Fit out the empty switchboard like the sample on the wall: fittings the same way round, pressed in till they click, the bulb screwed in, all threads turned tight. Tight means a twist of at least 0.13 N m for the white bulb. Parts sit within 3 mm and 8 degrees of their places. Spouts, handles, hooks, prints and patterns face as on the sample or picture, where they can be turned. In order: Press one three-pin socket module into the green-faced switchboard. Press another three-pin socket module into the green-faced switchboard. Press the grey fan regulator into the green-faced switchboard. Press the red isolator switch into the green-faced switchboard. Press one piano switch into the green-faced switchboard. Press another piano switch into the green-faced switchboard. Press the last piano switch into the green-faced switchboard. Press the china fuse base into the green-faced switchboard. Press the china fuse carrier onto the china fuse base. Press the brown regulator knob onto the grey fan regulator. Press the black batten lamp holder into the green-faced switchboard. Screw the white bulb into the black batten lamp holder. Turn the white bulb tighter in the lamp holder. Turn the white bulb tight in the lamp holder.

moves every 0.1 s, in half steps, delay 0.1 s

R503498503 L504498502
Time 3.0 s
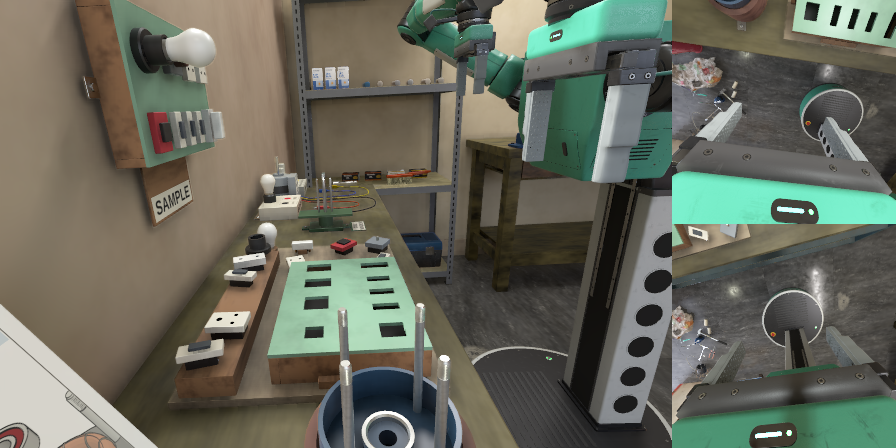C519 R576498465500600500502500600110e566442557 L553518336500600499502501600110e635496306

B504503500
B514511500
R498500499 B525520500
B531525500
B527522500
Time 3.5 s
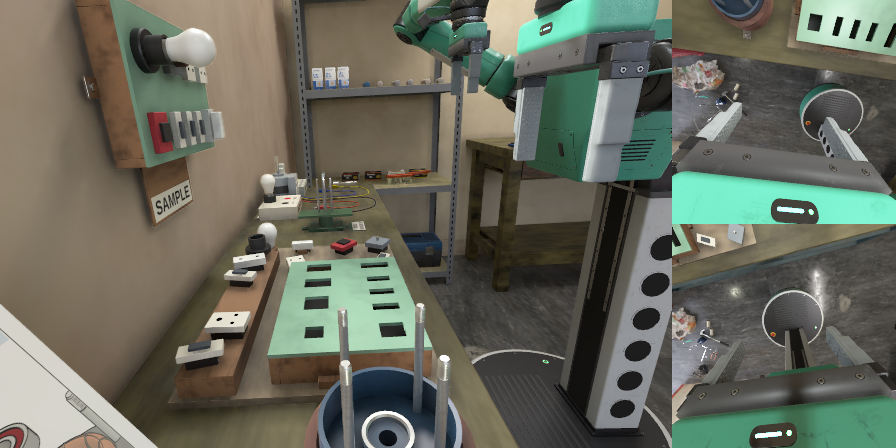C519 R567498458500600499502501600110e557442551 L544518330500600499502501600110e626495300

L502498501 B516512500
hold
hold
hold
hold
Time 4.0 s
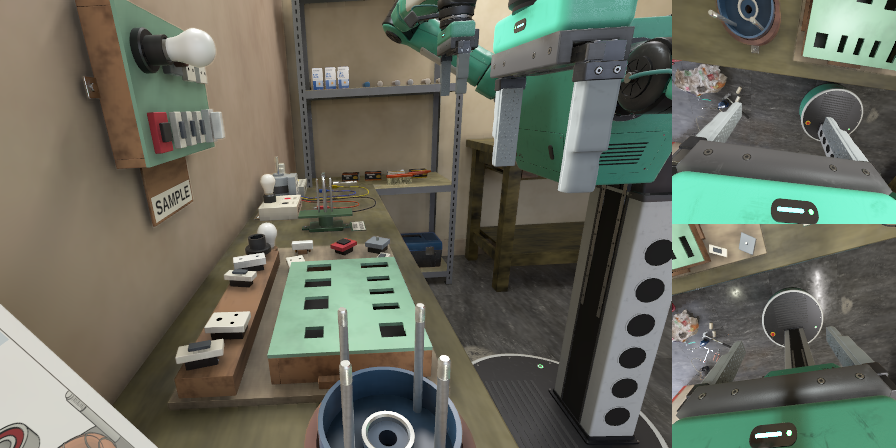C519 R565497456499600499502501600110e553442548 L541517328499600499502501600110e622496297

hold
hold
hold
hold
hold
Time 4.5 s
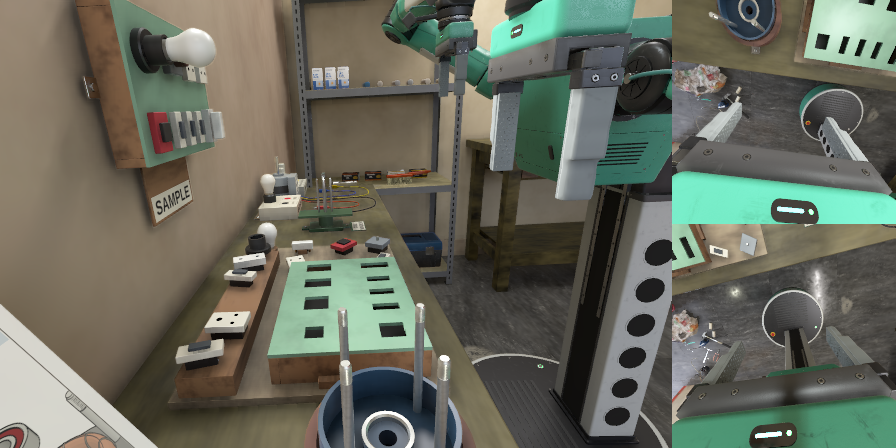C519 R563498455500600500502500600110e553442548 L540518327500600500502500600110e622496297

hold
L493504510500510500460
L485508524500522500460
L471512544499538502460
L457518562500554504479
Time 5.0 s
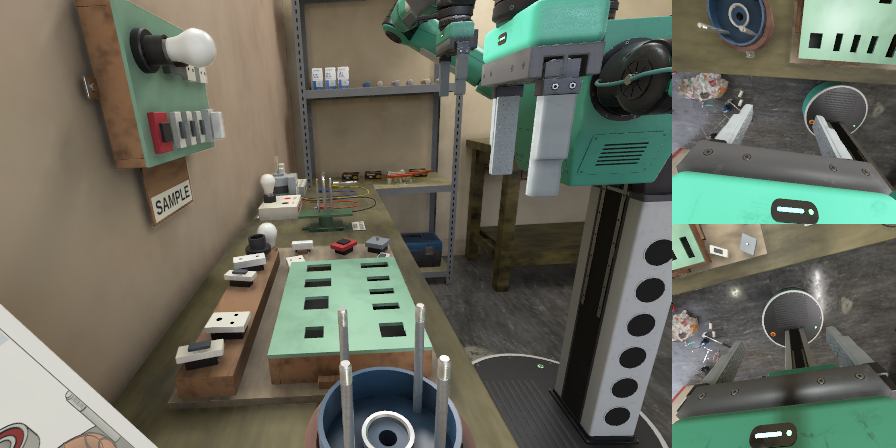C519 R563498455500600500502500600110e553442548 L536520331500600499518501598064e621483298

L448524571500564504500
L444528576501570503500
L442530575503570503500
L442530577503570503500
L442530575503570503500
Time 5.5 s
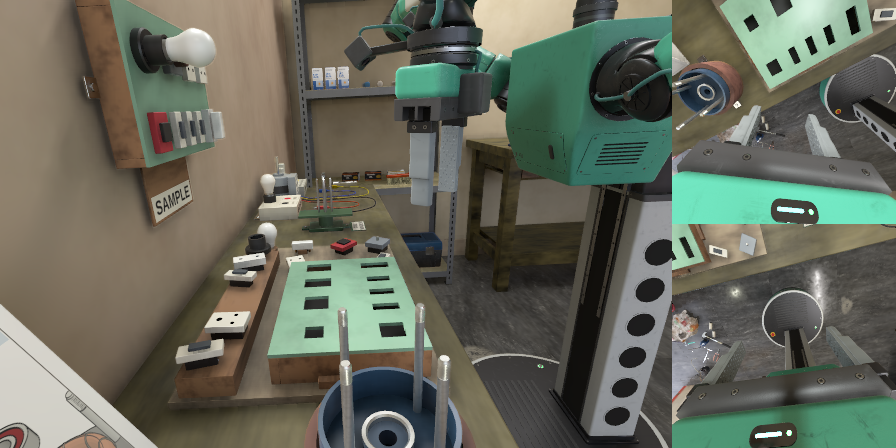C519 R563498455500600500502500600110e553442548 L519529352498600501575501566061e605459307

L444528576505570504500
L442530577505572502500
L442532577504572502500
L442534577504572502500
L442534575504570502500
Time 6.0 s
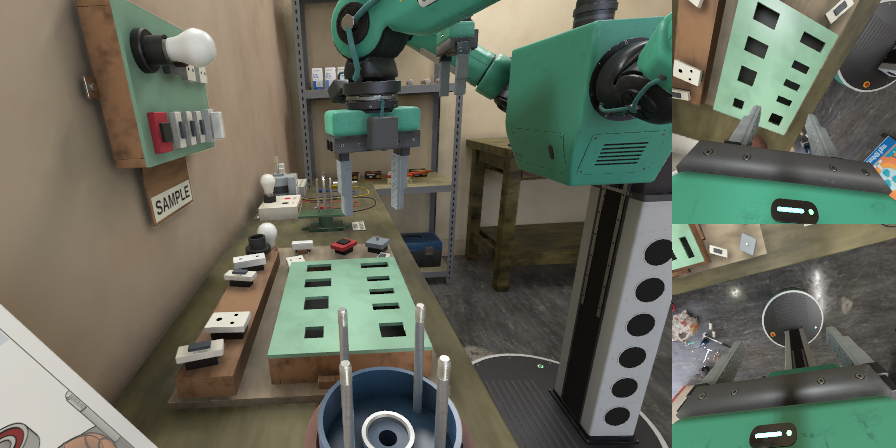C519 R563498455500600500502500600110e553442548 L504538372500600505600500507061e582454320

L442534575504570502500
L442536575504570502500
L442538577504570500500
L442540577504570500500
L443544578503570499500
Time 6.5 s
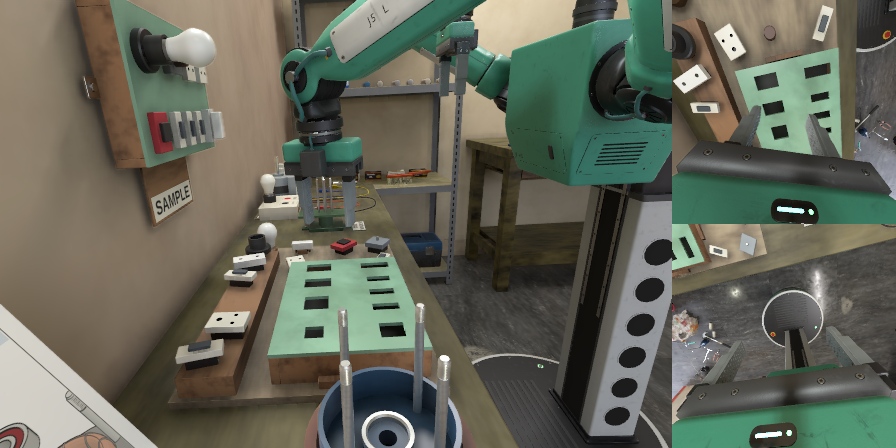C519 R563498455500600500502500600110e553442548 L488549392505600507584500446061e559459335

L446544572503568499500e426536577
L465530550502546501500e451524557
L486510522501520503500e479508528
L501498503501504503500
hold
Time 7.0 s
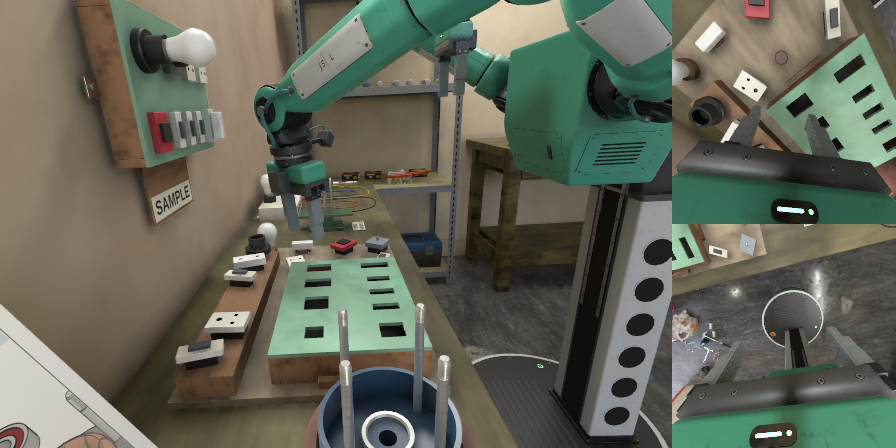C519 R563498455500600500502500600110e553442547 L482554401507600506566500425061e549464346

hold
hold
hold
L502496501
L504494502
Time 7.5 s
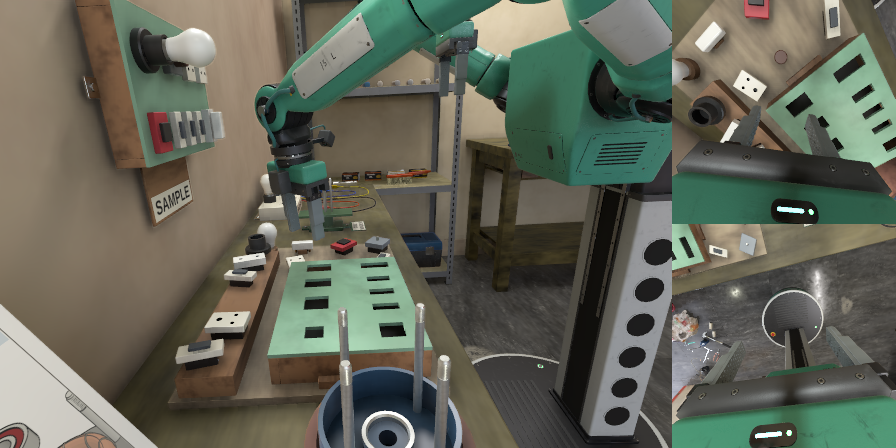C519 R563498455500600500502500600110e553442547 L482554400507600506566500425061e549464346

L504494502
L504494502
hold
hold
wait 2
L502496496
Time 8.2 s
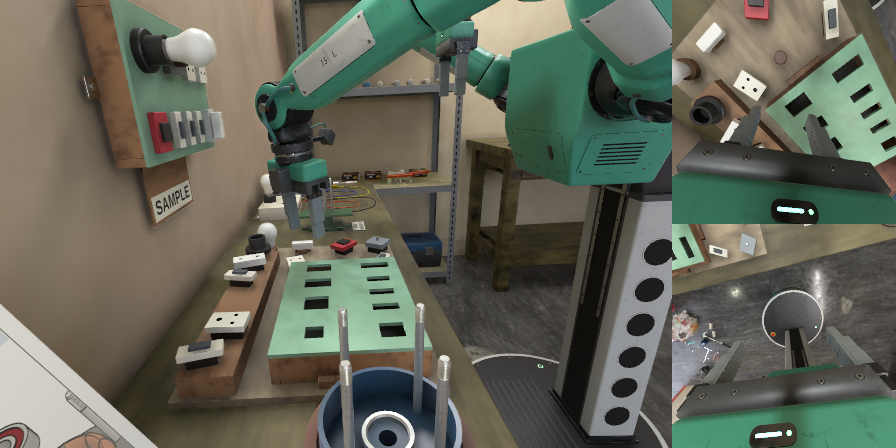C519 R563498455500600500502500600110e553442547 L482554400507600506566500425061e549463346

L503490488497496501500
L503484479495492502500
L502478470495490502500
L503474460495488502500
L504468451492484503500
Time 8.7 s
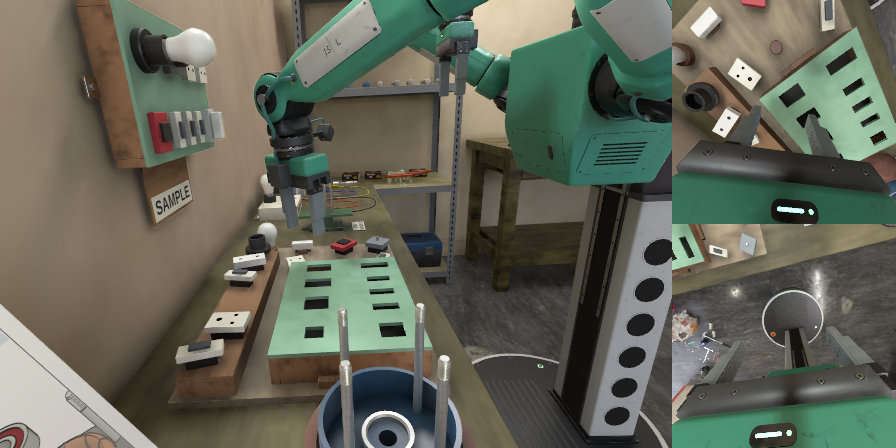C519 R563498455500600500502500600110e553442547 L482550394505600503571499430061e553461343

L508464442491482505500e525472483
L512458435491478505500e531468481
L513452427489474506500e537468477
L518450420489472506500e540470474
L522448416489470506500e546470470
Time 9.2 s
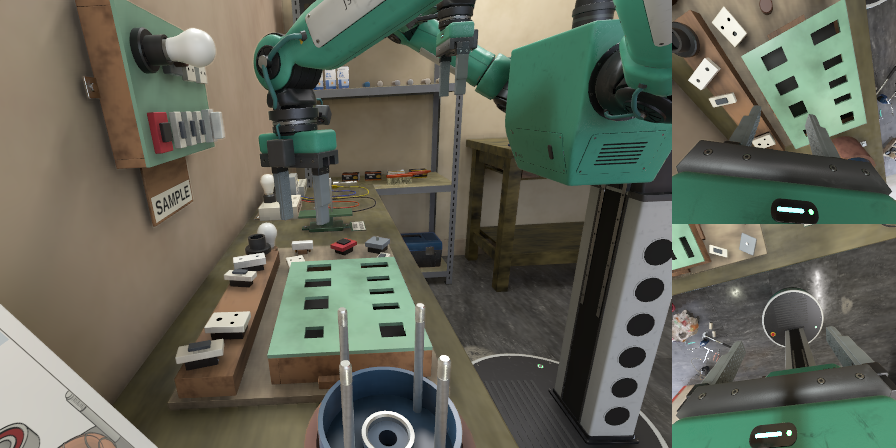C519 R563498455500600500502500600110e553442547 L485538373500600494586497449061e563452336

L528446412490466507500e551472468
L535446408490464507500e559472467
L542448407490462507500e562476464
L547450409492460507500e565480463
L553454410494458508500e570486461
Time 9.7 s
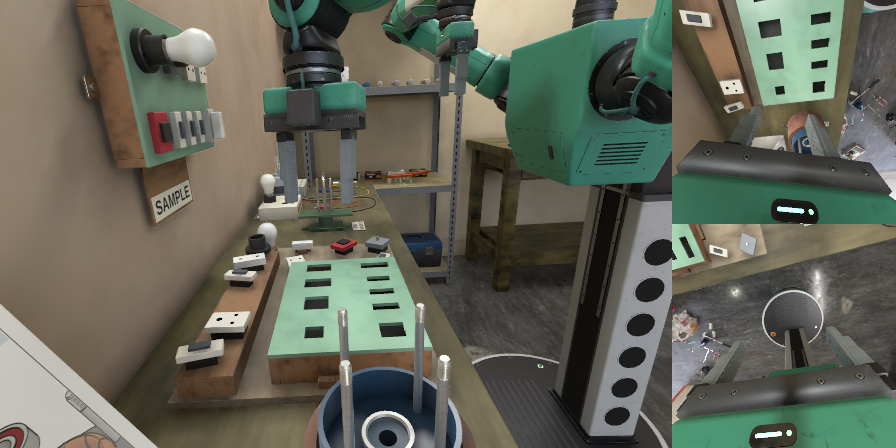C519 R563498455500600500502500600110e553442548 L494526350497599487598500478061e580445326

L559460412495458506500e574492463
L565466418498456505500e574498463
L568472425498456505500
L570480431499456506500
L571490440502456505500
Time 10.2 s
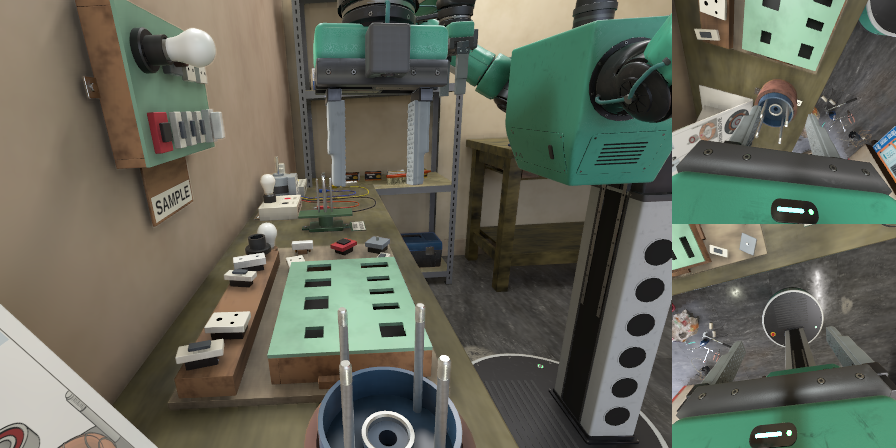C519 R563498455500600500502500600110e553442548 L510518329496599484598507518061e602446314

L571498449505456504500e570528466
L568506460505458504500
L563512471506460505500
L558518482507462503500
L552522492508464501500e543552473
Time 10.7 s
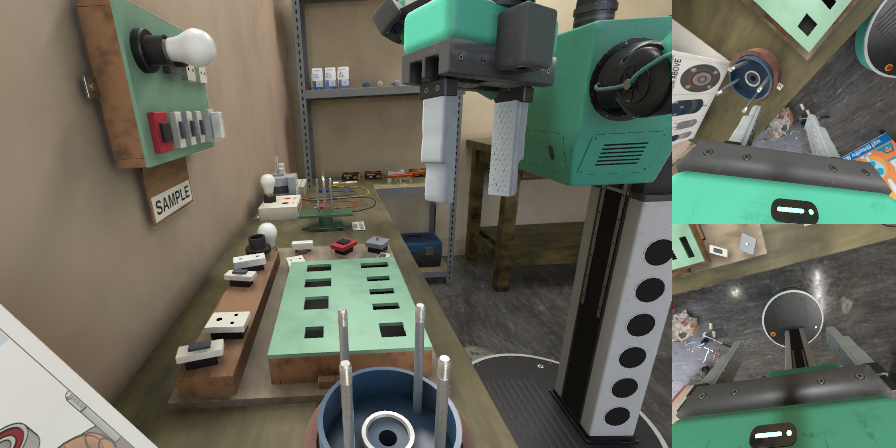C519 R563498455500600500502500600110e553442548 L528521318496599489582509556061e621457305

L545526503510468502500e536560474
L538528513510470502500e530564476
L531530523510472502500e520564480
L524528528508474501500e510566483
L517526536508476501500e502566486
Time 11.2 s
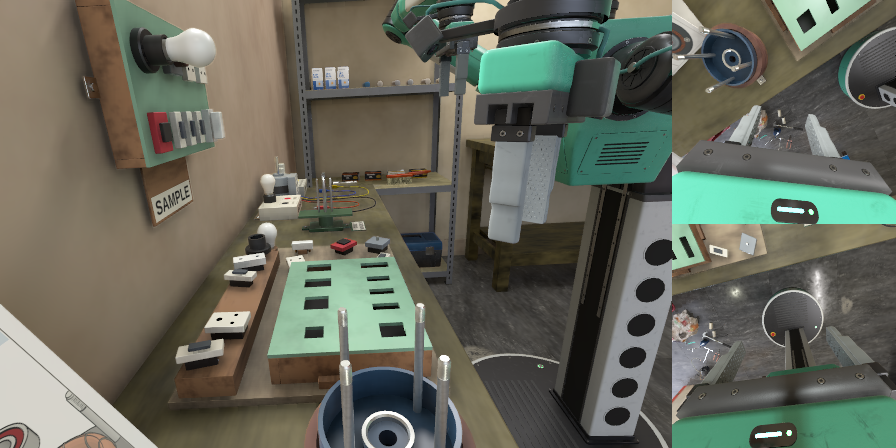C519 R563498455500600500502500600110e553442548 L536528321495600497566505575061e629473299

L512524542509478500500e495568487
L508522545508482501500e491566490
L505518548506486501500e482566492
L500514553505486502500e476562494
L496508553505488502500e473554497
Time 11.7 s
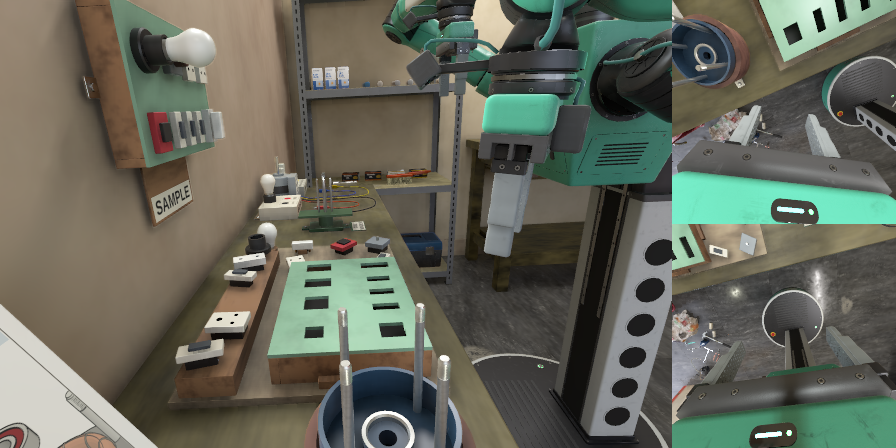C519 R563498455500600500502500600110e553442548 L537534332494600503552501585061e626488297

L496506553505490502500
L495502550504492502500
Re497502497 L494500548501492503500e466538502
L493498545501492503500
L495494546500494504500
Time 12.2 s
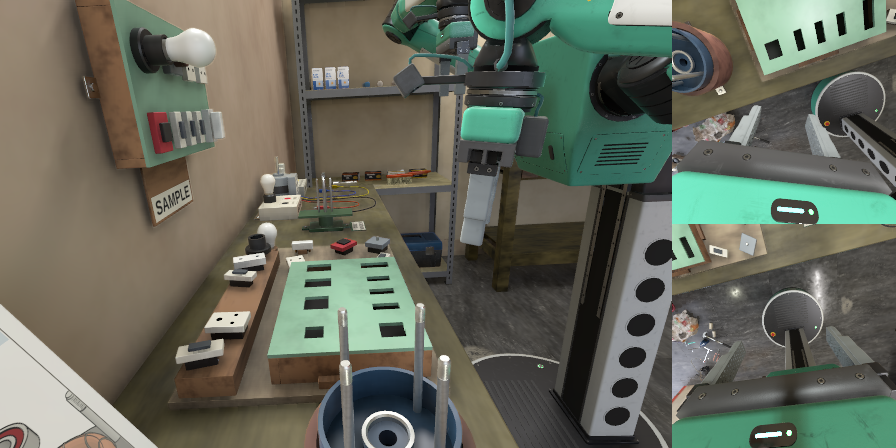C519 R563498455500600500502500600110e553442548 L535535345492600505545499589061e619498297

L496496542501496503500e471520502
L497494536501496503500e472512505
L496492529
L497494525499498502500
L499494522498498504500
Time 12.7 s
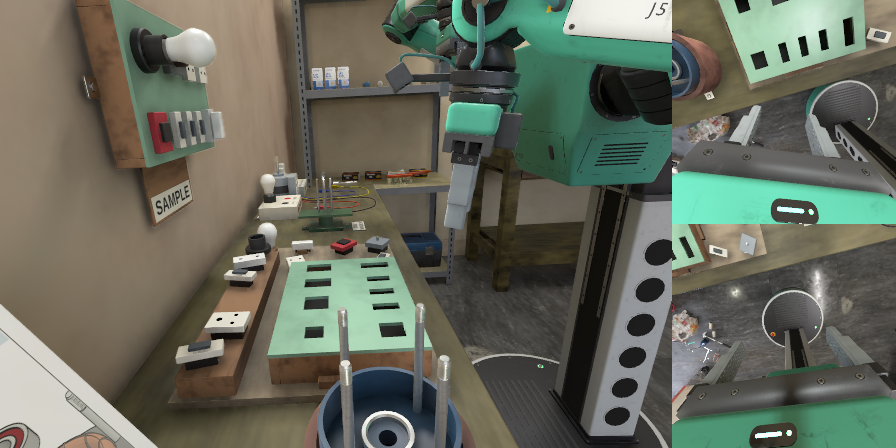C519 R563498455500600500502500600110e553442548 L533535354489599505542500591061e612502298

L498494519
L501494513
L501496507500498500500
hold
hold
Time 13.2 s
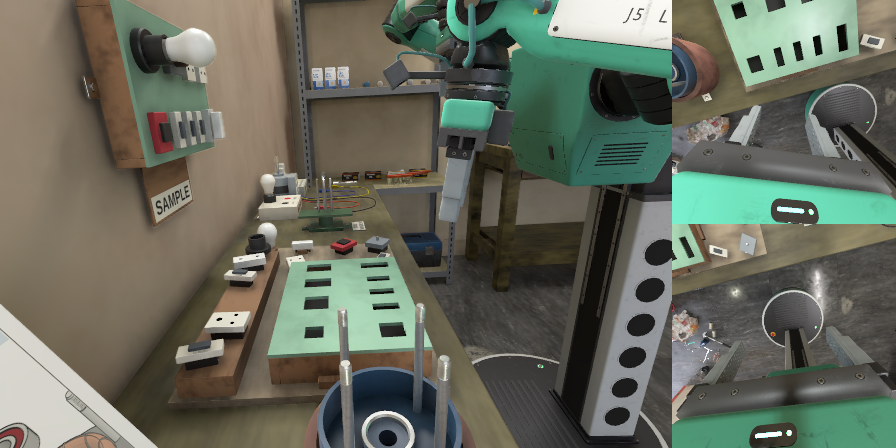C519 R563498455500600500502500600110e553442548 L533534356488599504541501591061e610503299

hold
hold
L503498503
L503500503
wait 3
L487504501500498500488e482504505
L467512501499494497500
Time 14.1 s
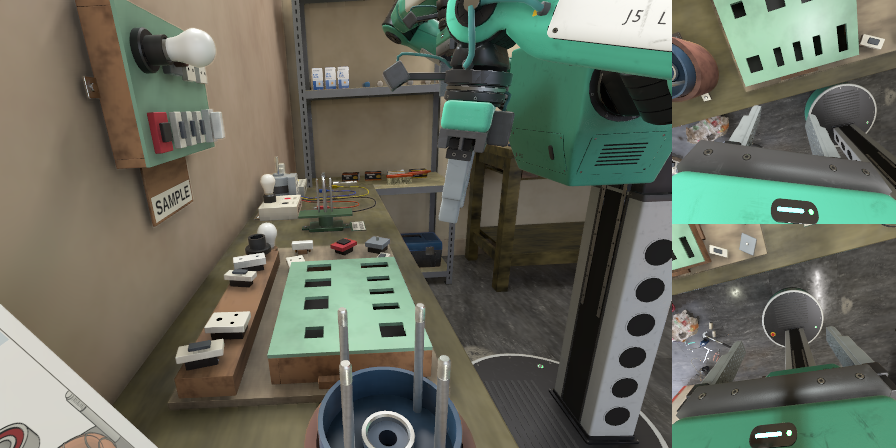C519 R563498455500600500502500600110e553442548 L531535356488599504540501592049e609504299

L436522500499488497500
L411532498499484497500
L397538495497482497500
L394540496497482497500
L394540496497482497500
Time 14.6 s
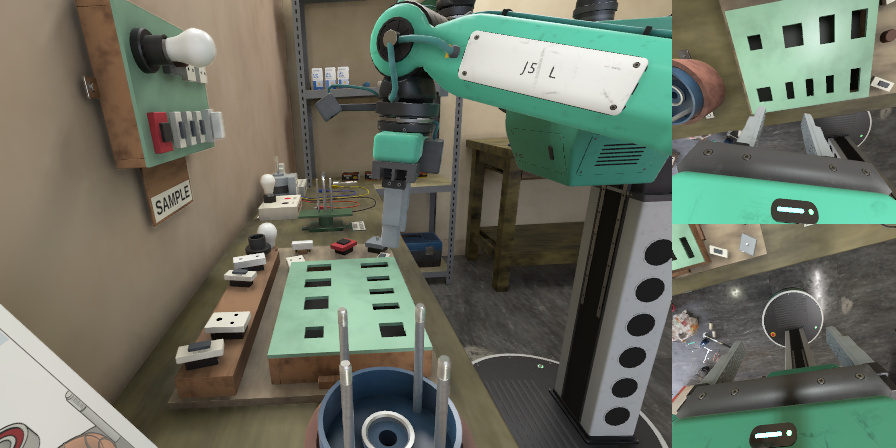C519 R563498455500600500502500600110e553442548 L506545355493600502526500597049e589515307

L392538496497482497500
L392540496497482497500
L392540496499482497500
L391540495499482497500e418510566
L391536495499484497500e417500572
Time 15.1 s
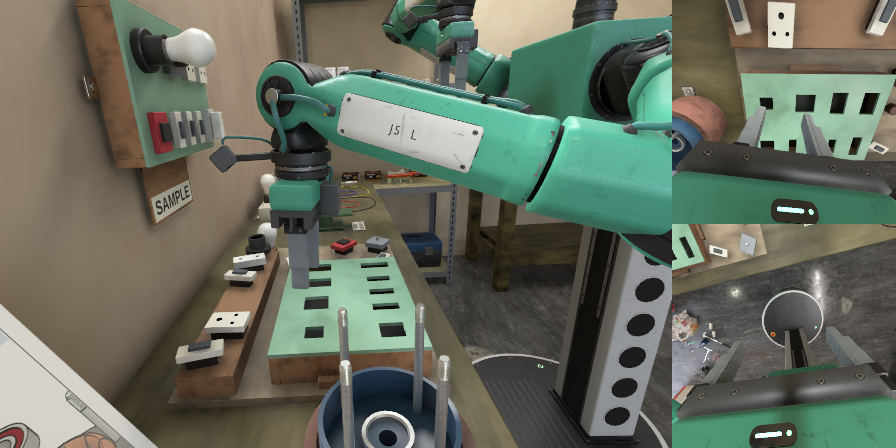C519 R563498455500600500502500600110e553442548 L478557353498600501510500600049e567521322

L394536496498486499500
L401534497498486499500
L425524497498490499500
L450512499
L477504498
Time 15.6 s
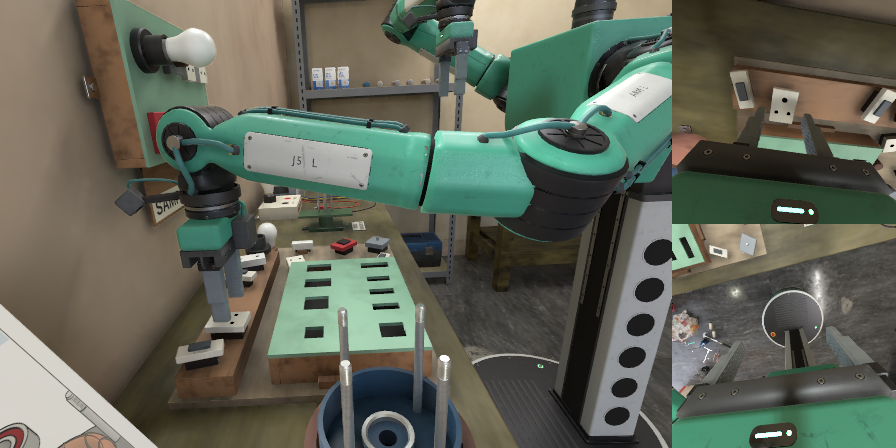C519 R563498455500600500502500600110e553442548 L458564352500600500502500600049e550519340

hold
hold
hold
L510512502499498502500
L516524503
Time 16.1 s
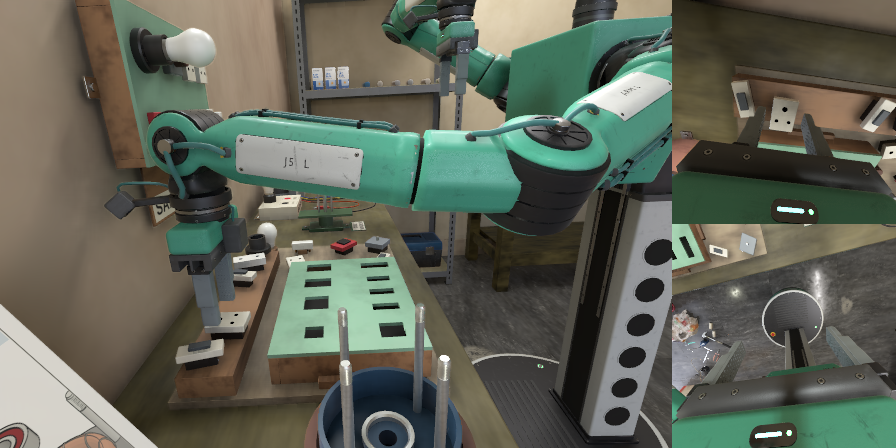C519 R563498455500600500502500600110e553442548 L458566352499600500501501600049e550520341

L513526501
L506516501
hold
L503500503
hold
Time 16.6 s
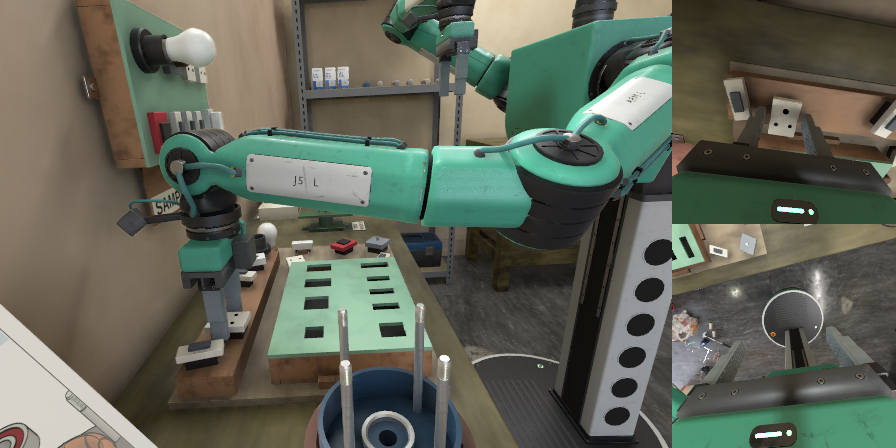C519 R563498455500600500502500600110e553442548 L459570352499600500501500600049e552523339

hold
L502498501498500499460
L502498501498500499460
L502496501500500500464
L504496502
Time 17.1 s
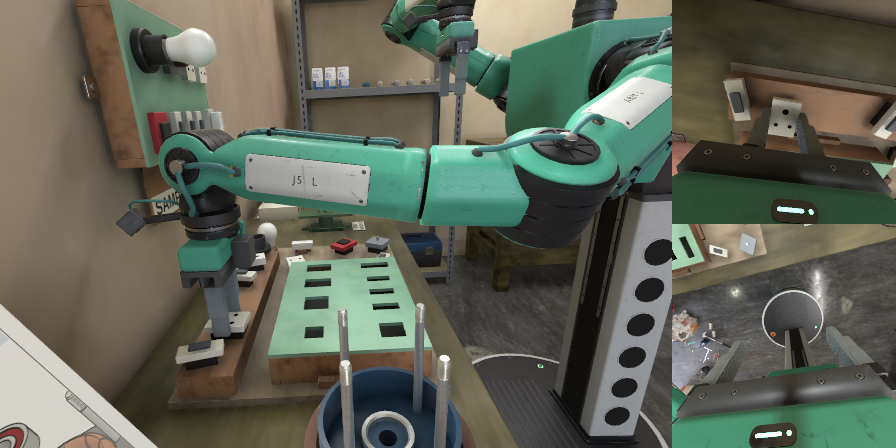C519 R563498455500600500502500600110e553442548 L459570352499600499501501600034e552522340

L504494502
L508482506
L516468514
L540460538500498500500
L566460563
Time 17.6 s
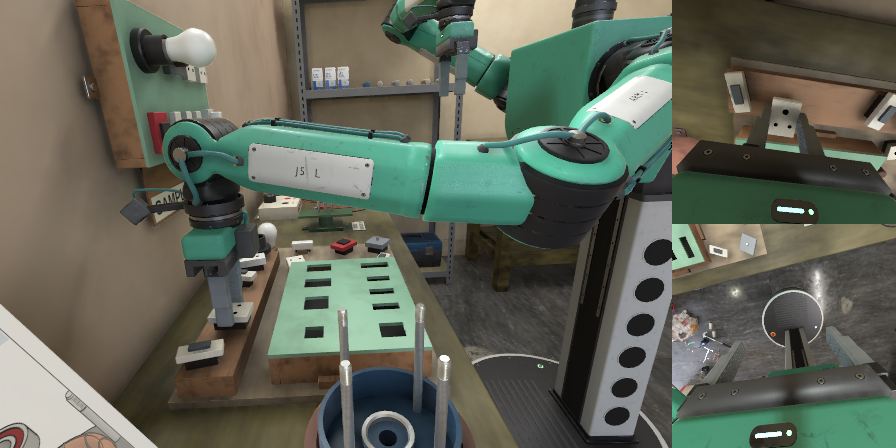C519 R563498455500600500502500600110e553442548 L463565355499600499500501600034e554522337

L582472576501498498500e529512469
L587484580501498498500
L588498583501498498500
L581506578501498498500
L561512560501498498500
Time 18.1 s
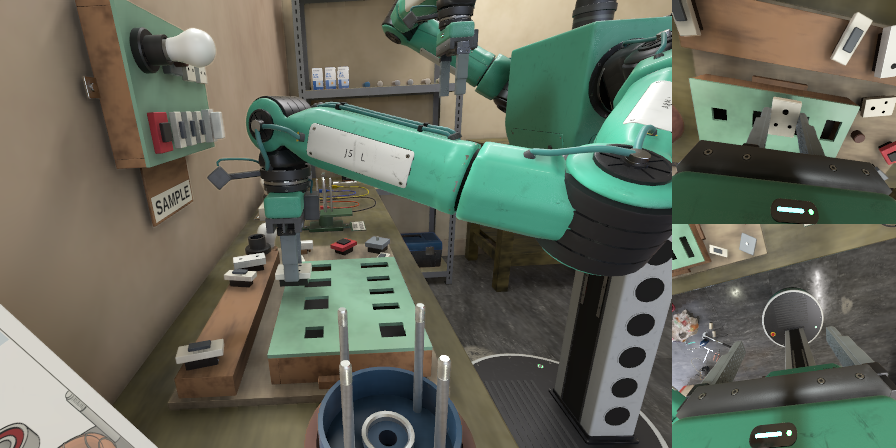C519 R563498455500600500502500600110e553442548 L483562375499600499498501600034e562527330

L540512538
L520508520
hold
hold
hold
L498506499
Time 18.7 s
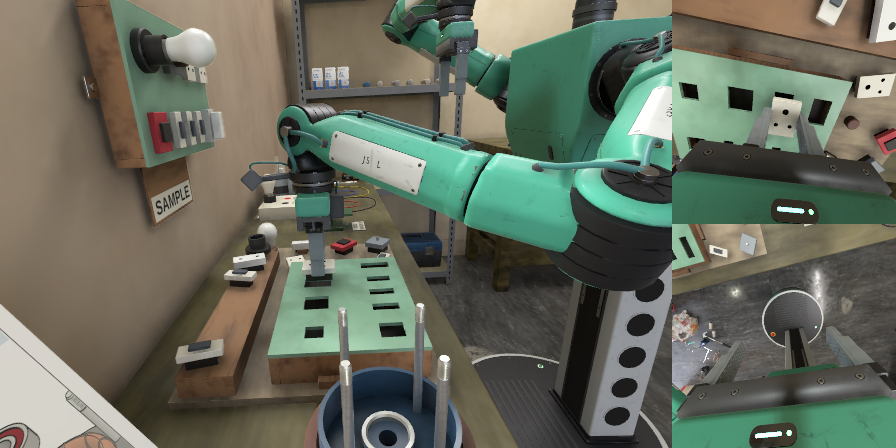C519 R563498455500600500502500600110e553442547 L488564380500600499498501600034e563529330

L495512496499498502500
L497516497
L500518500
L504528502
L504536502
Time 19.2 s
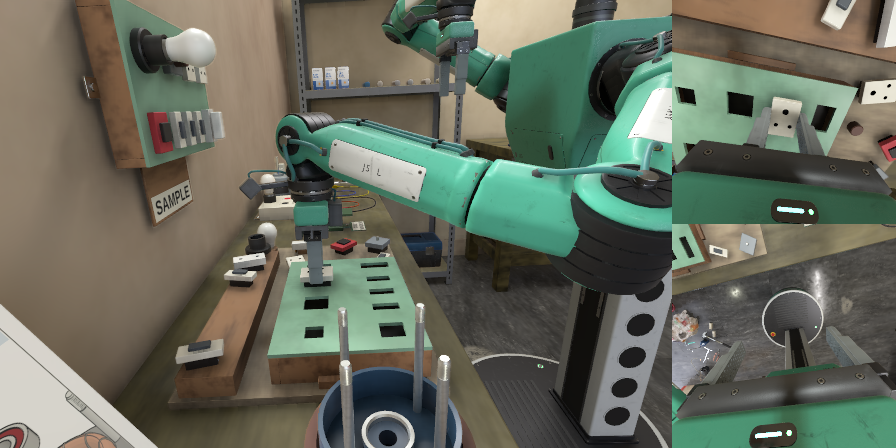C519 R563498455500600500502500600110e553442548 L487568379499600499497501600034e564531330

L504536500
L504548500
L504552500
L504550500501500498500
L504528502
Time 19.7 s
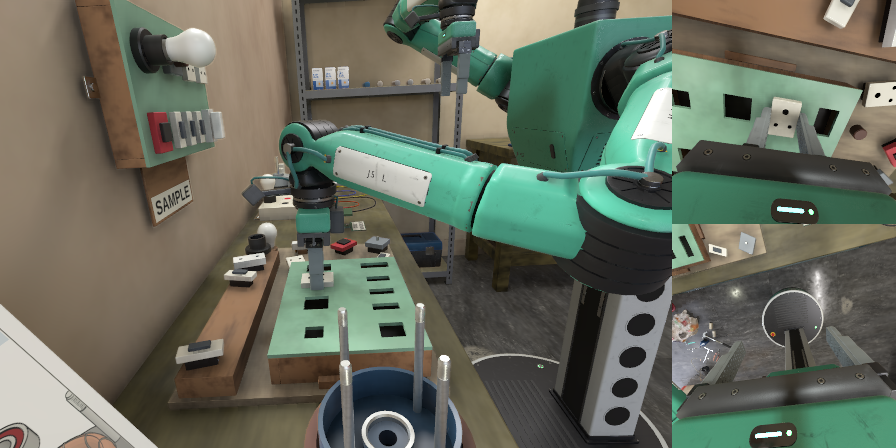C519 R564497456499600499502501600110e553442548 L487569379497600499497501600034e564532330

L502504501
L502500501
L504498502
L505498502
hold
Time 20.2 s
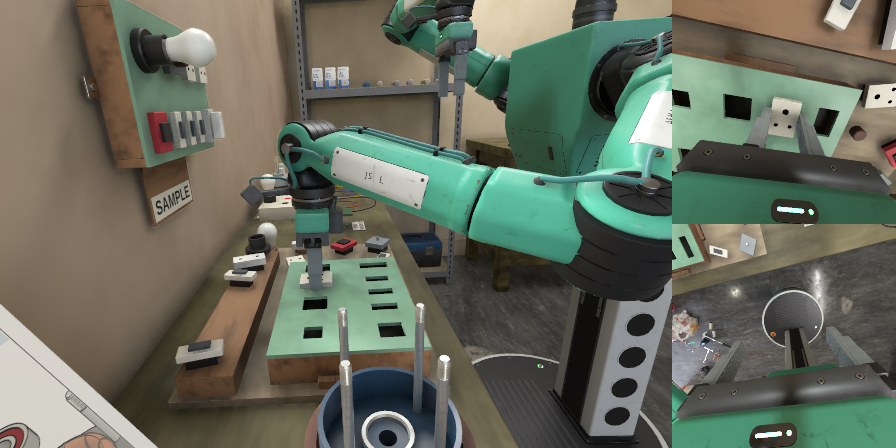C519 R563498455500600500502500600110e553442548 L487569379497600499497501600034e564532330

L505498502501502498531
hold
hold
hold
L501496503
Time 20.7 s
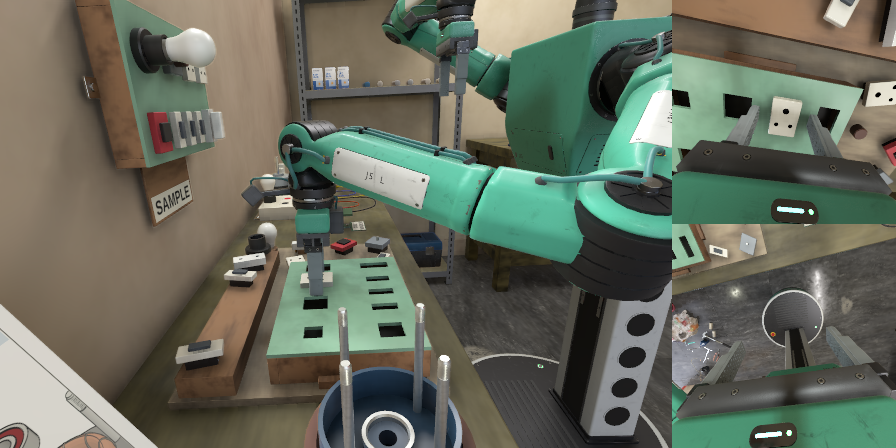C519 R563498455500600500502500600110e553442548 L487569379498600500498500600065e564532329

L498484510500498500500
L494472524500494500500
L484468556500488500500
L474470587498482499500e442480557
L466482605498478499500e434474569
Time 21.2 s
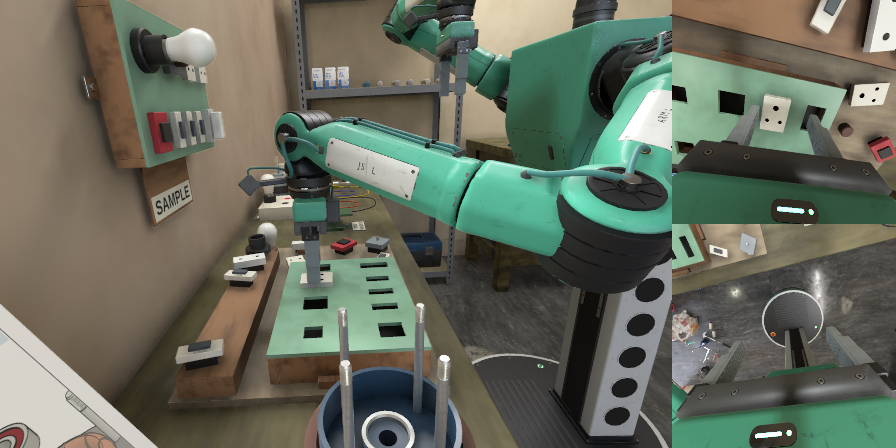C519 R563498455500600500502500600110e553442548 L484564390499600499489500599065e557530337

L462494610500476500500e438488580
L467520603500478500500e449508585
L471536590500480500500e460516579
L482542560502488501500
L492538527502494501500
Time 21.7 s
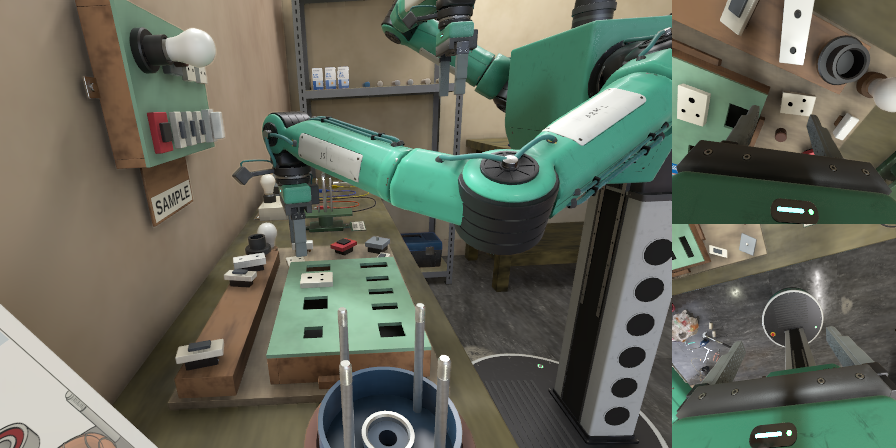C519 R563498455500600500502500600110e553442547 L475569412500600499472501596065e545531355

L499520506
L502506501
hold
hold
L501508498
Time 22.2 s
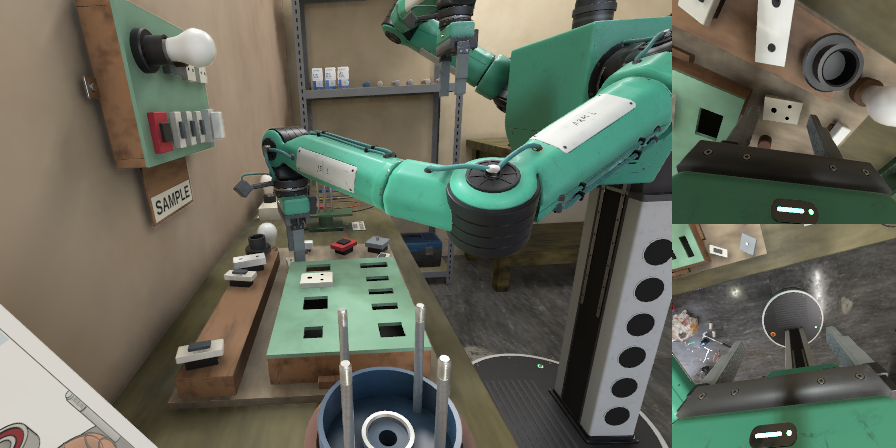C519 R563498455500600500502500600110e553442547 L475573414500600500471500596065e545532356

L498516495
L500518496
L501514498
hold
hold
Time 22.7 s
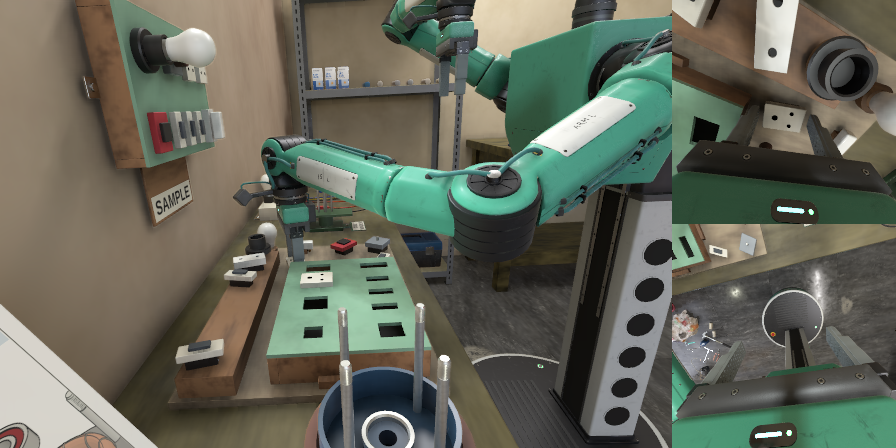C519 R563498455500600500502500600110e553442547 L474577413500600500471500596065e546534356

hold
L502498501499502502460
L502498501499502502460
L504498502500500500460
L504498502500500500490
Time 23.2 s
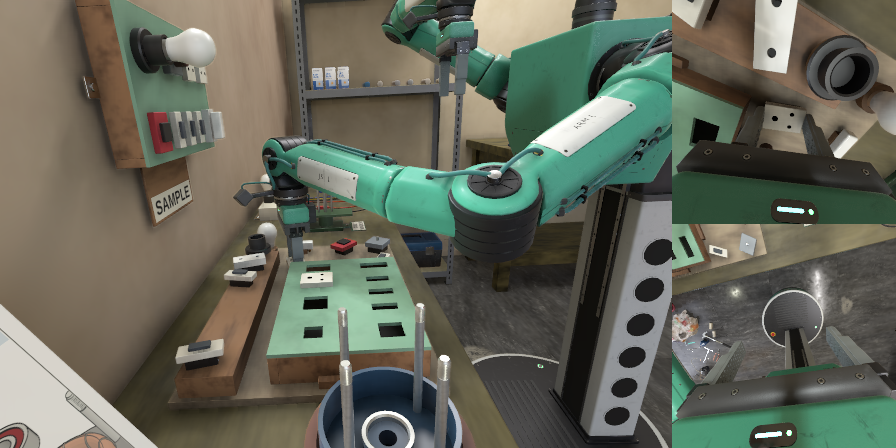C519 R563498455500600500502500600110e553442547 L474577413499600499471500596051e546534356

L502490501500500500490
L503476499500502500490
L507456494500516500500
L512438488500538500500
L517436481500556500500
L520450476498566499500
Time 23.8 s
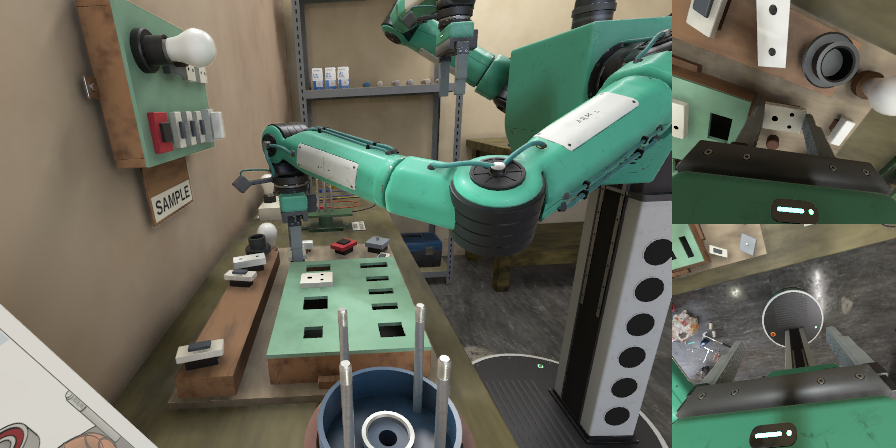C519 R563498455500600500502500600110e553442547 L476566411499600500496500600052e546528352

L520470474498568499500e507472470
L520480474498570499500
L518484475500570500500
L518490475500570500500
L520494476498570499500
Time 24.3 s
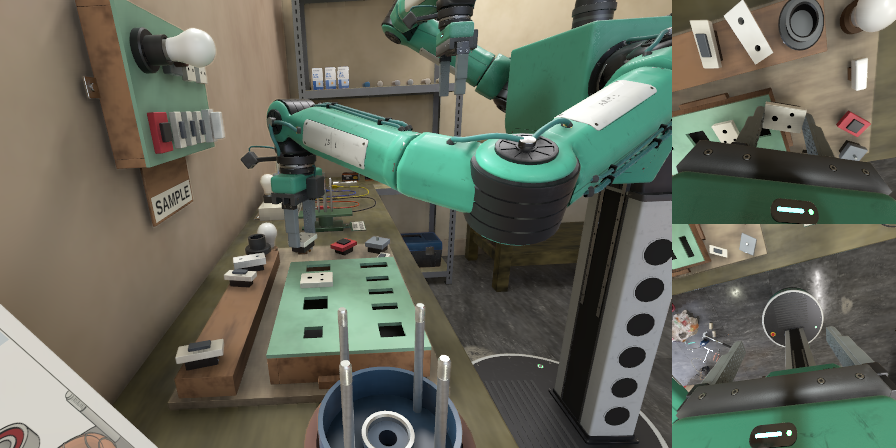C519 R563498455500600500502500600110e553442547 L481560404499600500556501583051e549523344

L520498474498570499500
L520500476498570499500
L518502475500570500500
L518506475500570500500
L518510475498566499500
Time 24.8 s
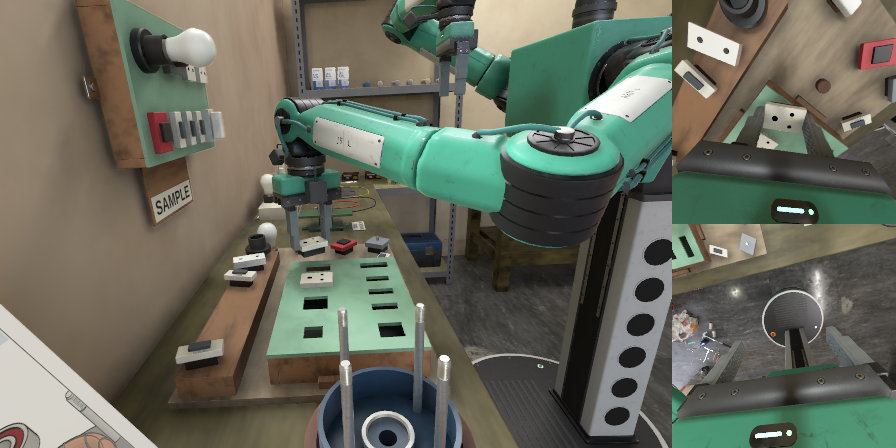C519 R563498455500600500502500600110e553442547 L484561398499600500592501539051e554522336

L515512481498556499500
L512512488500538500500e508494488
L507508494500522500500
hold
L504498502
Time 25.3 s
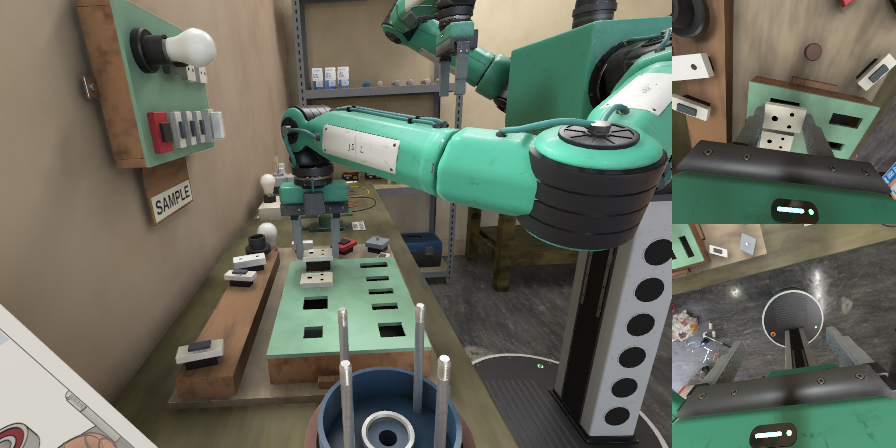C519 R563498455500600500502500600110e553442547 L487564393499600500600501502051e556521333

hold
hold
L501502503
L498508504501500498500
L500512504
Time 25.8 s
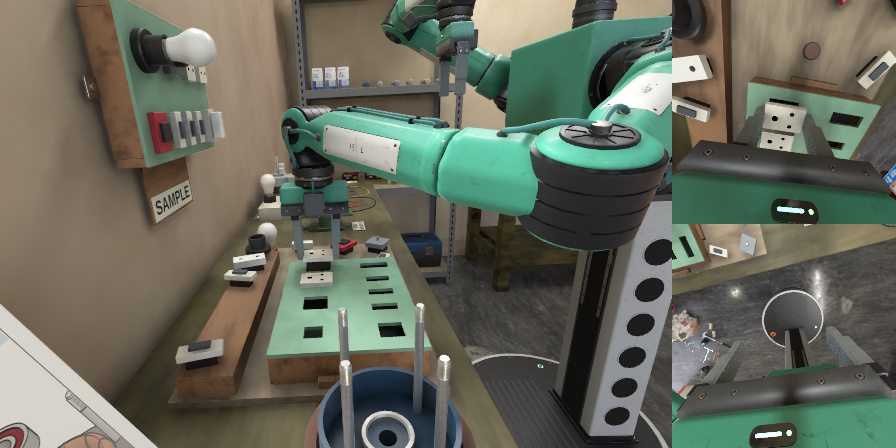C519 R563498455500600500502500600110e553442547 L487565394500600500600500502051e556521333

L501516503
L502526501
L504536500
L504538500501500503500
L505548498
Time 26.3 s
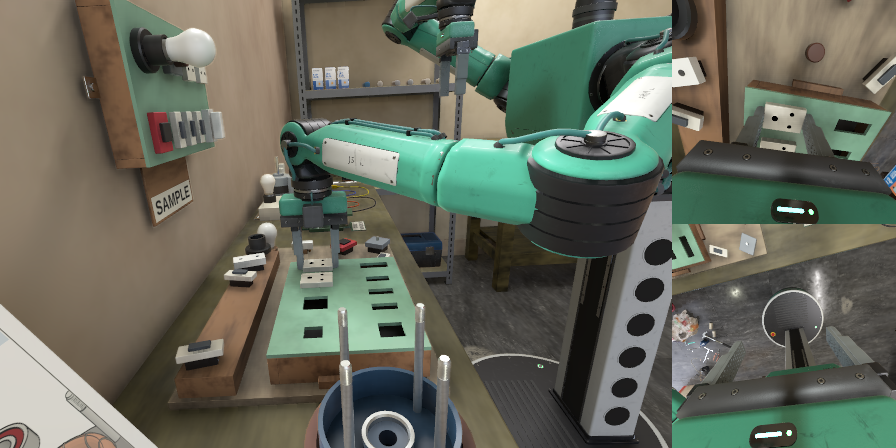C519 R564497455500600500502500600110e553442547 L487569394500600501600500502051e557523333

L505552498
L505548498
L504526500
L504502502
L504496502
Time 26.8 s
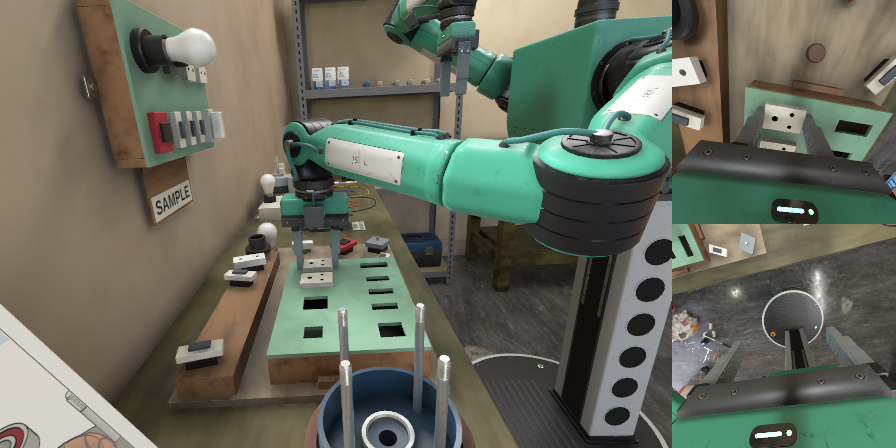C519 R563498455500600500502500600110e553443548 L487569394498600501600502502051e557523333

hold
hold
hold
L504496502499500497512
hold
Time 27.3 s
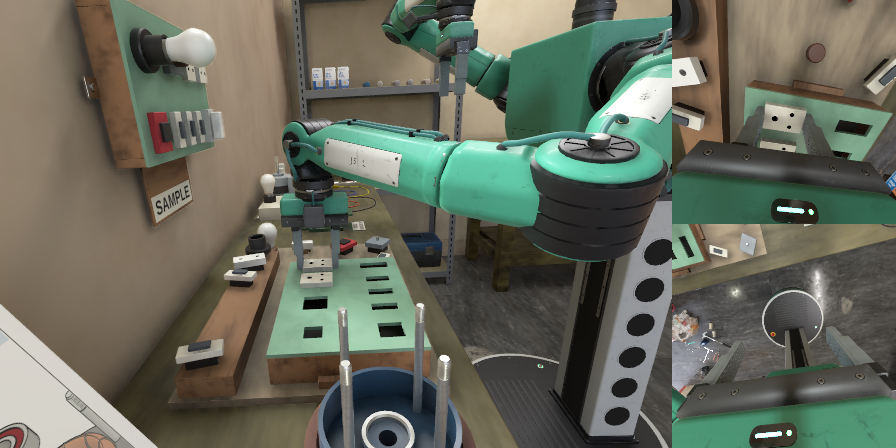C519 R563497455500600500502500600110e553442547 L487569394498600501600502502053e557523333

hold
hold
L503496503
L506482507500496500500
L514470517500490500500
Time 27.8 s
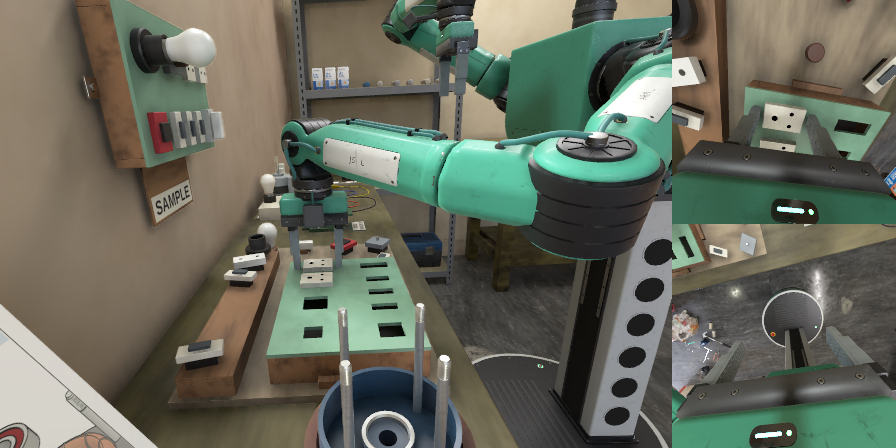C519 R563498455500600500502500600110e553442547 L487568394500600500600500503063e557523333

L535468544500472500500
L557474574500452500500
L569486590500440500500
L572498594498438499500e480520535
L575508597498436499500e475506537
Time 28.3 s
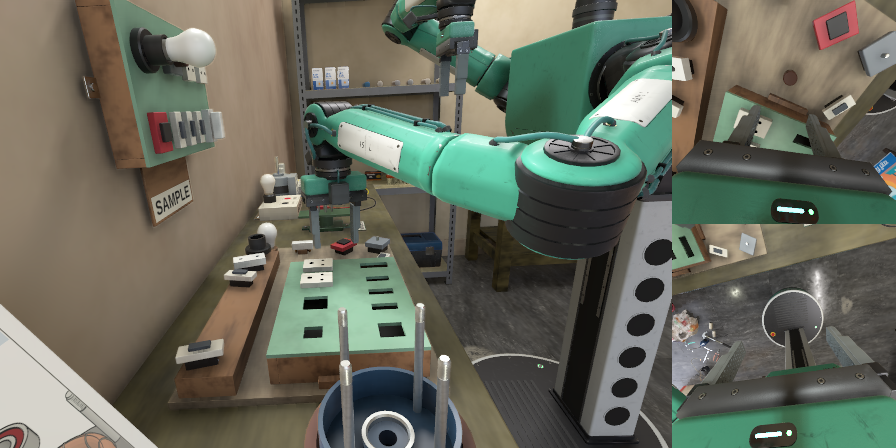C519 R563498455500600500502500600110e553442548 L501563412499600500590501544063e554526338

L572514594500436500500e474504539
L571518591503438499500e476516544
L567522585501442498500e475512546
L550520564500456500500e479504537
L530518540500472500500e489508524
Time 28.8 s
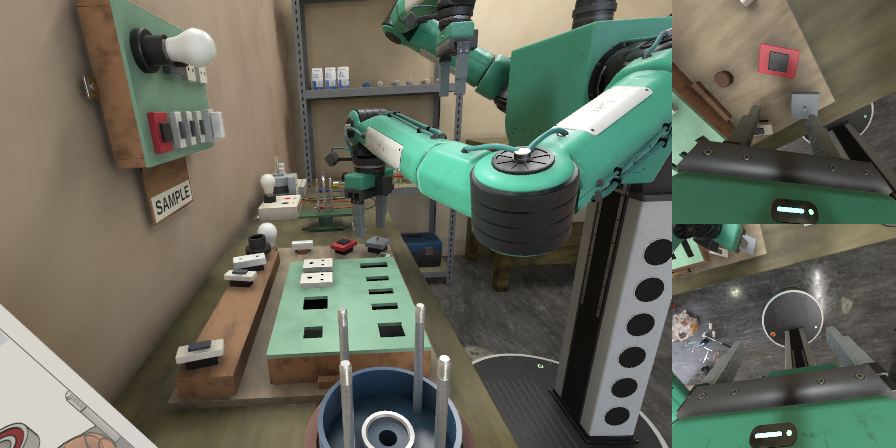C519 R563497455500600500502500600110e553442547 L516567433499600499559501581063e547527349

L515512520e496510514
hold
hold
hold
hold
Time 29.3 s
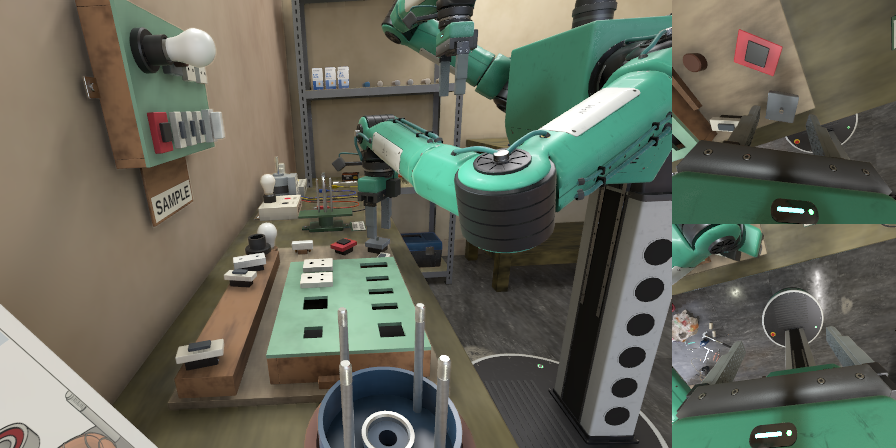C519 R563498455500600500502500600110e553442547 L519570437500600500552501585063e547528350

L503498499500498500500
L501498498
hold
hold
hold
L497514501500502500494
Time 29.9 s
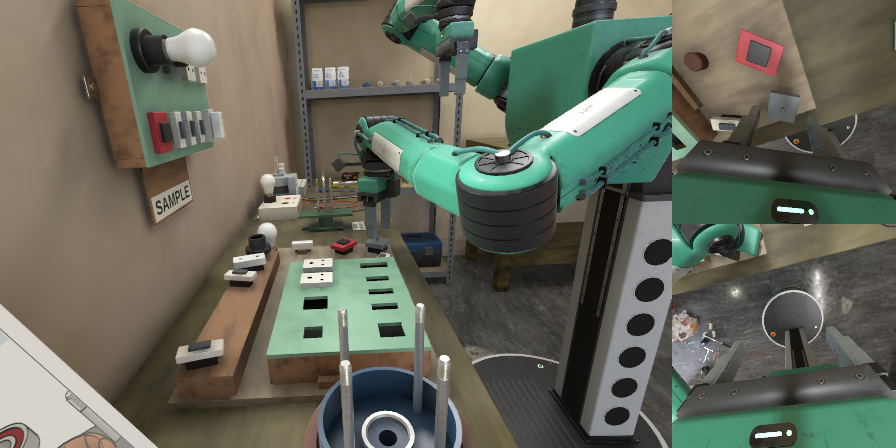C519 R563498455500600500502500600110e553442547 L519570437500600500551500586063e547528350

L496530500
L497534501
L500526500
L500514500
L502504501
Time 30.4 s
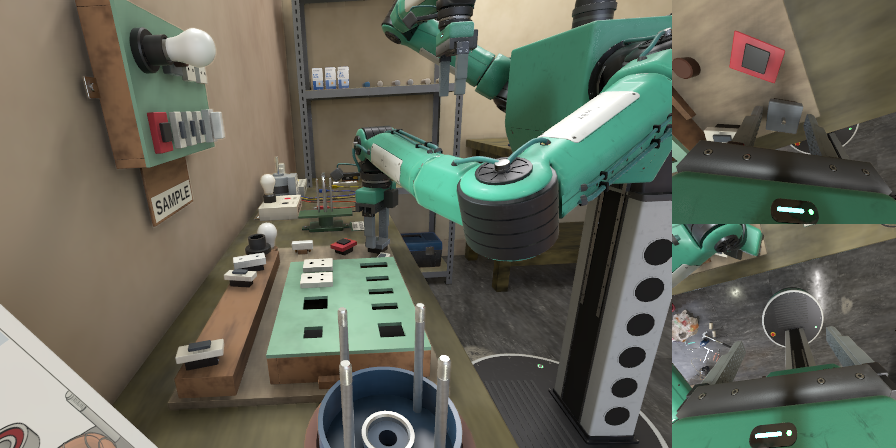C519 R563498455500600500502500600110e553442547 L518576436500600500552500585057e548531350

hold
hold
L502498501500500500460
L502498501500500500460
L502498501500500500460
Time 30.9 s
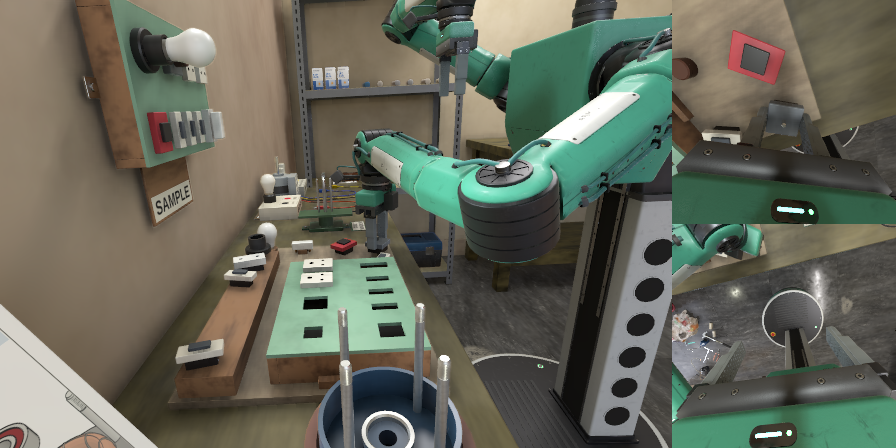C519 R563498455500600500502500600110e553442547 L518577436500600500552500585042e548531350

L502498501500500500490
L503496499500500500490
L502484496502498501490
L498470490502496501500
L487456466500492500500
L477448439500486500500
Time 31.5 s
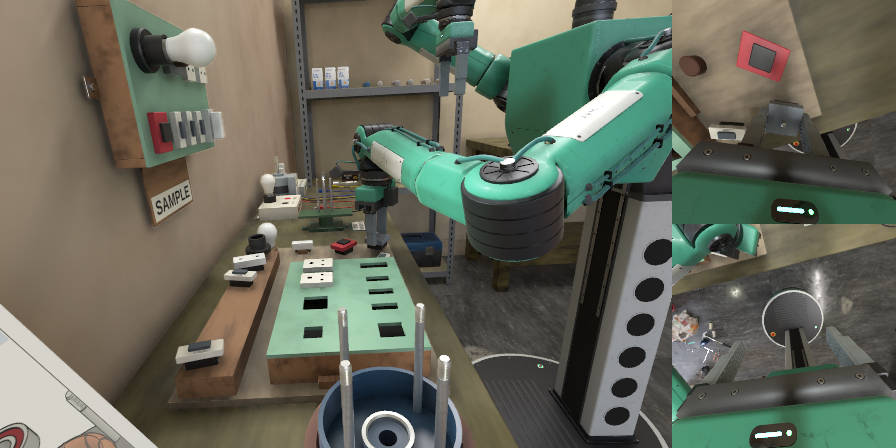C519 R563498455500600500502500600110e553442547 L516571433500600500550500587042e549529347

L468450420500482500500
L464462409500480500500
L461470406499478502500
L459476405499478502500e532472449
L460480403498478499500
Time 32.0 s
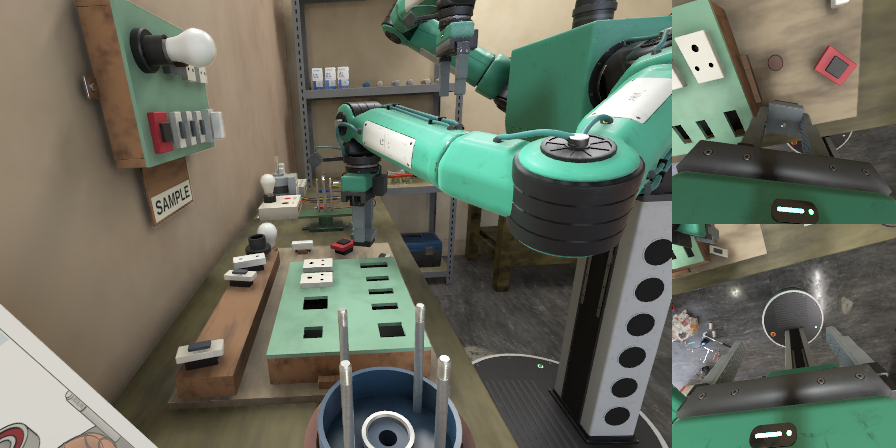C519 R563498455500600500502500600110e553442547 L506562409499600501533500594042e557522333

L458484402498478499500
L460488403500478500500
L460490403499478502500
L460494403499476502500
L458498402500476500500
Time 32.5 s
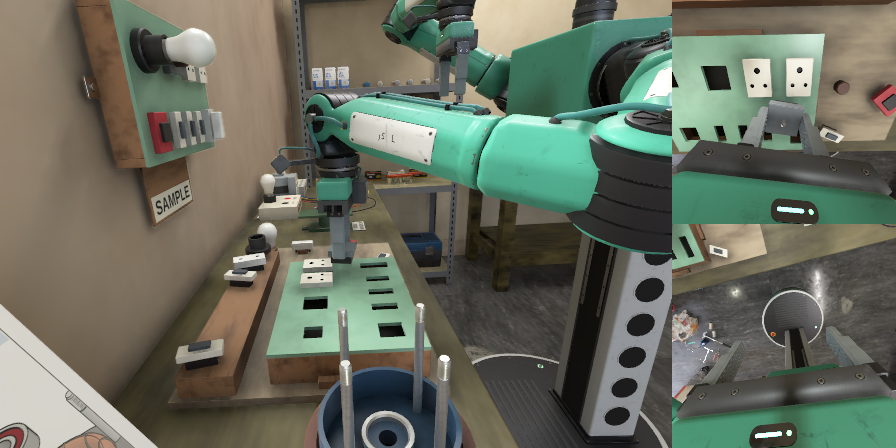C519 R563498455500600500502500600110e553442548 L494560380500600501510500599042e565518323

L460506408500478500500
L465512416499482502500e512492488
L476516441499486502500e508494493
L488516468499492502500
L496510489
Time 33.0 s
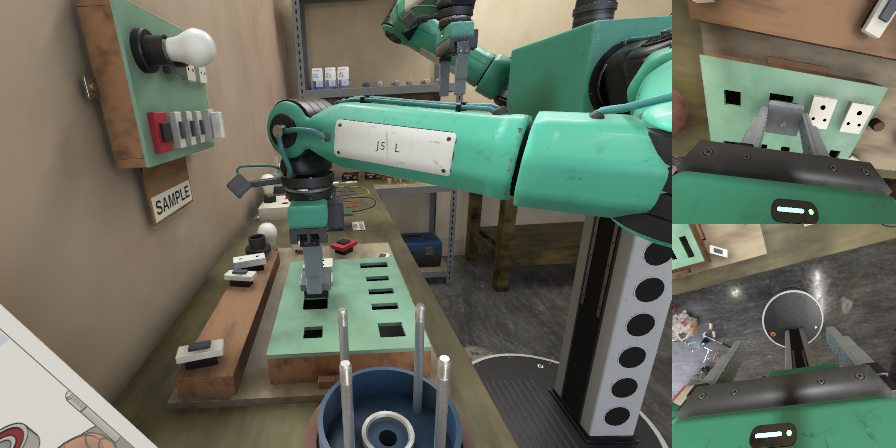C519 R563498455500600500502500600110e553442548 L487563364499600501498499600042e569516320

hold
hold
L503498503
hold
hold
L503496503
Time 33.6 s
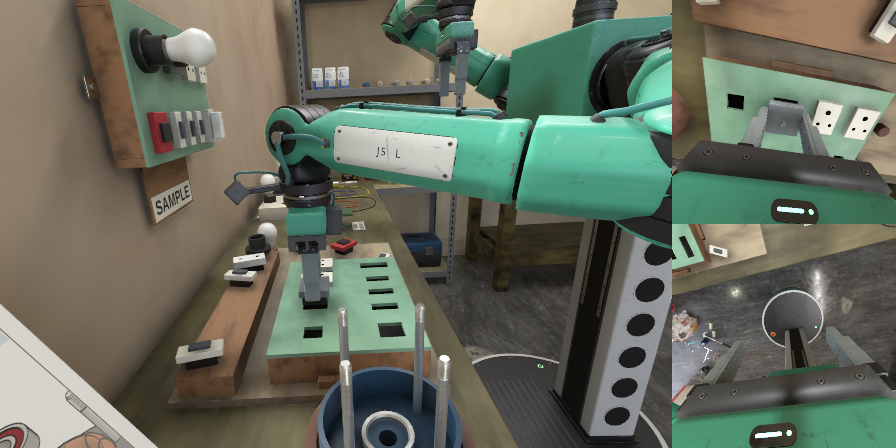C519 R563498455500600500502500600110e553442548 L487564364499600500498500600042e569517320

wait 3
L501502503499500497500
L502506501
L504512502
L504516502
L504526502
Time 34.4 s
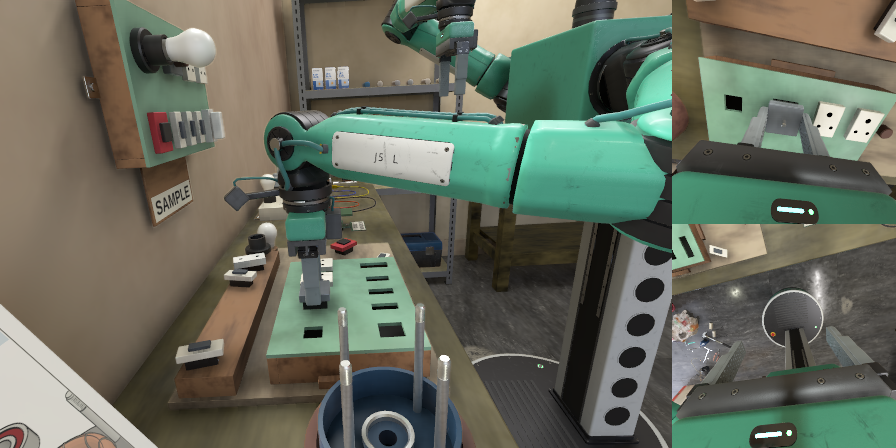C519 R563498455500600500502500600110e553442548 L487567364500600500498500600042e569518320

L504536502
L504538500
L506546501
L506550501
L506548501
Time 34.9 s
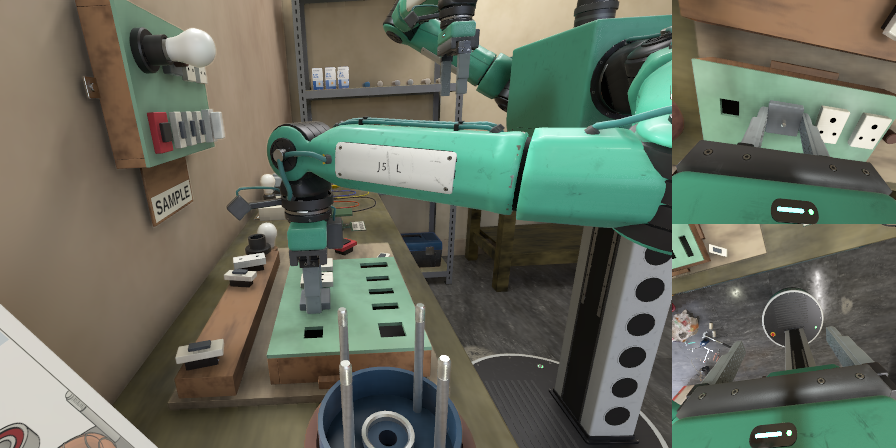C519 R564497456500600499502501600110e553442547 L487569364499600500498500600042e569519321

L504524502
L504500502
L503494503
hold
L505492502
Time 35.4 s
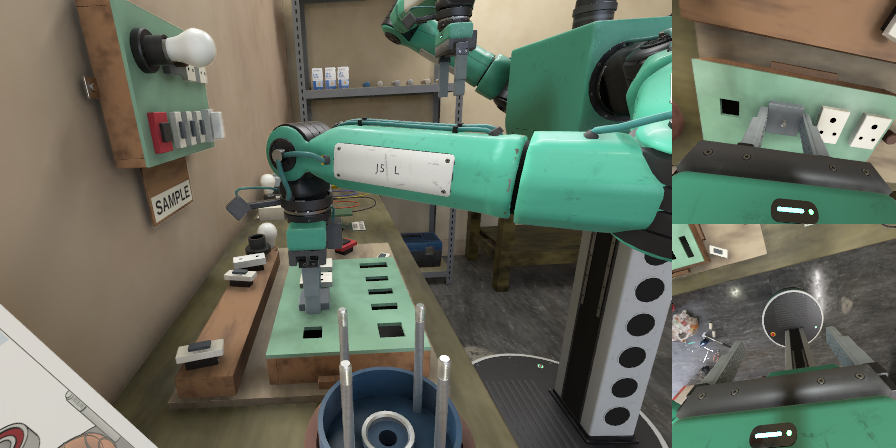C519 R563498455500600500502500600110e553442548 L487569363499600500498500600042e569519320

hold
hold
hold
L504496502500500500500
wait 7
L502498501500500500519
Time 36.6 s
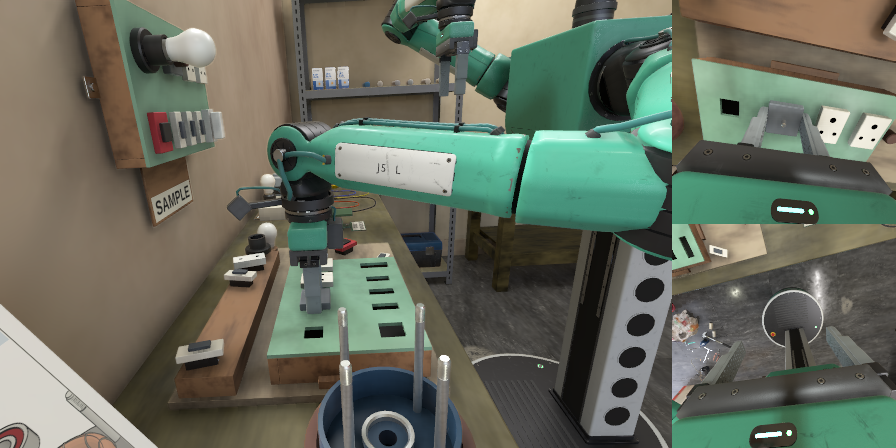C519 R563498455500600500502500600110e553442548 L487569363499600500498500600042e570519320

hold
hold
hold
L503494503
L503480508501502498500
L505464518501504498500
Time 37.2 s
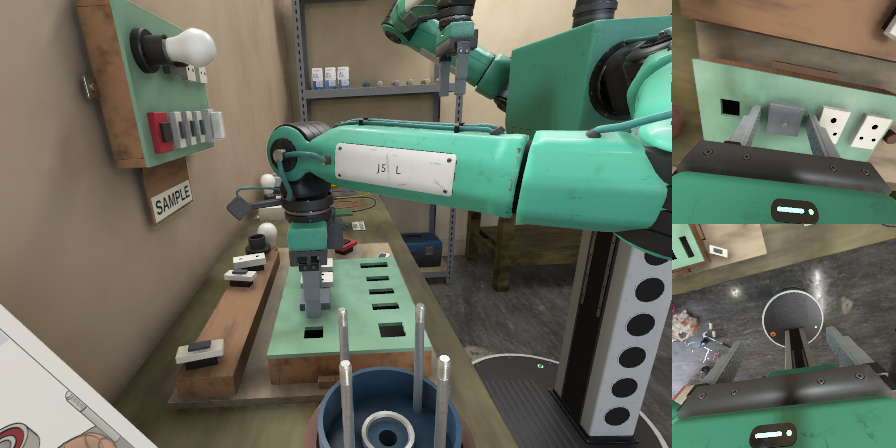C519 R563498455500600500502500600110e553442548 L487568364500600500498500600061e569519320

L511460549498514499500
L516464582498524499500
L520476603500530500500
L520488612500532500500
L521500615500532500500e458510545
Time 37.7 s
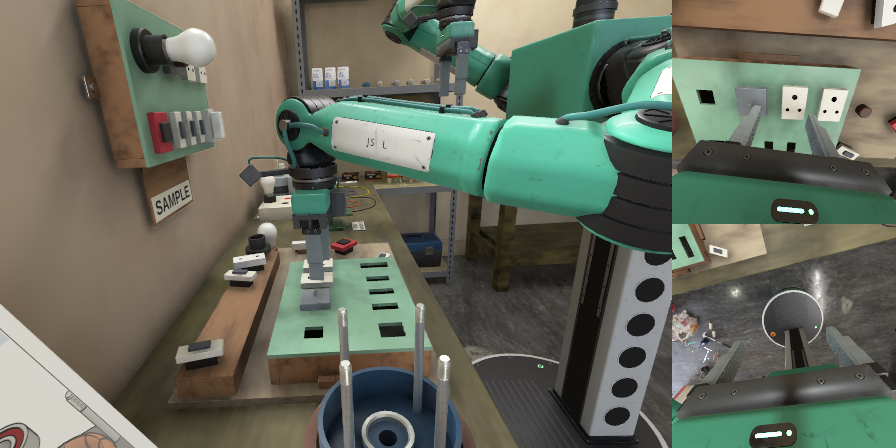C519 R563498455500600500502500600110e553442548 L490561381500600500516500599061e562519327

L522506613500532500500e456510550
L522510613500532500500e456512555
L522514613500532500500
L522516613500532500500
L521520610500532500500
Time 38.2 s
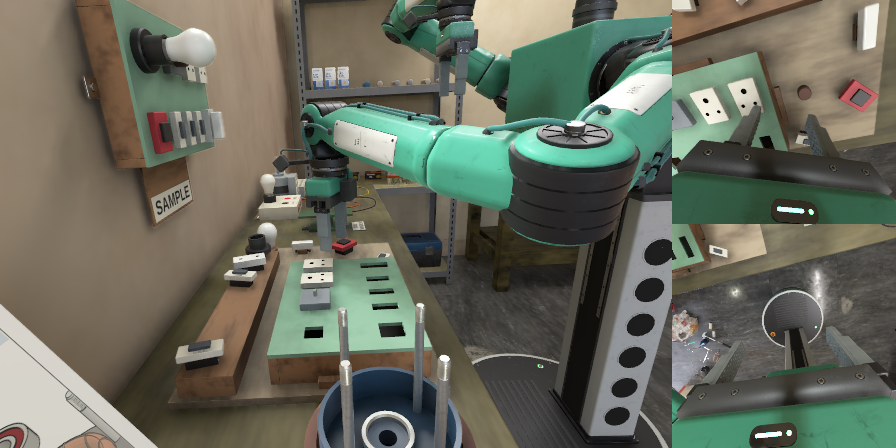C519 R563498455500600500502500600110e553442547 L496564414500600499547500589061e550522341

L520524607502532501500
L519526599502528501500
L515522575500522500500
L510516546500514500500
L506510520
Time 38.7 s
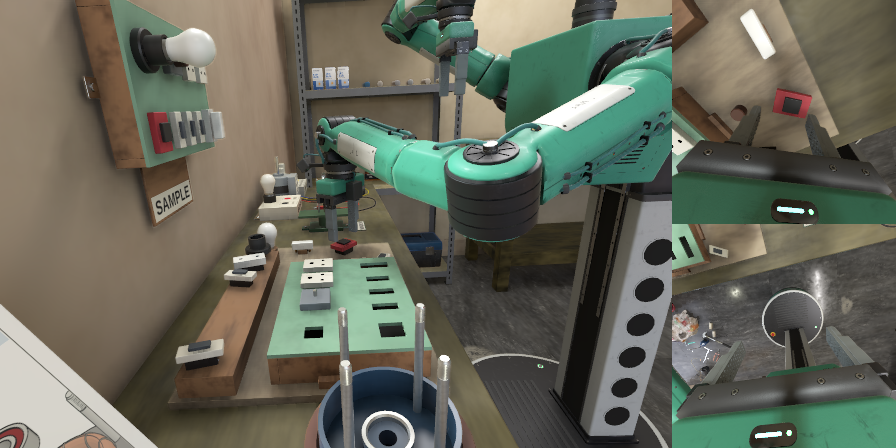C519 R563498455500600500502500600110e553442547 L499570435500600499565500576061e543527356

hold
hold
hold
hold
hold
L502502501499500502504
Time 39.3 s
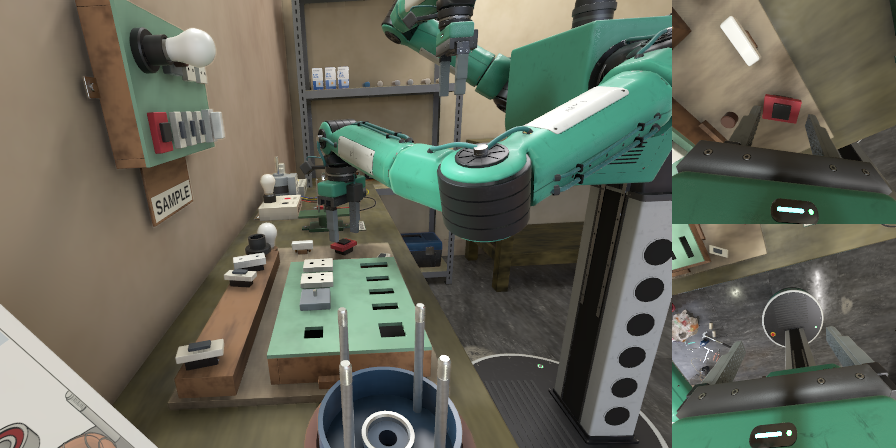C519 R563498455500600500502500600110e553442547 L499571437500600500566500576061e543527356

L500506500
L498512499
L495516498
L497520497
L500518500e503504499
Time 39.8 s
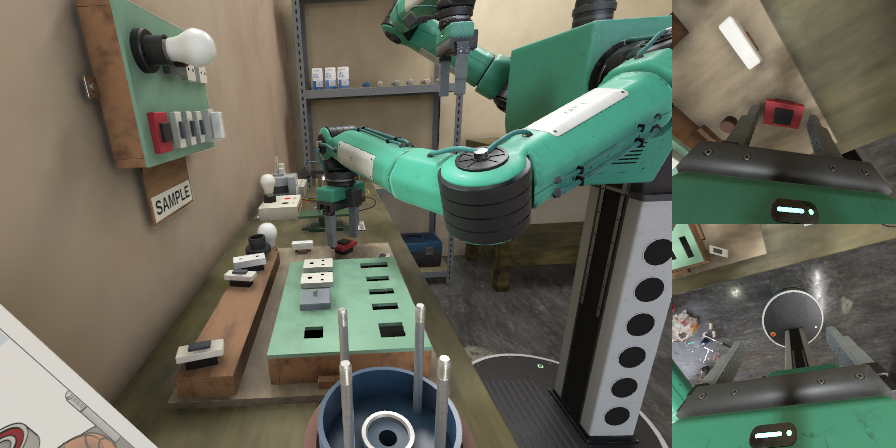C519 R563498455500600500502500600110e553442547 L498576436500600499566501575065e544529357

L502510501
L502502501
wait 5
L503498499
hold
hold
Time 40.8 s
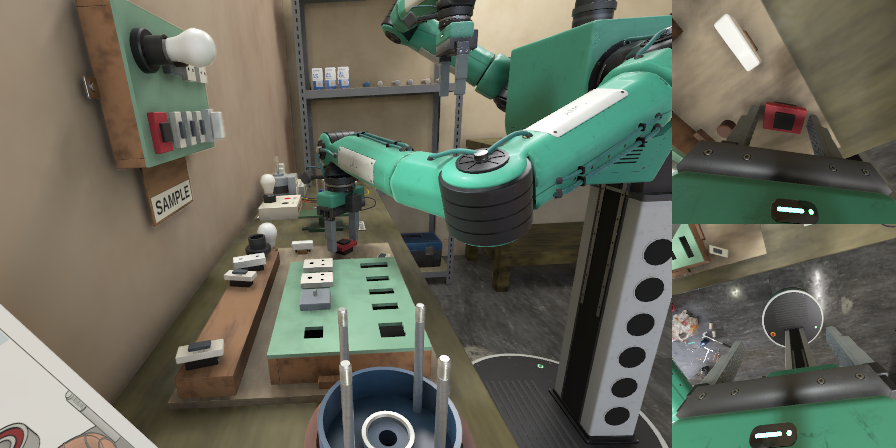C519 R563498455500600500502500600110e553442547 L498577436500600499566501576065e544529356

hold
L502498501502500501460
L502498501502500501460
L502498501500500500460
L502498501500500500490
L503490499500498500490
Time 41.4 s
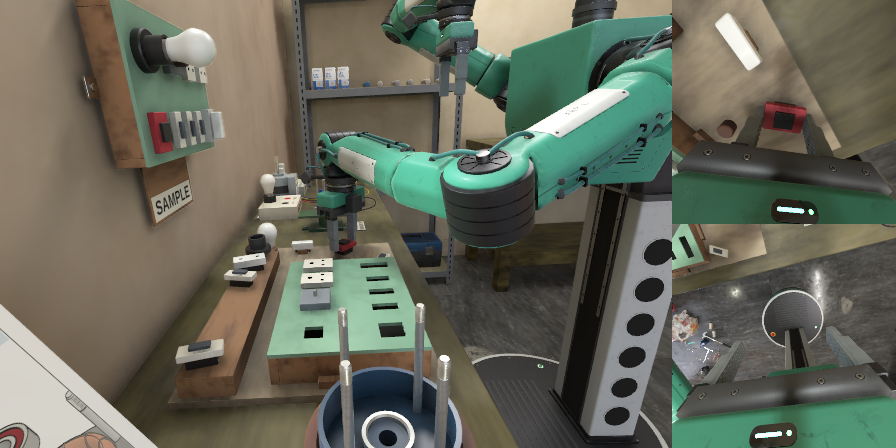C519 R563498455500600500502500600110e553442547 L498577436499600500566500576051e544529356

L504478495500494500490
L506464476500482500500
L510454448500462500500
L514452425500444500500
L518460412500436500500
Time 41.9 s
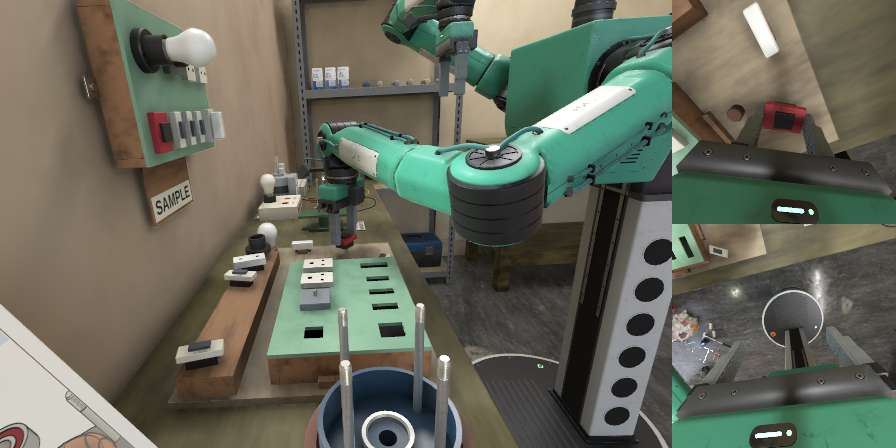C519 R563498455500600499502501600110e553442547 L500569428499600500549500587051e548526348

L518470407500434500500e542488431
L518476407501432498500e546488431
L517480409501430498500
L517484409500430500500
L517486409500432500500
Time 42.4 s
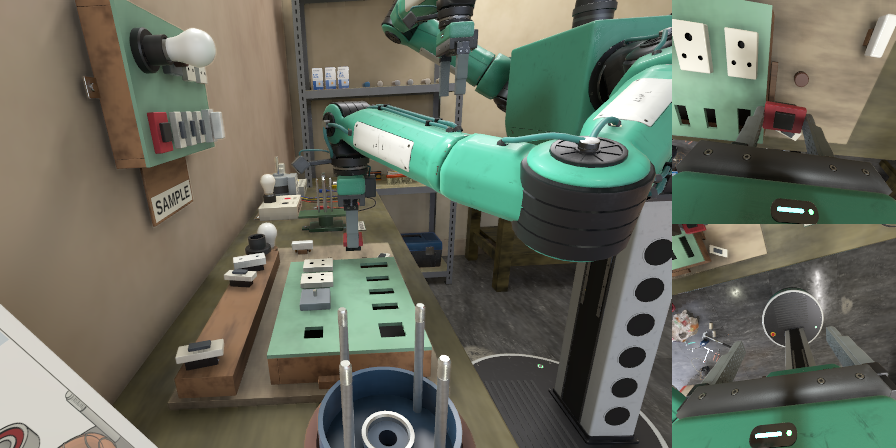C519 R563498455500600500502500600110e553442548 L504562404499600501489499599051e561524330

L517488409500432500500
L517490409500432500500
L517492409498430499500
L517494409501432498500
L517496409501432498500e556478457
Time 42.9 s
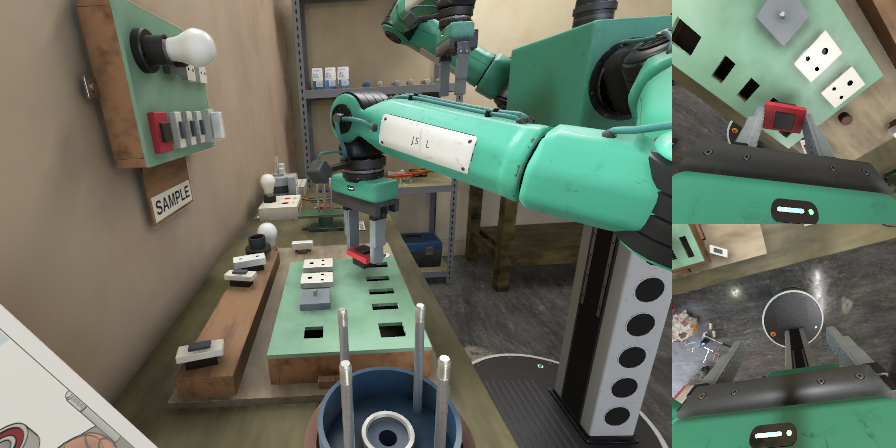C519 R563498455500600500502500600110e553442548 L508560377499600500428499569051e577521316

L517498409500432500500
L517500409498432499500
L515504413500434500500
L514508414500436500500
L514514430500446500500
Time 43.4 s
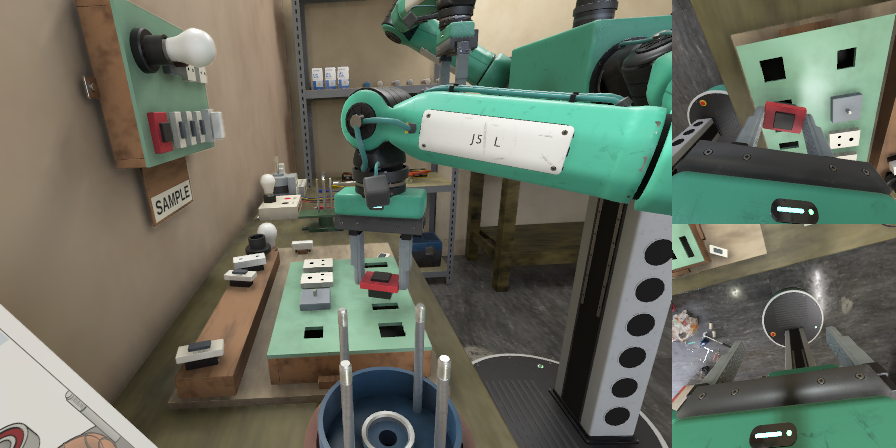C519 R563498455500600500502500600110e553442548 L512561355500600501402499521051e592515306

L510516454498464499500
L505514478498482499500
hold
L502500501
hold
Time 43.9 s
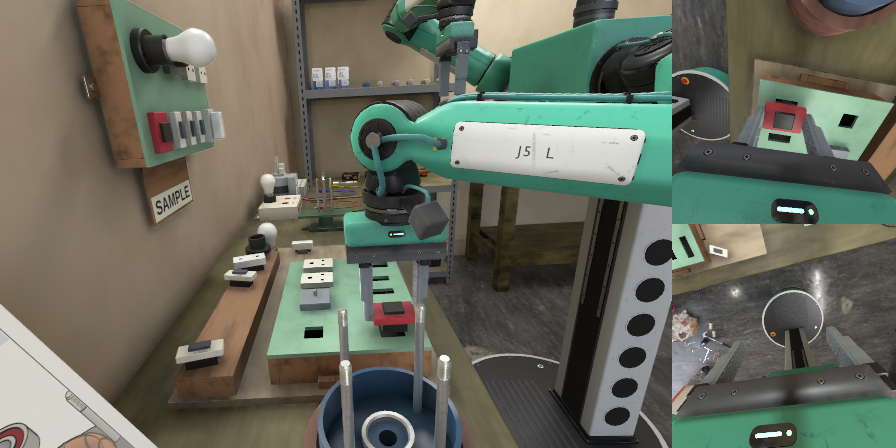C519 R563498455500600500502500600110e553442548 L513564346500600500400500498051e596514304

hold
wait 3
L503496503
hold
hold
hold
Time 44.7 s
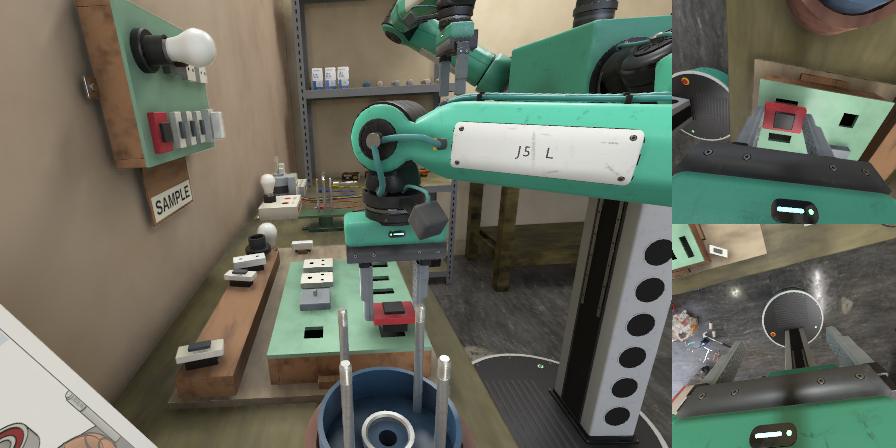C519 R563498455500600500502500600110e553442548 L513564346500600500400500498051e596514304

L500502500502498501500
L499506497504496502500
L501510498
L502514501
L503526503
L504534502
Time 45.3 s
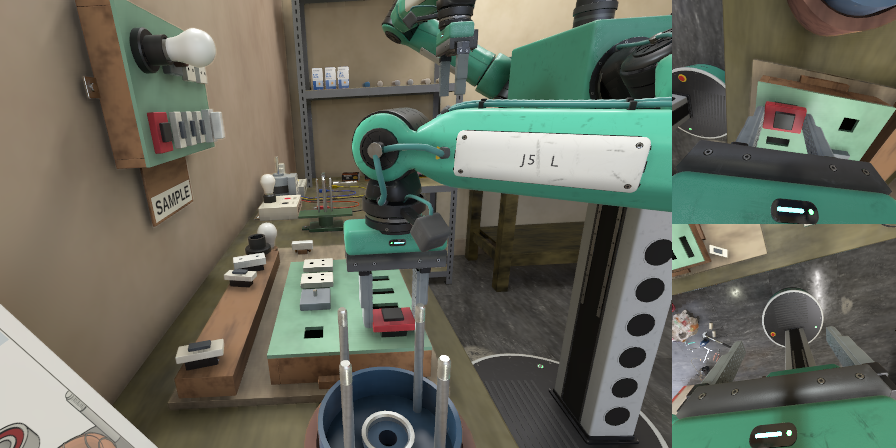C519 R563498455500600500502500600110e553442548 L513567345499600502400499496051e597515304

L504534502
L506544501
L506548501
L504546500
L504524502
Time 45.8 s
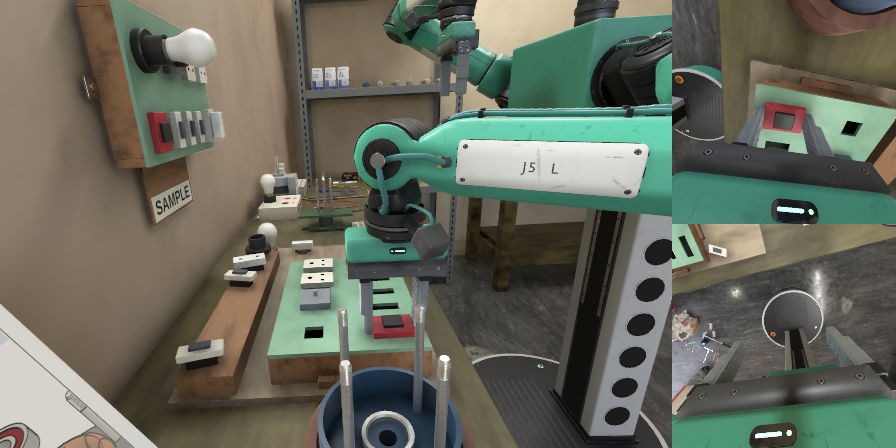C519 R564498456500600499502501600110e552442548 L513569345498600501400498496051e597515304

L501502503
L501498503
L503496503
hold
hold
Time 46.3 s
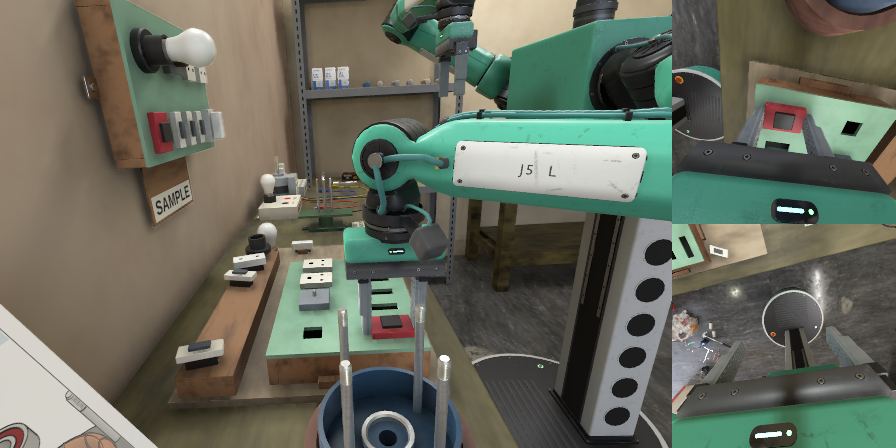C519 R563498455500600500502500600110e553442548 L513569345498600501400498497051e597515304

hold
L504496502502500496512
hold
hold
hold
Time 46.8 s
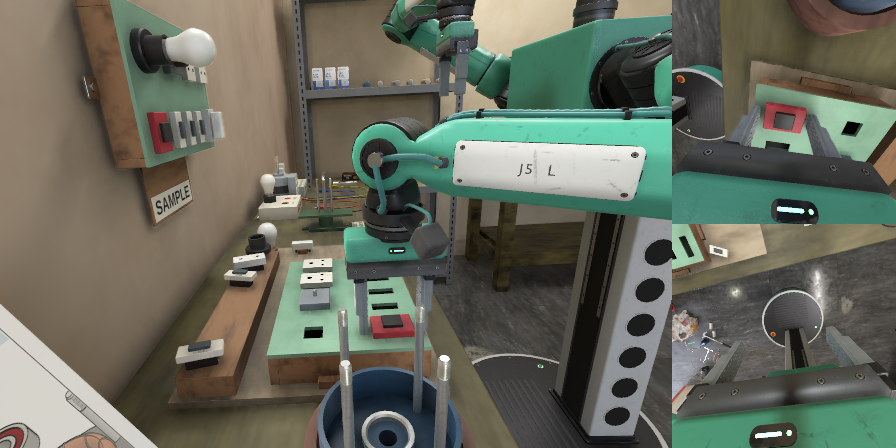C519 R563497455500600500502500600110e553442548 L513568345500600501400500496063e597515304

L503498503
L502488510500502500500
L504480521499506502500
L506476551499510502500e479500508
L508480580500514500500
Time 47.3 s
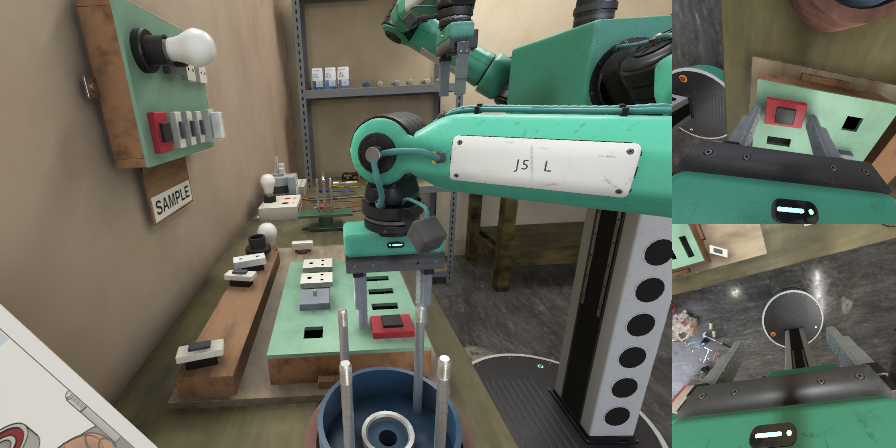C519 R563498455500600500502500600110e553442548 L513566348499600501400499499063e595515305

L511484599500518500500
L510490605497520501500
L512494606497522501500
L512498606500522500500
L512500606500520500500
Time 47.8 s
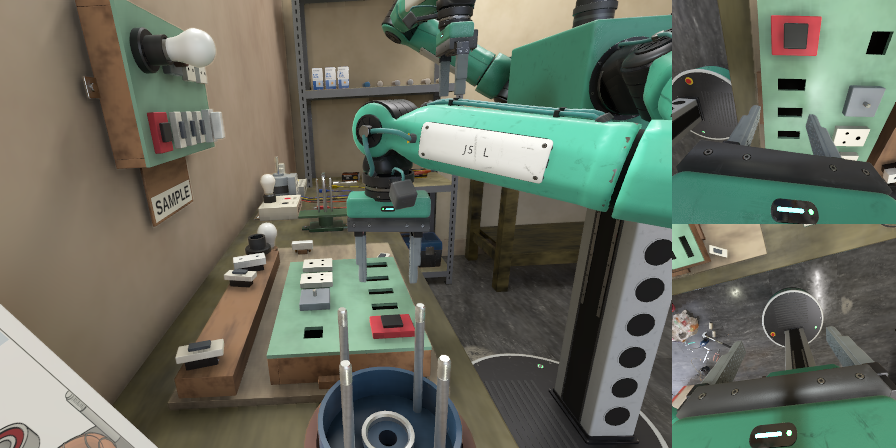C519 R563498455500600500502500600110e553442548 L515564374499600500401499516063e581522313

L510502605500520500500e436524550
L510506605500520500500
L510508605500520500500
L510514601500520500500
L508520589499518502500
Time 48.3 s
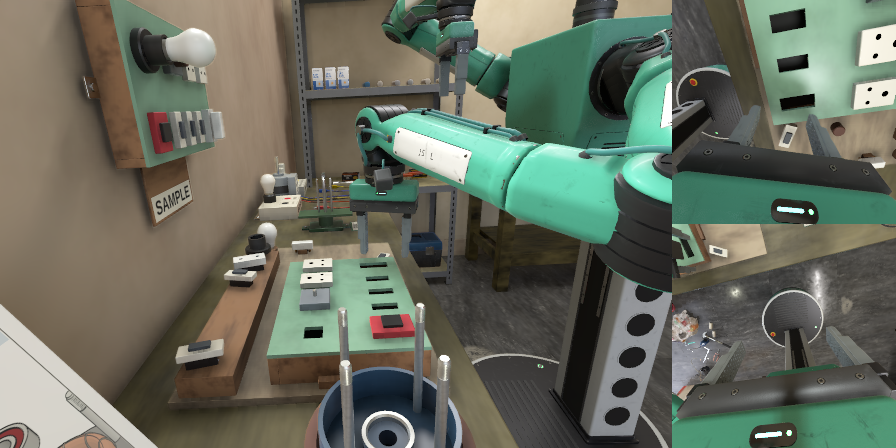C519 R563498455500600500502500600110e553442547 L517566404500600500407500536063e565529327

L507524562500512500500
L506522536500506500500
L504512515
hold
hold
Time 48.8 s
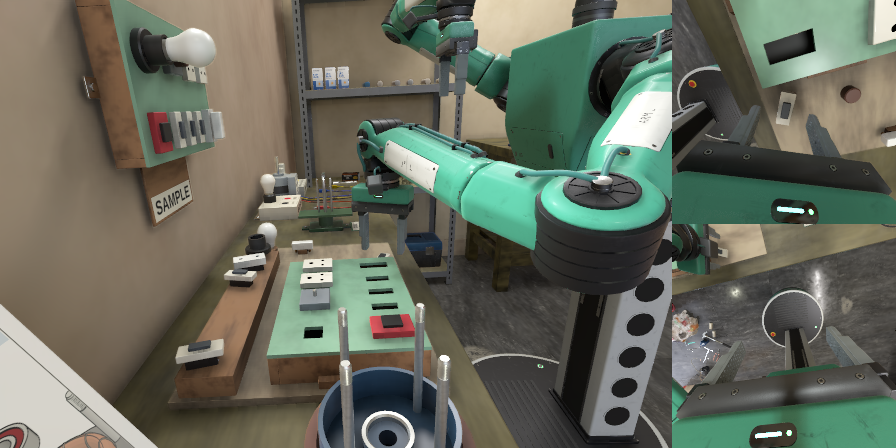C519 R563498455500600500502500600110e553442547 L518571414500600500409500541063e561533334

hold
L498512499500500500472
L495524498
L496528498
L500520500
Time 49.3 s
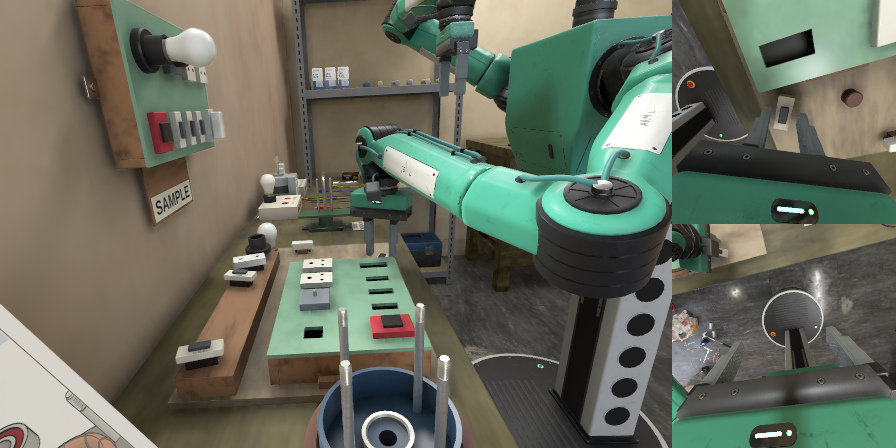C519 R563498455500600500502500600110e553442547 L517575413500600500409500541035e562534334

L504510502
hold
L502498501
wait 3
L502498501500500500465
hold
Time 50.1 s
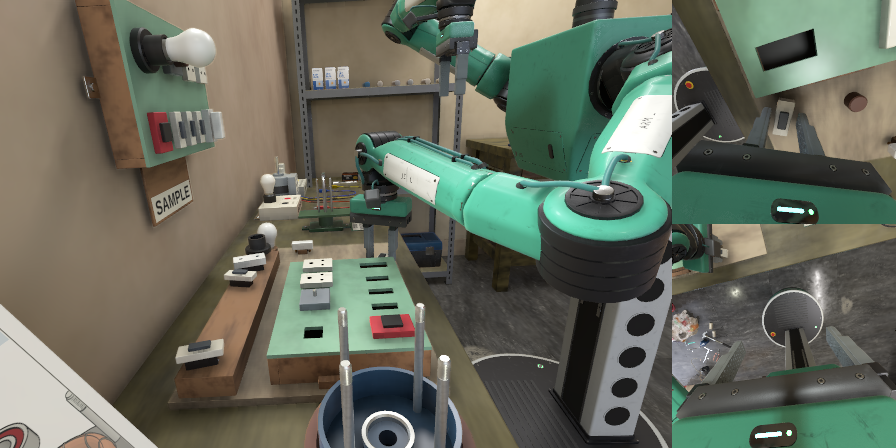C519 R563498455500600500502500600110e553442547 L517576413500600500409500541035e563535334

hold
hold
L504490502
L504474502497502501500
L502450490497508501500e490472493
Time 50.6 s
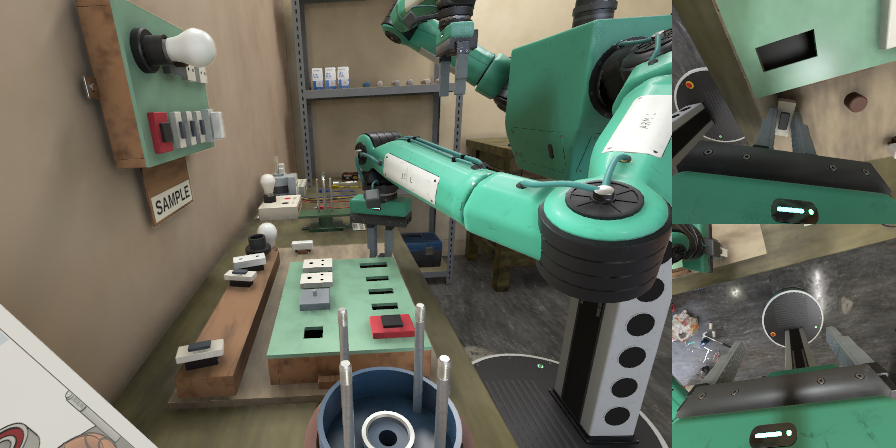C519 R563498455500600500502500600110e553442547 L517575413500600500409500542020e562534334

L499426473500518500500e495452478
L498420446500534500500e509428456
L497432420500548500500e531428440
L494454401501558498500e547442438
L493474394499564497500
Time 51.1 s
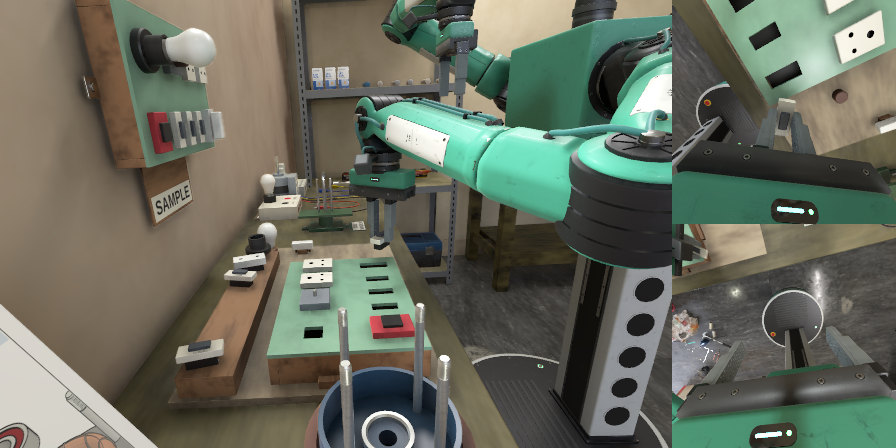C519 R563498455500600500502500600110e553442547 L516559399499600500425500566020e568518321

L492492391498566499500
L491504388500568500500
L491514393500566500500
L491522397500564500500
L493524418499552502500
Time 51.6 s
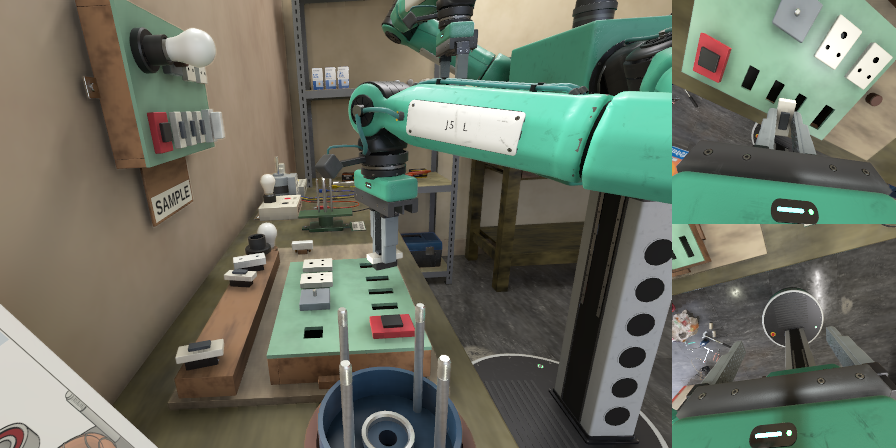C519 R563498455500600500502500600110e553442548 L513560367500600500480500598020e585513309

L496522446497536501500
L499514473497520501500
L501504492
L503500499500502500500
hold
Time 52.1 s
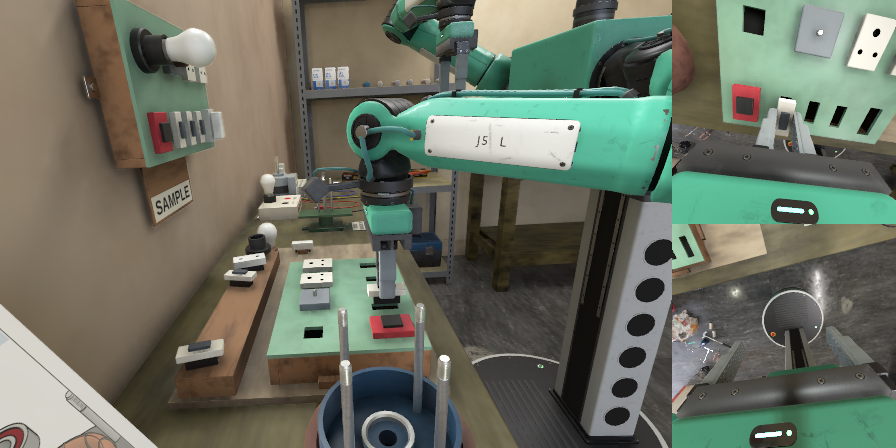C519 R563498455500600500502500600110e553442548 L513563359499600499498501600020e589512307

hold
L501504503
L498510504500498500500
L498514504
L501516503
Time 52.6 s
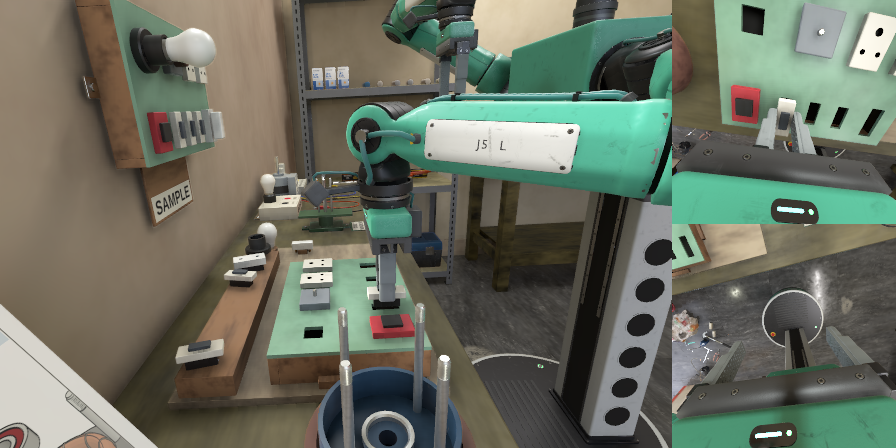C519 R563498455500600500502500600110e553442548 L512565359500600500497500600020e589513307

L502526501
L502534501
L504534500
L504544500500500500500
L504548500
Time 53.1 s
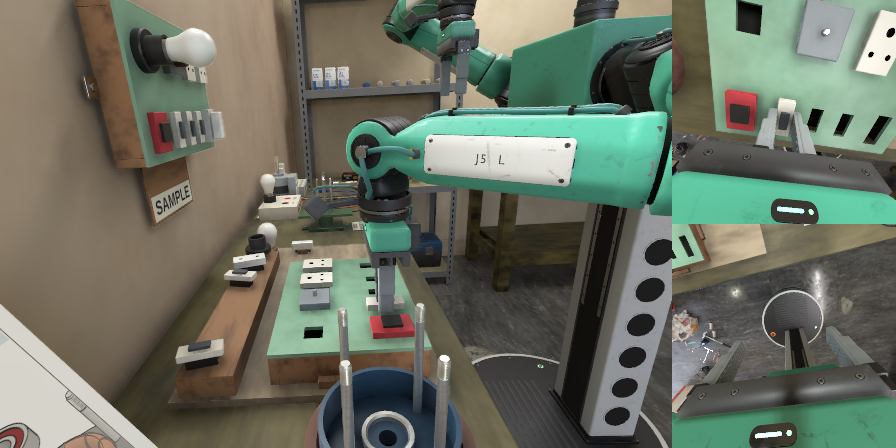C519 R564497456500600499502501600110e553442548 L512569359499600500497500600020e589514307

L504544500
L504524500
L504502502e496492500
L502496501e498494499
Le495498502
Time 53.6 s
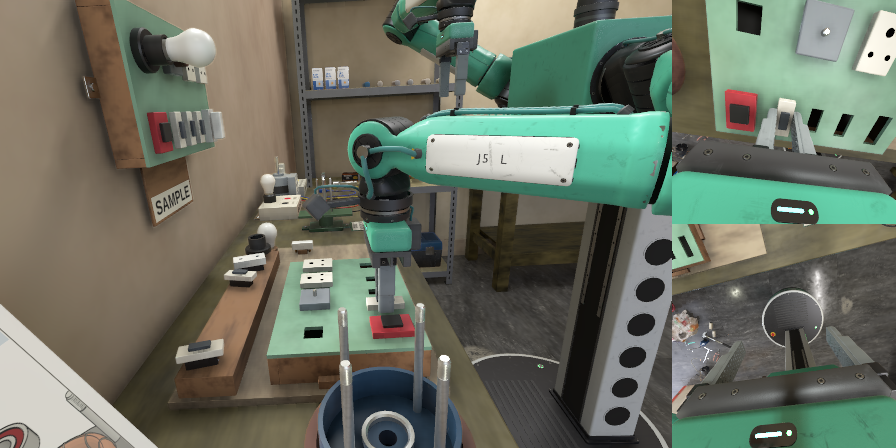C519 R563498455500600500502500600110e553442548 L512569359499600500497500600020e589513307

hold
hold
L503496503501500498515
hold
hold
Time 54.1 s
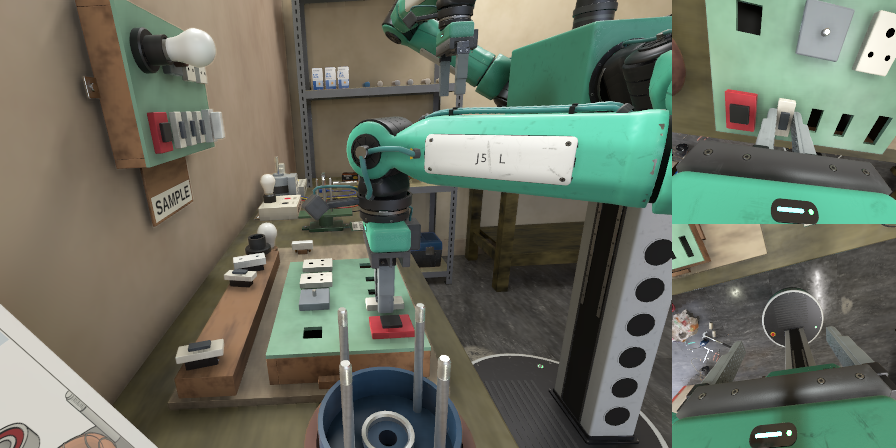C519 R563498455500600500502500600110e553442548 L512568359499600500498500600035e589513307

hold
L501496503
L497486507
L486474516499502502500
L459470537498508504500
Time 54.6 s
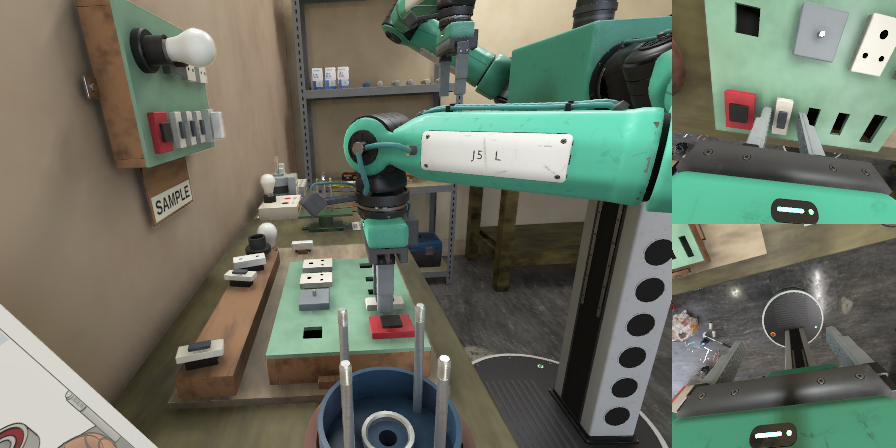C519 R563498455500600500502500600110e553442548 L511566360499600500498500600035e587513308

L431472557499514508500
L413478566499514508500
L407484566500514509500
L404490562500514509500
L402492557500514509500
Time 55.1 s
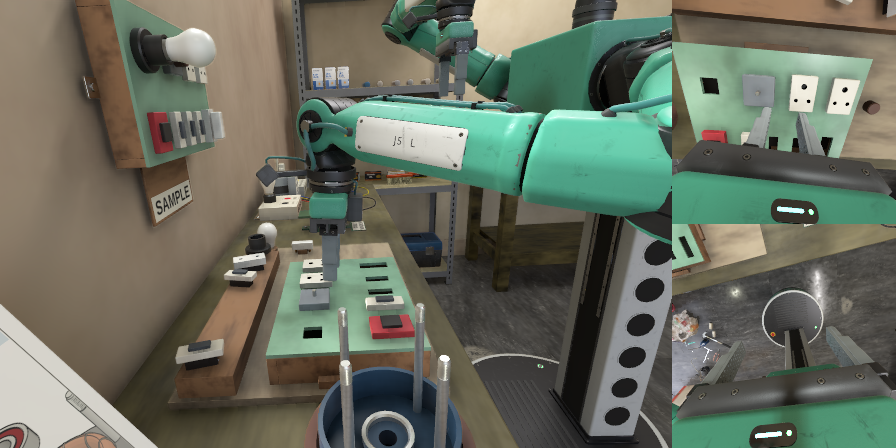C519 R563498455500600500502500600110e553442548 L488561376493600501510500599035e567517321

L399496554501512507500e423498573
L395498547501510507500
L395502538499508506500
L402504528499506506500
L424504514500504504500
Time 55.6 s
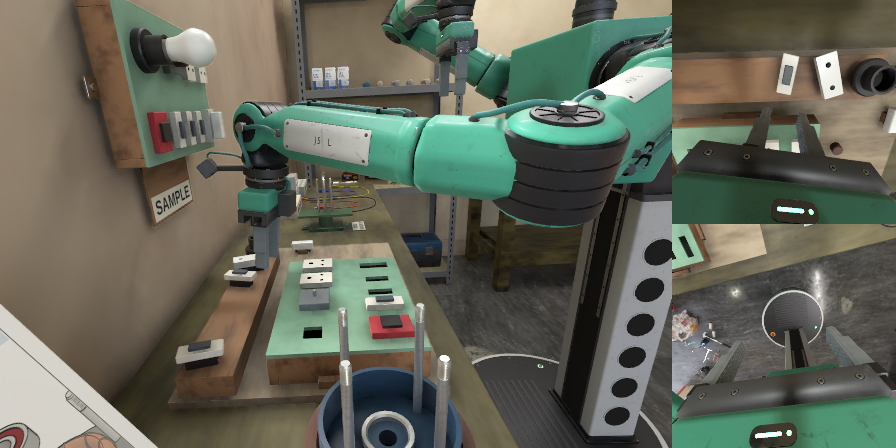C519 R563498455500600500502500600110e553442547 L461562387489599502519500598035e548516342

L452502505
L476500500
L494498499
hold
L503498499499500502500
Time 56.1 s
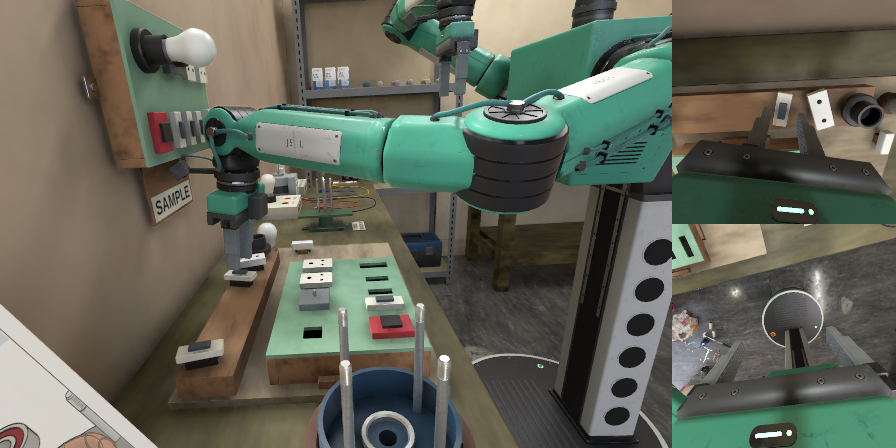C519 R563498455500600500502500600110e553442547 L454563387488599502520500598035e545516347

L502500501
L500514500
L498528499
L498530499
L500520500
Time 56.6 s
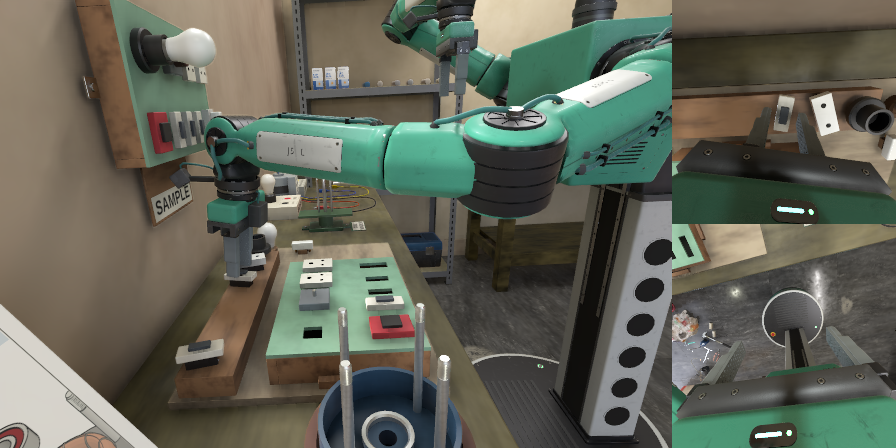C519 R563498455500600500502500600110e553442547 L453568387488599502520500598035e545518348

L502510501
hold
hold
hold
L504496502499500502465
hold
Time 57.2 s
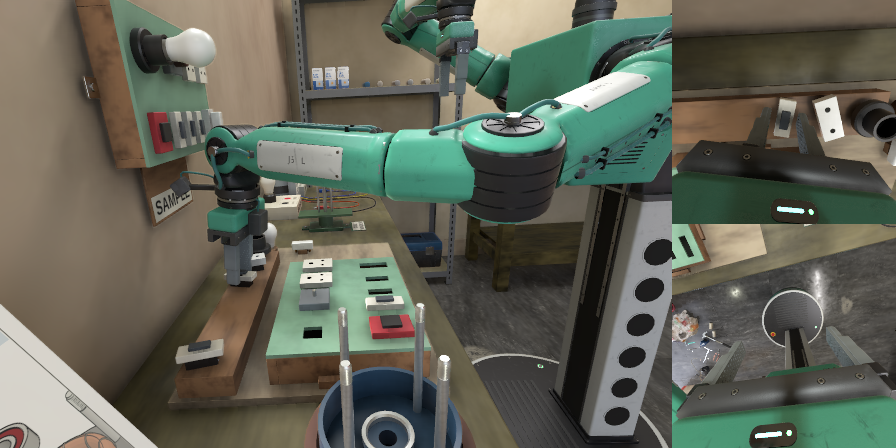C519 R563498455500600500502500600110e553442547 L453569387487599502520501598021e545518348

hold
hold
L508492501
L521484503
L544474500e516492470
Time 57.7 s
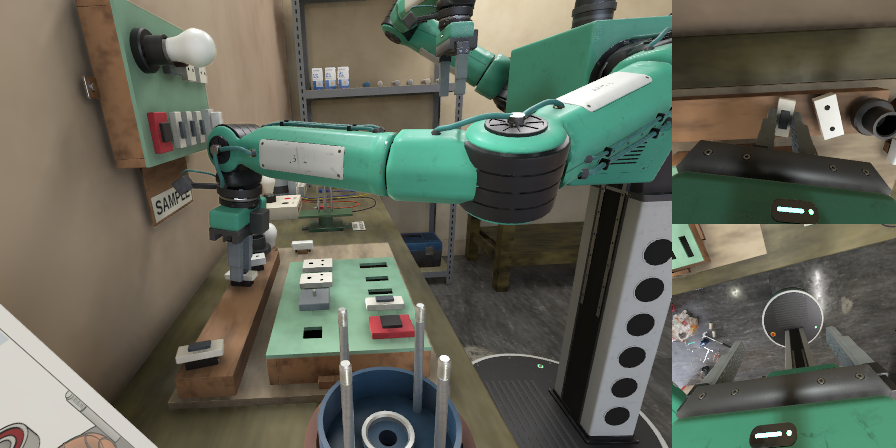C519 R563498455500600500502500600110e553442547 L455568387487599502520501598020e546518346

L572464495e533490447
L595462488501496498500e547494434
L607466482501492498500e555498430
L609474477501490498500e562498429
L611484473501490498500e569496430
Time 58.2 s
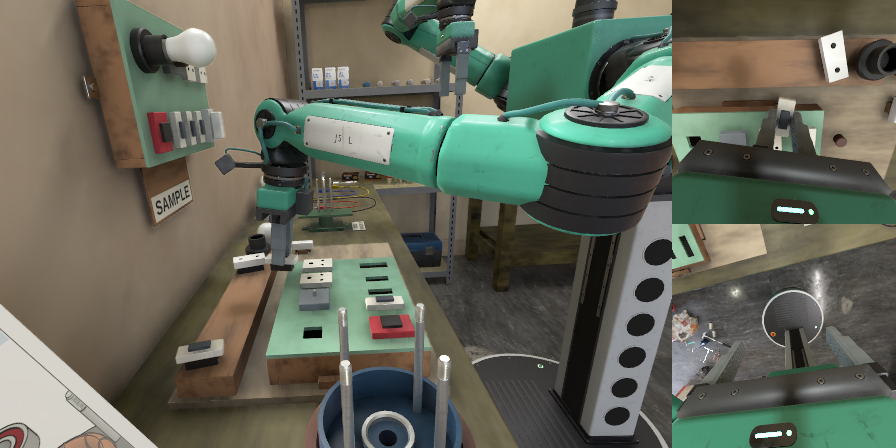C519 R563498455500600500502500600110e553442547 L478560383486599501515501599020e560517328

L609490468501488498500
L609498463501486498500
L605506461501484498500
L599514459501484498500
L581518466501486498500
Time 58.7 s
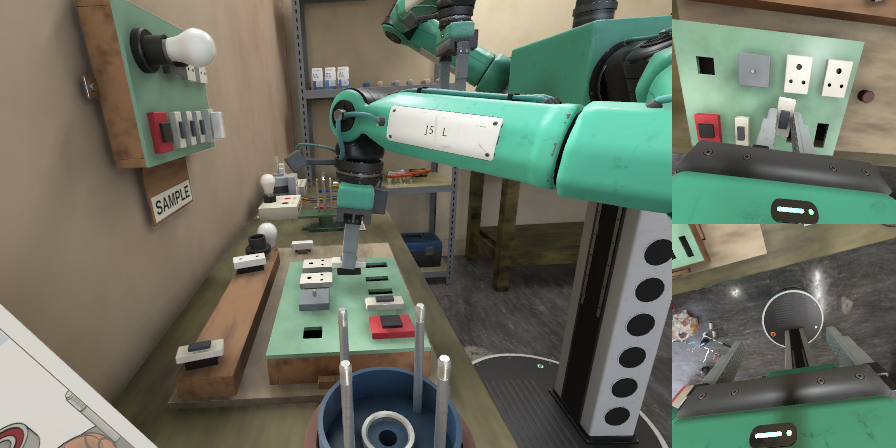C519 R563498455500600500502500600110e553442548 L505560373486599500503501600020e581515311

L554520476501490498500
L529514489
L512506497500498500500
hold
hold
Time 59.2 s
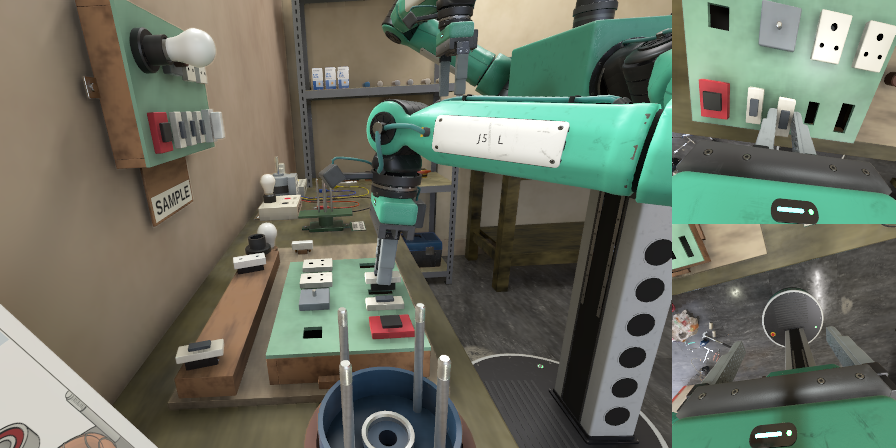C519 R563498455500600500502500600110e553442548 L512564370487599500498500600020e588514307

hold
L497502501
L495508502499500502500
L497514503
L501516503
L502526501
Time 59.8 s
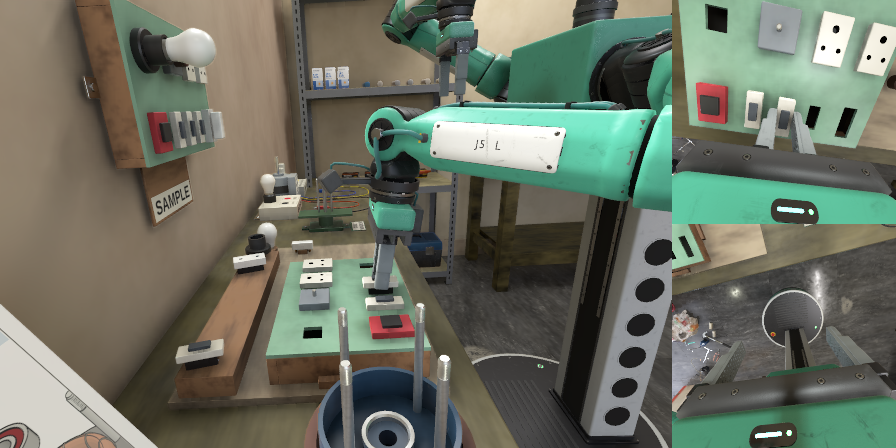C519 R563498455500600500502500600110e553442548 L512566370486599499498500600020e588515308

L502534501
L503534499
L503542499
L503546499500498500500
L503544499
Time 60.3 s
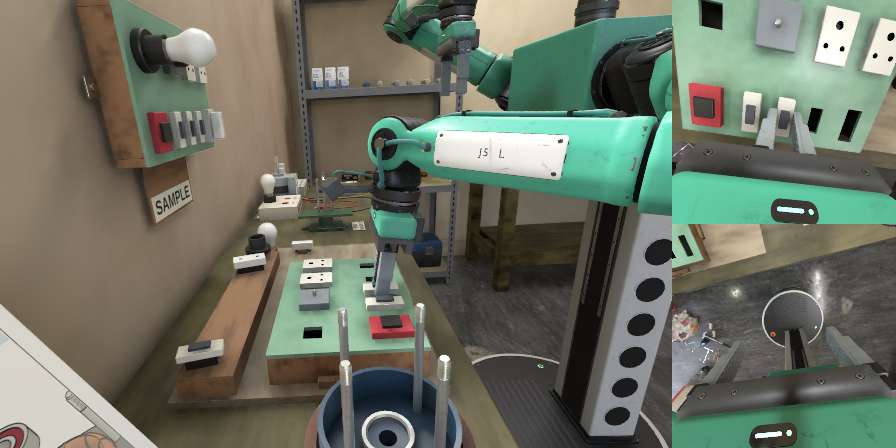C519 R564497456499600499502501600110e552442547 L512568370484599499498501600020e588516308

L503522499
L502502501e492494503
L502496501
hold
hold
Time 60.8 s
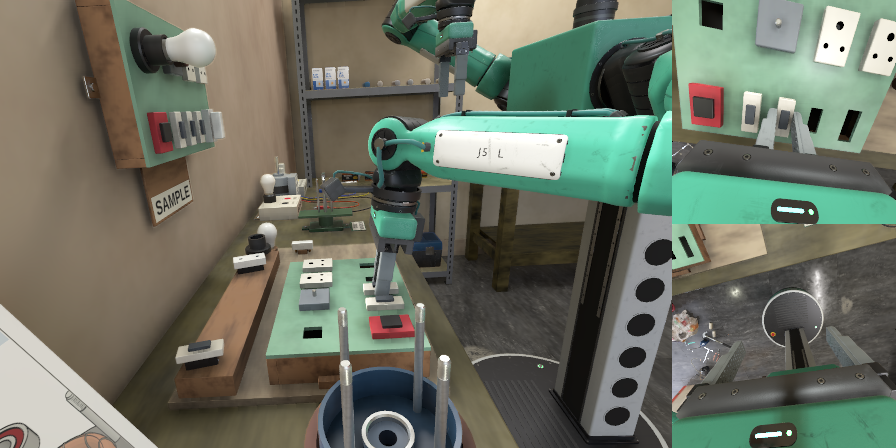C519 R563498455500600500502500600110e553442548 L512568370485599499498501600020e588515307

hold
L500496500499500497515
hold
hold
L503498503
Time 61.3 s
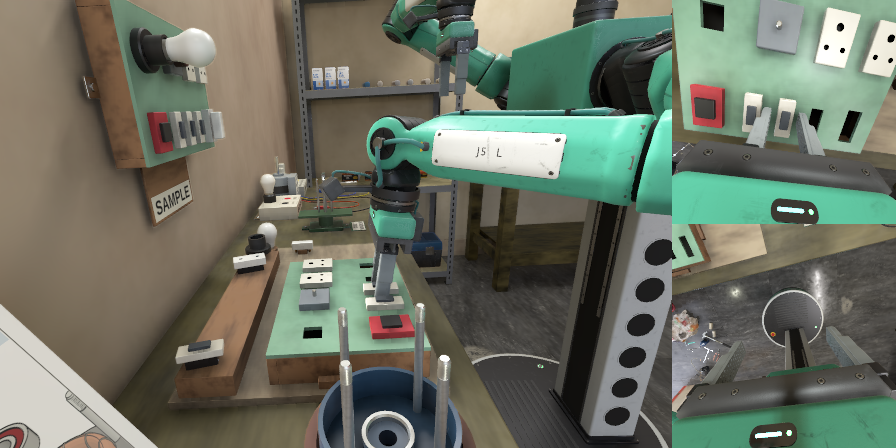C519 R563498455500600500502500600110e553442548 L511568369485599499498501600035e588515308

L503496503
L496484498500498500500
L485474489502496501500
L457468470501494503500
L430466451498490504500
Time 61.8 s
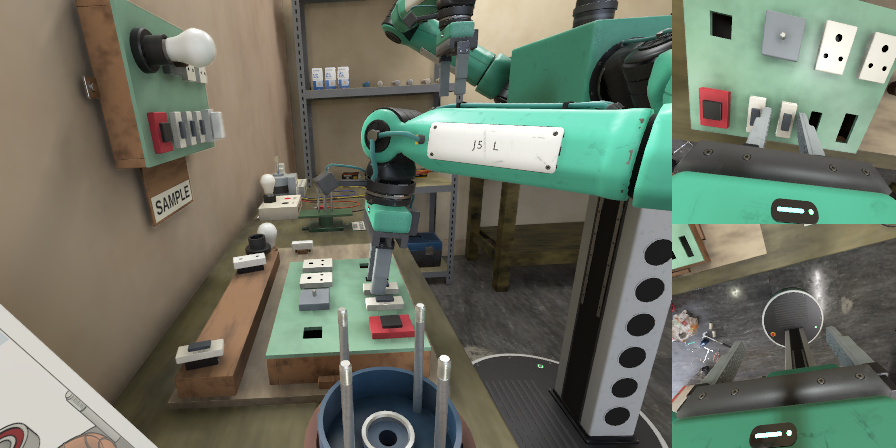C519 R563497455500600500502500600110e553442548 L505563365485599499495500600035e587514308

L414470442498488504500
L408476441500488504500
L403482441499488506500
L402486441498486505500
L403490443498488505500
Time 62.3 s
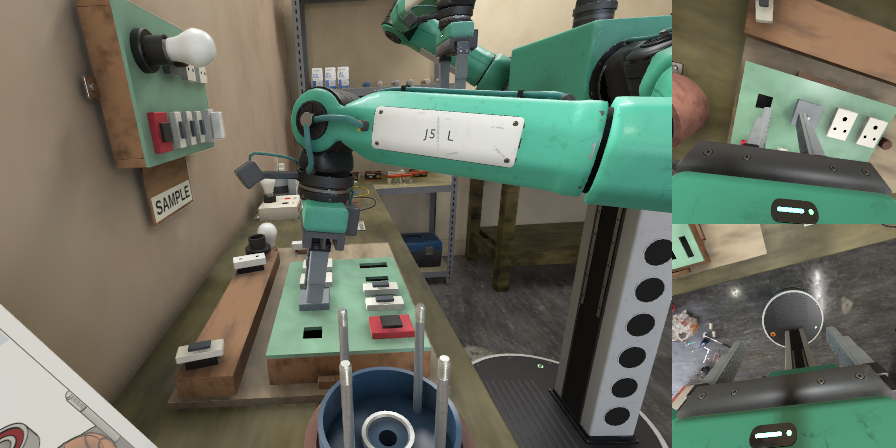C519 R563498455500600500502500600110e553442548 L483559350482598497484500599035e576514314

L401496447498488505500e440494541
L400504453498490505500e434496549
L404508459498492505500
L428512474498494504500
L454512486
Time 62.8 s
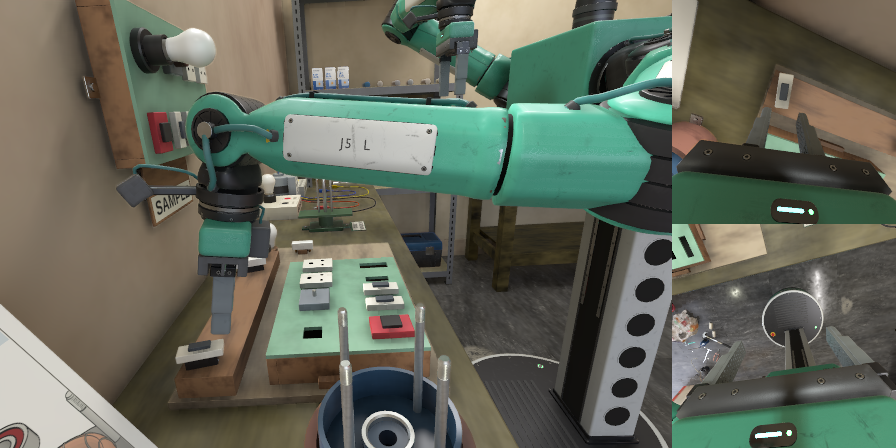C519 R563498455500600500502500600110e553442548 L457562338481598495476500597035e561514326

L480506495
L496500500
hold
L501498503499500502500
L501498503
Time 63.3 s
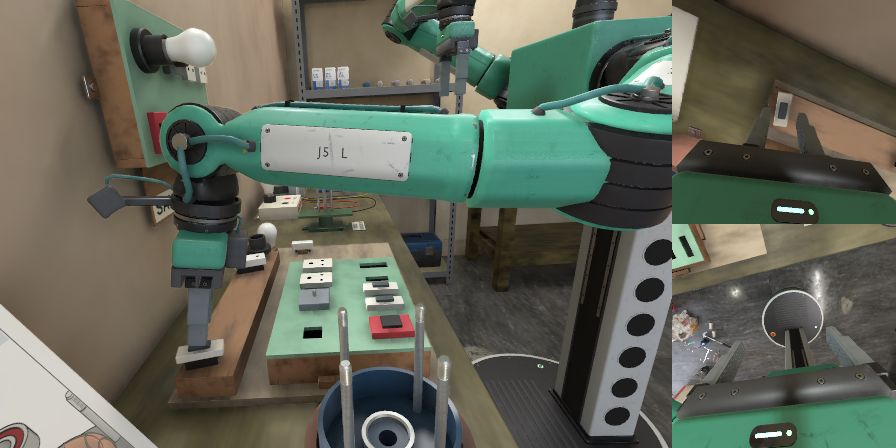C519 R563498455500600500502500600110e553442548 L456562338480598495476500597035e559514328

L502500501
L501514498
L499528497
L498530499
L497520501
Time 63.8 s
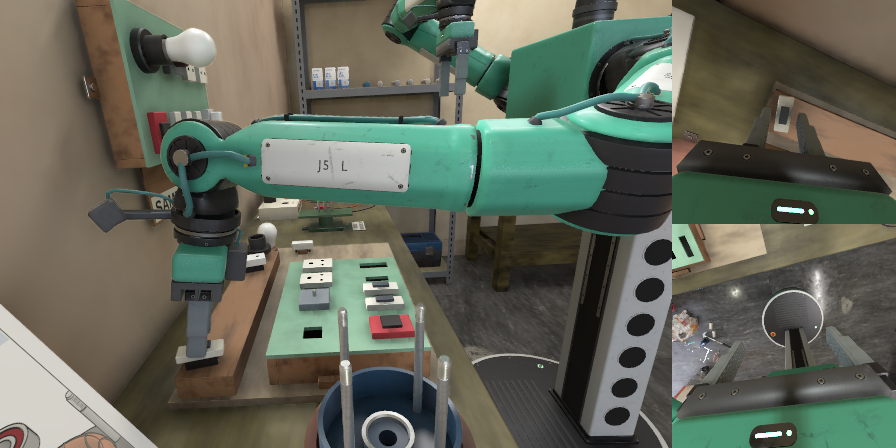C519 R563498455500600500502500600110e553442548 L455567337479598494476500597035e559516329

L499508502
hold
L504498502
hold
L502498501500500500465
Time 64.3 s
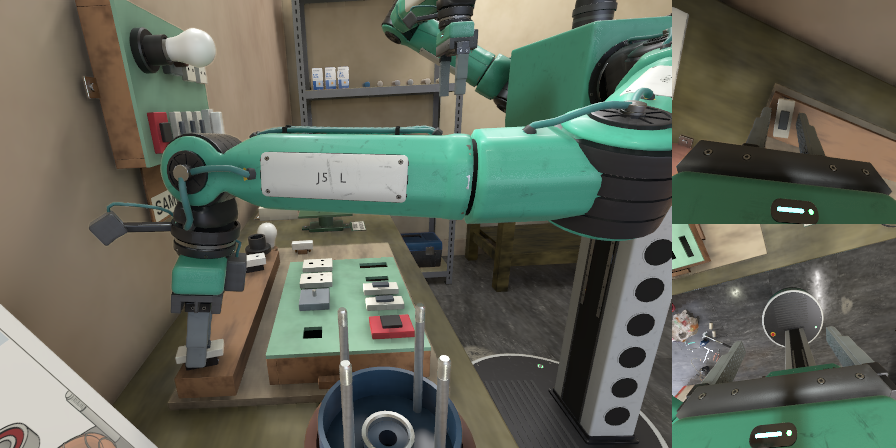C519 R563498455500600500502500600110e553442548 L455569337479598494476500597035e559517329

hold
L503496503
hold
L505494502
L512486503
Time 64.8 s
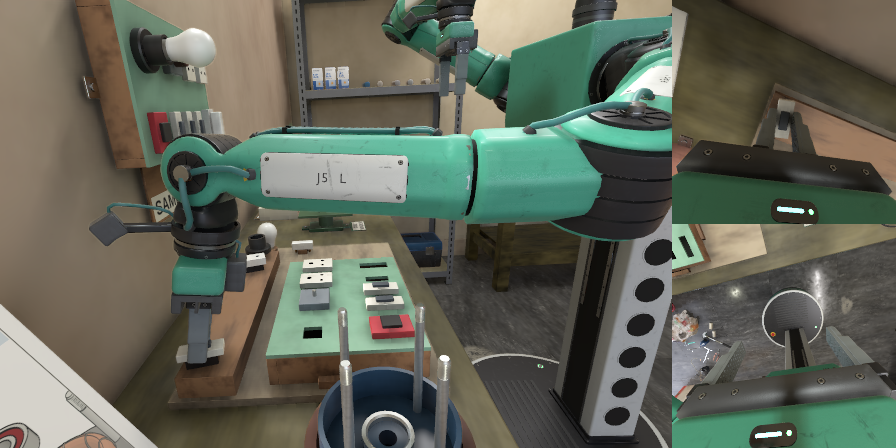C519 R563498455500600500502500600110e553442548 L455569337479598495476500597020e559517329

L525474507
L552462521
L576456536502504501500e547488453
L590460549502508501500e552490453
L594468560501508498500e548490460
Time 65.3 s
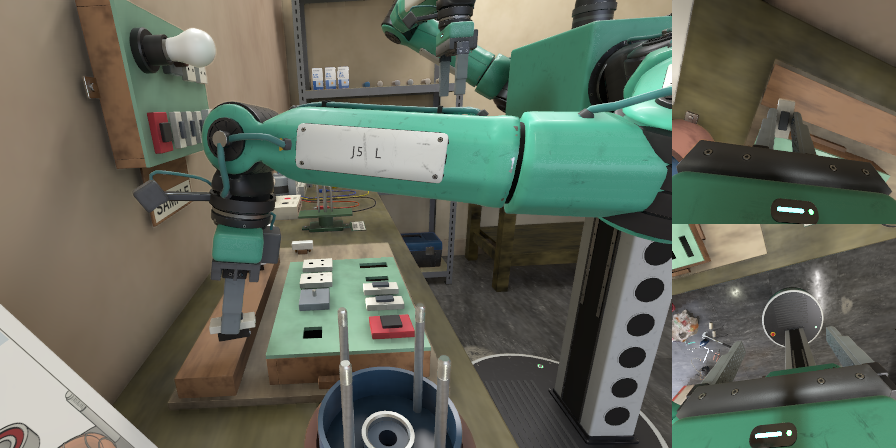C519 R563497455500600500502500600110e553442548 L471559345478597495479500598020e569515319

L592478568501510498500
L591484571501510498500
L590490573501512498500
L589494575501512498500
L588500577501512498500
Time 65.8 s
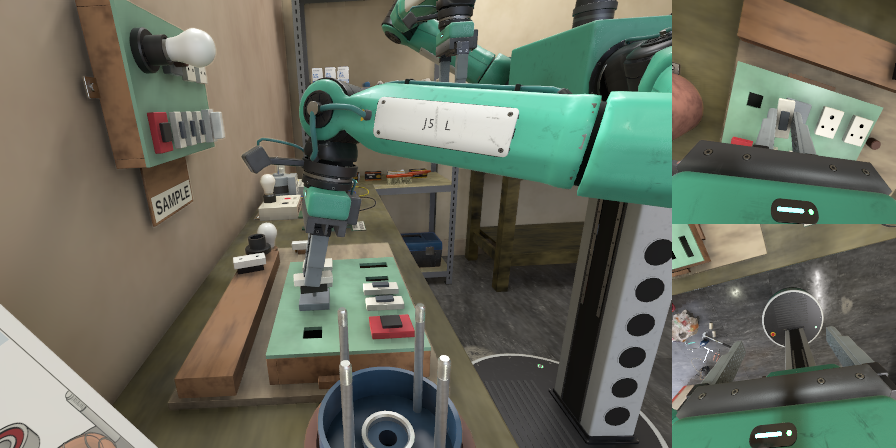C519 R563498455500600500502500600110e553442548 L491556361478598497488500599020e580513312

L586506578501512498500
L580514575500510500500
L572522569500510500500
L550526551501508498500
L527524532e493506506
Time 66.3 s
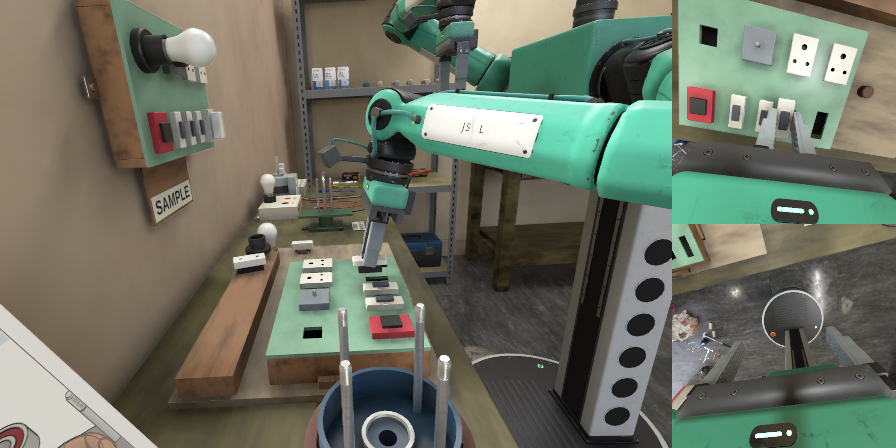C519 R563498455500600500502500600110e553442548 L510561379478598499497500600020e583516311

L511514516500502500500
hold
hold
hold
L502504501501500498500
L502510501
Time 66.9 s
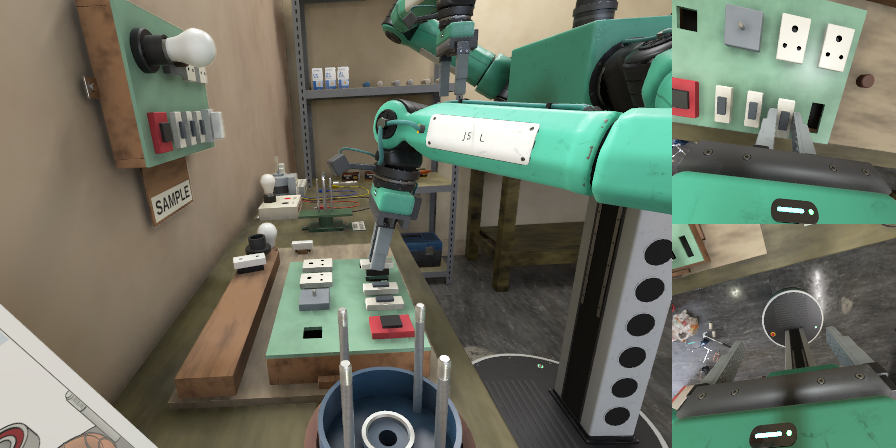C519 R563498455500600500502500600110e553442548 L511563381479598499497500600020e582516311

L502516501
L502518501
L502524501
L504532502
L504534500
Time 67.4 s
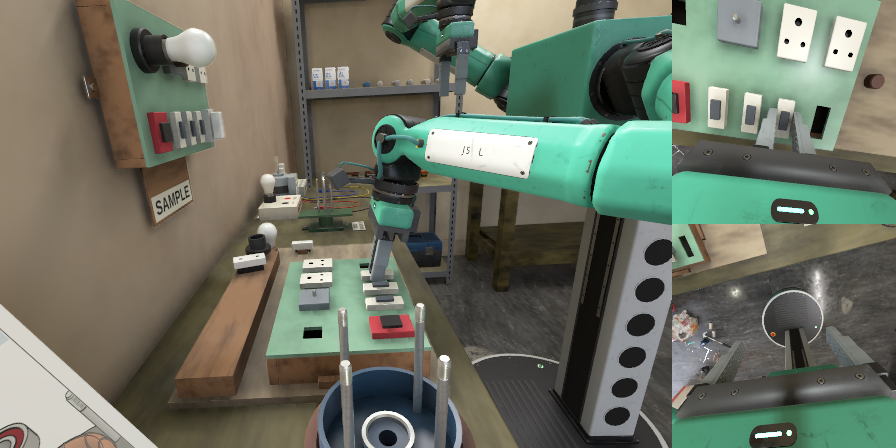C519 R564497455500600500502500600110e553442548 L511568380478598500497500600020e583518311

L504542500
L504544500
L504542500
L504522502
L504500502
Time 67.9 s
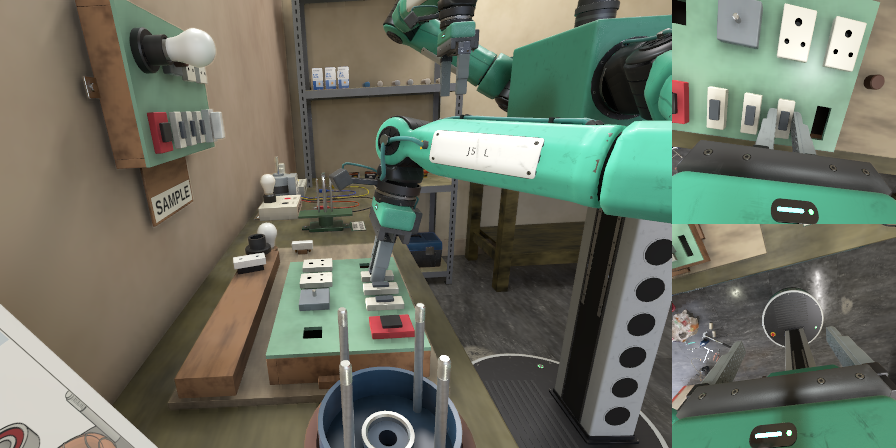C519 R563498455500600500502500600110e552442548 L511568380477597500497500600020e584518311

L503496503
hold
L503494503
hold
L501494503500500496518
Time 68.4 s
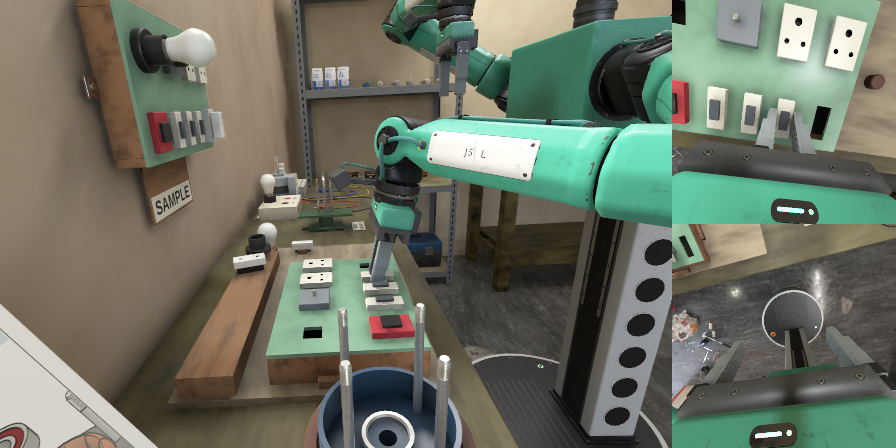C519 R563498455500600500502500600110e553442548 L511568380478597500497500600020e583518311

hold
L504496502499500497500
hold
L502498501
L496488505
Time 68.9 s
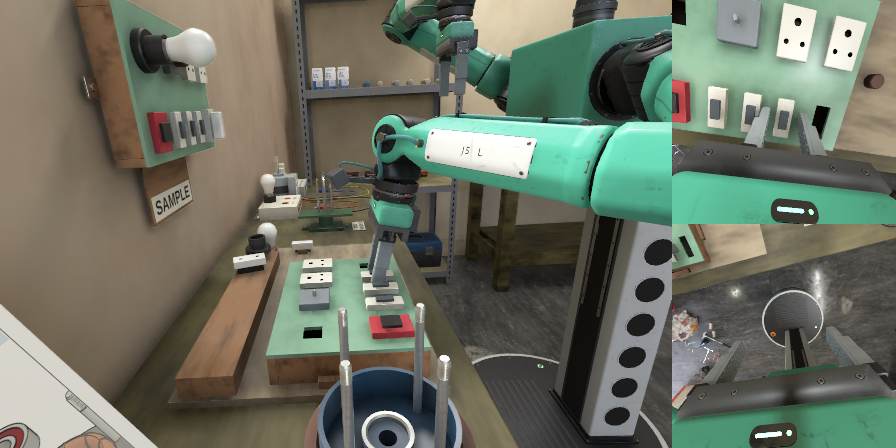C519 R563498455500600500502500600110e553442548 L511568380479598499497500600038e583518311

L484478511500498500500
L455474522499492497500
L427476531500488496500
L408480540500486496500e415506563
L402484542499486497500e417504568
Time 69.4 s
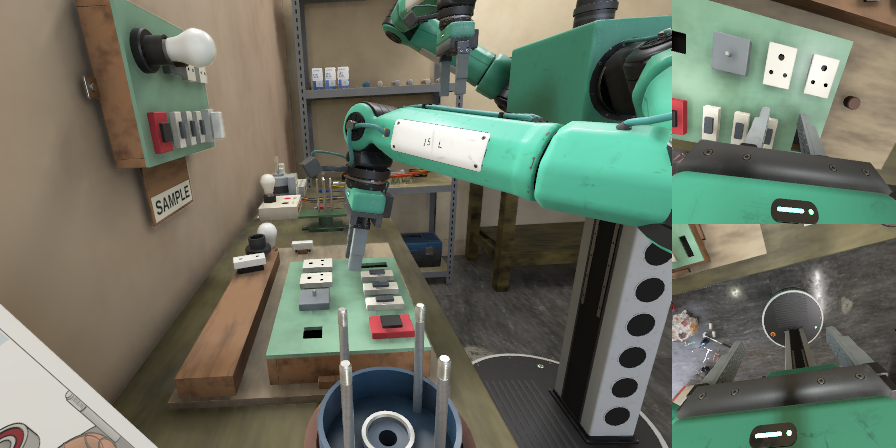C519 R563498455500600500502500600110e553442548 L497563386482598498490500599038e569519320

L401486541501486498500e418502575
L401490539501484498500e423500579
L401494541499484497500e424496587
L401496541499486497500
L401498539501486498500
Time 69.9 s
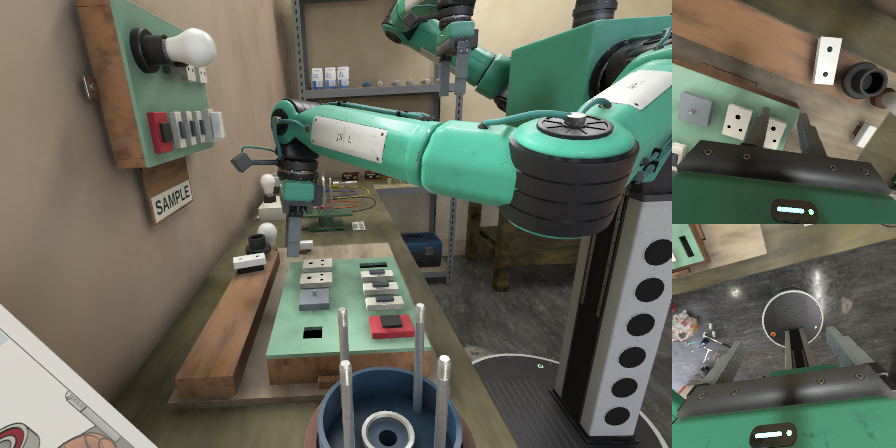C519 R563498455500600500502500600110e553442547 L470561396487599496477500597038e549519341

L410502534501486498500
L436506526500490500500
L460508515499494502500
L482504505
hold
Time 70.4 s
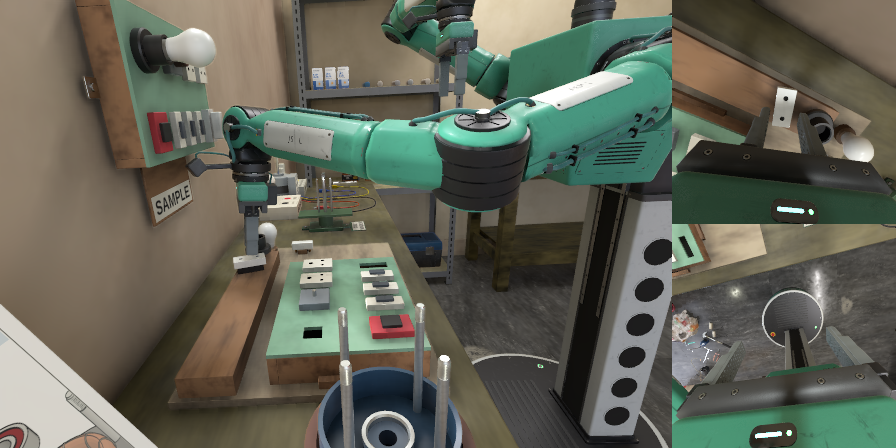C519 R563498455500600500502500600110e553442547 L455563402488599496469500595038e540517357

hold
hold
hold
hold
L501514498
L497528497500498500500
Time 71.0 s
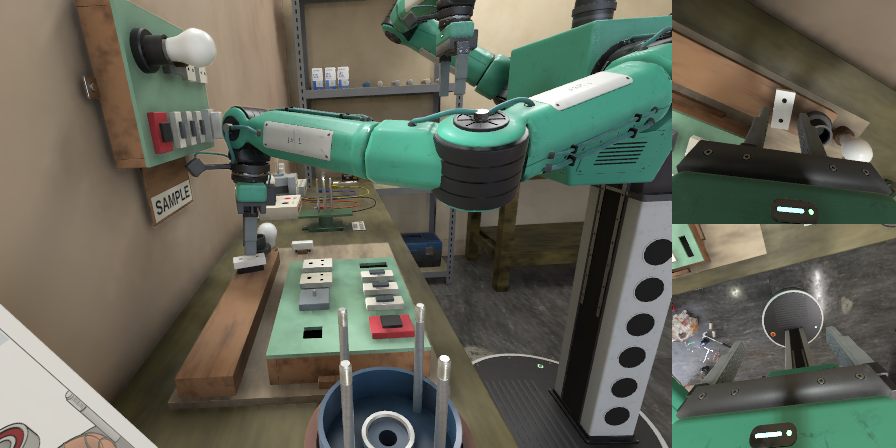C519 R563498455500600500502500600110e553442547 L454564402488599496469500595038e541518356

L497528497
L500520500
L502510501
hold
hold
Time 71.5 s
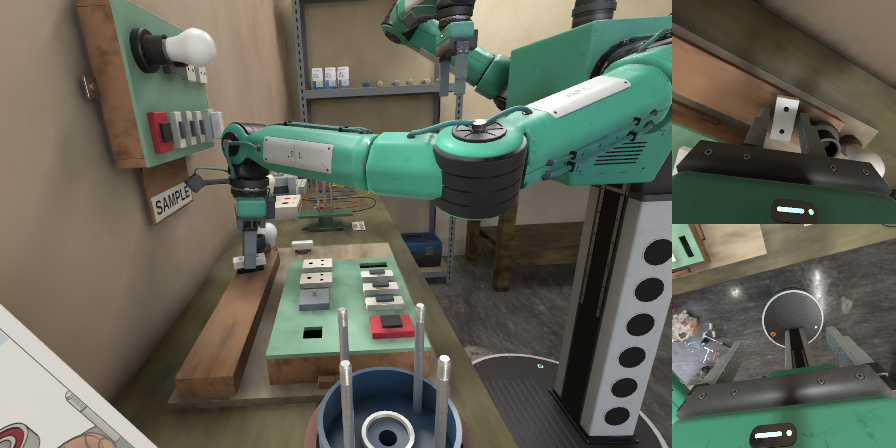C519 R563498455500600500502500600110e553442547 L454569401488599496468500595038e541520357

hold
L502496501500500500462
hold
hold
L503498503
L510494502
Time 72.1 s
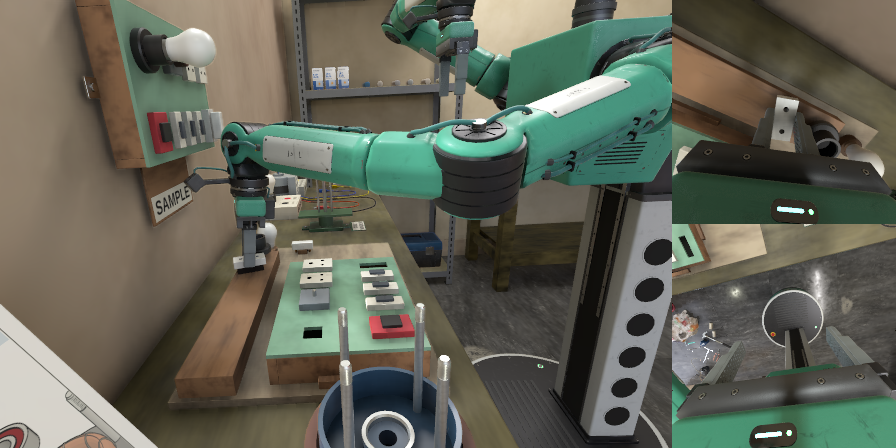C519 R563498455500600500502500600110e553442547 L454569401488599496468500595026e541520357

L521484503
L541474501500502500500e514492469
L568466500500504500500
L589464496501506498500
L602466493501508498500
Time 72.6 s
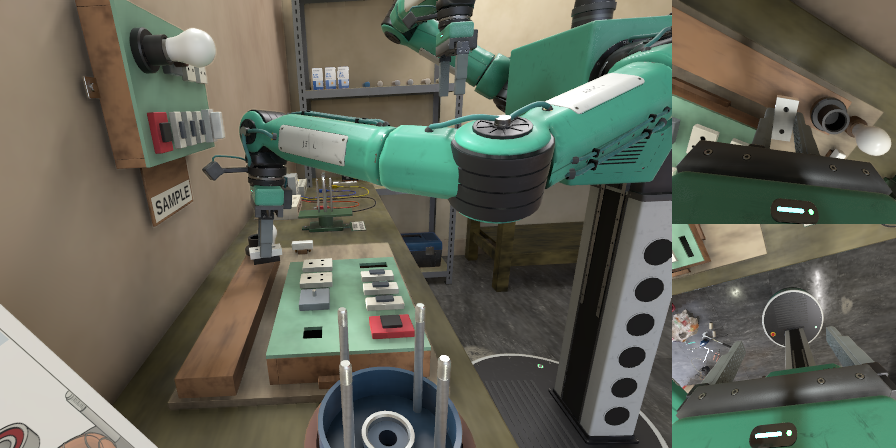C519 R563498455500600500502500600110e553442547 L467563401487599496471500596026e546519347

L607474491501512498500
L608482489501514498500
L609490485501516498500e550498437
L610498484501518498500
L605504481501520498500
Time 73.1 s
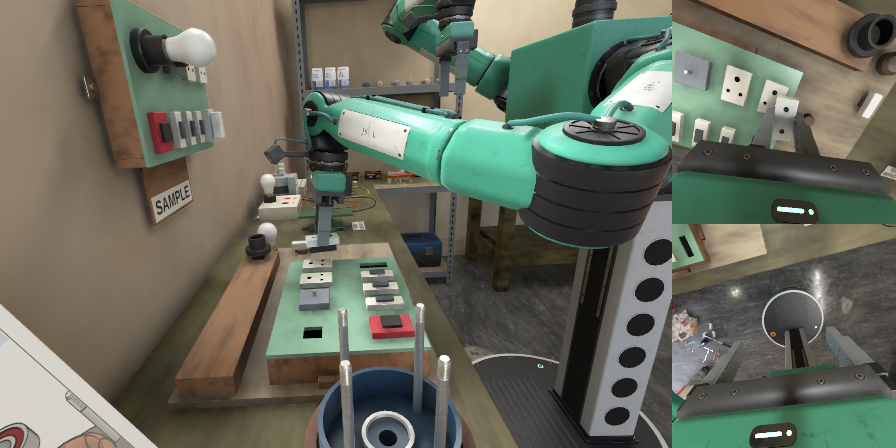C519 R563498455500600500502500600110e553442548 L497559397487599499485499599026e560520329

L601514480499522497500
L582520482499518497500
L555520490500512500500
L527514494500508500500
L511506500
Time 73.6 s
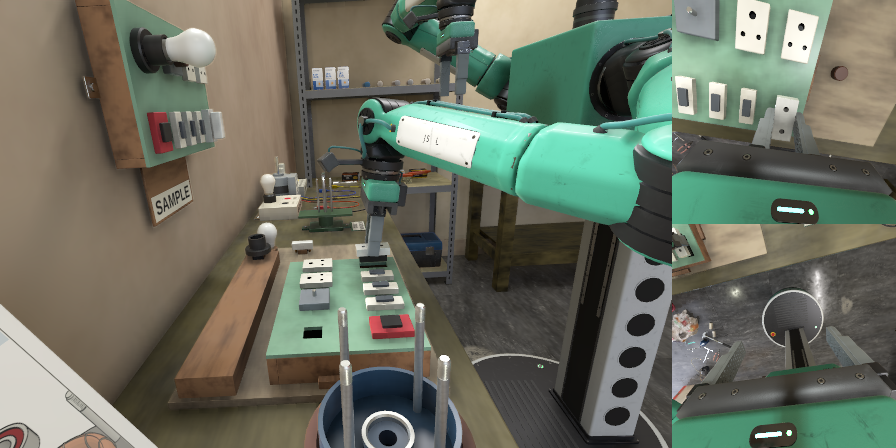C519 R563498455500600500502500600110e553442548 L511563394487599500497500600026e571521319

L504500502
hold
hold
L497500501
L496506500499498502500
L497512501
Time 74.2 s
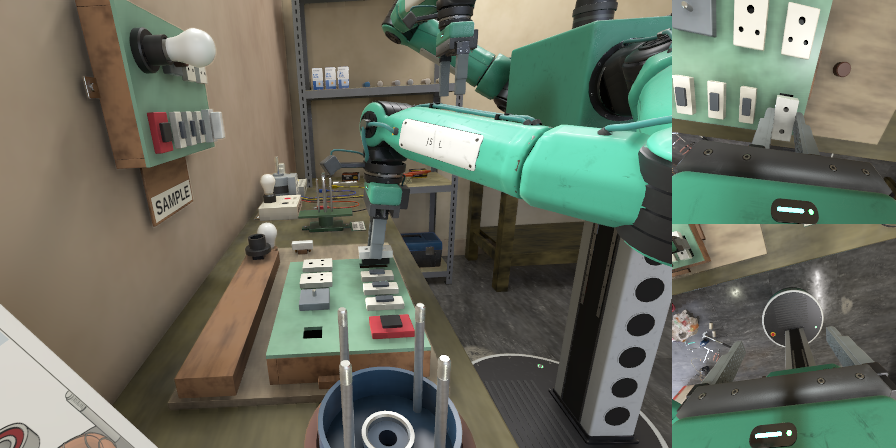C519 R563498455500600500502500600110e553442548 L511564394487599500498500600026e571521319

L501516503
L501524503
L502532501
L504534500
L503540499
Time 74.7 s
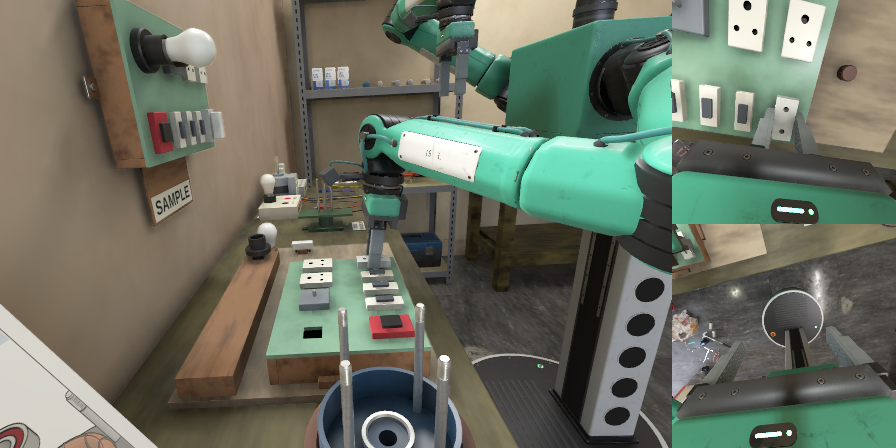C519 R564497455500600500502501600110e553442547 L511568394486599500497500600026e572523319

L503544499
L503542499
L503522499e500500500
L502500501
L502496501
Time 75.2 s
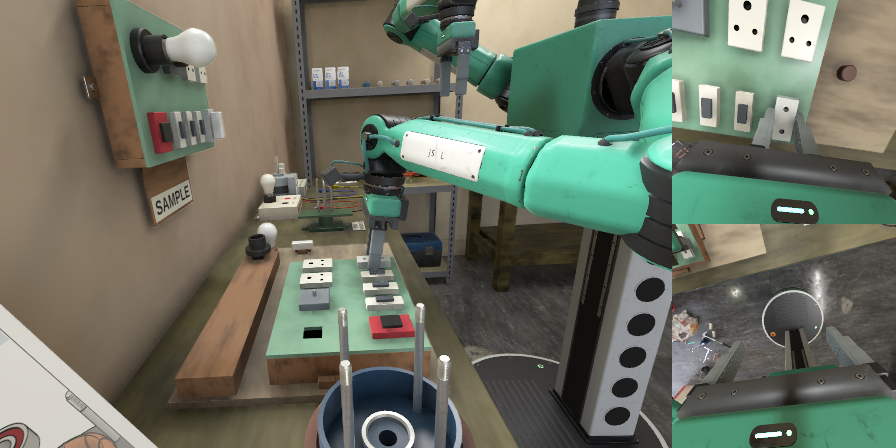C519 R563498455500600500502500600110e553442548 L511568394486599499497500600026e572522319

hold
hold
hold
hold
hold
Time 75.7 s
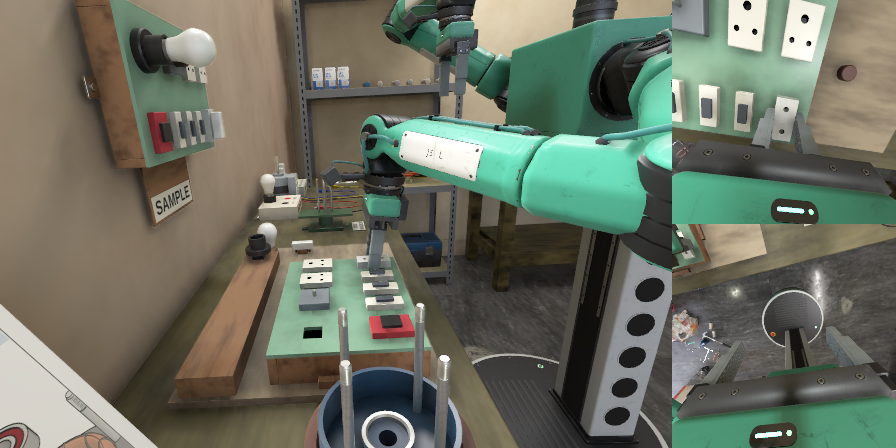C519 R563498455500600500502500600110e553442548 L511568394486599499497500600026e572522319

R504500515 L502496501500500500512
R504500530 L501492503
R503498547 L502482505
R504498561 L499470513499500497500
R506498566e520514564 L480462535500500496500
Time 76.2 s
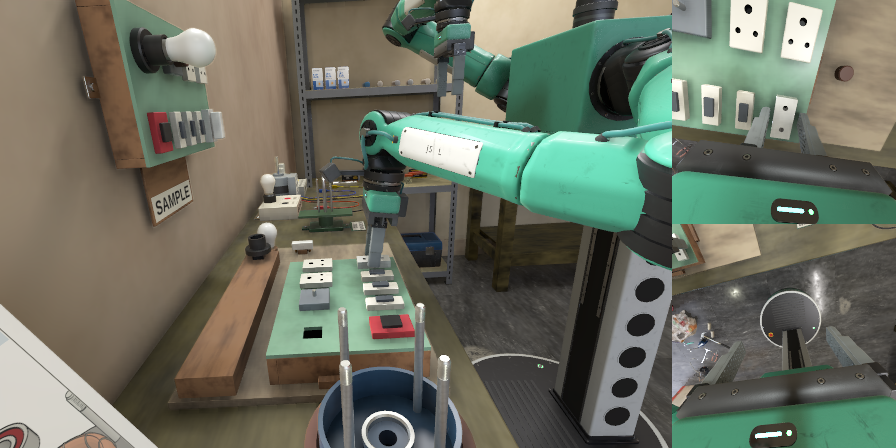C519 R563497463500600499502501600110e555444556 L510565394486599499497500600038e571521320

R505500563e522514563 L460462561500500496500
R502500554 L444478576499500493500
R502500540 L436494583499500493500
R504498521 L433506586501500494500
R504498506 L434512584500500496500
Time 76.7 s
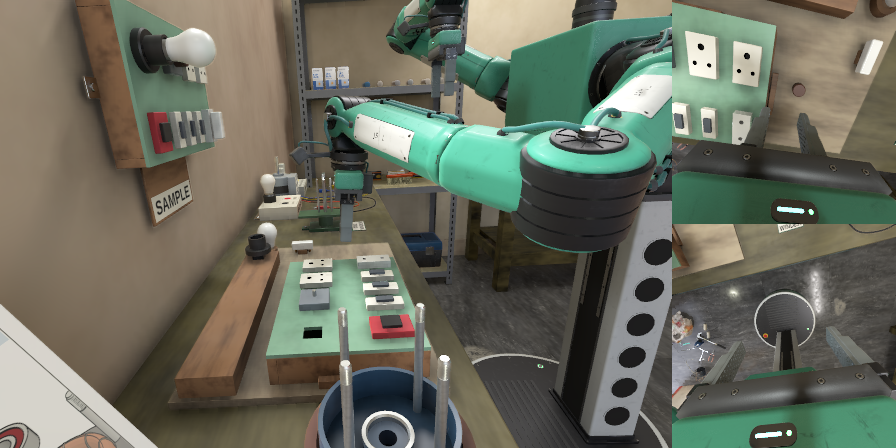C519 R563498475500600499502501600110e559447568 L496561413493600500497500600038e552522339

L435516582500500496500
L433520582501500494500e445498598
L436526579501500494500
L442528571
L457526551501502498500
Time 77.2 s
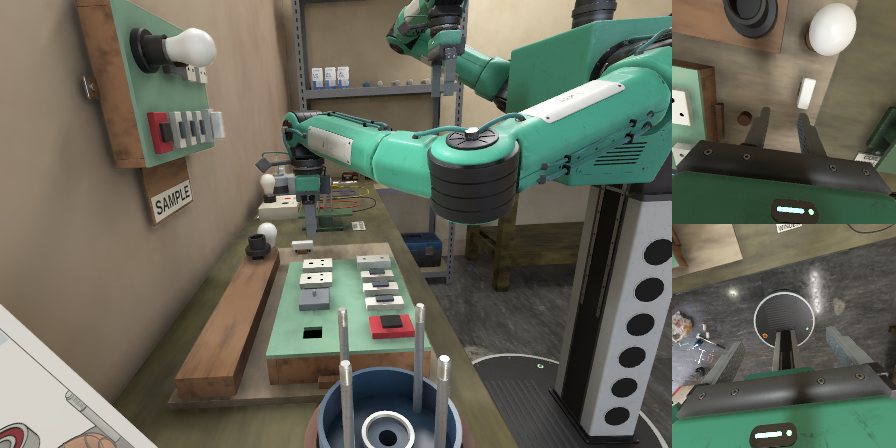C519 R563498475500600500502500600110e559447568 L479568434499600500497500600038e539523364

L474520528
L490510513
L498504504
hold
hold
hold
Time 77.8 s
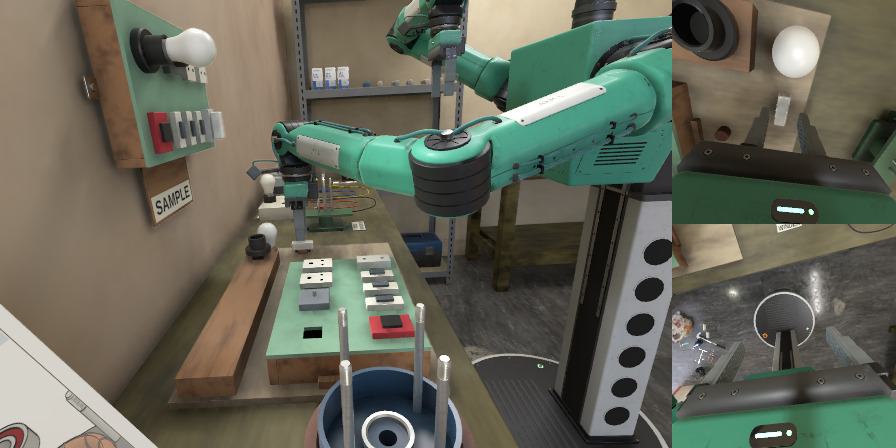C519 R564498475500600500502500600110e559447568 L475571438500600500498500600038e537523370

hold
R504498500 L502498496
hold
hold
hold
L503514499500500500493
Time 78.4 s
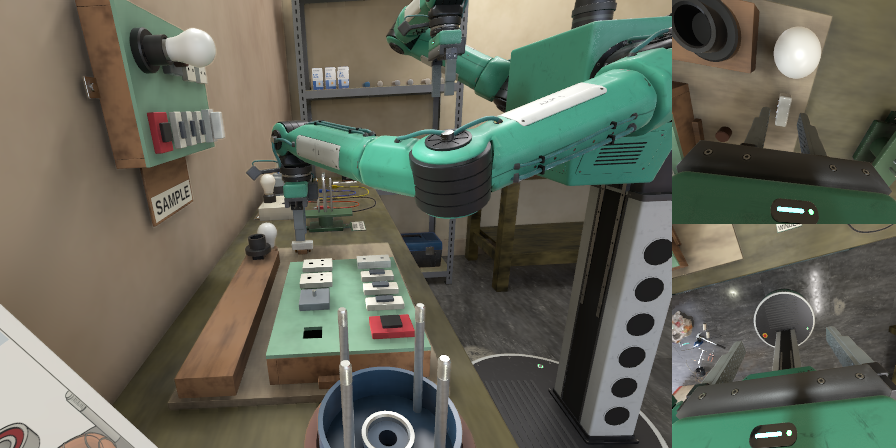C519 R564497475500600500502501600110e559447568 L475571438499600500498500600037e537523369

L503530497
L503532497
L503522499
hold
L502502501
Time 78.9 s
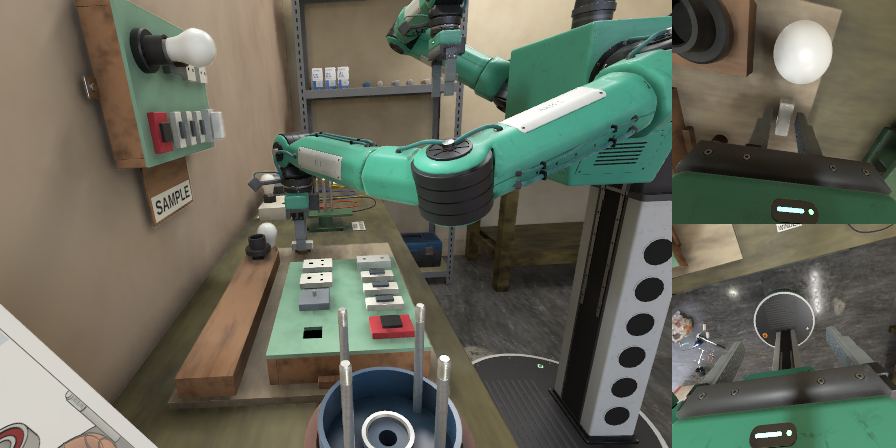C519 R564497475500600500502500600110e559447568 L475577437500600500498500600031e538527369

hold
hold
L503498499498500499469
hold
hold
hold
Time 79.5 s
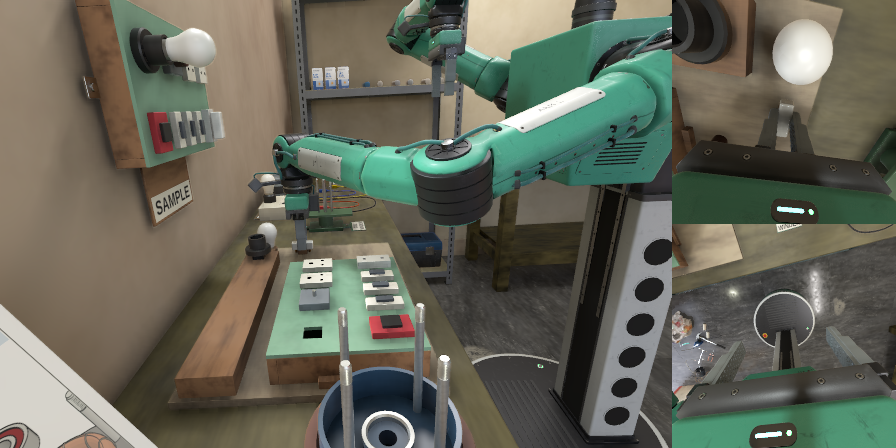C519 R564497475500600500502501600110e559447568 L475577437500600499498501600016e538526370

L503496499
L505486498
L510472491
L529462469
L549458443e522488431
L564462426e532490414
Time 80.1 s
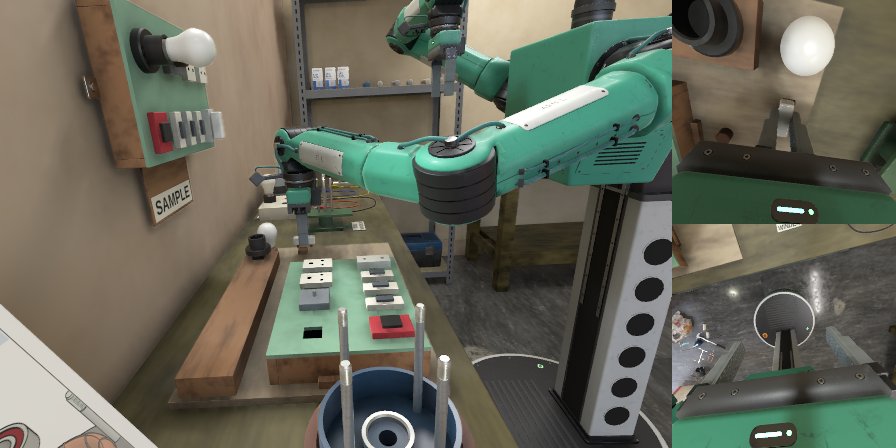C519 R564497476500600499502501600110e559446568 L479571433500600499498501600016e540525361

L568466421e539492412
L571472420e546496413
L571474420e551496415
L572478418e555492417
L572480418
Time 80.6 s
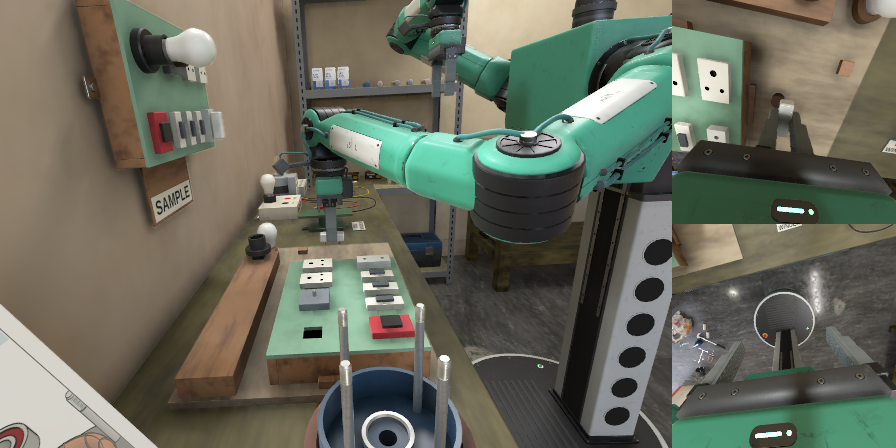C519 R564497475500600499502501600110e559447568 L498563411499600499498501600016e553523338

L568484421
L563488427
L549494445
L533500466
L515502487
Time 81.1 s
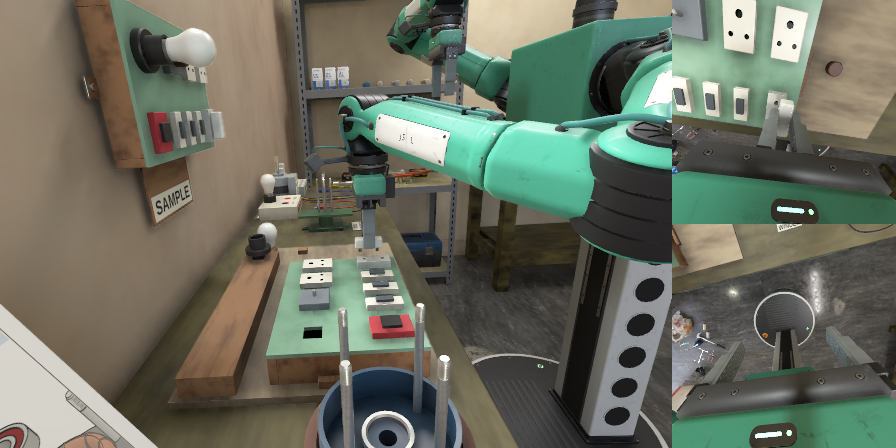C519 R564497475500600500502500600110e559447568 L511561395499600499498501600016e567520322

L505500498
hold
hold
hold
hold
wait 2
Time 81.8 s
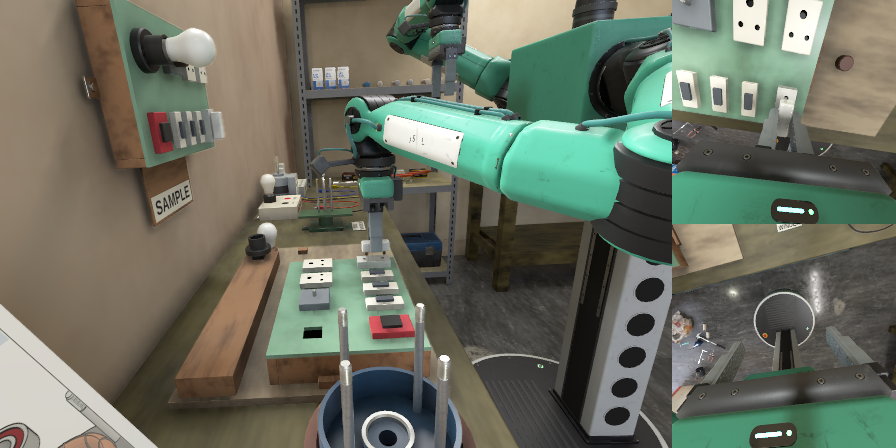C519 R564497475500600500502500600110e559447568 L512561394500600499498501600016e568520322

hold
L499502502
L495506502501500503500
L497512501
L500516500
L502520501
L504524502
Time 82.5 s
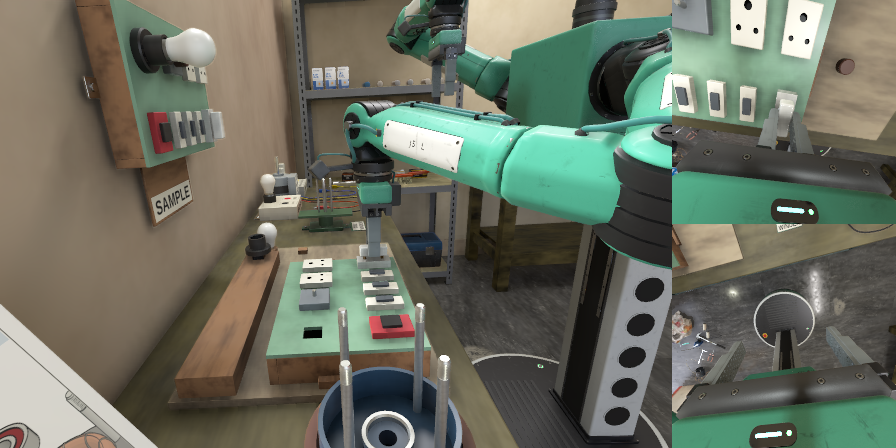C519 R564497475500600500502500600110e559447568 L511565394499600500498500600016e568522322

L504530500
L504540500
L504544500
L504540500
L504520502
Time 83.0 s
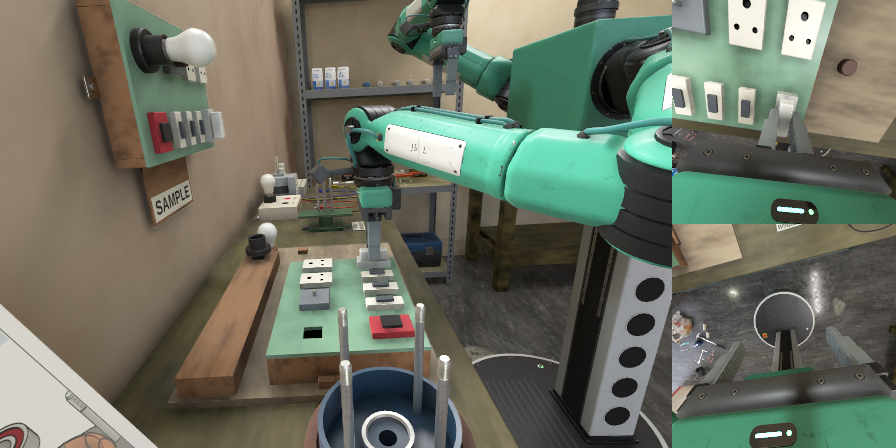C519 R565497476499600499502501600110e559447568 L511565394498600500498500600016e568522322

L504500502
L503496503
L503494503
hold
hold
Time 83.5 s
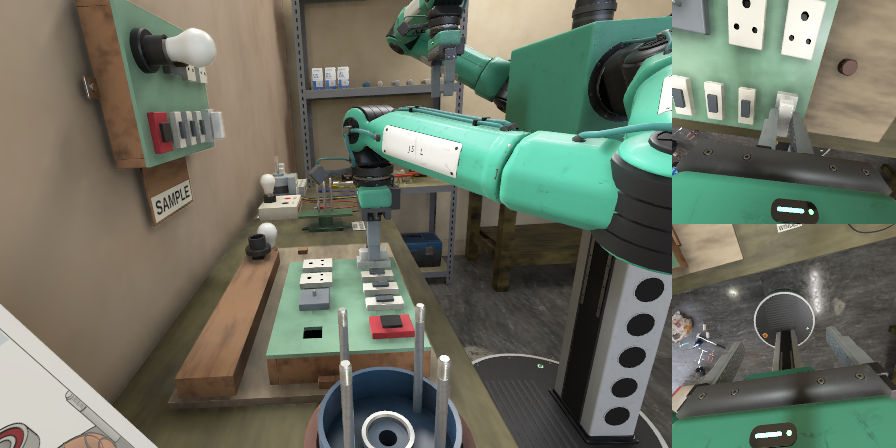C519 R564497475500600500502500600110e559447568 L511565394499600500498500600016e568522322

L501494503502500501520
hold
hold
hold
L502498501
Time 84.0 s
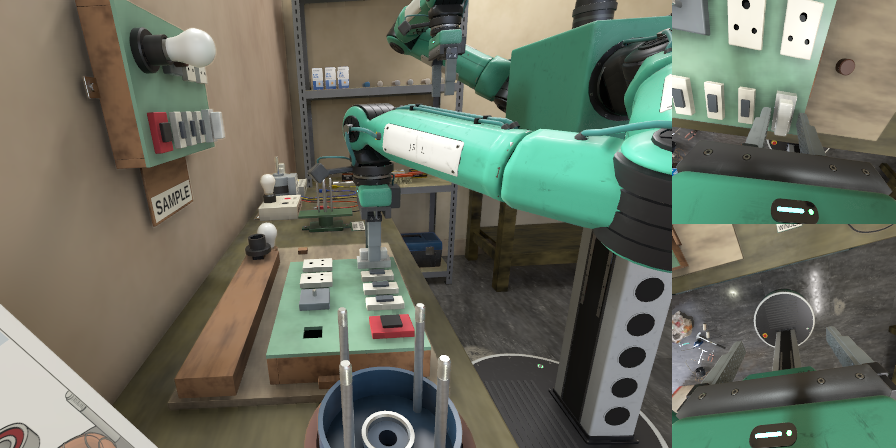C519 R564497475500600500502500600110e559447568 L511564394499600501498499600036e569522322

L504486502
L501470507497498501500
L489464534e464488528
L475472566498500499500
L460500581
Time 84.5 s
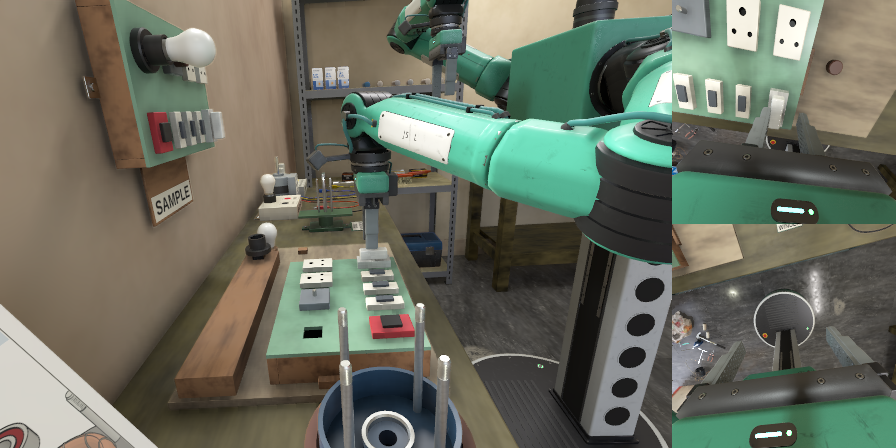C519 R564497475500600500502500600110e559447568 L507558403499600499497501600036e562520327

L449532580501500498500
L445556563
L447562544
L459552523
L474536508
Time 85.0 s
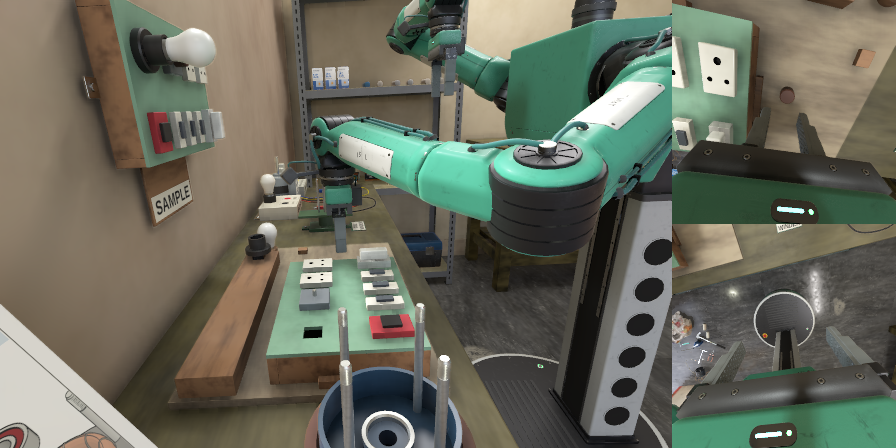C519 R564497475500600500502500600110e559446568 L495571415500600500497500600036e551526342

L488518501
hold
hold
hold
L499512497
L498526495
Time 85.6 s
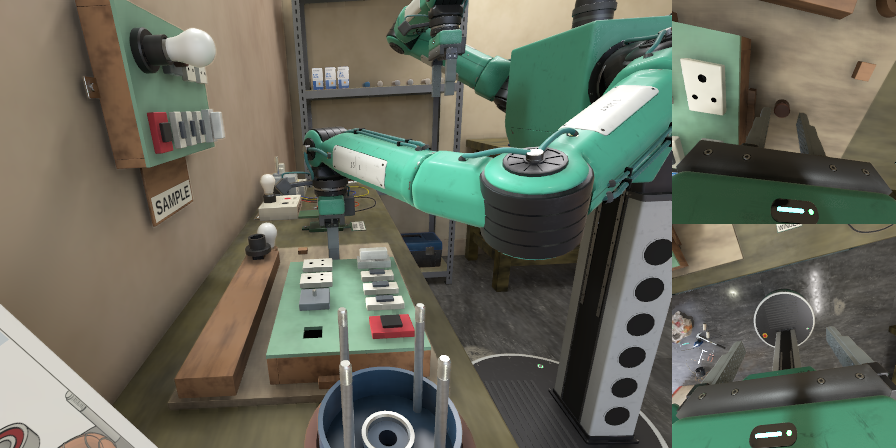C519 R564497475500600500502500600110e559447568 L493574415500600500497500600036e551528343

L500530496500502500500
L501522498
hold
L504502502
hold
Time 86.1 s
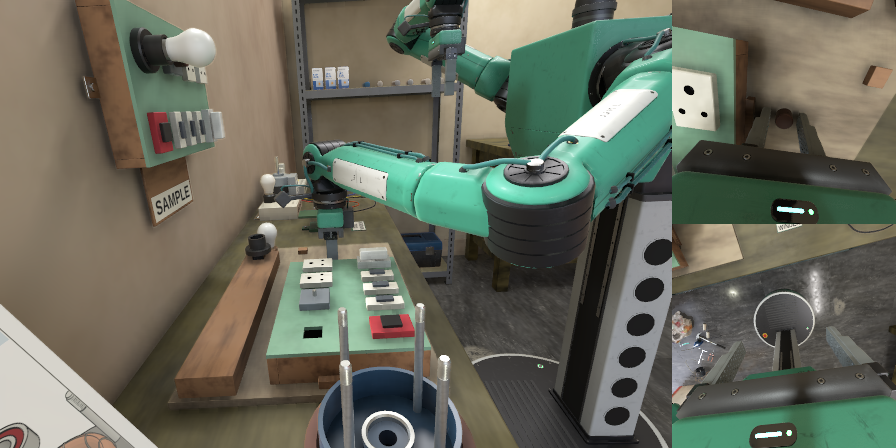C519 R564497475500600500502500600110e559447568 L493579414500600500498500600036e552530343

hold
L500498500500500500464
hold
hold
hold
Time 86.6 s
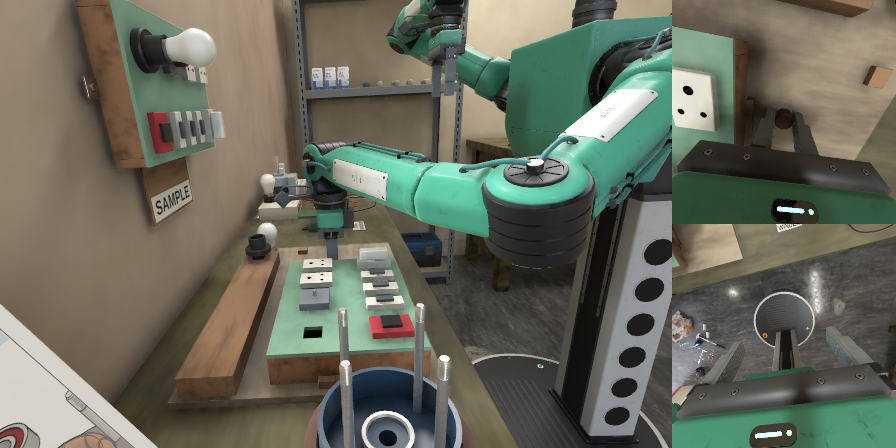C519 R564497475500600500502500600110e559447568 L493580414500600500498500600022e552530343

L503494499
L503482499
L502466495499498502500e496482494
L501446478e498468484
L498428455500500500500
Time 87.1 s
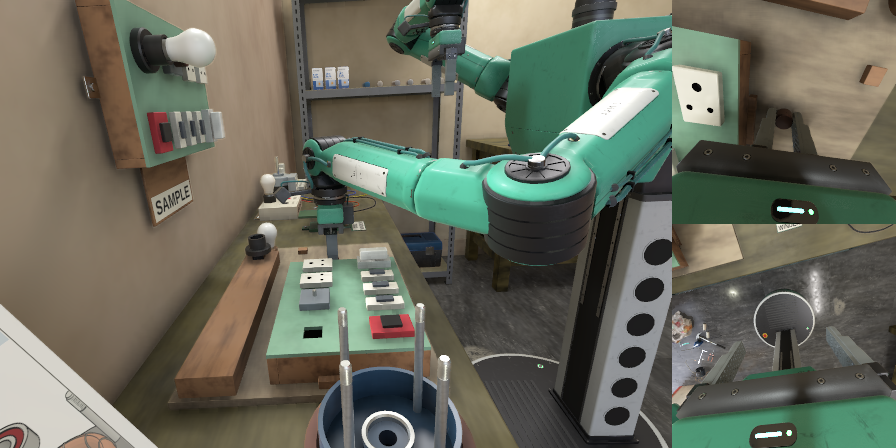C519 R564497475500600500502500600110e559447568 L493575413499600500497500600022e552526341

L493428431
L493438413
L493454403
L490464399
L489476397
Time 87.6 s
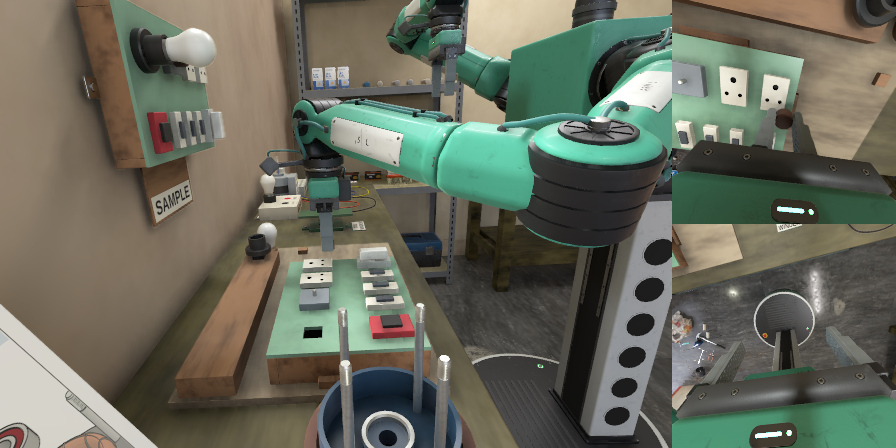C519 R564497475500600500502500600110e559447568 L491560393499600500497500600022e559518329

L490486395
L490500399
L491510408e531488470
L494516436
L498518466
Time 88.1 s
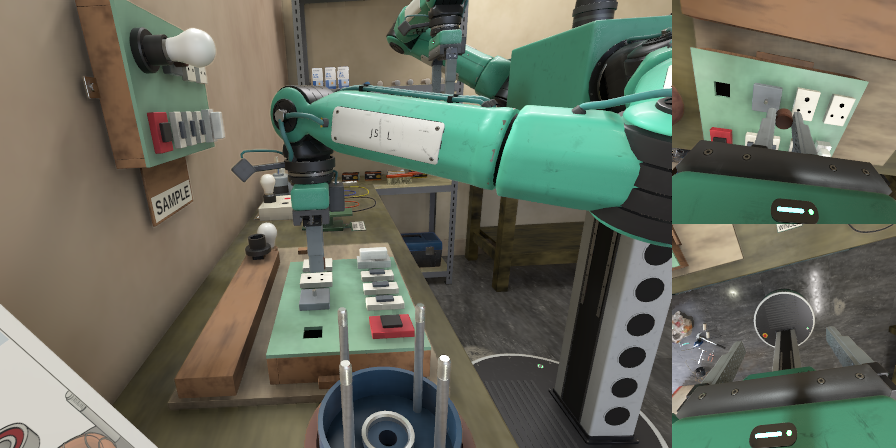C519 R564497475500600500502500600110e559447568 L488559365500600500497500600022e568515320

L500512489
hold
hold
L503498503
hold
hold
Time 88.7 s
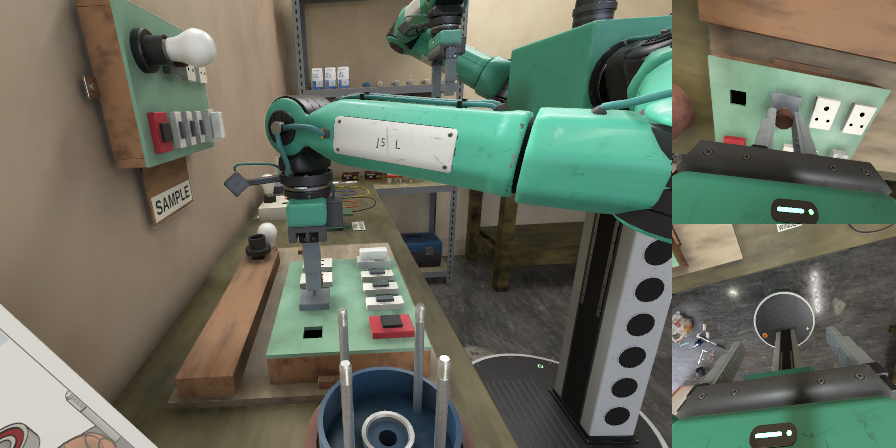C519 R564497475500600500502500600110e559447568 L488561364499600500497500600022e569516320

hold
L503498503
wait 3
L499502502
L497508501
L500514500
L502516501
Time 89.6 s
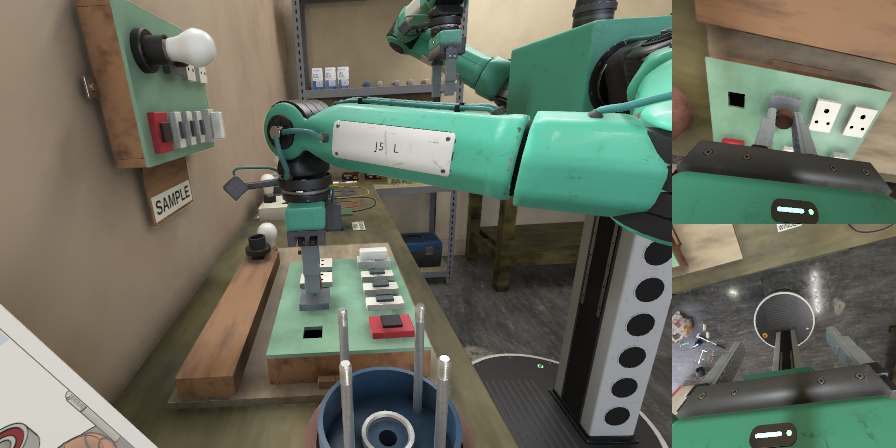C519 R564497475500600500502500600110e559447568 L487564363500600500497500600022e569516320

L504522502
L504528502
L504536500
L506548501500500500500
L506552501
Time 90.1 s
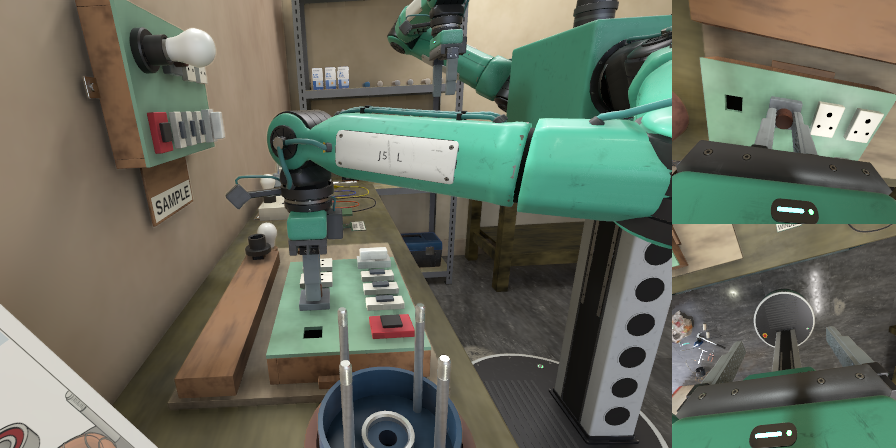C519 R565497476499600499502501600110e559446568 L487566363498600500497500600022e569518320

L506548501
L504526500
L504502502
L504496502
hold
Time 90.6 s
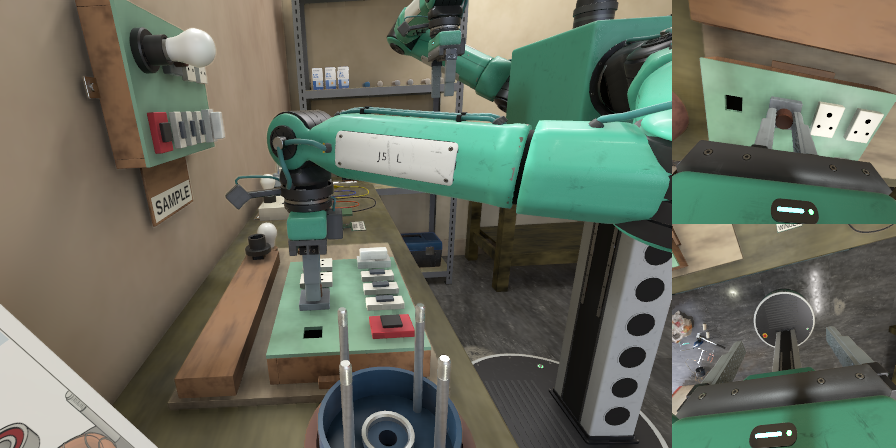C519 R563498475500600500502500600110e559447568 L487566364499600500497500600022e569518320

L504496502
hold
L504496502501500498526
hold
hold
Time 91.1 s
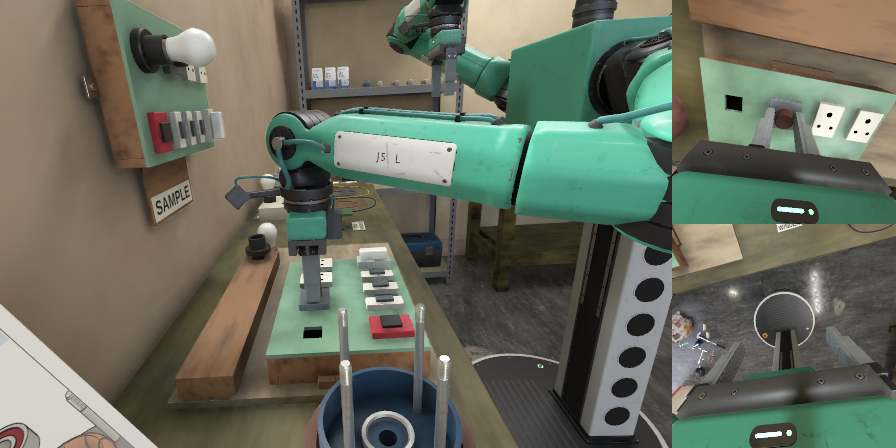C519 R564497475500600500502500600110e559446568 L487565363499600500497500600047e569518320

hold
L501496503
L499484508
L493472516499500502500
L478468545499500506500
L461470572499500508500
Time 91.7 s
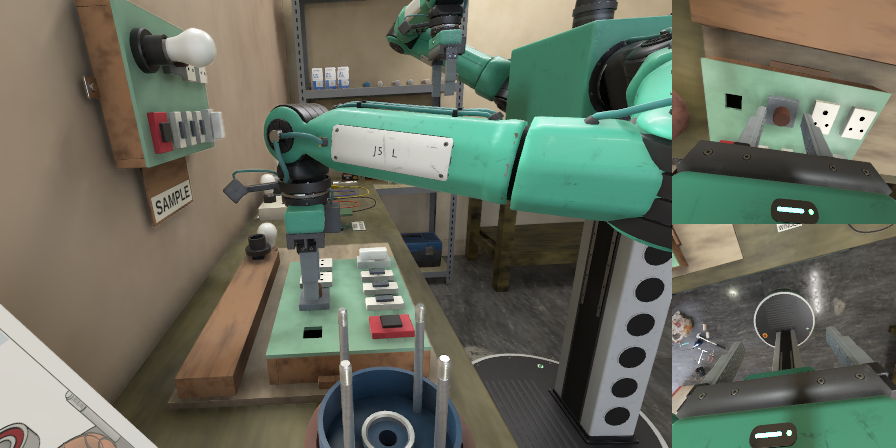C519 R564497475500600500502500600110e559447568 L485561367498600500497500600048e566517322

L450476592500500511500e440498556
L446480596500500511500e436494564
L446486596500500511500
L446488596500500511500
L445492598499500513500
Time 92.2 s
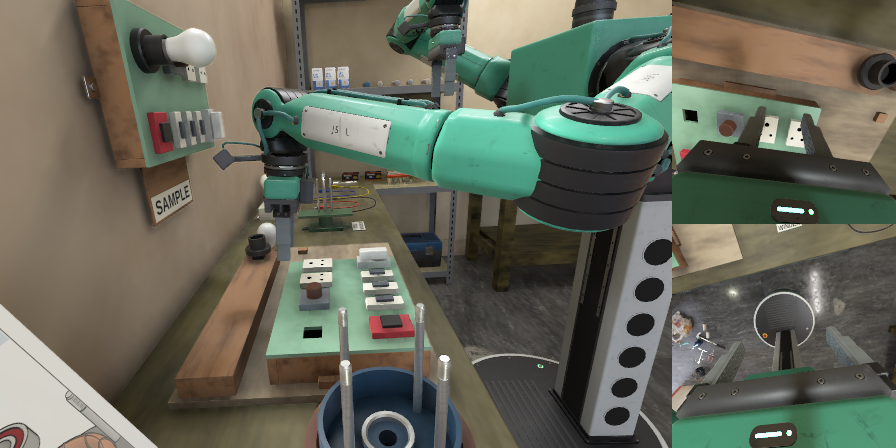C519 R564497475500600500502500600110e559446568 L470557392489599500497500600048e551516339

L445492598501500513500
L447498594501500512500
L450500587500500511500
L462504566500500509500e471494559
L476506540499500506500
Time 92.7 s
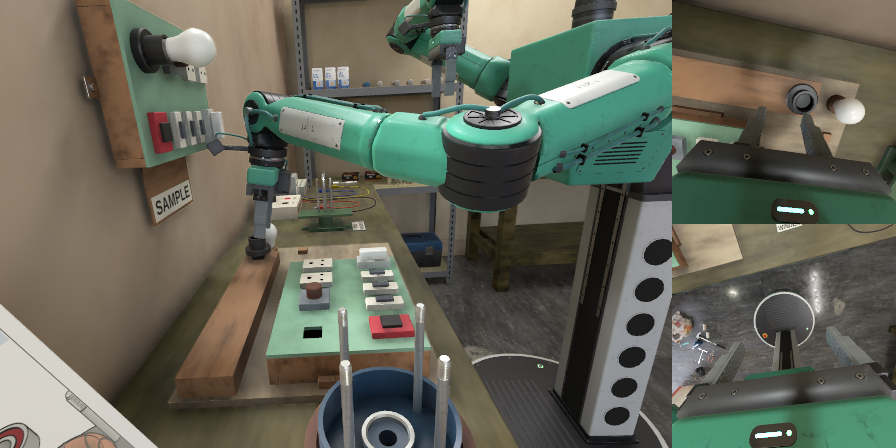C519 R564497475500600500502500600110e559446568 L457557414481598499497500600048e540516358

L491504516
hold
hold
hold
hold
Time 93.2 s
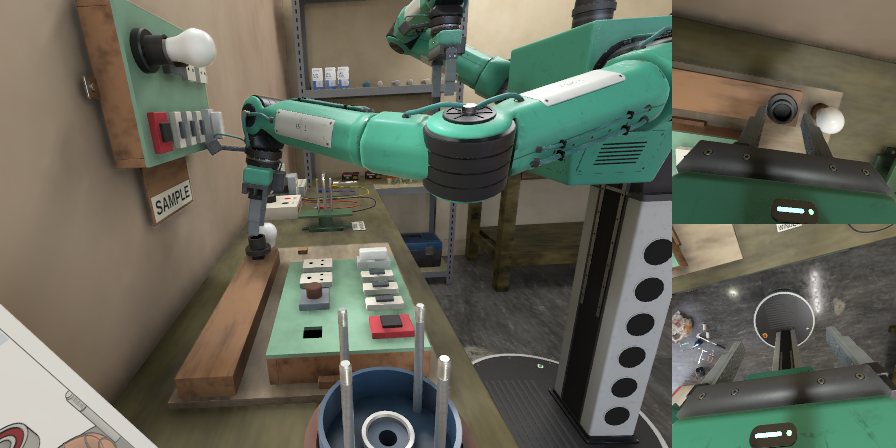C519 R564497475500600500502500600110e559446568 L455558417479598499497500600048e539516360

hold
L503498499
hold
L503498499
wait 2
L503518499
L502536496
L500538496
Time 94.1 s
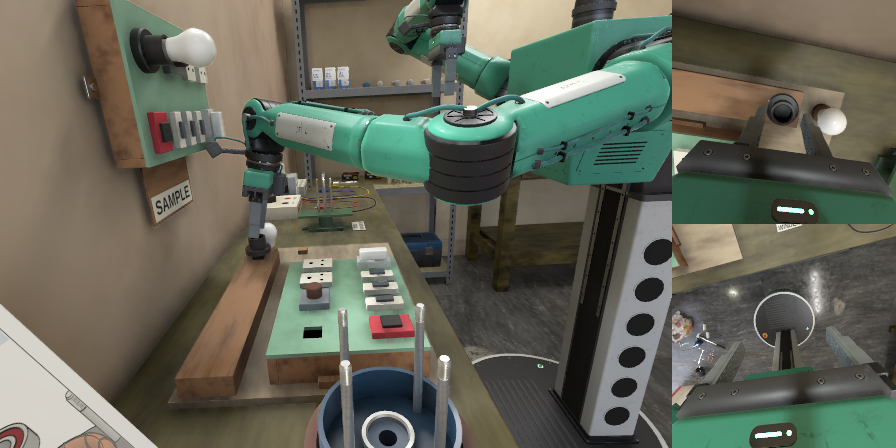C519 R564497475500600500502500600110e559446568 L455562416479598499497500600048e539518360

L496526498
L499514502
L502504501
hold
hold
L502498501502500501460
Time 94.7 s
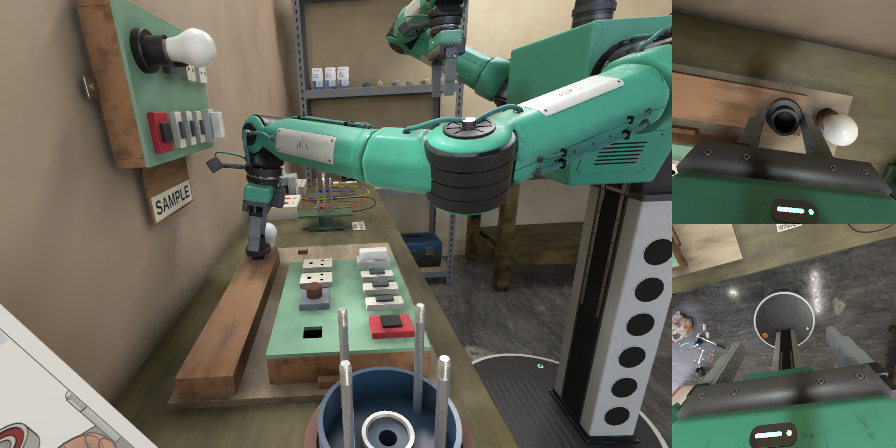C519 R564497475500600500502500600110e559446568 L454566416479598499497500600048e539520360

L502498501502500501460
L502498501500500500460
hold
L506490496
L511480490
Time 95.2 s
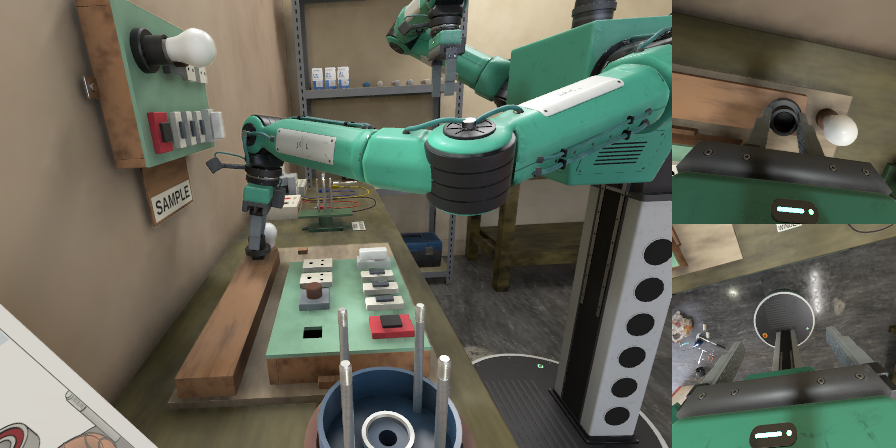C519 R564497475500600500502500600110e559446568 L455565416479598499497500600033e540520360

L522470470
L536466444
L547464420
L550466408
L551468407e549486419
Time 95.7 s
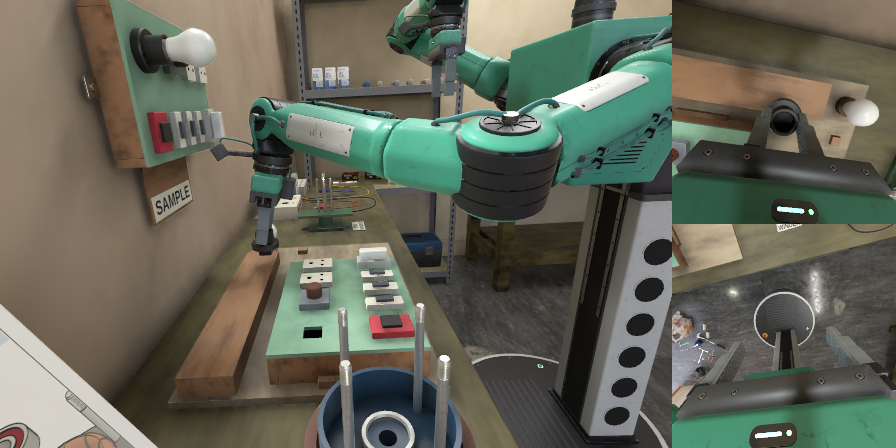C519 R564497475500600500502500600110e559446568 L465557398478598500497500600033e547518344

L551472407e552484423
L551476407e554484428
L549480406
L547482405
L548486403
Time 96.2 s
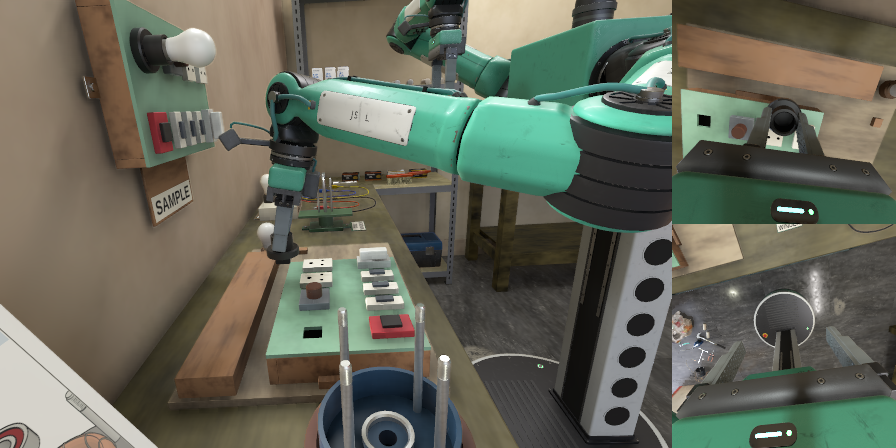C519 R564497475500600500502500600110e559447568 L477551373478598500497500600033e563514324

L548494403
L546500402
L542516407
L533532416
L521542439
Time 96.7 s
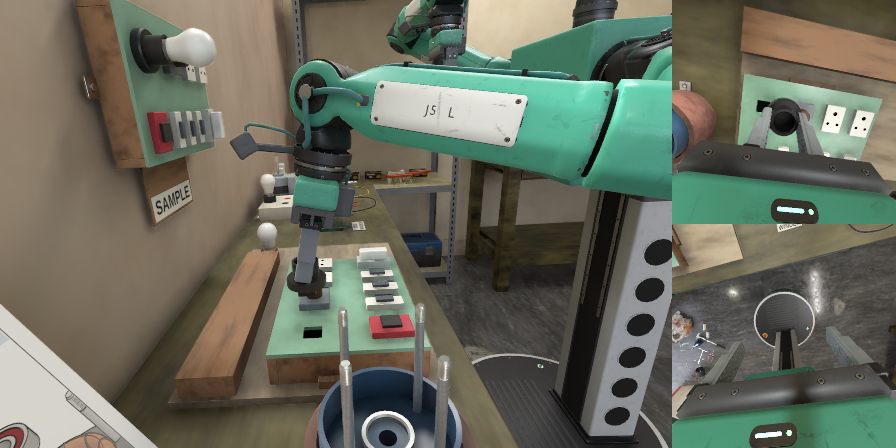C519 R564497475500600500502500600110e559447568 L487555350478598500498500600033e582512310

L508538467500500500500
L500526489
L499510502
hold
L503496503
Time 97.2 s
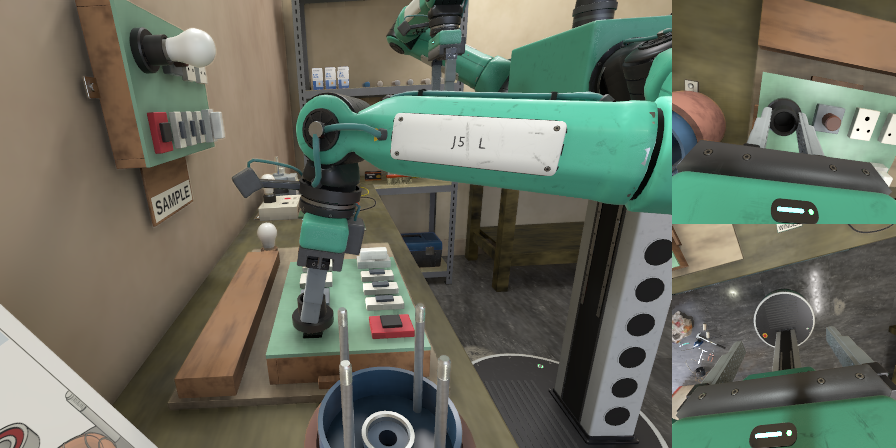C519 R564497475500600500502500600110e559447568 L487561345479598499498500600033e584514309

hold
hold
hold
L500496504
hold
hold
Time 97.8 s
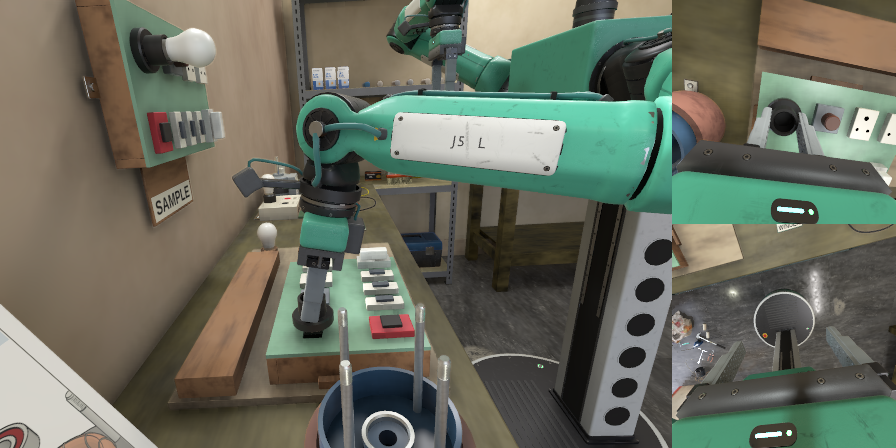C519 R564497475500600500502500600110e559447568 L487561346479598500498500600033e584514309

hold
L502500501
L500504500
L500510500
L502516501e497500501
L504528502
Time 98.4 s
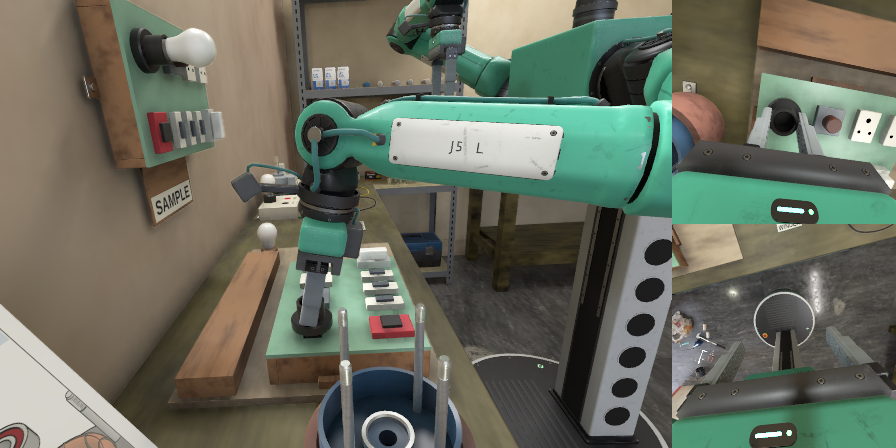C519 R564497475500600500502500600110e559447568 L487563345479598500498500600033e584514309

L504534502
L504538500
L506550501
L506554501
L506550501
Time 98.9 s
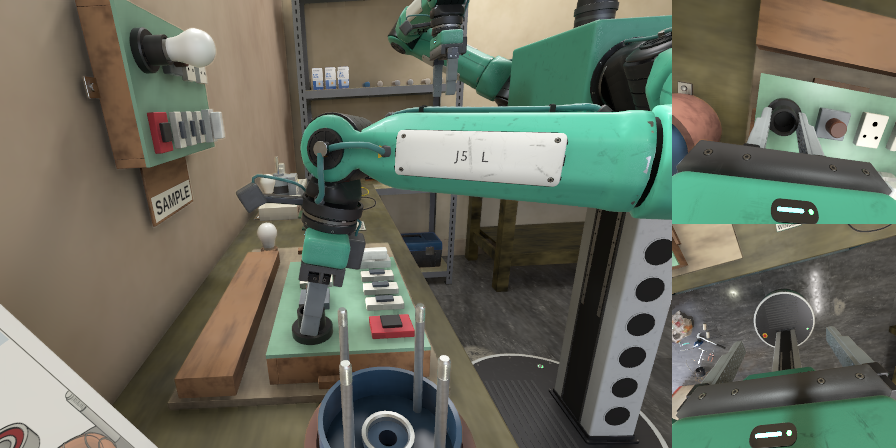C519 R565497476499600499502501600110e559447568 L487565345475597499497500600033e585515309

L506526501
L504502502
L504496502
hold
hold
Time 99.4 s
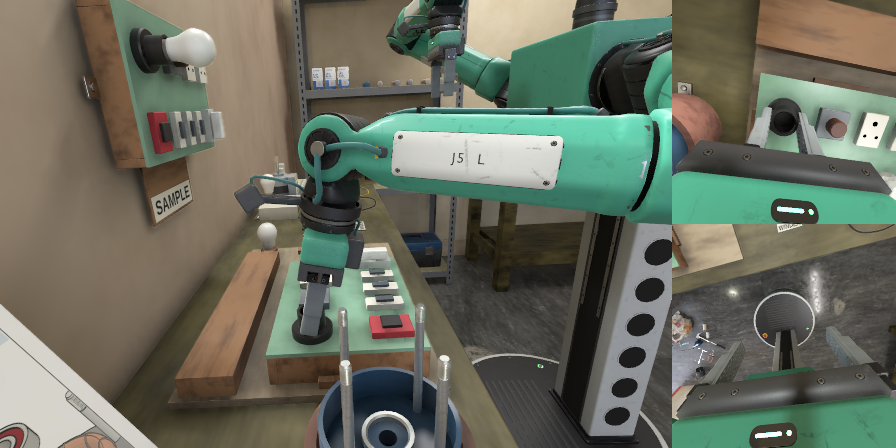C519 R564498475500600500502500600110e559447568 L487565345477597499498500600033e585515309

hold
L504496502501500498523
hold
hold
hold
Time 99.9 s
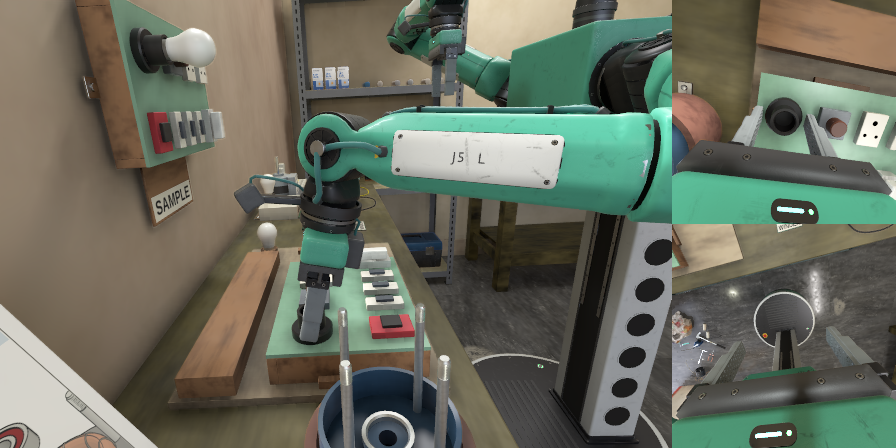C519 R564497475500600500502500600110e559447568 L487565345478598500498500600056e585514309

L501494503
L503480503
L504464511
L500452539499500497500
L492450576500502496500
L486460601499502493500e430500543
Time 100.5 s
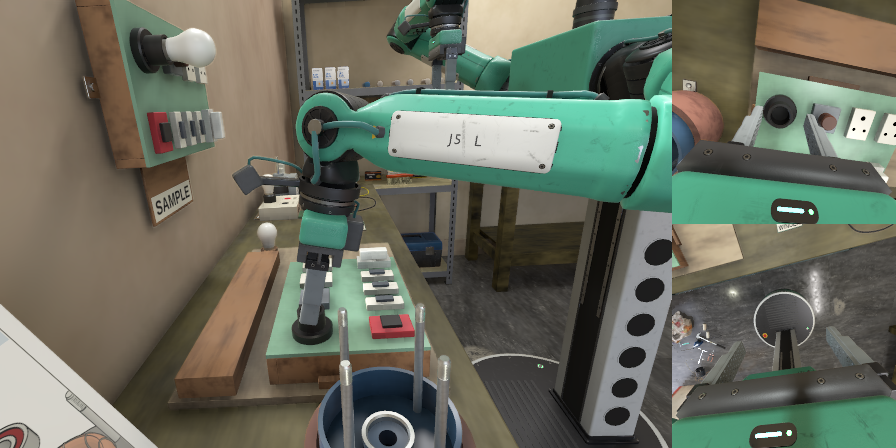C519 R564497475500600500502500600110e559447568 L487558351479598500498500600056e579514312

L479474611499502493500e421502554
L475484616499502493500e420504561
L474490613501502494500
L472494612501502494500
L471496614499502493500
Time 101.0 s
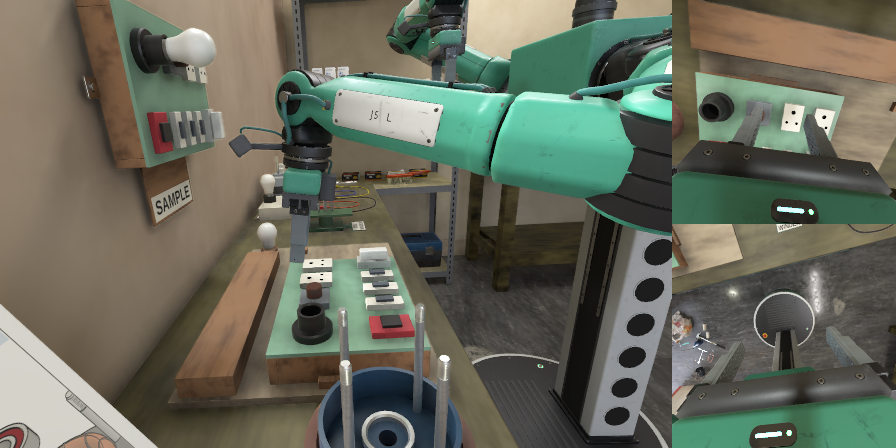C519 R564497475500600500502500600110e559446568 L480553380486599500499500600056e559515328

L469500613499502493500
L466500614501502494500
L465502612501502494500
L464504611499502493500e441494603
L461506607499502493500e445488609
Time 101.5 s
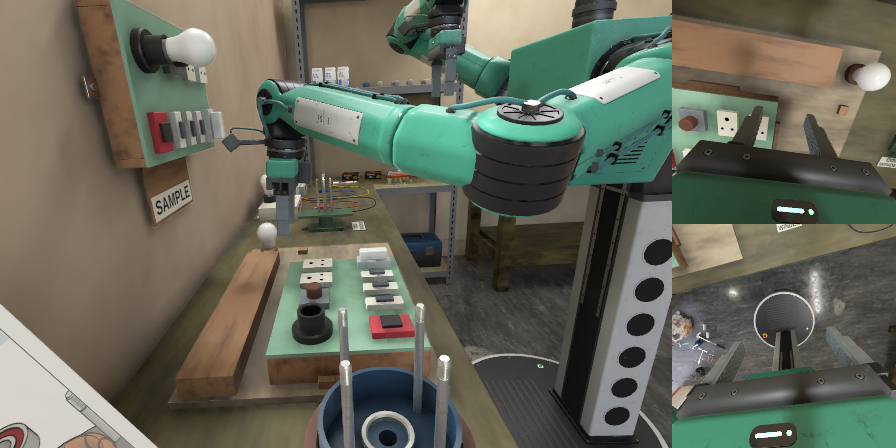C519 R564497475500600500502500600110e559446568 L469554412494600500501500600056e542515352

L459508607501502494500e451490614
L454510602500502496500e456488623
L450512592500502496500
L456510564
L467508534
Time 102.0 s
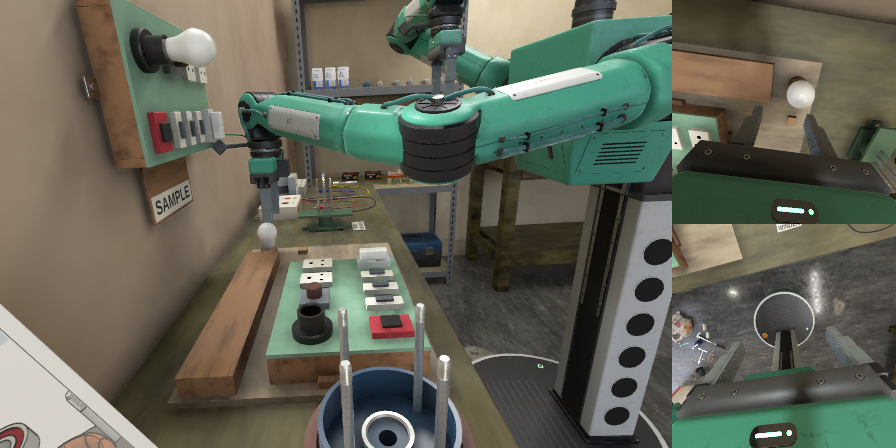C519 R564497475500600500502500600110e559446568 L458557435500600500503500600056e532512382

L481504509
hold
hold
hold
hold
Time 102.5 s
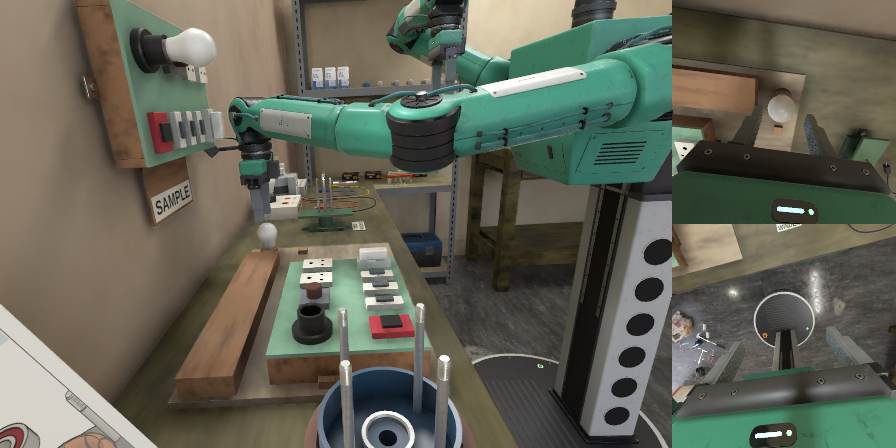C519 R564497475500600500502500600110e559446568 L454558438499600500503500600056e531511385

hold
L503500499
L503500497
hold
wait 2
L507514499
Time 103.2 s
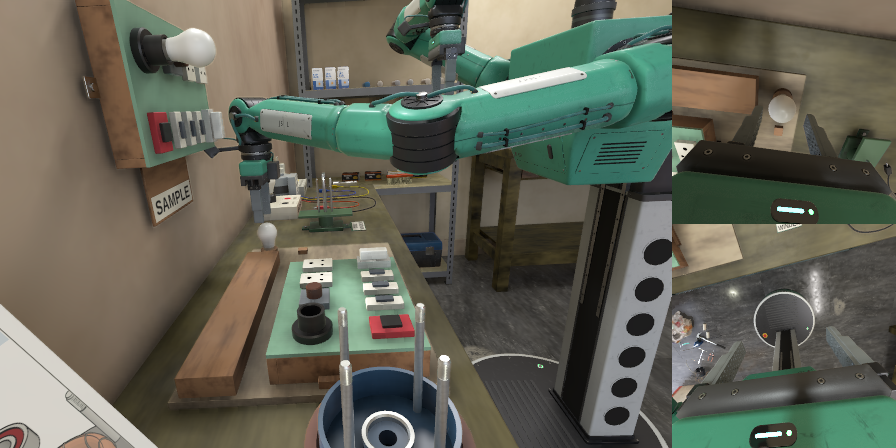C519 R564497475500600499502501600110e559446568 L454558438499600500503500600056e531511385

L510530498
L511540496
L506540496
L505532498
L503520499
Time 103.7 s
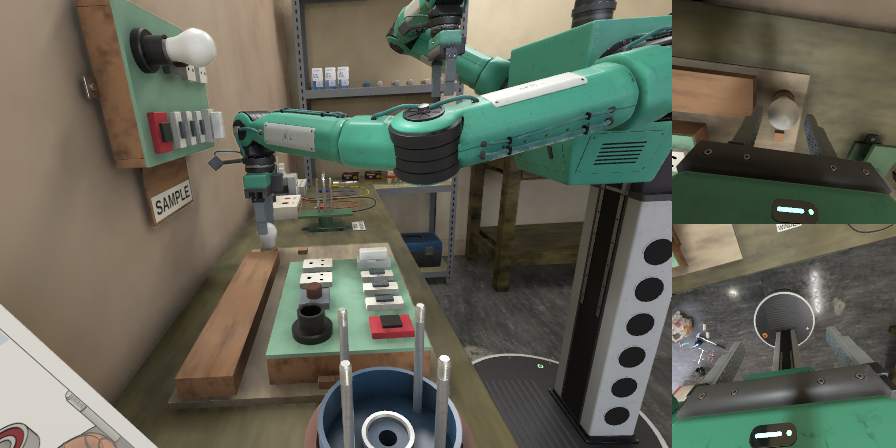C519 R564497475500600499502501600110e559446568 L456567437499600500503500600056e533517384

L503506499
hold
L503498499
hold
L502498501501500498484
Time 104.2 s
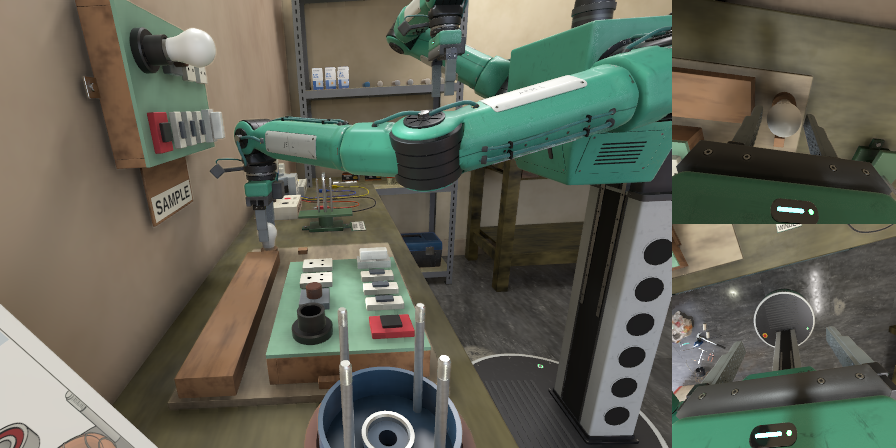C519 R564497475500600499502501600110e559446568 L456569437499600500503500600056e533517384

hold
hold
L503498499
L503496499
L503482499
L507464494500496500500
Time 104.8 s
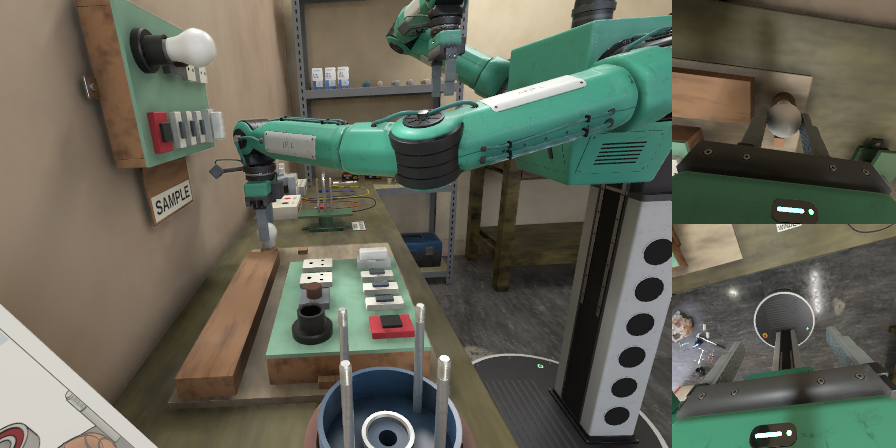C519 R564497475500600500502501600110e559446568 L456568437500600500503500600042e532517384

L527450473500482500500e504484458
L548446447500466500500
L556452418500450500500
L553464401500438500500
L548472392501432498500
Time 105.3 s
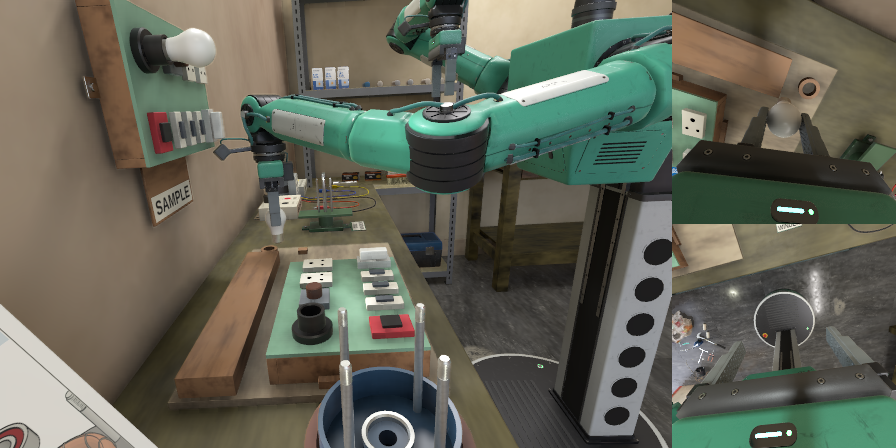C519 R564497475500600499502501600110e559446568 L466556422499600500469500595042e537516364

L544474392501430498500
L540478391501428498500e543502414
L536480389500428500500
L536482389500430500500
L536484389501430498500e549488425
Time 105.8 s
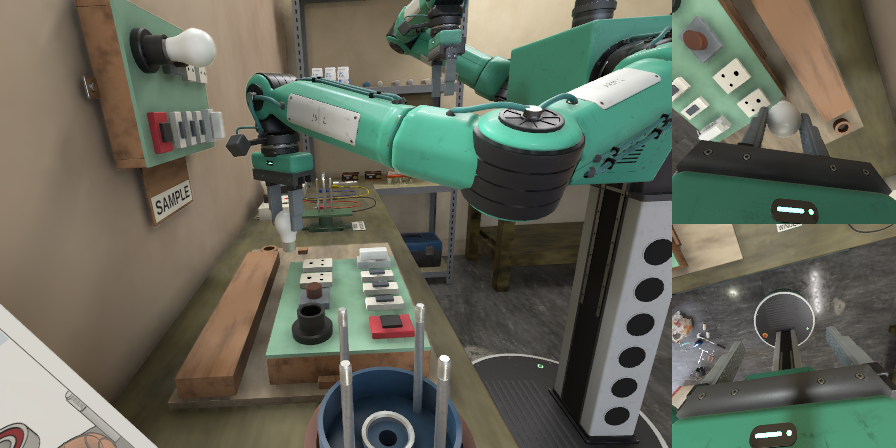C519 R564497475500600499502501600110e559446568 L476551393499600500418499558042e550517341

L535484388501428498500e551474426
L532486389500428500500e552478433
L531486391500428500500
L532488389501428498500
L529490390499430497500
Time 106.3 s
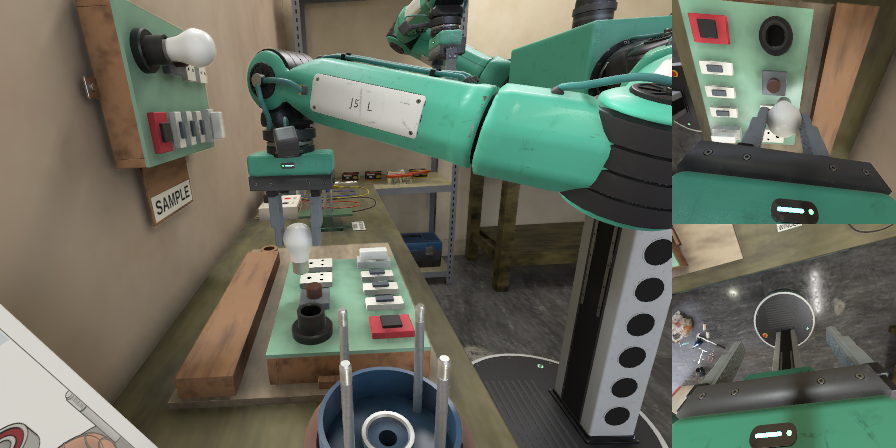C519 R564497475500600500502500600110e559447568 L484547363500600501400500495042e565513322

L525496400498434499500
L519500423500450500500
L515502452500468500500
L509502480498484499500
hold
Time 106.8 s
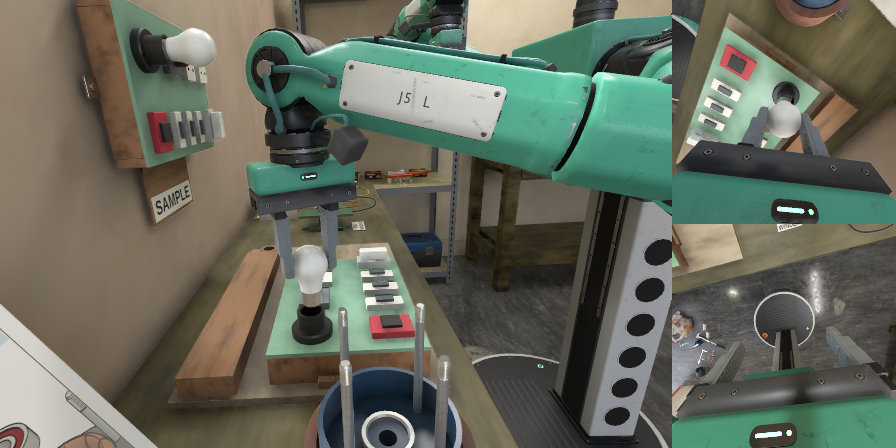C519 R564497475500600500502500600110e559447568 L489548345500600500410500456042e574513315

hold
hold
hold
hold
L501496503
L502496505
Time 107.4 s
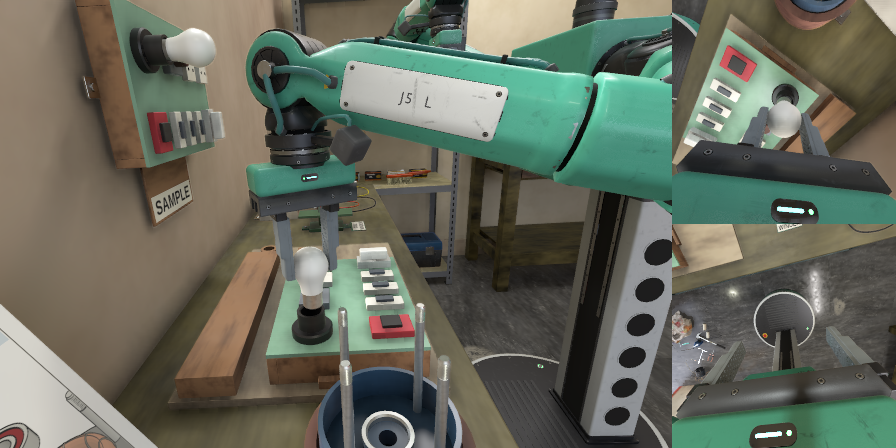C519 R564497475500600500502500600110e559447568 L488548345500600500410500456042e574513315

hold
hold
hold
L499504502
L497512501499500502500
L499516502
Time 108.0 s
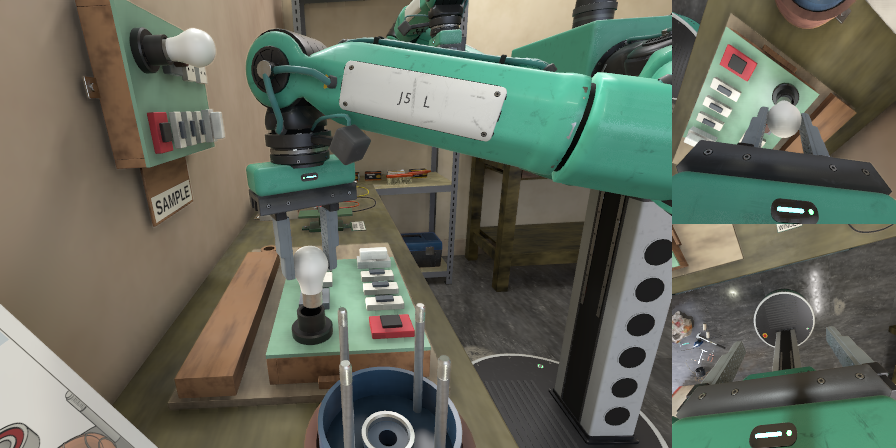C519 R564497475500600500502500600110e559447568 L488549346500600500410500456042e574513316

L501516503
L503512503
L504506502500504500500
L504500502500528500500e497496501
L504500502500558500500
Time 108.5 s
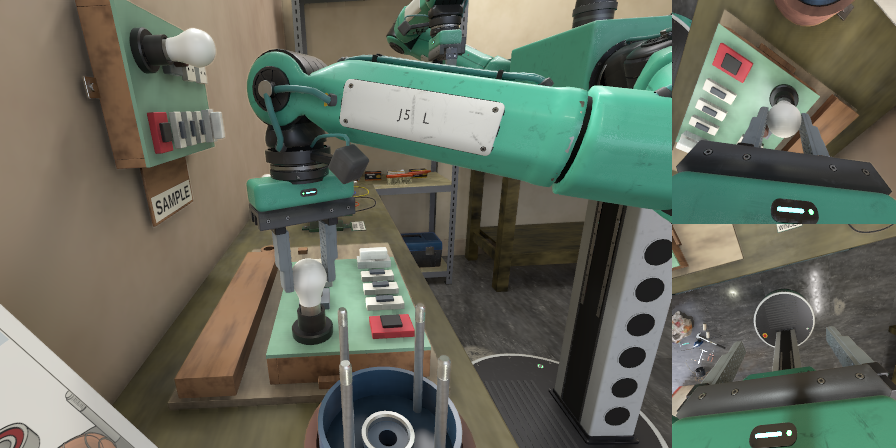C519 R564497475500600500502500600110e559447568 L488552346500600500409500459042e574514315

L504500502500588500500
L504502502500608500500
L504502502500618500500e498490499
L504502502500620500500
L504502502500618500500
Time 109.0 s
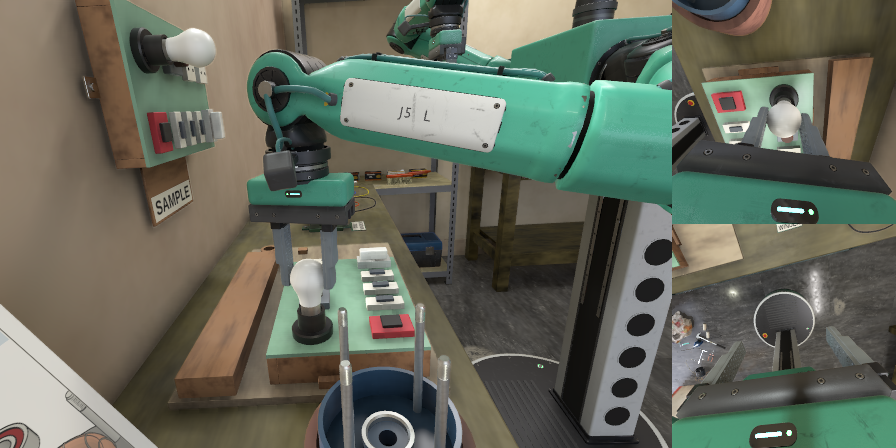C519 R564497475500600500502500600110e559446568 L488552346500600500410500544042e574512315

L504502502497620501500
L504502502499620502500
L504500502500620500500e498492499
L504500502498620499500
L504500502498620499500
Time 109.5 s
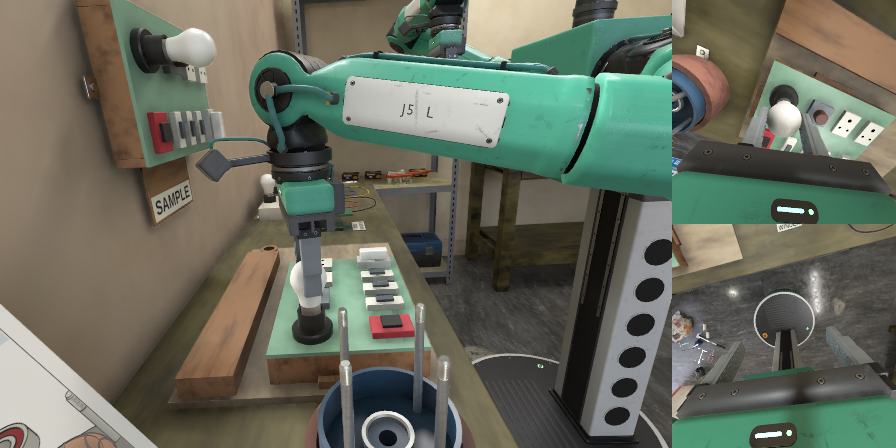C519 R564497475500600500502500600110e559447568 L488552346499600500497500600042e575510314

L504500502498618499500
L504500502498620499500
L504500502498620499500e497492501
L504500502498618499500
L504500502500620500500
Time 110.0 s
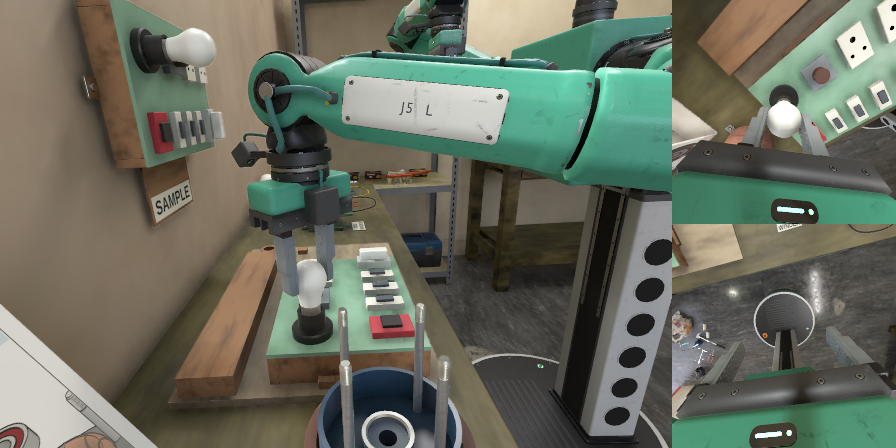C519 R564497475500600500502500600110e559446568 L488552346499600500591501541042e575509314

L504500502499618502500
L504500502499618502500
L504500502497620501500e495494502
L504500502498620499500
L504500502500618500500
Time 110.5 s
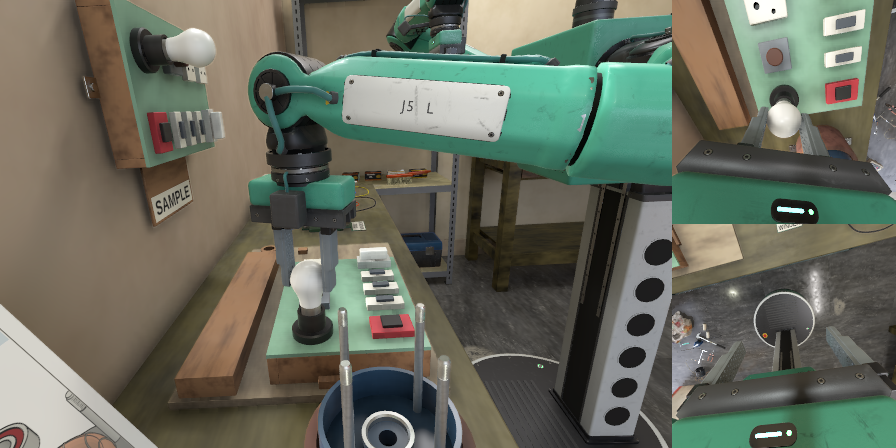C519 R564497475500600500502500600110e559446568 L488552346499600500579500439042e575508314

L504500502500620500500
L504500502500616500500e495494502
L504500502498600499500
L504500502500578500500
L504500502500544500500
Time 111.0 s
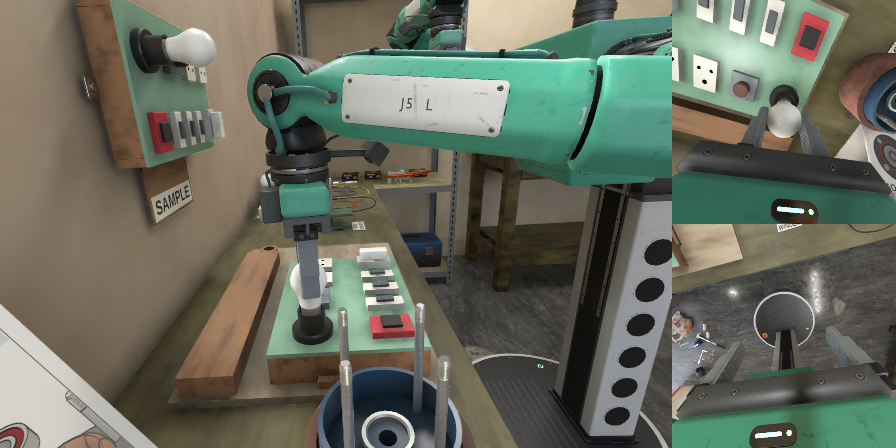C519 R564497475500600500502500600110e559447568 L488553346500600500497500400042e575507314

hold
hold
L504500502500500500500
hold
hold
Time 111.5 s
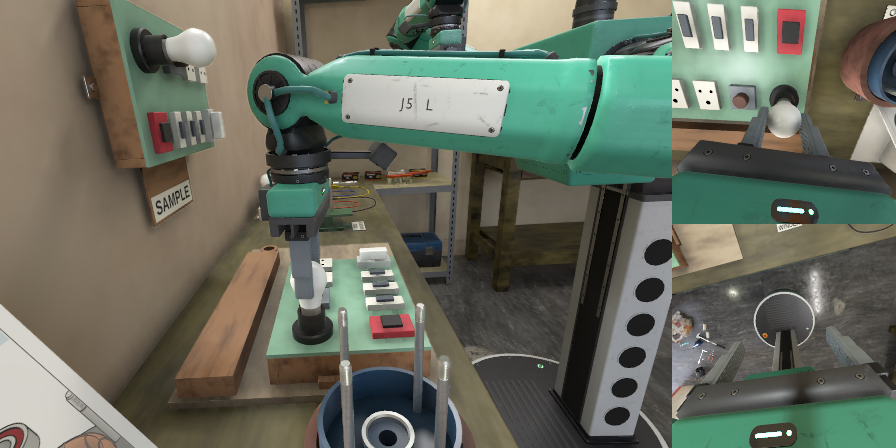C519 R564497475500600500502500600110e559447568 L488553346499600500490500401042e575507314

L504498502500472500511
L504496502498440499500
L502496501500410500500
L502496501500394500500e497500503
L502496501500386500500
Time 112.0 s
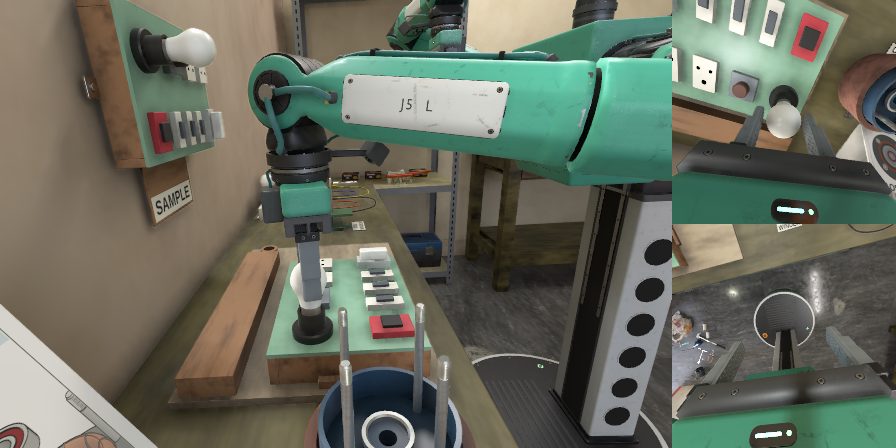C519 R564497475500600500502500600110e559447568 L488553345500600500546500411053e575508314

L501496503500382500500
L501498503500384500500
L501498503500384500500
L504496502500384500500e497502503
L504496502500384500500
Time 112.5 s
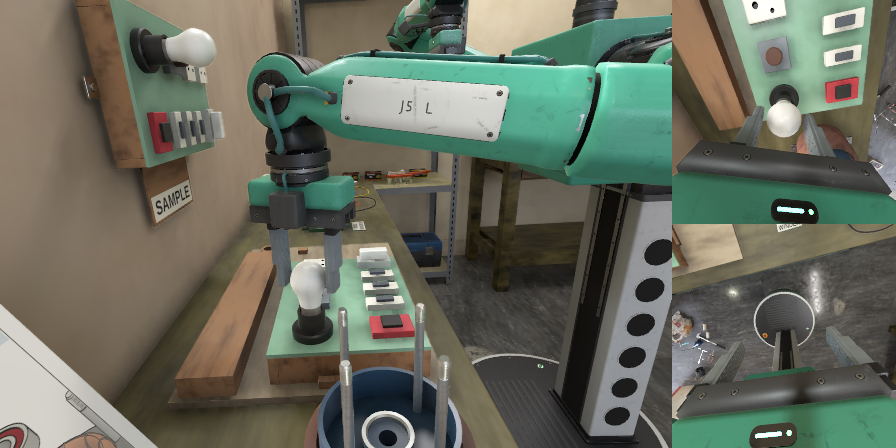C519 R564497475500600500502500600110e559446568 L488553345500600500600500497053e575509314

L504496502500382500500
L503498503500384500500
L501498503500384500500e494502504
L501498503500382500500
L502496501500384500500
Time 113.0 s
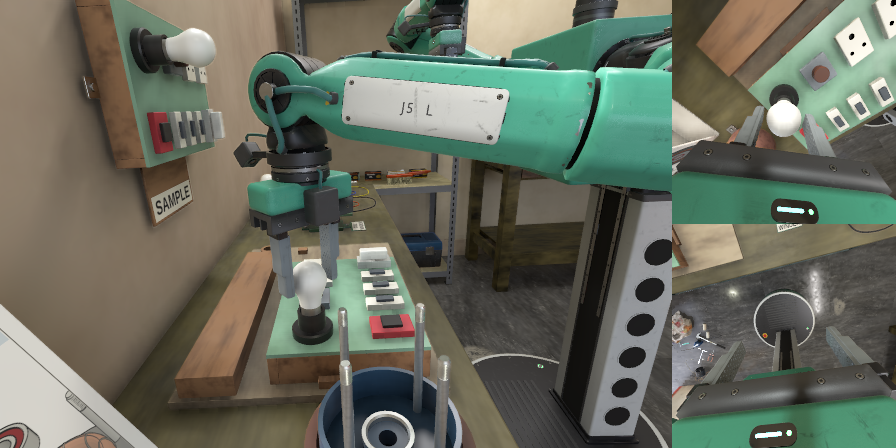C519 R564497475500600500502500600110e559447568 L488553345500600500551501586053e575510314

L504496502500384500500
L503498503500384500500
L501498503502382501500e497502503
L501498503502384501500
L502496501500384500500
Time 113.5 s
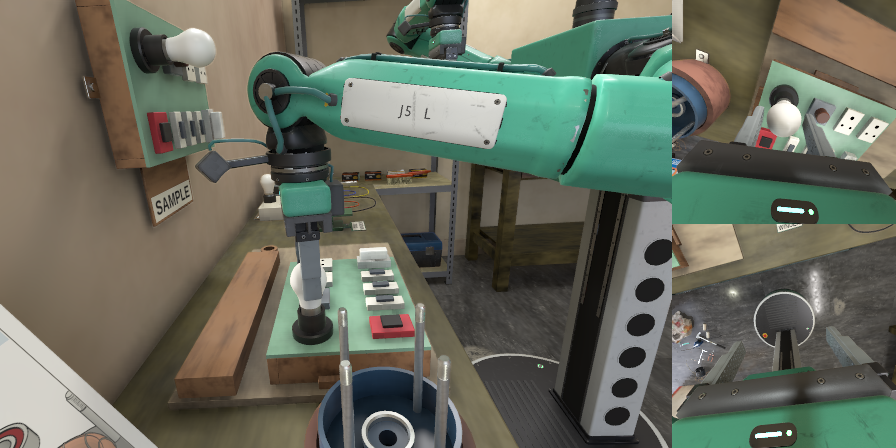C519 R564497475500600500502500600110e559446568 L488552345500600500459500591053e575511314

L503498503500382500500
L504498502500384500500
L504498502500384500500e497504503
L502496501500382500500
L502496501500384500500
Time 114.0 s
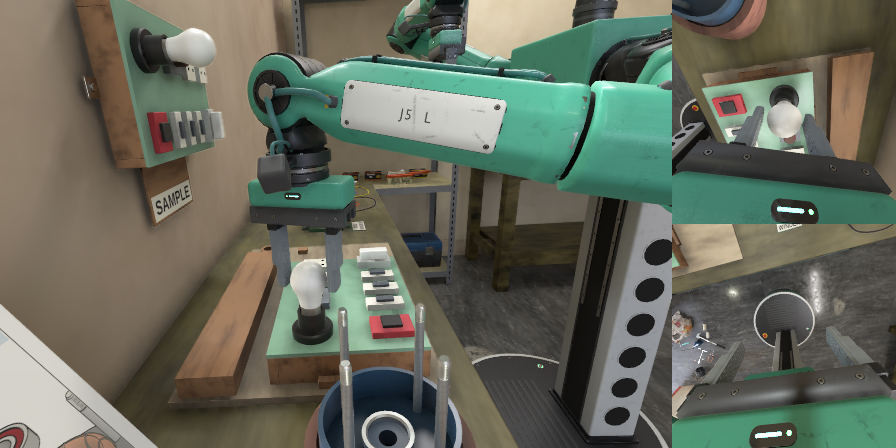C519 R564497475500600500502500600110e559447568 L488553346500600500400500509053e574513315

L501496503500386500500
L503498503500402500500
L504498502499424502500e497504503
L502498501499456502500
hold
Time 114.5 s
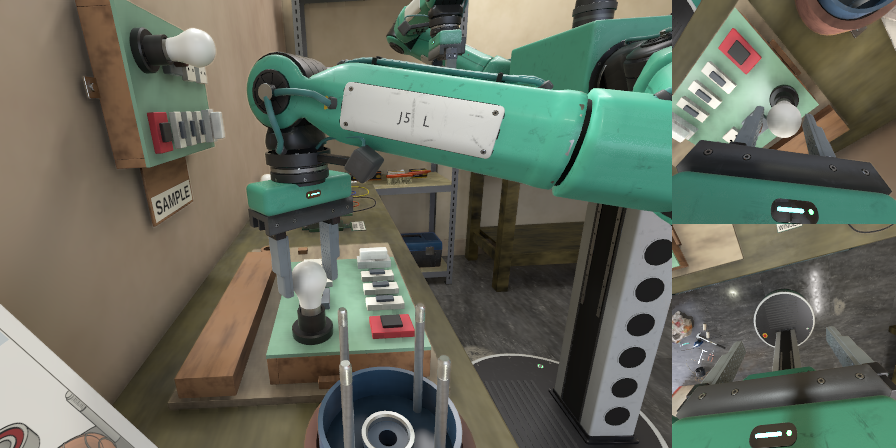C519 R564497475500600500502500600110e559447568 L488553345499600500429499429053e574514315

hold
hold
L503498503500530500487
L503498503500562500500
L504498502500590500500
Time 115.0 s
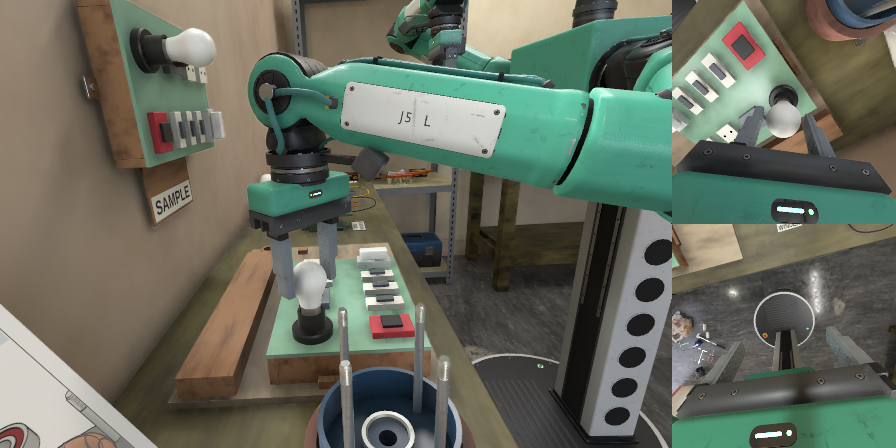C519 R564497475500600500502500600110e559447568 L488553346499600500417499445042e574514315

L502498501500608500500e498490499
L502498501500616500500
L502498501498618499500
L502498501497618501500
L504498502499620502500e498492499
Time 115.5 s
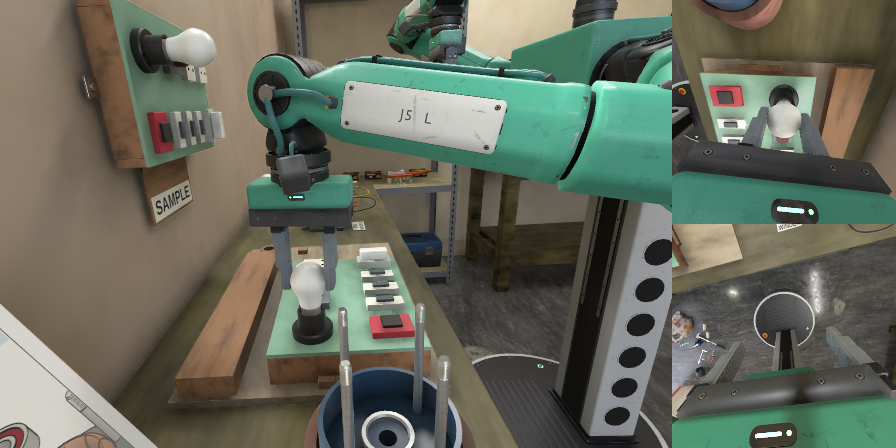C519 R564497475500600500502500600110e559447568 L488553346500600500406500533042e574513315

L504498502500618500500
L502498501498614499500
L502498501500586500500
L502498501500558500500
L502496501500542500500
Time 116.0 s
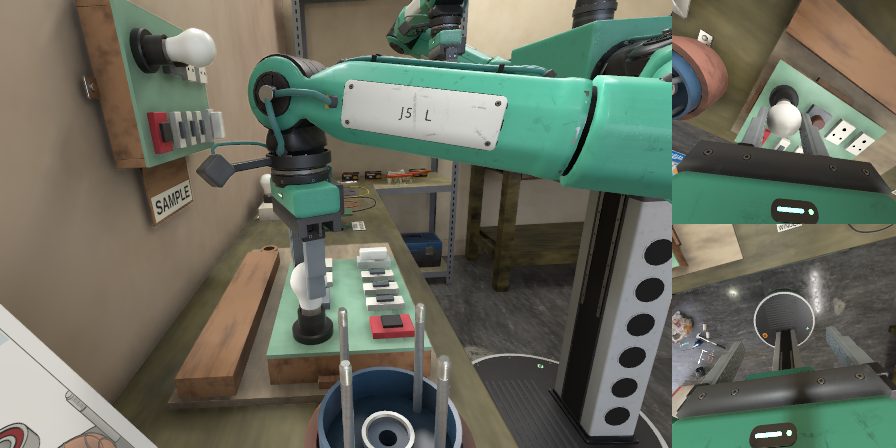C519 R564497475500600500502500600110e559447568 L488553345500600500470500595042e575512314

L502496501500540500500
L502496501499540502500e497494501
L504496502497544501500
L502498501497570501500
L502498501500600500500
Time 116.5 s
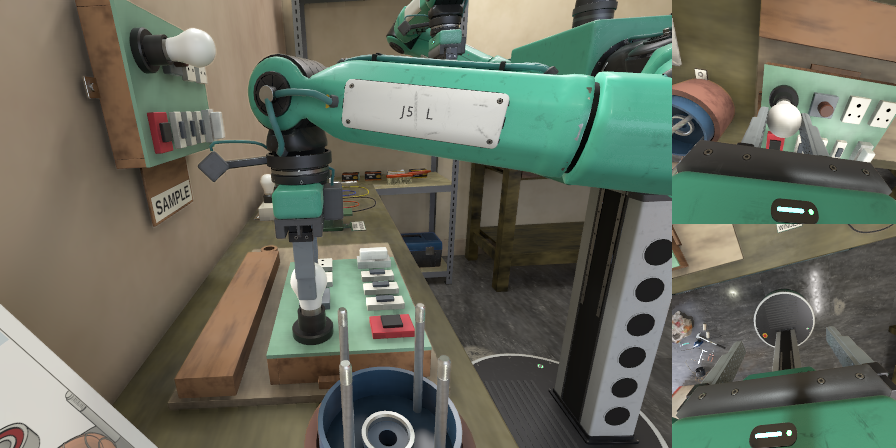C519 R564497475500600500502500600110e559446568 L488553345499600500518500598042e575511314

L502498501500616500500
L501498503497618501500e495492502
L501498503497618501500
L502498501499620502500
L502498501499620502500
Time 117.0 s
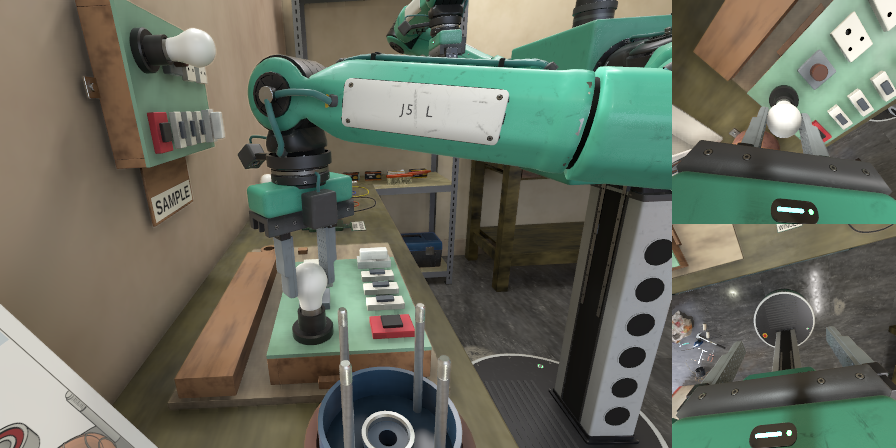C519 R564497475500600500502500600110e559446568 L488553345500600500591500542042e575509314

L502498501497612501500e495494502
L502496501497586501500
L502496501499558502500
L502496501500542500500
L501496503500538500500
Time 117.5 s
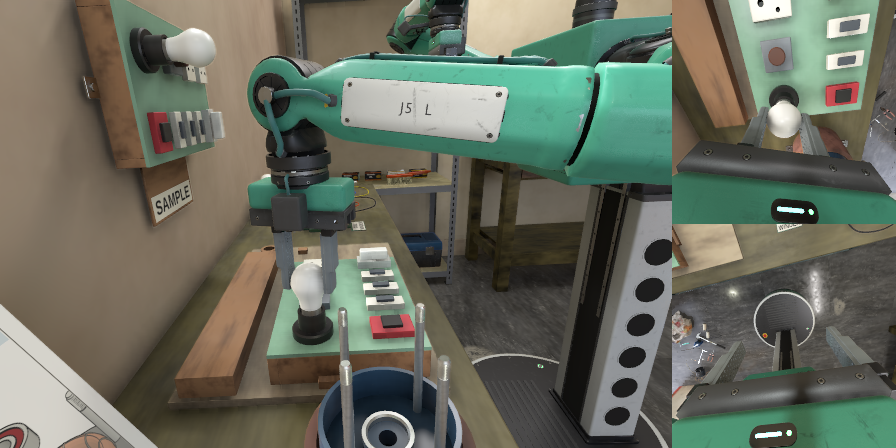C519 R564497475500600500502500600110e559447568 L488553345500600500592500461042e575508314

L503496503499540502500
L504496502499544502500
L502496501500570500500
L504496502500594500500e495492502
L504496502500584500500
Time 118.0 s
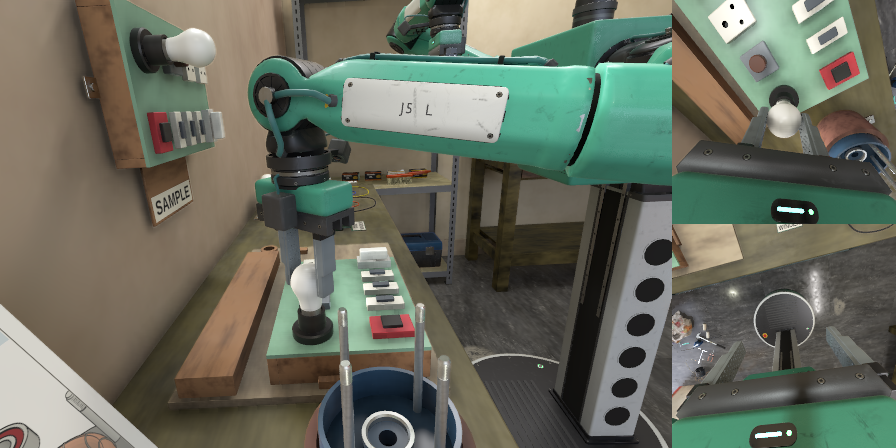C519 R564497475500600500502500600110e559446568 L488553345500600500565500424042e575508314

L504496502500558500500
L501496503500542500500
L501496503499538502500
L504496502499538502500
L504496502500542500500
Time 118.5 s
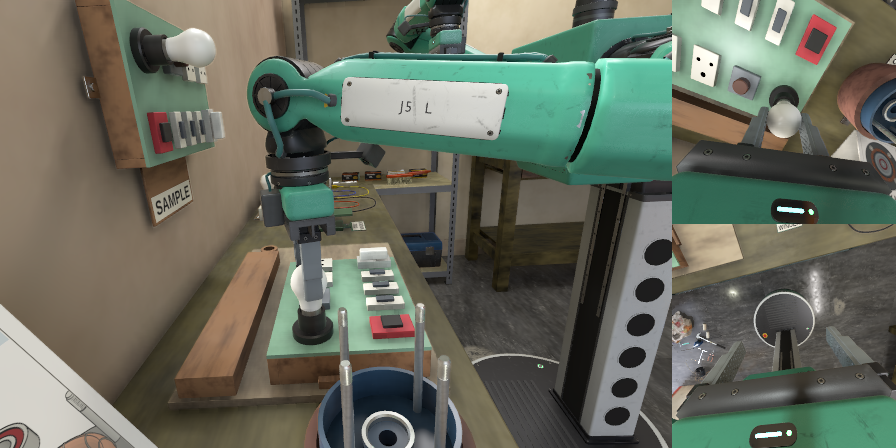C519 R564497475500600500502500600110e559446568 L488553345499600500520500402042e575507314

L502496501500552500500
L501496503500558500500
L501496503500540500500
L501496503500516500500
hold
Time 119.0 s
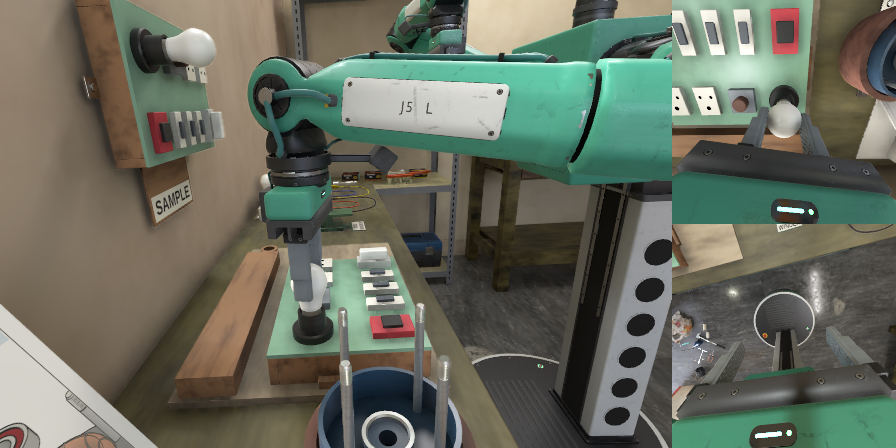C519 R564497475500600500502500600110e559446568 L488553345500600500480500402042e575507314

hold
L504496502500472500511
L504496502500440500500e497496501
L502496501500412500500
L501496503500394500500
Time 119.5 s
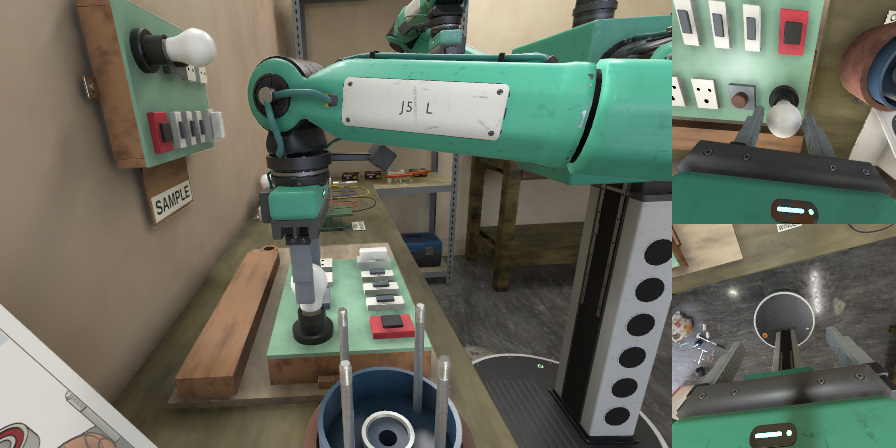C519 R564497475500600500502500600110e559447568 L488553345500600500509500400053e575507314

L503498503500386500500
L504498502500384500500
L502498501500382500500e497502503
L503498503500382500500
L503496503500382500500
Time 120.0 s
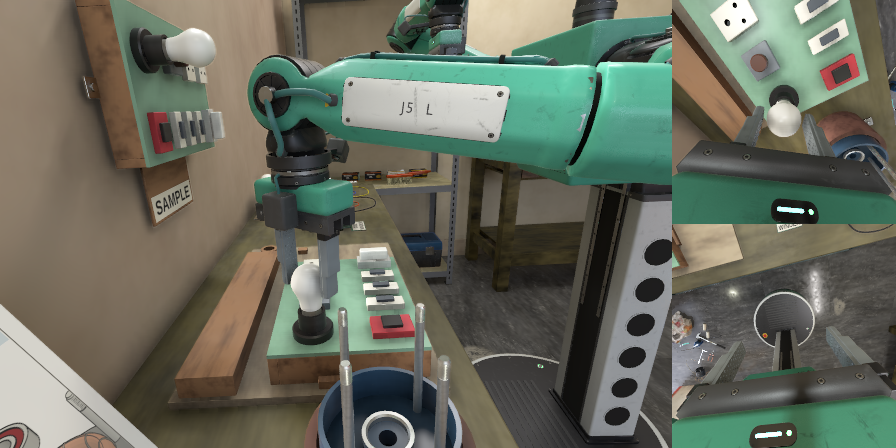C519 R564497475500600500502500600110e559447568 L488553345500600500594500467053e575508314

L503498503500384500500
L502498501500384500500
L502498501500384500500e494502504
L502496501500382500500
L501496503500382500500
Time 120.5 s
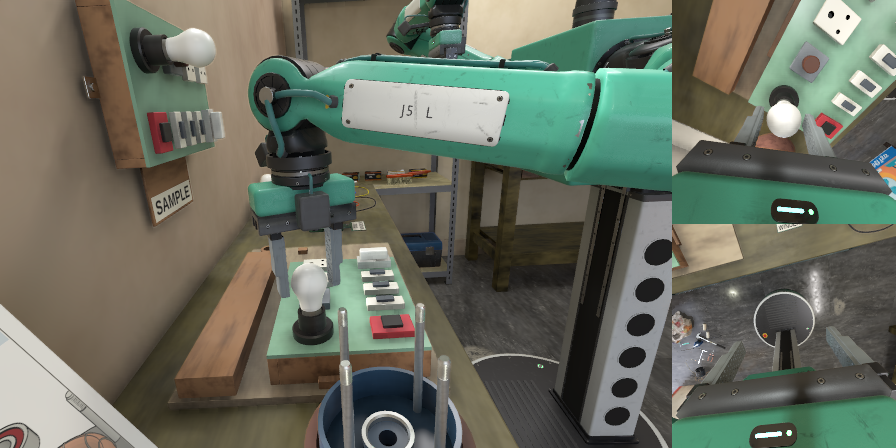C519 R564497475500600500502500600110e559447568 L488553345500600500582501558053e575510314

L503498503500384500500
L503498503500384500500e496506505
L504498502500382500500
L502496501502382501500
L501496503502384501500e497504503
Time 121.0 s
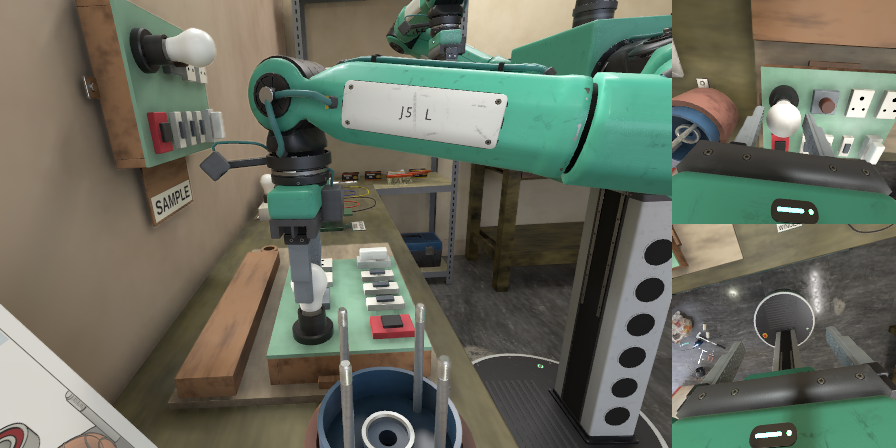C519 R564497475500600500502500600110e559446568 L488553345500600500489500599053e575511314

L501498503500382500500
L501498503500382500500
L504498502500386500500
L504496502500402500500
L504496502500424500500e497502503
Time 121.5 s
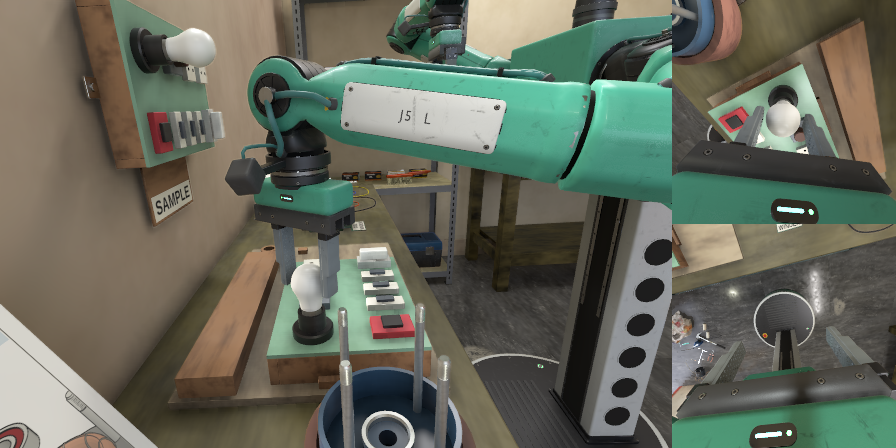C519 R564497475500600500502500600110e559447568 L488553345500600500406500533053e574513315

L502496501500458500500
hold
L501498503500498500500
hold
L504498502499504502487
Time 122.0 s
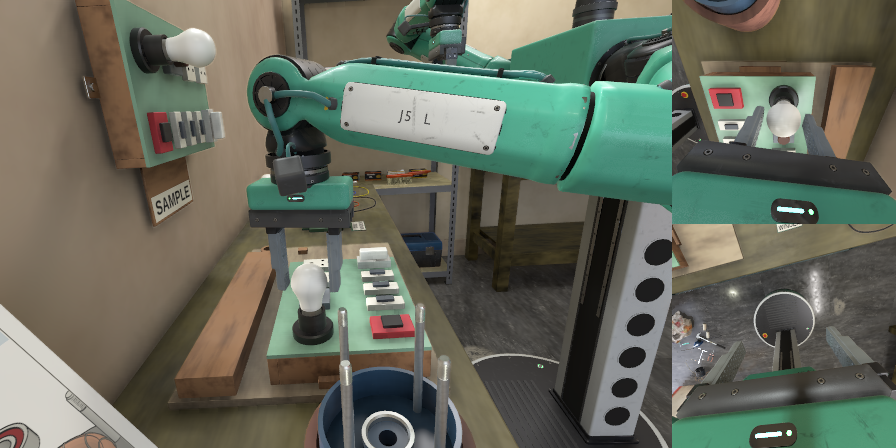C519 R564497475500600500502500600110e559447568 L488553346500600500401500515053e574513315

L504496502499528502500
L504498502500558500500
L502498501500588500500
L502498501500602500500
L502498501500586500500e495492502
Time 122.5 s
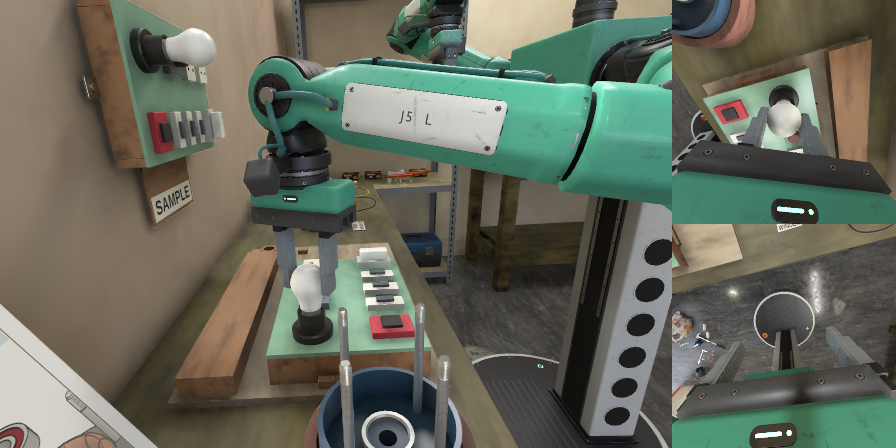C519 R564497475500600500502500600110e559447568 L488553345499600500425500566042e575513315

L501498503498558499500
L503498503499542502500
L502498501500538500500
L502498501500538500500
L504498502500544500500
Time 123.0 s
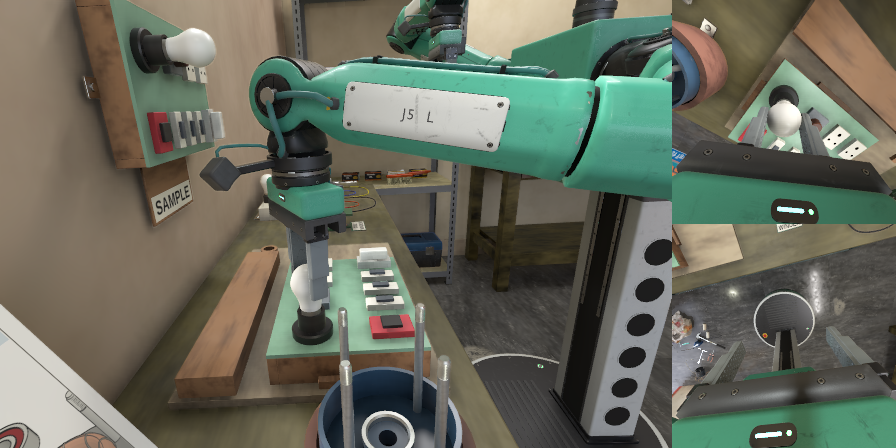C519 R564497475500600500502500600110e559446568 L488553345500600500460500592042e575511315

L504498502499572502500
L503498503497600501500
L501498503498614499500e495490502
L502498501498612499500
L504498502500586500500
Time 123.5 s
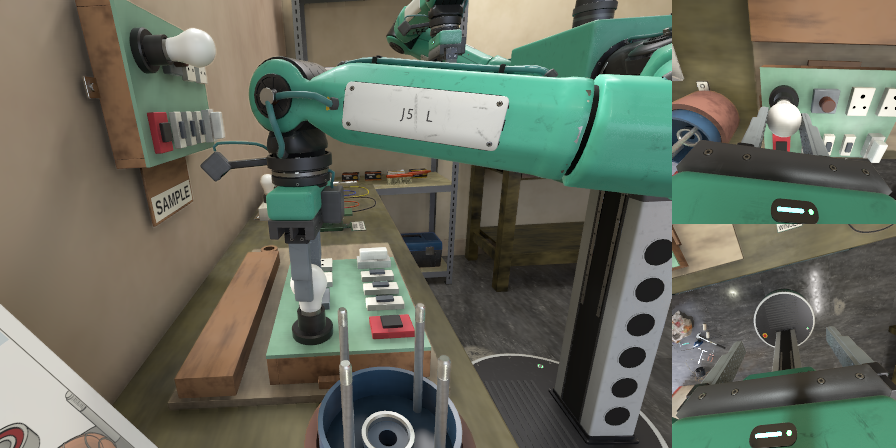C519 R564497475500600500502500600110e559447568 L488553345500600500543500591042e575510314

L504498502500558500500
L503498503498544499500
L503498503497540501500
L503498503500538500500
L503498503500542500500
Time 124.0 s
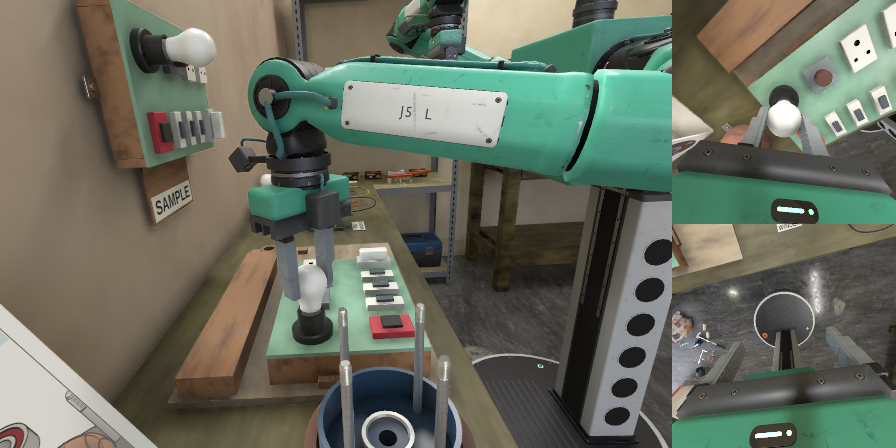C519 R564497475500600500502500600110e559447568 L488554345500600500577500564042e575510314

L503498503500570500500
L503498503500600500500e497494501
L503498503500614500500
L503498503500612500500
L504498502500496500500
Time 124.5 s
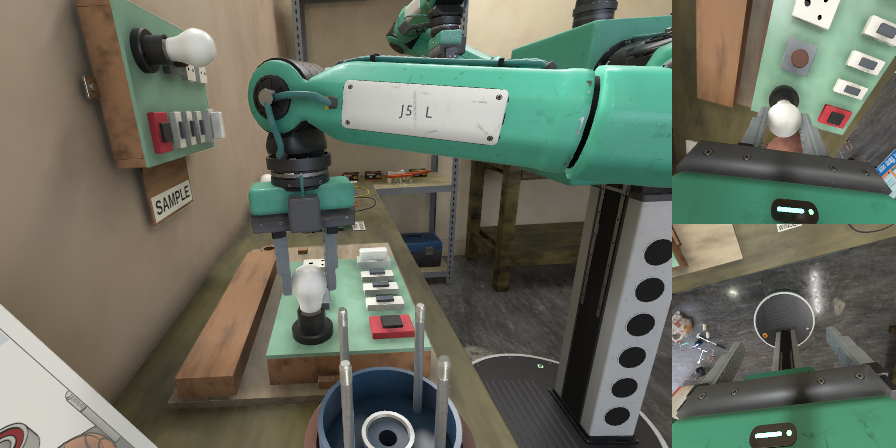C519 R564497475500600500502500600110e559447568 L488554345500600500600500494042e575509314

hold
hold
hold
hold
L501498503500524500500
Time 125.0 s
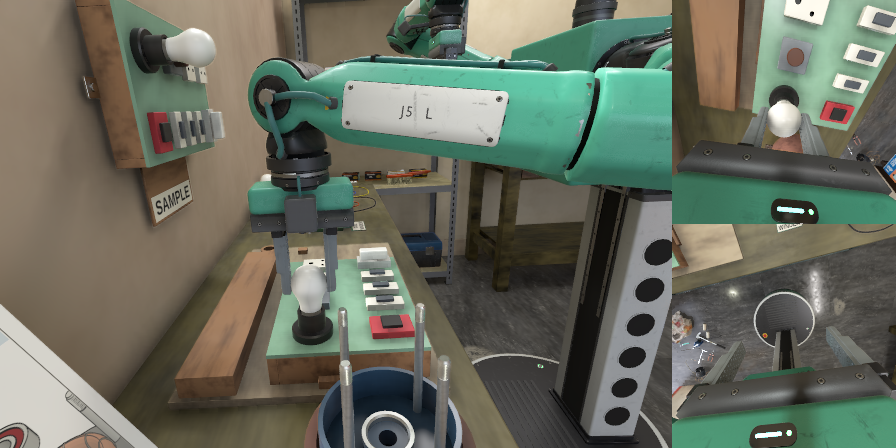C519 R564497475500600500502500600110e559447568 L488554345500600500600500505042e575509314

L500500504500550500500
L500500504500562500500
L500500504500560500500e495492502
L501500503500540500500
hold
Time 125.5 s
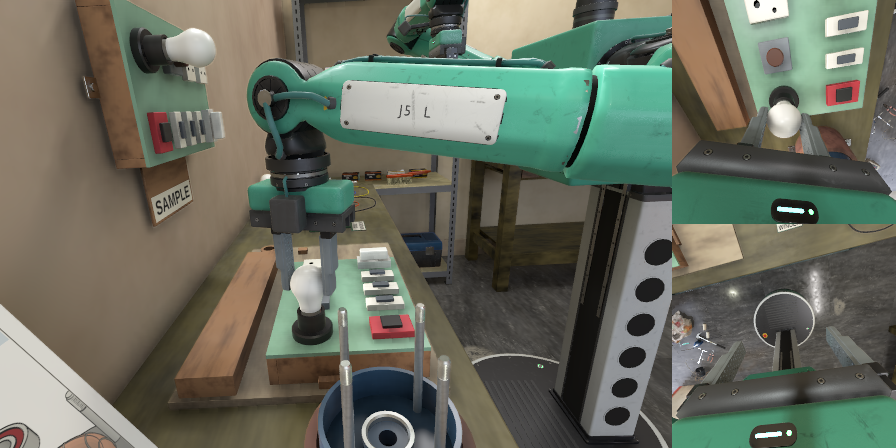C519 R564497475500600500502500600110e559447568 L488554346500600500593500462042e574508314

hold
hold
L502500501500502500524
hold
hold
hold
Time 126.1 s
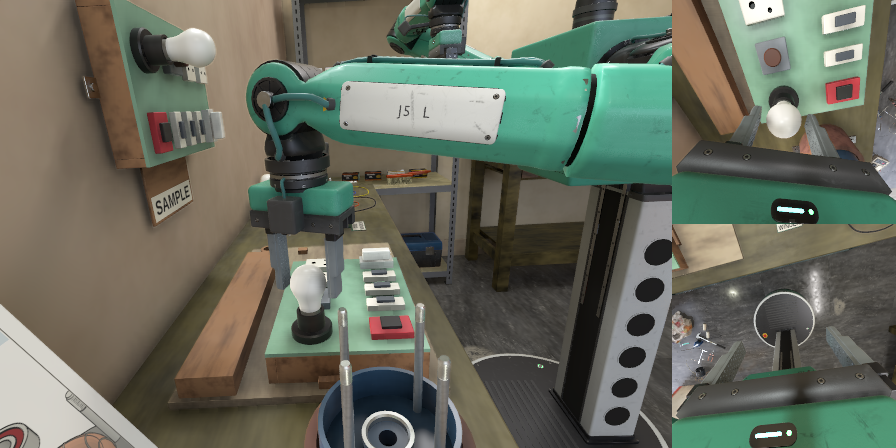C519 R564497475500600500502500600110e559447568 L487554346500600500592500461066e574508314

L503486503
L503468503499498502500
L507444503
L521418503
L545412503
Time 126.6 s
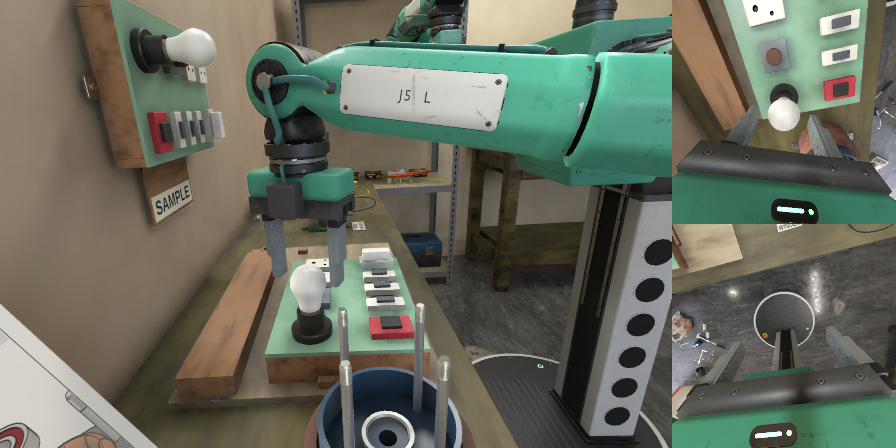C519 R564497475500600500502500600110e559447568 L488546346499600500593500462066e575505313

L575426503
L582452502
L565476503
L538490504
L516496503
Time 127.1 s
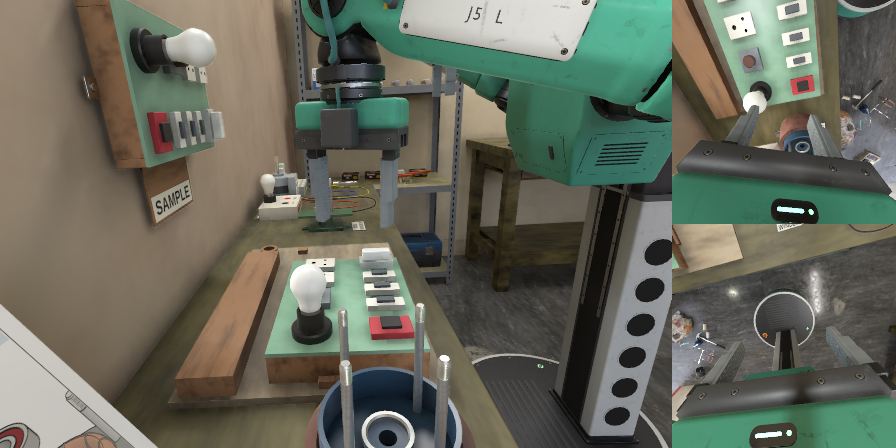C519 R564497475500600500502500600110e559447568 L504533346499600500593501462066e585502307

L505498502
hold
hold
hold
hold
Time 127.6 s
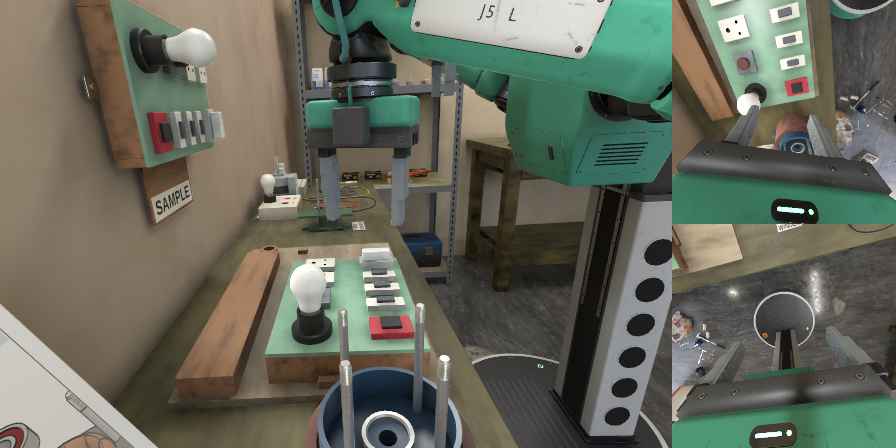C519 R564497475500600500502500600110e559447568 L505533346499600500593501462066e586502307

hold
hold
hold
hold
hold
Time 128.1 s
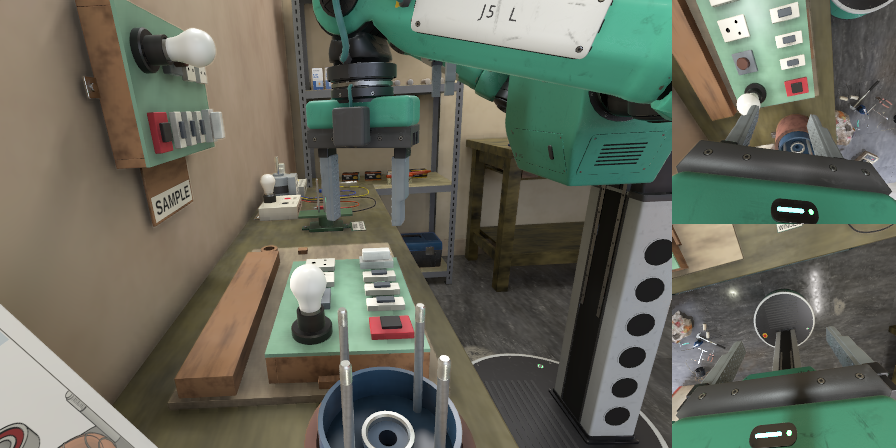C519 R564497475500600500502500600110e559447568 L505533346499600500593500462066e586502307

hold
hold
hold
hold
hold
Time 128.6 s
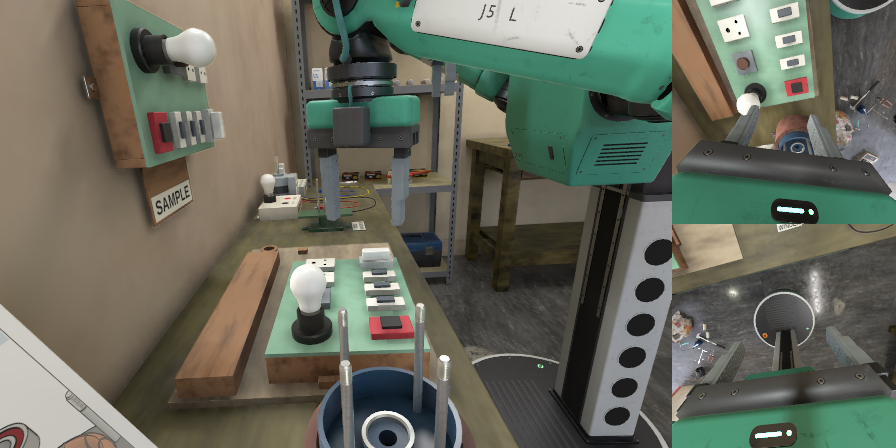C519 R564497475500600500502500600110e559447568 L505533346499600500593500462066e586502307

done
